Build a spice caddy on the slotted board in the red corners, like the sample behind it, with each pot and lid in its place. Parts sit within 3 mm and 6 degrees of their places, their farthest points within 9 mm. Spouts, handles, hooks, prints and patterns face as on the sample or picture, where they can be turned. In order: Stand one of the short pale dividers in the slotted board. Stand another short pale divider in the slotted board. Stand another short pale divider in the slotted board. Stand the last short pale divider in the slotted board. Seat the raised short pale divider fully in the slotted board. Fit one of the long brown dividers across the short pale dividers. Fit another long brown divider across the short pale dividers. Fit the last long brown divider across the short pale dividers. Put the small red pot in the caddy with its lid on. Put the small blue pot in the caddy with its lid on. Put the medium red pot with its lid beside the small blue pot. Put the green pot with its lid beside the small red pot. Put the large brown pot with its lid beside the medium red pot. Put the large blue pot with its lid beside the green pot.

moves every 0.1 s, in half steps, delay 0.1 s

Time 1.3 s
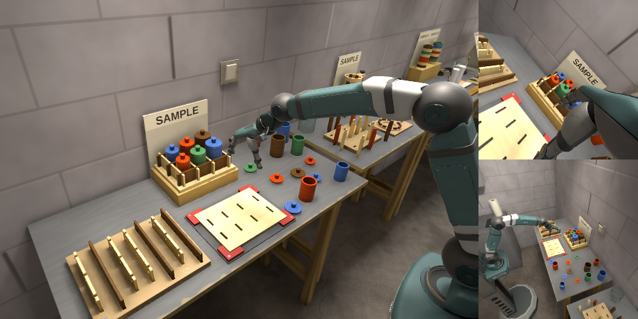C533 R508636457500600501423500564096t515488623i521606624m504606625e597557386

hold
R500496500
R500484500e500486500
R500470500e500470500
R500458500e500460500
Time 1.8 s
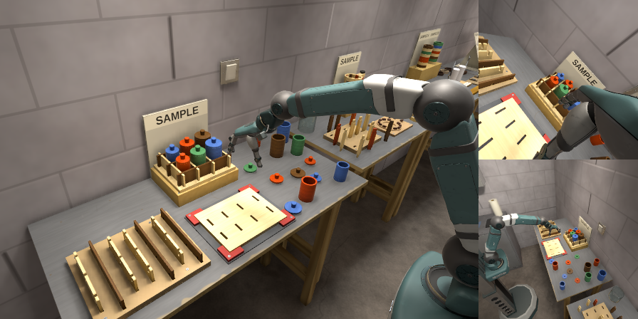C533 R508633457500600501423500564096t515488623i521606624m504606625e597556386

R502450501e501458498
R500454500e501458498
R500456500e500458500
R500458500e500458500
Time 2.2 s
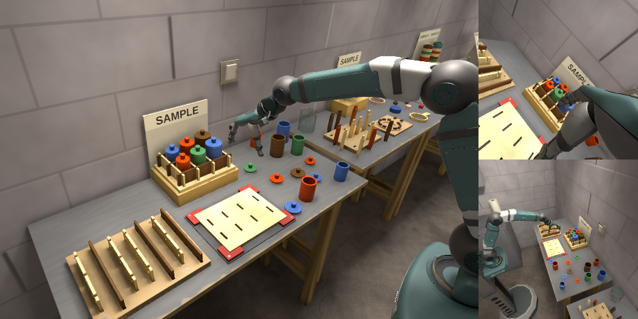C533 R508623457500600501423500564096t515488623i521606624m504606625e598547386

R500460500e500458500
R500460500e500458500
R500458500e500458500
R500458500e500458500
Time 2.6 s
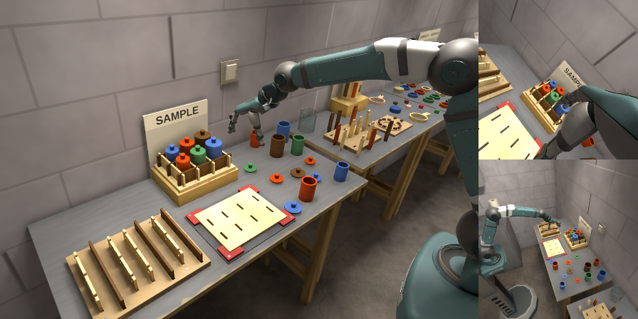C533 R508614457500600501423500564096t515488623i521606624m504606625e598538386

R500458500e500458500
R500462500e500458500
R500470500e499460502
R502484501e499474502
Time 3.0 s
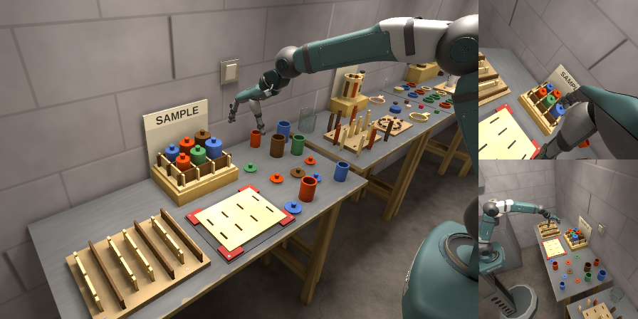C533 R508605457500600501423500564096t515488623i521606624m504606625e598529386

hold
R500500500
hold
hold
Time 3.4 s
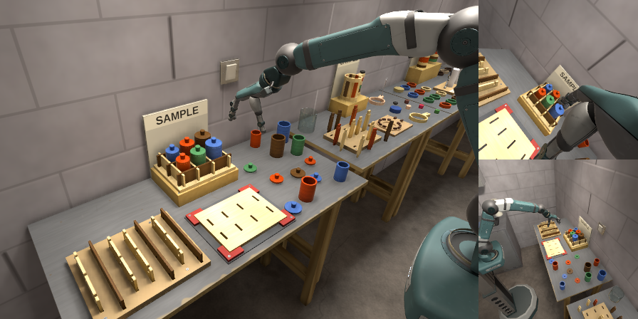C533 R508604457500600501423500564096t515488623i521606624m504606625e597525386

hold
Rm500499500
Ri498500500m500485500
Ri496500500m500453485
Ri495500500m501445465
Rm502458453
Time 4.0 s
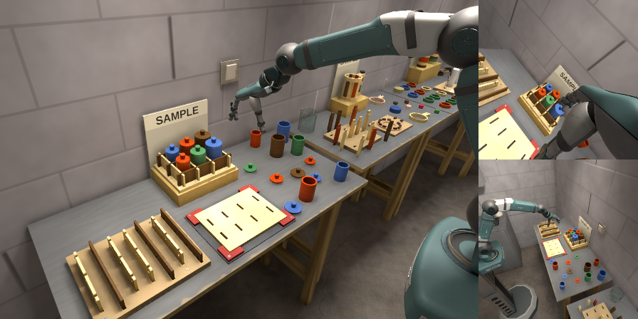C533 R508604457500600501423500564093t515488623i519606624m504586624e597525386

Ri498500500m502482464
hold
hold
hold
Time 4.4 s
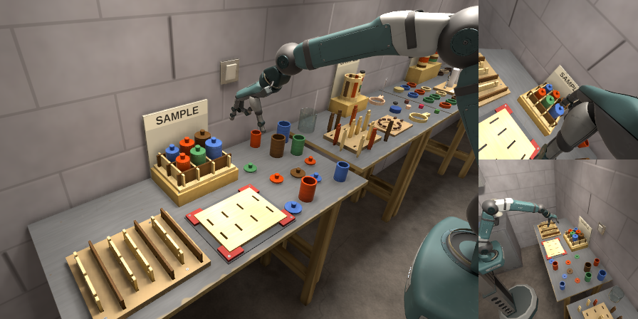C533 R508604457500600501423500564072t515488623i516605624m506544576e597525386

R516504508500504500500t500511501i499489501m500500499
R534508518500506500500
R556514530500510500500t500514501i500486501
R572520538500514500500t500512500i500487500
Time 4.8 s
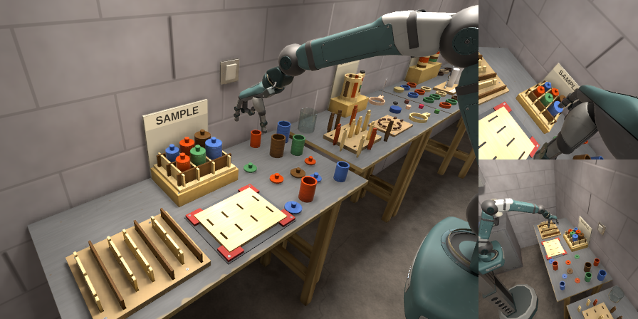C533 R512605459500600501425500566059t515496624i515596625m506544574e599525386

R584524546500518500500i500494500
R590526551500520500500t500509500i500491500m500500499
R593526553500520500500t500504500i500497500m500500501
R596526553500520500500t500509500i501490500m500500499
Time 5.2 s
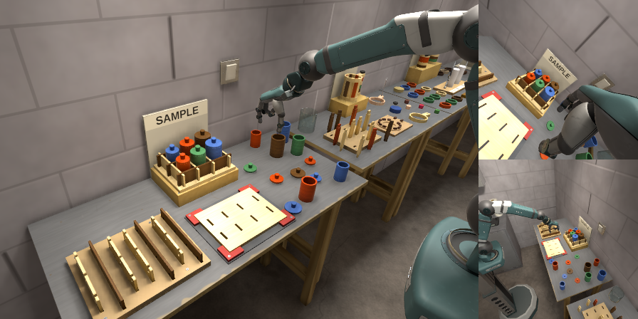C533 R529610468500600501434500575041t515508624i515585625m506544574e605523387

R596526553500520500500t501521497i502480497m500500497
R596526553498522499500t500499500i500502500m499500500
R596526553498522499500t500494500m500500501
R595526552500520500500i499512501
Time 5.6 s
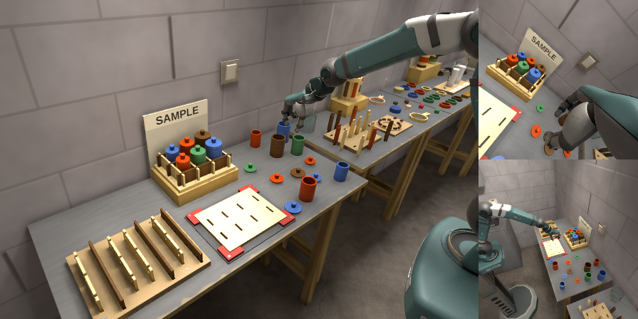C533 R549616479500600500447500585020t516522623i516570624m506544572e610523390

R593526550501520498500
R589524547500518500500
R574520540500516500500t500499500
R556514530500512500500
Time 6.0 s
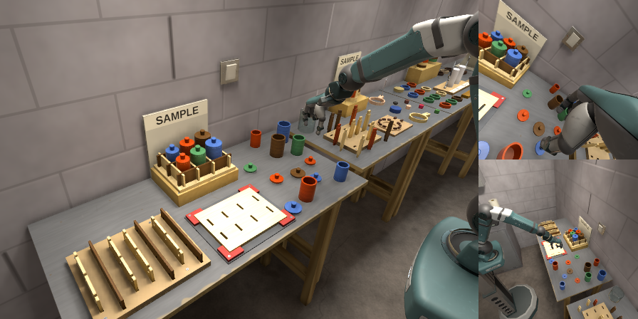C533 R568621489500600500460500592036t515512624i515582625m506544574e614524395

R531506515
hold
R504500501
hold
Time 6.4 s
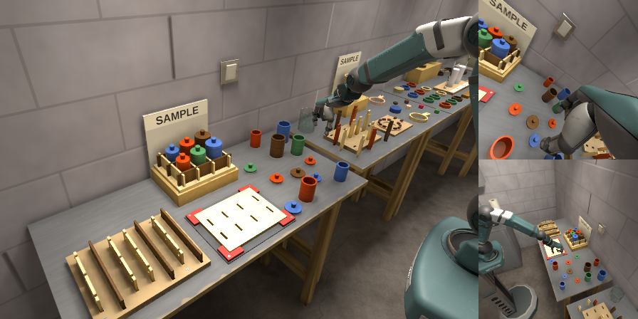C533 R575623493500600500465500594037t515511624i515582625m506544574e615524397

hold
hold
B504500500
B514500500
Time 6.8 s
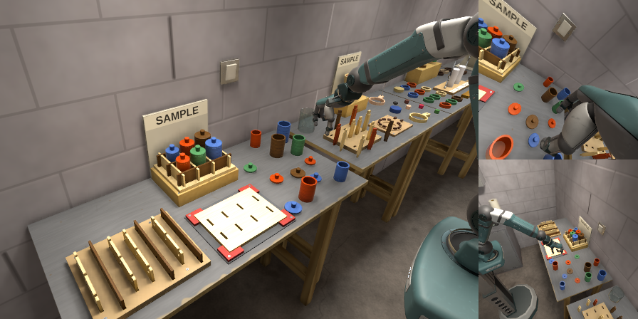C533 R576623493500600500465500594037t515511624i515582625m506544574e615524397

R497500503500500500500 B528500500
B541500500
R493504505 B552500501
B557500501
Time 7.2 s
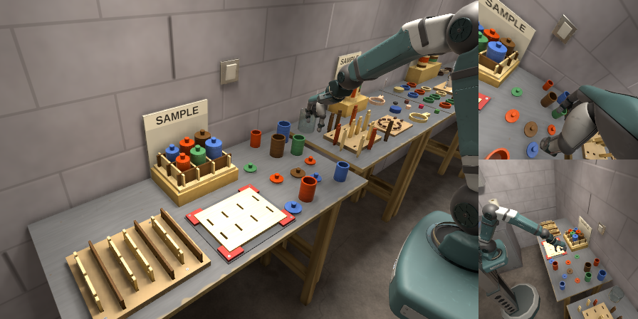C533 R567623500500600500465500594037t515511624i515582625m506544574e607524404

B558500501
B554500500
B547500500
B535500500
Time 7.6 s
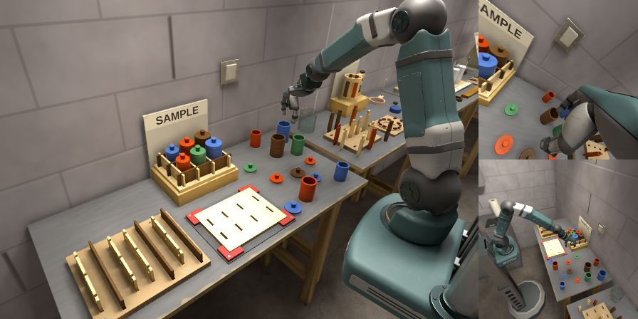C533 R547623516500600500465500594037t515511624i515582625m506544574e588524420

B522500500
B508500501
B500500505
B499500512
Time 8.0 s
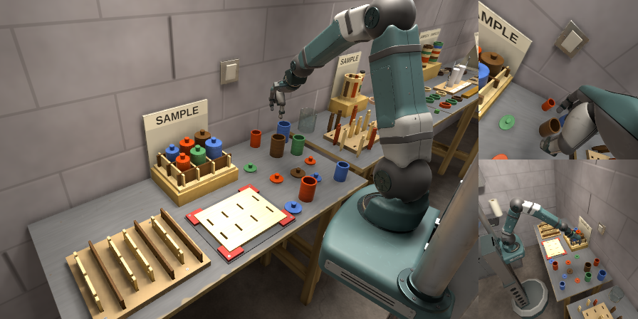C533 R539624523500600500465500594037t515511624i515582625m506544574e579524426

B500500521
B500500529
R497500500 B500500535
B500500542
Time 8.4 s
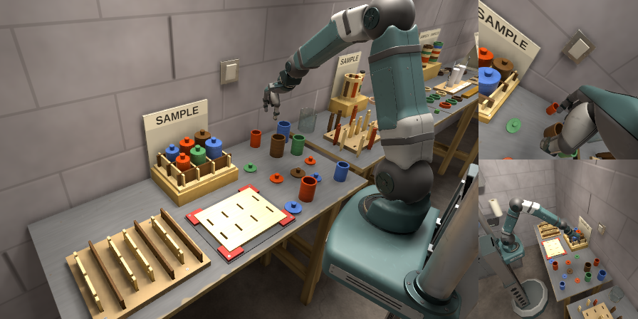C533 R531623518500600500459500591037t515511624i515582625m506544574e577524425

B500500548
B500500555
R497502500 B500500560
R499500498 B500500566
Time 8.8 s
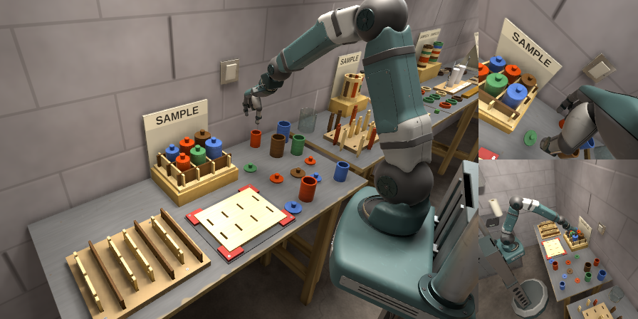C533 R512623506500600500447500585037t515511624i515582625m506544574e571524420

B500500570
B500500574
B500500576
B500500579
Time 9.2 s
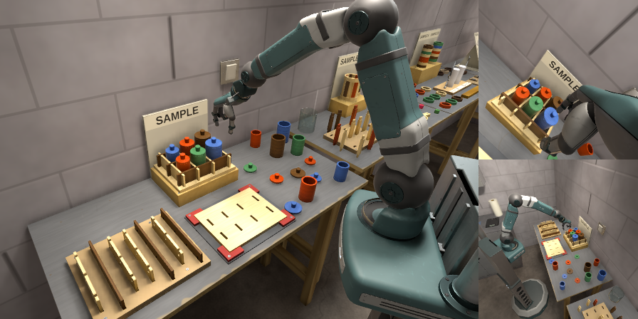C533 R487623483500600500430500572037t515511624i515582625m506544574e563524412

R499500498 B500500582
B500500583
B500500583
B500500583
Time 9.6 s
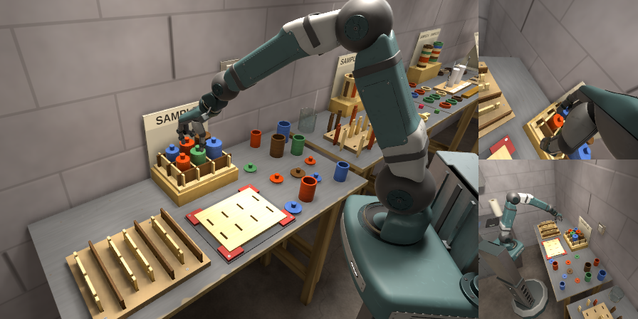C533 R465623451500600500415500552037t515511624i515582625m506544574e556524400

B500500582
B500500580
B500500578
B500500575
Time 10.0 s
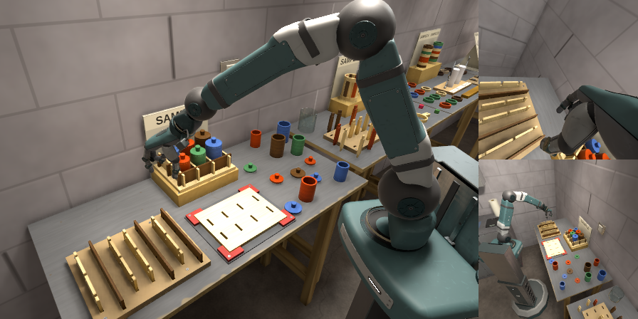C533 R451623414500600500404500529037t515511624i515582625m506544574e552524387

B500500571
B500500566
B500500562
R500500500 B500500556
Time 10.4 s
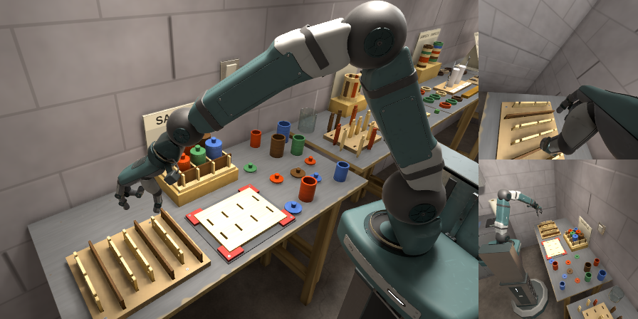C533 R447623380500600500400500508037t515511624i515582625m506544574e551524375

B500500550
R499500502 B500500543
B500500537
B500500530
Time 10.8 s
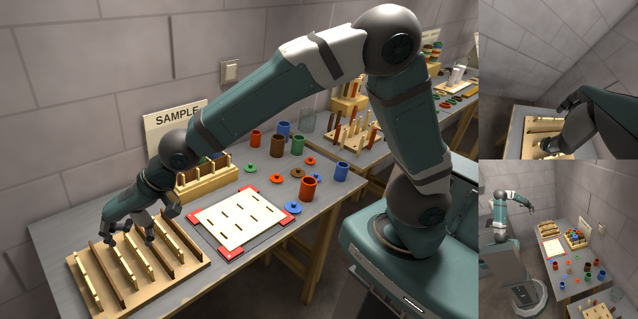C533 R449623355500600500400500492037t515511624i515582625m506544574e553524367

B500500522
R500500500 B500500514
R501500503 B500500507
hold
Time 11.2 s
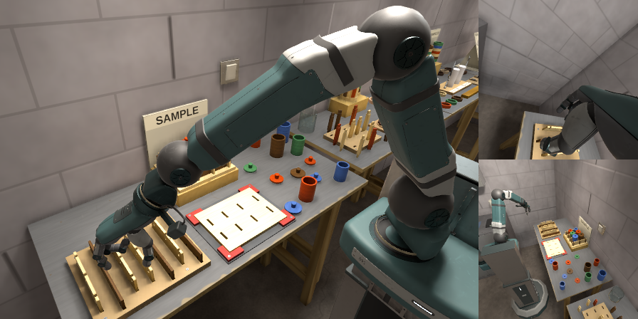C533 R451623344500600500401500485037t515511624i515582625m506544574e554524363

hold
R500500500
E489504
E464513
E430525
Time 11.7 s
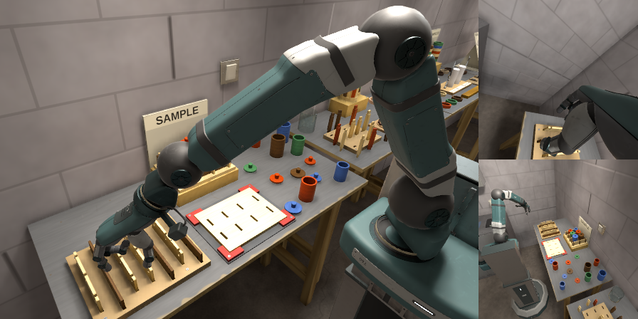C533 R451623344500600500401500485037t515511624i515582625m506544574e554524363

E398537
E376545
E368548
E375545
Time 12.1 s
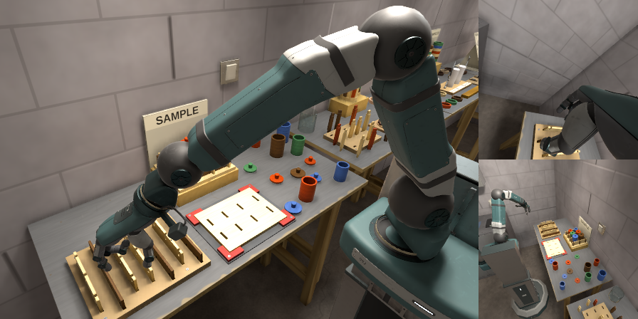C533 R451623344500600500401500485037t515511624i515582625m506544574e554524363

E398537
E433524
hold
hold
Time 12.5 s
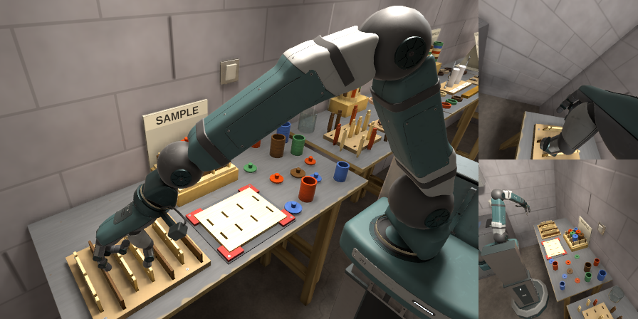C533 R451623344500600500401500485037t515511624i515582625m506544574e554524363

hold
hold
hold
hold
R492506506503496503500t500503500i500498500
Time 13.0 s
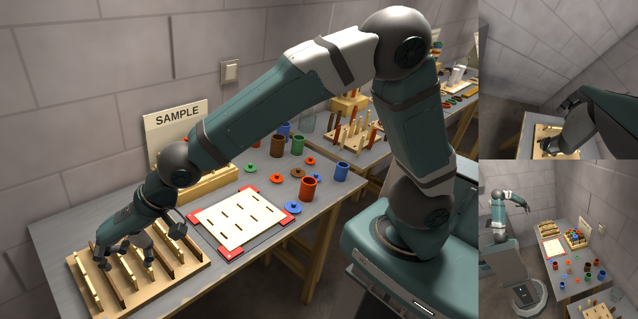C533 R451623344500600500401500485037t515511624i515582625m506544574e554524363

R480514514509492505500t500512500i500488500
R465524525512486508500t500512500
R455532531518482510500t500511500i500488500
R448538536521480512500t500509500i500488500
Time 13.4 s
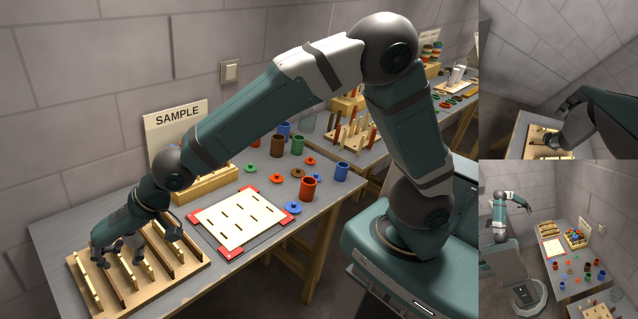C533 R446627348496600507403497477021t515521624i515572625m506544574e550527363

R446542540522480514500t500509500i500495500
R443542539524478513500t500505500i500494500
R443540539526478514500t500504500
R444542541526478514500t500501499i500496499
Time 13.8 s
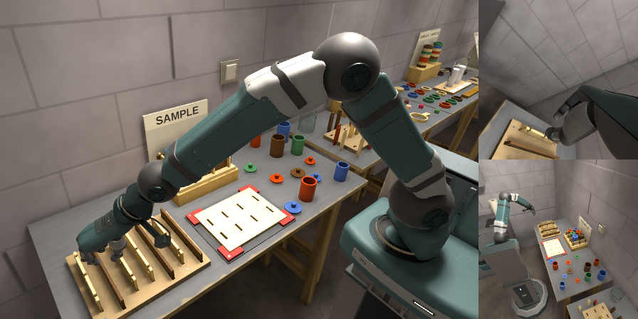C533 R433636357484596523408494461009t516530624i515563626m506544574e540534365

R446542540525480513500t500509498i501489497m500500498
R446542540525480513500t500502499i501497499m500500501
R446542540525480513500t500506498i501494498m500500499
R447550539527482512500t499497501i499506501m500500501
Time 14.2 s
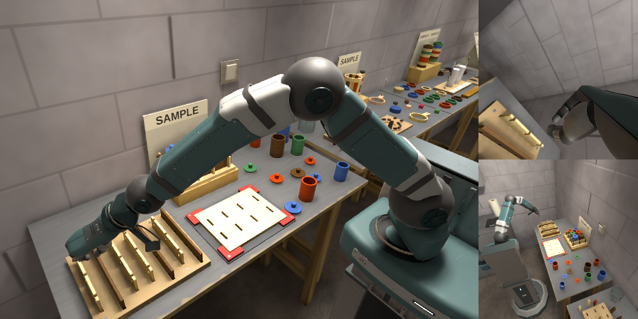C533 R420645366471588537416495446000t516535623i516556624m506544574e530543367

R448562536525482513500
R460572529519486509500i499506502
R475574518513492505500t500499501
R489566509509496505500
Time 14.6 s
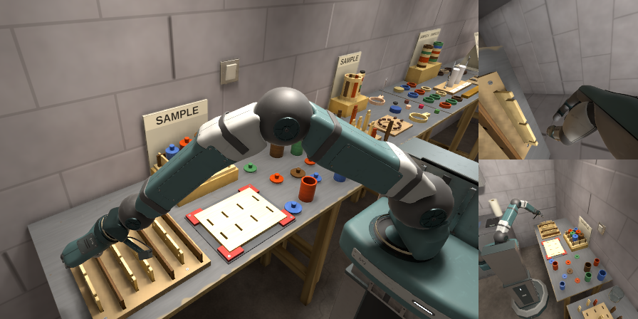C533 R410659373460578548423500437005t515533624i516561625m506544574e520557369

R495554504503498503500
R498540501
R500526500
R502512499
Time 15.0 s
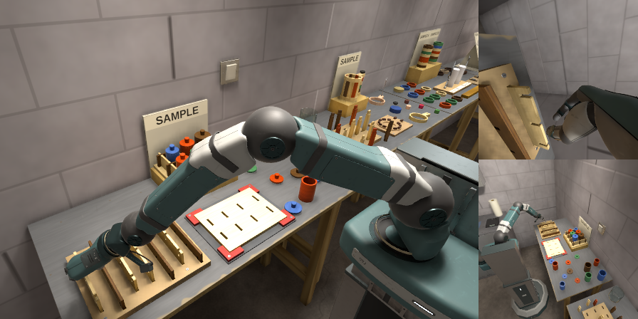C533 R409669374458577549424500435005t515533625i516562626m506544574e516566369

hold
hold
R499500498
R499502498
R500514500
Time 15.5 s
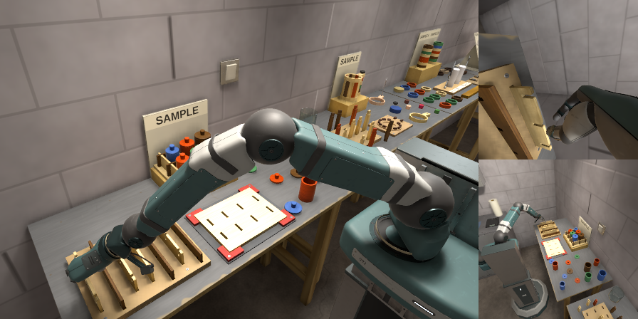C533 R409670374458577549424500435005t515533625i516562626m506544574e515567369

R498526501
R498536501
R500538500
R500530500
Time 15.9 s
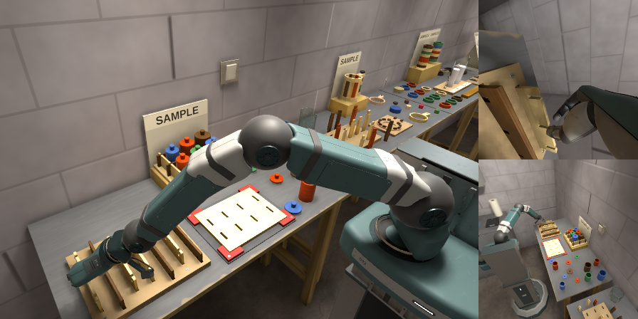C533 R409675374459577549424500435005t515533625i516562626m506544574e514571369

R502520499
R502512499
hold
hold
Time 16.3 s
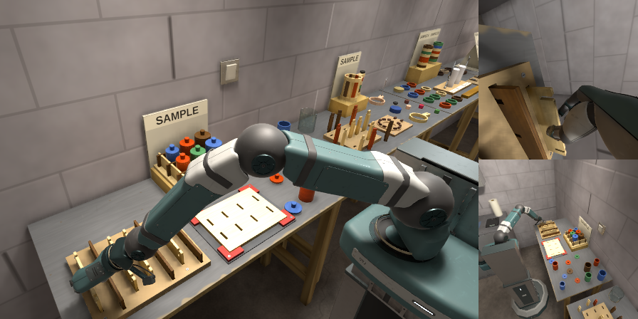C533 R409680374459577549424500435005t515533625i516562626m506544574e512574369

hold
hold
hold
R499498498
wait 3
Rt500506500i500495500
hold
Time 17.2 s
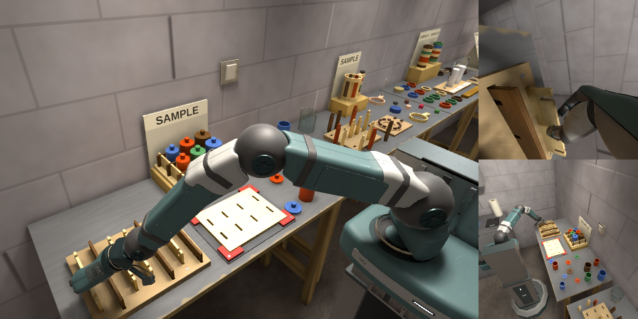C533 R409680374458577549424500435005t515533625i516562626m506544574e512574369

Rt500506500i500494500
Rt500505500i501494500
Rt500502499i500497499
Rt501506497i501494497m500500499
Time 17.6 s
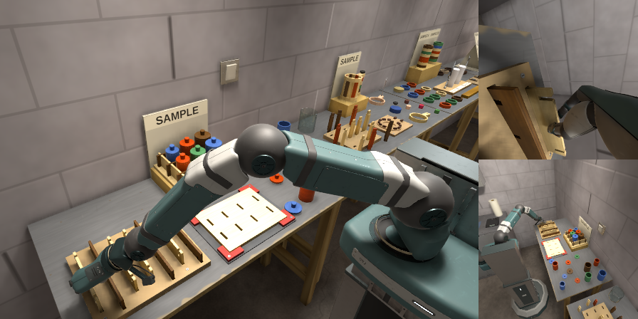C533 R409680374458577549424500435000t515538625i516557626m506544574e512574369

Rt502510496i502491496m500500497
Rt501510497
R500492500m500500497
R500480500m500500497
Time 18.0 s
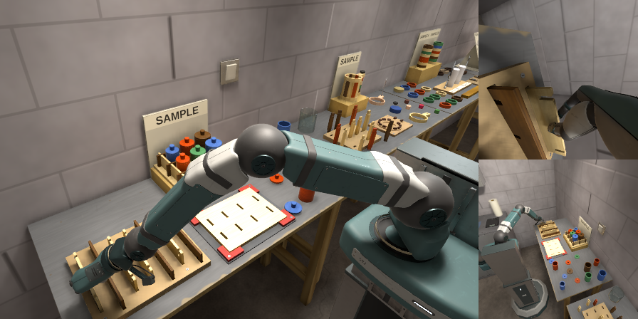C533 R409680374458577549424500435000t515539624i516556625m506544572e512574369

R500460500m500500497
R502438499
R502420499m500500497
R501412502
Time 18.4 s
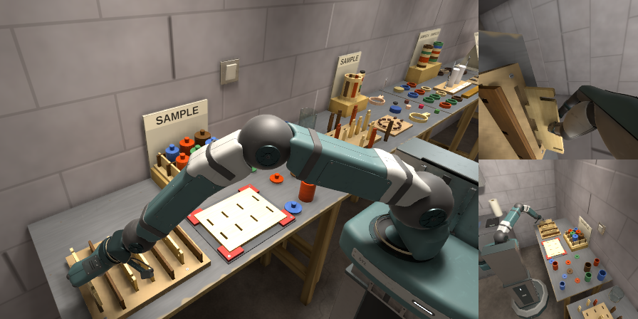C533 R409672374458577549424500435000t515539624i517556625m506544568e515568369

R501420502
R501438502m500500497
R500460500
hold
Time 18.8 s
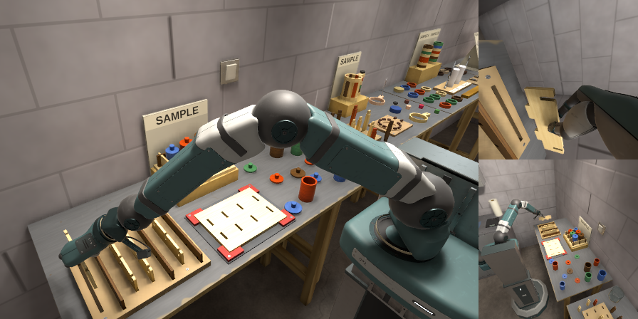C533 R409655374458577549424500435000t515539624i517556625m506544566e520557369

Rm500501498
hold
hold
hold
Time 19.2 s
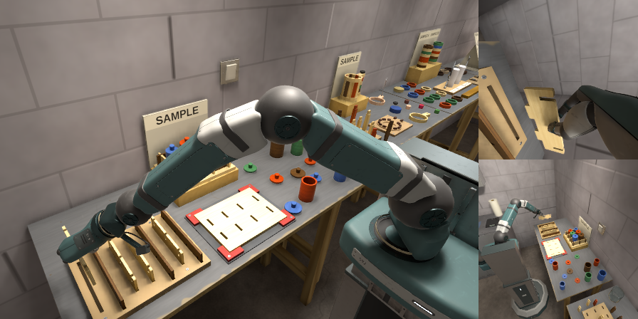C533 R409653374458577549424500435000t515539624i517556625m506545563e520556369

hold
B496500501
B489500501
B481500501
R503496503 B473500501
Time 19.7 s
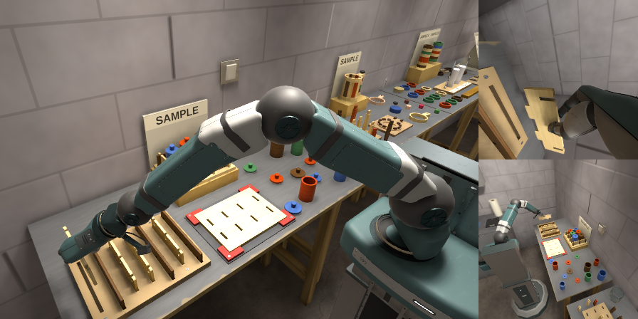C533 R410654374458577549424500435000t515539624i517556625m506545563e522556370

B466500502
B459500502
B453500502
B447500502
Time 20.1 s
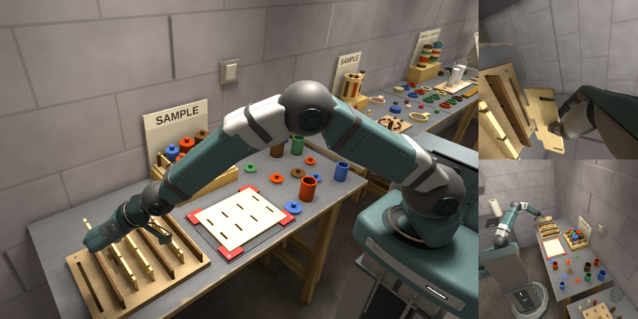C533 R421653383458577549424500435000t515539624i517556625m506545563e533556379

B443500503
B439500503
B435500503
B431500503
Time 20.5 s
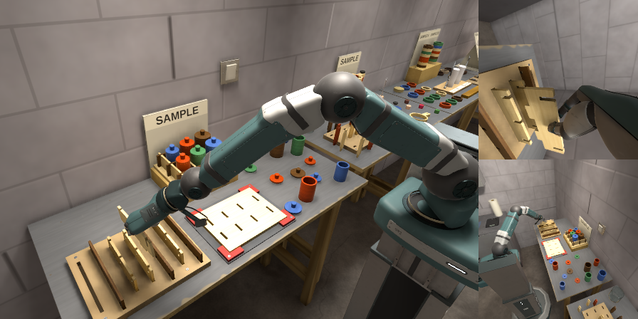C533 R441653397458577548425500434000t515539624i517556625m506545563e552556394

B430500503
B429500503
B429500504
Rt502508497 B430500504
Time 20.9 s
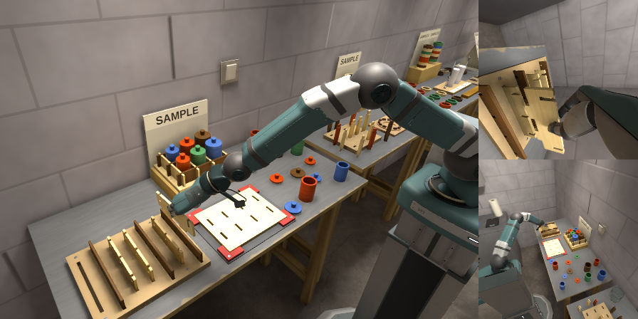C533 R464653415457577548425500434000t515539624i517556625m506545563e576556413

B432500503
B435500503
B438500503
B442500503
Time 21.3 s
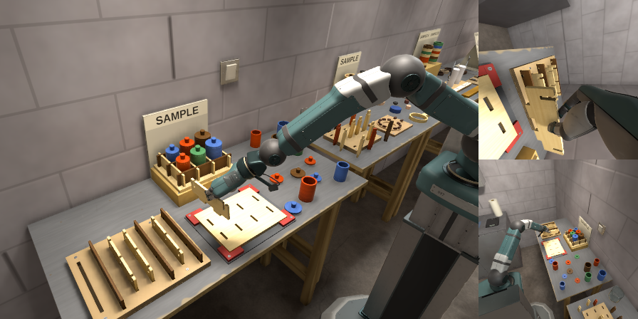C533 R487653433457577547426500433000t516539624i517556625m506545563e599556431

B447500502
B453500502
B459500502
B466500502
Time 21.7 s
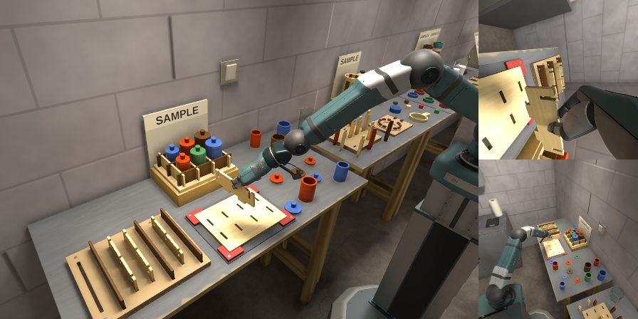C533 R505653447457577547426500433000t516539624i517556625m506545563e617556446

B473500501
B480500501
B488500500
hold
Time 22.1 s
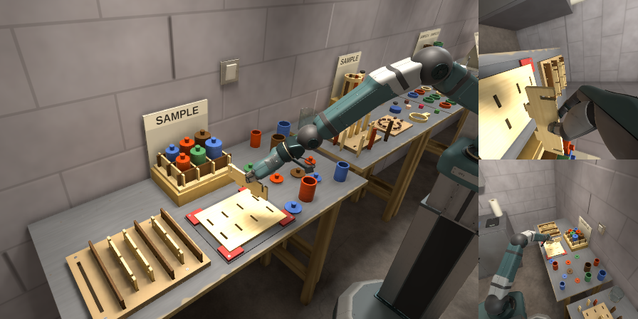C533 R515653454456577547426500432000t516539624i517556625m506545563e626556454

hold
hold
hold
hold
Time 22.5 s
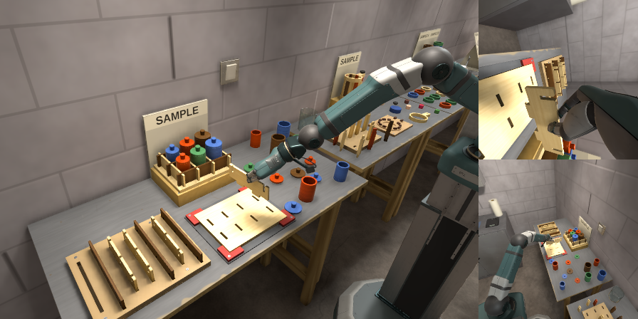C533 R515653454456577547427500432000t516539624i517556625m506545563e627556454

hold
hold
R512506508501500502500
R528512517501502504500
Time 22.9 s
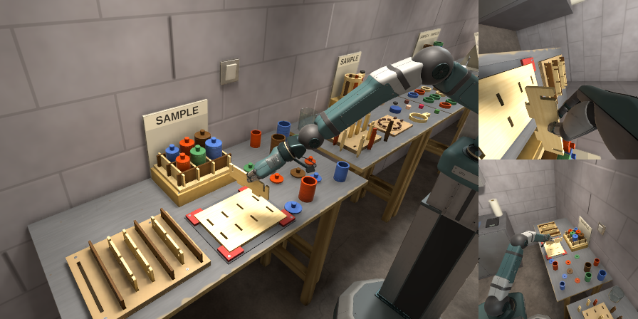C533 R515653455456577547426500432000t516539624i517556625m506545563e627556455

R542518524501502504500
R551524529502504506500
R554530532500504506500
R549534530502504506500
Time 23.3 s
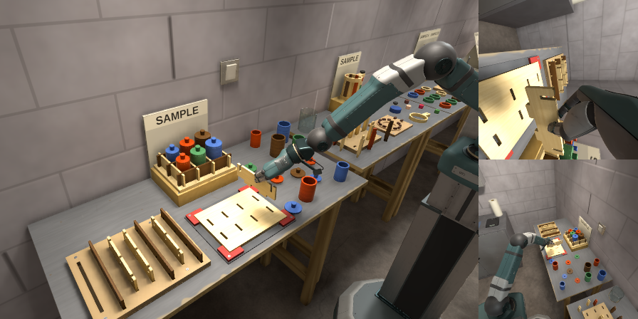C533 R524657460455575549425498433000t516539624i517556625m506545563e629553456

R530540520501502504500
R513548510
R503548503
R501542502
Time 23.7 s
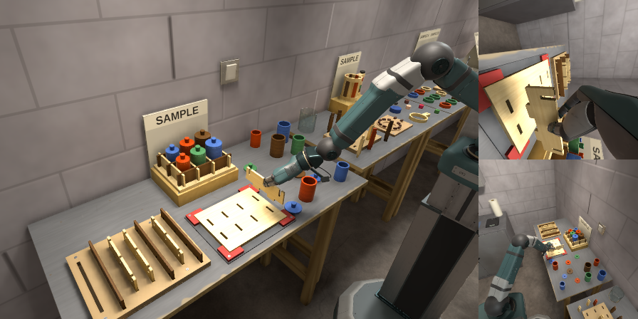C533 R531666464453573550424496435000t516539624i517556625m506545563e628555458

R501532502
R502526499
R502520499
R500514500
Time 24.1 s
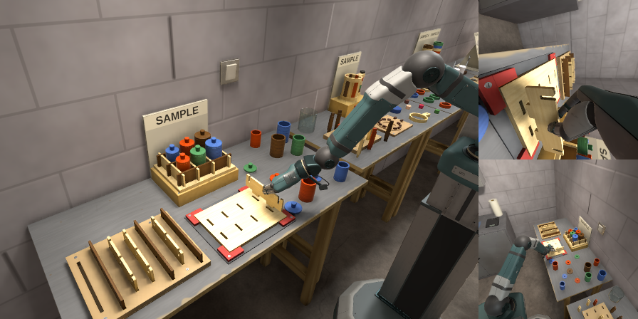C533 R531673464453573550424496435000t516539624i517556625m506545563e625560458

R500508500
hold
hold
R499498498501500502500t501510497i501489496
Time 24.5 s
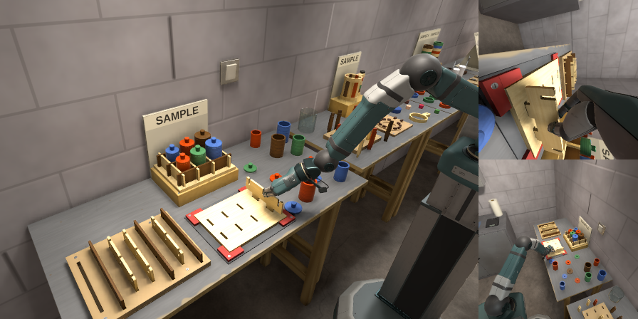C533 R531676464454573550424496435000t516539624i517556625m506545563e624562458

R499500496t502512496i502488495
R500504496i502487495
R501506497500500500500
R500508500
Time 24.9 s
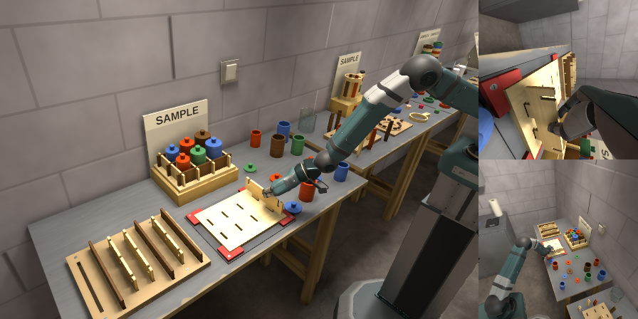C533 R531676464453573550424496435000t516539624i517555625m507545563e624562458

R500508500
R500506500
hold
hold
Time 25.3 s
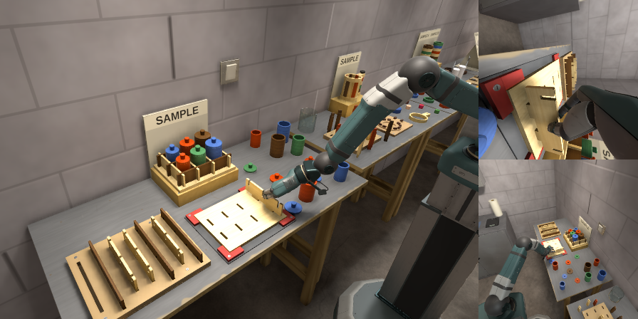C533 R531677463453573550424496435000t516539624i517555625m507545563e623563458

R501508502t502520492i503480492m500500501
R503514501t504529486i506472485
R503518503t504530485i505471484
R503520503i504470483
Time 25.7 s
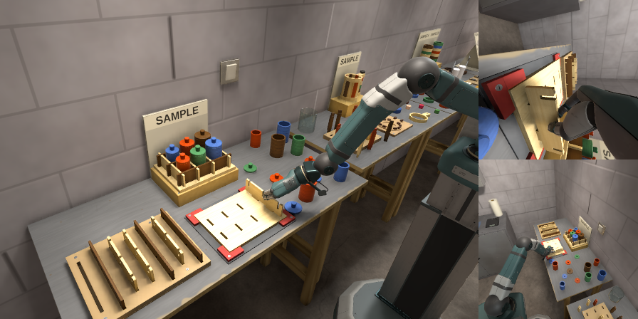C533 R531678464453572550424496435000t516540624i518555626m506545563e623564458

R501520504m500500499
R501520504501500497500
R503518503
R503516503
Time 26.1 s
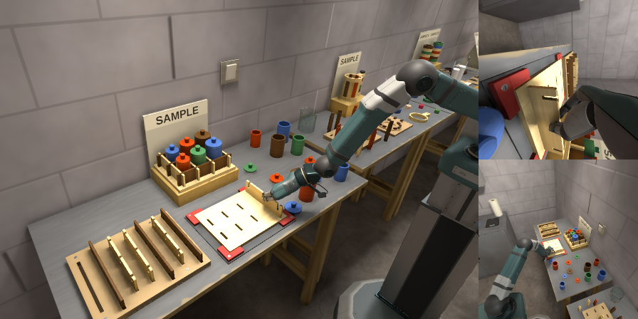C533 R531680464452572550424495435000t514540623i516555625m507545563e622566458

R501512502
R501508502
R501506502
hold
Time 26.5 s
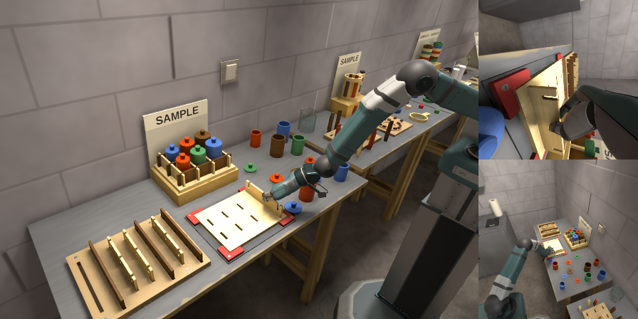C533 R531680464453572550424496435000t514541623i516556625m507545563e622566458

R501508502
hold
Rt504522491i504477489
R500506500t501508497i501492497
R500502500t500499500i500501500
Rt500497500i500503500
Rt500496500i500504500
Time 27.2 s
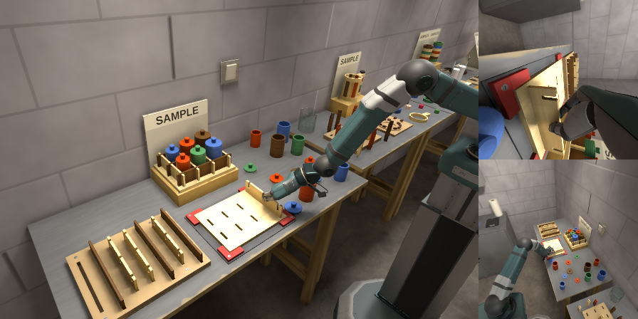C533 R531680464453573550424496435000t514539624i516557626m507545563e622565458

hold
Rt501497500m500500501
R500498500t501497500m500500502
R500486500m500499507
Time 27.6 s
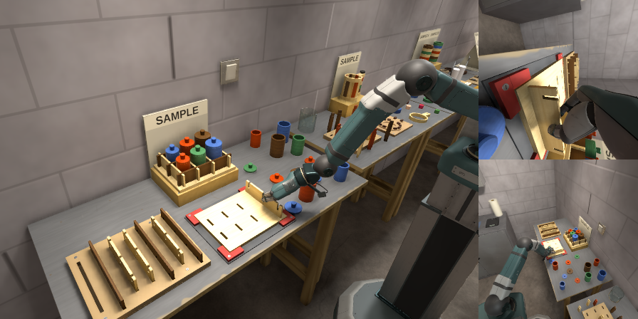C533 R531680464453573550424496435002t514536624i516561626m507545563e622566458

R497472499t500498501i499500500m500499504
R490454496m500499507
R477446492499500498500m500501504
R449462482498498494500
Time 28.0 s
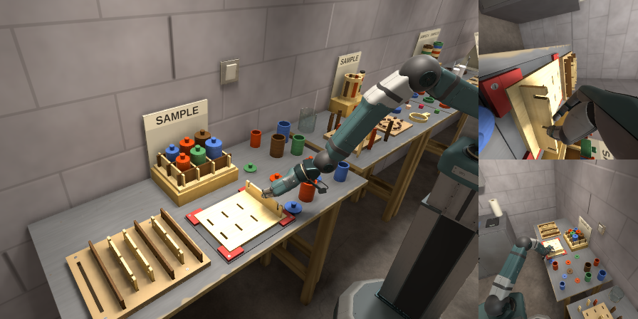C533 R530675464453573550425496434005t515533624i515561626m507544568e624562458

R429488475496498491500m500500502
R434502475497498493500m500499503
R453502480498498494500
R477498490
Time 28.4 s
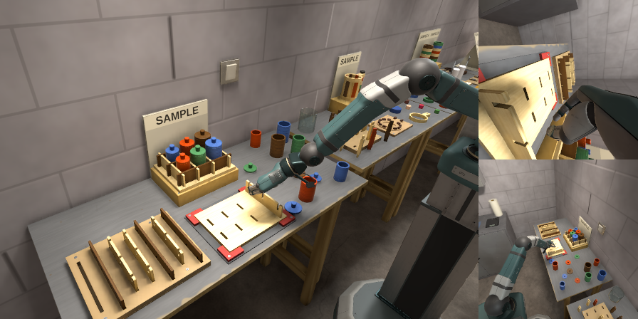C533 R518670459456576548425499434005t515533625i515561626m507544573e622565456

R494498496
hold
hold
hold
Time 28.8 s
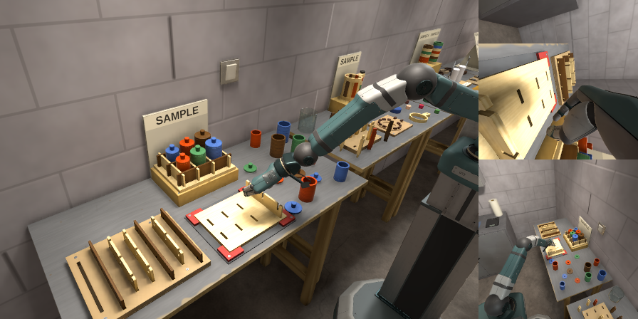C533 R515670458457577548425500433005t515533625i515561626m507544574e621568456

B505500500
B513500500
B522500499
B531500498
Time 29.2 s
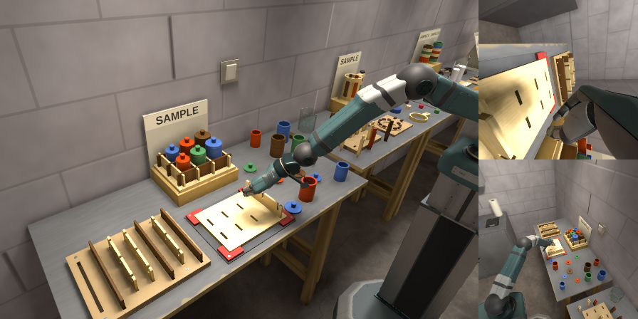C533 R513670456457577548425499433005t515533625i515561626m507544574e620567454

B540500498
B547500497
B553500497
B558500497
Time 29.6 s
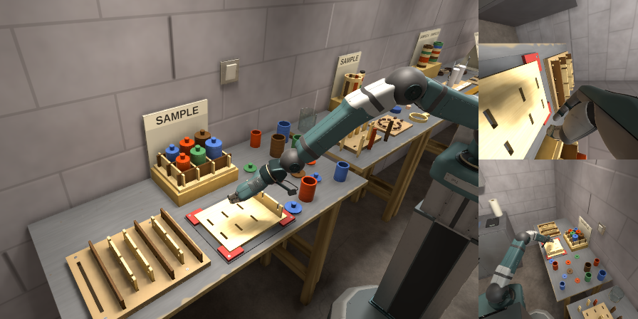C533 R501670446457577548425500434005t515533625i515561626m507544574e607567444

B563500497
B567500496
B569500496
B569500497
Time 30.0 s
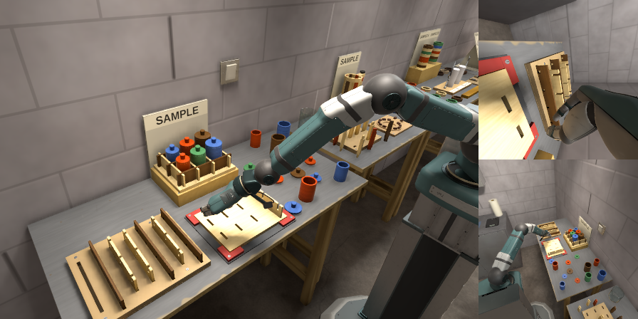C533 R480670430458577548425500434005t515533625i515561626m507544574e586567427

B569500497
R500500500 B567500497
B564499496
B560499497
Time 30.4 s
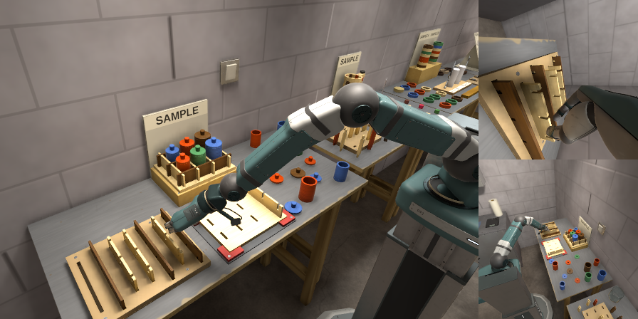C533 R457670413458577549424500435005t515533625i515561626m507544574e563568408

B555500499
B549500500
B541500498
B533500498
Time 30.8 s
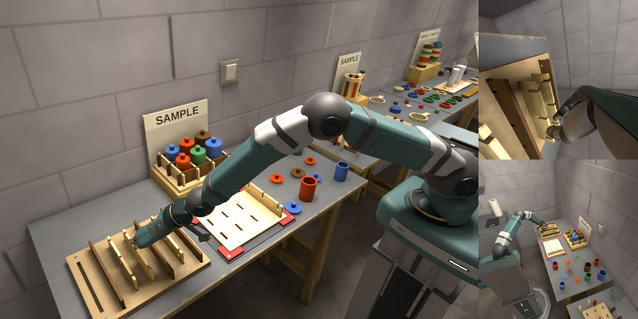C533 R437670398459577549423500436005t515533625i515561626m507544574e544568393

B524500499
B516500499
hold
hold
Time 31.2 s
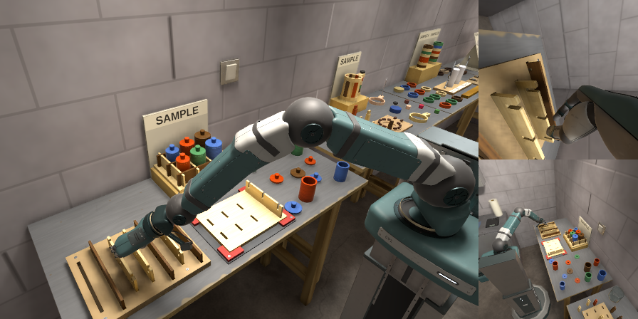C533 R429670392459577549423500436005t515533625i515561626m507544574e535568387

hold
hold
hold
R496504491
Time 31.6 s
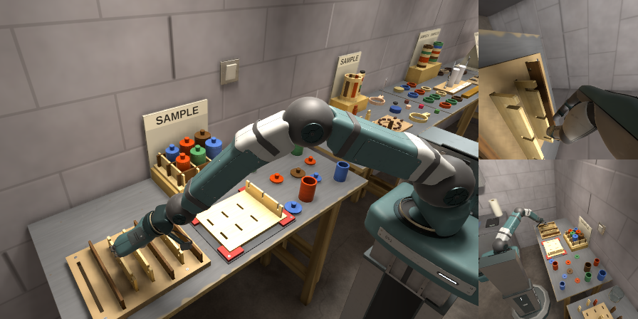C533 R429670393459577549423500436005t515533625i515561626m507544574e535568387

R494506485500498500500
R494520485
R497534488501498502500
R498536495
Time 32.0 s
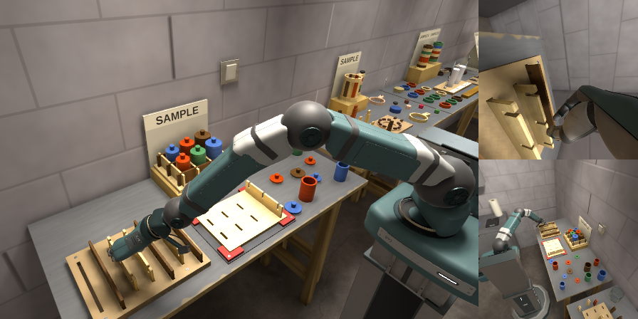C533 R428672390458577549424500435005t515533625i515561626m507544574e534570386

R500530500
R500522500
R500516500
hold
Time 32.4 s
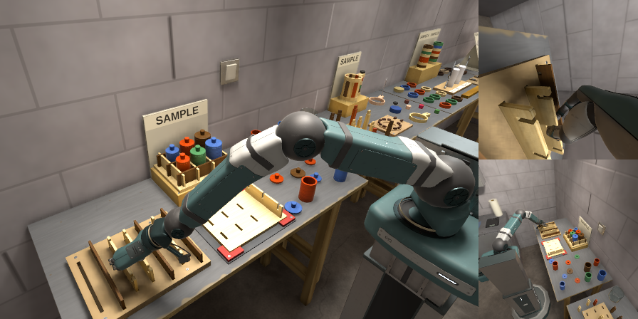C533 R427679389457576549424499435005t515533625i515561626m507544574e533575385

hold
hold
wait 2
R501502502
hold
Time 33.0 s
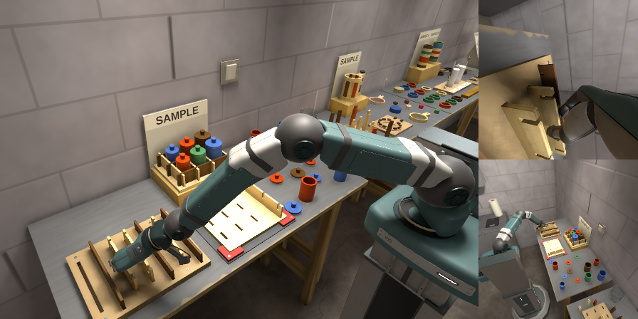C533 R427680389457576549424499435005t515533625i515561626m507544574e533576385

hold
hold
Rt501506500i501494500
hold
Rt500506500i501494500
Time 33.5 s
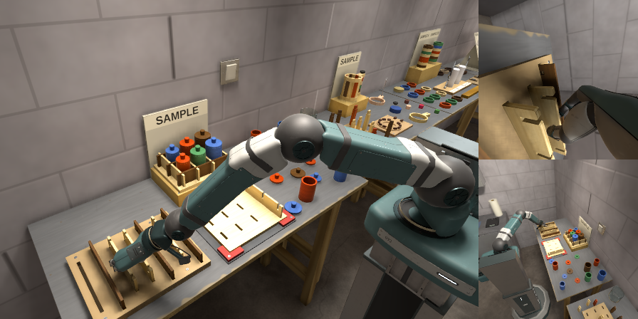C533 R427680390457576549424499435003t515534625i515560626m507544574e532576385

Rt500506500i501495500
R500492500t500504498i500495498
R500480500t501507497i501491496m500500497
R500460500t501509496i502489495
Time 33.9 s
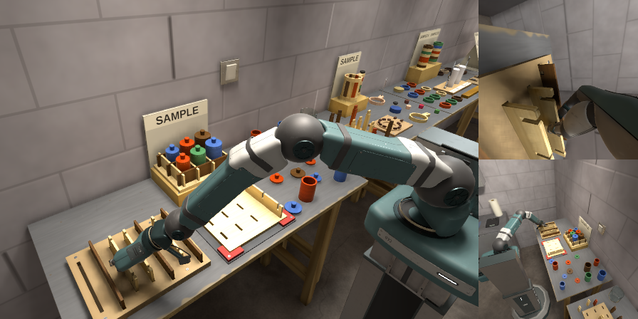C533 R427680390457576549424499435000t515538625i516556627m507544574e533575385

R502436499i502491497m500500497
R502420499t501510497i502491497m500500497
R500412500i501491497m500500497
R500418500m500500497
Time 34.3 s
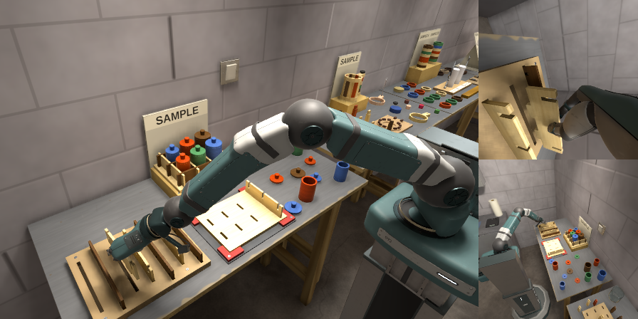C533 R428667389457576549424499435000t515538624i517555626m507544571e536566385

R501436502
R499462503m500500497
R498484501
hold
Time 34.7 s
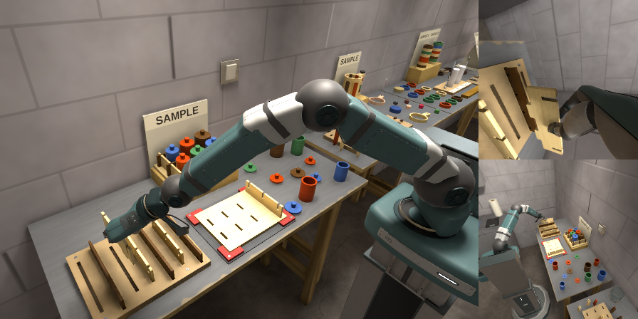C533 R428653389457576549424499435000t515538624i516555626m507544567e540558385

Rm500500497
hold
B497500500
Rm500501499 B490500500
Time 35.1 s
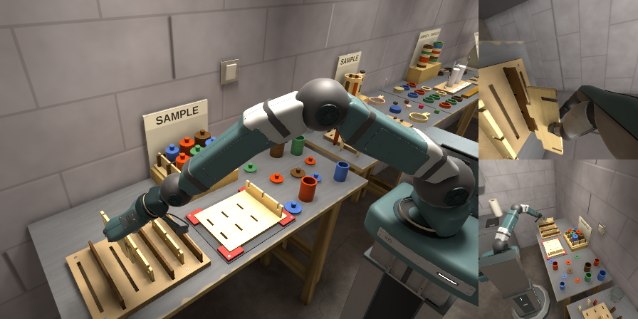C533 R427653389457576549424499435000t515538624i516555626m507544564e540558385

B480500501
B469500501
B459500502
B451500502
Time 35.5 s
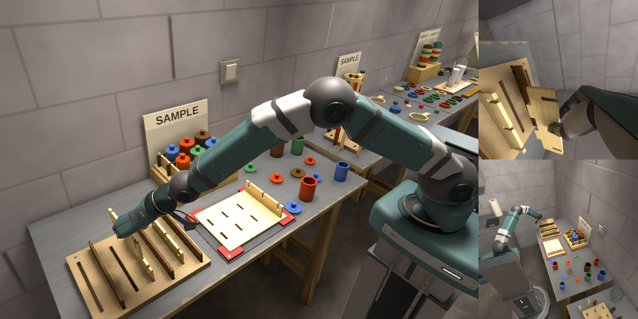C533 R433653394458576549424500435000t515538624i516555626m507545563e546558390

B444500503
B439500503
B435500503
B433500503
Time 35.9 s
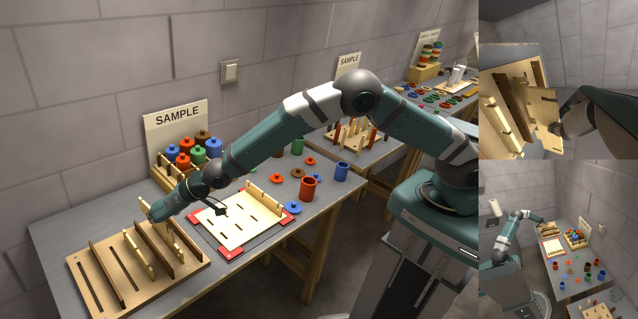C533 R452653408457576548425499434000t515538624i516555626m507545563e565558405

B433500503
B435500503
B439500503
B444500503
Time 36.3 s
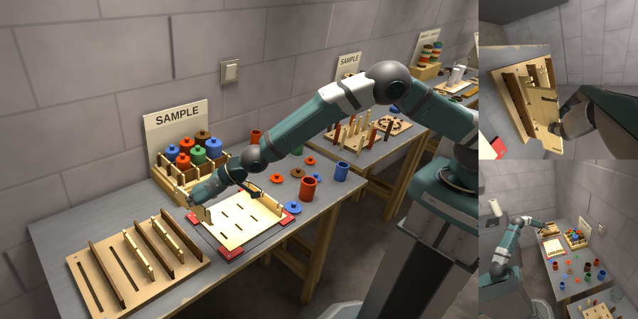C533 R475653425457576548425499434000t515538624i516555626m507545563e587558423

B450500503
B458500502
B467500502
B477500501
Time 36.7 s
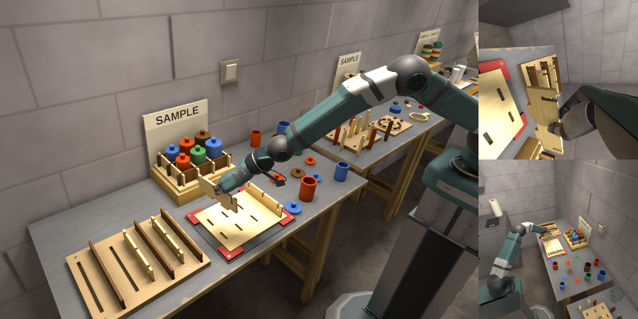C533 R492653438456576548426499433000t515538624i516555626m507545563e604558436

R497502499 B488500500
hold
hold
hold
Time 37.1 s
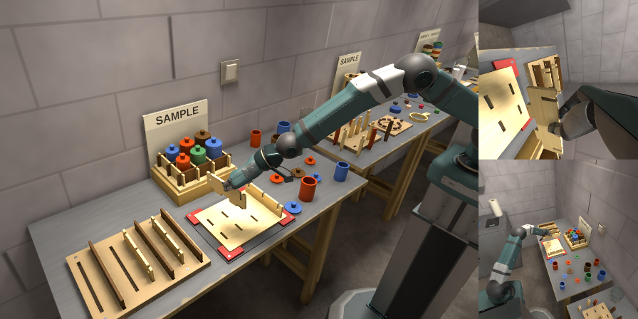C533 R497653442456576547426499433000t515538624i516555626m507545563e609558440

hold
hold
hold
hold
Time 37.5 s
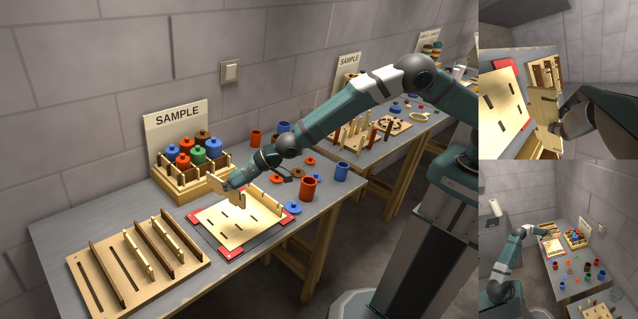C533 R496653442456576548426499433000t515538624i516555626m507545563e609558440

R516506506501500502500
R533512517502502504500
R549516525500504506500
R561522531500504506500
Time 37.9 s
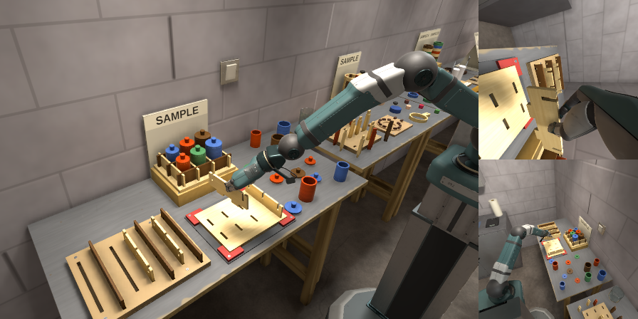C533 R500654443455575548425499433000t515538624i516555626m507545563e610556441

R566526533502504506500
R561528533502504506500
R543538525502504506500
R526548515
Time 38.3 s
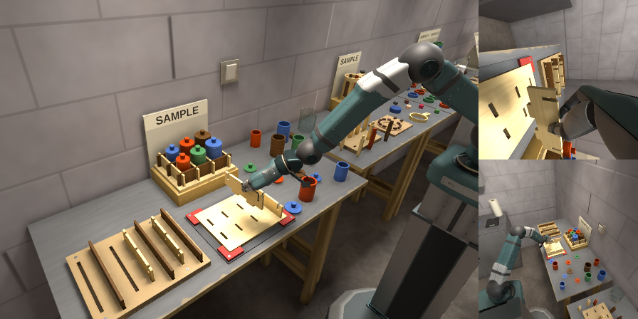C533 R513660450453573550424495436000t515538624i516555626m507545563e613551444

R511552506
R501546502
R501538502
R501530502
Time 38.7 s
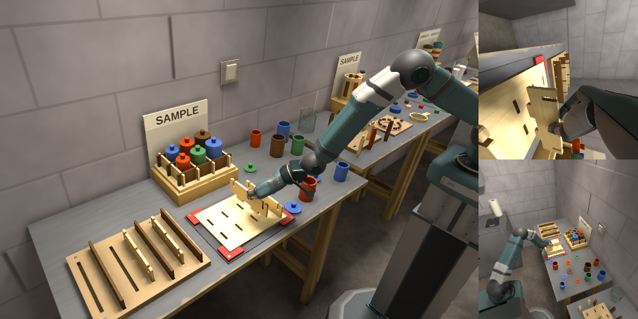C533 R516670452453572551423495436000t515538624i516555626m507545563e609557445

R500522500
R499514498t503509497
R501508497
hold
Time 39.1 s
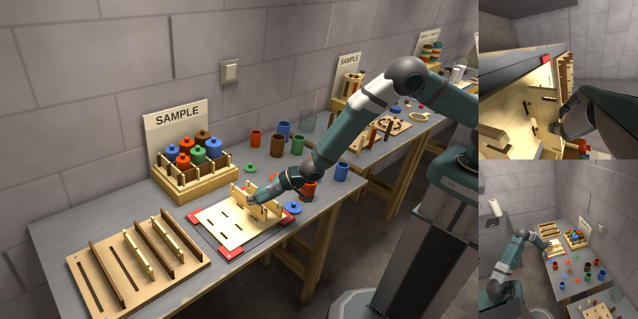C533 R516675452453572551423495436000t515538624i516555626m507545563e607561445

hold
hold
hold
R500500500502498499500
R500500500504498498500
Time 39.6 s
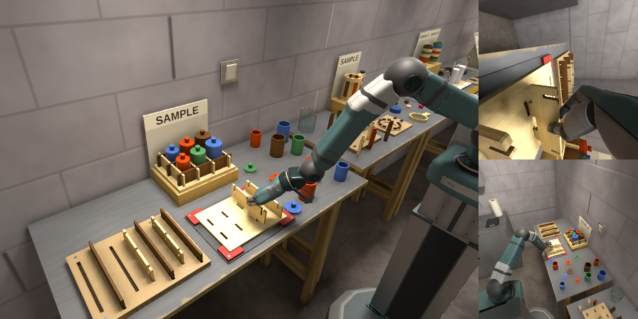C533 R516676452453572551423495436000t516538624i516555626m507545563e607561445

R499500498506496498500
R500500496507494497500
R500500496506494498500
R499498498504496498500
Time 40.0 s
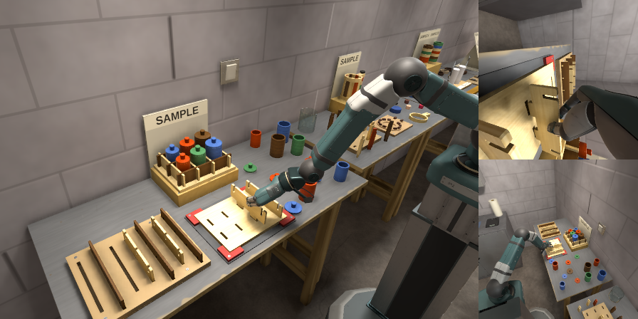C533 R516676452452571552425499434000t516538624i516555626m507545563e607561444

hold
R500500500t501509497
R500500500500500500500
hold
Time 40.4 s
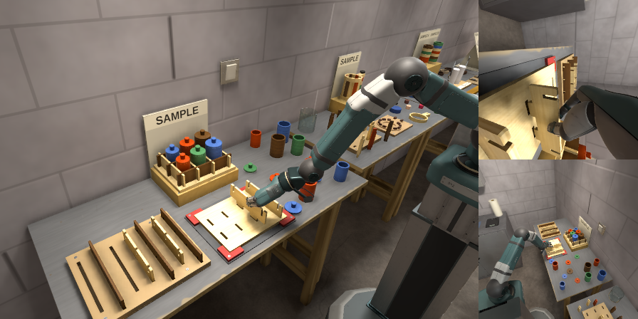C533 R516676451452570553426501433000t516538624i516555626m507545563e607561444

hold
Rt501512496i502487495
R501500497502498499500t501513496
R501500497504498498500i502486495
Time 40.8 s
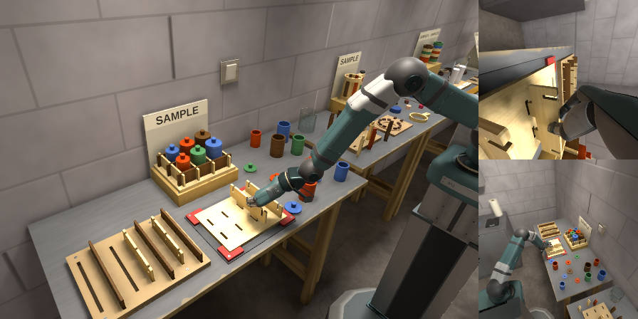C533 R516676451452570553426501433000t516538624i516555626m507545563e607561444

R499500498503498497500
R500504500
R500508500
R500510500
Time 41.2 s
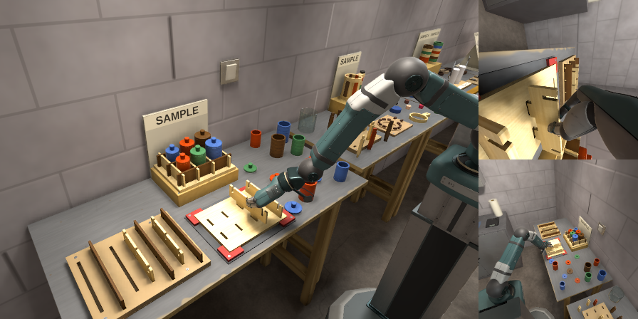C533 R516676451453570553427503431000t515538624i516555626m507545563e607561444

R500508500
hold
R502506499500500500500
hold
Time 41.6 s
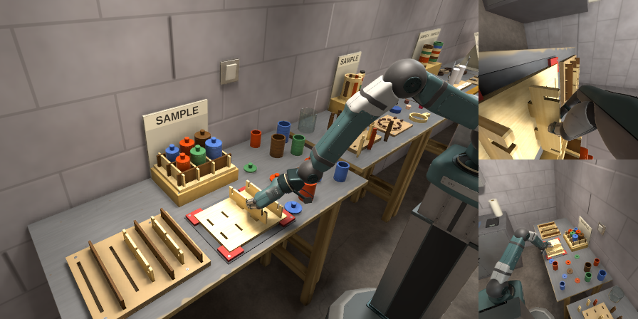C533 R516677451452570554427503431000t515539624i516555626m507545563e607562444

hold
hold
R503512501498502501500t504521491i504479490
R503518503497502503500t505530485i506470483
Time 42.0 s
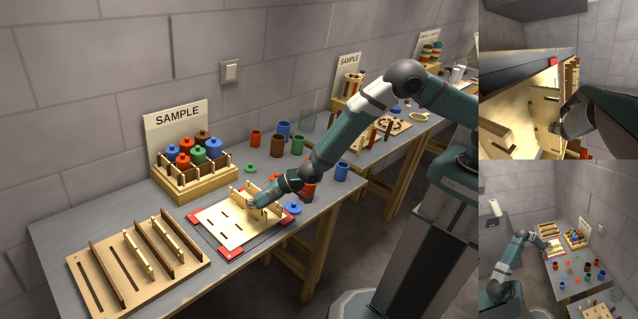C533 R516677451452570553427503431000t514539624i516555626m507545563e607562444

R505526502497502503500t506530485i506469483
R508532503495504504500
R508534503495504504500t507528486
R506534504
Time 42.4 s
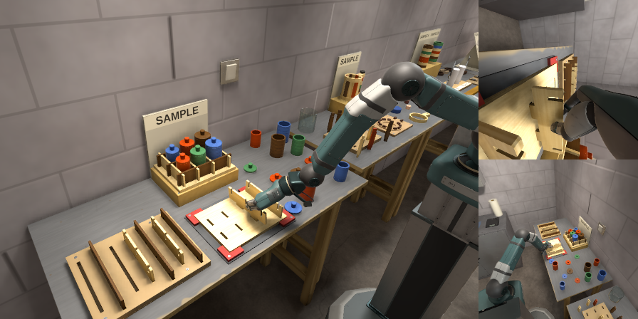C533 R516679451450569553426497433000t510542623i516557626m507545563e606564444

R506528504499502498500
hold
R504516505
R503512503500500496500
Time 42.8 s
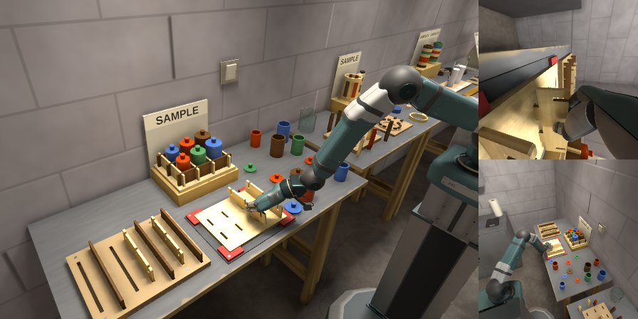C533 R516681451448568552425494434000t508544622i516557626m507545563e605566444

R503512503
hold
hold
R506518504498502501500i506466481
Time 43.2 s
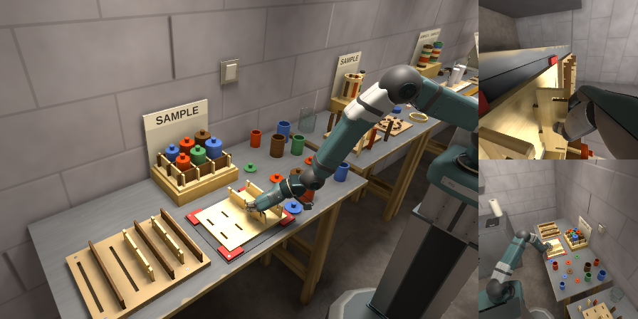C533 R516681451449568552425494434000t508544622i517557626m507545563e605566444

R509524505498502505500
R511532506499502507500
R512540508497504508500
R513546510496504506500
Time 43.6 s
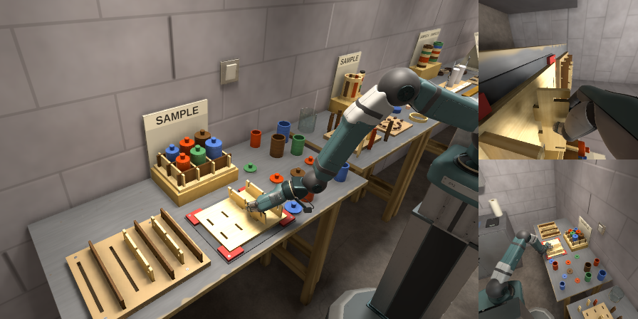C533 R516681451444565552425487435000t507544621i517557626m507546563e604568444

R513552510499502503500
hold
hold
R510548509
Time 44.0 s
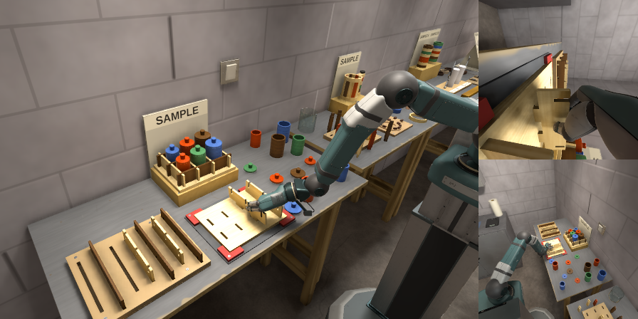C533 R516681451442564550425481437000t507545621i517557626m507547562e603570444

R510542509
R510542509
hold
hold
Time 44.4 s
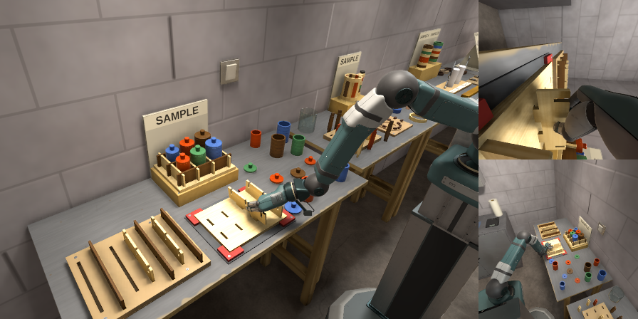C533 R516681451442564550425482437000t507545621i517557626m507547563e604570444

R513524510
R514508512
R511506511503500497500
hold
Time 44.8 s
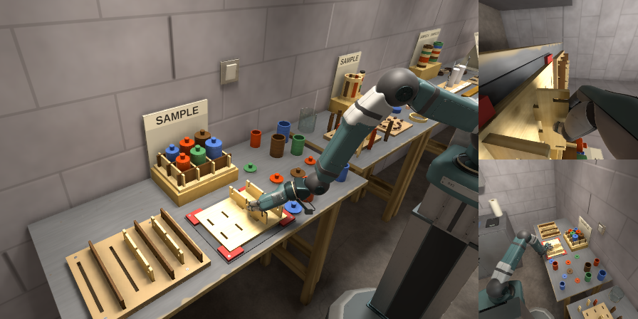C533 R517680452443565551425483436000t508544621i517557626m507545563e604568445

Rt510526487
hold
hold
R504506505t505514495i502482493
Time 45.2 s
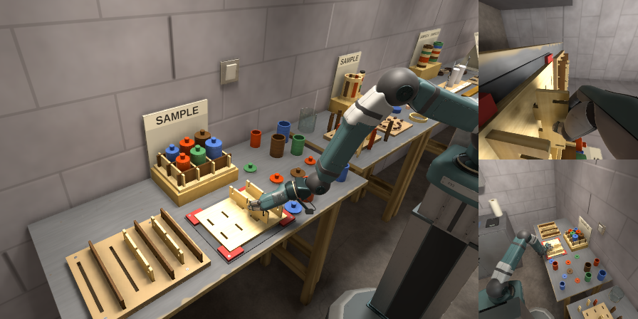C533 R518680452443564551425483436000t508544622i517557626m507545563e604568445

R502502506t501500500i500499500
R502502504t500498500i500502500
Rt501497500i501504500
Rt503494500i500504499m500500502
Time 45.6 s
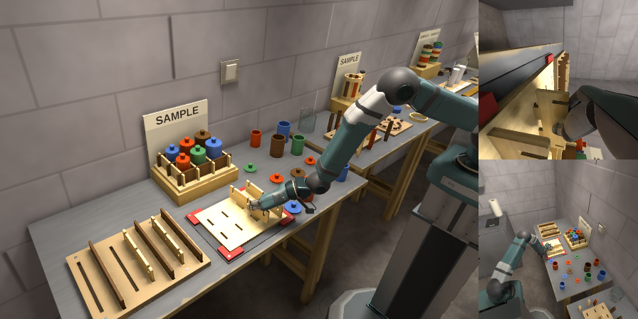C533 R518680452443564551425484436000t508541622i516559626m507545563e604567445

Rt506492501m500501504
Rt505494502i499501500m500499506
Rt504496502i499500500m499498510
Ri500499500m499499510
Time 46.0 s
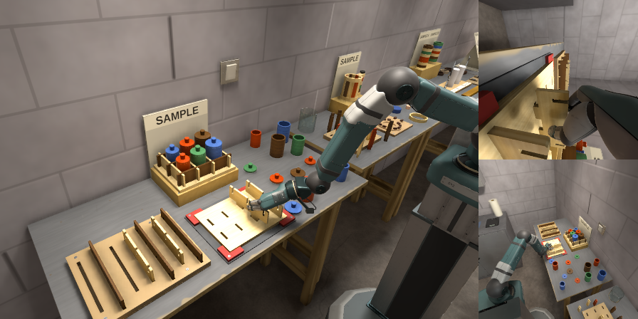C533 R518680452443564551424484436005t513533624i516563626m507545567e604567445

Rm499501508
R499504503t501500500i500498499m500501508
R499494503i500497499
R499478503i500496499m500500505
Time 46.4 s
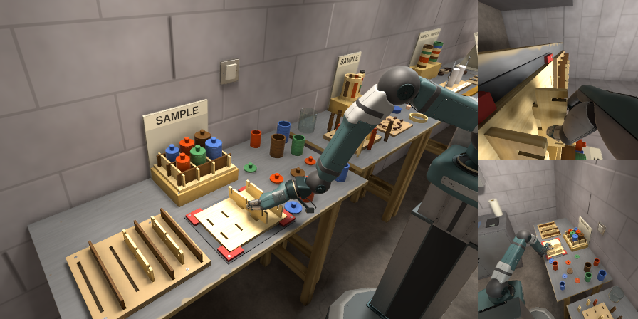C533 R518680452443565551424484436007t515532625i515565626m506544576e605567445

R499454503497502499500i500495499
R501442502495504498500i500499500m500500498
R501460502486508493500m500501496
R496484502475514487500i500501500
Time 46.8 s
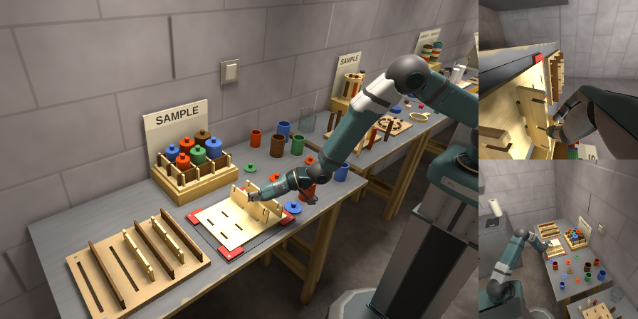C533 R518670452445567550423483438005t515533624i516560625m506544579e608560445

R494494502472516484500m500499498
R494496502472518486500m500499498
R496496502472518486500
R498498501474520485500
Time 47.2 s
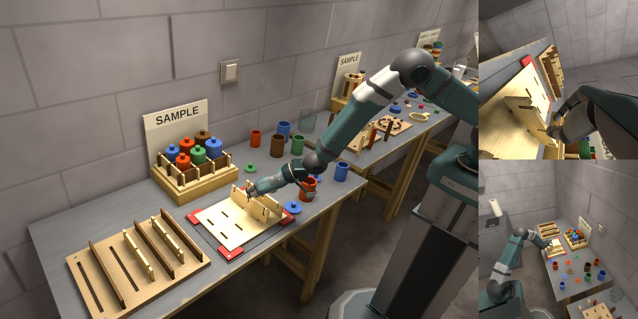C533 R518669452459582541414481452005t515533624i516561625m506544575e610556446

R496496502474520485500
R496496502475520487500
R497496503475522487500
R497498503475522487500
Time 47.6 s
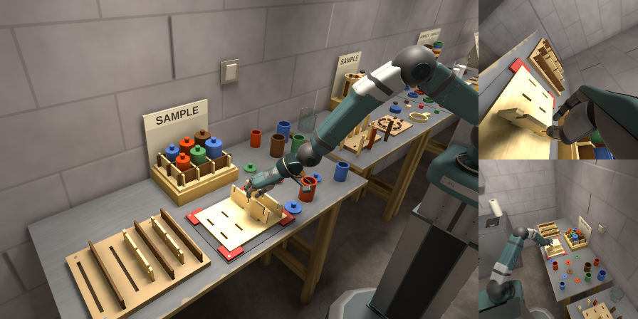C533 R518669452474592528406483470005t515533624i516561625m506544575e611554447

R494498502477522486500
R495500504477524486500
R497500503477524486500
R497500503479524485500
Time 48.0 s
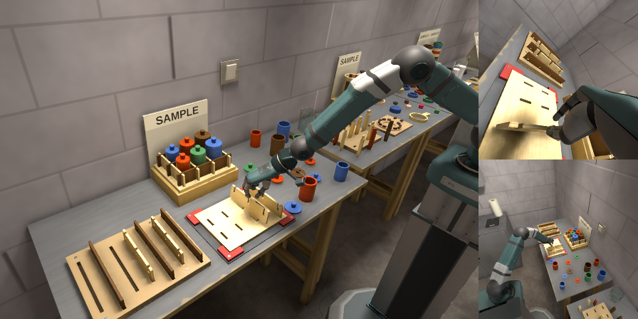C533 R517669453488598514401490489005t515533624i516561625m506544575e611555448

R497498503482522488500
R498500501485518491500
R498500501490514491500
R498500501493508494500
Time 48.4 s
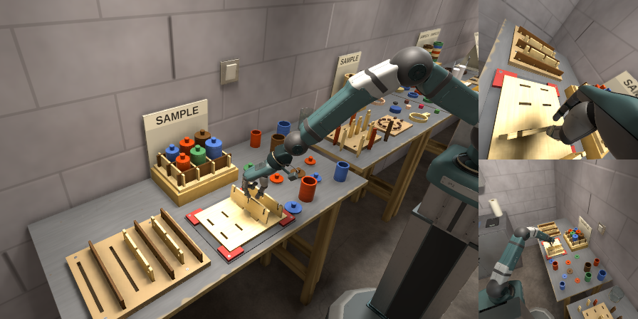C533 R517669452498600502400498505005t515533624i516561625m506544575e610556448

hold
hold
Rt500501500
R500504500t500505500i500496500
R500508500
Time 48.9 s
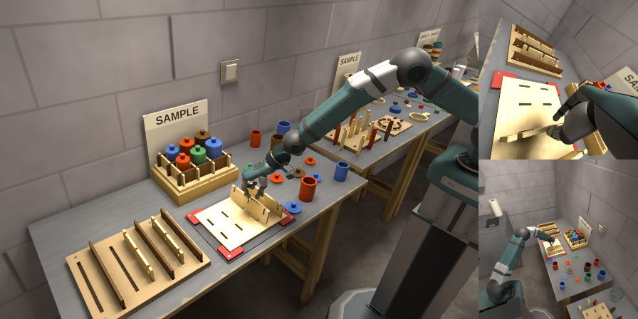C533 R517669452500600500400500508004t515533624i516561625m506544575e610556449

R500508500t500505500i500496500
R500508500t500505500i500496500
R500512500t500505500i500496500
R500516500t500505500i501496500
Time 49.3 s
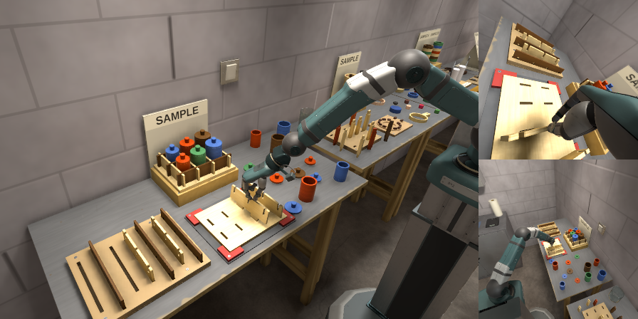C533 R517671452500600500400500508000t515539625i516556625m506544574e610557449

R502522499t500502500
R500530500t501508498i501494498m500500499
R501536502t501515494i502485494m500500497
R501540502t503523490i504478490
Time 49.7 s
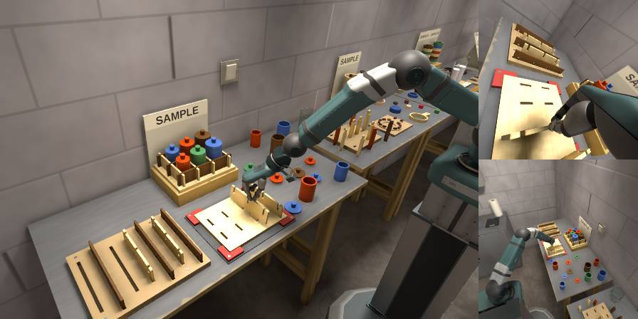C533 R518673452500600500400500508000t515542624i517553625m506544574e609558449

R501528502i504479490m500500497
R499524503t503522490m500500497
R499514503t502517492i503482492m500500497
R499504503t502515494i503485494m500500497
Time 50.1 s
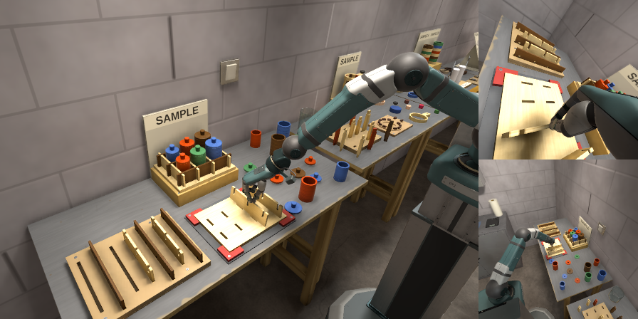C533 R517673452500600500400500508000t515544624i517552625m506544570e608559449

R499502503t502516493i502483492m500500497
Rt502517493i500482492m500500497
Rt502518492i499482491m500500497
Rt503519492i501481491
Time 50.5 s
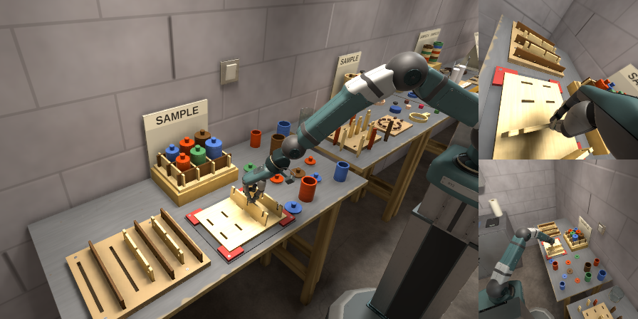C533 R517673452500600500400500508000t514544624i518552625m506544566e609559449

Rt504520491i503480490m500501498
R501506502t504521491i503479490
R501510502t504522490i503478489
R501514502m500500499
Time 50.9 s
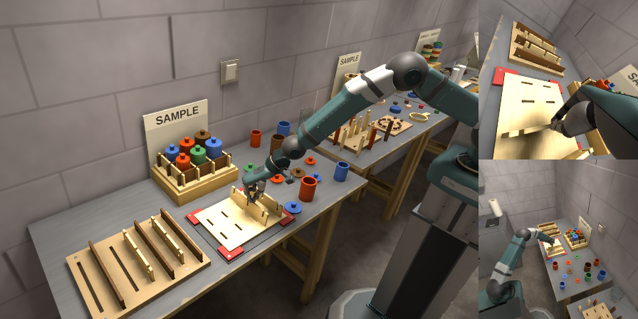C533 R517674452500600500400500508000t513544623i517552625m506545564e609559449

R502518504
R499522503
R499528503i503478489
R499532503499502498500
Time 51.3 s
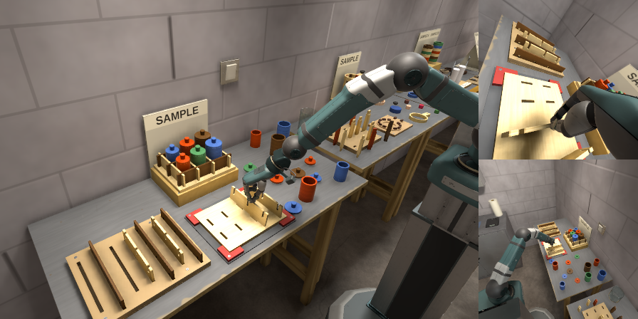C533 R517674452499600500400499508000t514545623i518552625m506545563e608559449

R500536504
R500540504
R494506500500500500500
R496504502
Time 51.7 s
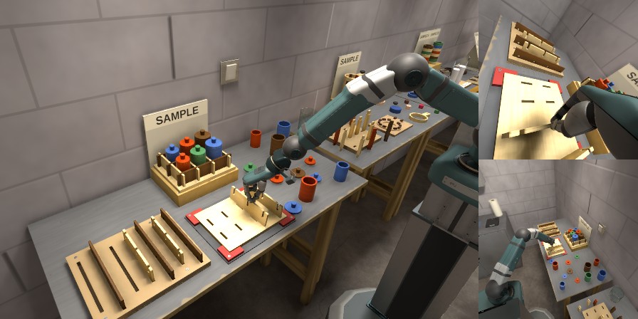C533 R517674452499600500400499509000t513545623i517553625m506545563e608560449

R497506503500500500500
hold
hold
R500504500
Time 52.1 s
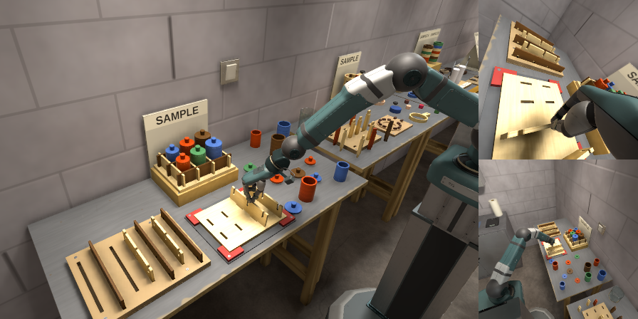C533 R517674453500600500400500509000t512545623i517552625m506545563e608559449

hold
R503500501
R503494501
R503488501t505519492i504479490
R503484501t504514494i502484493m500500499
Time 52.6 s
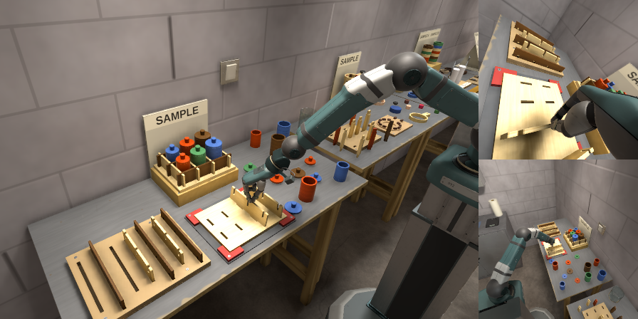C533 R517673453500600500400500509000t512545623i517552625m506545563e609559449

R500488500t505515494i503484493
Rt505517493i504483492m500500501
Rt505518493i504482492m500500501
Rt505519492i504481491
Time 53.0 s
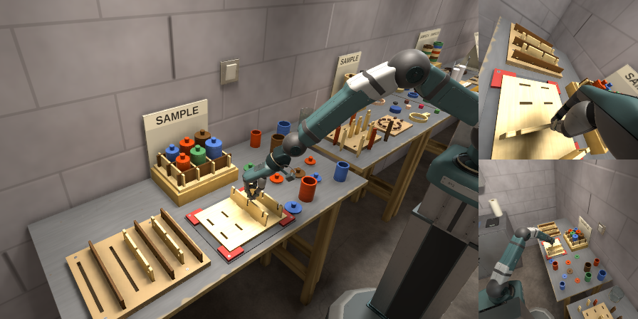C533 R517671453500600500400500509000t513544623i516552625m506545563e610557449

Rt505520491i504480490
Rt504514494i503485494m500501498
Rt503508497i502491497m500500498
R499494498502498499500t503504498i501495498m500499500
R497488497504494500500t502495499i499503499m500498506
R492488497508490503500t501488500i498510500m500500508
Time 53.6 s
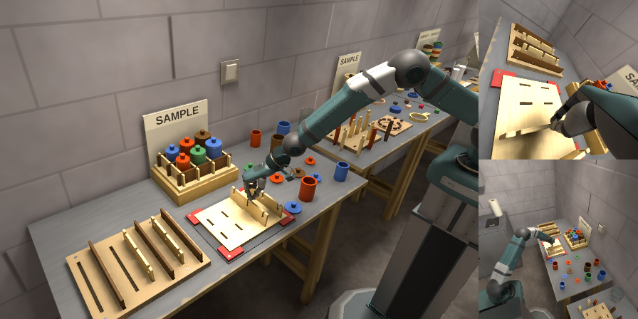C533 R517671453500600500400500508000t513543624i518552625m506545562e610557449

R489494494510484504500t501488500i498511501m500500508
R484500492515480505500t500491501m500500507
R480502489518476506500m500499504
R480502489520474507500i499501500m500500502
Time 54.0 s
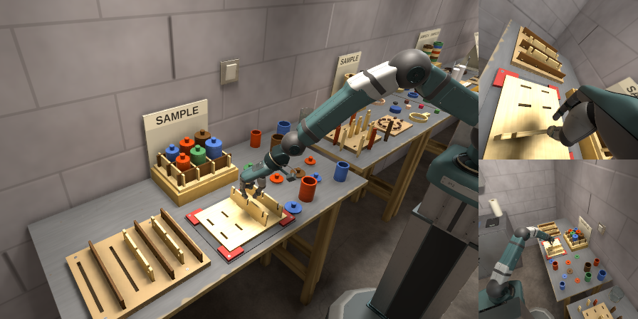C533 R514669452497600508400497497007t514532623i516563626m506544572e609557448

R480502489521474509500t501500500m500500501
R480502489521474509500
R479502487521474509500t501501500
R479502487521474509500
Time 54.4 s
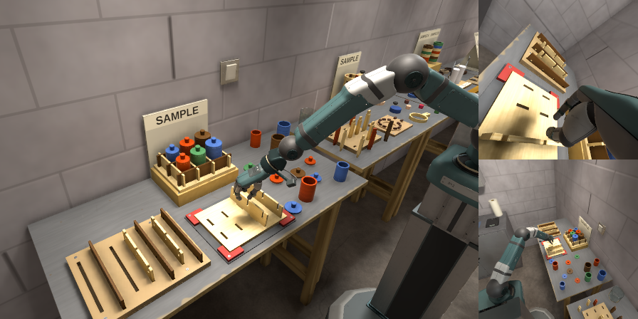C533 R510669450488597522403494476008t515531624i515564626m506544574e608560446

R480504489523474508500
R480504489523476508500
R480502489523476508500
R480502489524476510500t500501500
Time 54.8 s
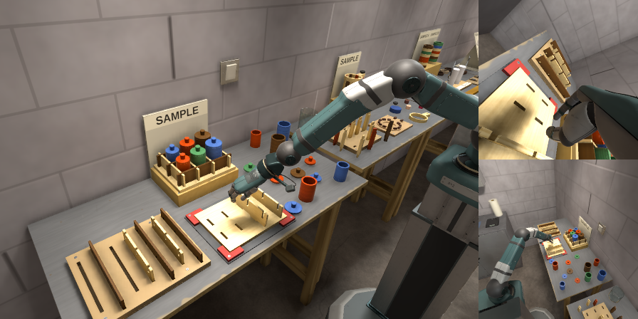C533 R505670448477591534410494457007t515531624i515564626m506544574e606563444

R482504488524476510500
R483504490521478509500
R484504492520482507500
R486502493516486506500
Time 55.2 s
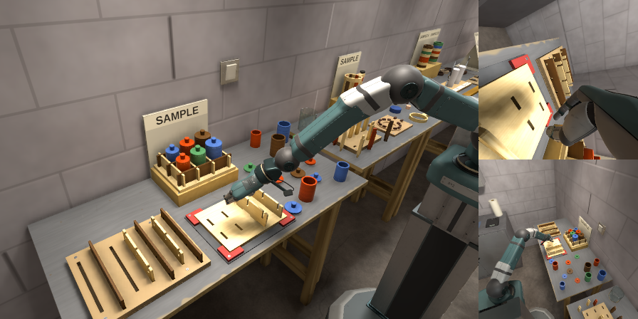C533 R500670446464582544419497441006t515532624i515564626m506544574e605566442

R491502495510490504500
R496500495508494503500
R499500498
R500500500500500500500
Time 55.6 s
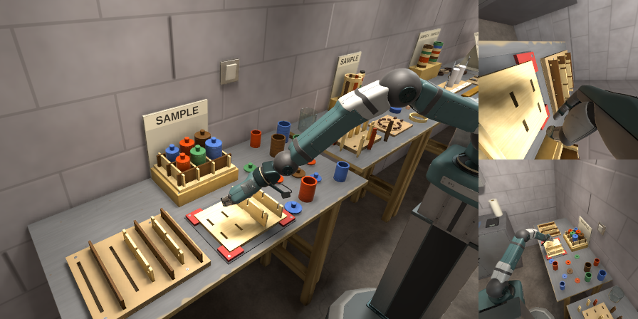C533 R498670445458577548425500434006t515532624i515564626m506544574e604568442

hold
hold
B504500500
B514500500
B525500499
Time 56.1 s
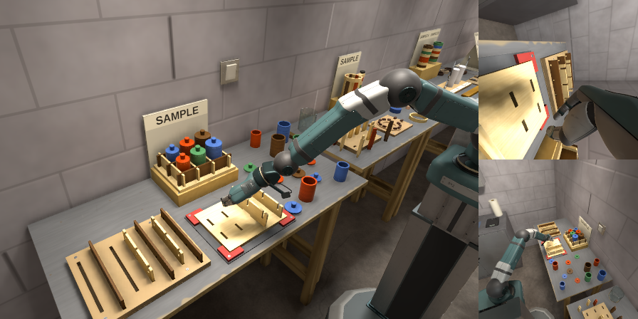C533 R497670445458576548425500434006t515532624i515564626m506544574e604568441

B536500498
B546500498
B554500498
B559500498
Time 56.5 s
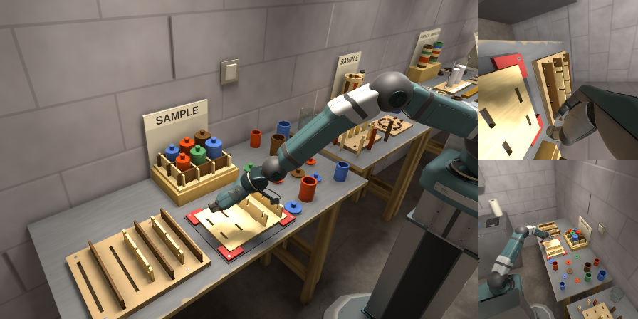C533 R486670436458577548425500434006t515532624i515564626m506544574e593568432

B563500497
B566500497
B566500497
B564500498
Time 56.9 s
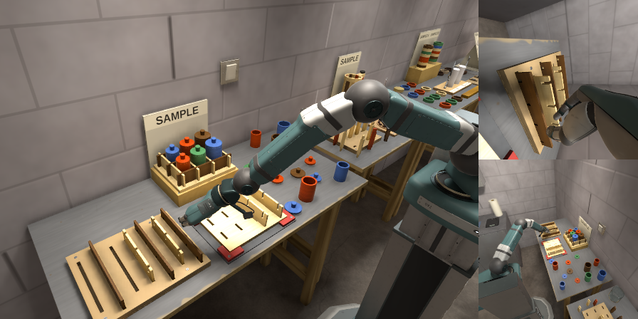C533 R465670419458577549424500435006t515532624i515564626m506544574e572568415

B560500498
B554500498
B547500498
B538500498
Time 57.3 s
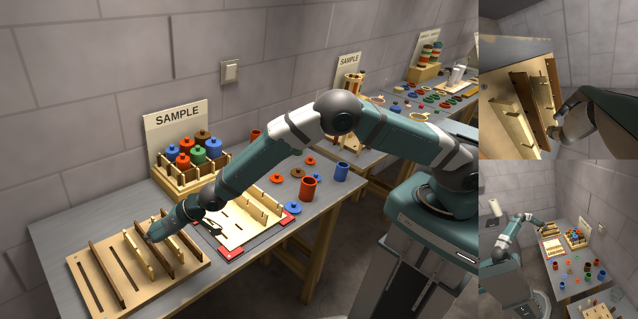C533 R445670404458577549424500435006t515532624i515564626m506544574e551568399

B527500499
B516500500
hold
R503498501
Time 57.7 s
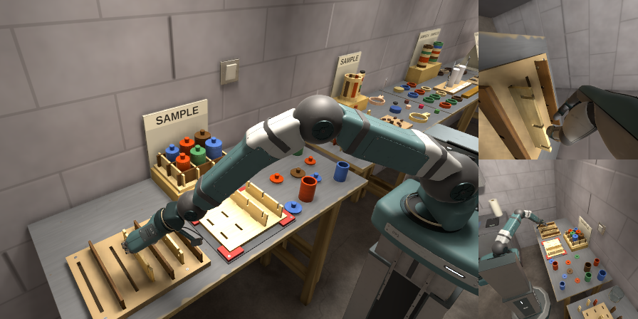C533 R435671396459577549423500436006t515532624i515564626m506544574e542568391

hold
hold
hold
hold
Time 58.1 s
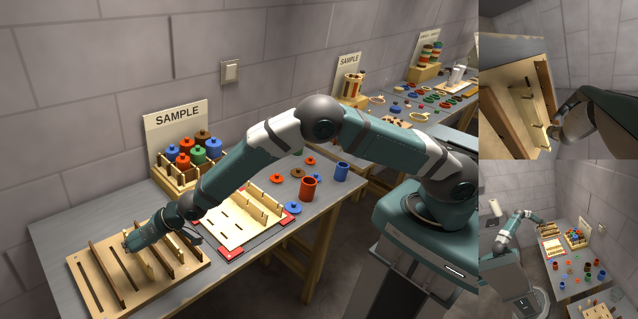C533 R435670396459577549424500436006t515532624i515564626m506544574e542568391

hold
R503512503
R505528502
R503538501
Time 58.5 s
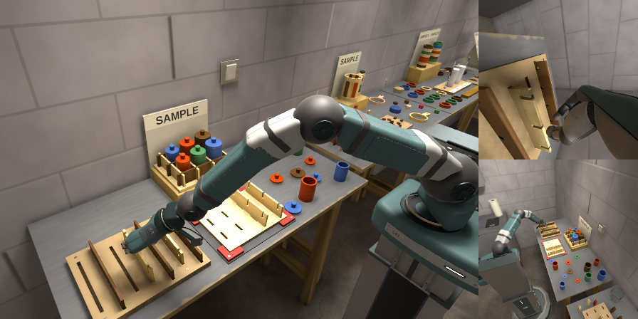C533 R435671396459577549424500436006t515532624i515564626m506544574e541568391

R501536502
R501532502
R500522500
hold
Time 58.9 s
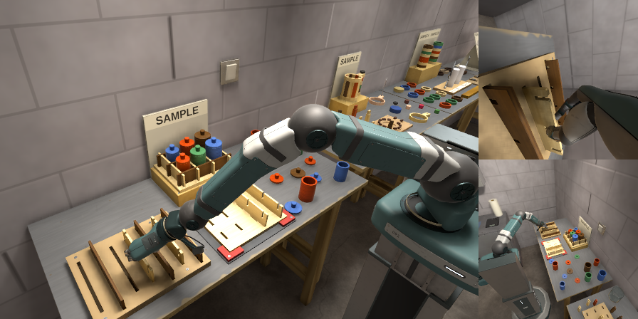C533 R436679397459576549423500436006t515532624i515564626m506544574e539573391

hold
hold
hold
Rt500503500i501496500
hold
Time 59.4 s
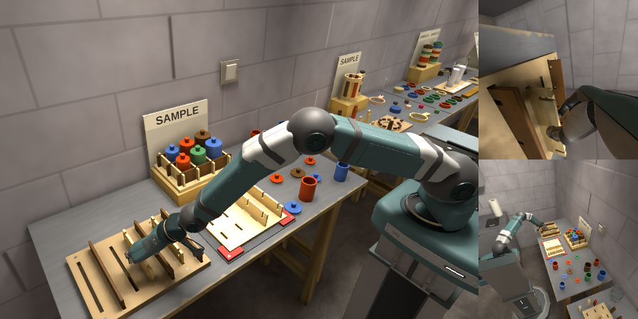C533 R436680397459576549424500436006t515532624i515564626m506544574e539575391

Ri501495500
Rt500503500i500496500
Ri500495500
Rt499503501i500495500
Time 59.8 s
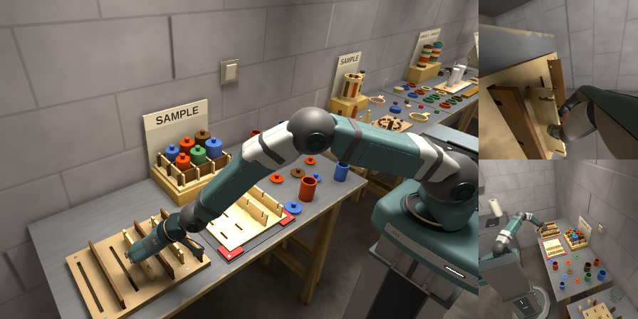C533 R436680397459576549423500436001t516535624i516559626m506544574e539574391

Rt500503501i501494500
Rt500501499i500496498
Rt501505498i501493497m500500498
R500502500t501509496i501492496m500500497
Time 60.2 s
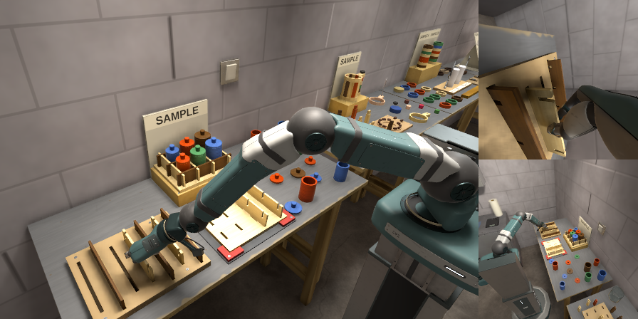C533 R436680397459576549424500436000t515536625i516555626m506544574e539574391

R500500500t501511496i501494497m500500497
R502488499m500500497
R500470500m500500497
R500446500t501507498i502491497m500500497
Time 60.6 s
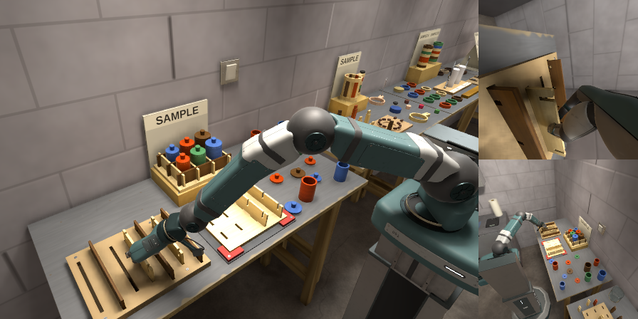C533 R436679396459576549424500436000t515537624i516555626m506544571e539574391

R503428501
R500414500m500500497
R500412500
R500428500
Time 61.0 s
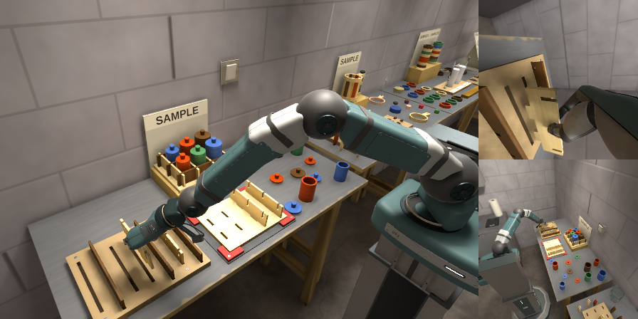C533 R436665396458576549424500436000t515537624i517554626m506544567e543563391

R501450502m500500497
R499474503
hold
Rm500501499
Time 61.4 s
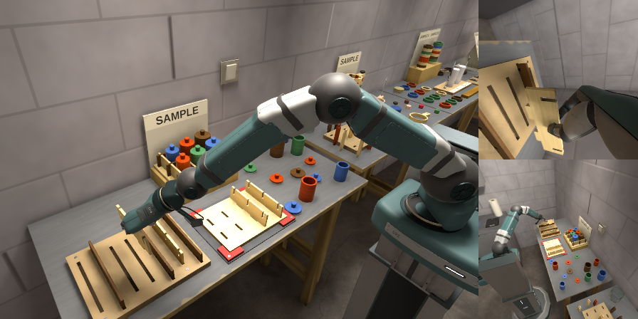C533 R436653396459576549424500436000t515537624i517554626m506544564e547556391

R500500500
B499500500
B493500500
B483500501
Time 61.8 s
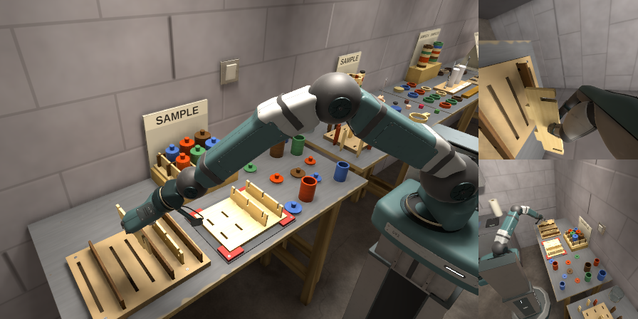C533 R436653397459576549424500436000t515537624i517554626m506545563e547556391

Rt502508498 B470500502
B458500503
B449500503
B442500504
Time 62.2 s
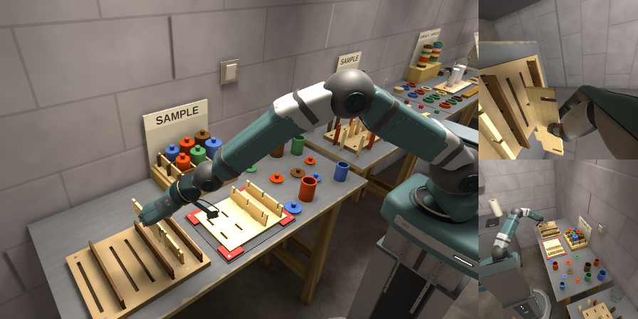C533 R447653405458576549424500435000t516537624i517554626m506545563e556556398

B438500504
B436500504
B437500504
B440500504
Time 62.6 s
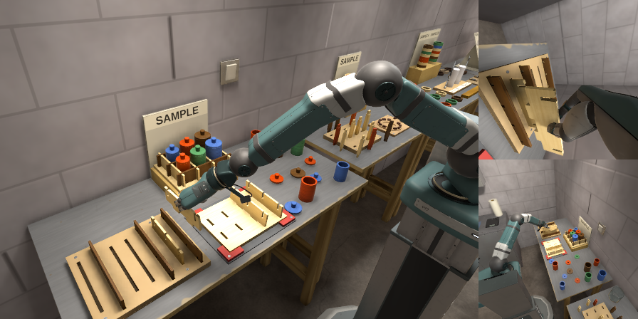C533 R468653421458576549424500435000t516537624i517554626m506545563e577556414

B447500503
B456500503
B466500502
B478500501
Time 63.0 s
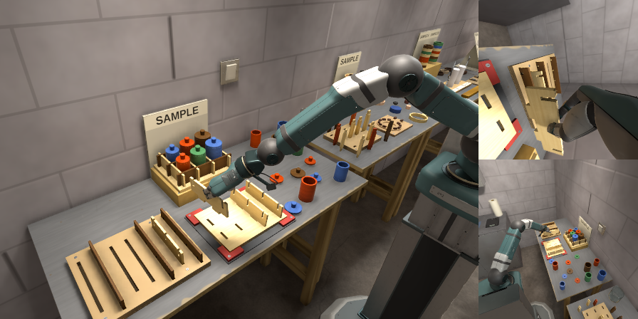C533 R485653433457576548425500434000t516537624i517554626m506545563e595556429

B491500501
hold
hold
hold
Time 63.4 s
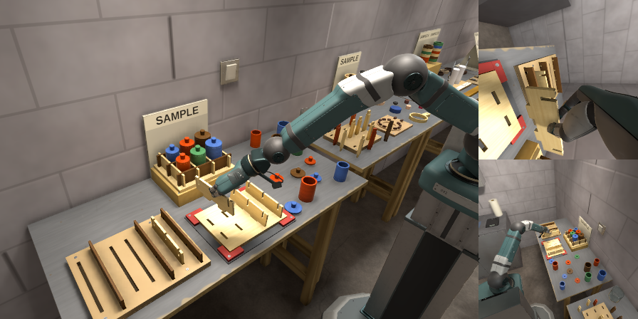C533 R487653434457576548425500433000t516537624i517554626m506545563e599556432

hold
hold
hold
hold
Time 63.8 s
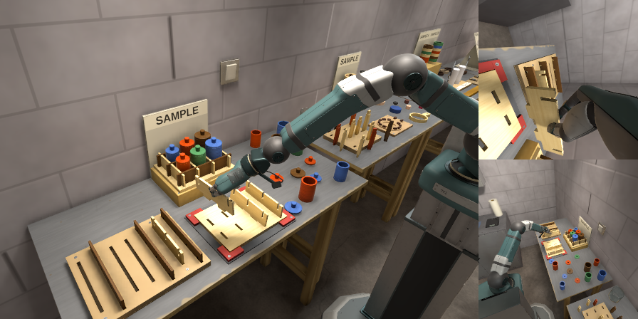C533 R487653435457576548425500434000t516537624i517554626m506545563e599556432

hold
R517508506499500503500
R535518512500502506500
R553526519501502508500t502508497i500492497
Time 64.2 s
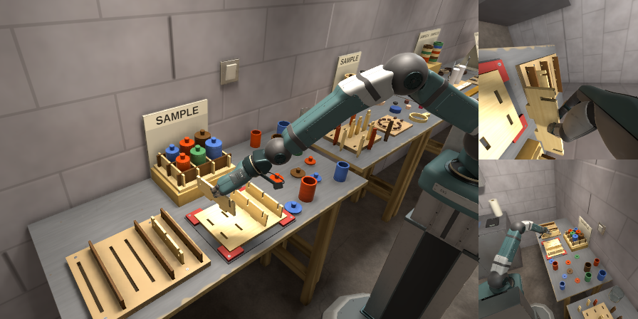C533 R490655436456576548425499434000t516537624i517554626m506545563e599556432

R562532525500504511500
R554544521499504509500
R536552515500502506500
R516554508
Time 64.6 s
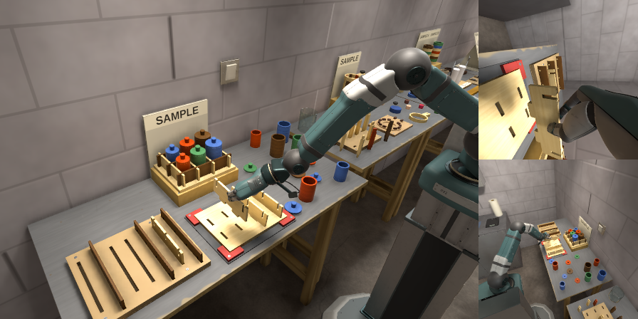C533 R501662440452573549424494436000t516537624i516555626m506545563e601553434

R505550502
R502542499
R500534500
R500524500
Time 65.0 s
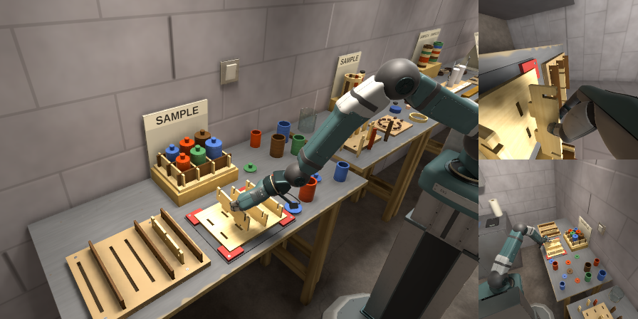C533 R503673440452572550424493436000t516537624i516555626m506545563e597560434

R500518500
hold
R500502500
hold
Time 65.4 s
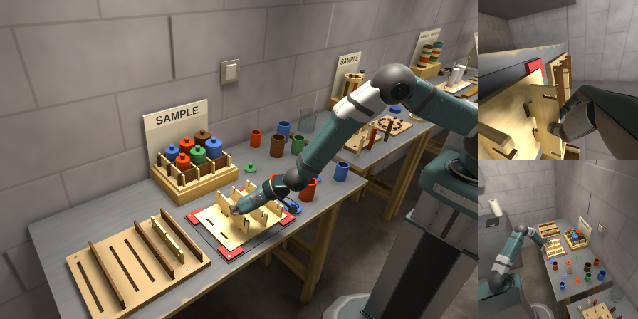C533 R502676440452572550424493436000t516537624i516555626m506545563e596563434

hold
R499500498503498497500
R501500497507496495500
R500502496510492494500
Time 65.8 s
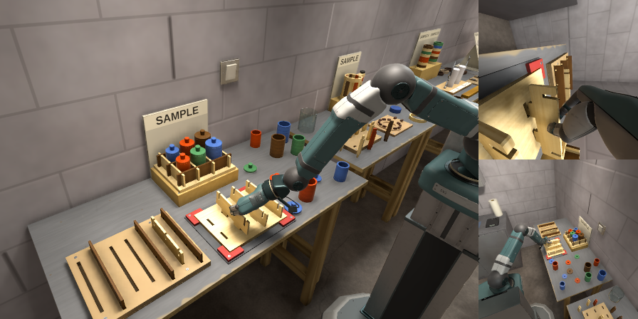C533 R502676440452572550424496435000t516537624i516555626m506545563e596563434

R500504496513490490500
R498502496511490491500
R499500498509494494500
R501500497
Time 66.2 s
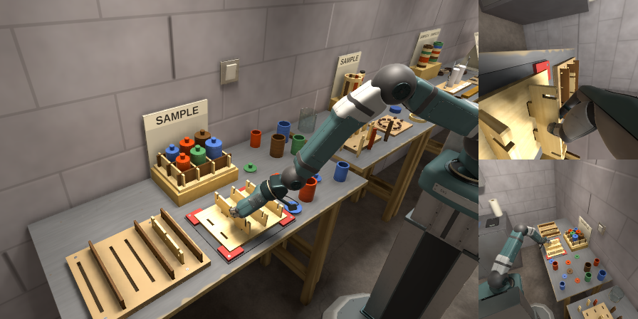C533 R502677440453571553429506430000t516537624i516555626m506545563e596563434

hold
R500500500500500500500
hold
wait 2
R500498500502500499500t501511496i502489496
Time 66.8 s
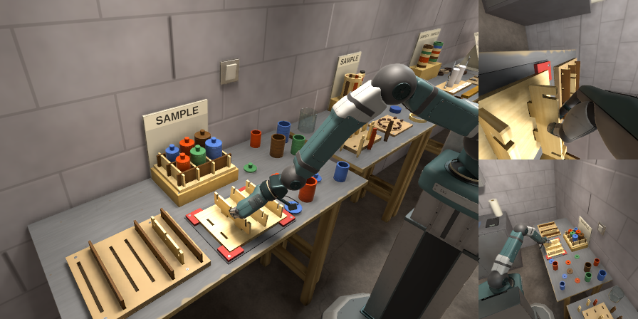C533 R502677439453570553429507429000t516537624i516555626m506545563e596563434

Rt501512496i502488496
R501502502
R501506502
R500508500
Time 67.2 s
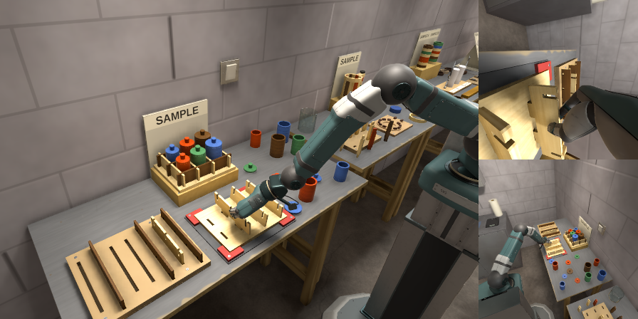C533 R502677440453570554430507429000t516538623i516555626m506545563e596563434

R500508500
R500508500
R500508500
hold
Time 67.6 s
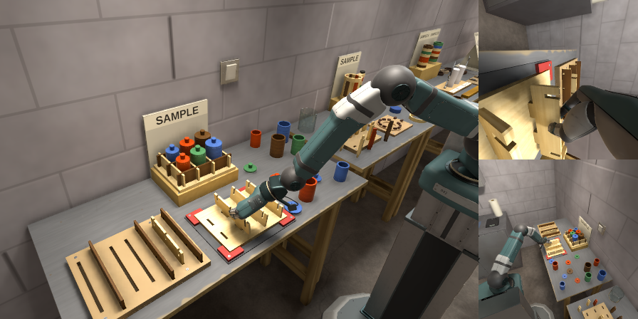C533 R502677439453570554430507429000t515538623i516555626m506545563e595563434

R503508501
hold
Ri503487495
hold
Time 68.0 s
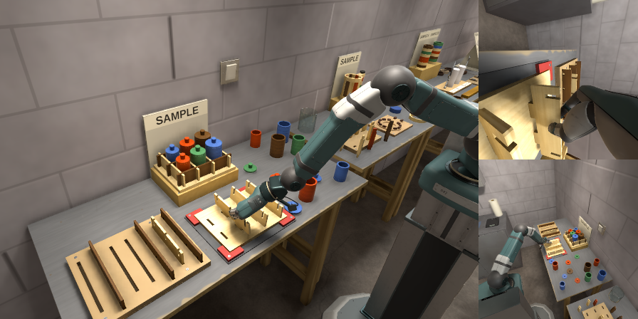C533 R502678439453570554430507429000t515538623i516555626m506545563e595564434

R502506499502498499500
R502506499503498501500
R504504498502498504500
R504502498502498506500
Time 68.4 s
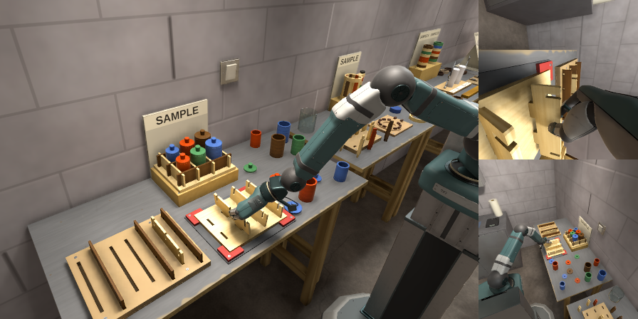C533 R502678439451569554430507429000t515539623i518555626m506545563e595564434

R504500498502498506500
R504500498502498504500
hold
hold
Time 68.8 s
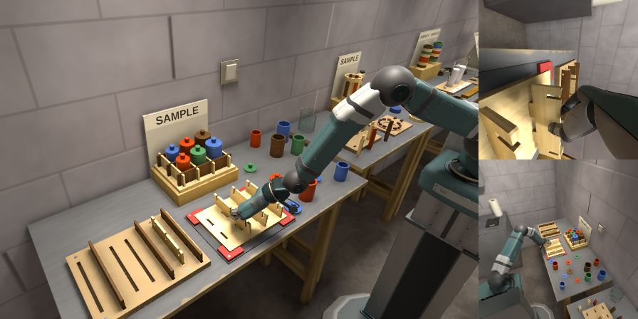C533 R503677439448566554431505428000t516538623i518555626m506545563e595564433

hold
R500500500501500502500t503511497i500486495
R500500500502500504500
R502500499500500506500
R502498499499500509500
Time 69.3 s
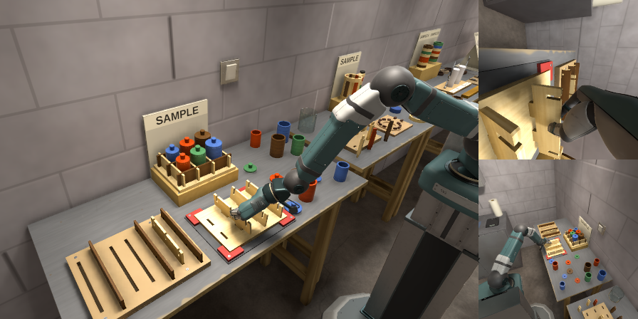C533 R503677439448566554431505428000t515538624i516555626m506545563e595564433

R500500500499500509500
hold
R500504500
R500506500501500502500
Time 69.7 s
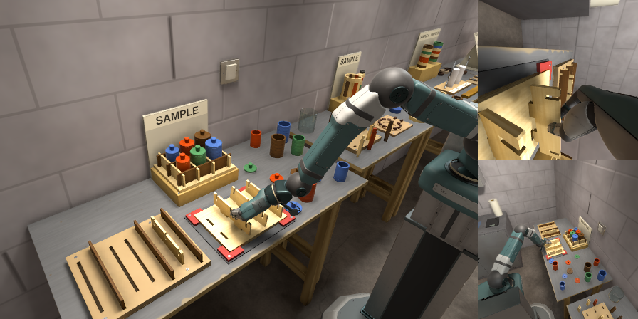C533 R503677439444563554431501428000t516538624i516554626m506545563e595565433

R500508500
R500508500
hold
R499502498
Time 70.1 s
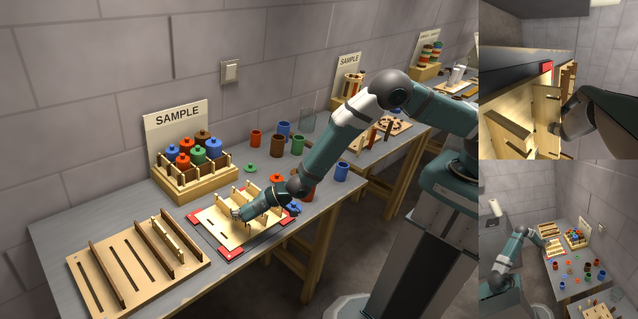C533 R503679439444562554431501428000t516538624i516554626m506545563e594566433

hold
Rt503512495i502488495
R500500500
hold
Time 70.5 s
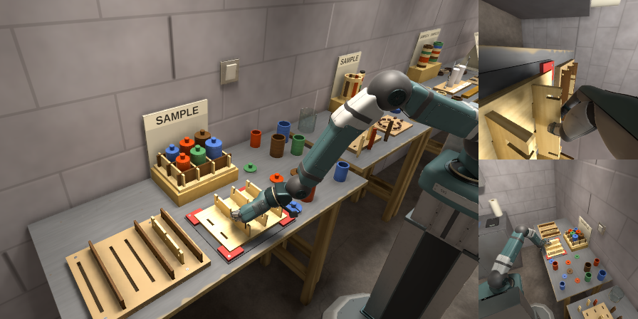C533 R503679439444562554431501428000t516538624i516554626m506545563e594566433

Rt504515495i503485494
R503504501t505525489i505475488m500500501
R503510503499500498500t505530485i506469483
R504516505501500497500t505530485i506468483m500500499
R506518504501500497500m500500499
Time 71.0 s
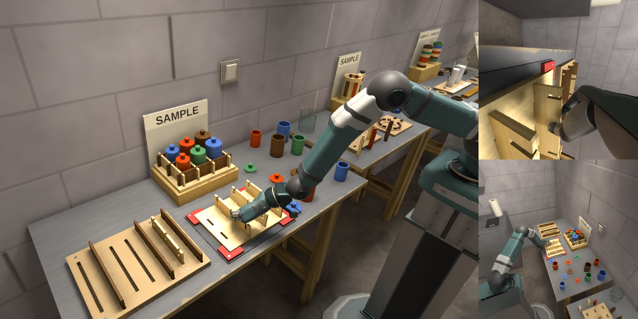C533 R503680440444563554431501428000t516539623i516554626m506545564e594567434

R506518504
R507522506i507468482
R504522505500500496500
Rt505528486i507467481
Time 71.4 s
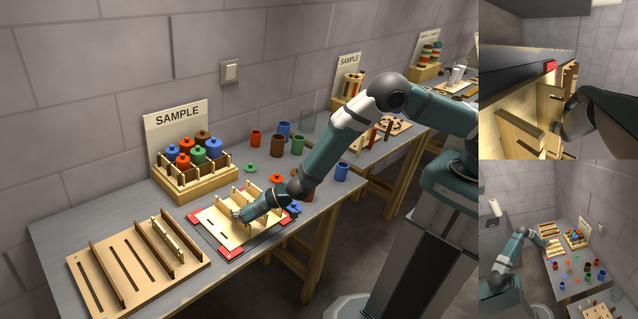C533 R503681440444562555431501428000t514540623i516555626m507545563e593568434

R503514501
R501510502
R501510502
hold
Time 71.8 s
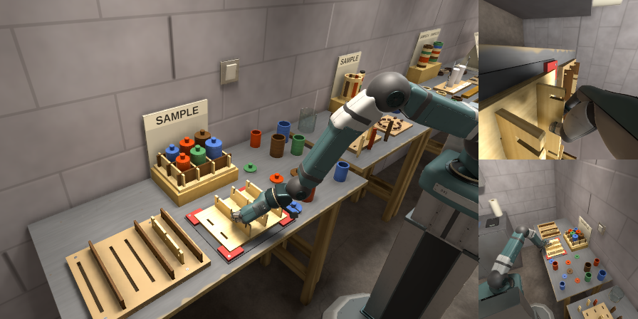C533 R503681440444563555431501428000t514540623i516555626m507545563e594568434

hold
R501506502t502515494i503482492
R501502502t499500500i500499500
Rt500498500i500502500
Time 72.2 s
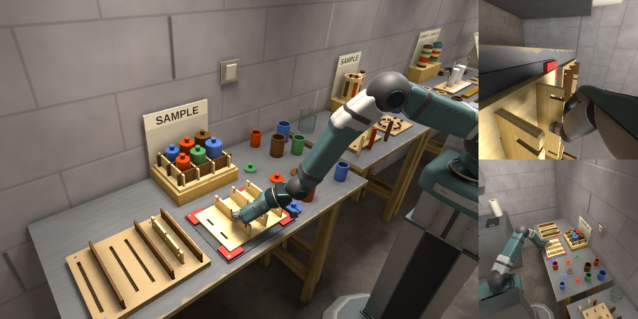C533 R503681440445563555431502428000t514540623i516555626m507545563e594567434

Rt500496500i500503500
Rt501494500i500506499m500500502
Rt501493501m500497504
Rt501497501i499503499m500500505
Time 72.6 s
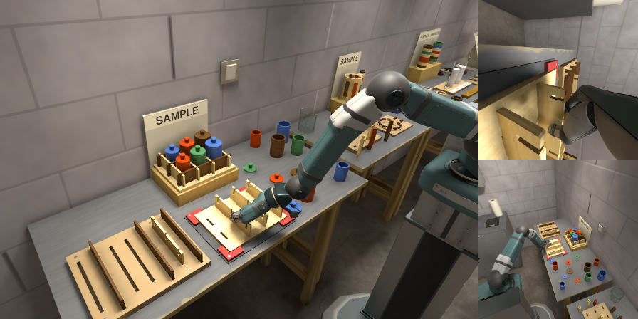C533 R503681440445563555431502428001t514535623i516559626m507545563e594567434

R499496498m500500504
R499486498i500499500m500500503
R499472498m500501504
R490452497497502499500
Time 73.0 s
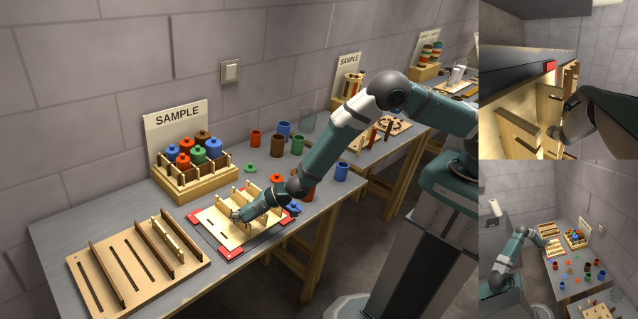C533 R503680440445563555431502428006t515532624i515562625m507544569e594566434

R476444495493504494500m500501503
R447460487487508490500
R425486481481510486500m500500502
R432500480481510486500
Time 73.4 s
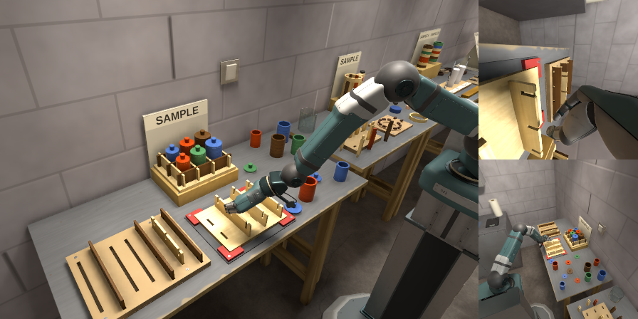C533 R497670439449568553429501430006t515532624i516561625m507544572e596561433

R451500485487508490500m499499501
R477498490
Rm500499501
hold
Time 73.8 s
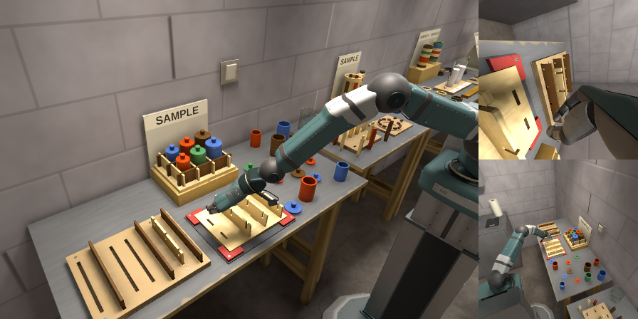C533 R487670436458577548425500434005t515532624i516561625m506544574e593568432

hold
hold
R500500500
B504500500
B514500499
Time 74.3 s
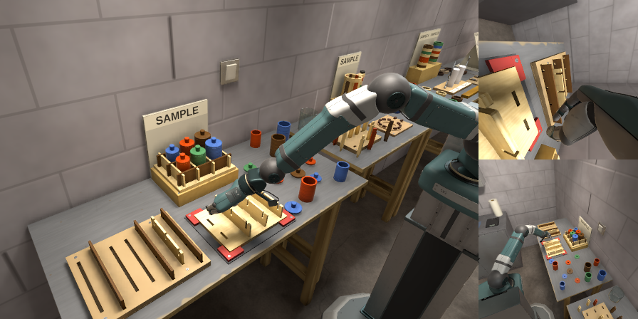C533 R487670435457576548425500434005t515532624i516561625m506543574e593568432

B529500498
B543500497
B552500496
B556500495
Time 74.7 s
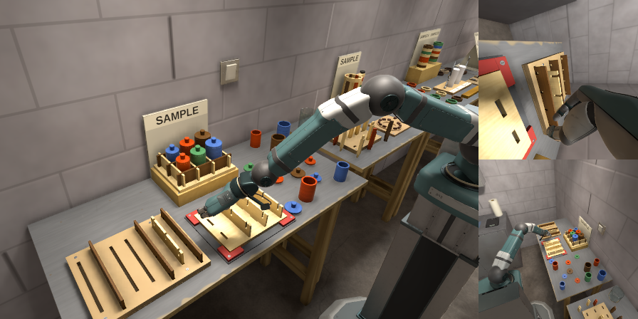C533 R478670429457576548425500434005t515532624i516561625m506543574e585568425

B556500495
B551500496
B541500497
B529500498
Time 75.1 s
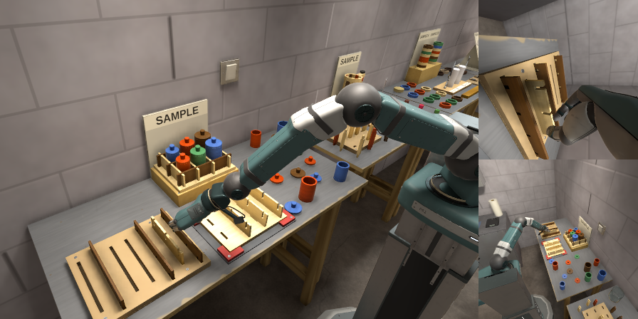C533 R459671416458576549424500435005t515532624i516561625m506543574e567568411

B514500498
hold
R503496503498500501500
hold
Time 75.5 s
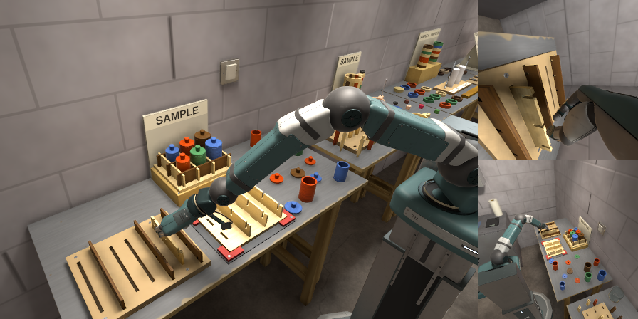C533 R453671412459576549424500436005t515532624i516561625m506543574e560568407

hold
R499502498500500500500
hold
hold
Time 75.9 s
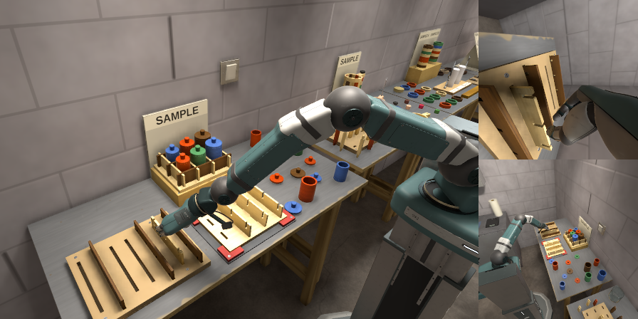C533 R454671412459577549423500436005t515532624i516561625m506543574e561568407

hold
hold
R500514500
R498528501
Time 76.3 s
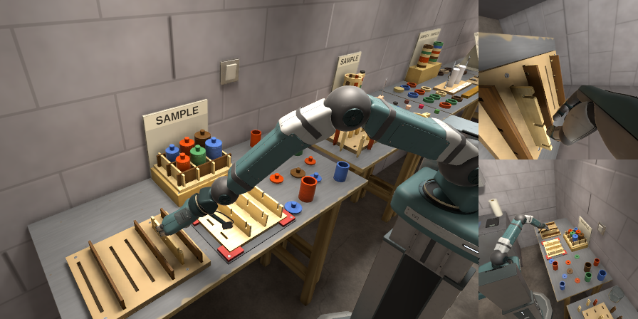C533 R454671412458577549423500436005t515532624i516561625m506543574e561568407

R498536501
R498538501
R500530500
R502522499
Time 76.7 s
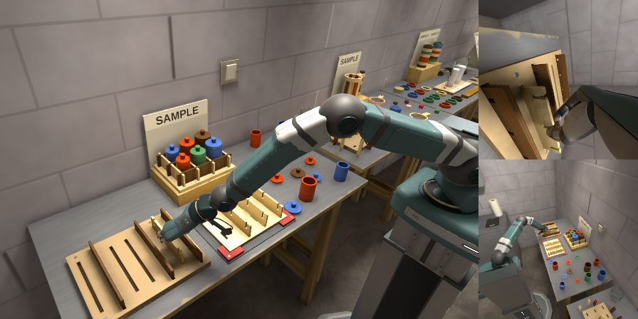C533 R453678412459577549423500436005t515532624i516561625m506543574e559573407

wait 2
R500500500
hold
Rt500504500i500496500
hold
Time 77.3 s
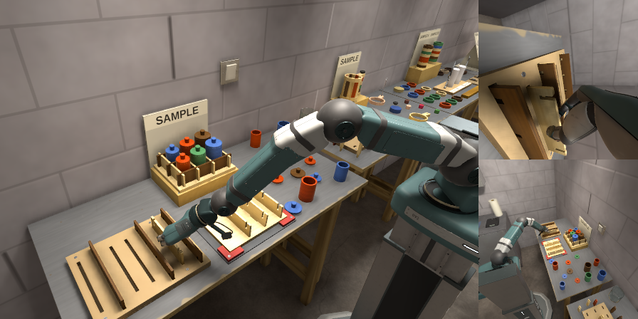C533 R454681412458577549423500436005t515532624i516561625m506543574e558576407

Rt500504500i500495500
Rt500504500i500495500
Rt500504500i501495500
Rt500501499i500498499
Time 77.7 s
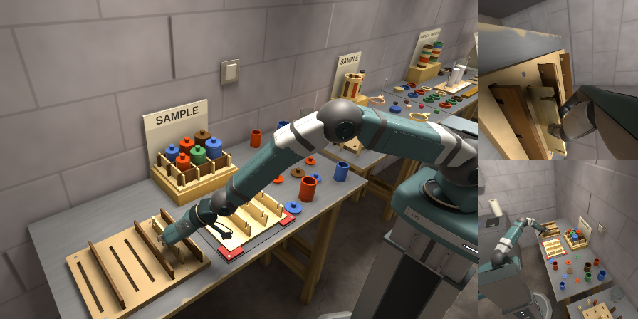C533 R454681412458577549423500436000t515536624i516557626m506543574e558576407

Rt501504498i501495497m500500498
Rt501508497i501491496m500500497
R500498500m500500497
R500486500i501492498m500500497
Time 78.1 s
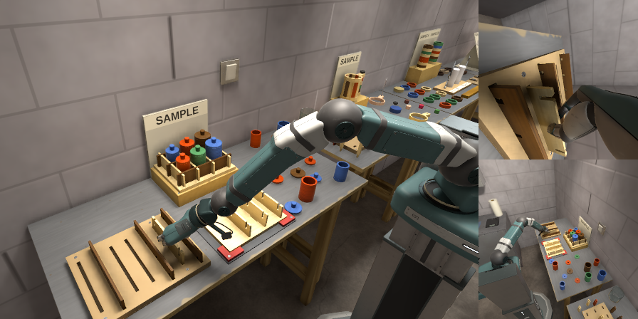C533 R454681412458577549423500436000t515537624i516555625m507543573e558576407

R500470500m500500497
R500448500m500500497
R500428500m500500497
R500414500
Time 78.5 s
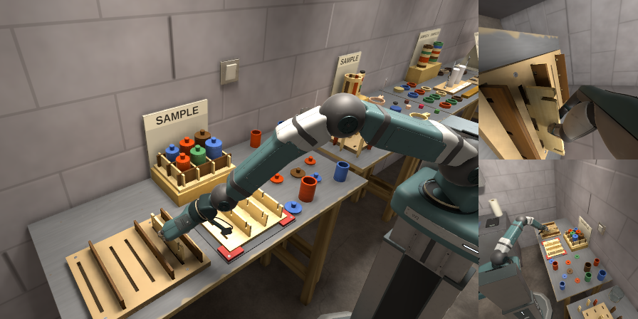C533 R454674412458577549423500436000t515537624i516554625m507544569e559571407

R502412499m500500497
R500428500
R499448503m500500497
R499472503
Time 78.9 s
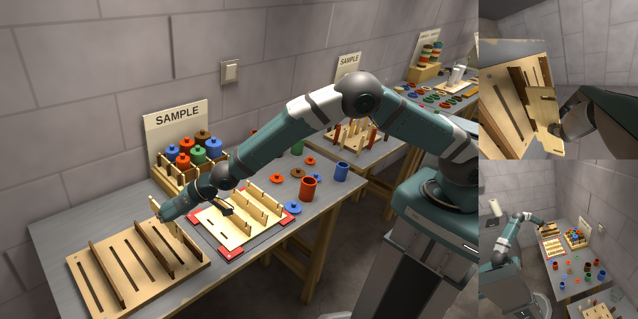C533 R454657412458576549424500436000t515537624i516554625m507544566e565559406

hold
Rm500501498
hold
B499500500
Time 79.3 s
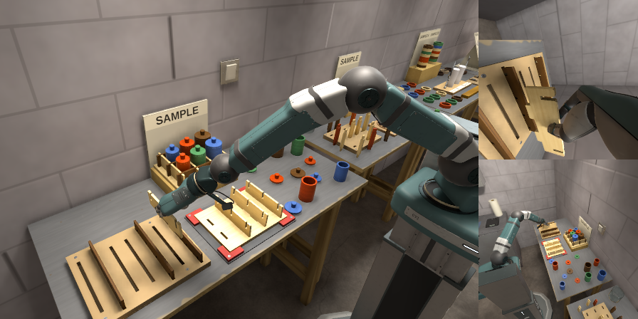C533 R453653412458577549423500436000t515537624i516554625m507544564e566557407

B491500500
B477500501
B462500503
B451500504
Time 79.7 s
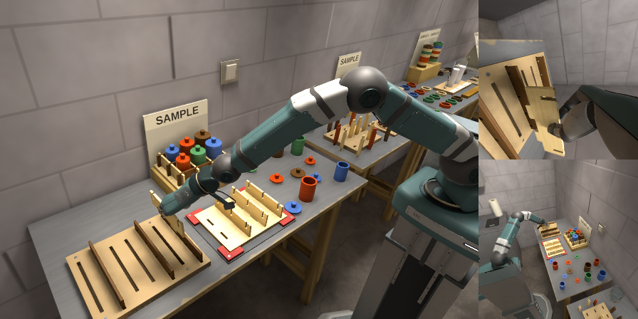C533 R456654414459577549423500436000t515537624i516554625m507545563e569557409

R505496502 B446500504
B447500504
B453500503
B464500503
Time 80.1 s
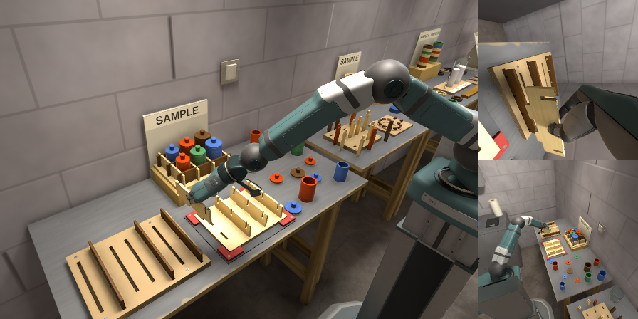C533 R474653427458577549424500435000t515537624i516554625m507545563e586557423

B479500502
hold
hold
hold
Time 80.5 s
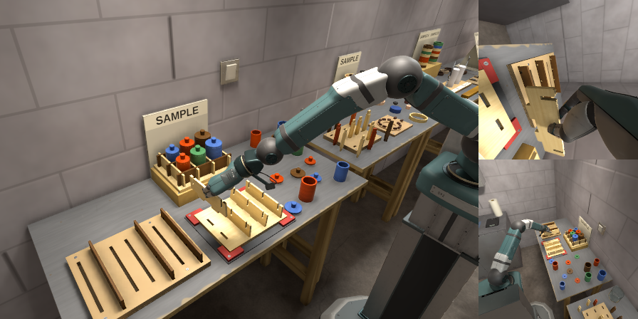C533 R483653433457576548425499434000t515537624i516554625m507545563e594557429

hold
hold
hold
hold
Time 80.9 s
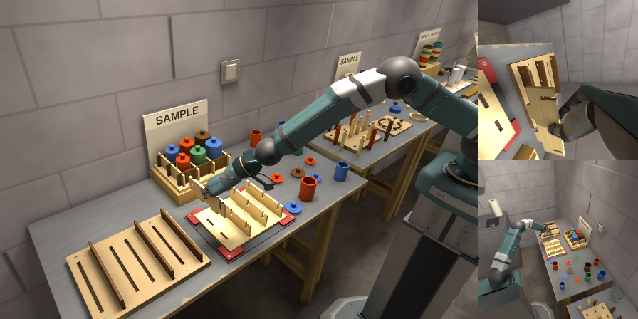C533 R482653433458577548424500434000t515537624i516554625m507545563e594557429

hold
hold
hold
R512510497499500503500
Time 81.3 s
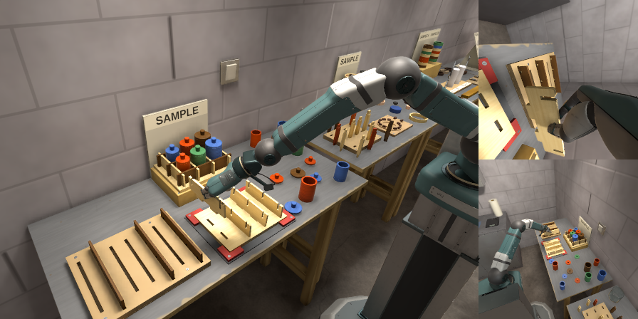C533 R482653433458577549424500435000t515537624i516554625m507545563e594557429

R526522494498500505500
R537534491498500510500
R542542491498500510500
R530550494499500507500
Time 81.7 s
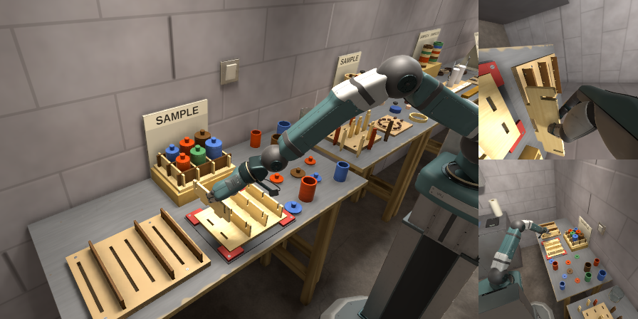C533 R487658431455575548424496435000t515537624i516554625m507545563e595556428

R514554498
R504550500
R500542500
R500534500
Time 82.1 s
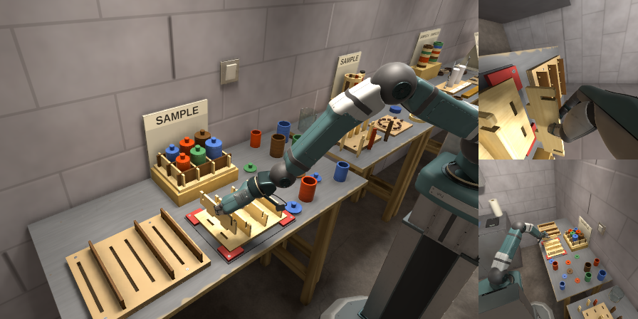C533 R491669431452574547425493435000t515537624i516554625m507545563e592561428

R500528500
R500522500
R500514500
hold
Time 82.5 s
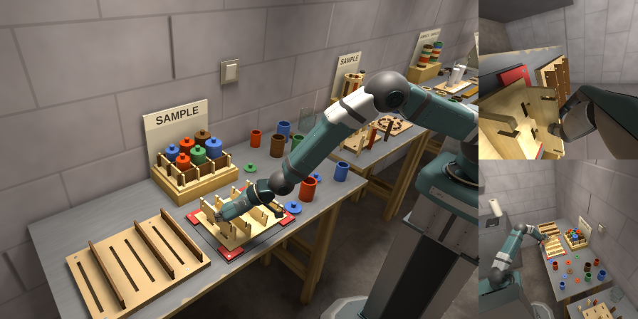C533 R491675431452574547425493435000t515537624i516554625m507545563e590566428

hold
hold
hold
R500502500t502510497i502491497
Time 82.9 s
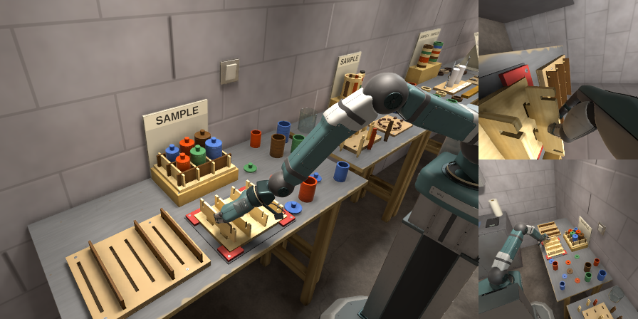C533 R491676431452574547425493435000t515537624i516554625m507545563e590566428

R502502499499500503500t502512496i502490496
R502506499i502489495
R500508500t502512496i502488495
R500508500
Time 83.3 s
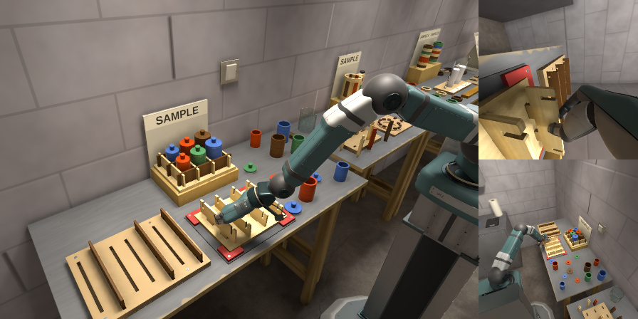C533 R491677431452574547424492435000t515538624i517554625m507545563e589567428

R500508500
hold
R500506500
hold
hold
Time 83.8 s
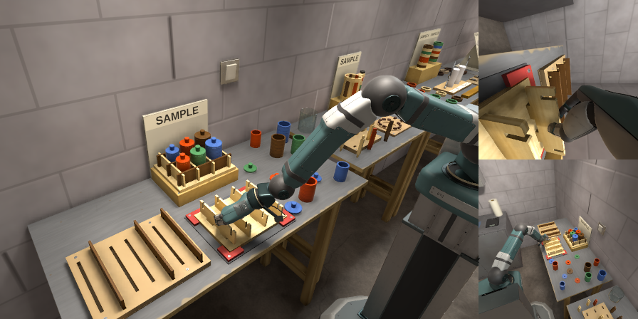C533 R491678431451574547425492435000t515538624i517554625m507545563e589568428

hold
R501512502t503520492i503480491m500500501
R503518501t505530486i505471484
R503524503t505530485i506470483
R502530504
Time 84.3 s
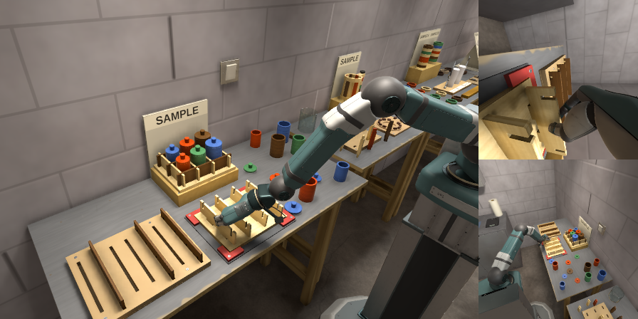C533 R491679430451573547425491435000t514539623i516554625m507545563e589569428

R502532504m500500499
R502532504499502498500
hold
hold
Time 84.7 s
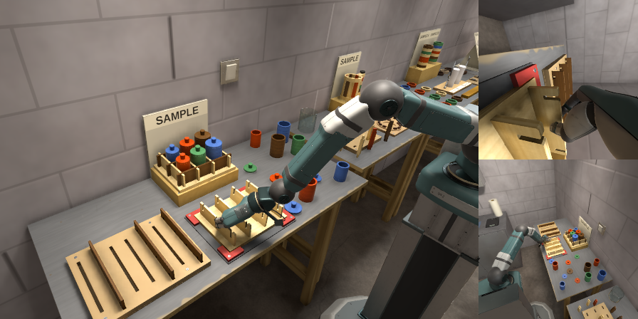C533 R491681431450573547424490435000t512541622i516555625m507545563e588571428

R499518503500500496500
R498512501
hold
hold
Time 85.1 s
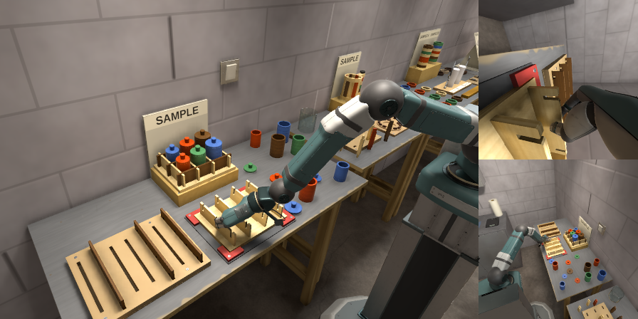C533 R491681431451574547424491435000t513541622i516555625m507545563e588571428

Rt506528486
hold
Rt505522491i505475489
R498508501t502507498i502491497
R498502501t500499500i500501500
R498502501t501497500i500503500
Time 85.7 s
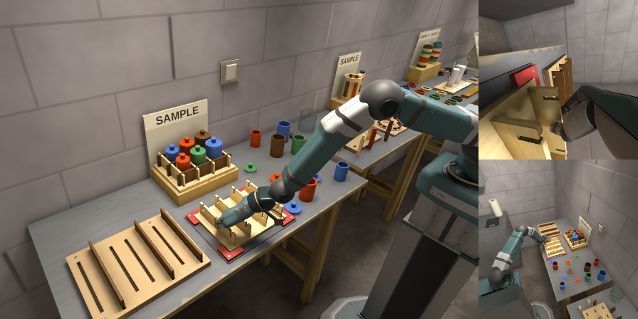C533 R491681431451574547424491435000t512540623i516556626m507545563e588571428

Rt500496500i499504500
hold
hold
Rt501498501m500499505
Rt502498501i500501500m500499504
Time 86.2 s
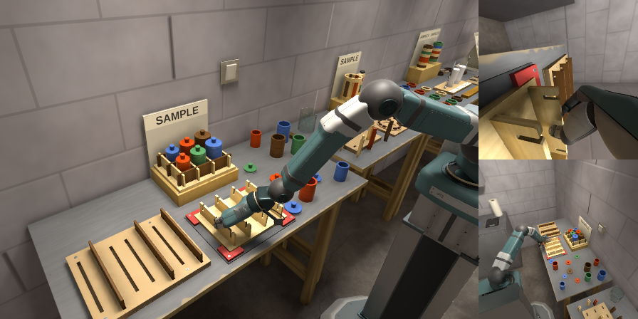C533 R491681431452574547424492435002t512536623i516560626m507545563e588571428

Rt502498501m500499508
Rt502498501
R499500498
Rm499500502
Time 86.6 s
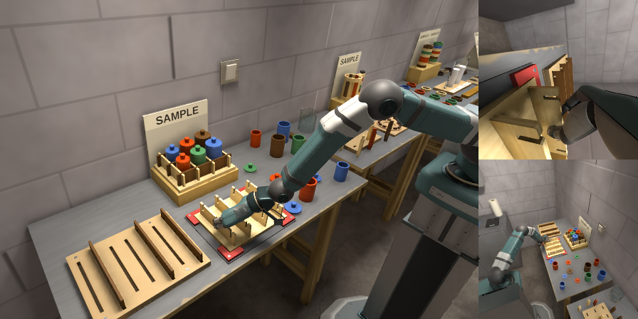C533 R491681431452574547424492435004t514533624i516561626m507543570e588571428

R500500500m499500502
Rm500500502
R500494500t500499500i500501500m500500502
R500482500
R502464499
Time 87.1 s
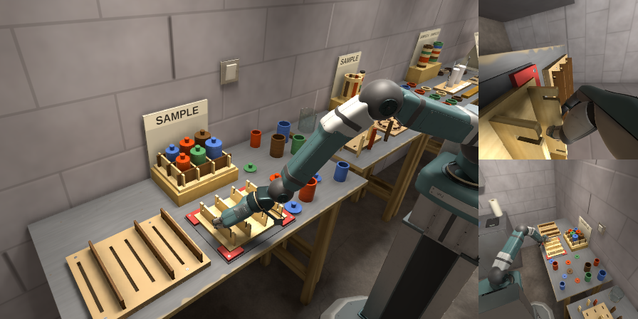C533 R491681431452574547424492435005t515532625i516561626m506543573e588570428

R503444501
R519446516504500500500
R549468540508500499500
R570488555511502500500
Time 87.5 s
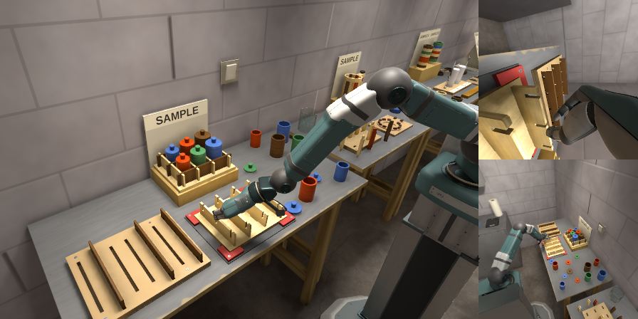C533 R492671432452573548424492435006t515531625i516562626m506543574e592562429

R575498562511504500500
R572502559512504497500
R566502555512502497500
R553510545508502499500
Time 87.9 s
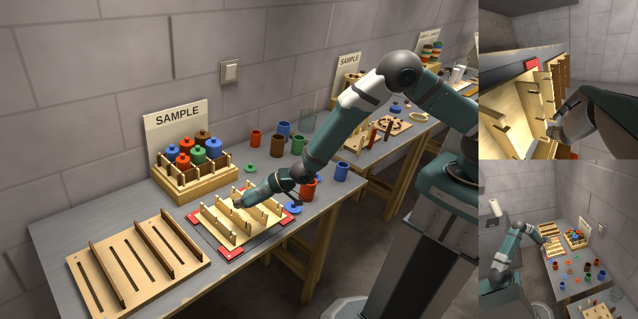C533 R508669444453570554423498436006t515531625i516562626m506543574e596554434

R538524534506504500500
R522536521
R508538510
R502532504
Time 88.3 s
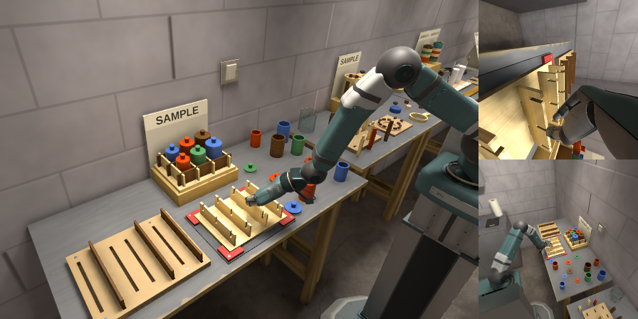C533 R517674451454567558422501437006t515531625i516562626m506543574e596554437

R498524501
R500514500
hold
hold
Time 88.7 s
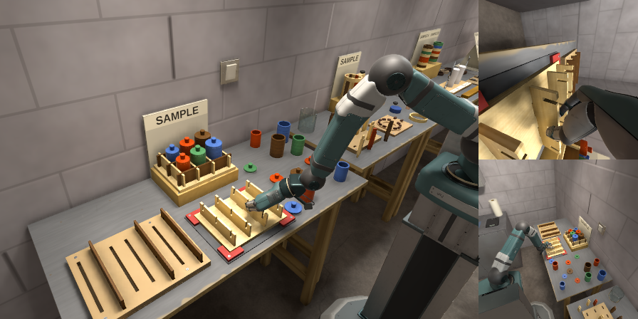C533 R517679452454567558422501437006t515531625i516562626m506543574e594558438

hold
Rt500506500i500494500
hold
Rt500506500i500493500
Rt500506500i501493500
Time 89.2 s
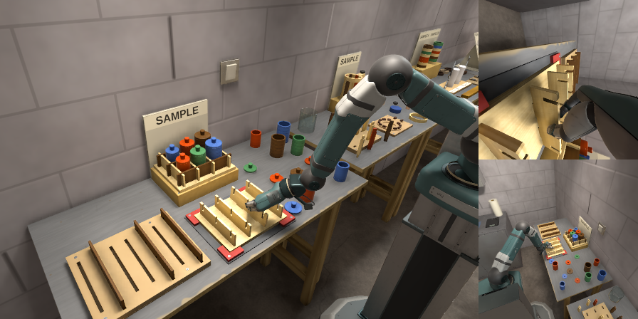C533 R517679452454567558422501437000t515536625i516557626m506543574e594558438

Rt501505498i501494498
Rt501513495i502487495m500500498
Rt502521491i504480490m500500497
Rt503524490i505477489m500500497
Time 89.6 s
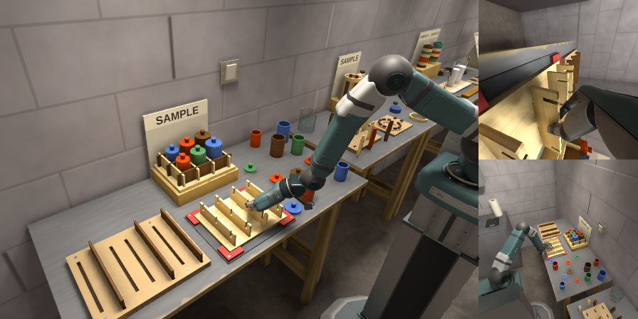C533 R517679452454567558422501437000t515537624i516554626m506543573e594558438

R499502498m500500497
R497502497m500500497
R496504495502498499500m500500497
R497508497m500500497
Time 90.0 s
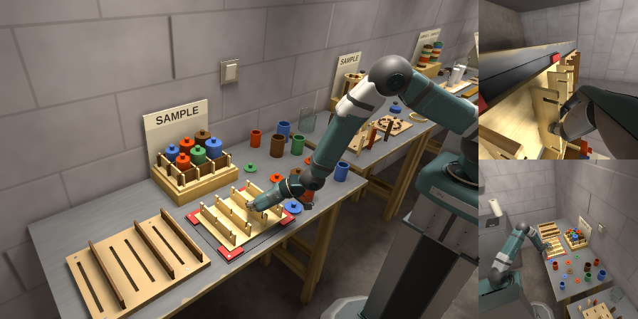C533 R517679451454567558422501437000t515538624i516554625m506543569e594559437

R500512500
R503516501m500500497
R503518501
Rm500500497
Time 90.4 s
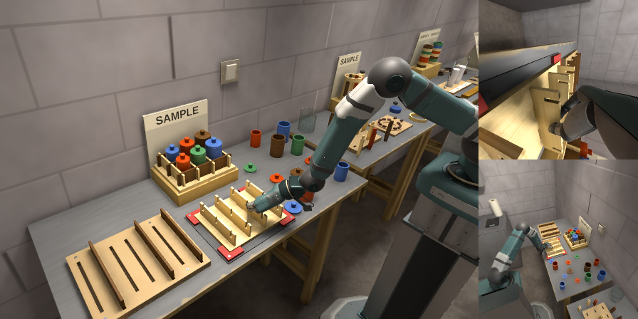C533 R517680451453566559423501437000t513539624i516554625m506544566e593560437

R501512502
R501506502
R499504503t506522491m500501499
hold
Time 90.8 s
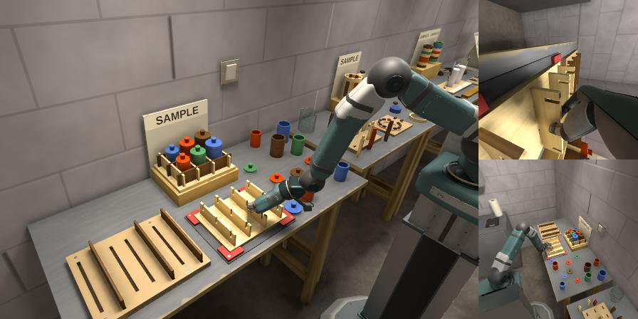C533 R517680451453566558423501437000t513539624i516554625m506544564e593560437

hold
hold
R501512502t506529486i506472485
R502516504t506530485i506470484
R502522504499502498500t507530485
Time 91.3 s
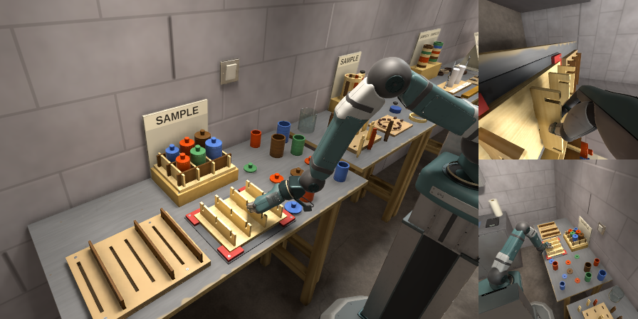C533 R517680451453566559423501437000t513539624i516554625m506545563e593560437

R500526504
Rt506530486i506469483
hold
R501508502
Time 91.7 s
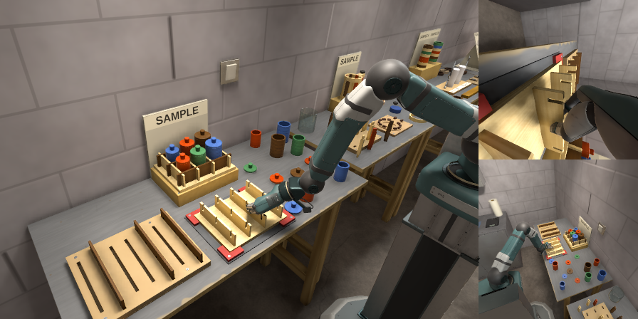C533 R516682451453566558422501437000t511540623i516555626m506545563e592561437

R501502502
R500502500
hold
R503502501
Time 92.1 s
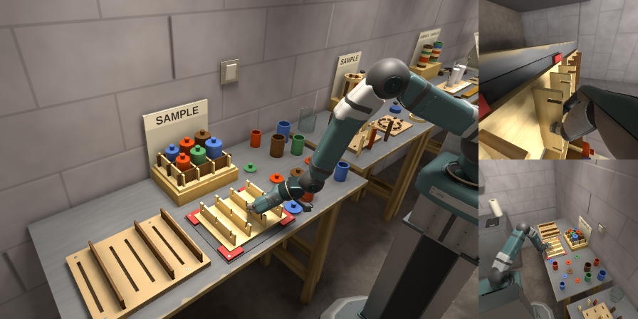C533 R516681451454567558422501437000t512540624i517555626m506545563e593560437

hold
Rt504523490i504475488
Rt501508497i501491497
R500502500t500499500i500501500
Rt500497500i500503500
Rt501495500i500504500
R500500500500500500500t502494500i499505499m500500502
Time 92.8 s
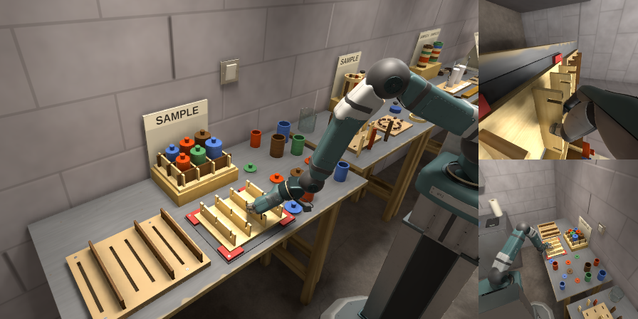C533 R516681451454567558422502437000t512538624i516558626m506545563e593560437

Rt502495500m500499507
R500498500t502497501i499502500m500499505
R500490500
R500476500i500499500m500499504
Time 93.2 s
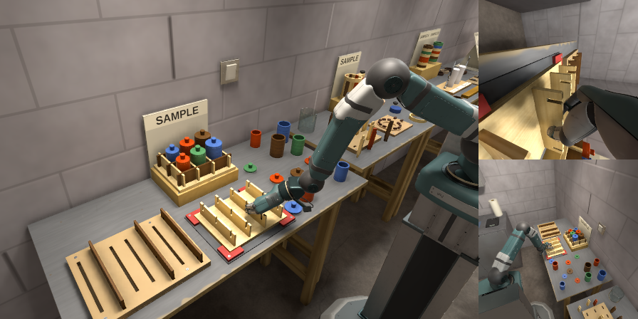C533 R516681451454567558422502437006t514532624i516562625m506543568e593560437

R500456500
R500440500499500498500
R497434503498502490500m500500502
R493438509497502482500m500501502
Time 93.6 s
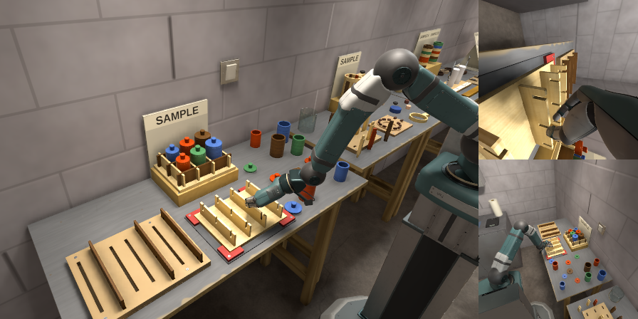C533 R516673451454567558422502437005t515532625i516561625m506542572e597553437

R490464513494504474500
R490490513491506469500
R488502514493506466500
R489504515493506466500
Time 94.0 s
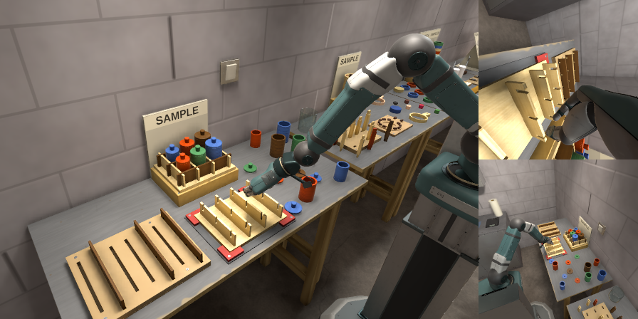C533 R515665453469577556422513439006t515532625i516561625m506543574e602546437

R489504515493508466500
R491506515493508466500
R490506513493506466500
R490506513493506466500
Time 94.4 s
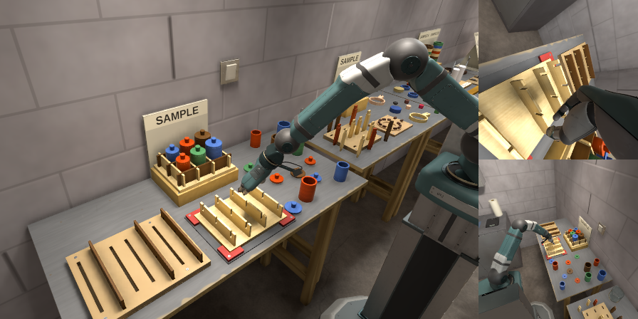C533 R514666456492585553424530442006t515532625i516561625m506543574e600550439

R489506515493508468500
R489506515493508468500
R490506513493506468500
R492506512494506470500
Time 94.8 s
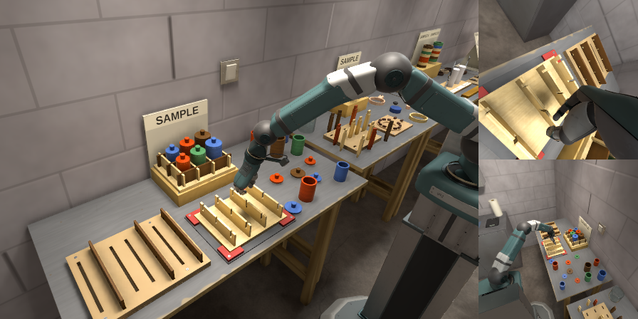C533 R512667459516586548431545444006t515532625i516561625m506543574e594559441

R494506511495506476500
R495504509498504484500
R498502505499502492500
hold
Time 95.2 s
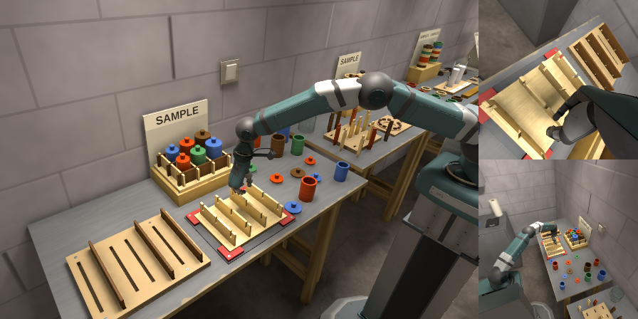C533 R511668461534583544438555444006t515532625i516561625m506543574e589572443

hold
R500500500500500500500
R500500500
hold
B504500500
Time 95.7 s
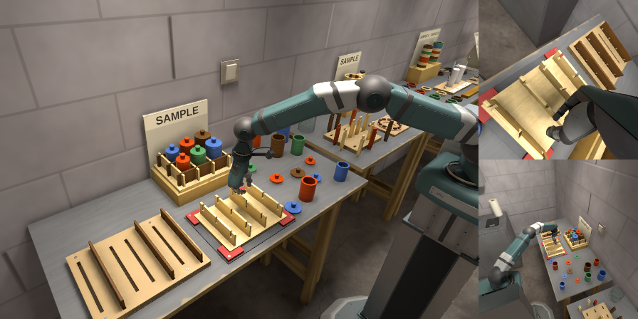C533 R511669461535583544438556445006t515532625i516561625m506543574e588573443

B512500500
B521500499
B529500499
B536500498
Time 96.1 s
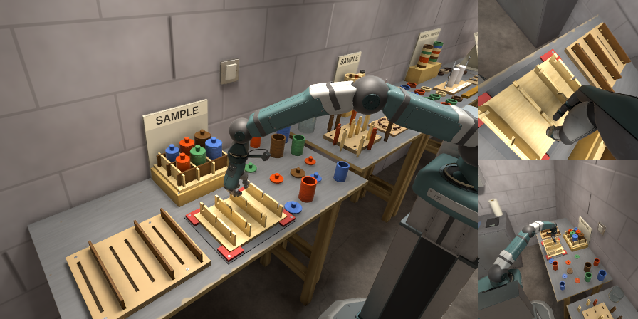C533 R507668457535583544438555445006t515532625i516561625m506543574e585573440

B543500498
B549500498
B555500498
B561500498
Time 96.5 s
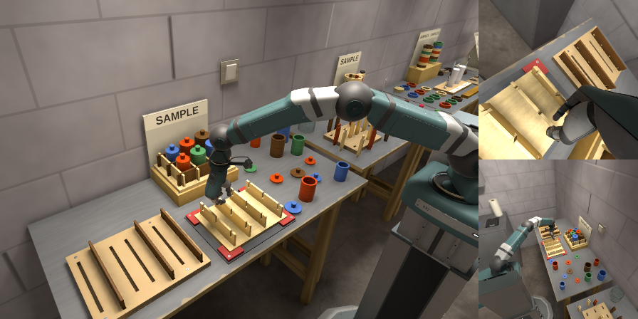C533 R492668445535583544438555445006t515532625i516561625m506543574e571573429

B565500498
B567500498
B569500498
B570500498
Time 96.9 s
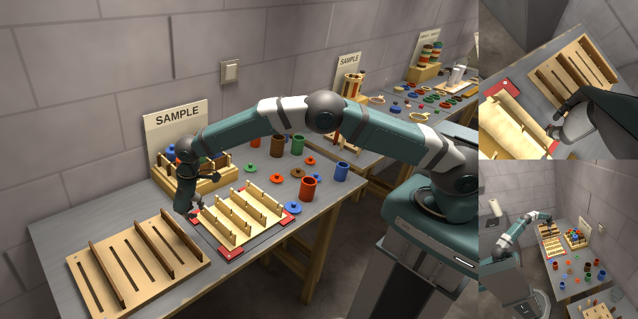C533 R470669428535583543437555445006t515532625i516561625m506543574e550573411

B570500498
B569500498
B567500497
B563500498
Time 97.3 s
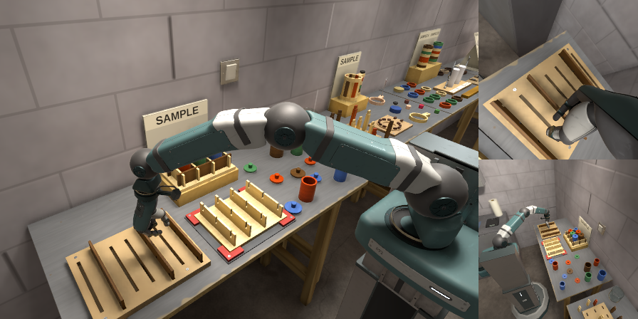C533 R447669409536583543437556446006t515532625i516561625m506543574e526573392

B559500498
B555500498
B549500498
B542500499
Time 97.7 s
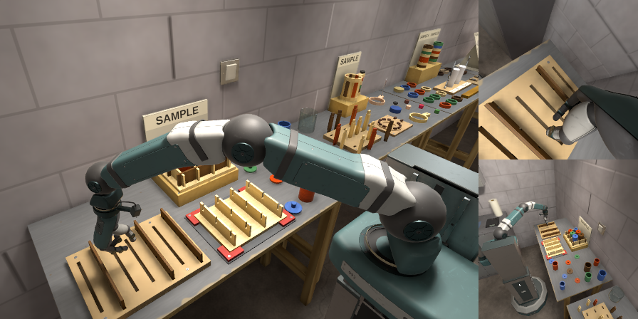C533 R427669394536583543437556446006t515532625i516561625m506543574e506573376

B535500499
B527500499
B519500499
B511500500
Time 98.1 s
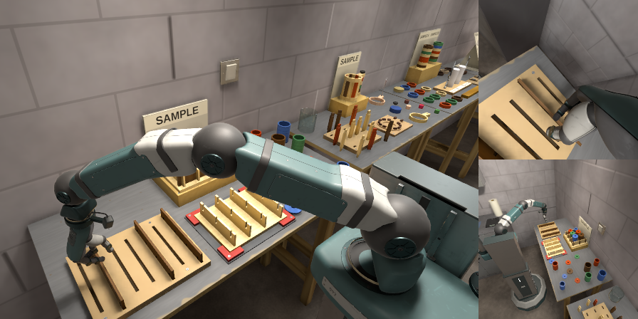C533 R416669386536583543437556446006t515532625i516561625m506543574e494573366

hold
hold
hold
hold
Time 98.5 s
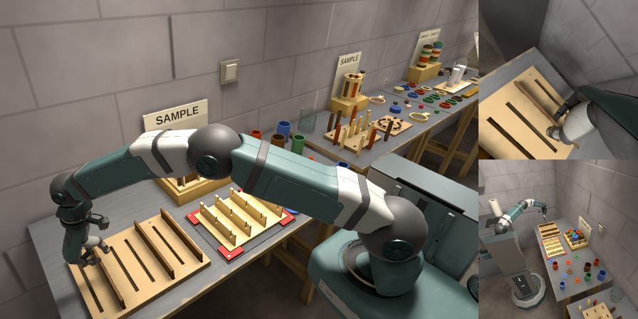C533 R415669385536583543437555446006t515532625i516561625m506543574e491573365

hold
R499512498
R500526500
R497540499
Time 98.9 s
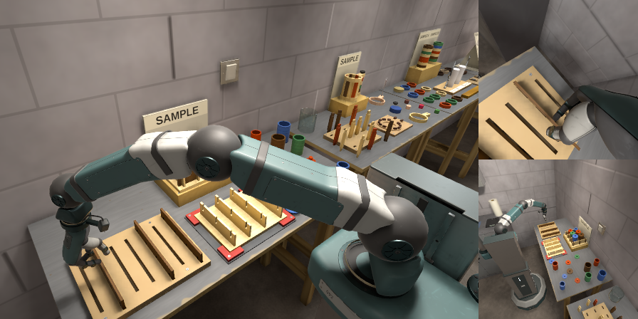C533 R415670384536583543437555446006t515532625i516561625m506543574e491573365

R497548497
R497548499
R500538500500500500500
R501528502
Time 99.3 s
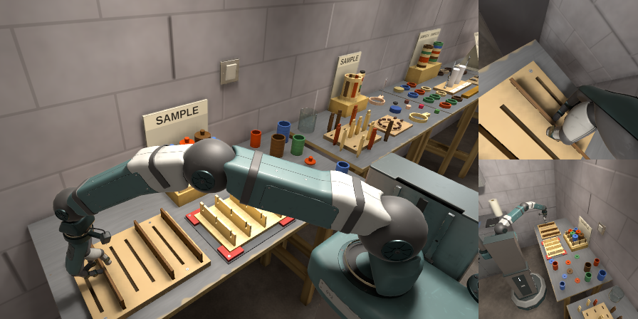C533 R414680384536583543437556446006t515532625i516561625m506543574e489580365

R501518502
R500510500
hold
R500500500
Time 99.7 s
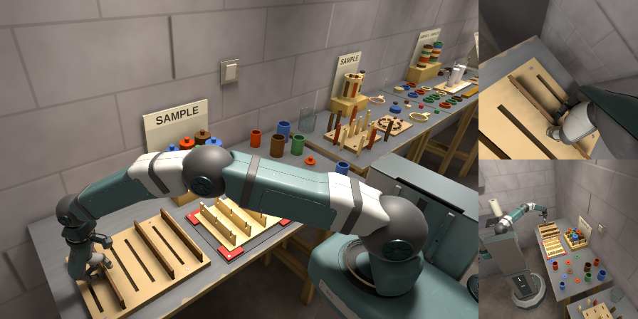C533 R415684384536583543437556446006t515532625i516561625m506543574e489584365

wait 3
Rt500506500i500495500
hold
Rt500506500i500495500
Rt501503499i501496499
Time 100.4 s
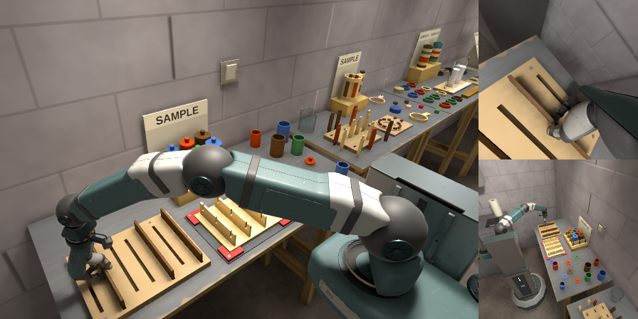C533 R414684384536583543437556446002t515534625i516560626m506543574e489584365

Rt501507497i501492497m500500498
Rt501508497i501491497m500500497
R502492499m500500497
R503480501t500506498i501492497m500500497
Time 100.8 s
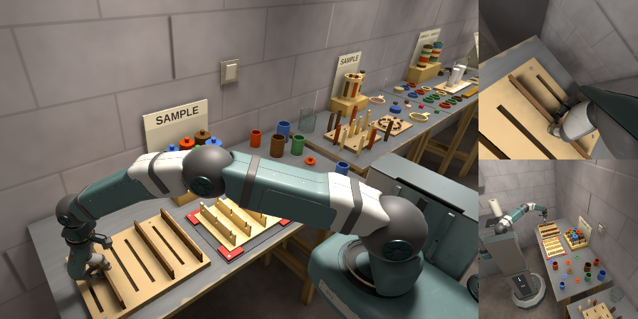C533 R414684384536583543437556446000t515537624i516559626m507544572e489584365

R501460502m500500497
R501436502t500505498m500500497
R503418501
R500410500t501505499m500500497
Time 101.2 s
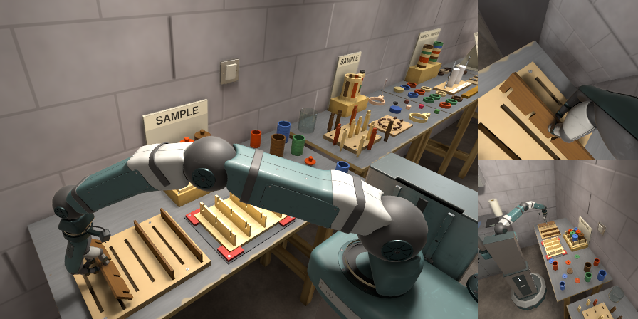C533 R414675384536583543437556446000t515538623i516556625m507544569e490578365

R500418500m500500497
R500438500m500500497
R500462500m500500497
R500484500
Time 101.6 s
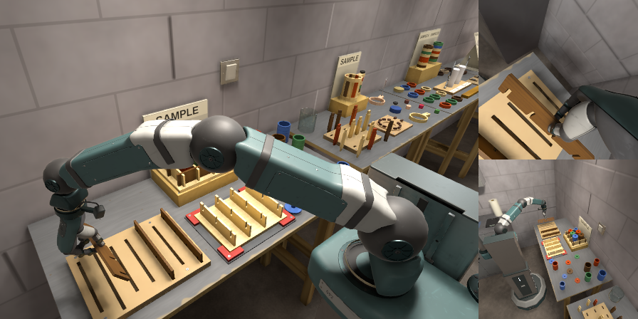C533 R415658384536583543437555446000t515538624i516556624m507544565e493568364

hold
R500500500t501506498m500501499
hold
R509500505500504500500
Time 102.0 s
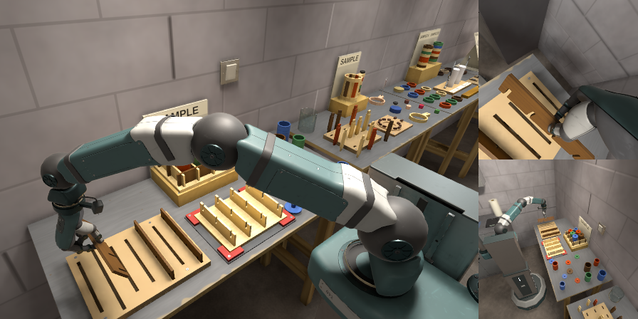C533 R414656384536583543437556446000t515538624i516556624m507544563e494567364

R522500514499510503500
R537498525501516506500
R555498535500522511500
R566498545501528513500
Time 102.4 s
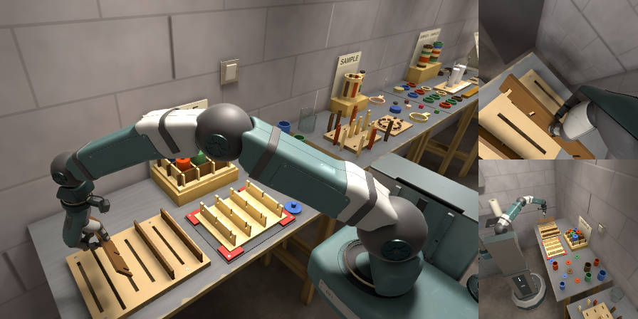C533 R419657387537584540432554451000t515538624i516556624m507545563e496562365

R575498550499532513500
R575498552500534515500
R575498552500536515500
R575498552499536513500
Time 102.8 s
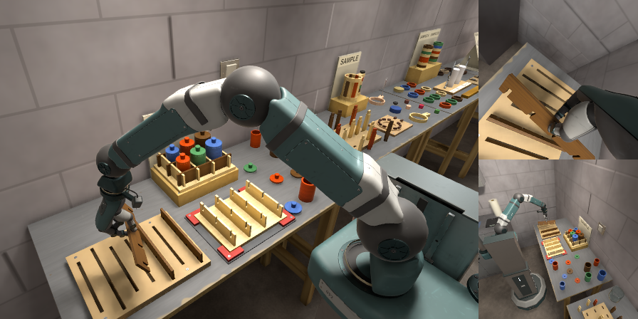C533 R434656397537587532417546469000t515538624i516556624m507545563e507547370

R575498550499534513500
R575498550501534513500
R573498551501534513500
R573498551501534513500
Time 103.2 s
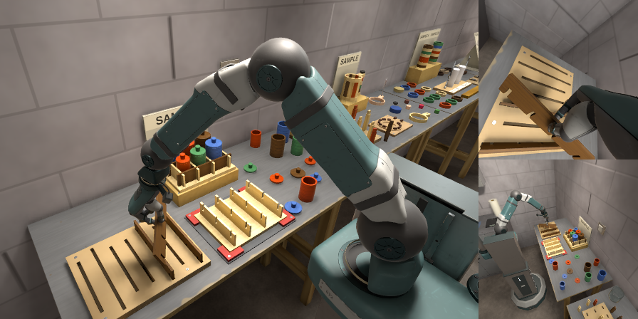C533 R450656408534591522407537493000t515538624i516556624m507545563e518538374

R574498553501534513500
R572500554501534513500
R572500554501534513500
R572498554501534513500
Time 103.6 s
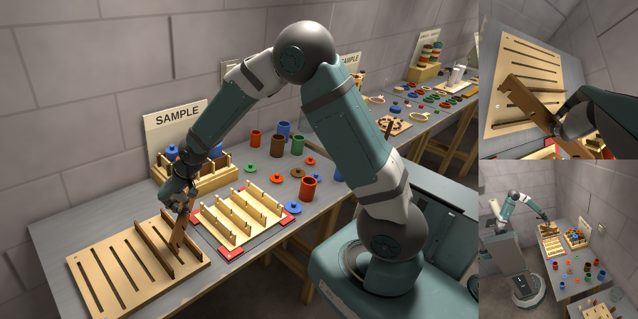C533 R466656418529595514405527517000t515538624i516556624m507545563e527532377

R573498555501534513500
R573500555501534513500
R573500557503534512500
R573500555503534512500
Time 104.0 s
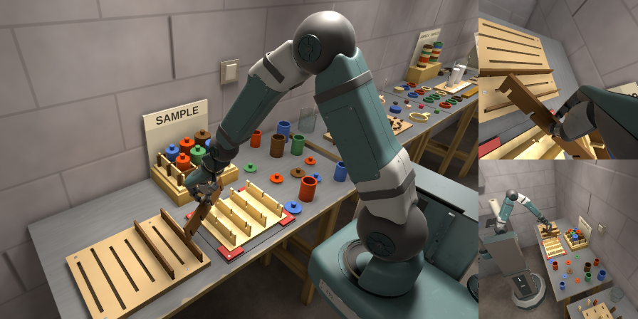C533 R480656429522597508411517542000t515538624i516556624m507545563e535529381

R570498554503534512500
R566498550503532512500
R560500546502528510500
R555500541503524507500
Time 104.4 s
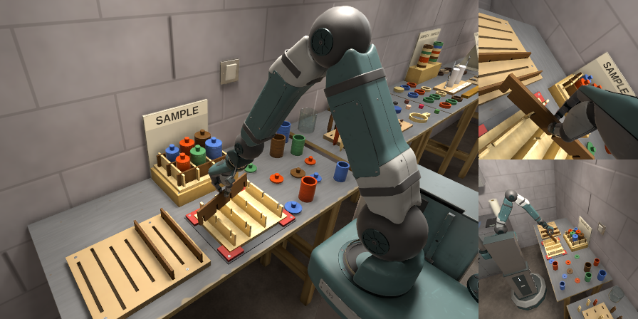C533 R495656440514599505423508564000t515538624i516556624m507545563e542527384

R552500538503522507500
R545506533503520507500
R535518526502516505500
R523526518502510504500
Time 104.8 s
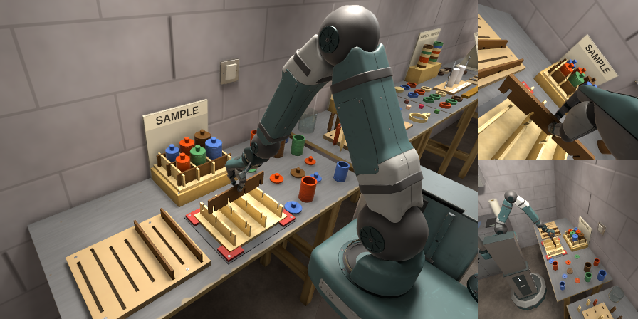C533 R505657448509599505435502576000t515538624i516556624m507545563e546528388

R511530510
R506528504
R503520501
R500512500
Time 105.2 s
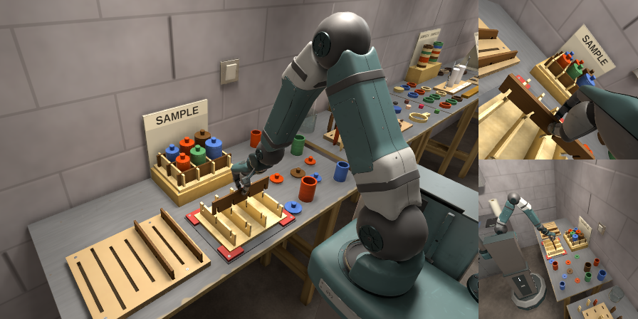C533 R508663450508600505438501579000t515538624i516556624m507545563e545531393

hold
hold
R502500499
hold
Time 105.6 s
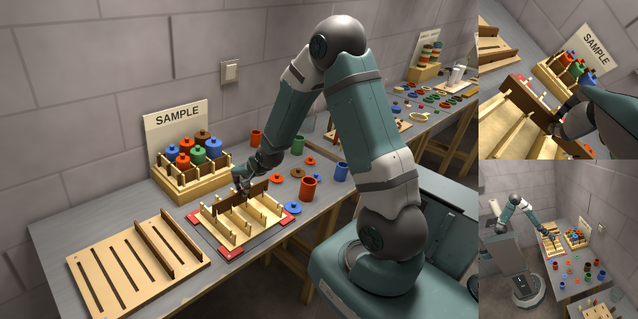C533 R508664450508600505438501579000t515538624i516556624m507545563e544532394

R500500500501502502500
R500500500
R500502500503500501500
R501502502503500501500
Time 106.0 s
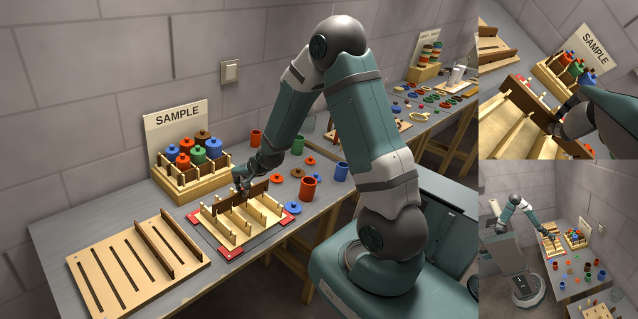C533 R508664450507600506439500579000t515538624i516556624m507545563e544532394

R501506502503500501500
R500512500
R500516500
R500516500
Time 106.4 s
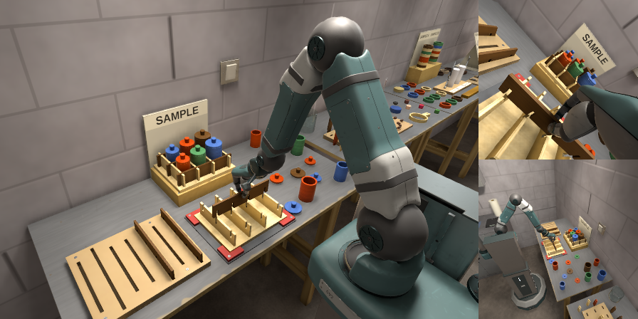C533 R508666450506600507439498579000t515538624i516556624m507545563e544533395

R500512500
hold
hold
hold
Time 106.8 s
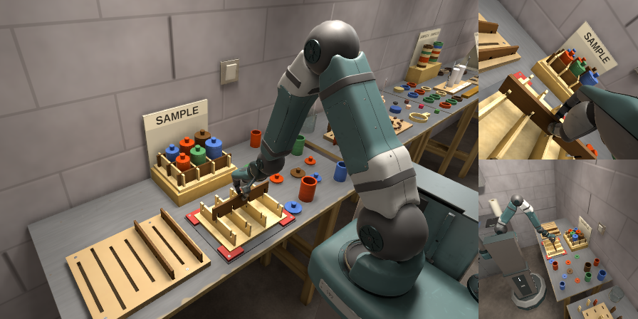C533 R508668450506600508439498579000t515538624i516556624m507545563e543535397

R502510499t502512496i502489496m500500501
R501518497t503520492i504481492
R499520498t504523490i504478490
R499522498500500500500
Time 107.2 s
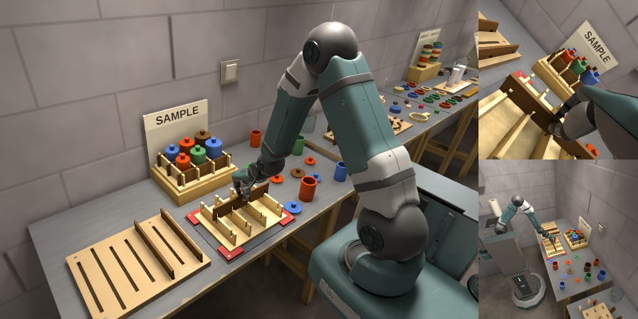C533 R508670451506600508439498579000t515539623i516556624m507545563e542536398

R500518500m500500499
R502516499
R502516499t503521491
R502518499
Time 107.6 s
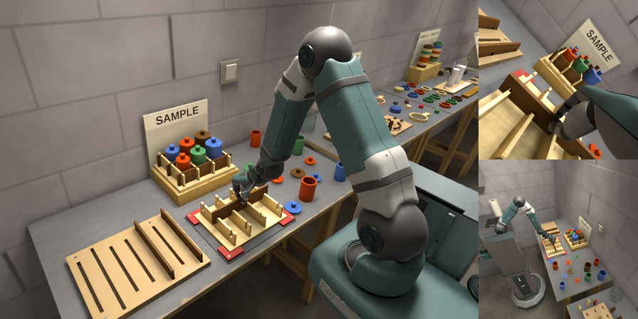C533 R508673450506600508439497579000t516540623i517556625m507545563e541538400

R502520499
R502518499
R500518500
hold
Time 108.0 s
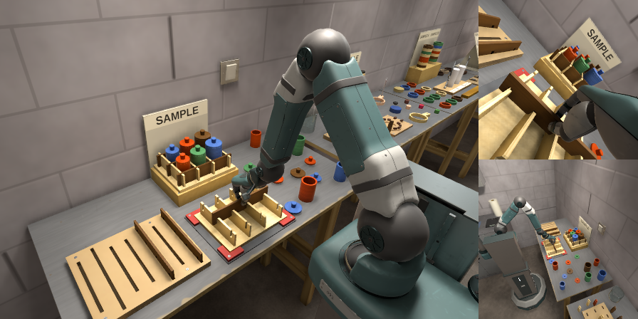C533 R508674450506599508439497579000t516540623i517555625m507545563e540539401

hold
R500510500t502516494i502483493
R501510502t501506498i501494498
R504510505t500499500i500501500
R508512508500502500500t500497500i500503500
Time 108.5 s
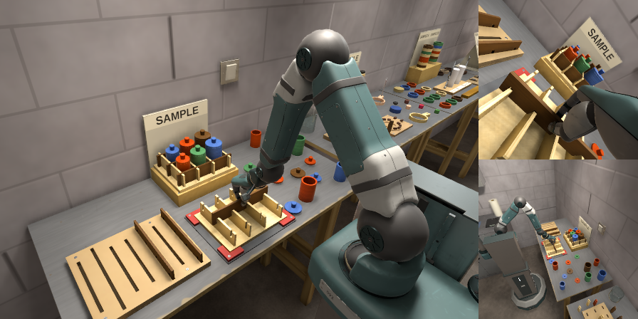C533 R508675450506600508439497579000t515539623i517555625m507545563e540540401

R510508509500504500500t500496500i500504500
R510504509
R510504509500502500500i500501500
R510504507500502500500t500497500i499501500m500499505
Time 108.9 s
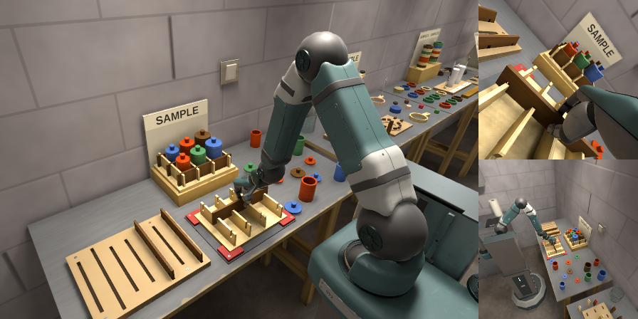C533 R510677452506600508440498580002t515535624i517559625m507545563e541541403

R506502504500502500500i499502500m500498507
Rt499497501m500498504
Rt499497501i499502501m500500502
Ri499502501m500500502
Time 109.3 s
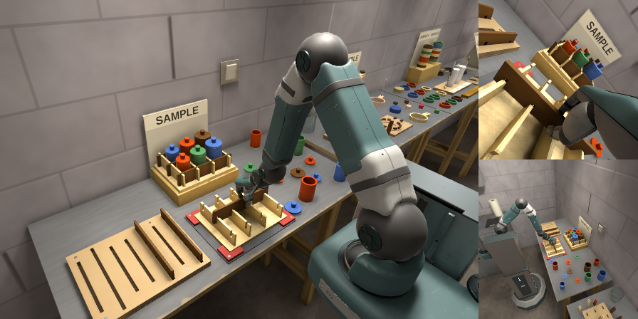C533 R511677453506600508441498581004t516533624i516560624m507543568e541541404

hold
Rm500501502
hold
R503500503t500501500
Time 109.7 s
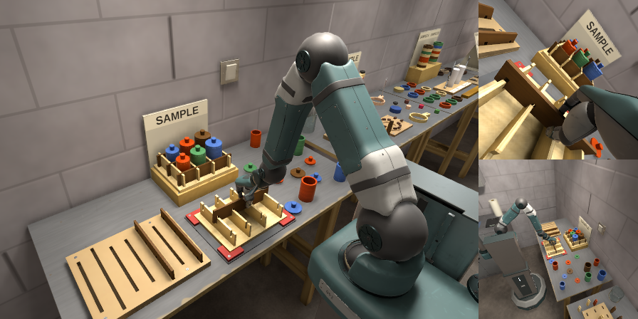C533 R511677453506600508441498581006t515531624i516561625m507543570e541541404

R505500507500502500500
Ri499502500
hold
hold
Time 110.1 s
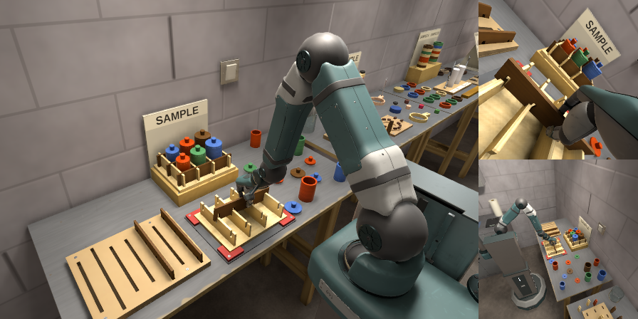C533 R511677453506600507442498581006t515532624i516561625m507544571e541541404

R501498502t500505500i500498501m499500503
R500494500
R500494500t500505500i500496500
Rt499505500i500494500
R500504500t499505500i500494500m500500501
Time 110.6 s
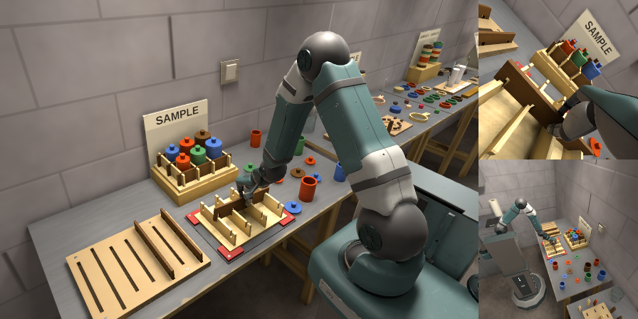C533 R511676453506600507442498581000t516536625i516558626m506544574e541541403

R500510500t499500500i501494500
R500514500t501507497i501493497
R500518500t502518493i503484493m500500498
R502520499t503528487i505476487m500500497
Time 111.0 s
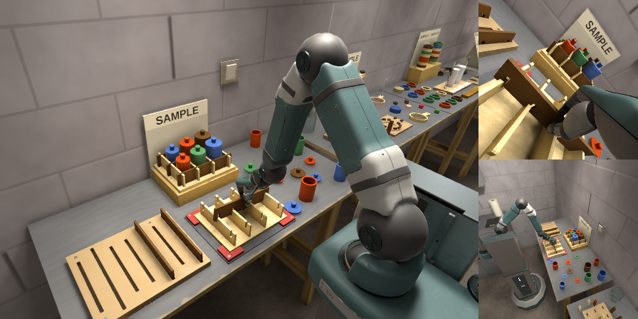C533 R511677454506600508442497581000t515537625i516554626m506544572e541542404

R502522499t503530486i505475486m500500497
Rt503529487m500500497
R501520497m500500497
Rm500500497
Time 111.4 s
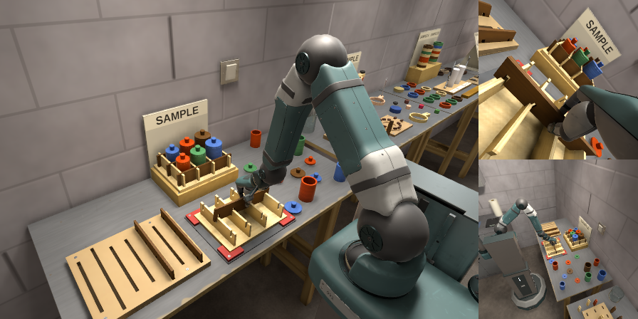C533 R511678454506599508442497581000t515538624i517553625m506545567e541542405

Rm500500497
hold
hold
R499508498t501515495i502487495
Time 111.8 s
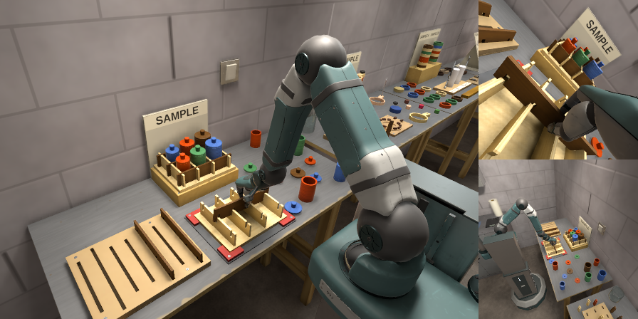C533 R511678454506599508442497581000t515538624i517553624m506545564e541543405

R498502495499498498500t501500500i500499500m500500501
R498494495t500498500i500502500
R498484496t500496500i500503500
R498468496500500500500i500503499
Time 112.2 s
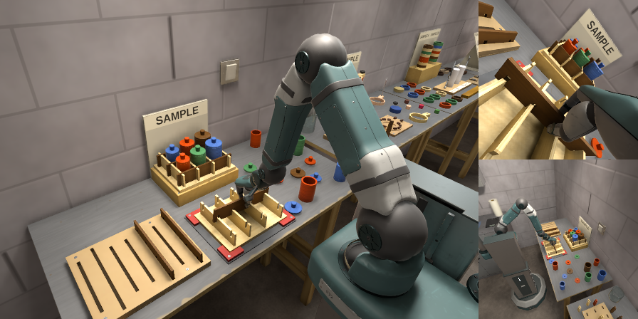C533 R511677453506599508441498581000t515536625i517556625m506545565e541542404

R498458496t500497500
R497460497
R497466499
R499474498i499501501m500499503
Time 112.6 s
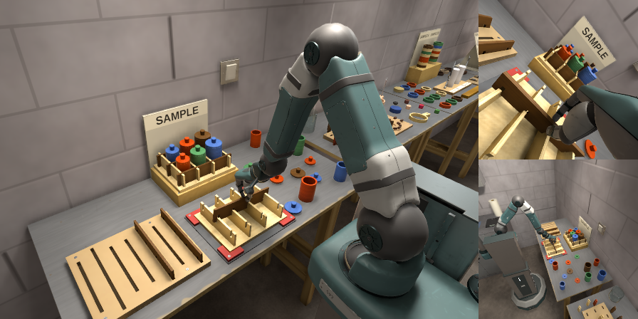C533 R510669452506600508441497581004t515533624i517558624m506545565e543536399

R499484498i499502501m500499505
R500492500i499502501m500501504
Rm500500505
R501500502i500501500m500499504
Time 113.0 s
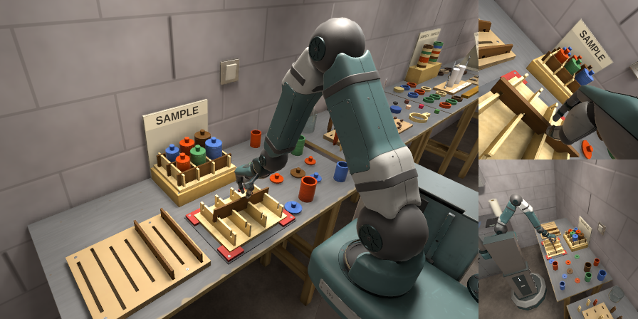C533 R510666452506600508441497581005t515532624i516560625m506545569e545534396

Ri500501500m500499504
hold
hold
R487502490497496499500t500505500i500495500
R477504484494494496500
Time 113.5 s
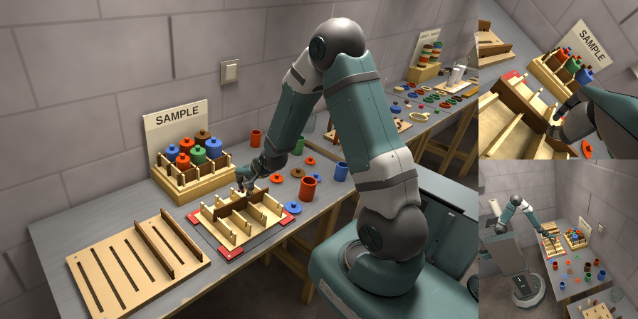C533 R511666452506600508441497581005t515532624i516561626m506544574e545534396

R484508488t500505500i501494500
R493510494499498498500t500505500i501494500
R498510496500498500500t500505500i501494500
R496510495t500505500
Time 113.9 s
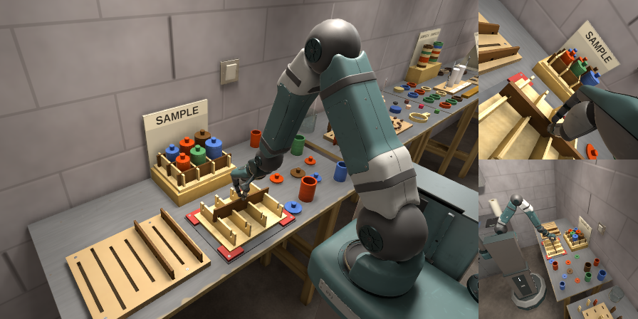C533 R508668450508600505438501579000t515538625i516555626m506544574e543534396

R495510493t500504499i501494498
R495510493500498500500t501506497i501493497m500500498
R498514496t500508497i501491497
R501516497t500510497i501491497m500500497
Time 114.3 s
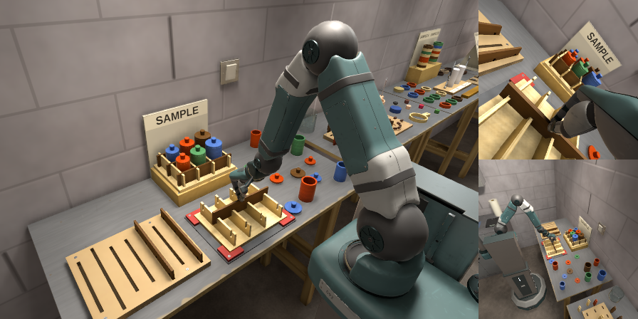C533 R506669449507600506438500578000t515539625i517551625m506544574e542535397

R503520497
R504524498
Rm500500499
hold
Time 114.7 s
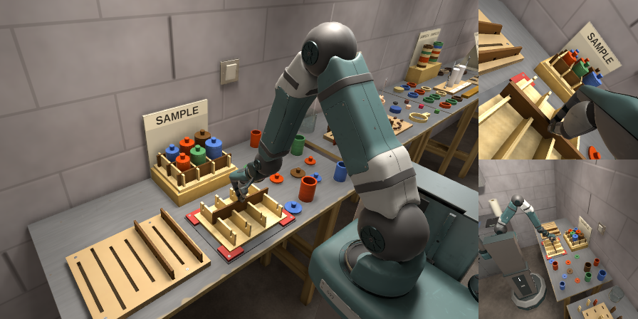C533 R507669450507600506438499578000t514539625i517548625m506544571e541536397

Rt501505499i500501500
R498508496t501511497i501493497
hold
hold
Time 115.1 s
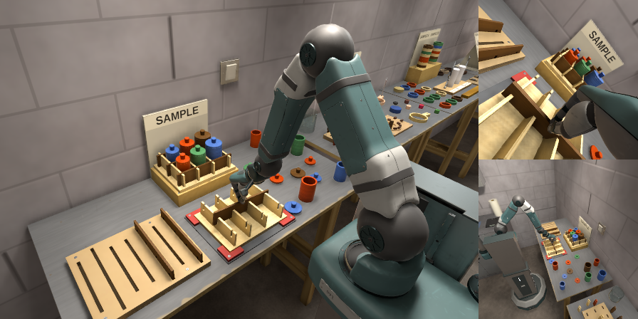C533 R507671449507600506438500578000t514539625i517549625m506544570e541537398

R499496498t502512497
R498486495
R485484485500496500500t501505499i499503501
R472484477500492500500m500500502
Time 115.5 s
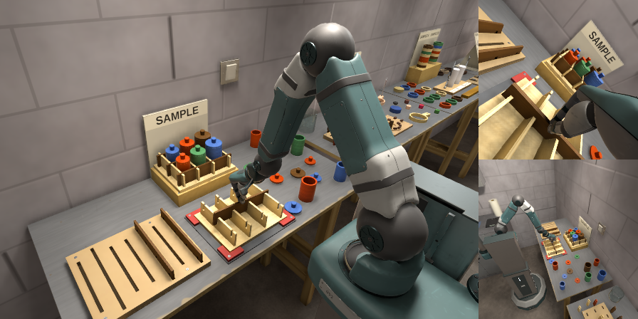C533 R506670449507600505437500578000t514538626i517547624m506544570e541536397

R466490471500490500500m500500503
R466498471500490500500t501508498i500497499
R470502476500490500500t501510497i501493498m500500501
R476504480500492500500m500500499
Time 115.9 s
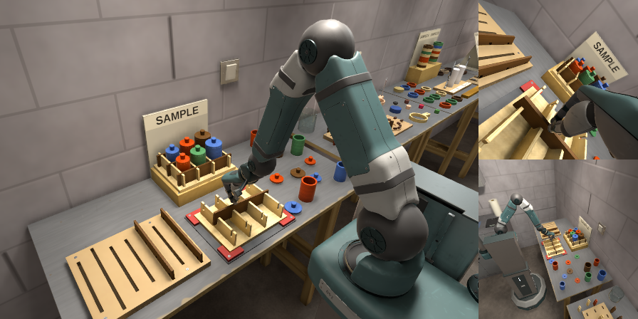C533 R500668444507600506432500574000t514540625i517551625m506544573e539534393

R484508488t502508497i501495498m500500497
R490512493t502505498i501497499
R494514496500498500500t501505498
R497516497t501509497i501492497
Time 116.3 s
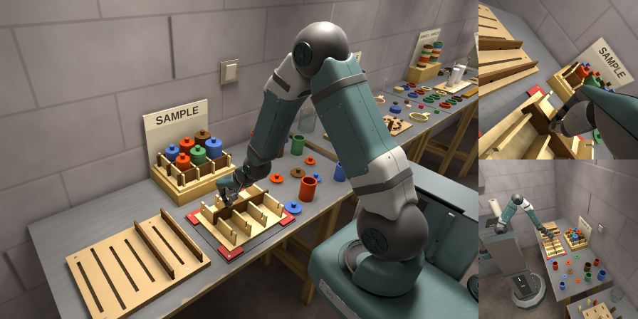C533 R496669441507600506430500571000t514541625i517552626m506544570e537535393

R498522495t503519493i503483493m500500499
R497530493t503521492i503481492m500500497
R497534493t504521492i504480491
R497522497500498500500t505522492i504479491m500500497
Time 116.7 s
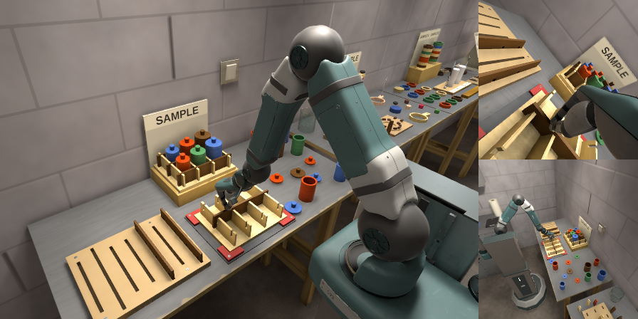C533 R496673440507600506429500570000t513542624i517551625m506544569e535538395

R501518497t505520492i503482492m500500497
R504522498t504512496i501491496m500501498
Rt504501500i500501500m500500502
R502520499t505519493i503484493m500500504
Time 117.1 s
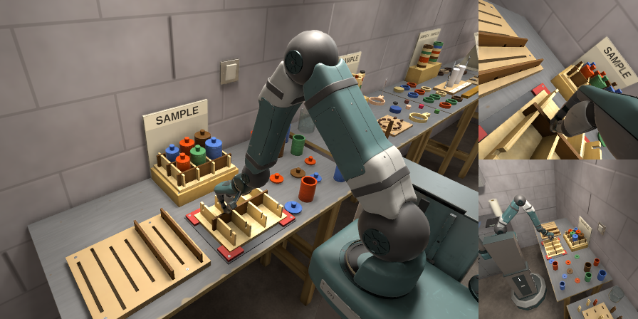C533 R495675440506600507428499570000t512542624i517549625m506544565e533539396

R501506497t506526489i504478490m500500501
R501496497m500501498
R499494498t505513496i502490496m500500497
Rt507525490i504477488m500499500
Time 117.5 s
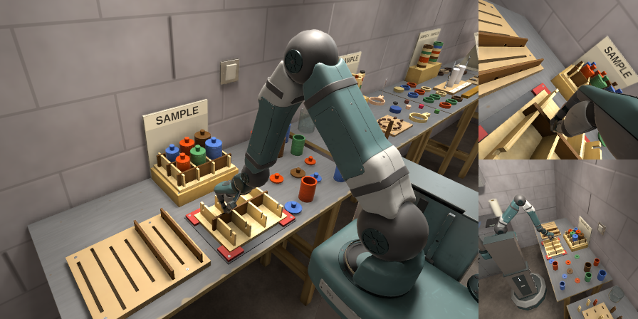C533 R495675440507600507428500570000t510543624i518548625m506544567e534539396

Rt505501500i499503501m500500501
Rt507525489i504476487m500500502
Rt505503500i499499500m500500502
Rt506516494i502486494
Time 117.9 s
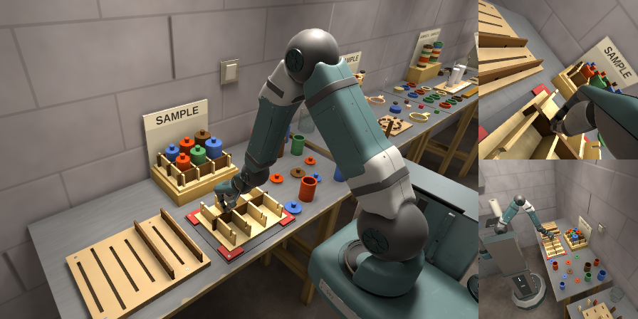C533 R495674440507600506428500570000t511543624i517549625m506544567e534538395

Rt507517494i502486494m500500499
Rt506517494
Rt506513495i500488495m500500497
Rt504495501i496506501m500500499
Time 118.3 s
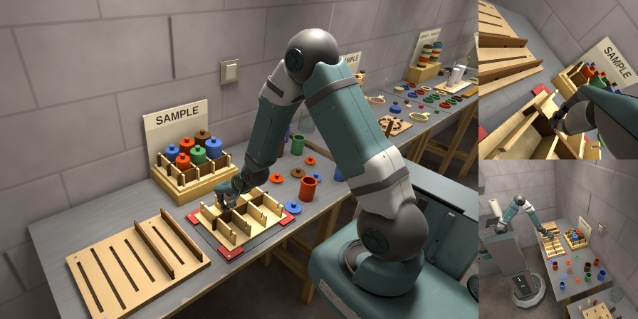C533 R495674440507600506428500570000t510548623i521545624m506544567e534538395

Ri496507502m500500502
R500492500498502501500t503493502i496507502m500500502
R499480498t504490502i498509503m500500505
R493476494495506502500t505486502i499513502m500500506
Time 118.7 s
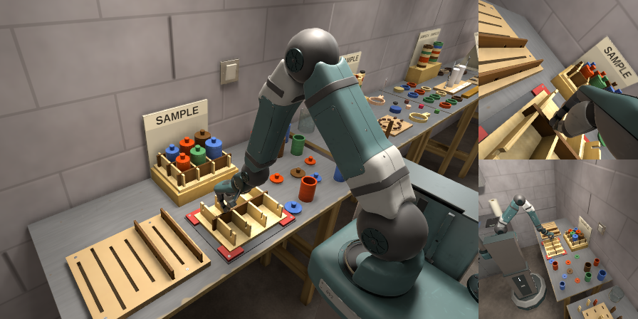C533 R495673440507600506429501570000t509546622i519547624m506544568e534538395

R485480491486512504500t505485501i499516502
R475486489481518506500t502492500i499508500m500500503
R469494485479522507500i499504500
R467498484477524508500t501499500i499500499
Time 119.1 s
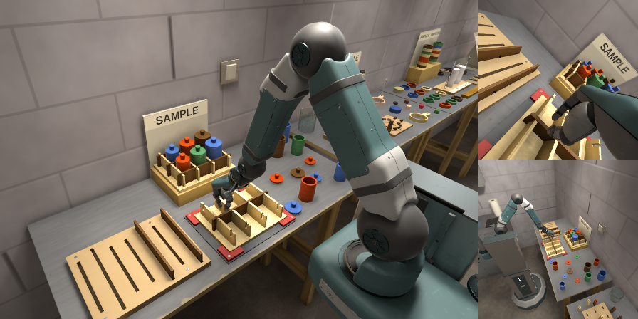C533 R492669438504600497435505576005t514532624i518562626m506544573e535535392

R466500482476526506500i499500499
R466502482476528506500
R466502482477528503500t501501501i499500500
R466500482477528503500
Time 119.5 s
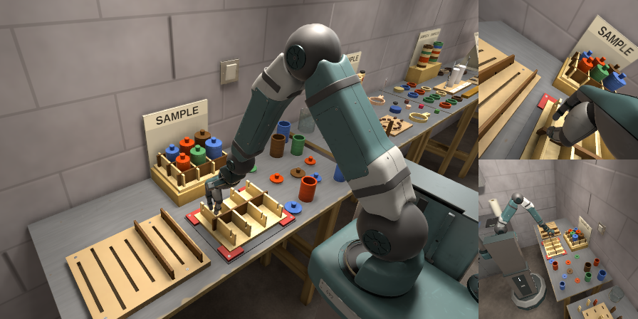C533 R485669433496598480451516585006t514532624i516562625m506544574e532536391

R466500482479528503500
R465500480479528503500
R465502480480530500500
R465502480480530500500
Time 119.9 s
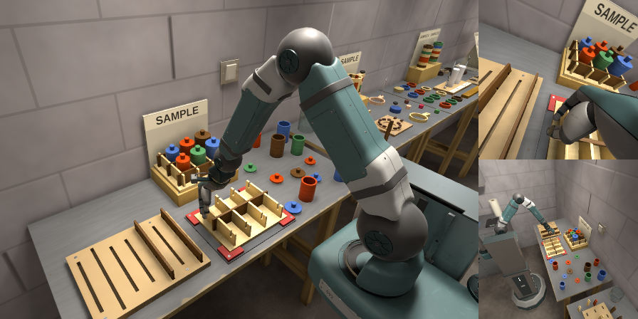C533 R477669429489593465469530590005t515533625i516562626m506544574e529537389

R465500480482530499500
R464500479481530497500
R464502479483530497500
R464502479483530497500
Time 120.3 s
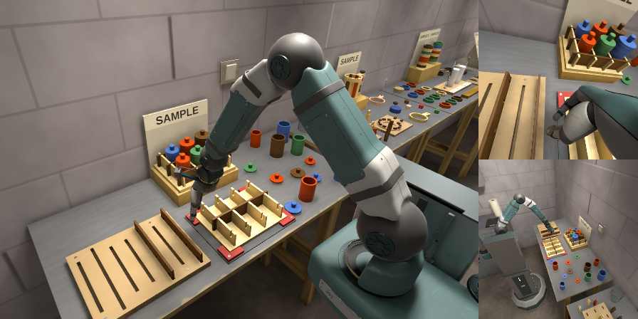C533 R469669424480587455490543590005t515533625i516562626m506544574e525540388

R464500479484532494500
R464500479484532494500
R463502477486532493500
R463502477488532492500
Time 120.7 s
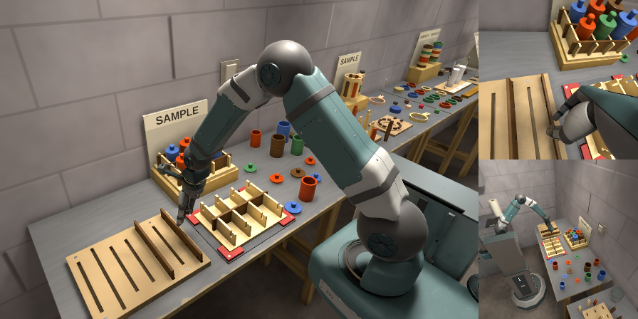C533 R461669420472582451513554583005t515533625i516562626m506544574e520543387

R463500477488532492500
R463498477490532491500
R465500476491532489500
R463500477491532489500
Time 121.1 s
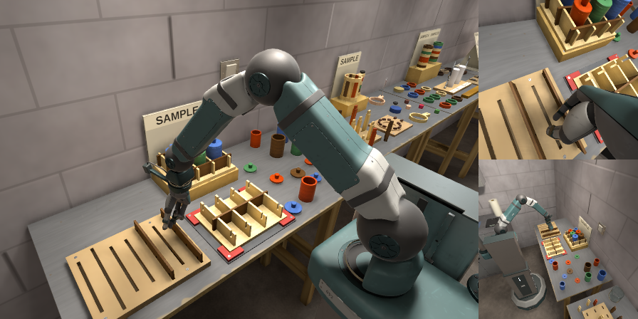C533 R453669414465580451536560572005t515533625i516562626m506544574e515546385

R463500477493532488500
R467508480495528489500
R475524483496522491500
R484532488498514495500
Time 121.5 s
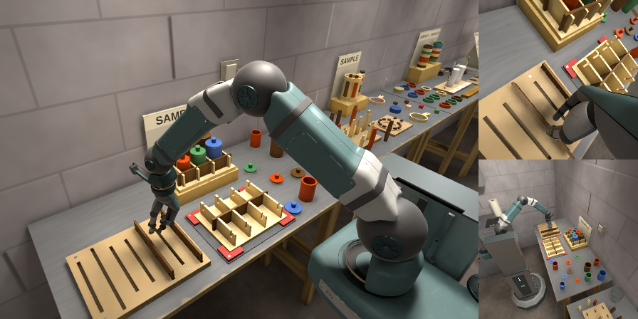C533 R445670410461580455556560557005t515533625i516562626m506544574e509551383

R491530495498506496500
R497520499
R500508500
hold
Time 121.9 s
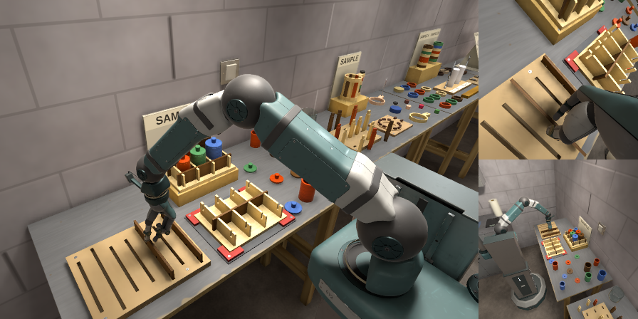C533 R442676408461581456562558553005t515533625i516562626m506544574e506557383

hold
R500502500
R500510500
R500520500
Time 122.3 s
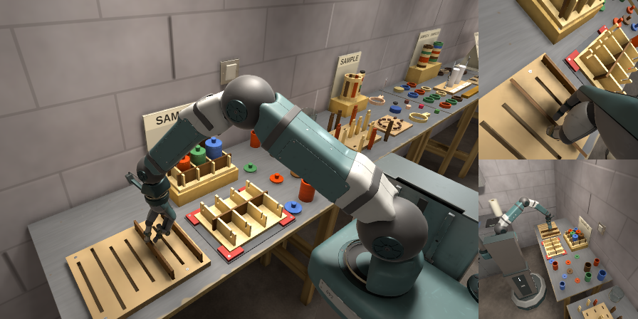C533 R442677408461581456562558553005t515533625i516562626m506544574e505557383

R500526500
R500528500
R500522500
R500516500
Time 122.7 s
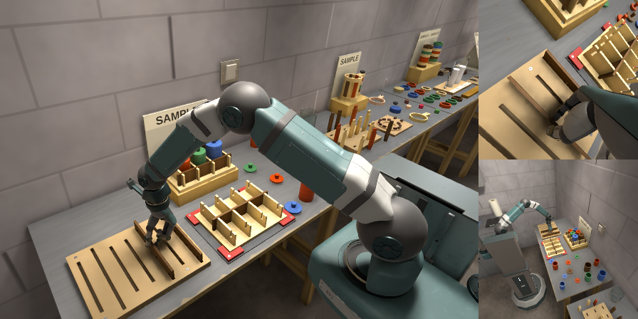C533 R442682408461581456562558553005t515533625i516562626m506544574e504560384

hold
hold
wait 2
Rt500505500i500495500
hold
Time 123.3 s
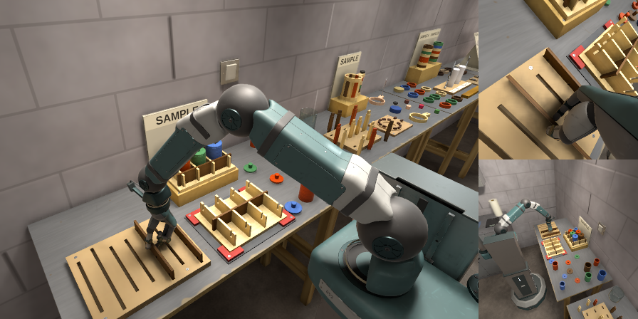C533 R442684408461581456562558553005t515533625i516562626m506544574e503561384

Rt500503500i500498500
Rt501504498i501496498
Rt501507497i502492497m500500497
Ri501491497
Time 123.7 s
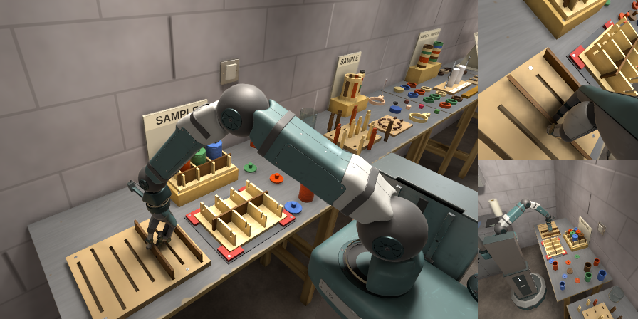C533 R442683408461581456562558553002t515535625i516560626m506544574e503561384

R500494500t500506498m500500497
R500480500m500500497
R500460500m500500497
R499438498m500500497
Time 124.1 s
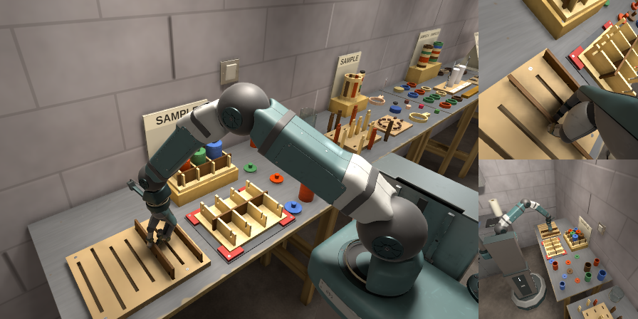C533 R442682408461581456562558553000t515537624i516559625m506544570e504560384

R499420498m500500497
R502410499m500500497
R501418502m500500497
R501438502t501505499m500500497
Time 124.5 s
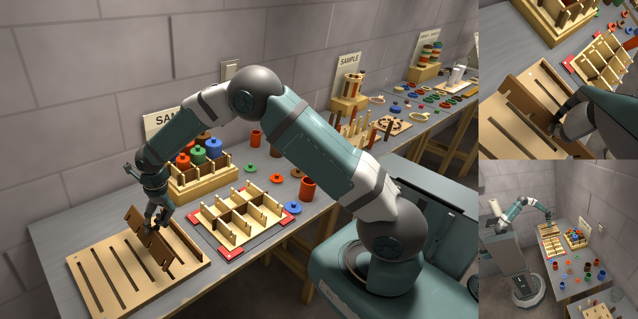C533 R442666408460581457562558553000t515538623i516556625m507544567e509550381

R500462500m500500497
R500484500
hold
hold
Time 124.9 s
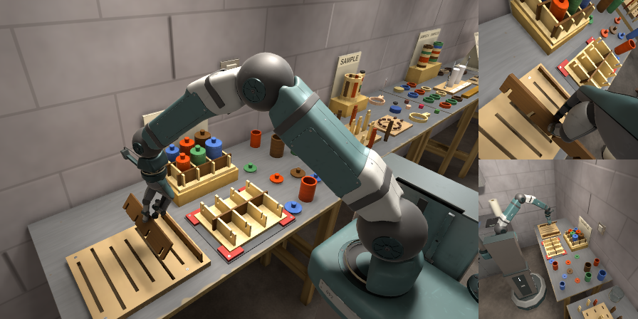C533 R442656408461581456562558553000t515538624i516556625m507544563e512546379

hold
hold
R509500505502496504500
R518500512502488505500
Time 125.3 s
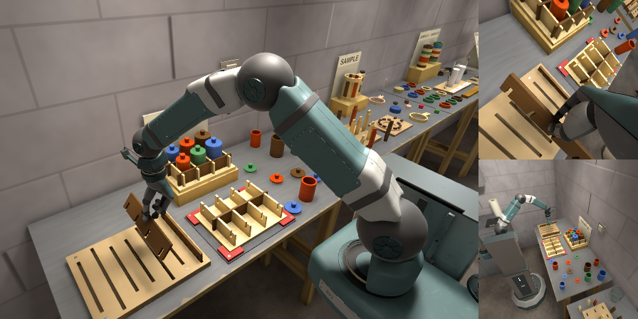C533 R442656408461581456562558553000t515538624i516556625m507544563e512546379

R530500518504480509500
R538500522505474511500
R544498526507470512500
R548498529510466513500
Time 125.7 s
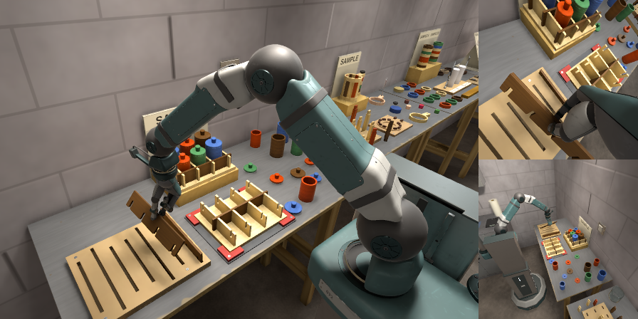C533 R448657412462580453550560562000t515538624i516556625m507544563e517542381

R550500528512466512500
R550500528514466511500
R548498529515466509500
R547498527515468509500
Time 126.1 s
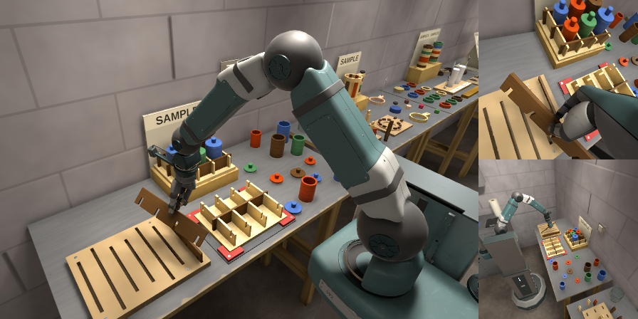C533 R459656418467581451527558577000t515538624i516556625m507544563e524537382

R547498527517468508500
R547498527518468505500
R548500529519468505500
R546498530521468502500
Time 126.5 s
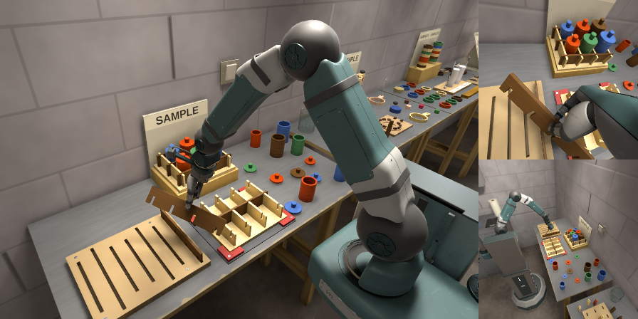C533 R469656424474585454503548588000t515538624i516556625m507544563e531533383

R544498535521470502500
R540498541522470501500
R539498548523470498500
R537498554524472496500
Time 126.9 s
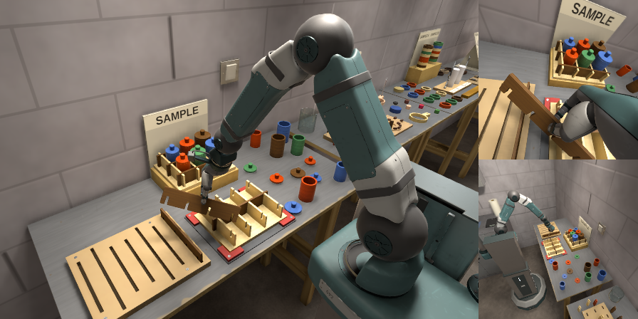C533 R479656432482591463481533592000t515538624i516556625m507544563e536531385

R533498560524472496500t502506498m500501500
R530500563526472495500
R528500562525474493500
R526498559525476491500
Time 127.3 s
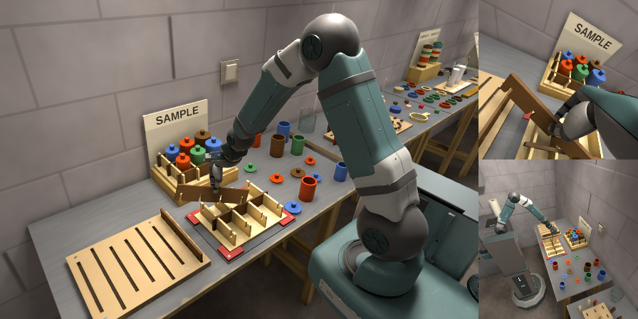C533 R486656445492597478462517591000t515538624i516556625m507545563e539531389

R526498554523478492500
R524500549521480493500
R519500544518482492500
R517502538516484493500
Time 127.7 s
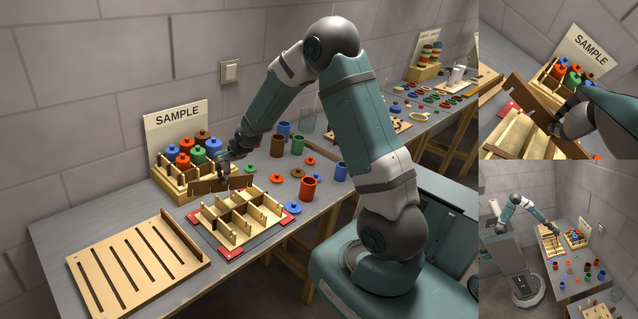C533 R492656457500600494447505585000t516538624i516556625m507545563e541533393

R516510530515488494500
R512520523511492495500
R506526515507496497500
R502530505504498498500
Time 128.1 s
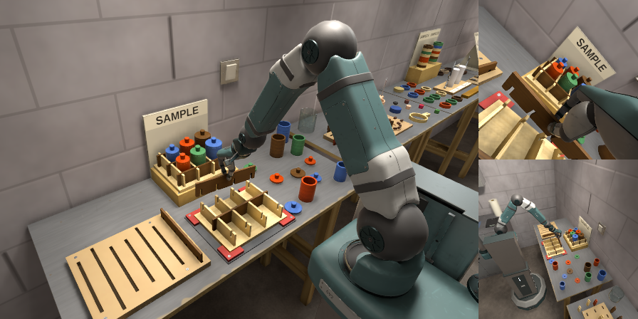C533 R495658464505600505439499579000t516538624i516556625m507545563e541535396

R500526500
R502518499
hold
R500502500
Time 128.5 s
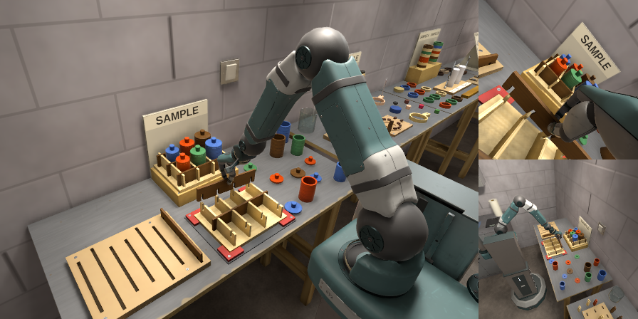C533 R496664465506600506438498579000t516538624i516556625m507545563e539538400

hold
R499500498
hold
R500498500502498499500
R500496500502496499500
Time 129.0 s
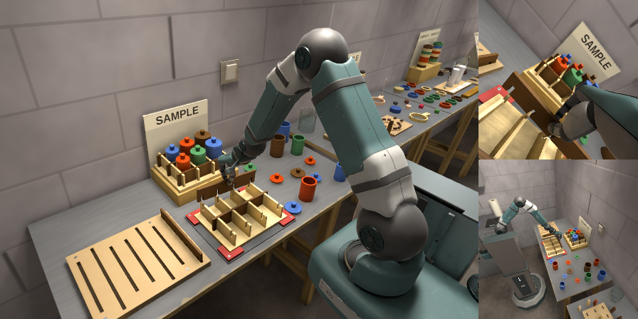C533 R496664465506600507438498579000t516538624i516556625m507545563e539539400

R501496497504494498500
R501496497505494498500
R500496500505494498500
R500496500
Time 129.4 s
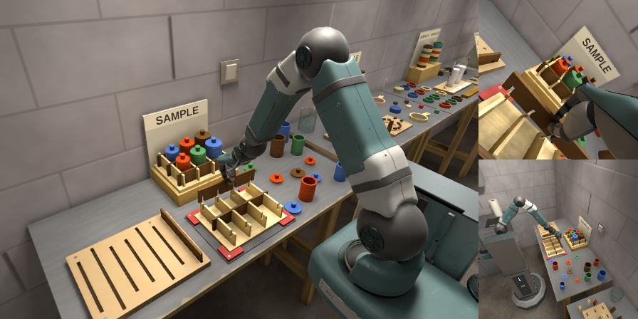C533 R496663465507599510435497576000t516538624i516556625m507545563e540538399

R500498500502498499500
hold
hold
R502506499
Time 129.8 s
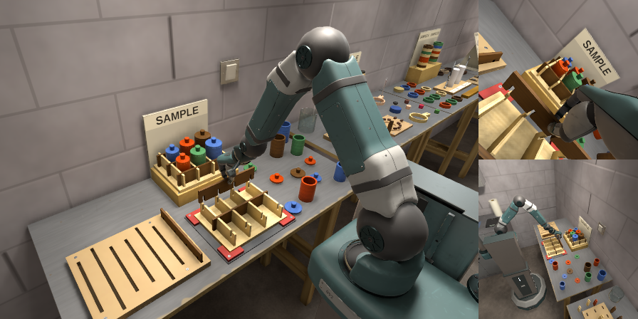C533 R496663465507599512434496575000t516538624i516556625m507545563e540538399

R502514499502498499500
R500518500
R499518498
R499516498
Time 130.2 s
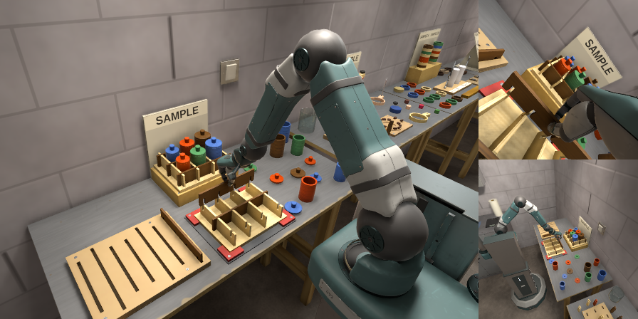C533 R496666465507599512433496574000t516538624i516556625m507545563e539539400

R500512500
R500508500
hold
hold
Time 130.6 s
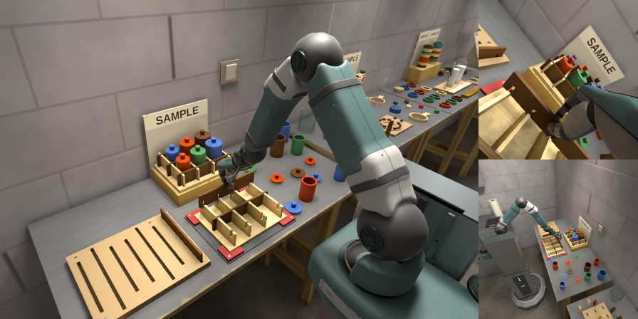C533 R496668465507599512433496574000t516538623i516556625m507545563e538541402

R500510500t501508498i501492498
R501518502t502516494i503484494m500499501
R501520502t503523490i505477489
R500520500
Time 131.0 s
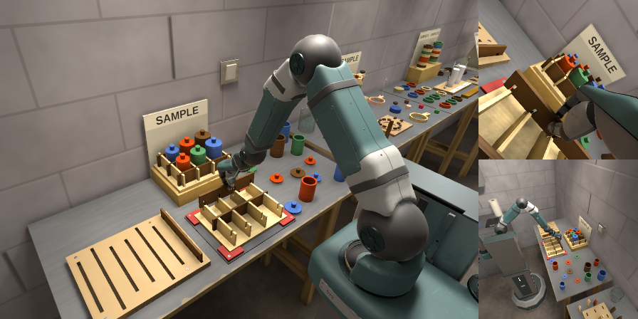C533 R496670465507599512433496574000t516539623i516556625m507545563e537542402

R502518499t503523490i505476489m500501500
R501518502m500501499
R500516500
R503514501
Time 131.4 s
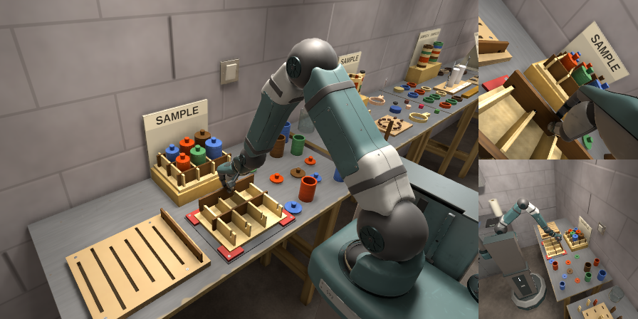C533 R496673465507599512433496574000t516539623i516555625m507545563e536544404

R503512501
R500510500
hold
R500504500
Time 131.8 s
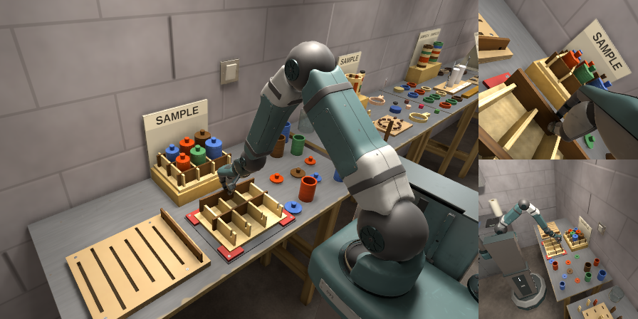C533 R496676465507599512433496574000t516539623i516555625m507545563e536546405

hold
R499502498
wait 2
Rt501512496i502488495
R499498498t501500500i500499500
R499490498t500498500i500502500
R497478499t500496500i499504500
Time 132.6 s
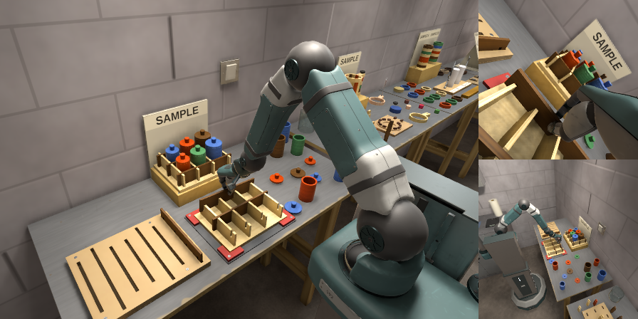C533 R496675465507599512433496574000t516538624i516557625m507545563e536546405

R497462499498500501500
R493454494i500502500
R476466480495502502500t500498500i500501500m500498503
R457484467492502506500i500501500m500499504
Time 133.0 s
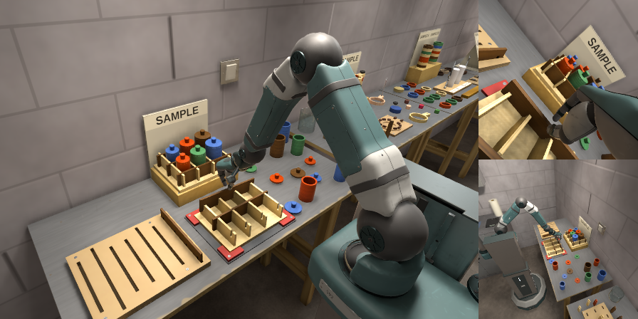C533 R495667464507599511433496574002t516535624i516559625m507545563e538541401

R450496461490502507500t500498500m500499508
R450500461490502507500i500501500m499501505
R456500465492502506500m499500503
R463498470493502505500m500500502
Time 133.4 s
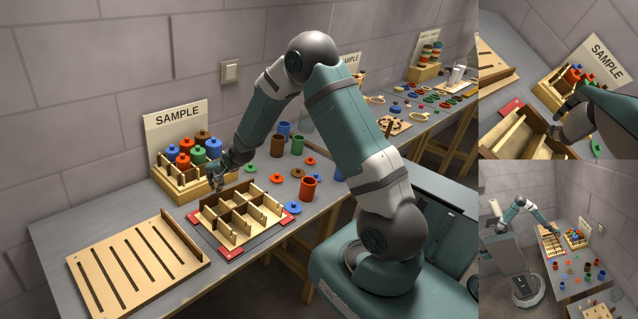C533 R484666456502600504435499576004t515533624i516561625m506544570e534540397

R472500477495500502500m500500502
R480500485496500502500t500500501m500500502
R490500491m500500502
Rm500500502
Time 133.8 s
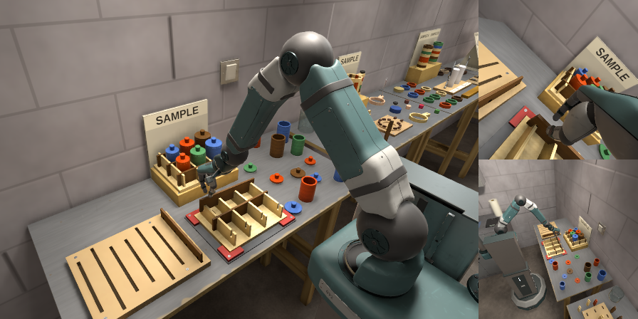C533 R479666451500600500435500576005t515533624i516561625m506544572e532540395

Rm500500502
hold
Rt500506500i500496500
R500504500
R502506499t500506499i500496500
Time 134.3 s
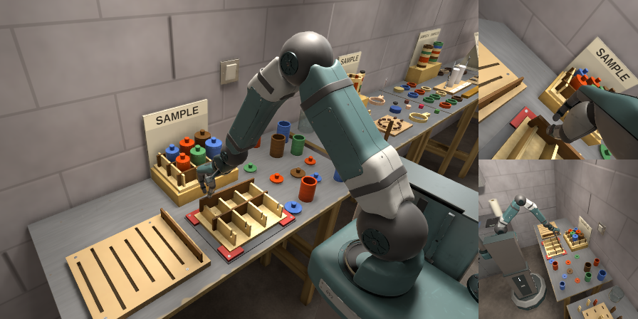C533 R479666451500600500435500576001t515535625i516559625m506544574e531540395

R502508499t500506499i501495500
R500510500t500505500
R500514500i501495500
R500518500t500501499i500497499
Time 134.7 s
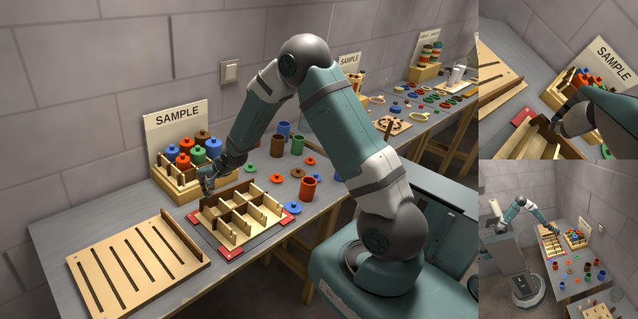C533 R479668451500600500435500576000t515541625i517555626m506544574e531541396

R500522500t500506497i501492497m500500499
R500528500m500500497
R500530500i501492498
R500524500t501507498i501492498m500500497
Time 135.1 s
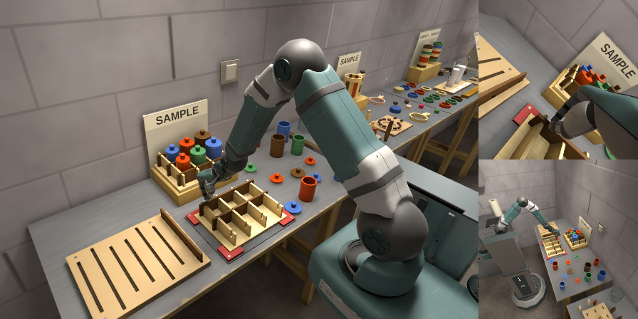C533 R479673451500600500435500576000t515542624i517553625m506544572e529544398

R502518499m500500498
R502516499t501506499i501493498
R500518500
R500516500
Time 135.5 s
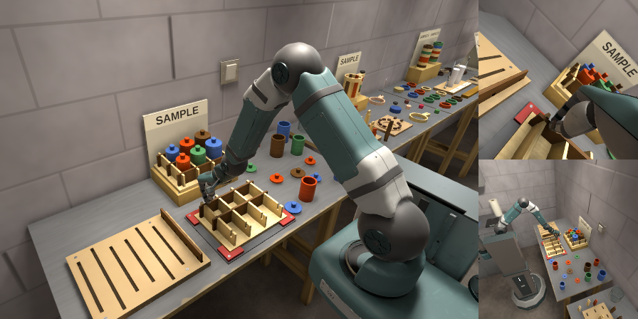C533 R479675451499600501435499576000t515543624i516553626m506544570e528546399

R500506500t501506498
R500496500
R500494500i502492497
hold
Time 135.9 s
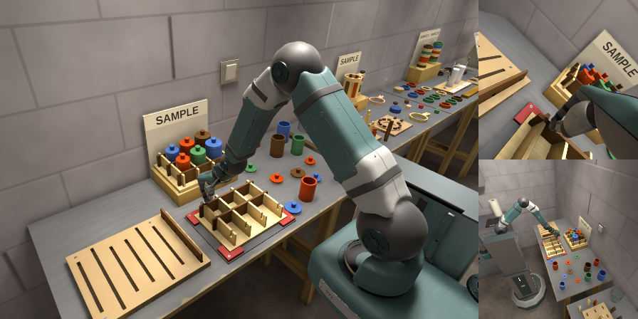C533 R479674451500600500435500576000t515542624i516553626m506544570e528545399

Rt501508498i501491497
Rt501509497i501490496m500500499
Rt501510497i501489496
Rt501512496i502488496m500500498
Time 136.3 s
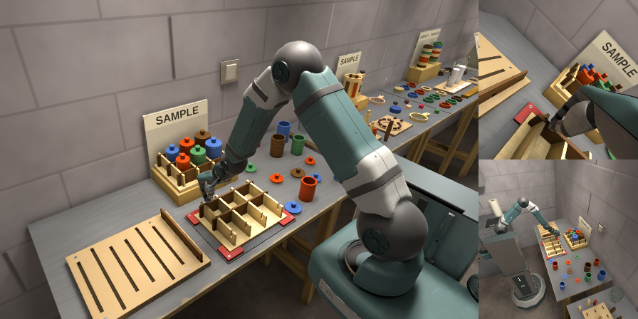C533 R479674451500600500435500576000t515542624i517552626m506544569e529545399

R499492498t501510496i502490496m500500499
R498482496499498498500t501501498i501497498m500500502
R495476493499492494500t501492500i499509501m500500505
R491478489500486491500t500489500i498510500m500500506
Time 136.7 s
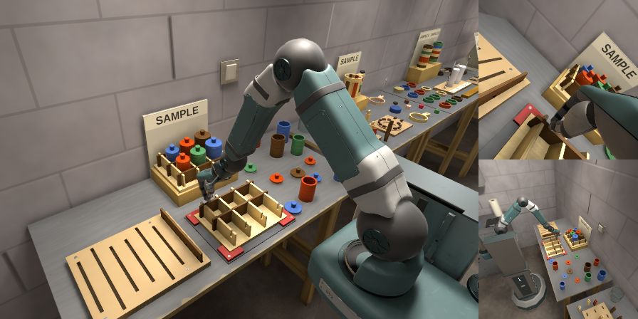C533 R479672451501600500434501575000t515541624i517553625m506544570e529543398

R488486483501478487500i499508500
R485492480501474482500t500495500
R482498479501470482500
R481500478501470482500
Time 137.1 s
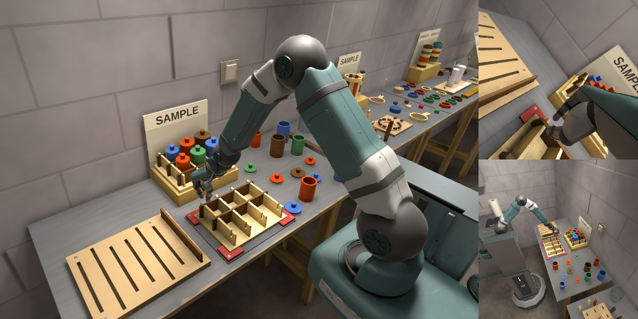C533 R476669447512599502423508563006t515532624i516561625m506544575e529541395

R483502477501468482500
R482502475501468482500
R481500476501468482500
R481500476502468484500
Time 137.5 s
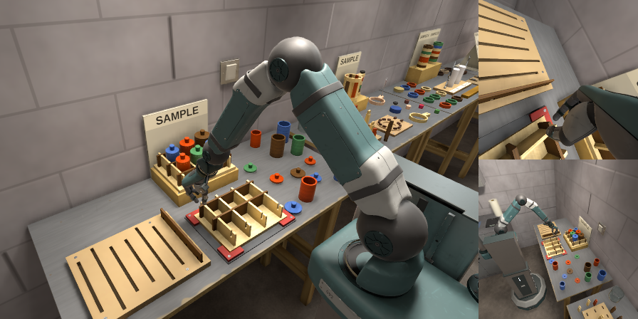C533 R473669443525597508412519543006t515532624i516561625m506544575e526542393

R483500477502468484500
R485500476500470485500
R482500475500468485500
R482502475500468485500
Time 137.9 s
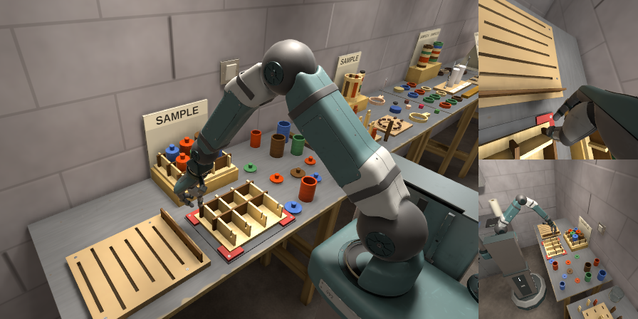C533 R470669438533593516407530521006t515532624i516561625m506544575e523543391

R483502477500468485500
R485500476500468485500
R483500477498468486500
R485502476498468486500
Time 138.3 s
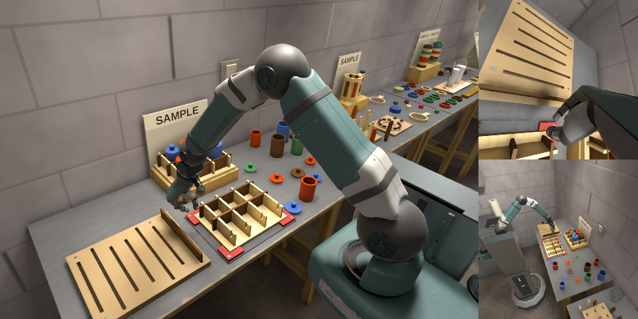C533 R467669433539589524409541498006t515532624i516561625m506544575e520544389

R485502476499466487500
R485500476499466487500
R485500476499468487500
R487500475499468487500
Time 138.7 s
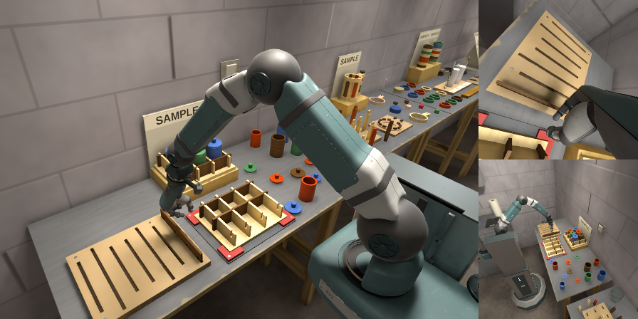C533 R463669429540585534417550475006t515532624i516561625m506544575e516546387

R486500478497468488500
R486502478497468488500
R488510479497470488500
R490522483498474490500
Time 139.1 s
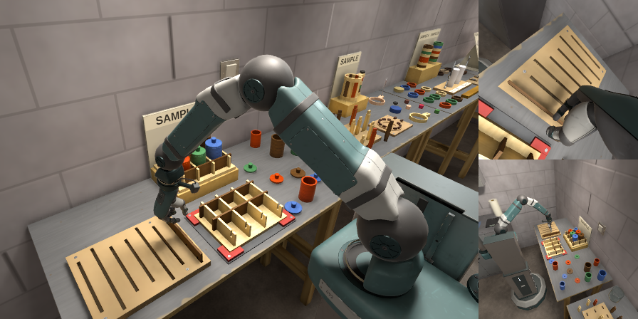C533 R460669424539582542430556455006t515532624i516561625m506544575e513548385

R493530488498482495500
R497530493499492498500
R499522498
R500510500500500500500
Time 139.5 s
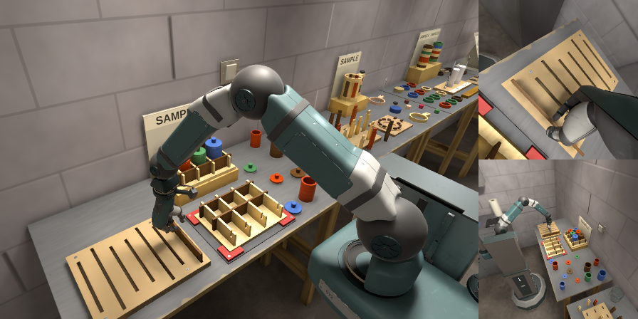C533 R459675422537581545438558447006t515532624i516561625m506544575e509553385

hold
hold
R500510500
R500520500
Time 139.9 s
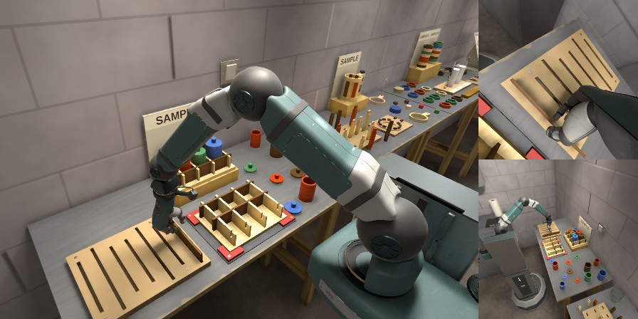C533 R459676422537581545438558447006t515532624i516561625m506544575e509553385

R500528500
R500528500
R502524499
R500516500
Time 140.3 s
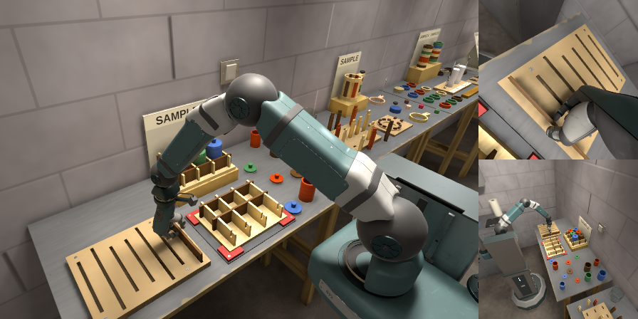C533 R459682422537581545438558447006t515532624i516561625m506544575e507557386

hold
hold
hold
Rt500504500i500496500
hold
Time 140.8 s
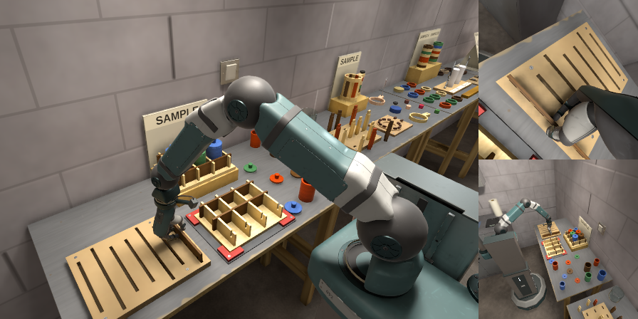C533 R459684422537581545438558447006t515532624i516561625m506544575e506558386

Ri500496500
Rt500501500i500498499m500500499
Rt500504499i501494498m500500498
Rt501506498i502492497m500500497
R502494499i501493498m500500497
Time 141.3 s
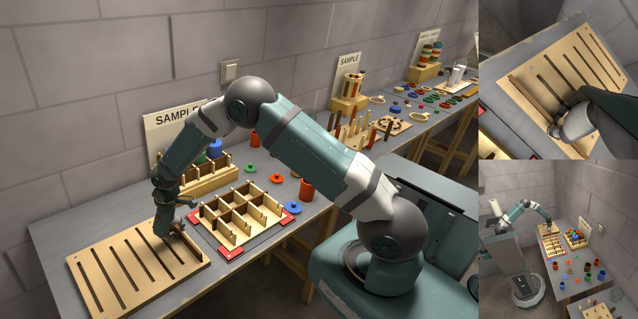C533 R459684422537581545438558447002t515534624i516559625m506544574e506558386

R502480499t500507498i501492498m500500497
R500460500m500500497
R501436502t500505499m500500497
R503420501t500506498m500500497
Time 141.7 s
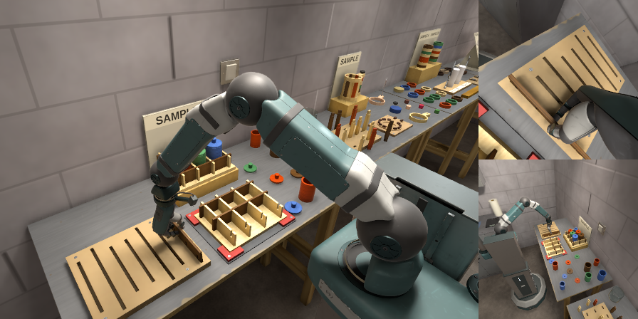C533 R459679422537581546438558447000t515536624i516558626m506544570e508555385

R502412499m500500497
R500420500t501506498m500500497
R500438500m500500497
R500460500m500500497
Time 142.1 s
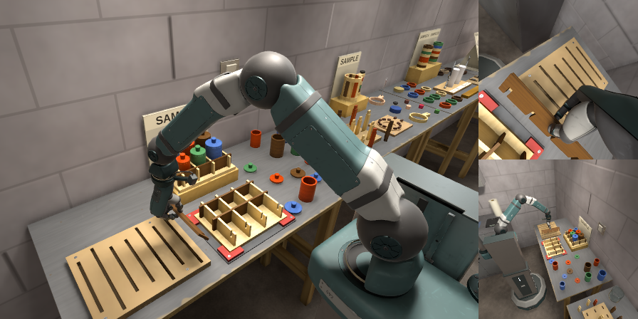C533 R459661422537581546438558447000t515537623i516555625m507544566e514545382

hold
hold
hold
R501500502
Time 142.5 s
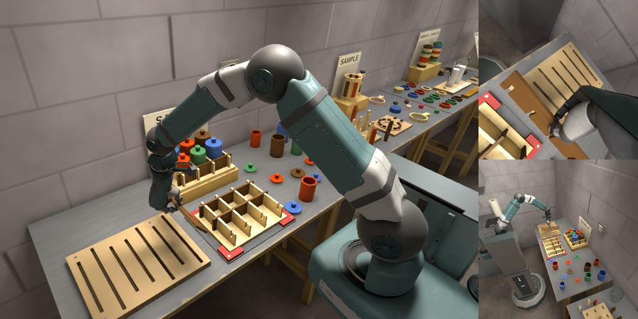C533 R459656422537581545438558447000t515537623i516555625m507544564e516543381

hold
R501500502
R501500502
hold
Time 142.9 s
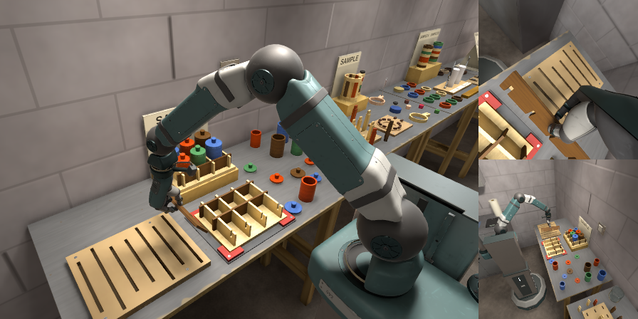C533 R459656422537581545438558447000t515537623i516555625m507544564e516543381

hold
R508500503501504502500
R516498506502512505500
R526498508504520509500
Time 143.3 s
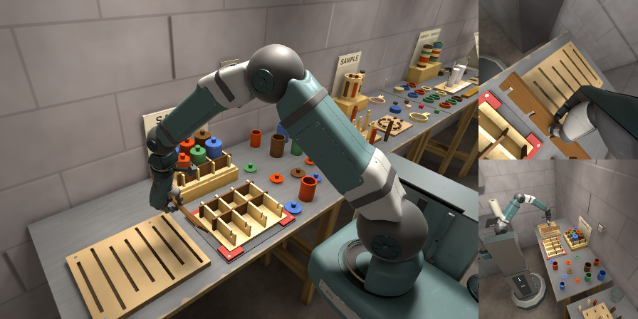C533 R460657422537581545437558448000t515537623i516555625m507544564e516542381

R535498509503526512500
R540498511503530512500
R543498514504534514500
R543498514505534515500
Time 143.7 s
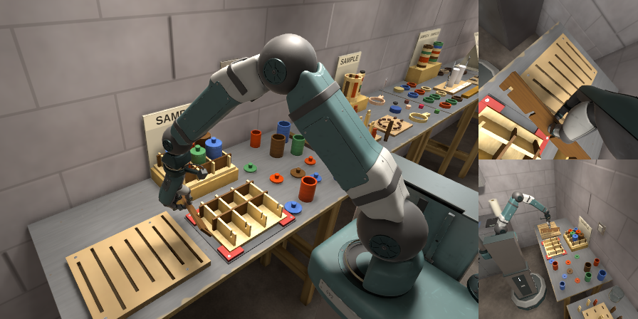C533 R467656424539583540424553463000t515537623i516555625m507544564e522538381

R545498513504534514500
R545498513502534514500
R544498516505534515500
R544498516503532516500
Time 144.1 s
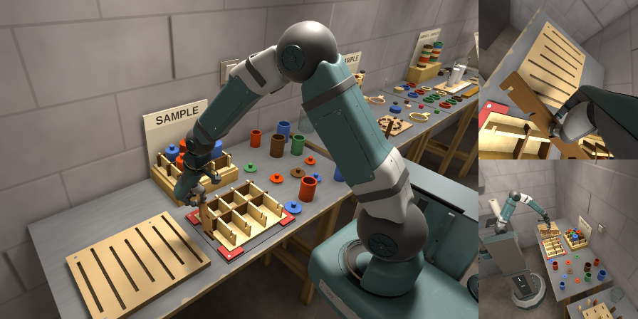C533 R476656427539587532412545486000t515537623i516555625m507544564e529533381

R546498515502532514500
R545498513502532514500
R548498514503534516500
R550498513503534516500
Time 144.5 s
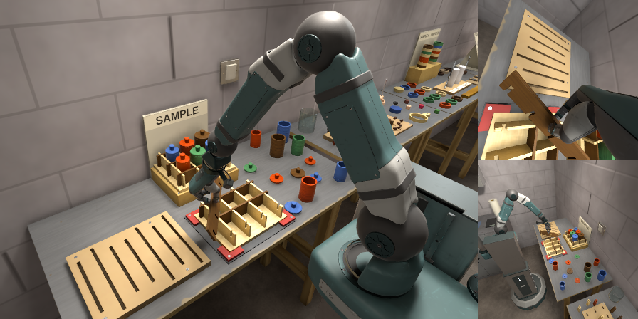C533 R486656429535590525406534509000t515537623i516555625m507544564e535529381

R550498513503534516500
R550498513503532516500t503506499m500501499
R552498514503532516500
R554498513503532516500
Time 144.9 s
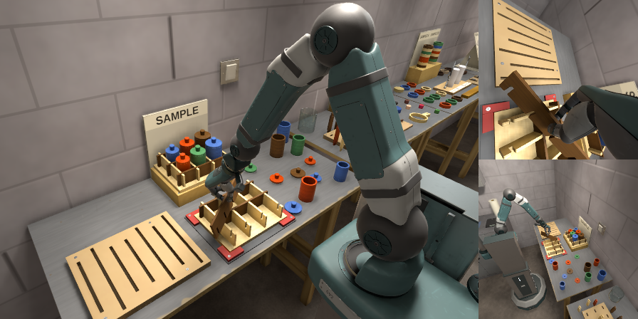C533 R496656432528594518408521534000t515537623i516555625m507545563e542526380

R554498513503534516500
R553498511503532516500t500506498i501494498
R551498510503530516500
R546500510502528514500
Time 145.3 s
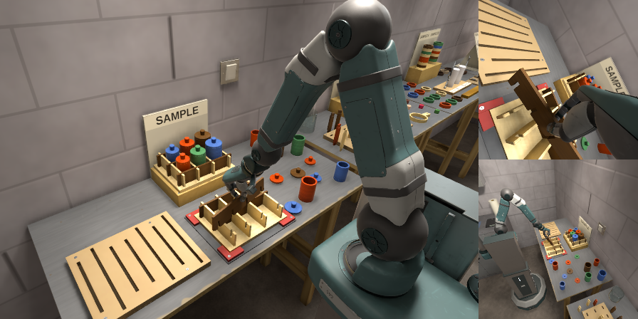C533 R507655434520597514417509556000t517537624i516555625m507545563e548524380

R543500509503526512500
R539500509503522512500
R536500506502520510500
R531508506501518508500
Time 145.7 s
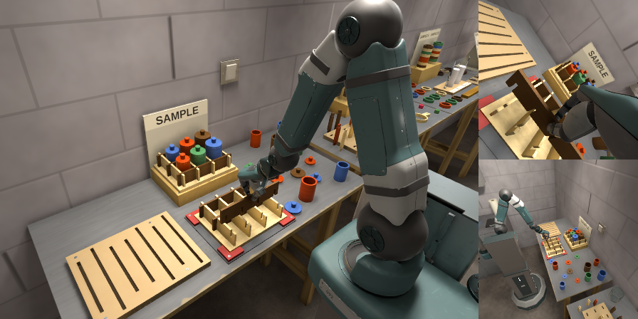C533 R515656435512599512429500571000t516537624i516555625m507545563e551523380

R525516507503514507500
R516524506502508504500
R507530501501504502500
R503526501
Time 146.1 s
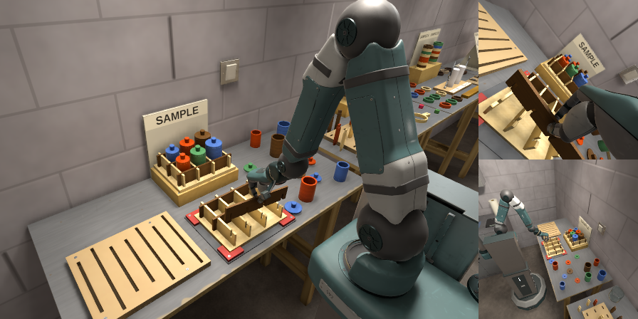C533 R520659436508599512437495578000t516537624i516555625m507545563e551524384

R502518499
R502508499
hold
hold
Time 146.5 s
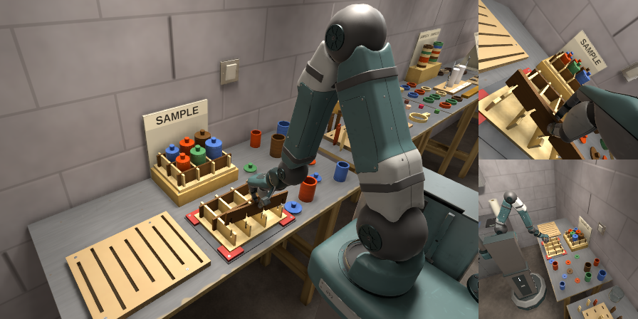C533 R521663436507599513438494578000t516537624i516555625m507545563e549527388

hold
hold
hold
R499500498
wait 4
R500498500499498498500
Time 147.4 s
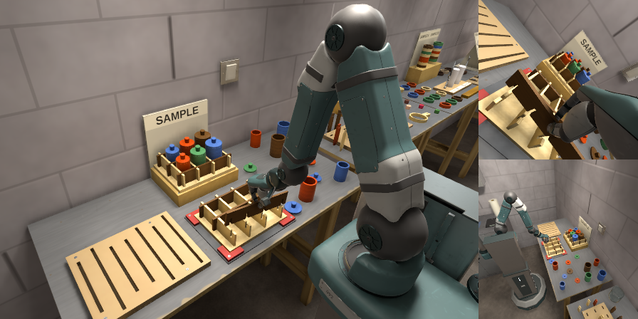C533 R521663436507599513438494578000t516537624i516555625m507545563e549527388

R497498499500494496500
R497498499500494496500
R497500499502492495500
R497500499502492495500
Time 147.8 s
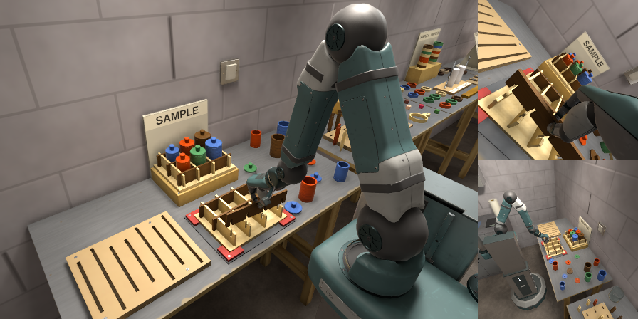C533 R520663436510599513435496576000t516537624i516555625m507545563e549527388

R497500497500492496500
R497498497500494496500
R497498499501496497500
R500498500501496497500
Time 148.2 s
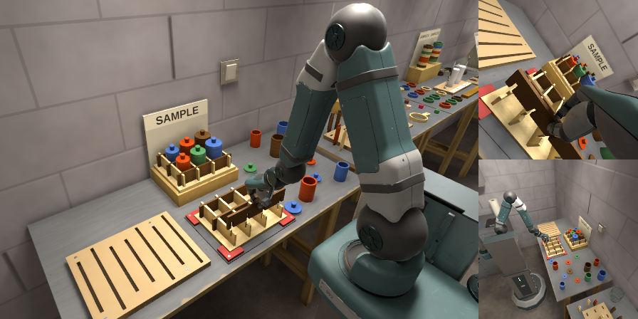C533 R520663436513598515431498572000t516537624i516555625m507545563e549527387

R500500500
hold
hold
Rt500507498
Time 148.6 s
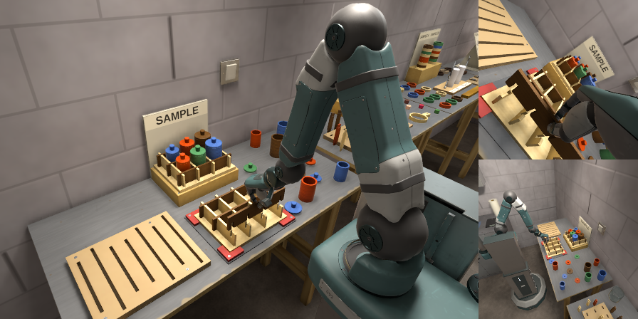C533 R520663436513598515430499571000t516537624i516555625m507545563e549527387

hold
hold
R500508500
R501518502
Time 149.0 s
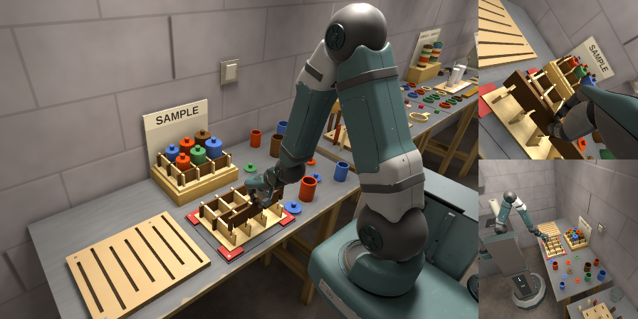C533 R520663436513598515430498571000t516537624i516555625m507545563e549527387

R501520502
R500518500
R500514500
R500512500
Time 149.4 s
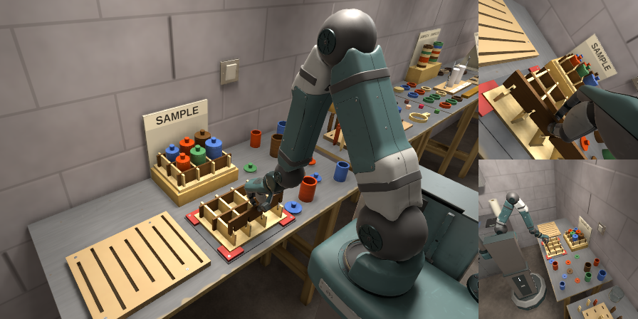C533 R520667436513598515430498571000t515538624i516555625m507545563e547529391

hold
R500504500
R502502499
hold
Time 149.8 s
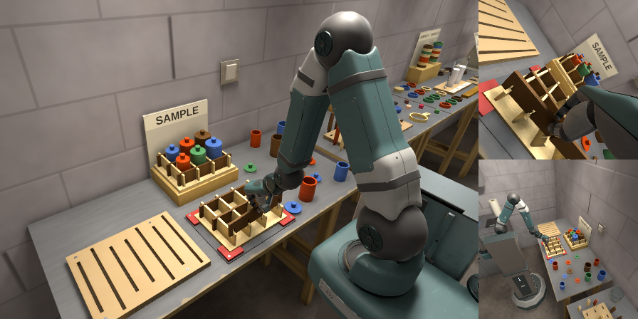C533 R520668436513598515430498571000t515538624i516555625m507545563e546530392

Rt501508498i501493498
R500504500501502502500t501509497i501492497
R500506500500504504500
R503512501500506504500t501509497i502491497
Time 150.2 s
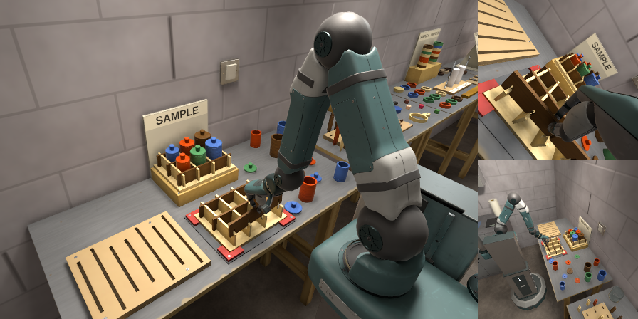C533 R520668436512598515431498572000t515538624i516555625m507545563e546531393

R503514501500508504500
R503514501498506505500
R502512499499504503500
R502508499
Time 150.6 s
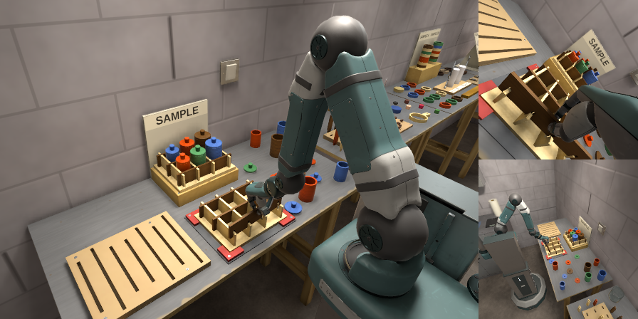C533 R520671436510599514434496575000t515538624i517555625m507545563e545533395

R502504499500502500500
hold
hold
R502504499498502501500t502513495i501486495
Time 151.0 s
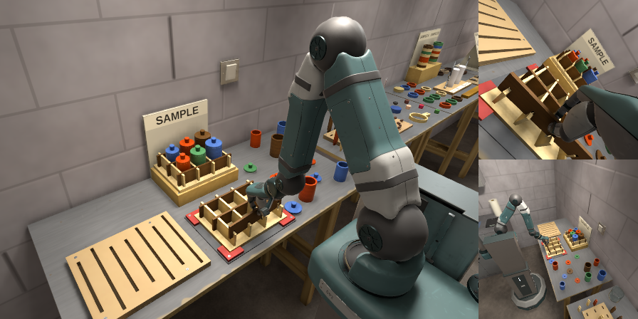C533 R520671436509599514435495576000t515539623i517556625m507545563e545533396

R503502501499504503500t502514495i502485494
R504502500498506505500
R506502499498508505500t503514495i503485494
R506500499497508503500
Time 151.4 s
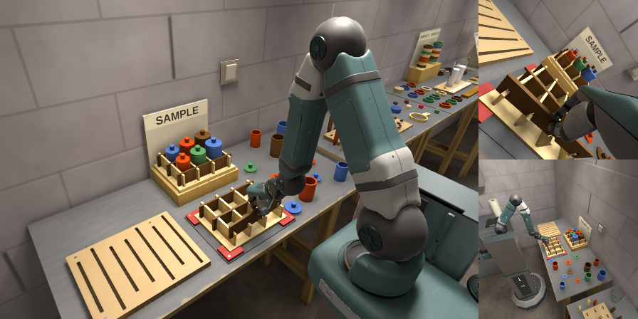C533 R521671436507599513438494578000t515539623i517555625m507545563e545533396

R504500500497506503500
hold
hold
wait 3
R503500501498502501500t502513495i501487495
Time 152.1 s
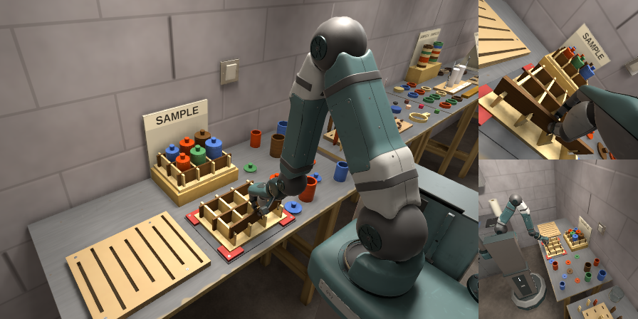C533 R521671436506599512440494580000t516539623i518555625m507545563e545533396

R502498504496504500500t502511496i501488495
R501498506492506501500i500489496
R501496506492508501500t502510496
R501496506492508501500t502510497i501491497
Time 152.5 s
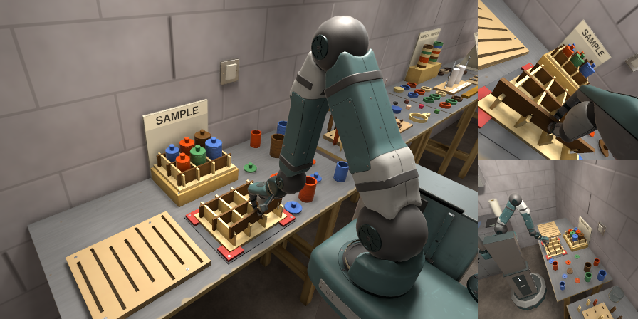C533 R521671436505600507443497582000t516538624i516555625m507545563e546533396

R502498505494506501500
R502498505
R502498504
hold
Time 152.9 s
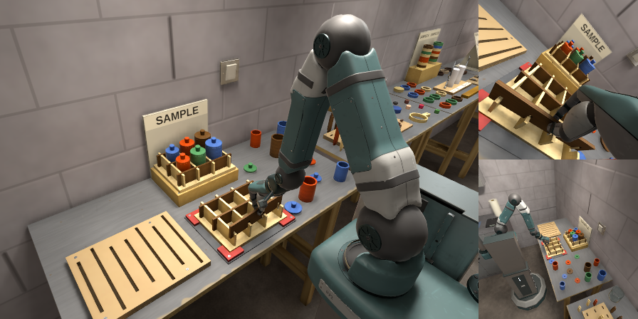C533 R521671437505600504446500584000t516537624i517555625m507545563e547532395

Ri501492497
hold
hold
R500500500
hold
hold
hold
R500500500
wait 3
Rt501507498i501494498
R501498502t500502499i500498499
R502498504t500499500i500501500
Rt500497500i499503500
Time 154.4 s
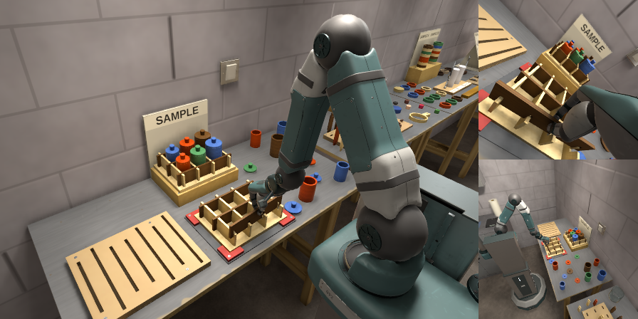C533 R521670437505600504446500584000t516537624i516556625m507545563e546532395

Rt500497500i500503500
hold
Rt500499500i500502500m500500502
Rm500498506
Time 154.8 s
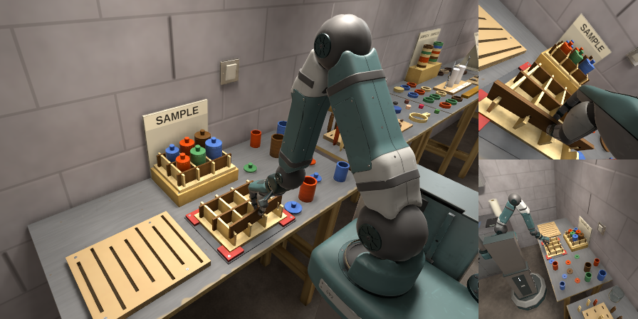C533 R521670437505600504446500584003t516534624i516559625m507545563e547532395

R503500501t499499500i499502500m500499504
R508502508503496497500m500499507
R515504513509490491500
R525508522513482485500m499500505
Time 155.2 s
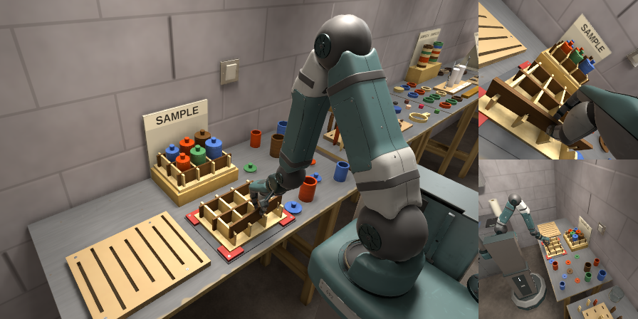C533 R522671438507600506444499583004t515533624i516561625m507543570e547532395

R534512528516480482500
R538516536517484484500m500500502
R540520535513490485500
R534518533510496489500m500500501
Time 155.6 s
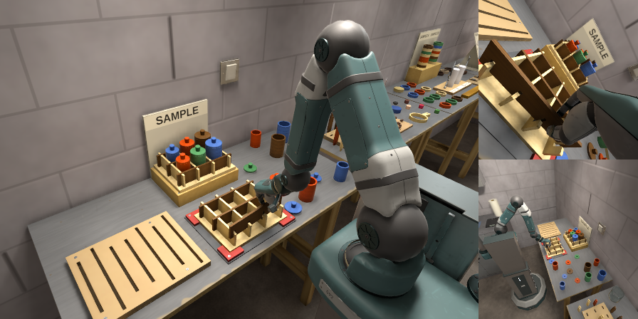C533 R530674445517597519434497575004t515533624i515561625m506543573e548535400

R527516527506498493500
R518516516503500497500
R511516506502502499500
R508512499m500500502
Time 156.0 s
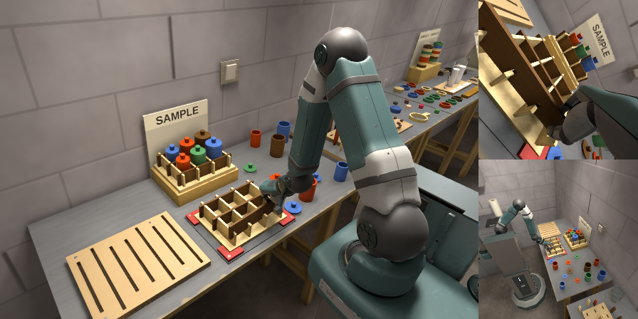C533 R535677450522595523433497574004t515533624i515561625m506543573e550539405

R508506494501504502500
R509506490m500500503
R509504490498502501500m500500503
Rm500500503
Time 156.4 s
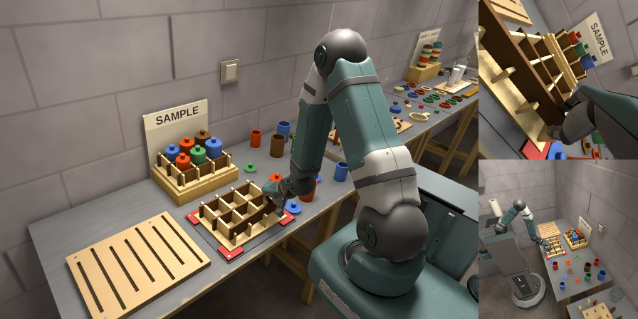C533 R536677449521595523434496575005t515533624i515562626m506544573e551540406

R504506494
Ri500497499m500500503
Ri500496499
Ri501495499
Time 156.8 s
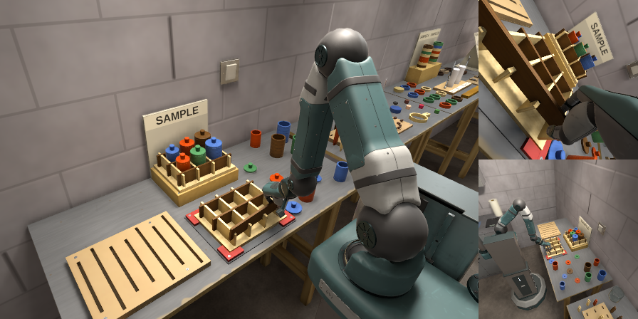C533 R536677449521595523435496575006t515533624i515564626m507544574e551539406

Ri501494499
R501506497t500504500i500497499m500500501
R495502504i500498499
R492498508
R494496507t500504500i500499500m500500501
R497500503i500501500
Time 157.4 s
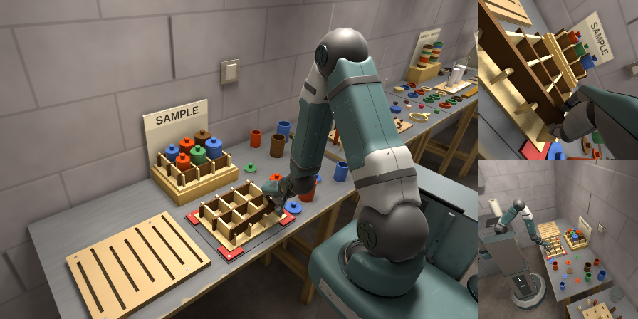C533 R536677450521595523435497575001t515537624i515562625m507543575e551539406

R498508501t500503500
R499512498t500501500
R500510496t500503499i500496499m499500500
R503508492t501507497i501492498m500500498
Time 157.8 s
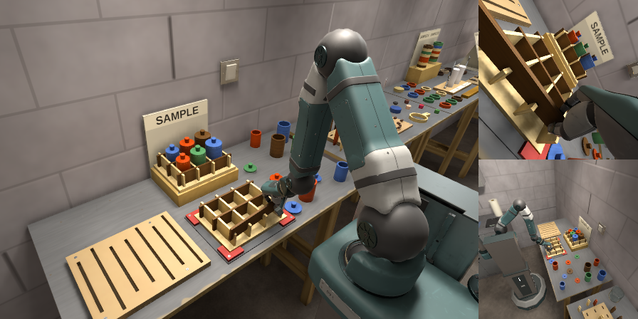C533 R535677450521595523435496576000t515538625i515562625m507544573e550540406

R507506490t501509496i501490497m500500497
R507506490t501508497i501493498m500500497
Rm500500497
Rm500500497
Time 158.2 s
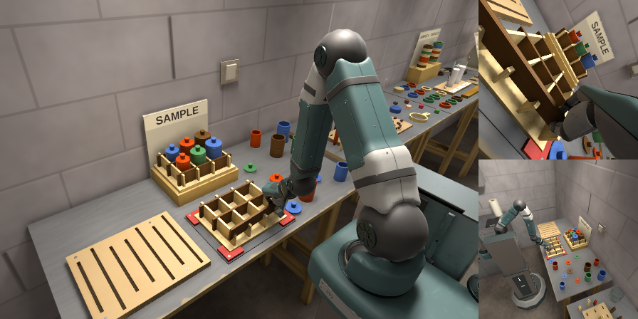C533 R536678449521595523435497576000t515541623i516559624m506544569e551540407

Rt501506498i501493498m500500497
Rm500500497
R501502497
Rm500500497
hold
R502500495
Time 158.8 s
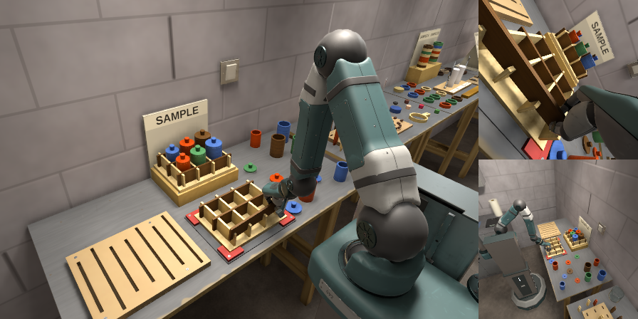C533 R536678449521595523435497576000t515541623i516559624m507544565e551540407

R504500494
hold
R501500497t502504499i501494498m500501500
Rt501505499i501492498
hold
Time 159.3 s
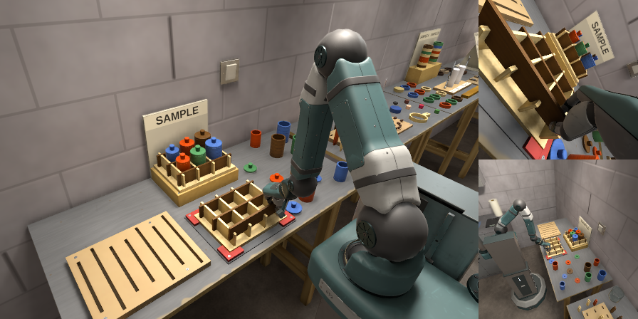C533 R537678448521595522435497576000t515542623i516559625m507545563e551540407

Ri501491497
hold
Rt501504499i501493498
R498500501t500501500i500498500
R495496502t500499500i500502500
R490488498499500503500t500498500i500502500
R484482488498502505500
R469478474493502510500i500499500
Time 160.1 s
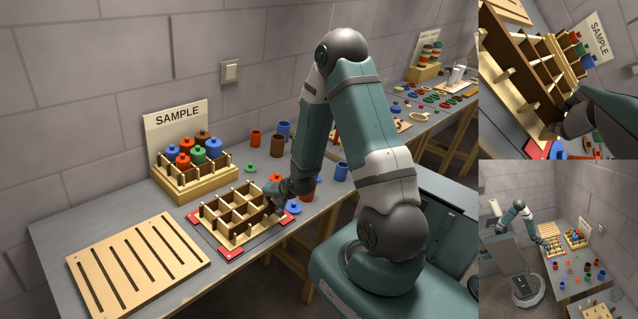C533 R536677448521595522435497576000t514539624i516561625m507545563e551539405

R454480461490502513500i500498500
R445488450489502514500t501501499
R439494446489500514500
R437498447489500514500
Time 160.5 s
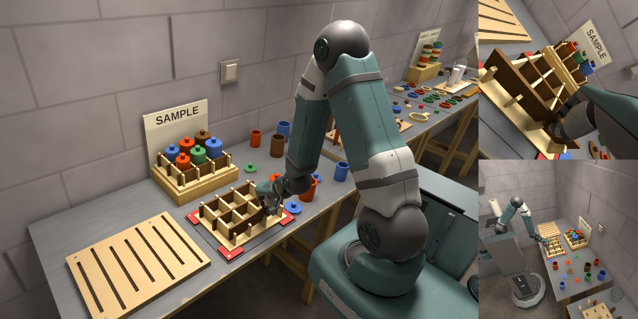C533 R527673440513598516436496577000t514539624i516560625m507545563e547535399

R440498448489500514500
R446498452490500511500t500501500
R451500458491500510500
R459502466492500508500t500502500
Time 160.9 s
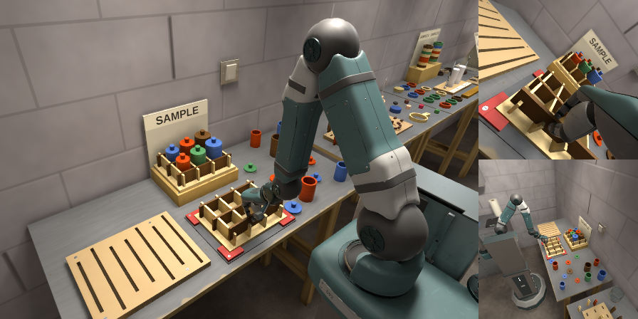C533 R514672429504600508437496577000t515539623i516560625m507545563e541534394

R468504473494500507500
R478504479495500504500
R483502486497500503500
R485502496
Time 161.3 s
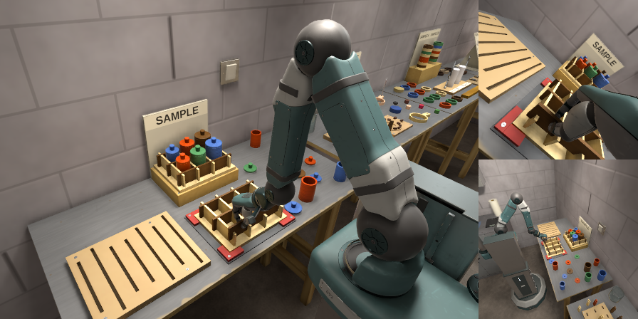C533 R507673423498600503437497577000t515539623i516560625m507545563e537534392

R488502503i500499500
R491500504500500500500
hold
R498500501500500500500
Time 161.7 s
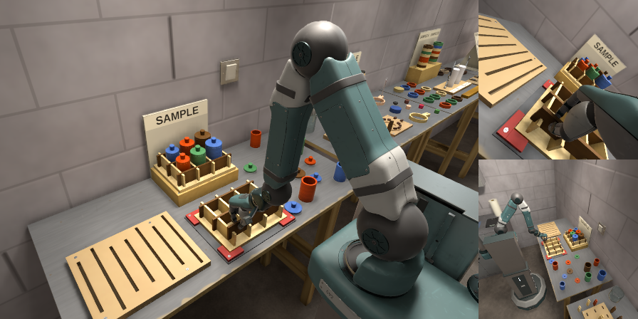C533 R505673422497600502437496577000t514539624i516559625m507545563e536535391

Rt501502499
hold
hold
Rt502501499i500501500
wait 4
Rt500501500
R498498501
R498492501
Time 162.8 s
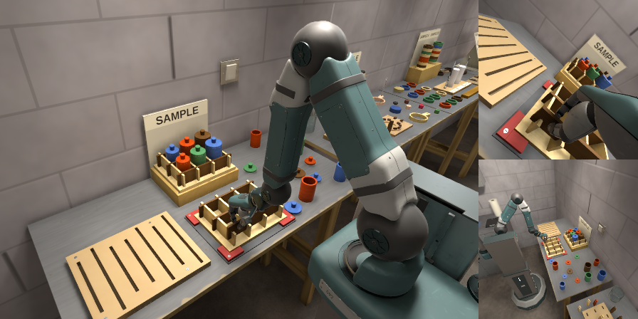C533 R505673423497600502437496577000t516538623i516560625m507545563e536535391

R500488500
R501482502t500502500
R504478505500502500500
R517478514497506499500t499502500
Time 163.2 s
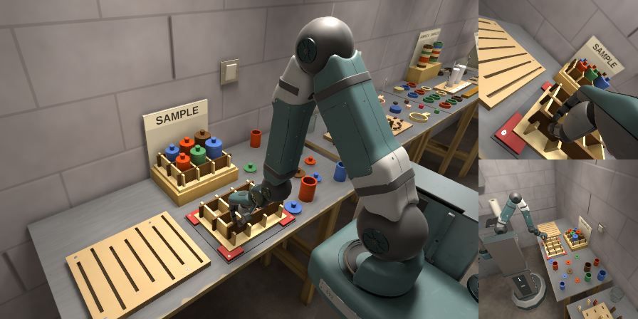C533 R505670423497600502437496577000t515537624i516560625m507545563e537533390

R528480525497510497500
R533486529497512497500t500497500i500501500m500499502
R531494526497512499500t500494500m500500502
R524498520497510499500t500493501i499502500m500498505
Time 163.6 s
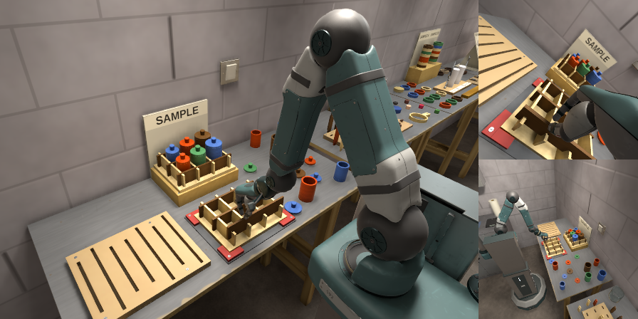C533 R511667428499600500443499582000t515538624i516560625m507545564e543529388

R517498514499506498500m500499508
hold
R503500503
Rm499500502
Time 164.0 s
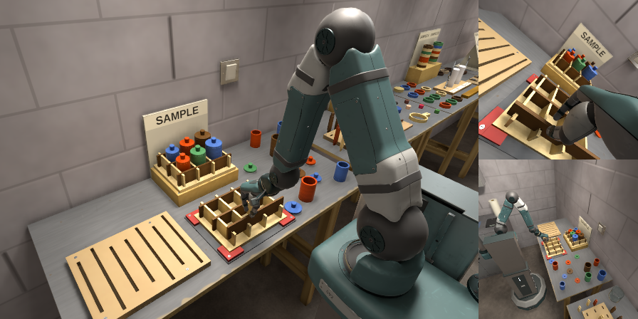C533 R513666430499600500446500584006t515532624i515562625m507543572e545529389

Rm499500502
R499500498t500506500i500496500
R492502492500498500500
R489504490500496500500i500495500m500500501
R490508493500496500500t501505500i501495500
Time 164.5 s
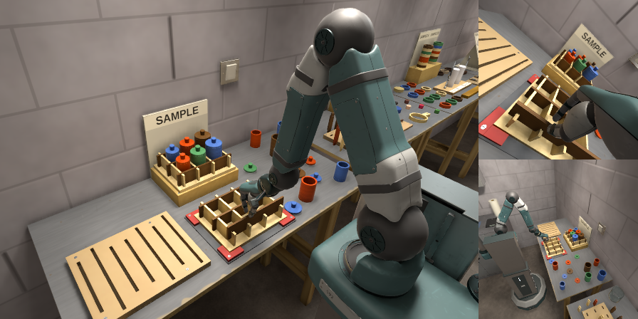C533 R513667429499600500445500584000t515537625i516559625m506543574e545529389

R497510497t500505500i500495500
R500510500t500505500i500495500
R500510500i501495500
R499514498t501506498i501494498m500500499
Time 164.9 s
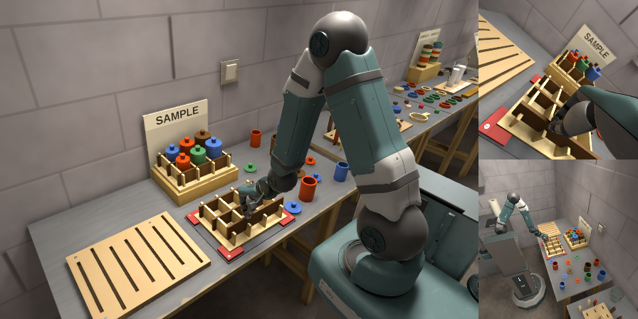C533 R512669429499600500444500583000t515541625i516554626m506543574e543530390

R499518498t501507497i501494497m500500498
R500518500t501509497i501492497m500500497
R500512500t501510497m500500497
Rt501511497i502491497m500500497
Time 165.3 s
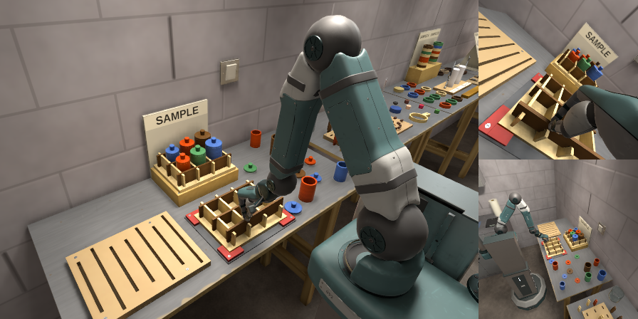C533 R511671429499600500444500583000t515542624i517552625m506543572e541532392

Rt501512496i502490496m500500497
Rt501512496i502489496
Rt501514495i501488495m500500498
Rt501515495i502487495
Rt502516494i503486494m500501498
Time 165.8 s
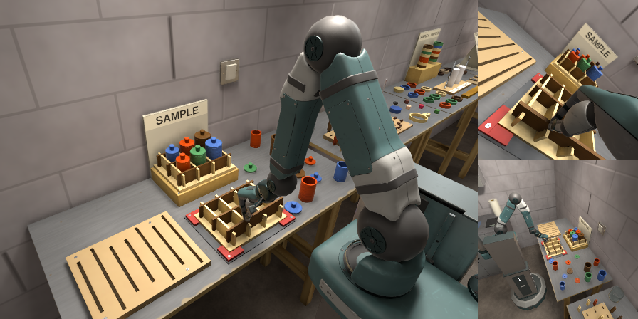C533 R511671429499600500444499583000t515543625i517552625m506543568e541532392

Ri503485494
R500500500t502517493i502484493
R503490503t502518493i501483493m500500499
R516484512499506498500t502519492i502482492m500500498
R533482525500512500500t503520492i504481492
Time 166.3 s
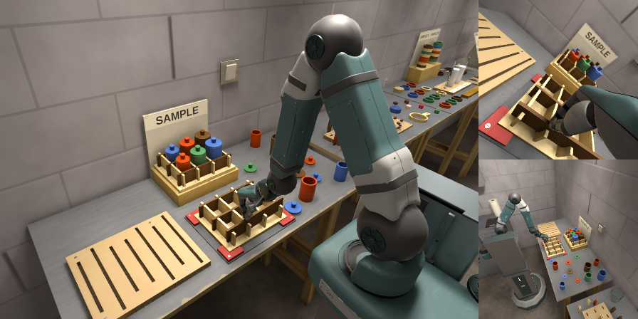C533 R512670429499600500444500583000t515544624i517553625m506544567e542531391

R544488535500516500500t503520491i504480491
R548496540500516500500t503521491i504479490m500500499
R546500541502516499500t503522490i504478489
R544500535502514499500t504523490i505477489m500500499
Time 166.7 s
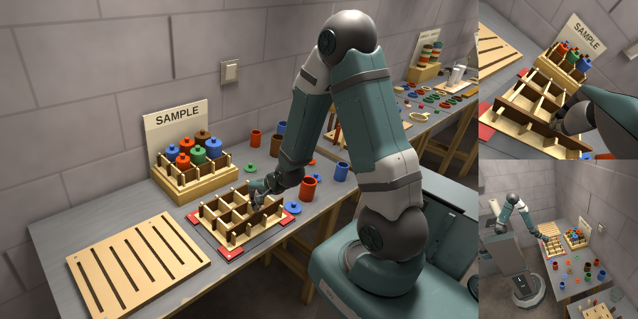C533 R520668435499600500453500588000t514544624i516553626m506544565e548530392

R540500531500512500500i504477489m500501499
R536500528499510498500t503519492i503482492m500501498
R529502522499508498500t502510496i502490496m500501497
R523504516500506500500t502501498i501498499
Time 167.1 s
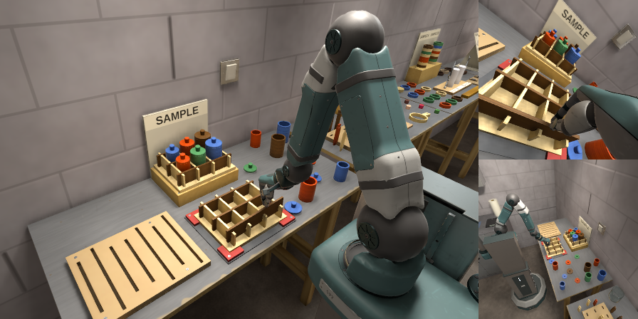C533 R528668442500600500462500592000t513544624i516552625m506545563e552530395

R514508511500504500500m500499501
R507510506500502500500i501498499m500499504
R503512503m500499505
R503512501
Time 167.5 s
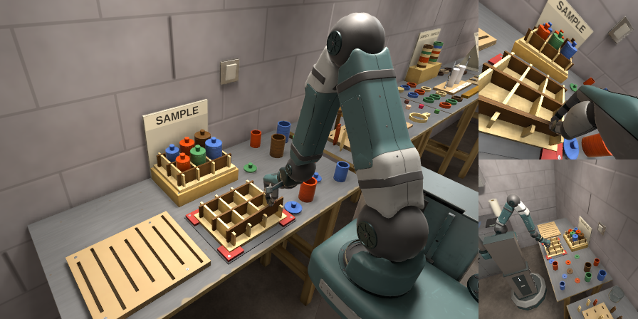C533 R531669445500600499465501594000t514542623i517553625m506545563e553531397

R503516501500500500500t501508498i501494498m500499503
R503520501t502517494i502485494m500500501
R503524501t503524490i503479490m500500499
R501520502t503523490m500500497
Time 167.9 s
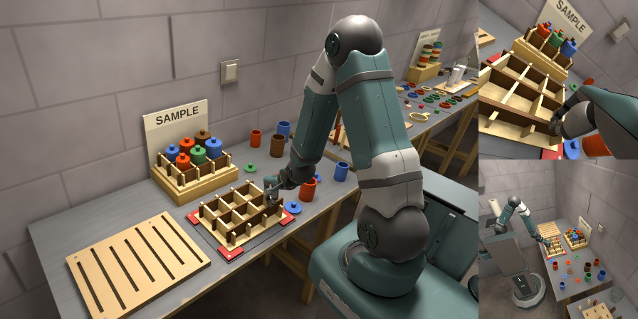C533 R532671445500600500465500594000t515543623i519552625m506544567e552533399

Rm500500497
hold
Rt506521491i504479490m500501498
Rt506522491i504478490
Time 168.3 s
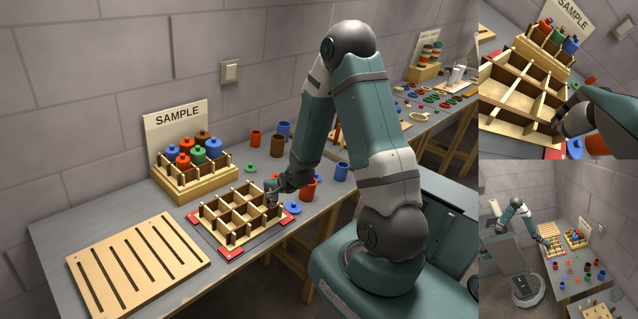C533 R532674445500600500465500594000t511545623i517552625m506544564e552535401

hold
Ri504478489
R499498498t506513495i503486494m500501497
R496492495t504505498i501494498
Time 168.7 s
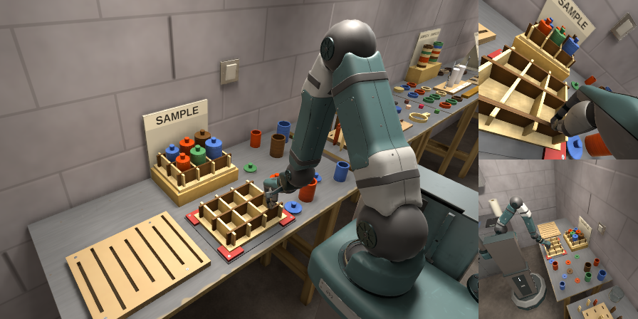C533 R532674445500600500465500594000t511546623i517552625m506545563e552535401

R487488490500496500500t503500499i499499499m500500499
R472490477500490500500i497500499m500499503
R460496465500486500500m500498505
R453500462500484500500i500498500m500499505
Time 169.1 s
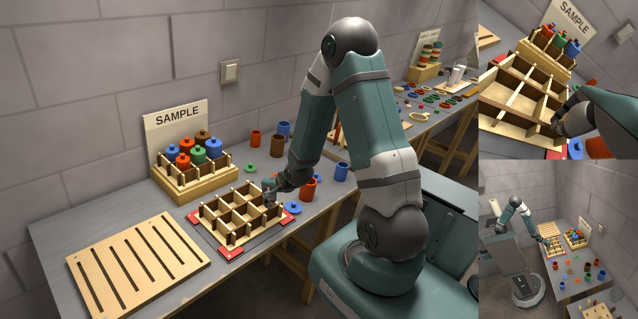C533 R529672443500600500462500592000t512543623i518553625m506545561e551533399

R453500464500484500500m500499504
R459500466500486500500
R465502470500488500500
R472508477500492500500m500500501
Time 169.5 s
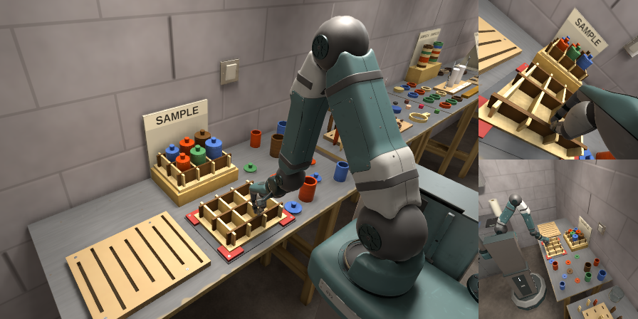C533 R520672435500600500451500587000t512543623i518553626m506544567e546533395

R480514485500494500500
R488514492t502502499
R495514498
R498514501
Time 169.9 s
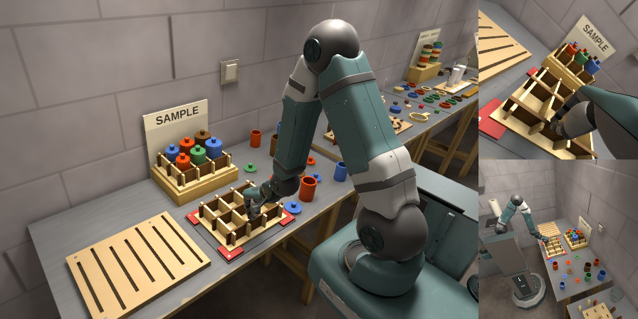C533 R515674432500600500447500585000t512543623i518553626m506544568e542534396

R500514500
R501518497t503506498i501496498m500500501
R501522497t503507499i501495498
Ri500494498m500500501
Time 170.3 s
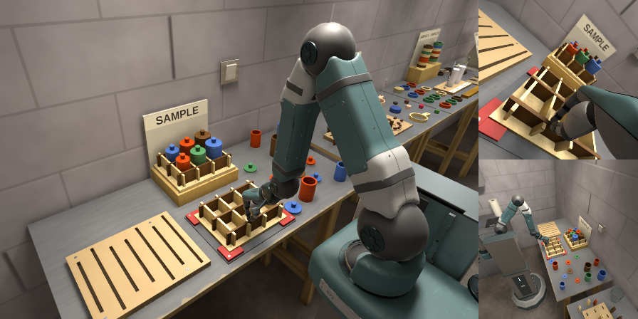C533 R515675432500600501447499585000t512543623i518553626m506544568e541536397

R500518500m500500501
R500504500
R499494498i500492497
R499492498
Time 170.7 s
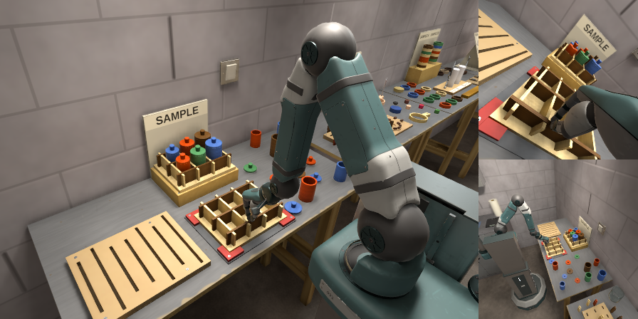C533 R515675432500600500447500585000t513544623i517554626m506544569e541536397

R501494497500500500500t503506499
Rt503508498i501492497
Rt503509498i501491497
Rt504510497i502490497m500500499
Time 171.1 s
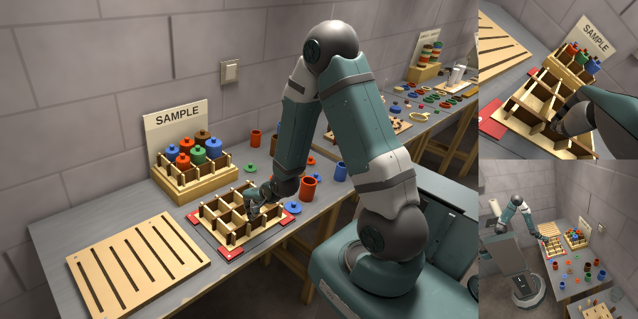C533 R515674431500600500447500585000t512543624i517553625m506544569e542535396

Rt504511497i502489496
R500494500t504511496i502488495
R500484500t504512495i502487494m500500499
R500468500t504504498i501495498m500500497
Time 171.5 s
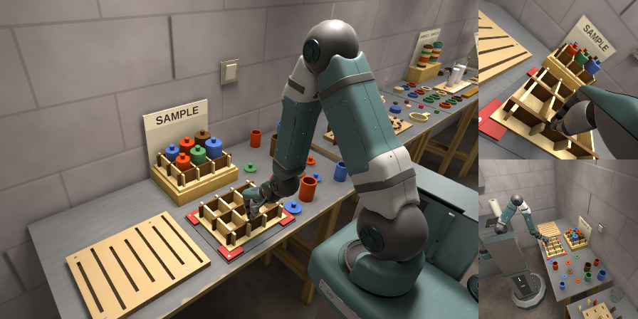C533 R515674432500600500447500585000t512544624i517552626m506544569e542534396

R500450500t504502499i501497499
R502438499t503502499m500500499
R502432499m500500501
R500438500t502503499i500497499
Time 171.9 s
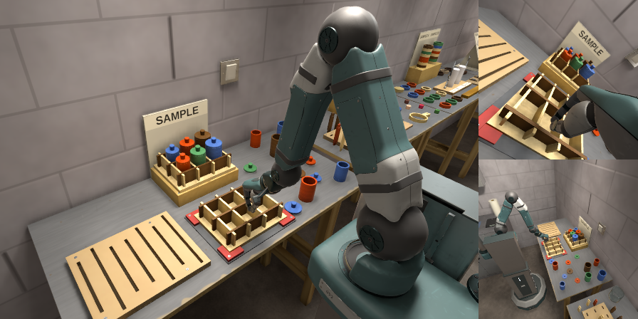C533 R515664432500600500447500585000t513543624i517553626m506544566e547527387

R500452500t502502499m500500501
R500472500m500500501
R498490501
R498498501
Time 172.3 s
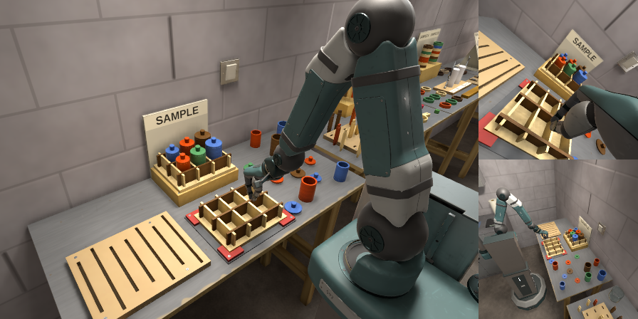C533 R515653432500600500447500585000t513543623i517553626m506544567e554521377

hold
Ri501498499
B498500500
B491500501
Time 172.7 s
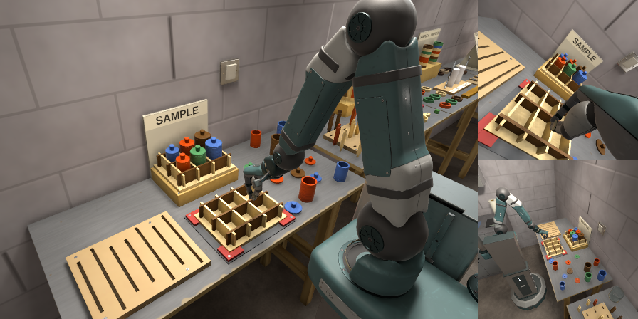C533 R515653432500600500447500585000t513543623i517553625m506544568e554521377

B483500503
B474500504
B466500505
B458500507
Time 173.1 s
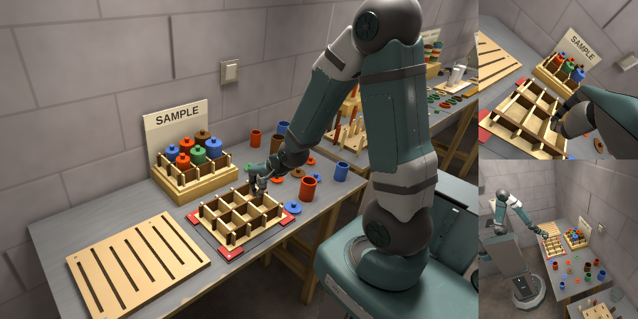C533 R520653435500600500447500585000t513543623i518553625m506544568e559521381

Rt502502499 B451500508
B445499509
B441499509
B437499508
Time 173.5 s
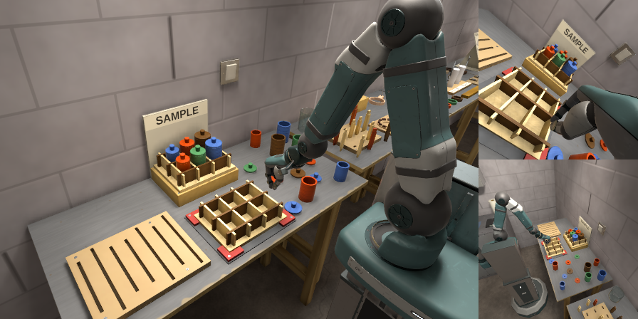C533 R534653447500600500445500583000t513543623i518553625m506544568e574521393

B433500508
B431499510
B430499511
B430499510
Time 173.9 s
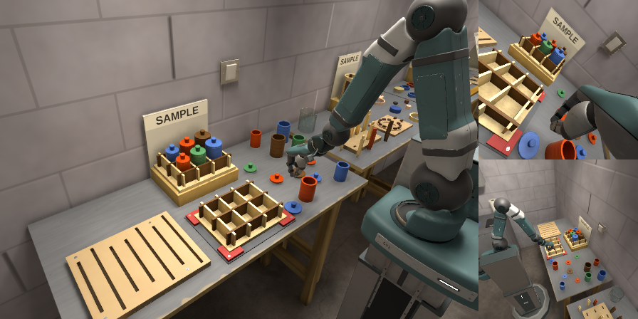C533 R554653464500600500442500582000t513543623i518553625m506544568e595521412

B431500508
B434499509
B437499510
B442499508
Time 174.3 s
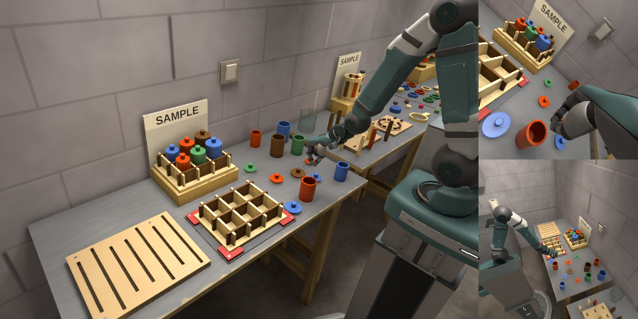C533 R574653483500600500440500580000t513543623i518553625m506544568e617521432

Ri500498500 B447500506
B453500506
B460500506
B468500506
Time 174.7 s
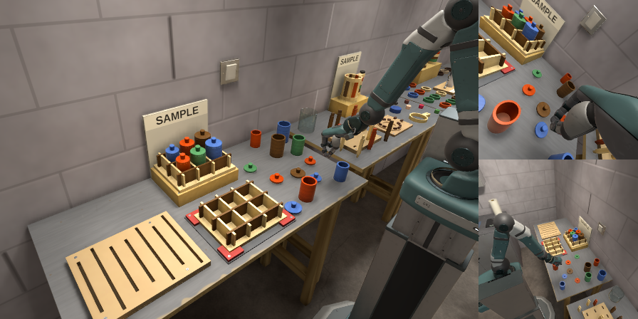C533 R589653498500600500438500579000t513543623i518554626m506544568e633521448

Ri500498499 B476500504
B485500503
B493500501
hold
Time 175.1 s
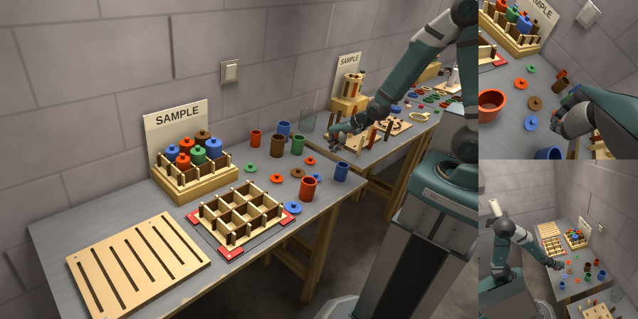C533 R596653505500600500437500578000t513543623i518553626m506544568e641521455

hold
hold
hold
hold
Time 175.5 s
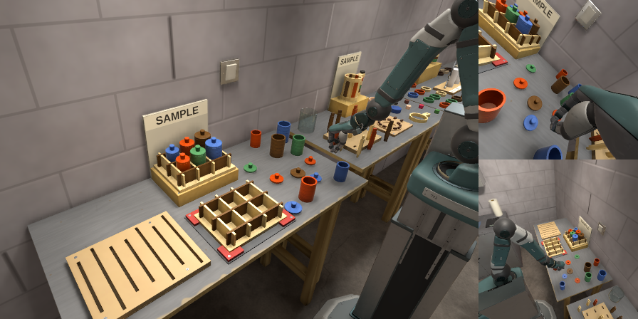C533 R596653505500600500437500578000t513543623i518553626m506544568e641521455

hold
hold
Rt501498500i500504501m500500502
Rt501482504i500516504m500499517
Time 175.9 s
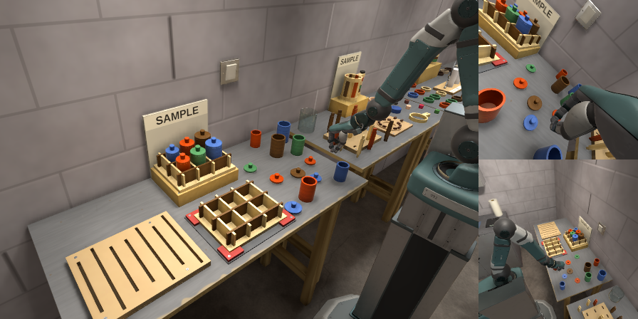C533 R596653505500600500437500578000t513543623i518553626m506544568e641521455

Rt499467504i501538502m499513542
Rt501454501i505545498m499545553
Rt501461497i506533496m501557539
Rt502474495i505517496m501544515
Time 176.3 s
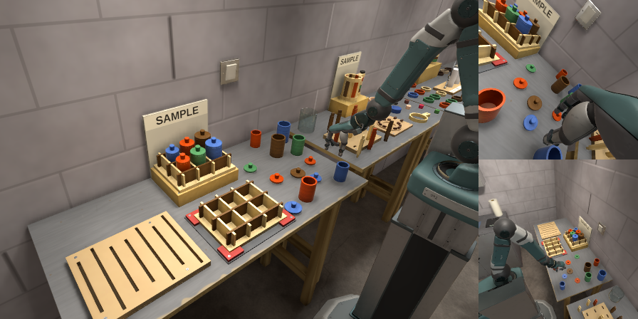C533 R596653505500600500437500578044t513512627i519588628m505555610e641521455

Ri503508498m501520501
Ri501504499m500512499
Rt500499500
hold
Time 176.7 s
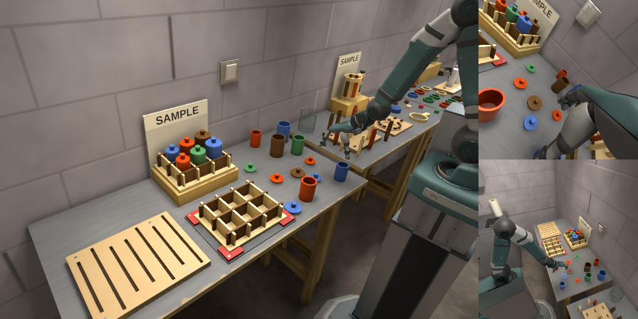C533 R596653505500600500437500578096t515487623i524606624m506601626e641521455

Ri500499500
Ri500499500
R500498500t500506502i500492502m500494500
R500488500t500512502i500484501m500488500
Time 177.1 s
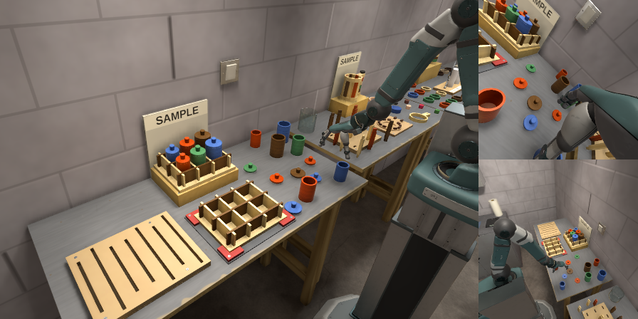C533 R596653505500600500437500578096t515487623i524605624m506606625e641521455

R499476502m500488500
R497464518500502500500t500512500i500490500m500488500
R491460538502504501500t500509500i500489500m500488500
R485476567505508503500t500509500i500488500m500488500
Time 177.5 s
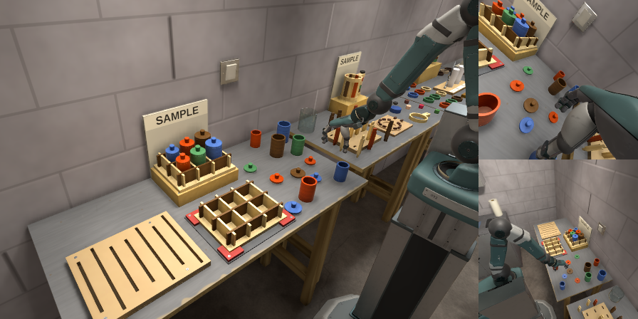C533 R595647508500600500438500578073t515502625i524588626m506591625e644519452

R480492592506510505500t500510500i500489500m500488500
R474500602506510505500t500509500i500488500m500488500
R477504603508510506500t500509500i500494500m501488500
R479516596508508506500t500509500i500494500m501495500
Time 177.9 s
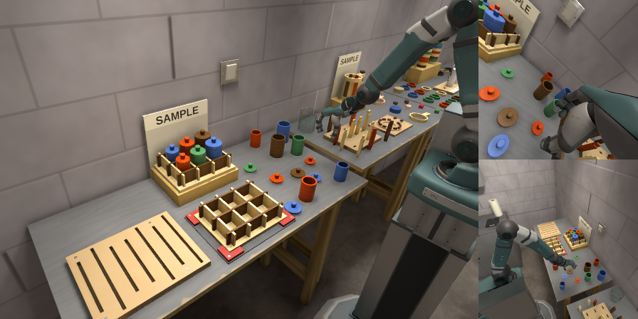C533 R590645527497600504444495582046t515513625i524573626m506575626e641522459

R481534589507506504500t500510500m500496500
R486566563505504503500t500502499i500496499m500497499
R493592533t501508498i499494499m500493498
R500600513502502501500t500504499i500498499m500499499
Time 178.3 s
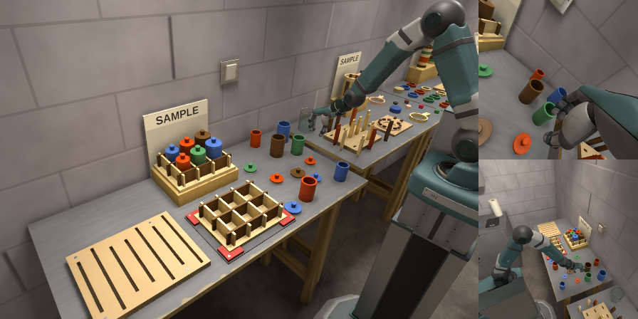C533 R586655543495600508447491585032t515521624i524568625m507569625e635531473

R502596501t501510498i499497499m500497499
R502582499t500500501i500503501m500503501
R500566500t500501500i500500501m500499500
R501548498t499496501i500503501m500502501
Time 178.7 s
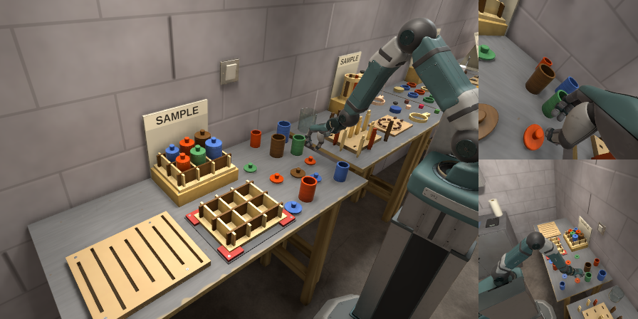C533 R586675545495599508448490585025t515527624i523567625m507567624e628544485

R501530498
R500514500i500502500
R500504500
hold
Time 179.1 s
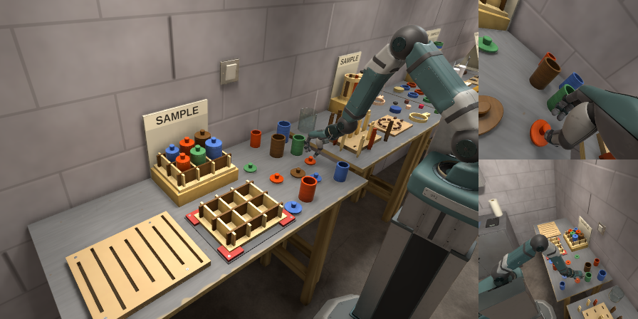C533 R586680544494599509448490585029t515525624i523569626m507568625e625549489

hold
R500508500
R500518500
R500526500
R500526500
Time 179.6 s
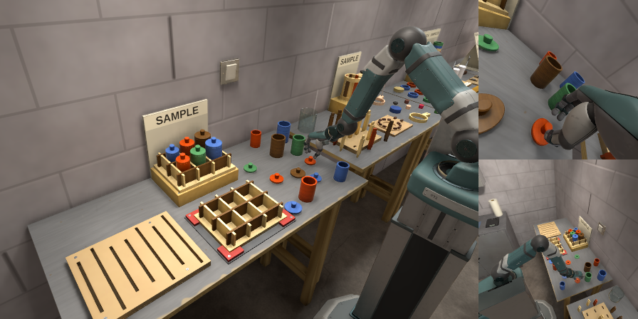C533 R587682544494599509448490585029t515525624i523569625m507568625e625551490

R500522500
R500514500
R500508500
hold
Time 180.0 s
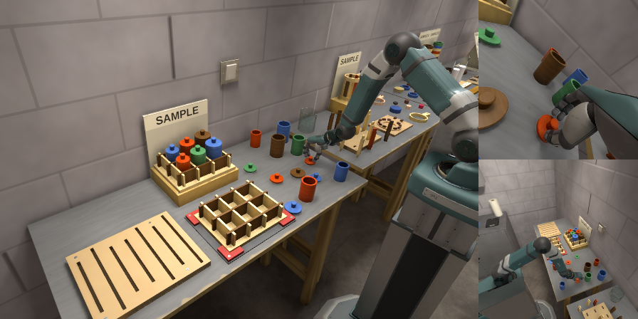C533 R587687544494599509448490585029t515525624i523569625m507568625e623555492

hold
hold
Rt500511500i500489500m500490500
Rt501505499i500497499m500498499
Rt500503500i500496500m500497500
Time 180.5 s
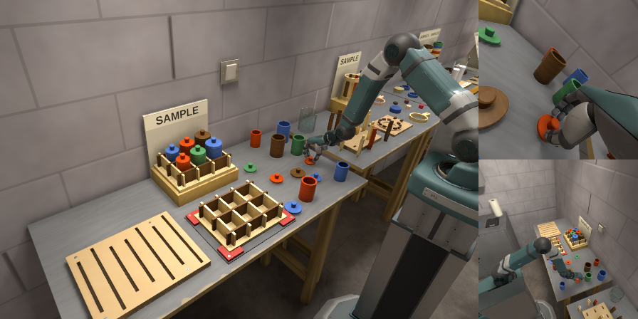C533 R586687544494599509448490585025t515526624i524567626m507567625e623555492

Rt500503500i500496500m500495500
Rt500502501i500496501m500496501
Rt500503500i500495500m500495500
Rt500503499i500498499m500498499
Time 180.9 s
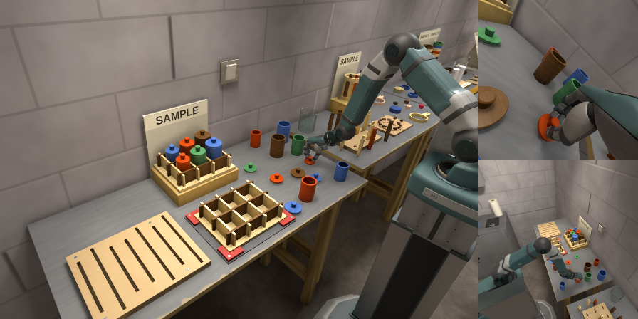C533 R586687544494599509448490585014t515531624i524561626m507561626e623555492

Rt501510497i499495498m499495498
Rt502517494i499492497m499493496
Rt502517494
R500494500t501517494i498491497m500493497
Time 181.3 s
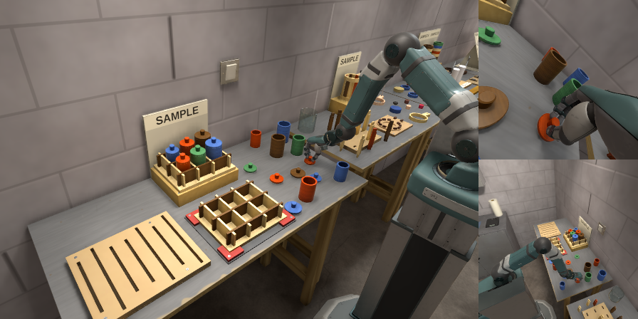C533 R586687544494599509448490585011t515533624i524559625m506559625e623555492

R500482500i498490497m500492497
R502462499t501517494
R501442498
R498422501
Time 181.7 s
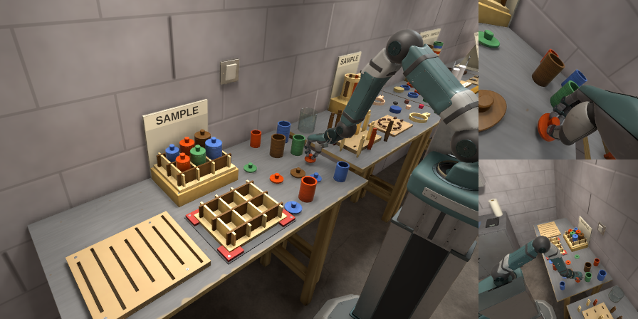C533 R587683544494599509448490585010t515534624i524559625m506559625e625552490

R494406502t501516495i498492497
R480406510500498500500t501515495m500493497
R456422526500494500500t501514495
R431448540500492500500i498493497
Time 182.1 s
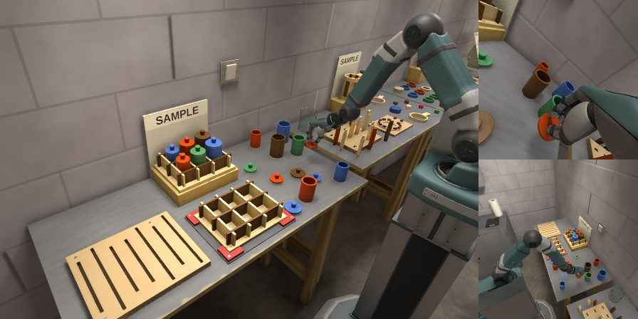C533 R585664545494599509447489584010t515534624i524559625m506559625e630539481

R414478549500492500500t501513496
R407494553500492500500m499494498
R407500553500492500500t502515495m499493497
R407500551500492500500t502516495
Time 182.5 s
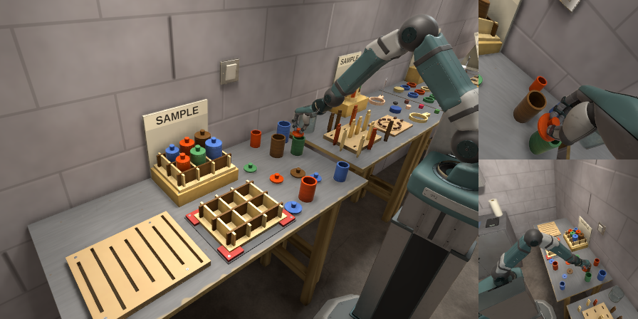C533 R568658555494599508442490581011t515533624i524559625m507559625e625543482

R407500551501492502500i499492498
R407500551501494502500i499492497
R409502551501494502500i498491497
R416502546502494501500
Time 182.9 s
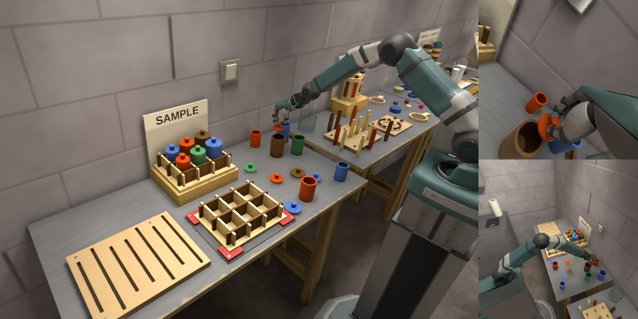C533 R548657567494600507438491578010t515534624i524559625m506559625e616556487

R423502542502494501500t501514495i498492497
R434508537
R447520531501498502500
R465532521
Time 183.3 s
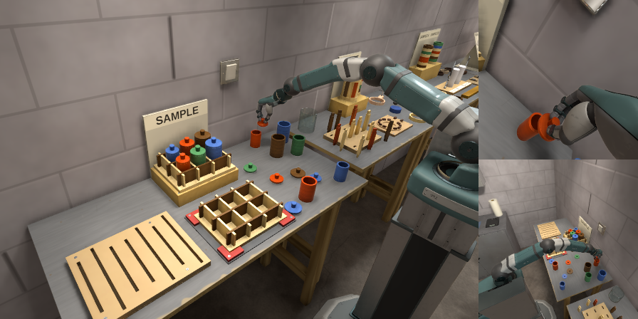C533 R531658576494600507435490575010t515534624i524559625m506559625e609574491

R482536510
R493532504
R498524501t501516495
R500516500
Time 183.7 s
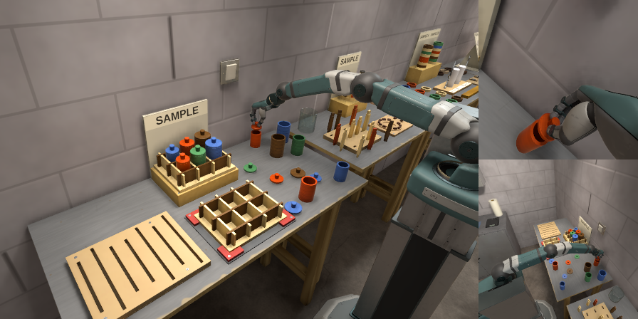C533 R526665579493600507435490575010t515534624i524559625m506559625e606587493

hold
hold
hold
R500502500502498499500t501515495
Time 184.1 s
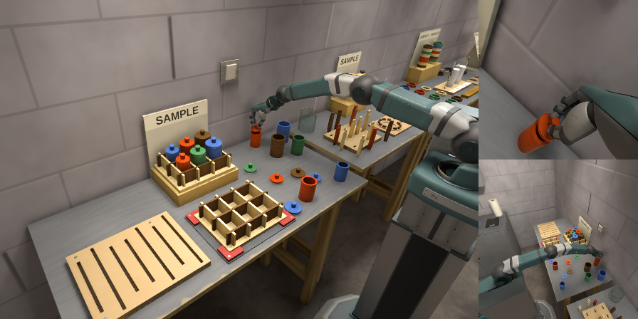C533 R526667579493599508435490575010t515534624i524559625m506559625e606588493

R499504498
R501506498501498498500
R501506498501498498500
R502512499502498499500
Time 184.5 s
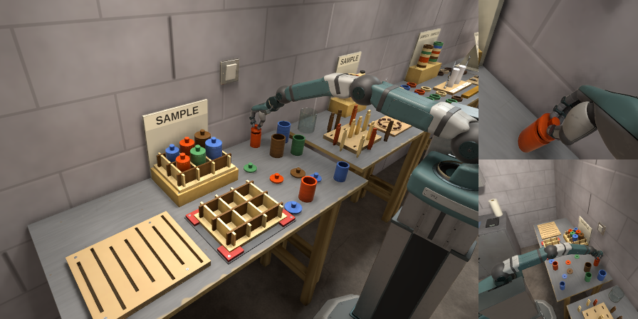C533 R526668579494599509433490574010t515534624i524559625m506559625e606588493

R500518500
R500522500
R500522500
R500512500
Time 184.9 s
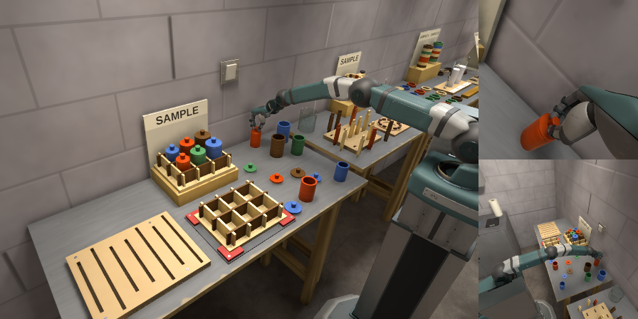C533 R526671579494599510433489573010t515534624i524559625m506559625e606591493

R499504498
R500504500
hold
hold
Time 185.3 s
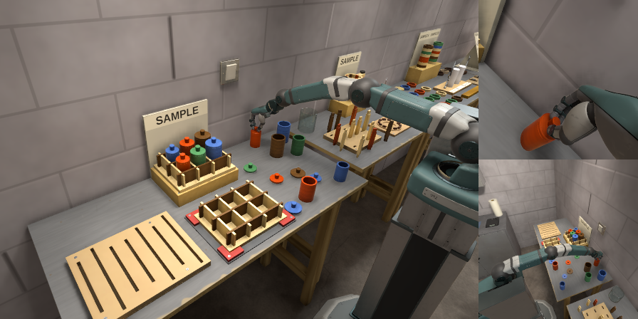C533 R526671579494599509433489573010t515534624i524559625m506559625e606591494

R500490500
R500474500
R500448500
R501428496
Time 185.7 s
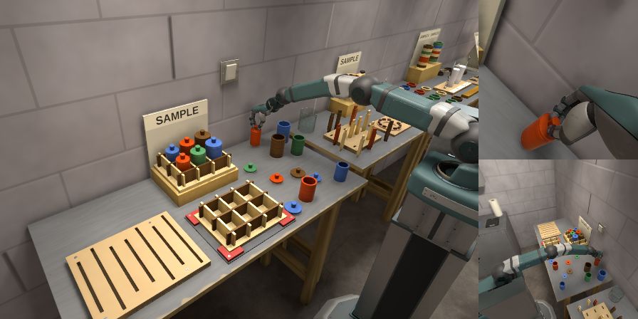C533 R526668579494599509433489573010t515534624i524559625m506559625e606589493

R498412488500498500500
R496408472
R490428440500494500500
R486458412500490500500
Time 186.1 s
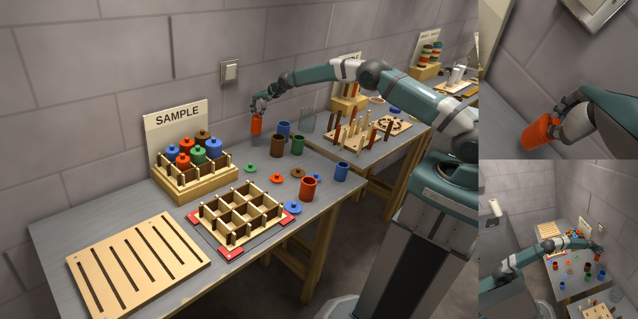C533 R525649575493599509432489572010t515534624i524559625m506559625e607575490

R481482397499488498500
R480494393499486498500
R480500393499486498500
R482500393500486500500
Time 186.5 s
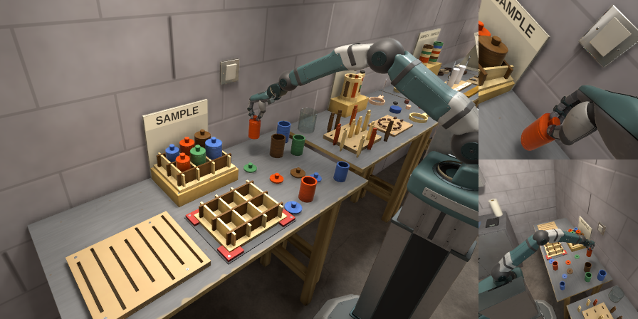C533 R521646553493599509425489565010t515534624i524559625m506559625e607558480

R482500391500486500500
R480500391498484499500
R480500391498484499500
R480500391498484501500
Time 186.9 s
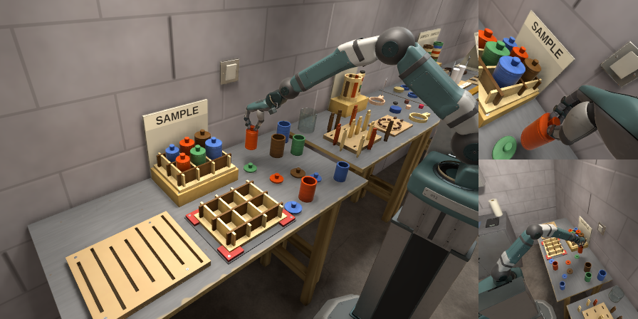C533 R517646529492599508418489556010t515534624i524559625m506559625e607548471

R480500391500484500500
R480500391499482498500
R480500391499482498500
R480500391498482501500
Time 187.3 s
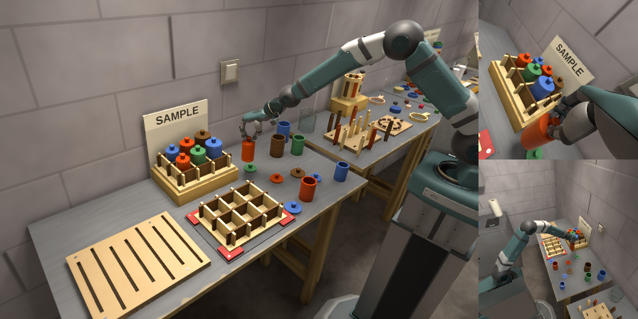C533 R513646506491599507411489545010t515534624i524559625m506559625e606543461

R480498391498482501500
R481500389498482501500
R481498389500482500500
R482500391500480500500
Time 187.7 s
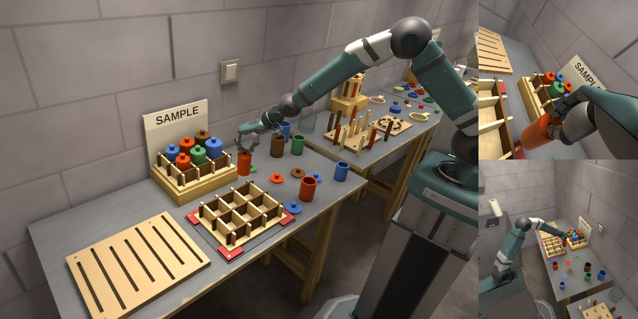C533 R509646483490599505406489533010t515534624i524559625m506559625e605539452

R480500391500480500500
R480500391498482501500
R482498391498482501500
R483498394500482500500
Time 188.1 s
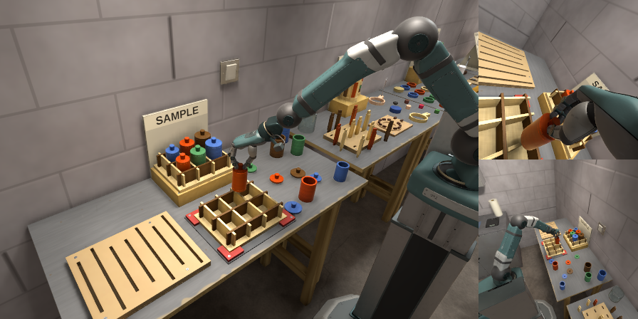C533 R505646460489599504402489519010t515534624i524559625m506559625e604538443

R483500401500482500500
R485502410500484500500
R487502422500486500500
R489504435500490500500
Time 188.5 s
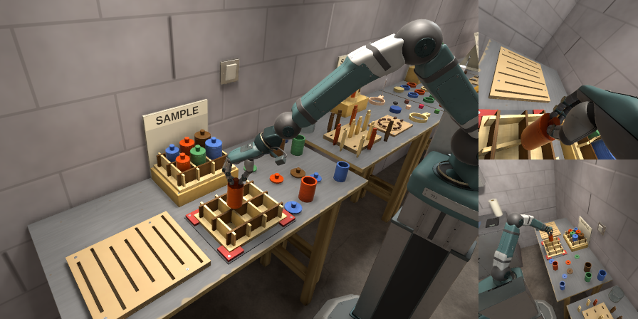C533 R502646440489599503401489506010t515534624i524559625m506559625e603538436

R492514454500492500500
R496526474
R498526488
R499520496498500501500
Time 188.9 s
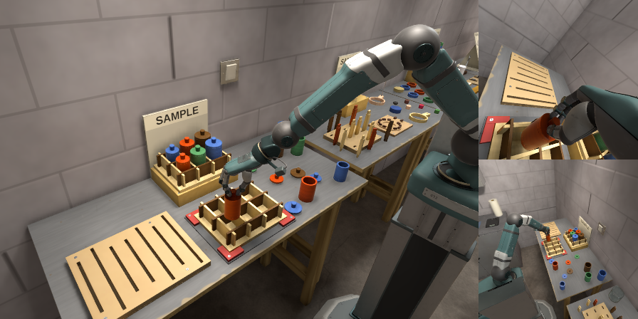C533 R501650432489599502401489501010t515534624i524559625m506559625e600540432

hold
R499502498500500500500
hold
hold
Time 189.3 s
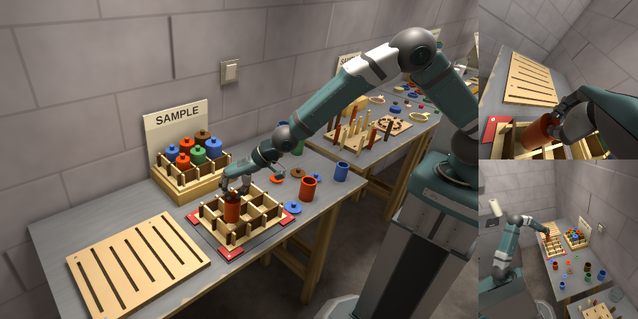C533 R500652431489599502401489501010t515534624i524559625m506559625e599542432

R500500500499500498500
R499504498
R499510498
R500518500
R500528500
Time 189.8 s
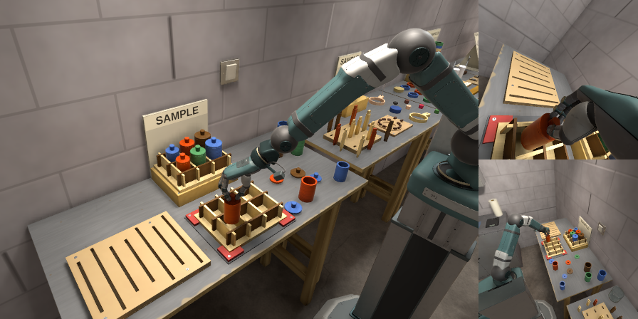C533 R500653431490599502401490501010t515534624i524559625m506559625e598543432

R500534500
R500536500
R502536499
R500530500
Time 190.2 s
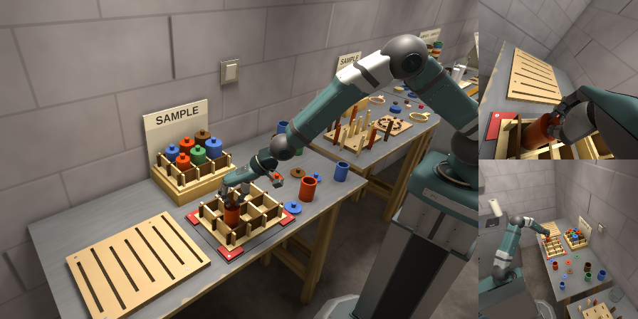C533 R500660431490600502400490501010t515534624i524559625m506559625e595546432

R500526500
R500518500
R500514500
hold
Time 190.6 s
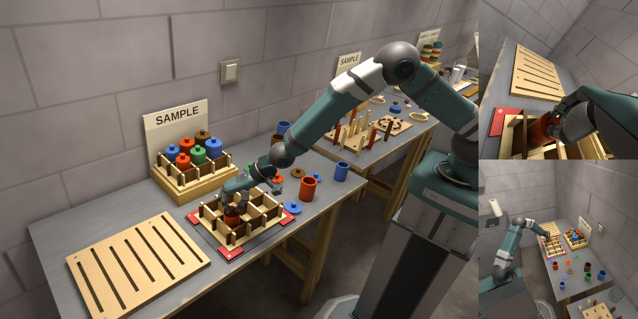C533 R500666431490599502401490501010t515534624i524559625m506559625e592550432

hold
R502500499499502498500t501512496i499494498m500495498
Rt500504499i499498499m500498499
R500500500500500500500t500499500i500501500m500501500
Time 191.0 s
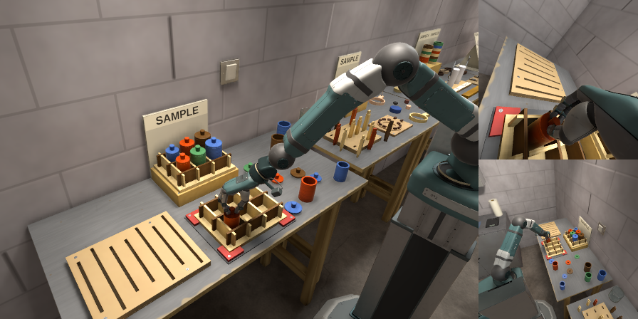C533 R500666431490600501400490502010t515534624i524559625m506559625e592550432

Rt500497500i500503500m500503500
Rt500495500i500505500m500505500
Rt500492500i500509500m500509500
R500498500i500507500m500507500
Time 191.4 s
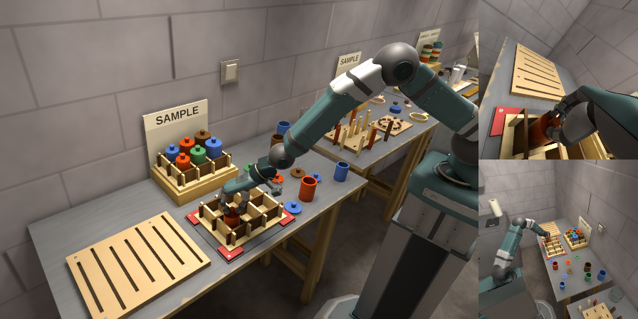C533 R500666431490600501400490502018t515530624i524563625m506563625e592550432

Rt500494500m500504500
Rt500498500
R500498500
R500486500t501501500
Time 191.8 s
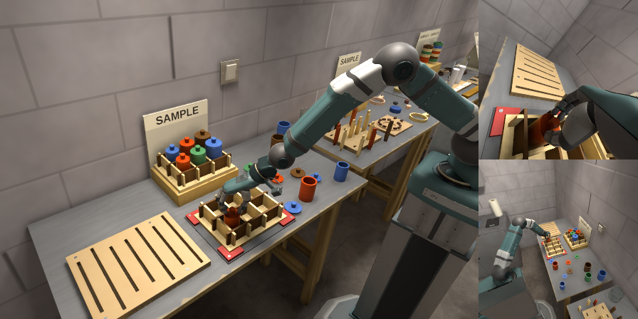C533 R500666431490600501400490502030t515524624i524569625m506569625e592550432

R505472503
R520464517500504500500
R536464535499508498500
R556476554499512498500
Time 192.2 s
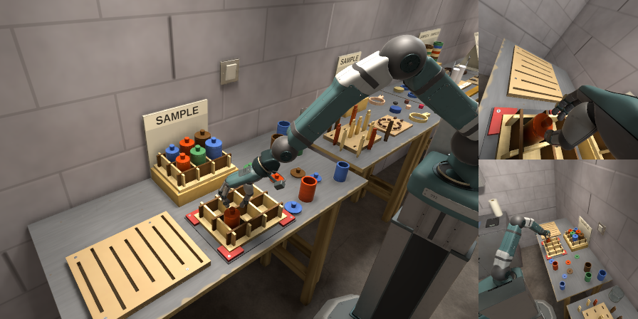C533 R503660434490600501401490504029t515525624i524569625m506569625e595546432

R573492568499514498500
R579500576499516496500
R578500579499518496500
R578500579499518496500
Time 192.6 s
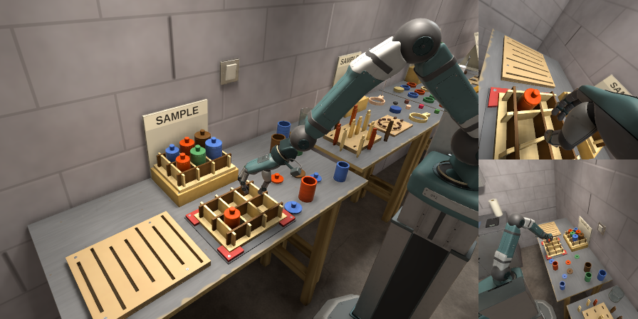C533 R519658448492600501401492515029t515525624i524569625m506569625e603538438

R581502580501518496500
R581500580501520496500
R581500580499522496500
R581500580499522496500
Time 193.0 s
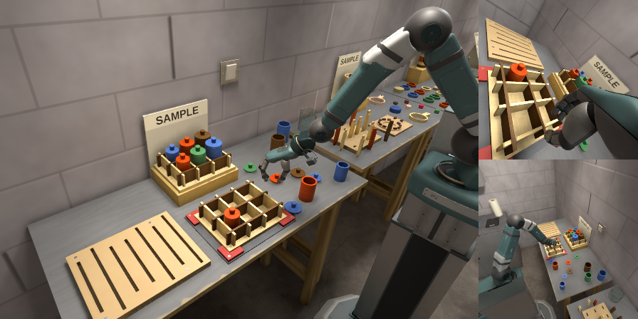C533 R536658465494600502405494529029t515525624i524569625m506569625e611533444

R581500580499522498500
R581500582499524498500
R581500582499524496500
R581500582499526496500
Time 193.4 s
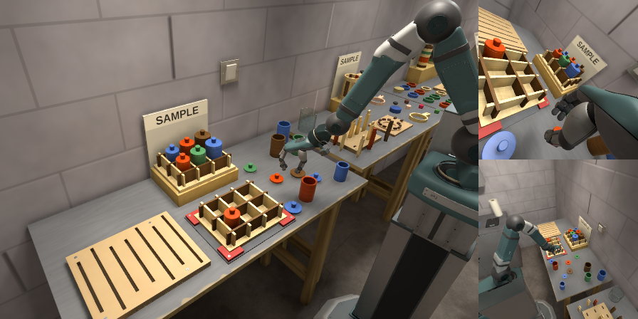C533 R553658481496600502411496546029t515525624i524569625m506569625e618529451

R581500582499526496500
R581500582499526498500
R583502581499528498500
R583508581499528496500
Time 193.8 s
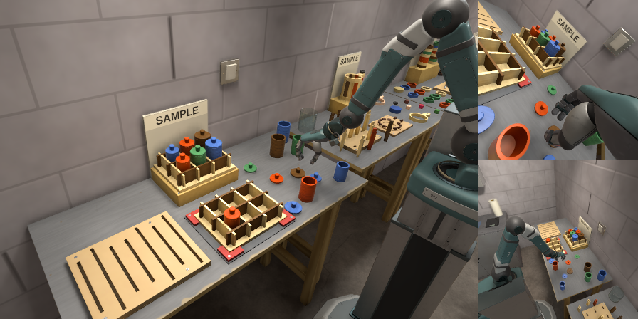C533 R571658497498600501422498563029t515525624i524569625m506569625e626527457

R578522577499526496500
R560552559499520498500
R537576541499514498500
R520580523
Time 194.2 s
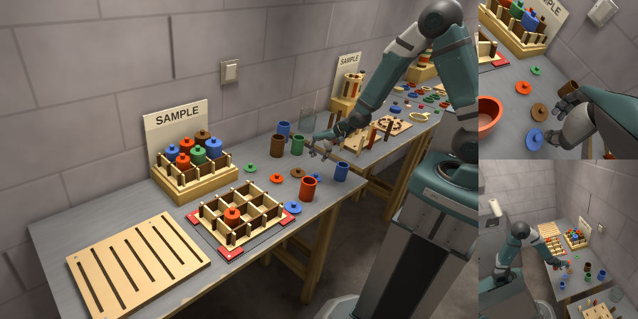C533 R585666511500600500434500575029t515525624i524569625m506569625e628530466

R509568510
R502548501
R502530499
R502514499
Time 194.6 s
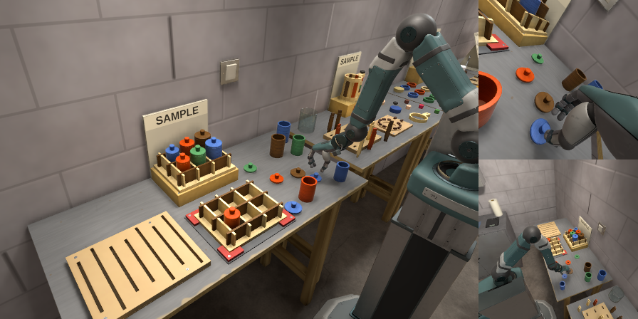C533 R586679513500600499435501576029t515525624i524569625m506569625e622540477

R500504500
R500500500
hold
R500502500
R500510500
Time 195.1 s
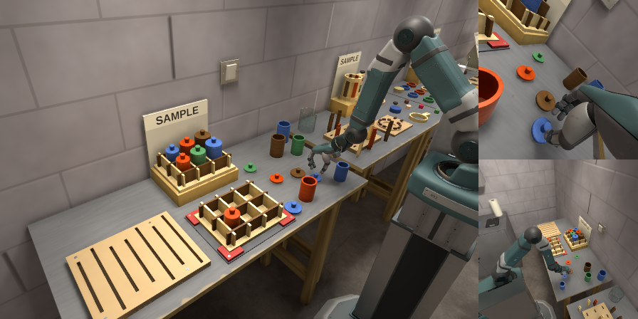C533 R586680513500600500435500576029t515525624i524569625m506569625e621542478

R498518501
R498524501
R500526500
R500522500
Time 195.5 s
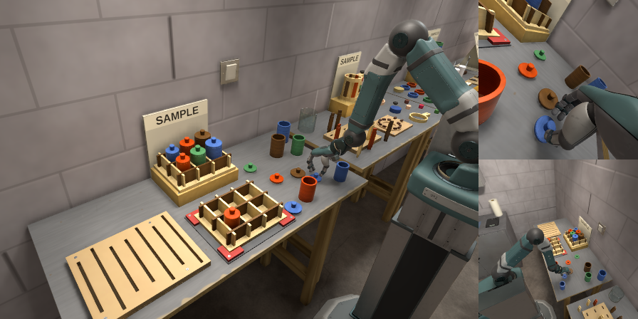C533 R586684513500600500435500576029t515525624i524569625m506569625e619545480

R500516500
hold
hold
Rm500499500
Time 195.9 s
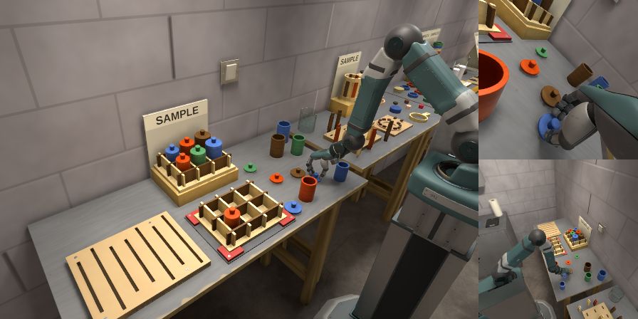C533 R586687513500600500435500576029t515525624i524569625m506569625e618548482

Rt500510500i500489500m500489500
Rt500502500i500499500m500499500
Rt500509498i499496499m500496498
Rt500502500i500495500m500495500
Ri500496501m500496501
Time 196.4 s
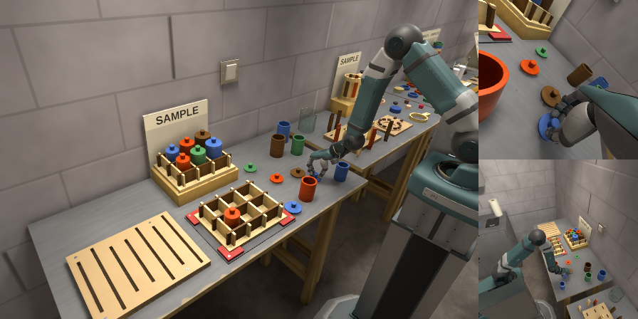C533 R586687513500600500435500576020t515530624i524565625m506565625e618548481

Rt500495501i500496500m500502501
Rt500502499i499499499m500500499
Rt501512497i499494498m500494497
Rt502519494i499492497m500489496
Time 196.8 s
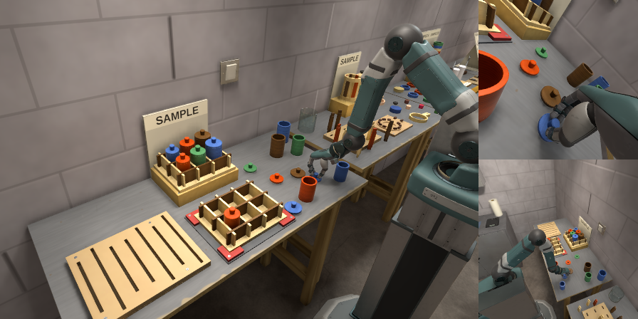C533 R586687513500600500435500576016t515530624i524560625m506563625e618548481

Rt501517495
R500492500i499493497
R500482500
R502462499
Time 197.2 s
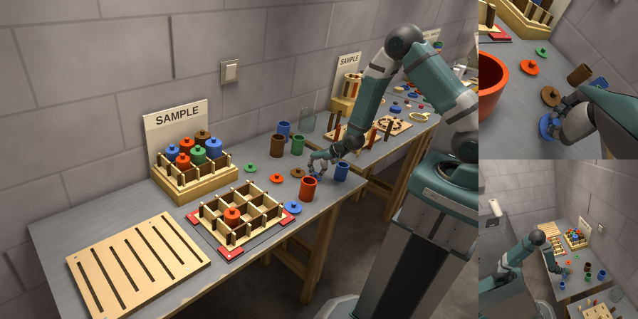C533 R586687513500600500435500576010t516534623i524558624m507561625e618547481

R502442499i498494498
R506424498
R511410501500502500500
R533418505500508500500
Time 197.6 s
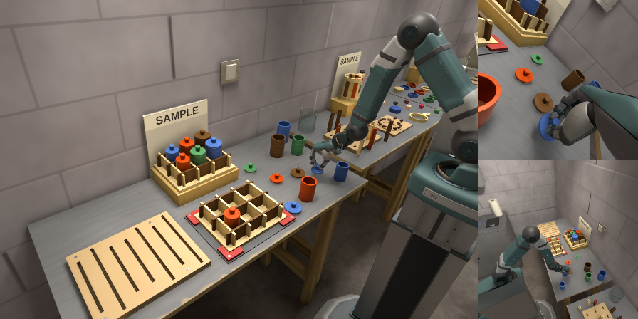C533 R587675513500600500435500576010t516534623i523558624m507561625e624537475

R563440508500514500500
R578466510500518500500
R581488511500520500500
R574500511499518498500
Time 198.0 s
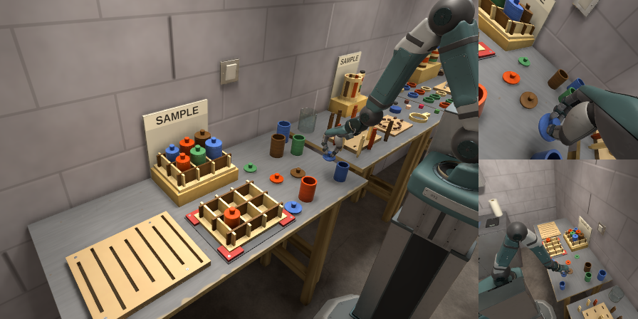C533 R598661514500600500443499582010t516534623i523558624m507561625e636527466

R566504509499516498500
R548512508500512500500
R531524505500508500500
R516528504
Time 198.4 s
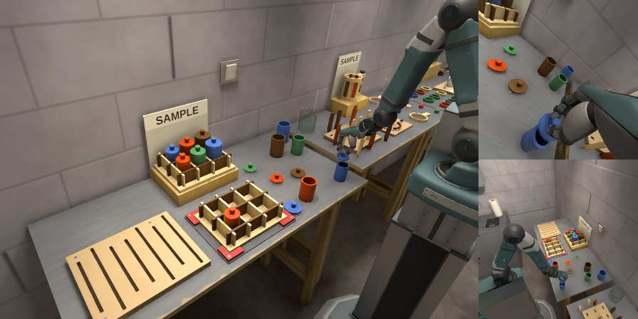C533 R611662515500600500453500588010t516534623i523558624m507561625e641526468

R505522503
R502514501
hold
R500500500500500500500
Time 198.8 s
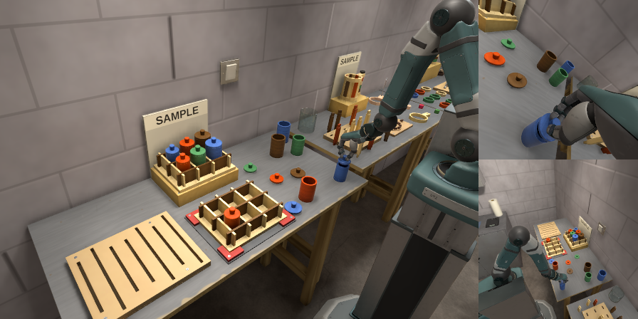C533 R613667516500600500454500589010t516534623i523558624m507561625e640529472

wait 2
R500500500
R500502500502498499500
R500504500504498499500
R500506500504496501500
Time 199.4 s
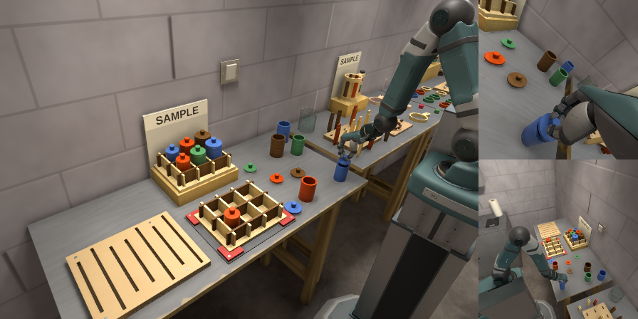C533 R613667516500600501454500589010t516534623i523558624m507561625e639529473

R499504498504496501500
R499504498
R500508500502498499500
R500514500
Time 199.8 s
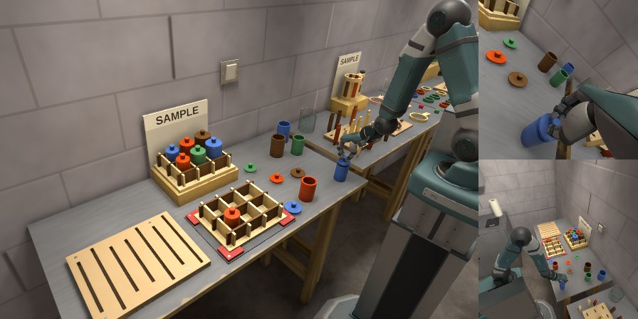C533 R613668516500600503452497588010t516534623i523558624m507561625e639530474

R500520500
R498524501
Rt500515495i499494498m499490496
R499502498
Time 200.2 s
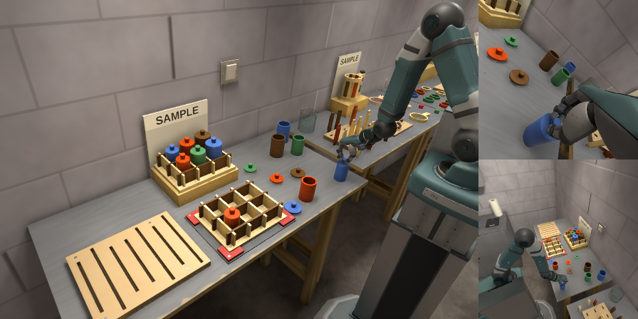C533 R613672516500600504451496587009t516535623i523557624m507561625e637533477

R502500499
R500500500t501515495i499494498m499491497
hold
hold
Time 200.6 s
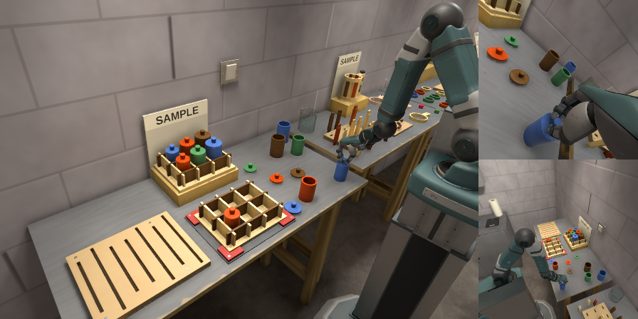C533 R613671516500600504451497587009t516535623i523557624m506561625e637533477

hold
R500498500
R500488500
R500474500
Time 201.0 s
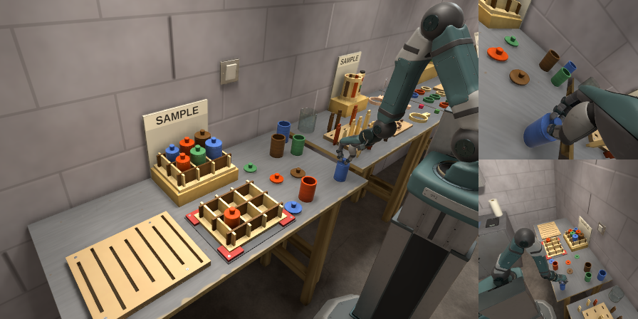C533 R613671516500600504451497587009t516535623i523557624m505561625e637533477

R500450500
R499430498
R497412497
R489402493500496500500
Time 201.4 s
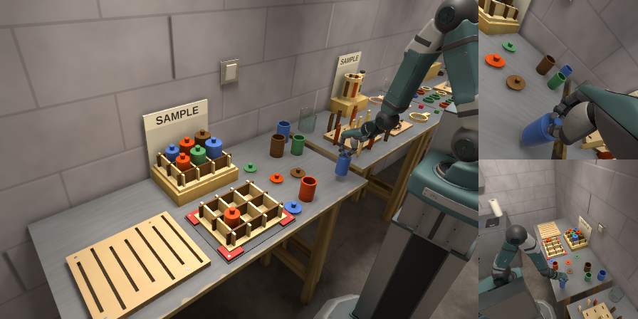C533 R613661516500600504451497587009t516535623i523557624m505561625e642525467

R464416477500488500500
R437440463500478500500
R415468455500474500500
R405490449498470501500
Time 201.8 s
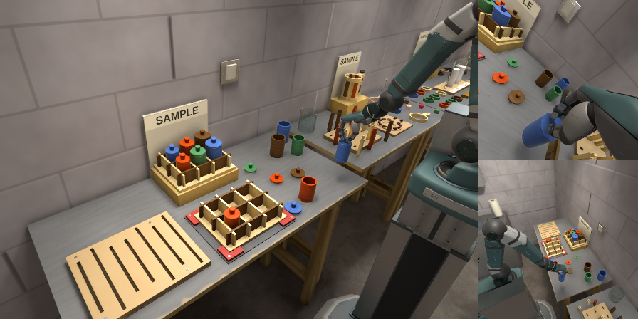C533 R606644512500600504444496583009t516535623i523557624m505561625e650517449

R400500447498470501500
R399502443500470500500
R399502443501472502500t500514495m501490495
R400502440499472502500
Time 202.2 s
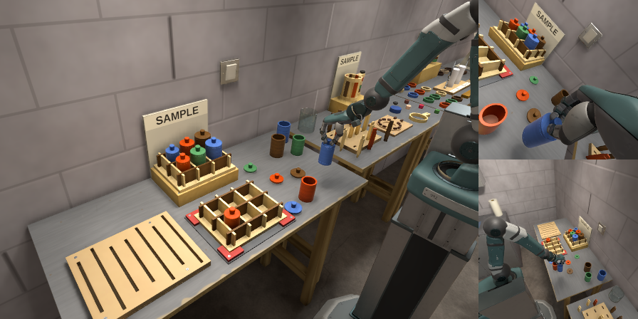C533 R586642501500600504427497568009t516535623i523557624m505561625e645518447

R400502440498474501500
R400502440498474501500
R399502441501476502500
R400502440501476502500
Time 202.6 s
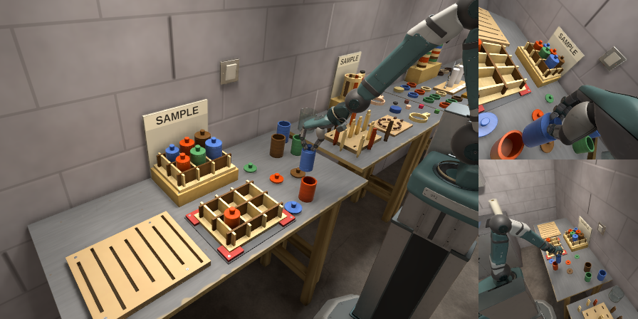C533 R565642489499600503415497553009t516535623i524557624m507561625e636520446

R400502440501478502500
R400502440499480502500
R402502440498480501500
R403502442500482500500
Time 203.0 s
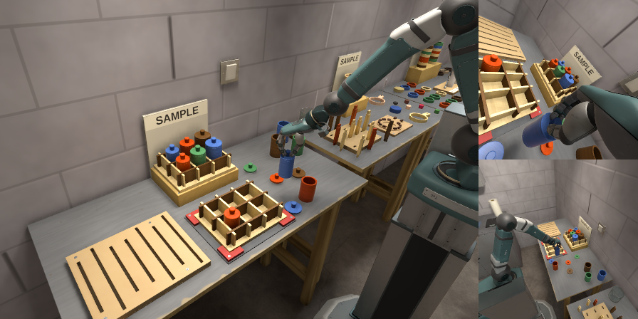C533 R544642478498600503407497538009t516535623i524557624m507561625e626523445

R403502442501482502500
R403502442501484502500
R403502442499484502500
R404502444499486502500
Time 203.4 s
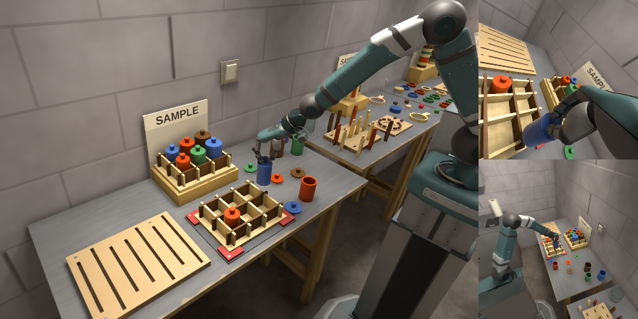C533 R524642466498600503403497525009t516535623i524557624m507561625e615529443

R406502445500486500500
R409500446500488500500
R415500448499490502500
R425504454499490502500
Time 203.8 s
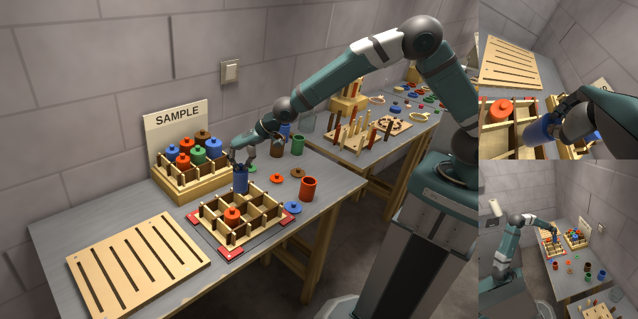C533 R503642455498600503401498515009t516535623i524557624m507561625e604538440

R441514464501492502500
R454524472501494502500
R472532483
R487536491
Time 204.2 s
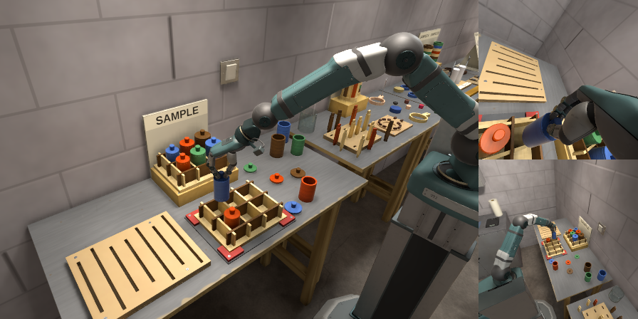C533 R490645447497600503400497509009t516535623i524557624m507561625e595547438

R496528495
R501520498
R502510499
R500504500500500500500
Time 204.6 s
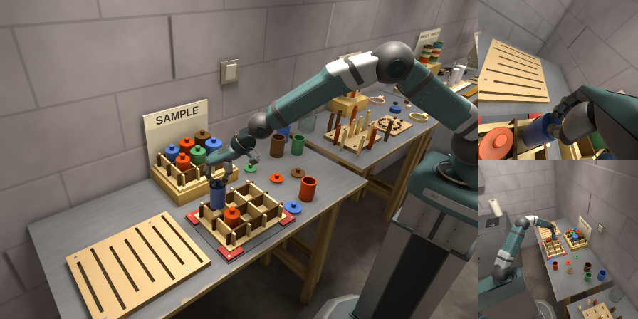C533 R488651445497600502400497508009t516535623i524557624m507561625e592551437

R500500500
hold
hold
R502500499502498501500
R502502499502496501500
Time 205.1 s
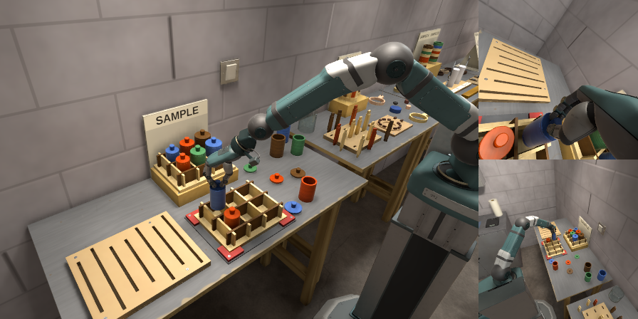C533 R488652445497600502400496508009t516535623i524557624m507561625e592551437

R502504499502496501500
R500506500502496501500
R500510500502496501500
R500518500
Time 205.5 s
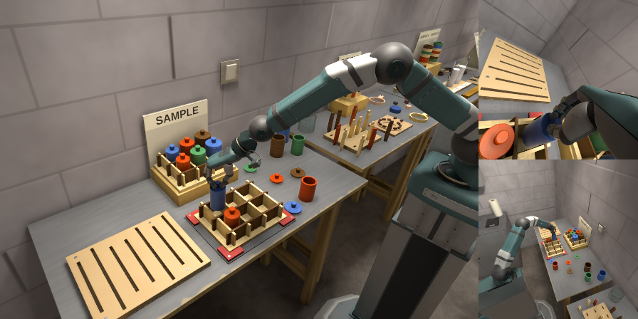C533 R488653445495600505400495505009t516535623i524557624m507561625e592551437

R502528499500500500500
R500534500
R500536500
R500534500
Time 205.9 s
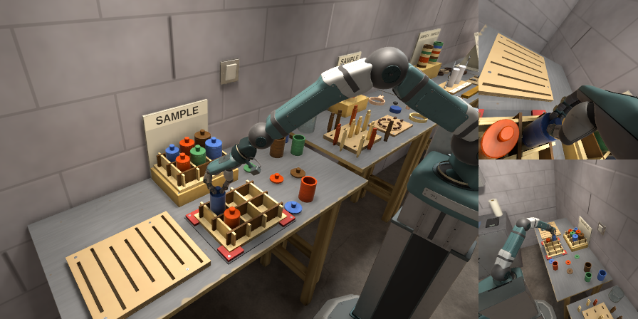C533 R488660445495600505400495505009t516535623i524557624m507561625e590554438

R500530500
R500526500
R500518500
R502512499
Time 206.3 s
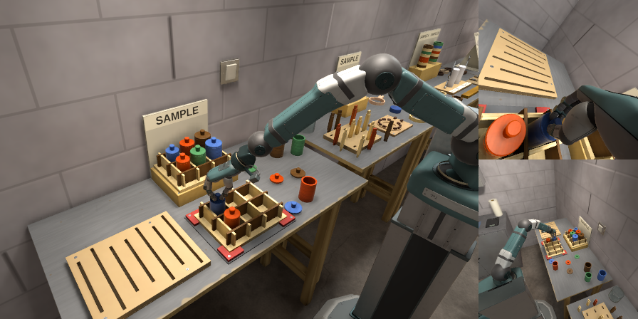C533 R488666445495600505400495505009t516535623i524557624m507561625e587558438

R500506500
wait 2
R500502500t500507498i499497499m499495498
R500500500t500501500i500500501m500499500
Rt500498500i500502500m500502500
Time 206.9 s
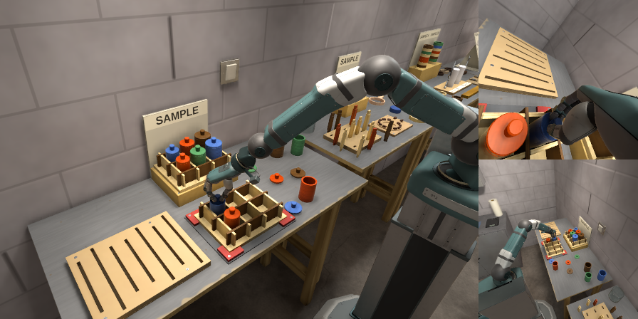C533 R488667445495600505400495505009t516535623i523557624m507561625e587559438

R500500500t500496500i500504500m501504500
Rt500492500i500509499m500507499
Rt499491500i500510500m500507499
Rt499490501i500507501m499504500
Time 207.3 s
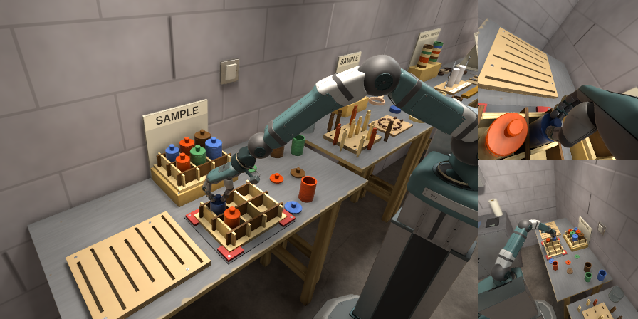C533 R488667445495600505400495505021t516530623i524564624m507567625e587559438

Rt499492501
R500498500t499494501
R500488500m500499501
R502474501t500503500i500499500m500499500
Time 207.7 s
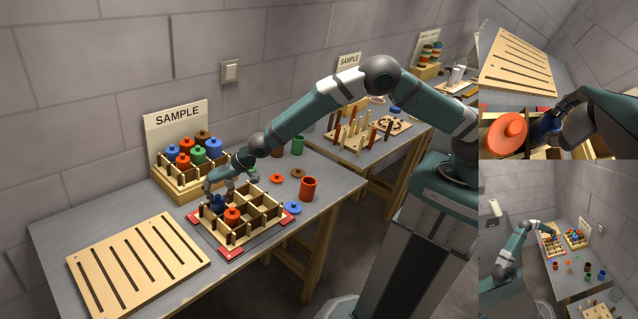C533 R488666445495600505400495505034t515521624i524569625m506570625e587559438

R509456510500502500500t501510499i500497499m500497499
R519444521500504500500t500503500i500499500m500499500
R541458546498510499500t500501500i500501500m500501500
R561480569498516499500
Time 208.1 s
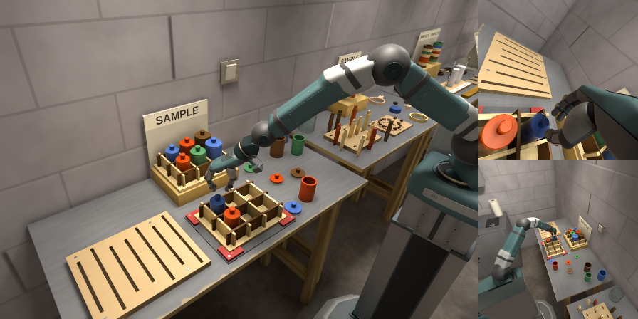C533 R491657449495600505400495507027t515526624i524567625m506568625e591553438

R568492580498518499500m500501500
R571498583499518498500
R572500580499518496500
R571500583497520497500
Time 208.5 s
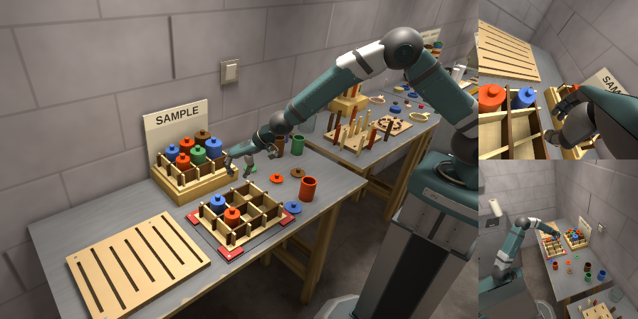C533 R506655465497600504402496521029t515525624i524569625m506569625e598544445

R572500585498520499500
R572500585499520498500
R574500584497522497500
R574500584497522497500
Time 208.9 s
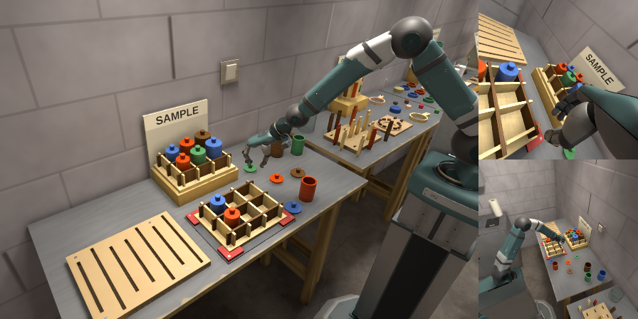C533 R522655483498600502407497536029t515525624i524569625m506569625e606539451

R572500585499522498500
R571504583499522498500
R568518580498522499500
R562538573498520499500
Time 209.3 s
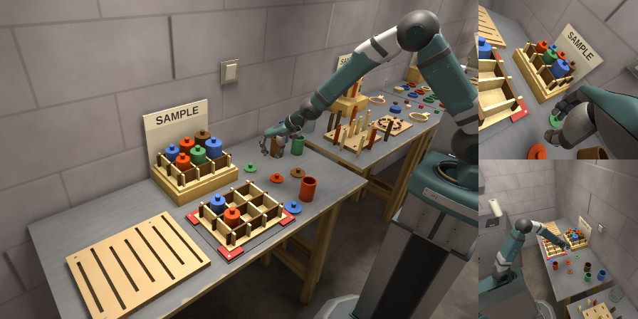C533 R537656500499600501414499551029t515525624i524569625m506569625e612536458

R542566550499514498500
R523584527500506500500
R510582512
R503568503
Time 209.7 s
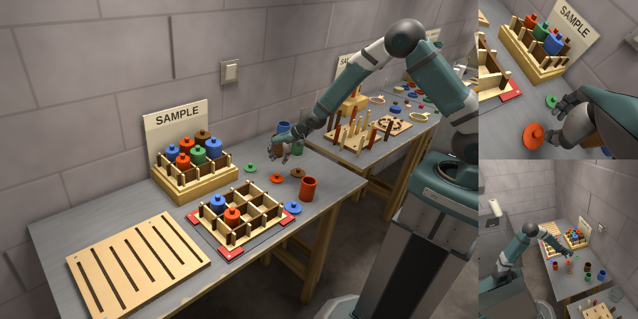C533 R545671509500600500419500558029t515525624i524569625m506569625e610542467

R502546501
R502530501
R500514500
hold
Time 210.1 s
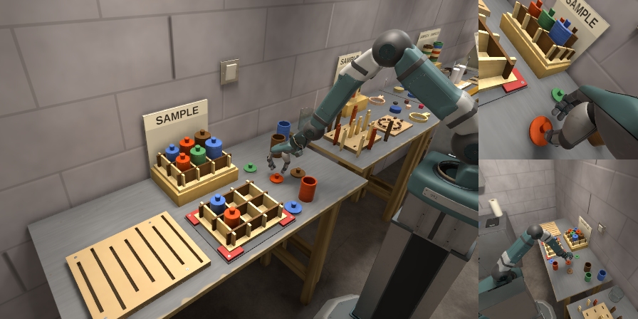C533 R545680509500600500419500558029t515525624i524569625m506569625e605550470

R500500500500500500500
hold
hold
R500508500
R500518500
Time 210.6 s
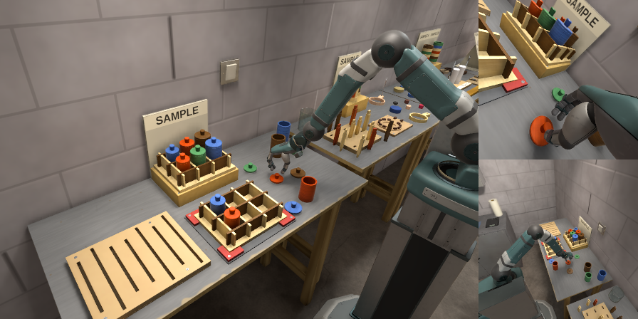C533 R545681509500600500419500558029t515525624i524569625m506569625e605550471

R500526500
R500528500
R500520500
R499514498
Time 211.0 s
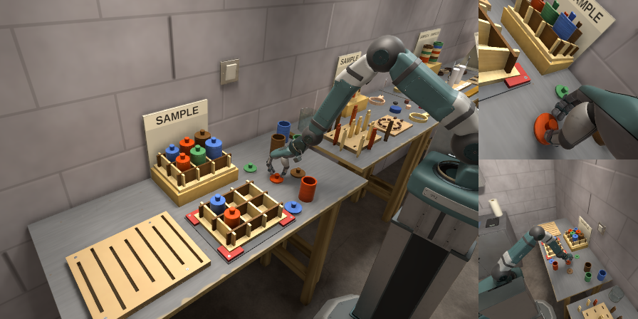C533 R545686509500600500419500558029t515525624i524569625m506569625e603554472

R500508500
hold
R500500500
hold
Rt500506500i500495500m500494500
Rt500502500i500499500m500499500
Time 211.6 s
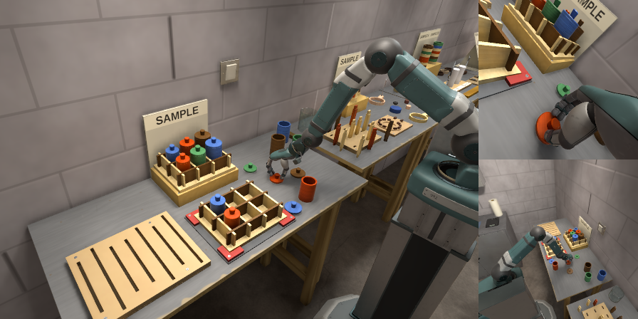C533 R545687509500600500419500558029t515525624i524569625m506569625e602556473

Rt500508498i500497499m500497499
Rt500504500i500495500m500495500
Ri500496500m500496500
Ri500497501m500496501
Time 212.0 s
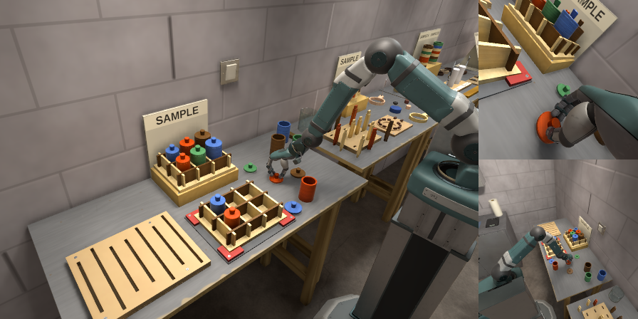C533 R545687509500600500419500558018t515531623i524565625m506565625e602556473

Rt500503500i500496500m500496500
Rt500501500i500499500m500499500
Rt501508498i499497499m500497498
Rt501514496i499495498m500494497
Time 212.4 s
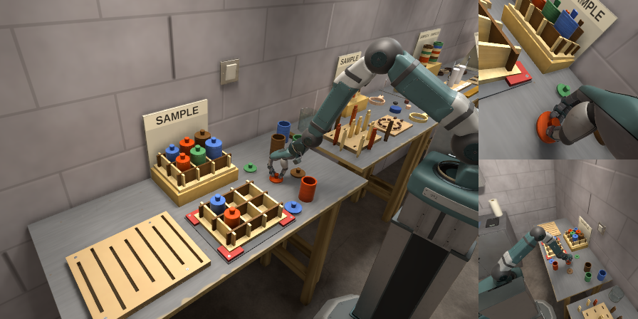C533 R545687509500600500419500558014t515532624i524561625m506561626e602556473

R500498500t501516494i499494497m500493496
R500488500t501516494i499492497m499491496
R500474500t501515495
R500452500
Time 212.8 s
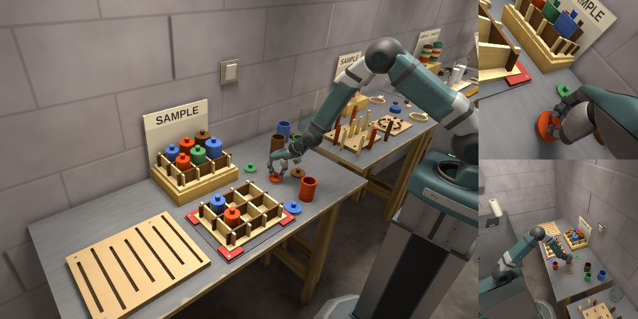C533 R545686509500600500419500558011t516535623i524560625m506561625e603555472

R502432499m500491497
R503414497
R508406491
R529416470500498500500
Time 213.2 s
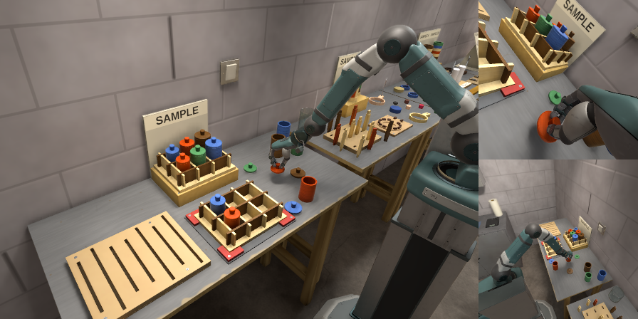C533 R545673509500600500419500558010t516535624i524560625m506561625e608545468

R548436450t501517494i499492498m500491496
R563464437500496500500
R567488432499496498500t500517494
R564500435499496498500
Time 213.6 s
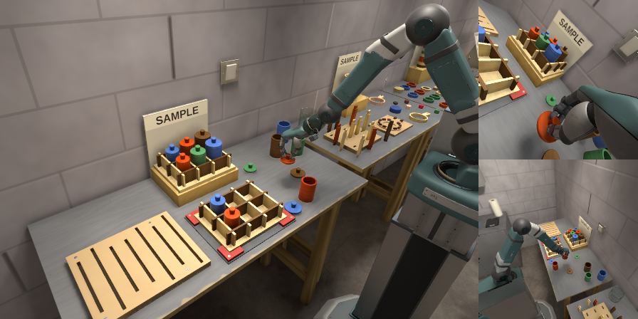C533 R555658500499600501418499557010t516535624i524559625m506561625e619531459

R557502441499496498500
R550504450
R542508458500498500500
R527518471500498500500
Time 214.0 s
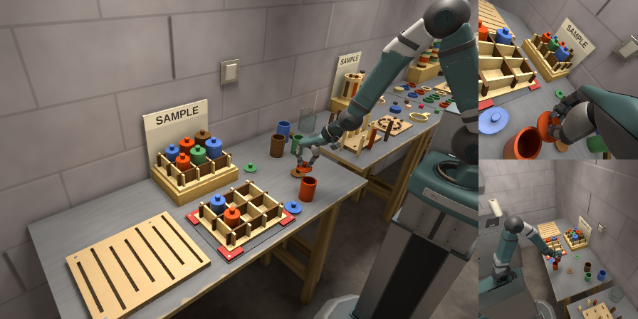C533 R567658487500600500416500555010t515535624i524559625m506561625e625526454

R514526483
R504526493t501516495i498493498
R499520498499500498500
R500510500
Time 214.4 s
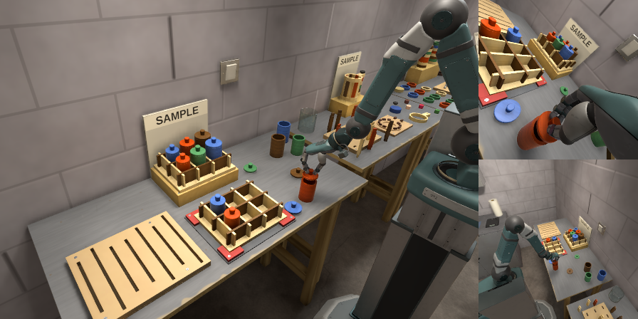C533 R571663483500600500416500554010t515535624i524559625m506561625e623527454

R500502500500500500500
Rt501514495i499494497m499492496
Ri499494498
Rt501513496i499495498m500492497
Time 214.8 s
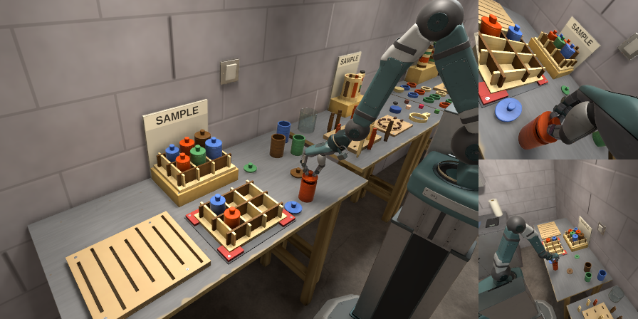C533 R571664483500600500416500554010t515535624i524559625m506561625e622528455

R500502500501500502500t501514495i498494498m500492497
R502504499501500504500t501515495
R502506499501500504500m500491496
R502508499501500504500
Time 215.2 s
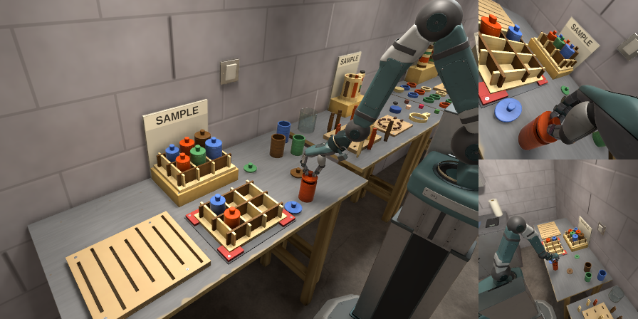C533 R571665482499600501416499554010t515535624i523559625m506561625e621529455

R500512500
R500518500501500502500
R500522500
R502524499
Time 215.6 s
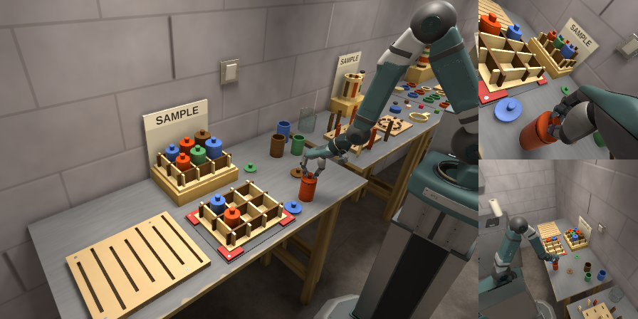C533 R571667483497600502416496554010t516535624i523559625m507561625e619531457

R500512500
R502502499t501516495i499493498
Rt501517494i499493497
R500502500
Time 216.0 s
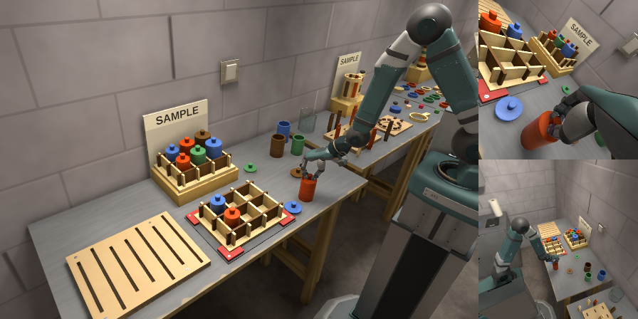C533 R571669483497600502416496554010t516535624i523559625m507561625e618532458

Rt501516494
Ri499493498
R499500498
R499490498
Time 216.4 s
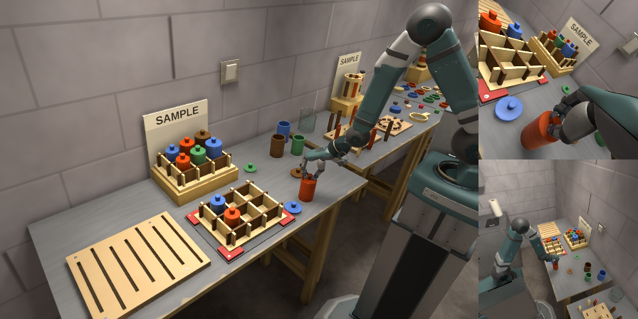C533 R571669483497600502416496554010t516535624i524559625m507561625e618532458

R500474500
R502452499
R501432498
R491416497500498500500
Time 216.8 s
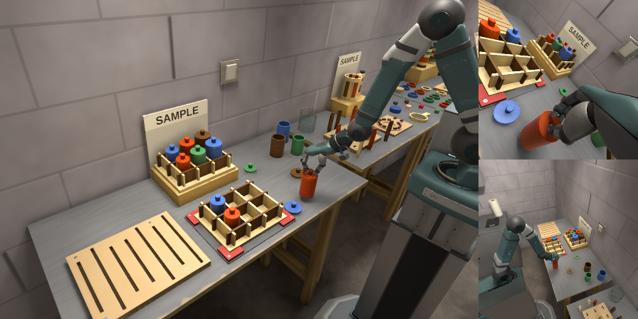C533 R572661482497600501416496554010t516535624i524559625m507561625e622528455

R477410492500494500500
R449428482500488500500
R422454471500484500500
R406480466500482500500
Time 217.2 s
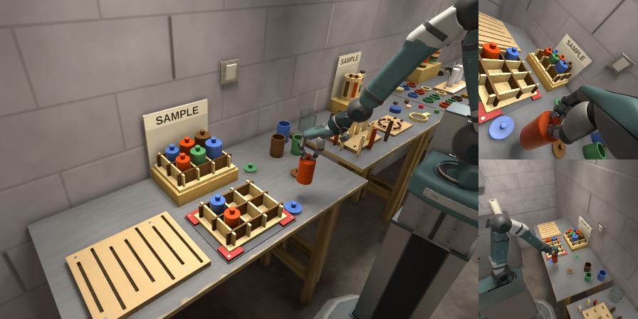C533 R564645480496600502413496549010t516535624i524559625m507561625e635520445

R400496461500482500500
R400500459500482500500t501515495i498494498
R400500459500484500500
R400500459498486501500
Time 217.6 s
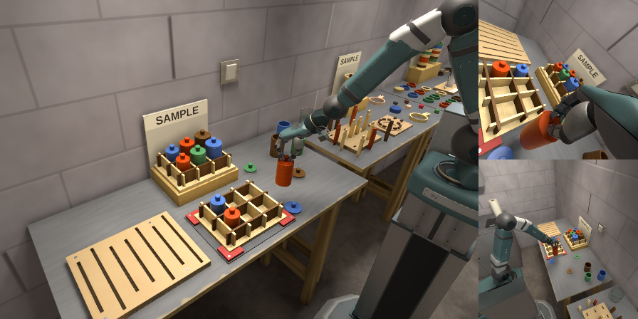C533 R543643472497600501407497536010t516535624i524559625m507561625e626523444

R400500459499486502500
R402500459501486502500
R407500461501488502500
R414500465501490502500
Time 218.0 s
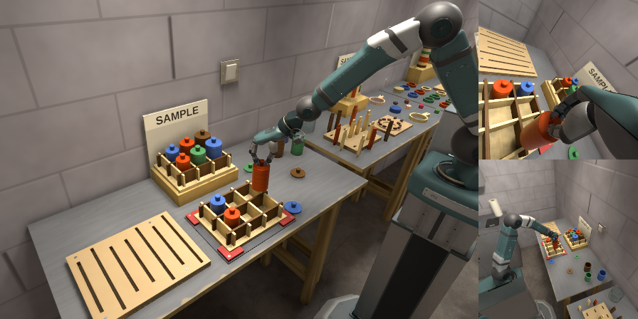C533 R521643464497600501404497526010t516535624i523559625m507561625e615530443

R422500469501492502500
R433502472500494500500
R445506477500494500500
R462516484501496502500
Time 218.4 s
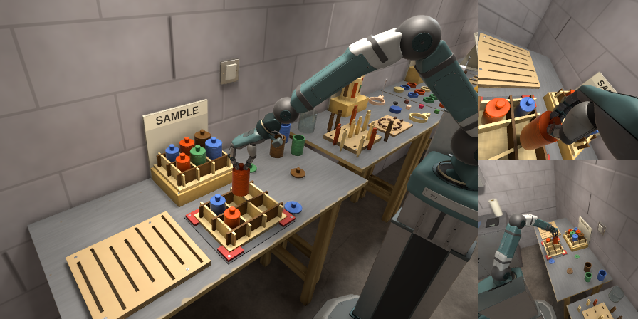C533 R505644458498600500402498520010t516535624i523559625m507561625e605537442

R481524491
R493524496
R498518499
R500510500
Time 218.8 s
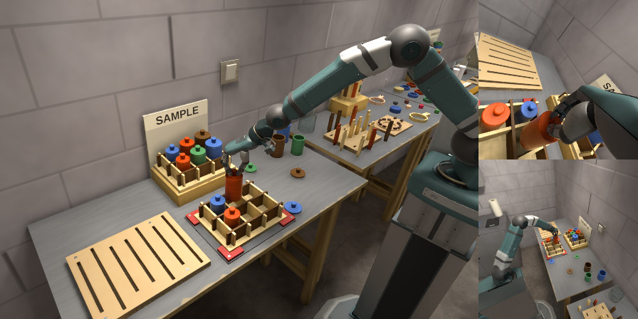C533 R501649456497600500402497519010t516535624i523559625m507561625e600542441

hold
hold
hold
R502502499501498502500
R502506499
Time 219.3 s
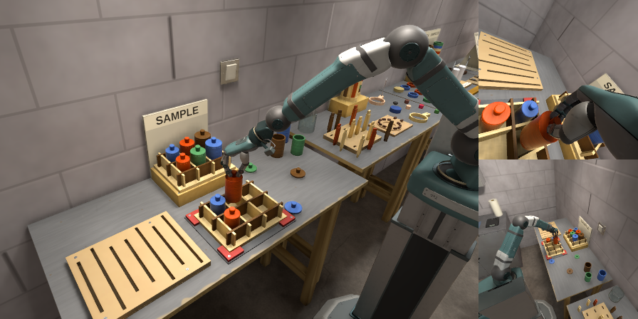C533 R501649456497600500402497519010t516535624i523559625m507561625e599542442

R500512500
R500518500500500500500
R500528500
R500534500
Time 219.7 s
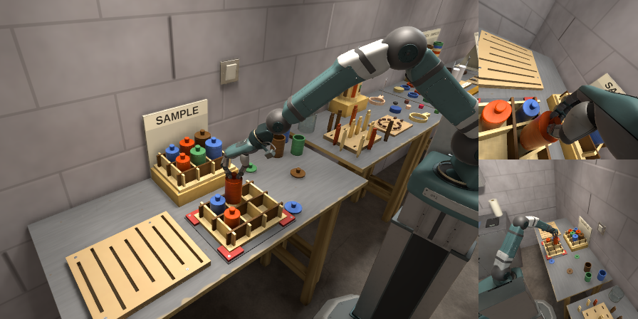C533 R501652456496600501402496518010t516535624i523559625m507561625e598543442

R500536500
R500536500
R500530500
R502526499
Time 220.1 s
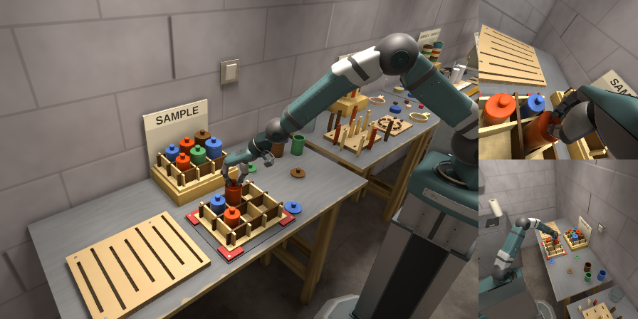C533 R501660456496600501402496518010t516535624i523559625m507561625e595548442

R500518500
R500512500
R500506500
hold
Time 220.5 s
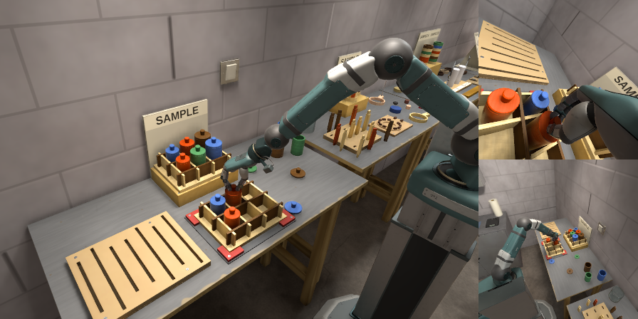C533 R501664456496600501402496518010t516535624i523559625m507561625e593550443

hold
R500500500t500508498i500497499m500496499
Rt501500500i500499500m500499500
R500498500t500498500i500502500m500502500
Rt500496500i500504500m500504500
Rt499492500i500508500m500508500
Rt499492500i500508500m500507500
Rt499495500i500505500m500504500
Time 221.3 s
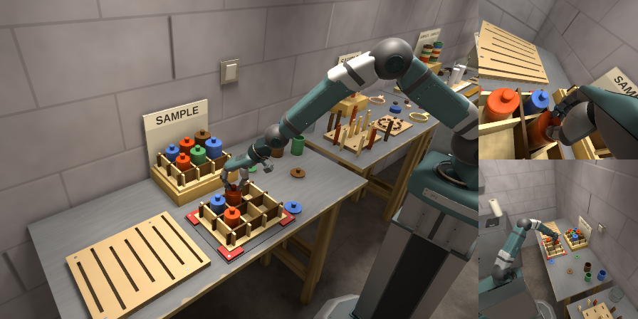C533 R501664456496600501402496518019t516530624i524564625m507565625e593550443

hold
R500494500
R500482500
R503468510
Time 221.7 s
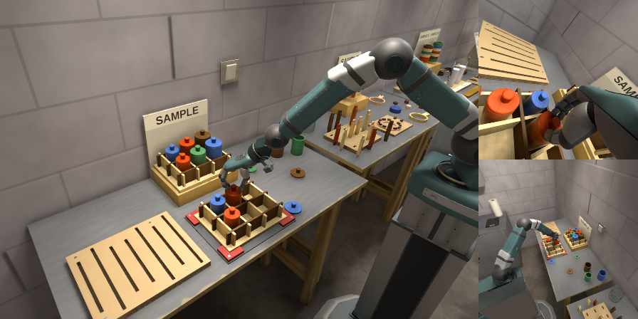C533 R501663456496600501402496518029t515525624i524569625m507569625e594550443

R508460527500504500500
R514468554499510498500
R520486580499514498500
R521496598499518498500
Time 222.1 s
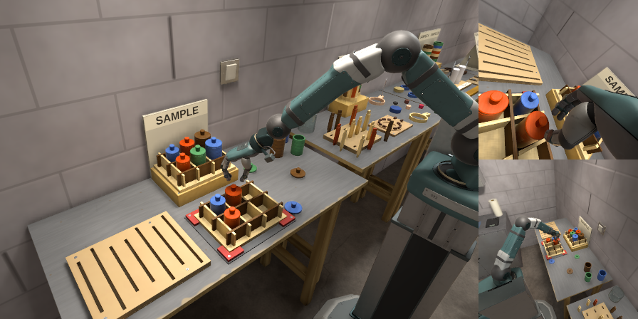C533 R503656462496600501403496522029t515525624i524569625m507569625e597546444

R525500603499518498500
R525500603499518498500
R525500603499518498500
R526500605499518498500
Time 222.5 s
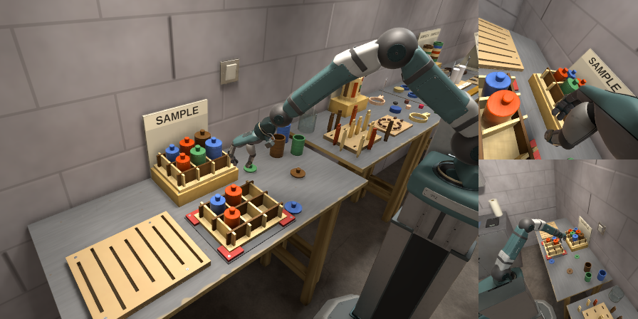C533 R508656483498600501406498535029t515525624i524569625m507569625e599546453

R526500605499518498500
R526500605500518500500
R525500603500518500500
R526512599499516498500
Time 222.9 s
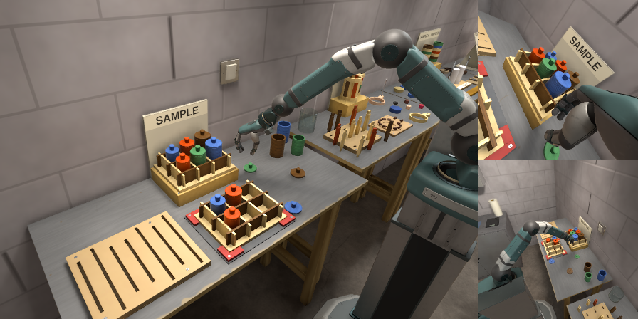C533 R513656506499600500412499548029t515525624i524569625m507569625e601549462

R524532593499514498500
R517556570500510500500
R510578541500506500500
R505580517
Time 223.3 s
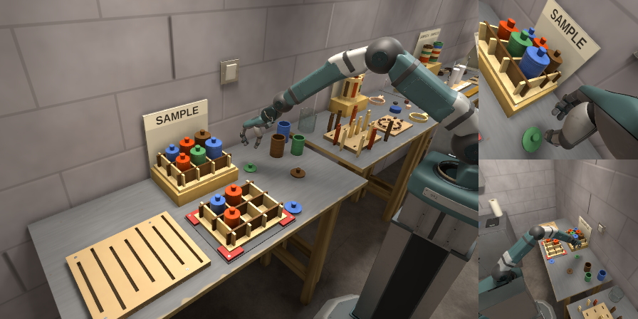C533 R517663524500600500418500557029t515525624i524569625m507569625e601556471

R503570503
R502552499
R502536499
R500520500
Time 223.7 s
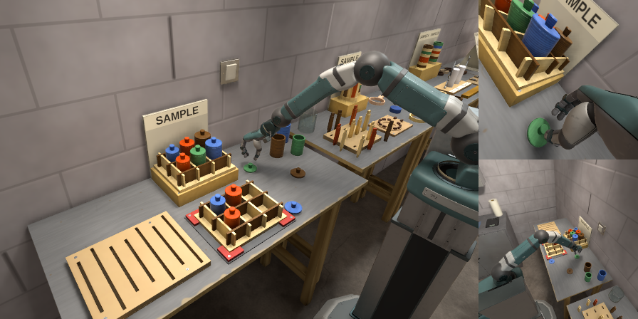C533 R518678526500600500418500558029t515525624i524569625m507569625e597566475

R500506500
hold
hold
R500502500
R500510500
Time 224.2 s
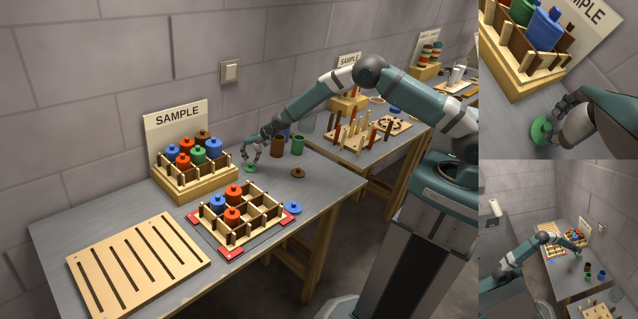C533 R518680526500600500418500558029t515525624i524569625m507569625e597568475

R500518500
R500524500
R500526500
R502522499
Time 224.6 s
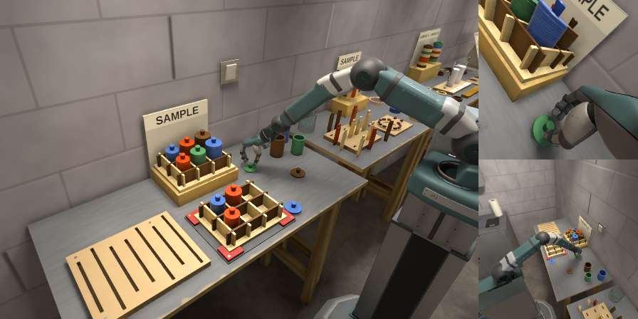C533 R518684526500600500418500558029t515525624i524569625m507569625e596571476

R502514499
R500506500
hold
hold
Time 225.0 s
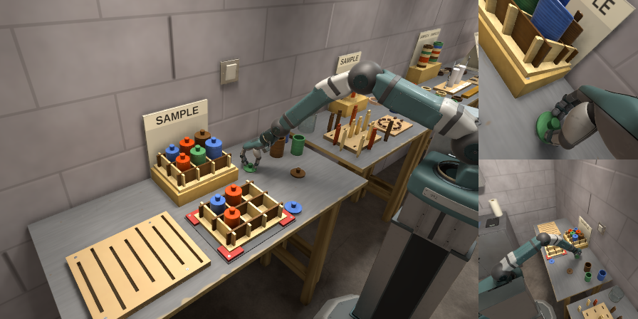C533 R518687526500600500418500558029t515525624i524569625m507569625e595573476

hold
Rt500510500i500490500m500489500
Rt500505499i500499500m500498499
Rt500503500i500497500m500496500
Rt500503500i500495500m500495500
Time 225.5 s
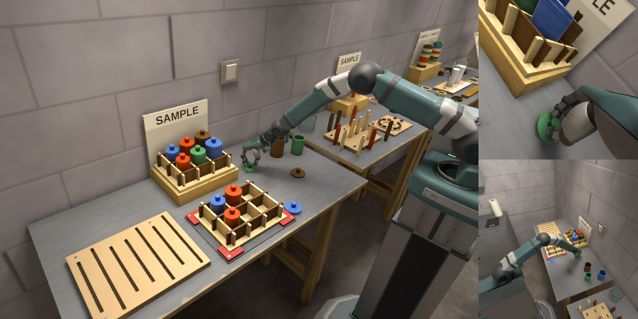C533 R518687526500600500418500558018t515531624i524564625m507564625e595573476

Rt500502500i500496500m500496500
Rt500503500i500495500m500495500
Rt500503499i500499499m499498499
Rt501509498i499496499m499495498
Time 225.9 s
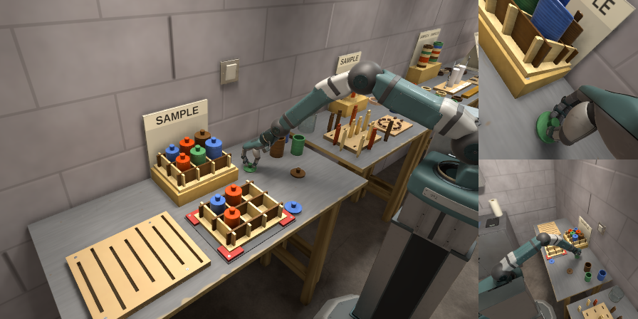C533 R518687526500600500418500558014t515531624i524560626m507561626e595573476

Rt502516495i499494498m499493497
Rt501517494i499493497m500492496
R500494500i499492497m500491496
R500484500t500511497i499494498m500493497
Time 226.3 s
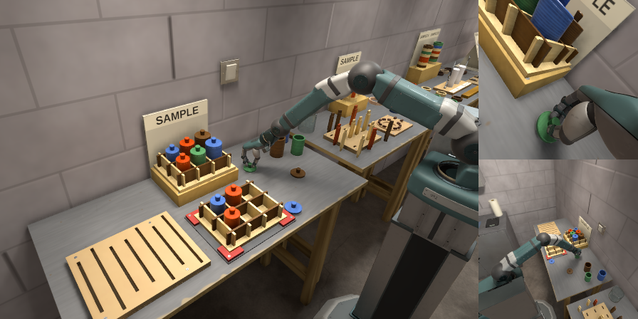C533 R518687526500600500418500558010t516534624i524560625m506560625e595573476

R500464500
R502444499
R502426499
R502410501500500500500
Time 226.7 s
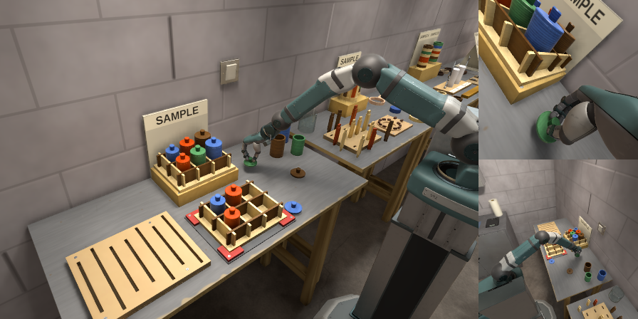C533 R518678526500600500418500558011t515533624i524559625m507560625e597568475

R518410511500504500500
R542422529500508500500t501513496
R563446544499512498500t500512496
R577474554499514498500
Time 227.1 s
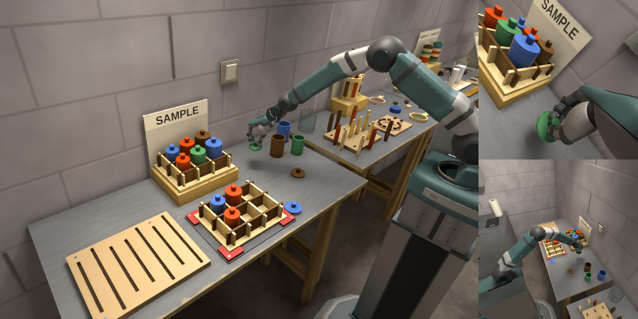C533 R524660531499600500421499561011t515534624i524559625m507560625e604555473

R583494559500516500500
R585500560500518500500
R586500562500518500500
R587500561499518498500
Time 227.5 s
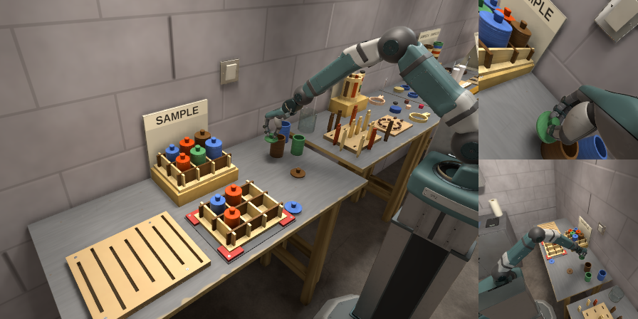C533 R542658543500600500429500570011t515534624i524559625m507560625e612549477

R587500561500518500500
R585500560500518500500
R579500553499516498500
R571500549499514498500
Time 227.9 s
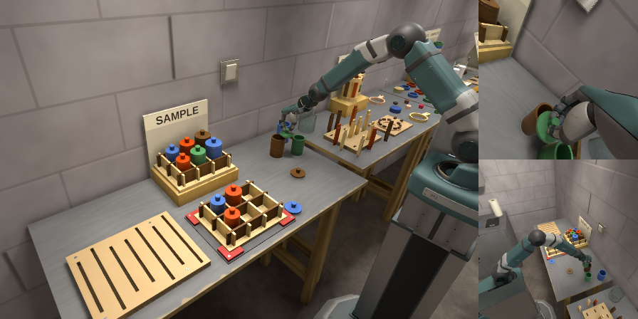C533 R560658555500600500439500579011t515534624i524559625m507560625e620547482

R563502544500512500500
R555504538500512500500
R542510529500508500500
R524522518502504499500
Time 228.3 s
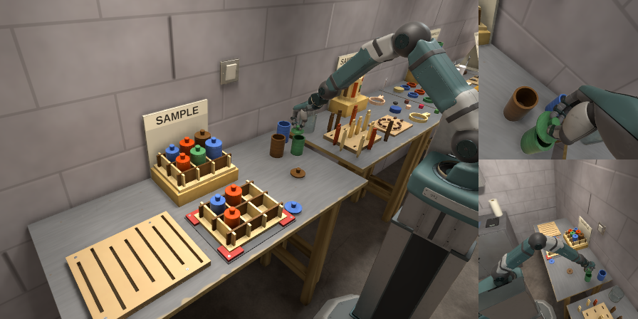C533 R572659564500600499447500585011t515534624i524559625m507560625e625547486

R513526509
R506522505
R502514501
hold
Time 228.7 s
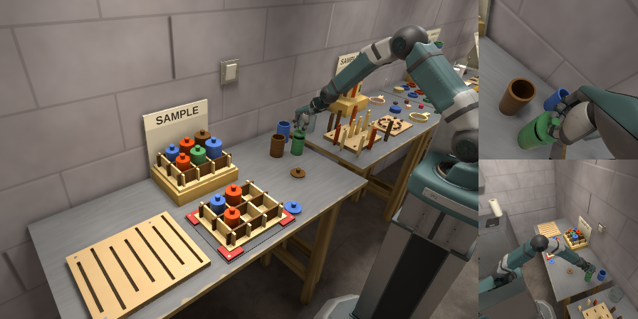C533 R575664566500600500448500585011t515534624i524559625m507560625e626549489

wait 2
R500502500
R500504500
R499504498502500501500
R499506498
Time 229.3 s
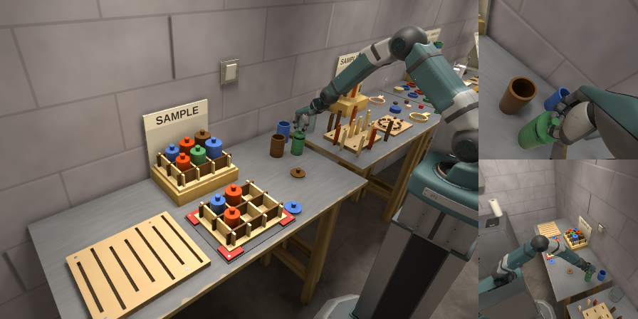C533 R575665566500600500448500585011t515534624i524559625m507560625e625550489

R501512498
R500518500
R500522500
R500522500
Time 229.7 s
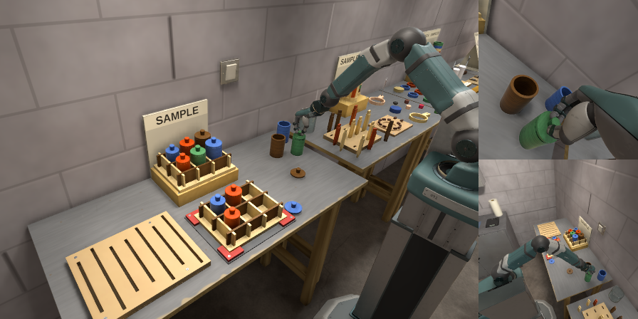C533 R575667566499600501448498585011t515534624i524559625m507560625e625551490

R500510500t501514495i498493498m499492497
R502500499t501515495
R500500500t502517494i498492497m500491496
hold
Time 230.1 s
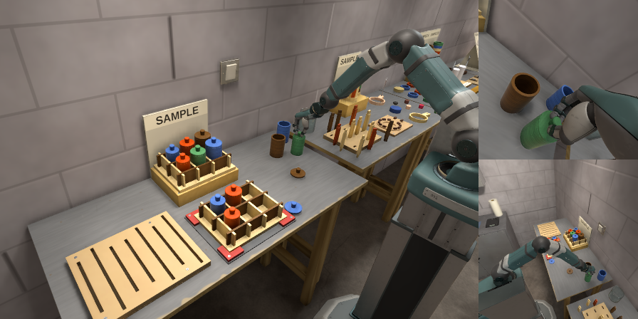C533 R575669566499600502448498585010t515534624i524559625m506559625e625552491

Rt501515495i499492498m500492497
Rt501511497i499495499m500494498
R500498500
R500488500t501512496i498494498
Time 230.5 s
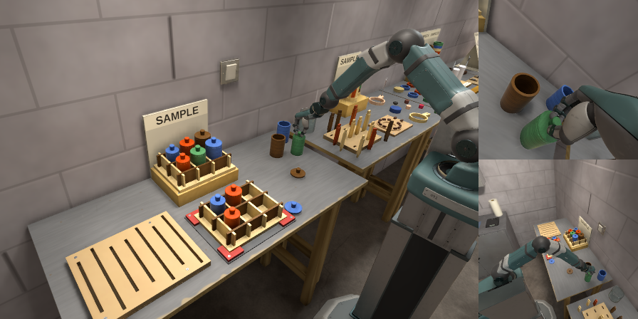C533 R575669566499600501448498585010t515534624i524559625m507559625e625552491

R500472500t501511497i499495498m499495498
R500448500t501510497
R499428498t501509497i499496498
R499408498
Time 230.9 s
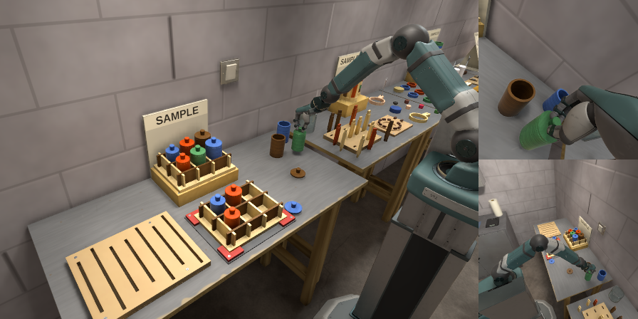C533 R575661566499600502448498585010t515534624i524559625m506560625e626549488

R498398494500498500500t501510497i499495499m500494498
R488404474500496500500t501514496i499493498m500493497
R477420451500492500500t501517494i498491497m500491496
R463450427500486500500t501516494
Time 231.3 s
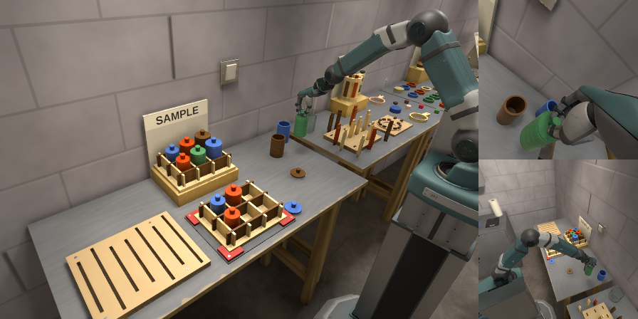C533 R573640562499600502446498584010t515534624i524559625m506559625e630538480

R454478411499484498500t501515495m500492497
R450494404498482499500t501514496i499493498
R450500402500482500500m500493497
R449500400500480500500t501513496
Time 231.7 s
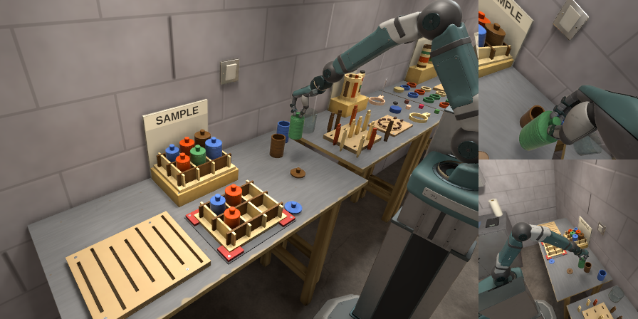C533 R564635543499600502436498577010t515534624i524559625m507559625e630531469

R449500400500480500500t501512496i499494498
R448500399498480501500t501511496m499494497
R448500399498480501500t501510497i499495498m499495498
R449500400500478500500t500509497
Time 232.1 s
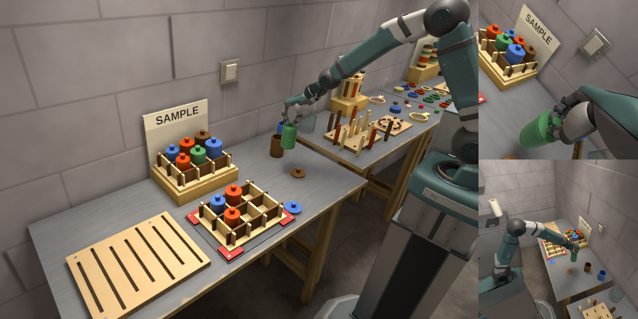C533 R553636522499600502425498566010t515534624i524559625m506559625e629527461

R447500399500478500500t501510497
R448500399498478501500t501511496m500494497
R448500399498478501500t501512496
R448500399498478501500i498494498
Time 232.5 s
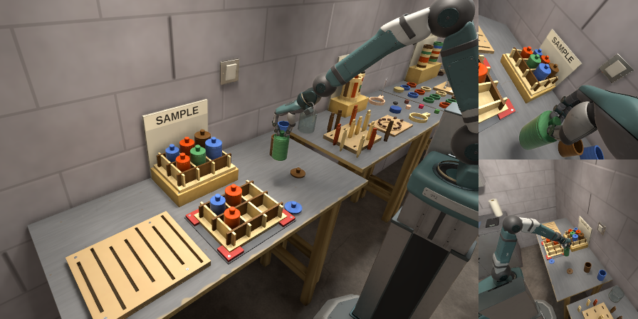C533 R543636501499600502415498552010t515534624i524559625m506559625e626525453

R448498399500478500500t501513496i498493498m500493497
R448498399500478500500t501514495
R448500399500478500500t501515495
R450500396498478501500
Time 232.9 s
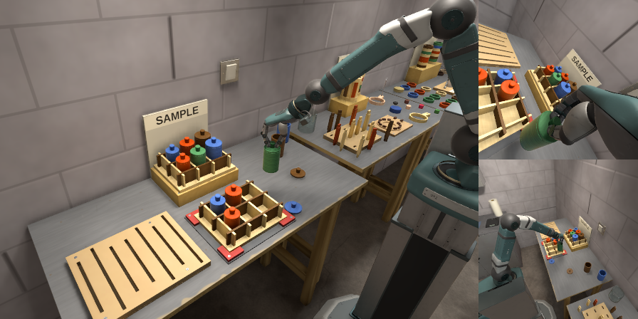C533 R532636480499600501407498537010t515534624i524559625m506559625e623525447

R450500398498478501500t501514495
R451500400500478500500
R452500402500480500500
R456506409498482501500
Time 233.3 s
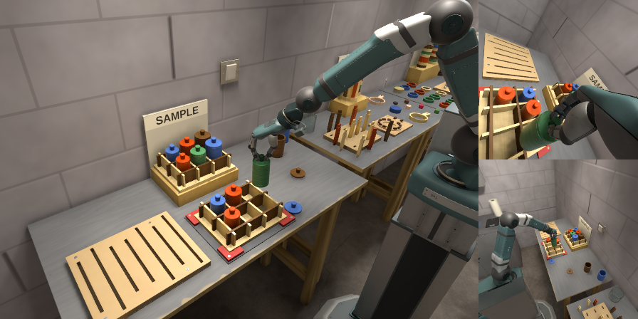C533 R521636459499600501402499521010t515534624i524559625m506559625e618527441

R464516421498484501500
R471530440500488500500
R482542460500492500500
R491544476
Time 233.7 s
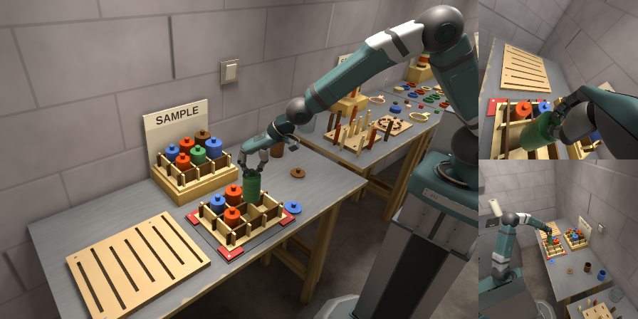C533 R514641444499600501401499511010t515534624i524559625m506559625e611531436

R495538489
R498530494
R501520498501500502500
R500510500
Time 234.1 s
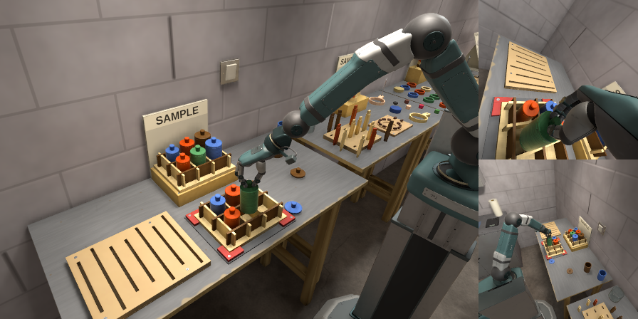C533 R513648442499600501400499510010t515534624i524559625m506559625e606535436

R500502500
hold
hold
R501502502499502502500
R501504502
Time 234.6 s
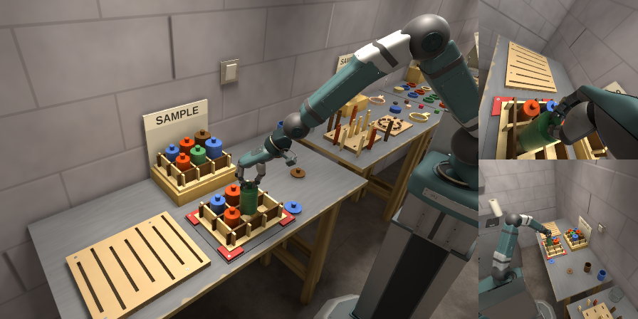C533 R513649442498600501400498510010t515534624i524559625m506559625e606535436

R501504502499502504500
R502506501499502504500
R502512499499502502500
R500518500
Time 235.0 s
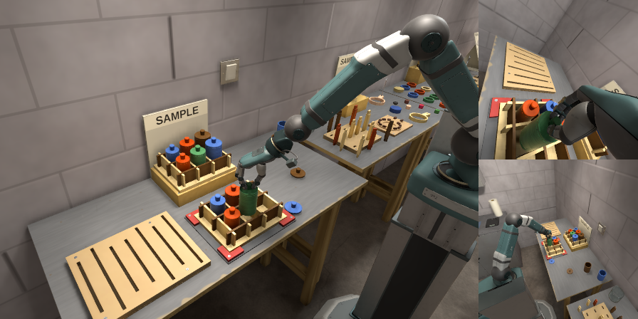C533 R513650442495600500401495511010t515534624i524559625m506559625e605536436

R500526500
R500532500
R500536500
R500534500t501513496i499492497
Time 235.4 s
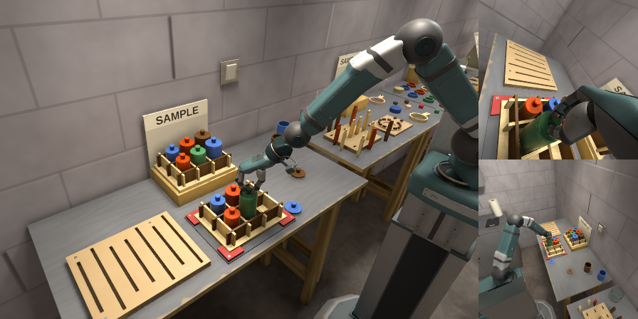C533 R513656442495600500401495512010t515534624i524559625m506559625e602538436

R500532500
R500526500
R500520500
R500512500
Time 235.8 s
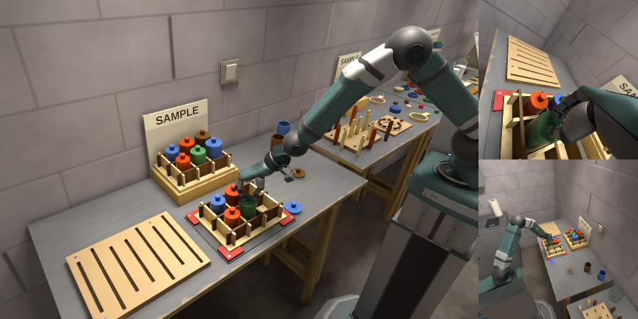C533 R513663442495600500401495512010t515534624i524558625m506559625e599542437

hold
R502504501
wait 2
Rt500510497i498495498m500495498
R502502499t500503499i499498499m500498499
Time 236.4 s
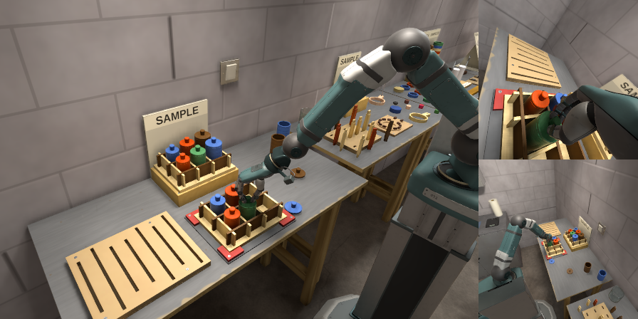C533 R513664442495600500401495512010t515534624i524559625m507560625e598543437

Rt500499500i500501500m500501500
R500502500t500497500i501503500m500503500
Rt500495500i500505500m500505500
Rt500491501i500509500m500509500
Rt500489501m500507500
Rt500489501i500504500m500504500
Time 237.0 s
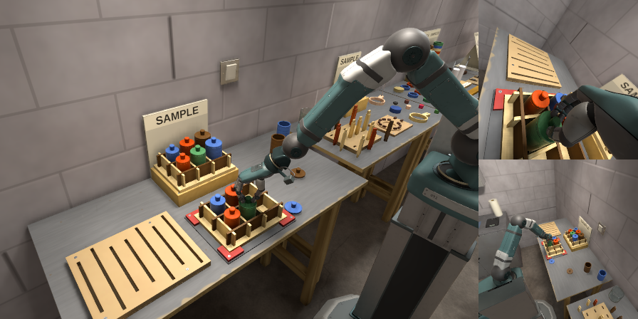C533 R513664442495600500401495512020t515530624i524565625m507565625e598543437

R502494499t500491500
R502482499
R507470508500502500500t500501500
R518460524500506500500t500504500
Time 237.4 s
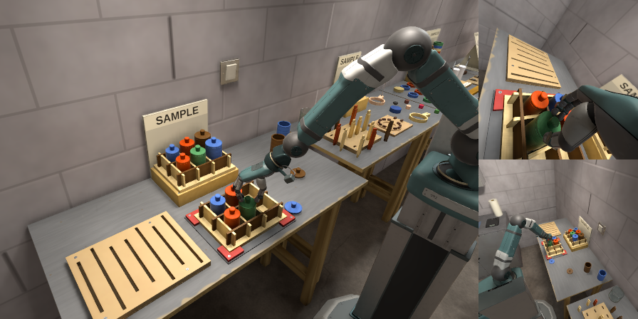C533 R513662442495600500401495512034t515520624i524569625m507569625e599542437

R533466546500510500500t500505500
R548484569499514498500
R557496583499518498500
R560500586499518498500
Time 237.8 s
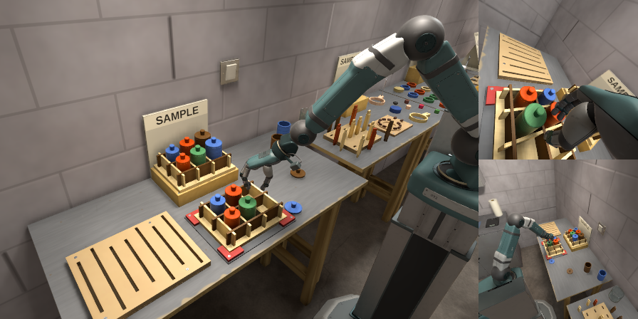C533 R520656451495600500402496519030t515524624i524569625m507569625e605536440

R562500588501520498500
R561500590501520498500
R561500590499520498500
R563500590499522498500
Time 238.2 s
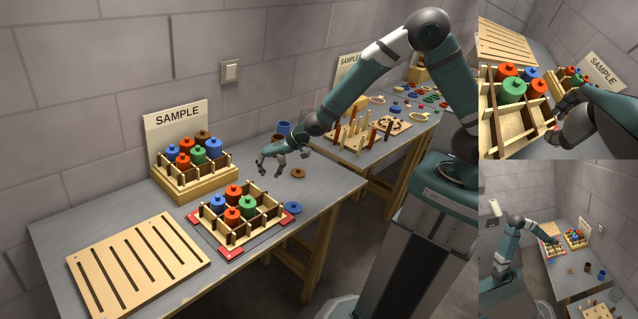C533 R533656469496600500406497533030t515524624i524569625m507569625e611533447

R562500588499522498500
R563500590501522498500
R563500592501522498500
R563500590499522498500
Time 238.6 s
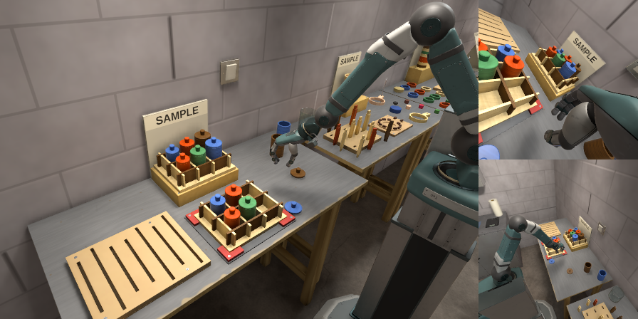C533 R546656488498600500413498549030t515524624i524569625m507569625e617531454

R563500590499524498500
R565500589499522498500
R561512586499522498500
R558528583499520498500
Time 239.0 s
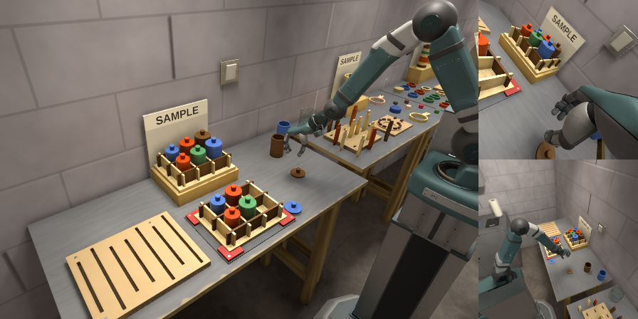C533 R559656507499600500422499563030t515524624i524569625m507569625e623530461

R544552564499516498500
R528576537
R513582517502504499500
R506572506
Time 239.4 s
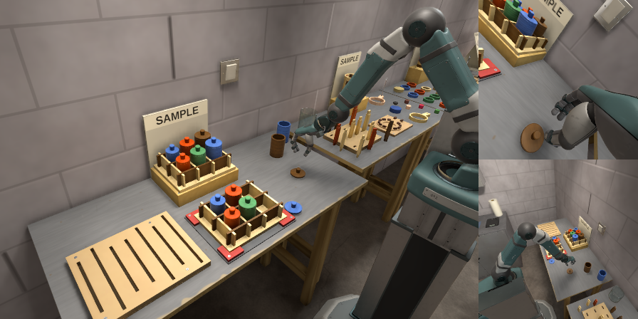C533 R568667520500600499430501572029t515524624i524569625m507569625e621537471

R503554503
R502536499
R500518500
R500506500
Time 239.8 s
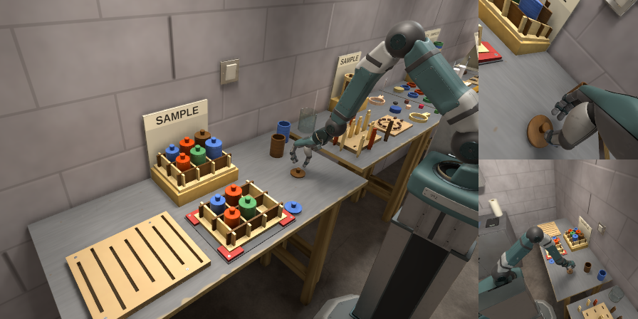C533 R569679520500600500431500572029t515524624i524569625m507569625e616546477

hold
hold
R500500500
R500510500
R500518500
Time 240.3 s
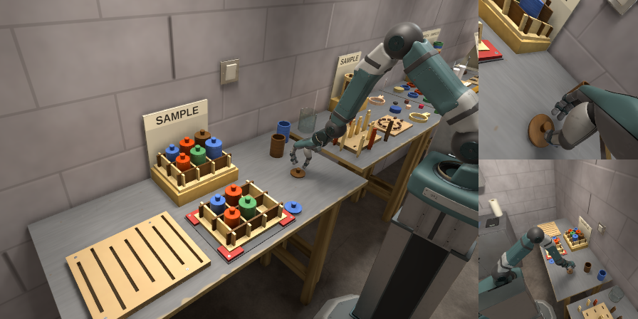C533 R569680521500600500431500572029t515524624i524569625m507569625e615546478

R498524501
R499526498
R499522498
R500516500
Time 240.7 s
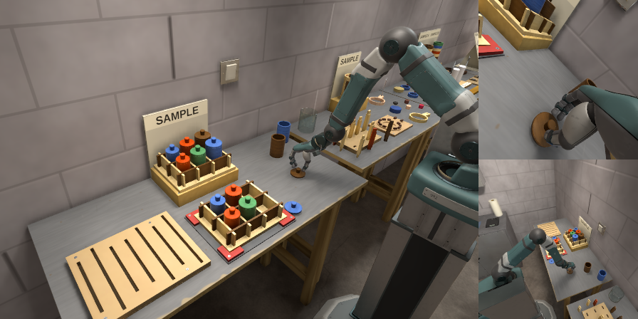C533 R569685521500600500431500572029t515524624i524569625m507569625e613550480

R500508500
hold
hold
Rt500505500i500495500m500494500
Rt500502500i500498500m500499500
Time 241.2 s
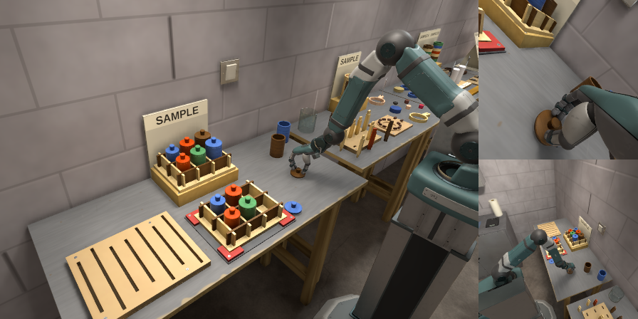C533 R569687520500600500431500572029t515524624i524569625m507569625e613552481

Rt501507499i499497500m500497499
Rt500503500i500495500m500495500
Ri500496500m500496500
Rt499502501i500495500m500496501
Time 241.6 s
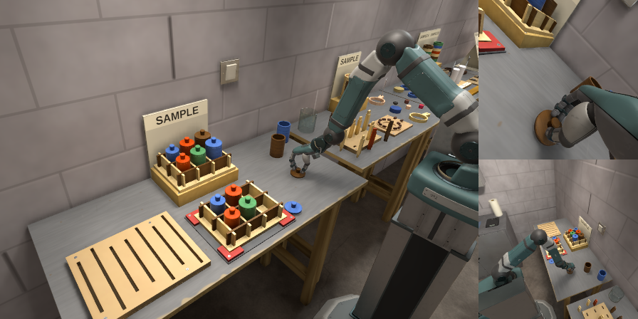C533 R569687520500600500431500572020t516530624i524565625m507565625e613552481

Rt500503500i500496500m500496500
Rt500504500
Rt500503499i500499499m500498499
Rt501510497i499496498m500496498
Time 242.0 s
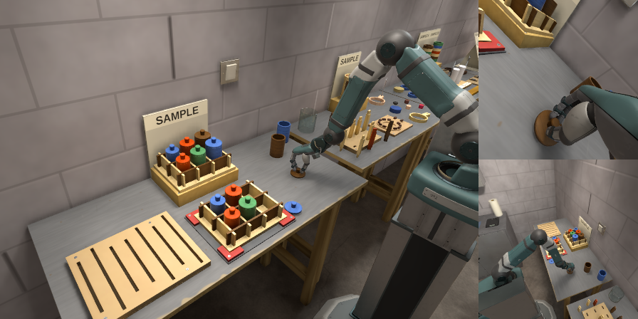C533 R569687520500600500431500572014t515531624i524560625m507560626e613552481

Rt502517494i498493497m499493496
Rt502518494i498492498m499491496
R500498500i498491497
R500488500
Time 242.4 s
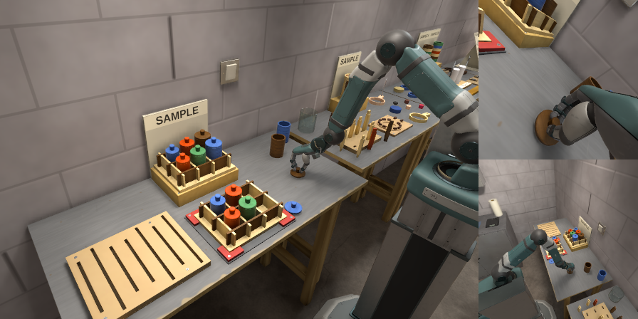C533 R569687520500600500431500572011t516534624i524559625m506560625e613552481

R500474500t501516494
R500454500
R500436500
R500416500
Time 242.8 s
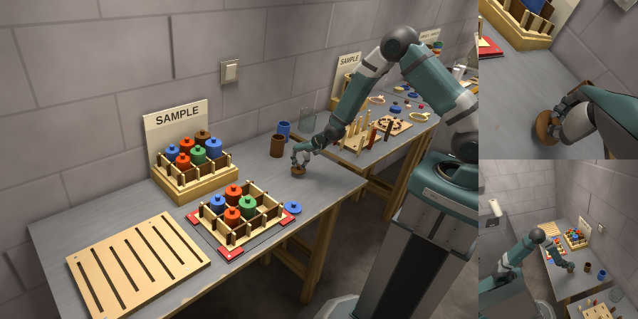C533 R569682521500600500431500572010t516534624i523559625m506560625e615547478

R499406502
R489408520
R480420544500504500500
R466450569
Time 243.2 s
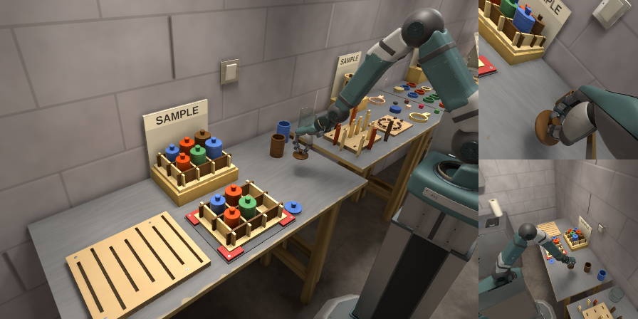C533 R568663522500600500431500572010t516534623i523559625m506560625e623535470

R459478586500506500500
R456494591500506500500
R458498588500504500500
R464500580500504500500
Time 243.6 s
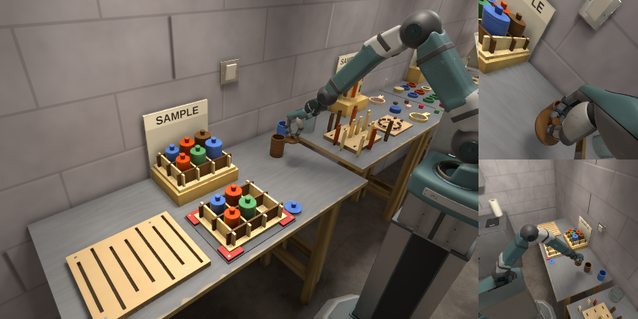C533 R560656539500600500434500575010t516534623i523559625m506560625e622539475

R468500572501504502500
R472502561t500516494
R478508551502502499500
R485518534
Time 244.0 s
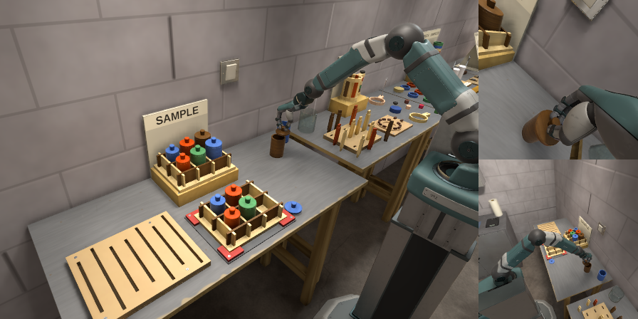C533 R552656555500600500436501577010t515534623i523559625m506560625e618548482

R493526519501502502500
R498524507
R501516502
R502510499
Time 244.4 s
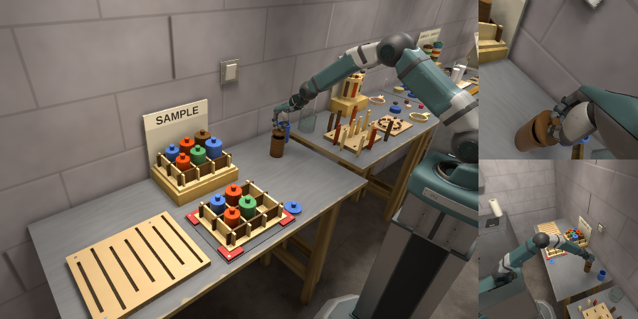C533 R550660560500600500437500578010t515534623i523559625m506560625e616554486

hold
hold
R499498498
hold
hold
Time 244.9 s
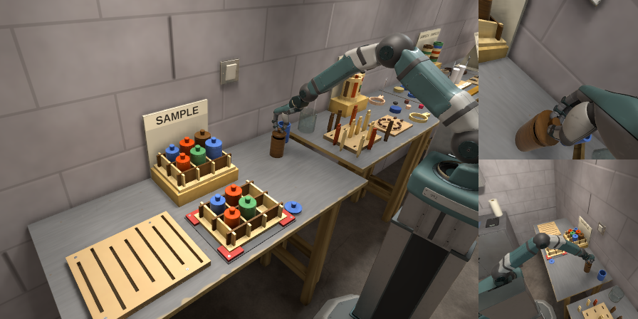C533 R550662560500600500437500578010t515534623i523559625m506560625e616555486

R500502500502498501500
R500504500505498503500
R499506498
R499506498503500503500
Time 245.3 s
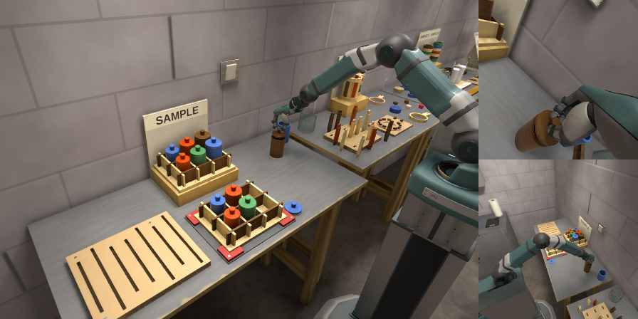C533 R550662560499600502436498577010t515534623i523559625m506560625e615555486

R499512498
R500518500
R500522500
R500524500
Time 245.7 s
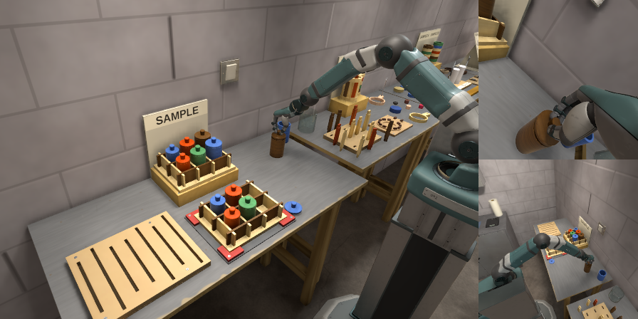C533 R550665560498600503436496577010t515534623i523559625m506560625e615556486

R500510500
R500500500
R500500500
hold
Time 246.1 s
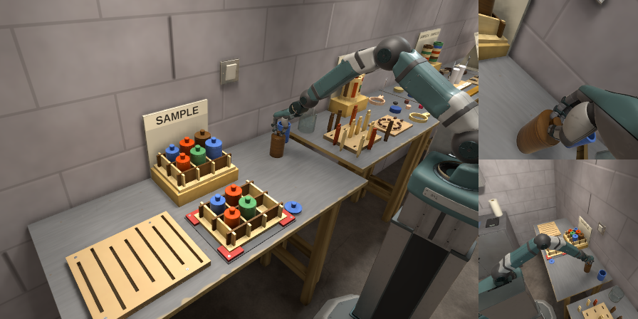C533 R550666560498600503436496577010t514534623i523558624m506560625e615557487

hold
R500488500
R500472500
R500450500
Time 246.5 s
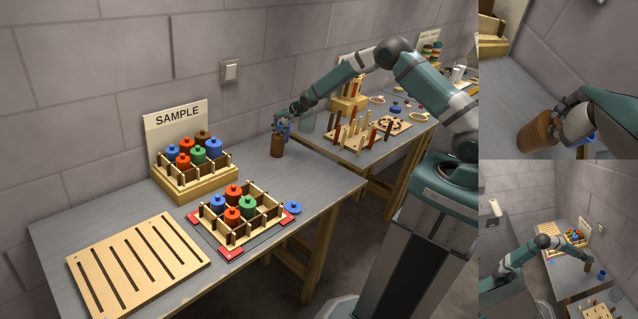C533 R550665560498600503436496577010t514534623i523558624m506560625e615556487

R501432498
R497414490500498500500
R491408476500496500500
R480428448500492500500
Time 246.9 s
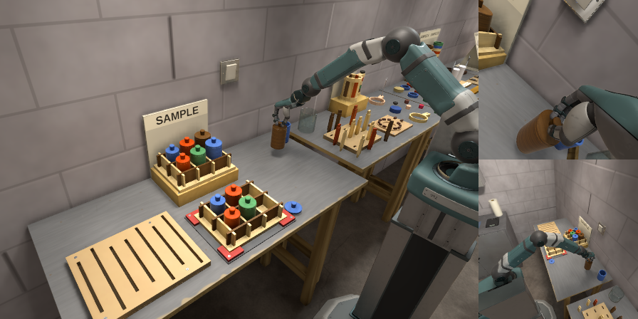C533 R549652559497600503436496577010t514534623i523558624m506560625e618548482

R470454421500488500500t500515495m500491496
R463480407499484498500
R460494403499482498500
R460500401500484500500
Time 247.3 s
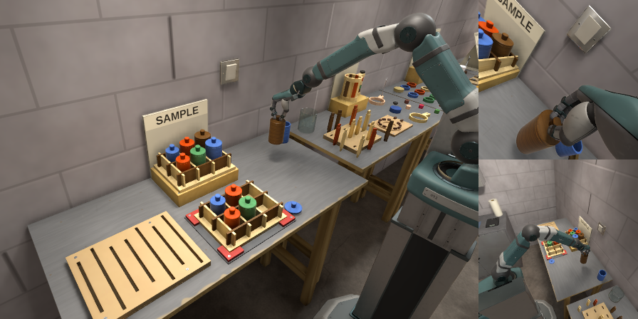C533 R544641544497600503429496571010t514534623i523558624m506560625e619539473

R461500399498484501500
R461500397500482500500
R461498397500480500500
R461500397500480500500
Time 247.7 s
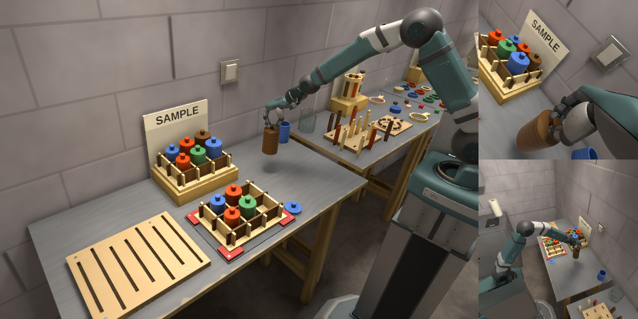C533 R536640523497600503421496561010t514534623i523558624m506560625e618535464

R459500400498482501500
R459500400498482499500
R461500399499480498500
R461498399500480500500
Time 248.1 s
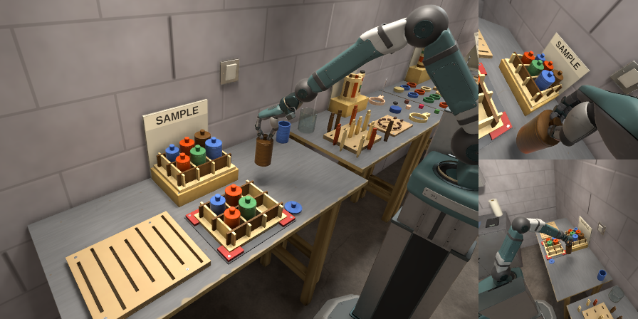C533 R528641501497600502413496549010t514534623i523558624m506560625e615533456

R462498403500482500500t502516495
R466500410498484501500
R469502419500484500500
R472502429500486500500
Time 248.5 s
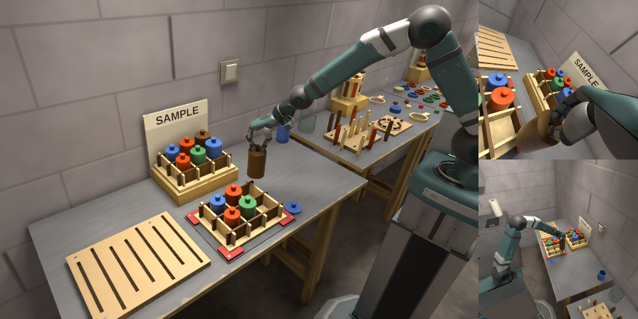C533 R520640481497600502407496536010t514534623i523558624m506560625e613532449

R478504440500490500500
R485516458500492500500
R491526478
R495526489
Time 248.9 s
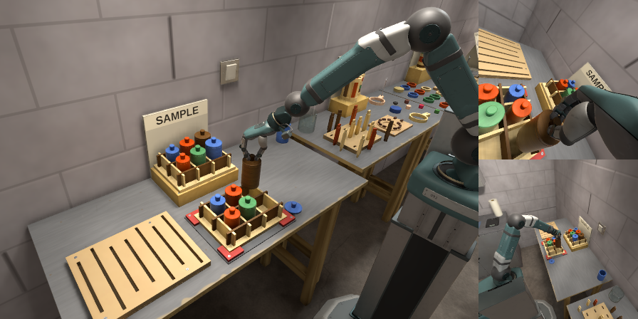C533 R515642469497600502404496527010t514534623i523558624m506560625e610533445

R499518496
R499508498
hold
R500500500500500500500
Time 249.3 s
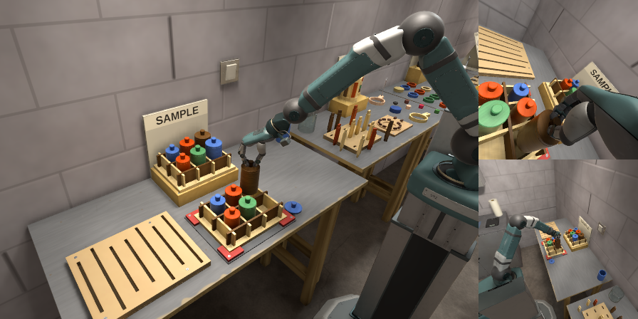C533 R515647468497600501404496527010t514534623i523558624m506560625e608535445

hold
hold
R500502500
R500506500
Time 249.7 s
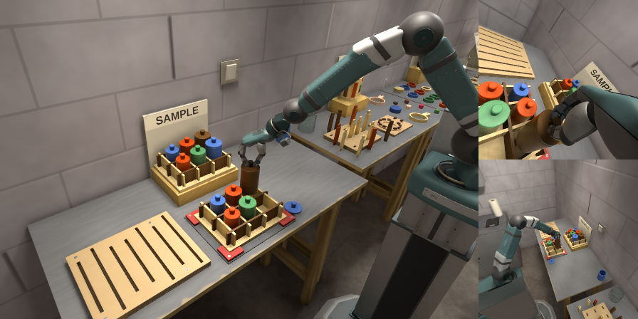C533 R515647468497600501404496527010t514534623i523558624m506560625e608535445

R500514500
R500520500
R500526500
R500532500
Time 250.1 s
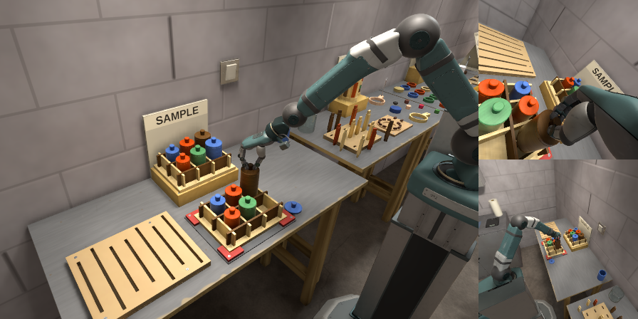C533 R514650468497600501404496527010t514534623i523558624m506560625e606537446

R500536500
R500536500
R502532499
R502524499
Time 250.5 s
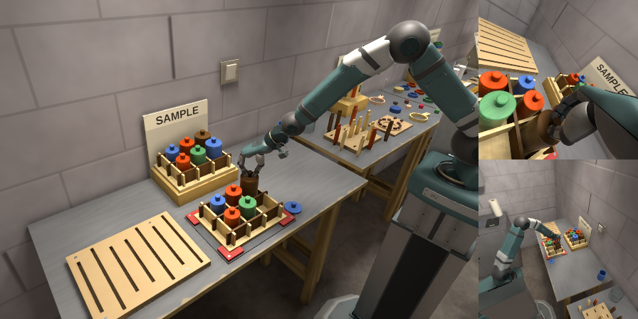C533 R514658468497600501404497527010t514534623i523558624m506560625e602541447

R500518500
R500512500
R500506500
hold
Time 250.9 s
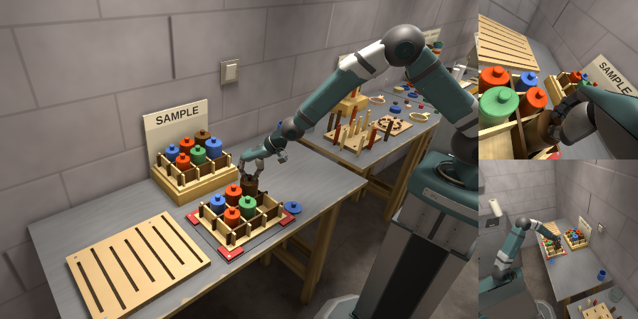C533 R514661468496600501404496527010t514534623i523558624m506560625e600543447

hold
Rt501508498i499496499m500495498
R502500499t500501500i500500501m500499500
Rt500498500i500502500m500502500
Rt500496500i500504500m500504500
Rt500493500i500508500m500508500
Rt501491500i500509500m500508500
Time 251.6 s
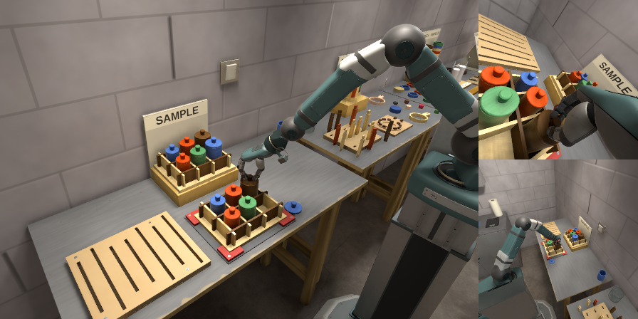C533 R515661468497600501404496527016t514531624i524561625m506563625e600543447

Rt501491500i500506500m500505500
Rt501493501m500501500
R500496500
R500484500t501499501
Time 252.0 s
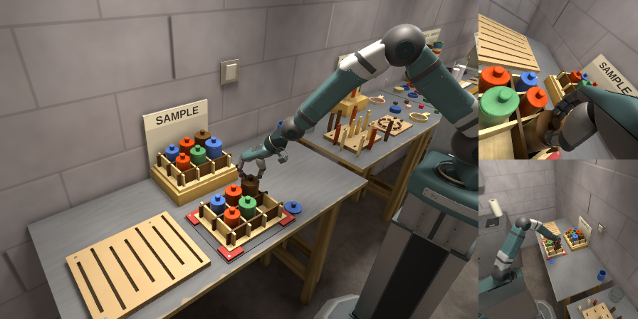C533 R515661468497600501404496527031t515522624i524569625m506569625e600543447

R504468499t500505500i500499500m500499500
R515450500t501510498i500497499m500497499
R537448497t500502500i500500501m500501500
R570464496499502498500m500501500
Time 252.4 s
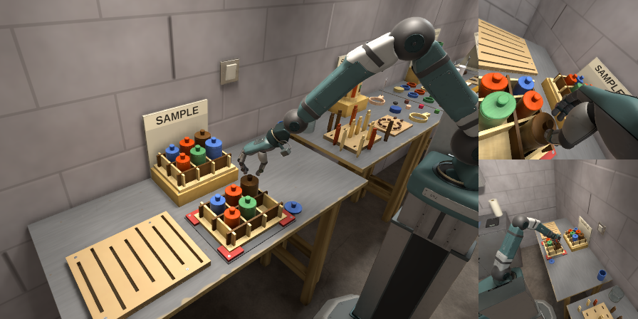C533 R517653468496600502404496527025t516528624i524567625m506567625e604539446

R593484495499504496500i500502501
R601494495499506496500
R603502494499506496500
R603508494499508496500
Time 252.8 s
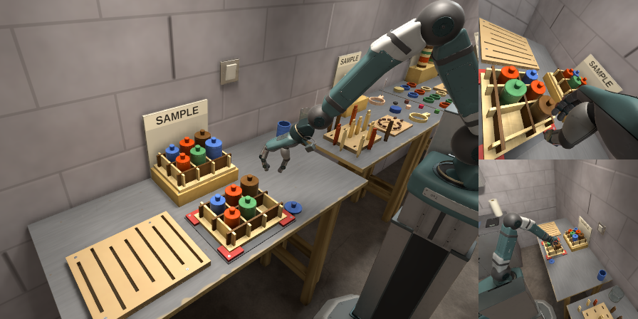C533 R537650466498600501405498530029t515525624i524569626m506569625e616529444

R593526495499508496500
R570558498499506496500
R544582499
R519592501
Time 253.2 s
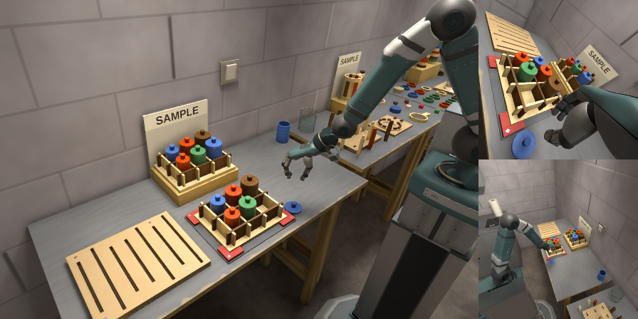C533 R555659465500600500406500535029t515525624i524569626m506569625e621526445

R504586501
R501574502
R500556500
R500538500
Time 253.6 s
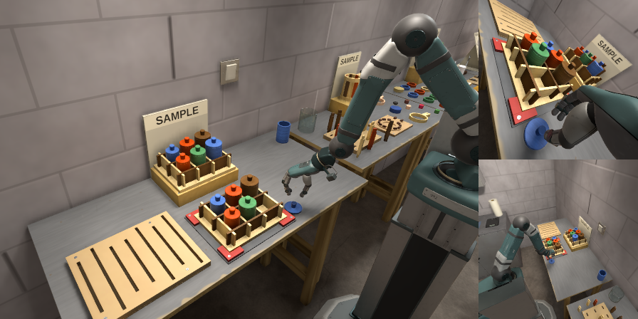C533 R556676465500600500406500535029t515525624i524569626m506569625e607537450

R500522500
hold
R502502499
hold
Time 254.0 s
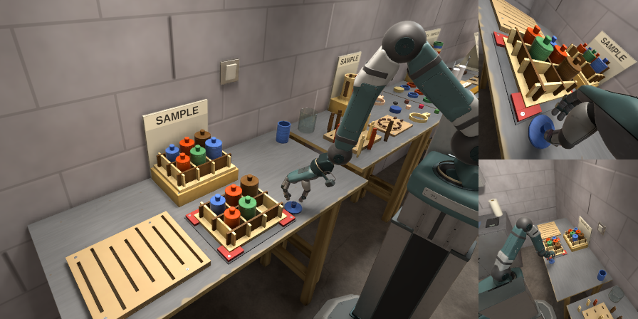C533 R556680465500600500406500535029t515525624i524569626m506569625e603542452

R500500500
R500504500
R501512502
R501520502500502500500
R500526500
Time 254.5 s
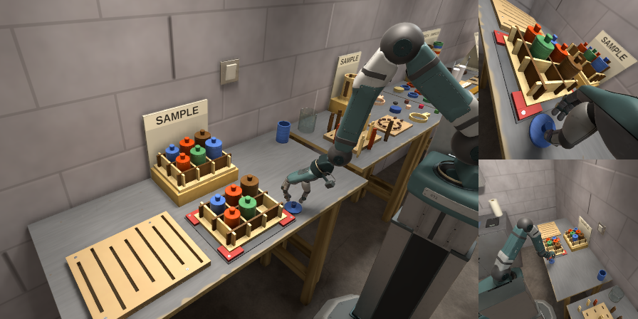C533 R556682465500600500406500535029t515525624i524569626m506569625e602543452

R502526499
R500520500
R500512500
hold
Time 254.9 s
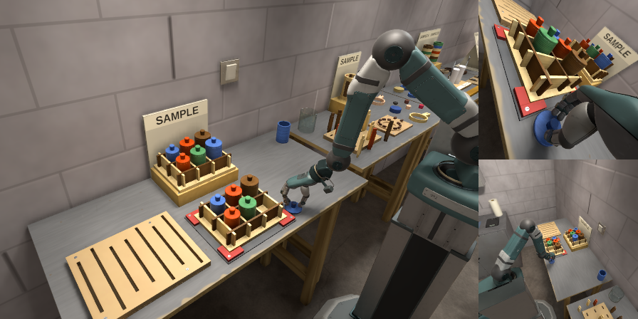C533 R556687465500600500406500535029t515525624i524569626m506569625e599547453

hold
hold
Rt500506500i500493500m500490501
hold
Rt500506500i500493500m500495500
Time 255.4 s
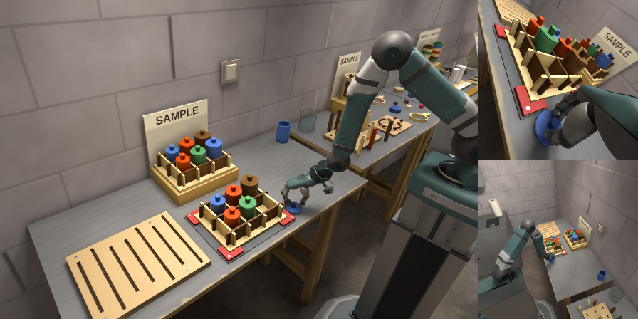C533 R556687465500600500406500535023t515527625i524566626m506564626e598548454

Rt500505500i500494499m500497499
Rt500505500
Rt500502499
Rt501509497i499495499m500495498
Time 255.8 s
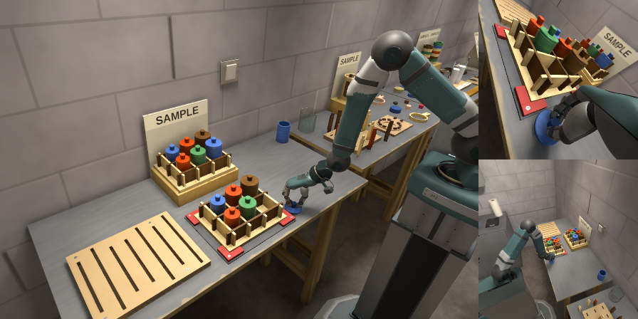C533 R556687465500600500406500535013t515532625i524560626m506560626e598548454

Rt501516494i498492497m500492496
R500494500
R500482500t501516495i499491497m499492497
R500466500500500500500t501517494m499491496
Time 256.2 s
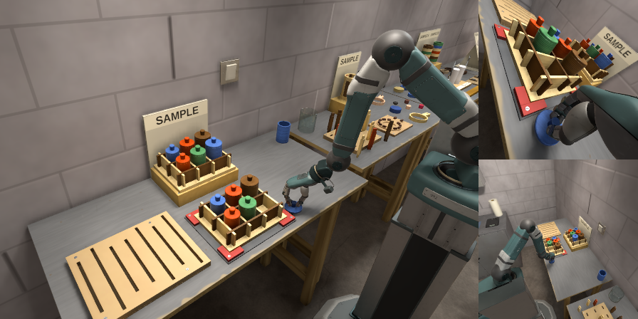C533 R556686465500600500406500535011t516533624i523559625m507559625e598547454

R500444500t501518494i498490497
R500424500t501517494i498491497
R501408502t501516495m500492497
R500404515500504500500t501515495i499492497
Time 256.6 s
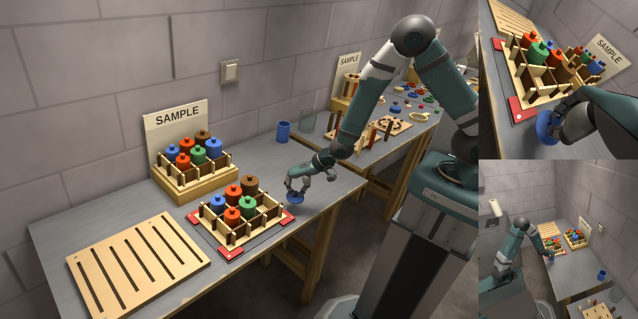C533 R556673465500600500406500535010t516533624i524558625m506559625e607538451

R502412541500510500500
R502436568500516500500t501514496i498493498m500493497
R502466591500520500500t501513496i498494498
R503490606499522498500
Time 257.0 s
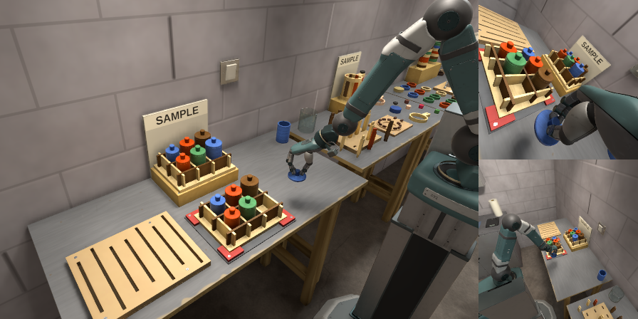C533 R557656476499600500410500544010t516533624i524558625m507559625e621526448

R504500610500522500500t501512497m499494498
R506500611500522500500t501511497i499494498
R508500610500520500500
R506500611502520499500t501510497i499495498m500495498
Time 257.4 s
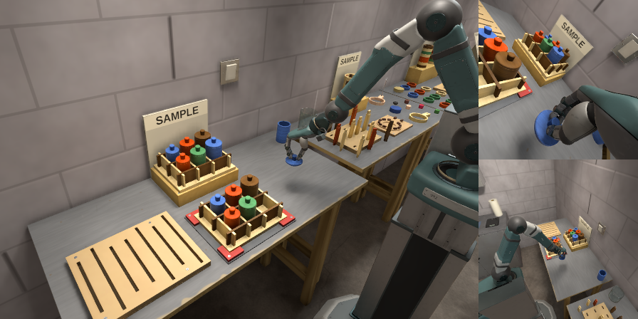C533 R557656499500600499419501558011t516533624i524558625m506559625e622529456

R506500611502518501500
R506500609502518499500t500509497
R508500608500516500500
R508500608502516499500t500510497
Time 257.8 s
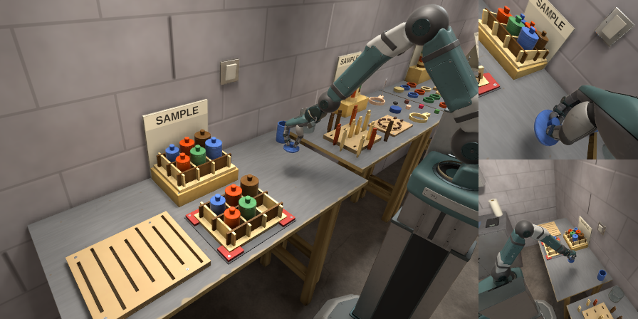C533 R558656522500600499427501569011t516533624i524558625m506558625e622534466

R506500609502516501500t500512497
R506500609502514501500t501513496i499494498m500494497
R506500609502514499500
R508498608500514500500t501512496
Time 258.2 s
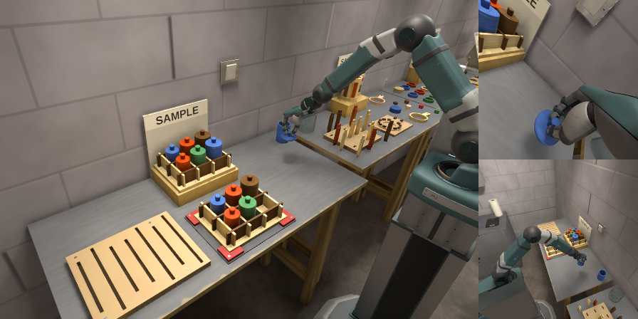C533 R559656546500600500435500576011t516533624i524558625m506558625e621541476

R507498606500512500500
R505500605502510501500
R505500605502510501500
R505500601502510501500
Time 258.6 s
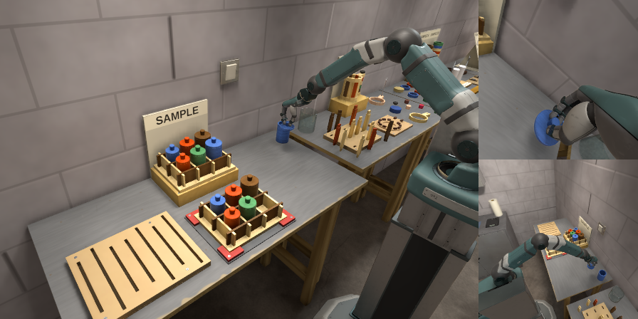C533 R559656569500600499443501582011t516533624i524558625m506559625e621551487

R506500590502508501500
R505500578500506500500
R504502568500506500500
R504508553
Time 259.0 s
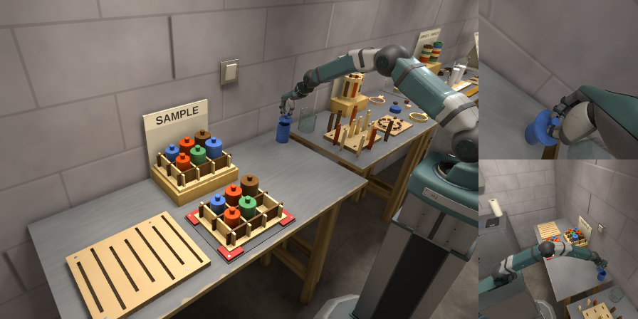C533 R560656588501600499448501585011t516533624i524558625m506558625e620565496

R502520533502502501500
R501526516
R500524506
R501514502
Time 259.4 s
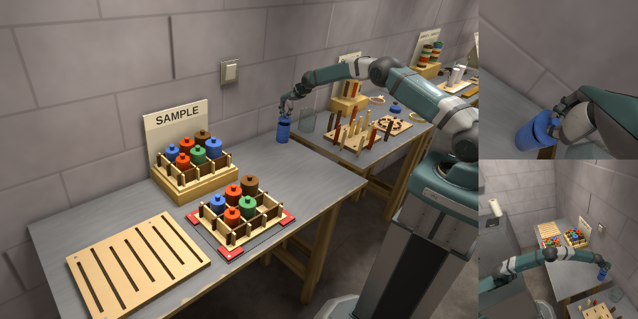C533 R560660594500600500449500586011t516533624i524558625m506558625e620575500

R502508499
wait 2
R500498500
R500500500
R500502500501502502500
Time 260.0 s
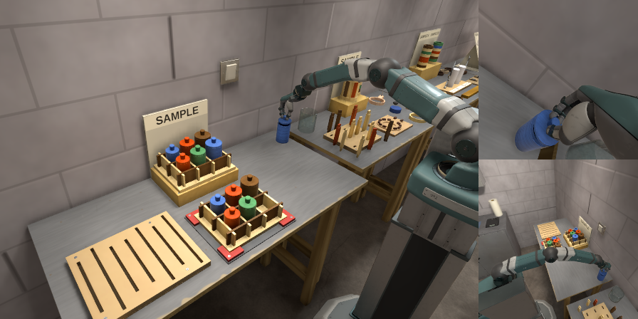C533 R561662594500600500449500586011t516533624i524558625m506558625e620576501

R500504500503502503500
R502506499
R502508499502500501500
R500514500
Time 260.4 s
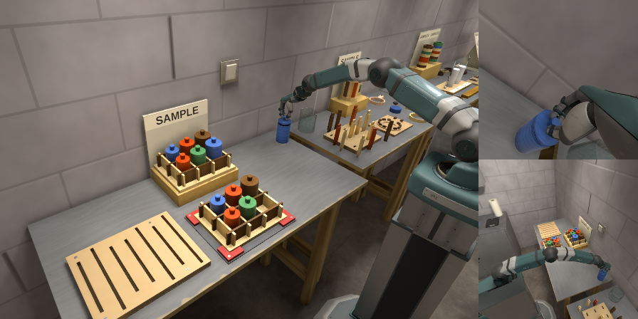C533 R561663594499600501450498586011t516533624i524558625m506558625e620576500

R500520500
R500524500
R500518500
R500506500t501514496i498493498m500493497
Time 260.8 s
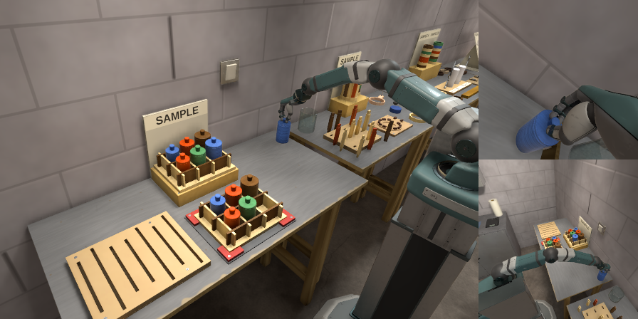C533 R561666594498600502450497586010t516533624i524558625m506558625e620578501

R500500500
hold
hold
R502488499
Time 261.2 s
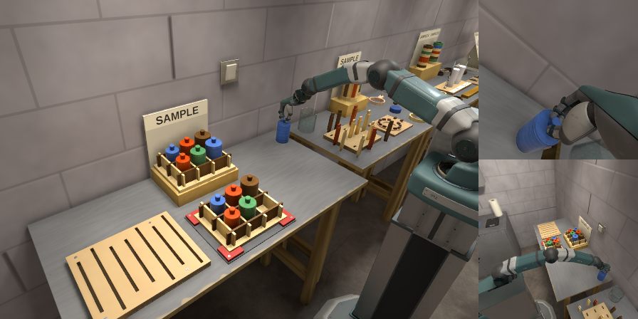C533 R561666594498600502450497586010t516533624i524558625m507558625e620578501

R500470500t501512497i498494498m499494498
R500446500t501511497
R499426498i499494498m499495498
R500406500t500510497i499495498
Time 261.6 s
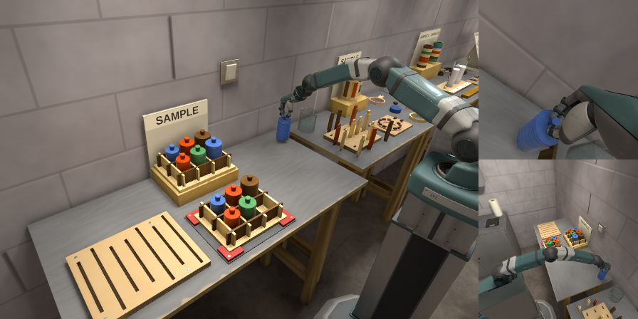C533 R561660594498600502450497586010t516533624i523559625m506558625e620574500

R499394498t500509497m500496498
R498392486t500508497
R492402467500496500500i499496499
R485432438499492498500t500510497i499495498
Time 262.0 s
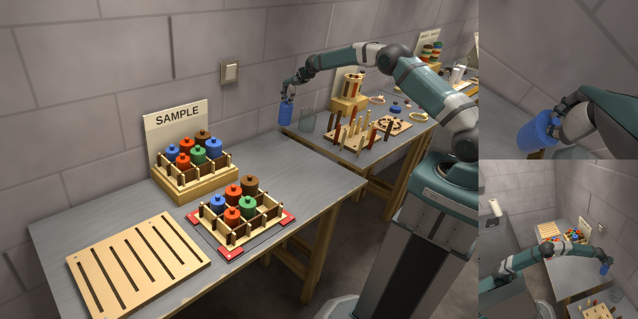C533 R560638593498600502450497586011t516533624i524559625m506558625e623562496

R479462410498490499500t500513496i499493498m500494498
R475484397498488501500t501515495m500494497
R474494393500488500500m500493497
R473500391500486500500t501514496
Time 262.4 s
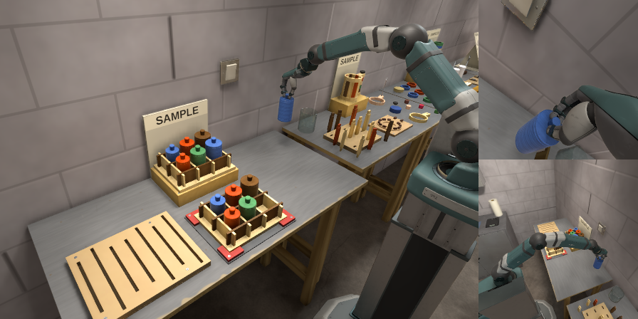C533 R556629576498600502444497583010t516533624i524558625m506558625e624546485

R471500392498486499500
R471500392498484499500
R471500392500484500500t500512496m500494497
R471500392500484500500t500511497
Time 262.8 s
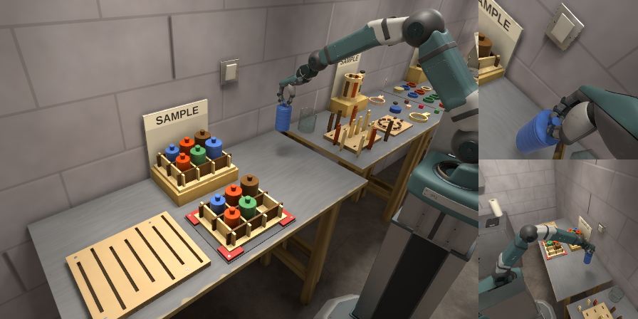C533 R551629553498600502435497576010t516533624i524558625m506558625e625536473

R471498390498484501500i498494498m500495498
R471498390498482499500t500510497
R471500390498482499500i499495498
R471500392500482500500t500510497
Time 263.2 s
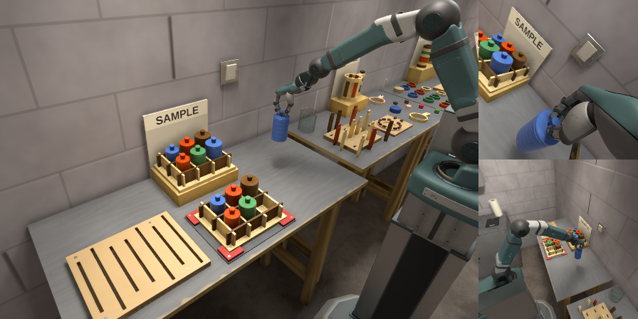C533 R545628529498600502426497567010t516533624i524558625m507558625e626529462

R471500392500480500500t500509497m499496498
R471500390500480500500
R471500390498480501500t500510497m500495498
R471500390498480499500t501512497i498494498
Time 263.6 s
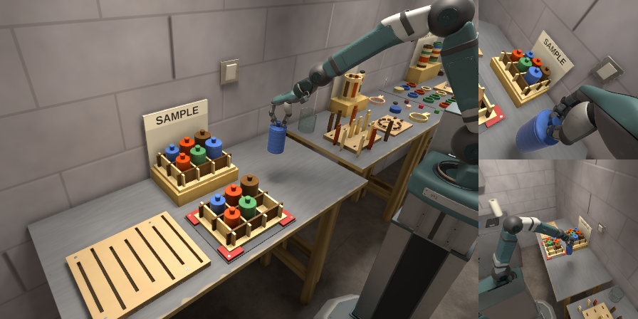C533 R540629506497600502417497555010t516533624i524558625m506558625e627525453

R473500389498478499500t501513496m500494497
R472498387500478500500
R472500387500478500500
R471500390500478500500t501512496
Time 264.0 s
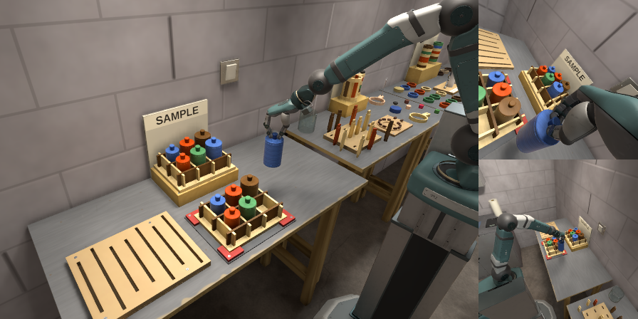C533 R534629483498600501409497541010t516533624i523559625m506558625e627523445

R472502394500478500500
R475518405498480501500
R481536422498484501500
R486550448498490501500
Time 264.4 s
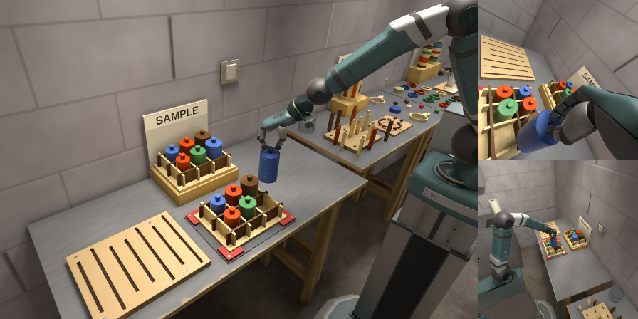C533 R529630461498600501403497526010t516533624i523559625m506558625e625523440

R493556471
R498552486500498500500
R500542494
R499530498t500513496i499493498
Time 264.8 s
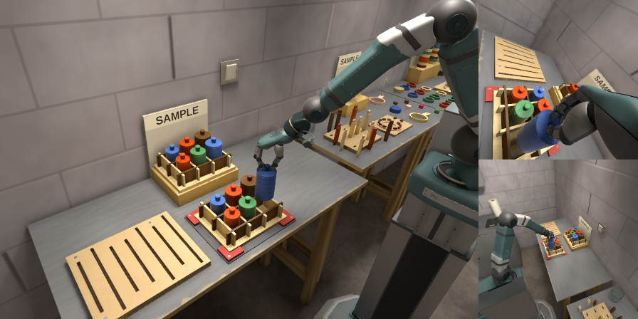C533 R527642454498600500402498521010t516533624i523559625m506558625e618527439

R499520498
R500510500
R500504500500500500500
hold
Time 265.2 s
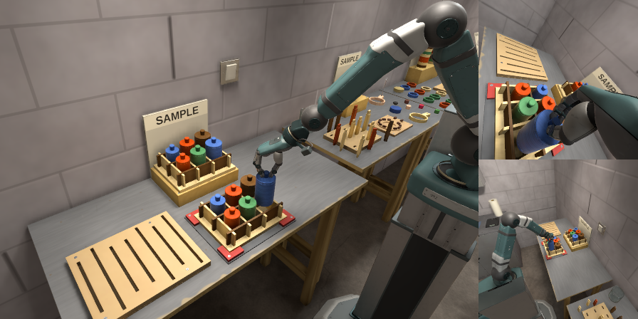C533 R527647454498600500402498521010t516533624i524558625m506558625e615529439

R500498500
Rt500512497m500495498
hold
hold
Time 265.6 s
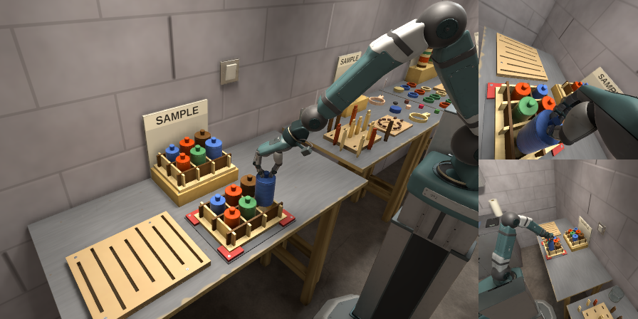C533 R527647454498600500402498521010t515533624i524558625m506558625e614529439

R500502500498502501500t500511497i499494498
R500504500499504502500t500509497i499495498m500495498
R500504500499504502500m500496498
R500504500498504501500t500508498i499496499
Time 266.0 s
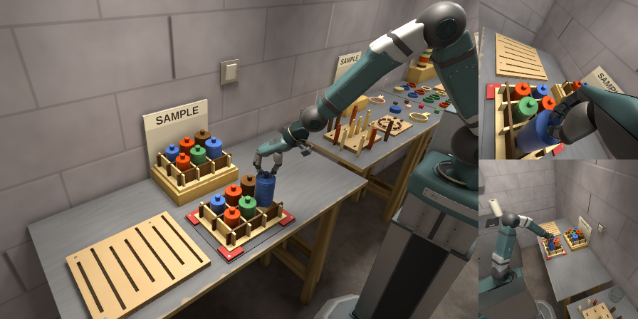C533 R527647454497600499402497522010t515533624i524558625m507558625e614529440

R500510500498502501500
R500518500t501510497i499495498
R500526500
R500534500t501509497
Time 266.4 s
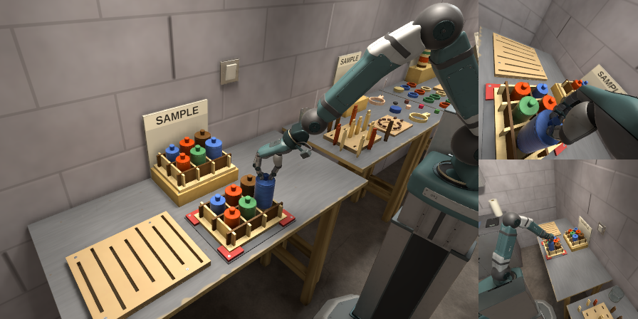C533 R527650454496600498403497524011t515533624i524558626m507559625e613530440

R500536500
R500536500t501510497i498494498m499495498
R500530500t501512496m499494498
R500524500t501514496i498493498
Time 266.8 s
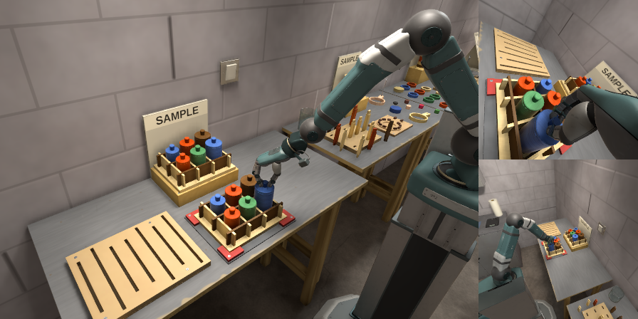C533 R526657454496600498403497524011t516533624i524558625m506559625e608534441

R500518500
R500514500m500494497
R500506500t501512496
hold
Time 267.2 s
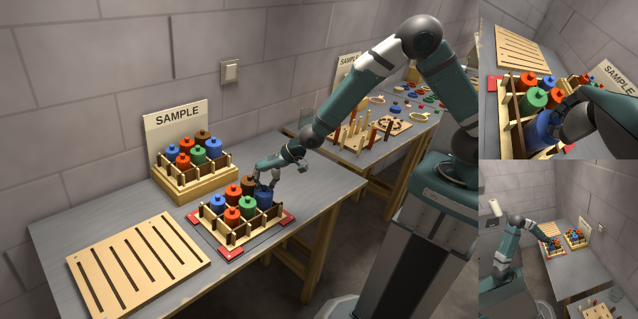C533 R526661454496600498403496524010t516534624i523559625m506558625e605537442

Rt500511497m500495498
Ri499493498
Rt500508498i499495499m500496499
Rt500503499i500498499m500499499
R502502499t500499500i500501500m500501500
Rt500497500i500503500m500503500
Rt500495500i500505500m500505500
Rt500491500i500510499m500510500
R500500500t500490500i500508499m500508500
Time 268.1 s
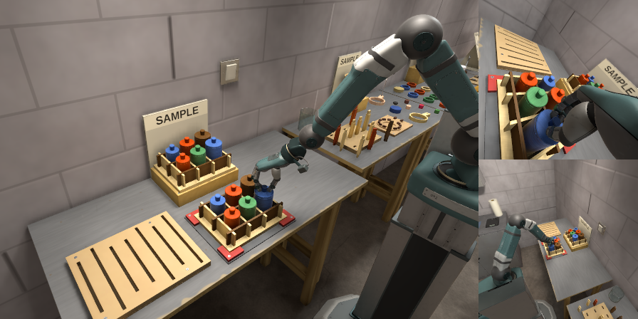C533 R526661454496600498403496524017t516531624i524563626m506562625e605537441

Rt499490500i500505500
Rt499488500i500505500m501506500
R500490500t500477499i500516500m501516500
R502476499t500471498i500519500m500519500
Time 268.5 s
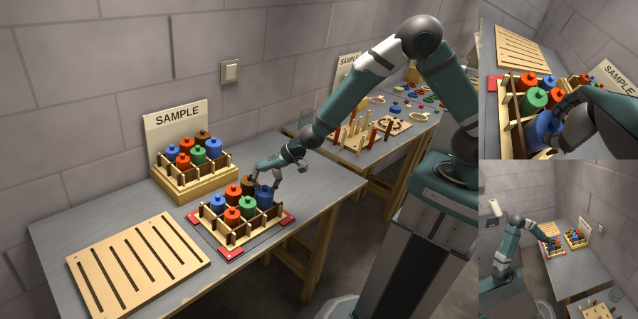C533 R526661454496600498403497524039t515518624i524572625m506572625e605537441

R504456499t500486500
R510440499t500500501
R528430496
R550428491
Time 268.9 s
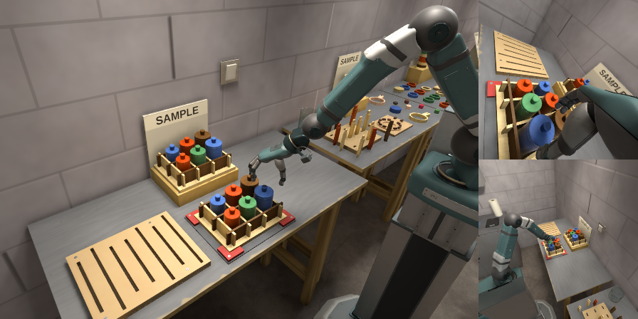C533 R528651453496600498403496524073t515501624i524589625m506589625e611531440

R569438487t500503500
R578450487
R569462487t500501500
R557472489499502498500
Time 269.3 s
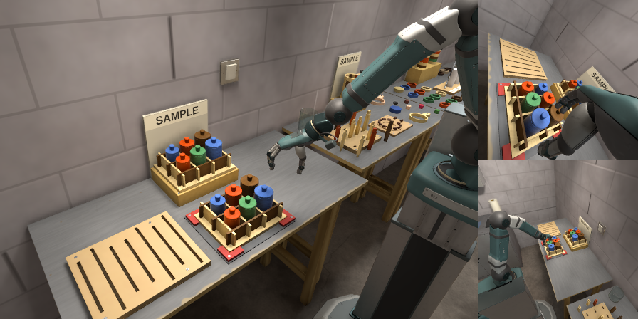C533 R543638451495600499403496524069t515505624i524589625m506589625e629521437

R542482494
R528488496
R514494498
hold
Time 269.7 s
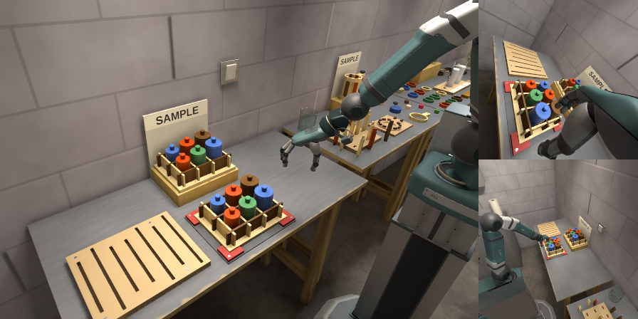C533 R551634449496600498403496524069t515504624i524589625m506589625e639517435

R498500501500500500500
hold
hold
hold
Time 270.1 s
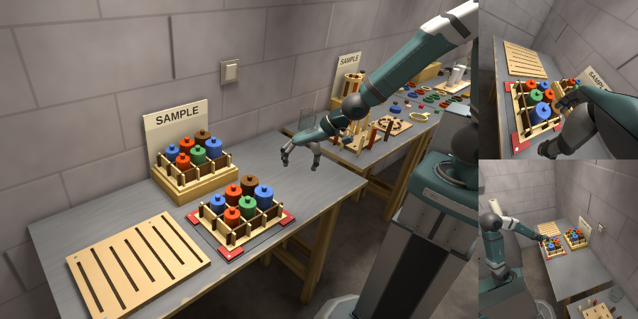C533 R551634449496600498403497524069t515504624i524589625m506589625e640517434

hold
hold
hold
hold
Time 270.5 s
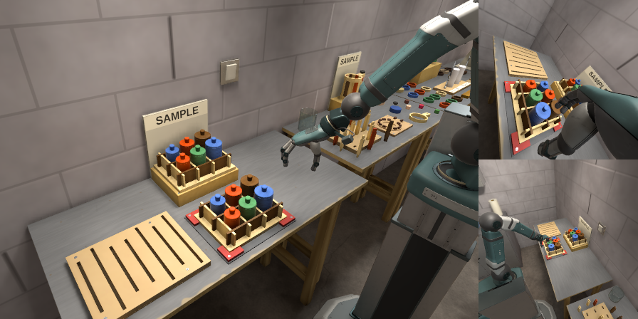C533 R551634449496600498403497524069t515504624i524589625m506589625e640517434

hold
hold
hold
hold
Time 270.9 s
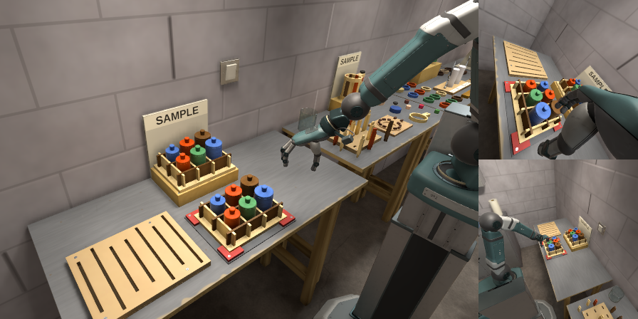C533 R551634449496600498403497524069t515504624i524589625m506589625e640517434

done
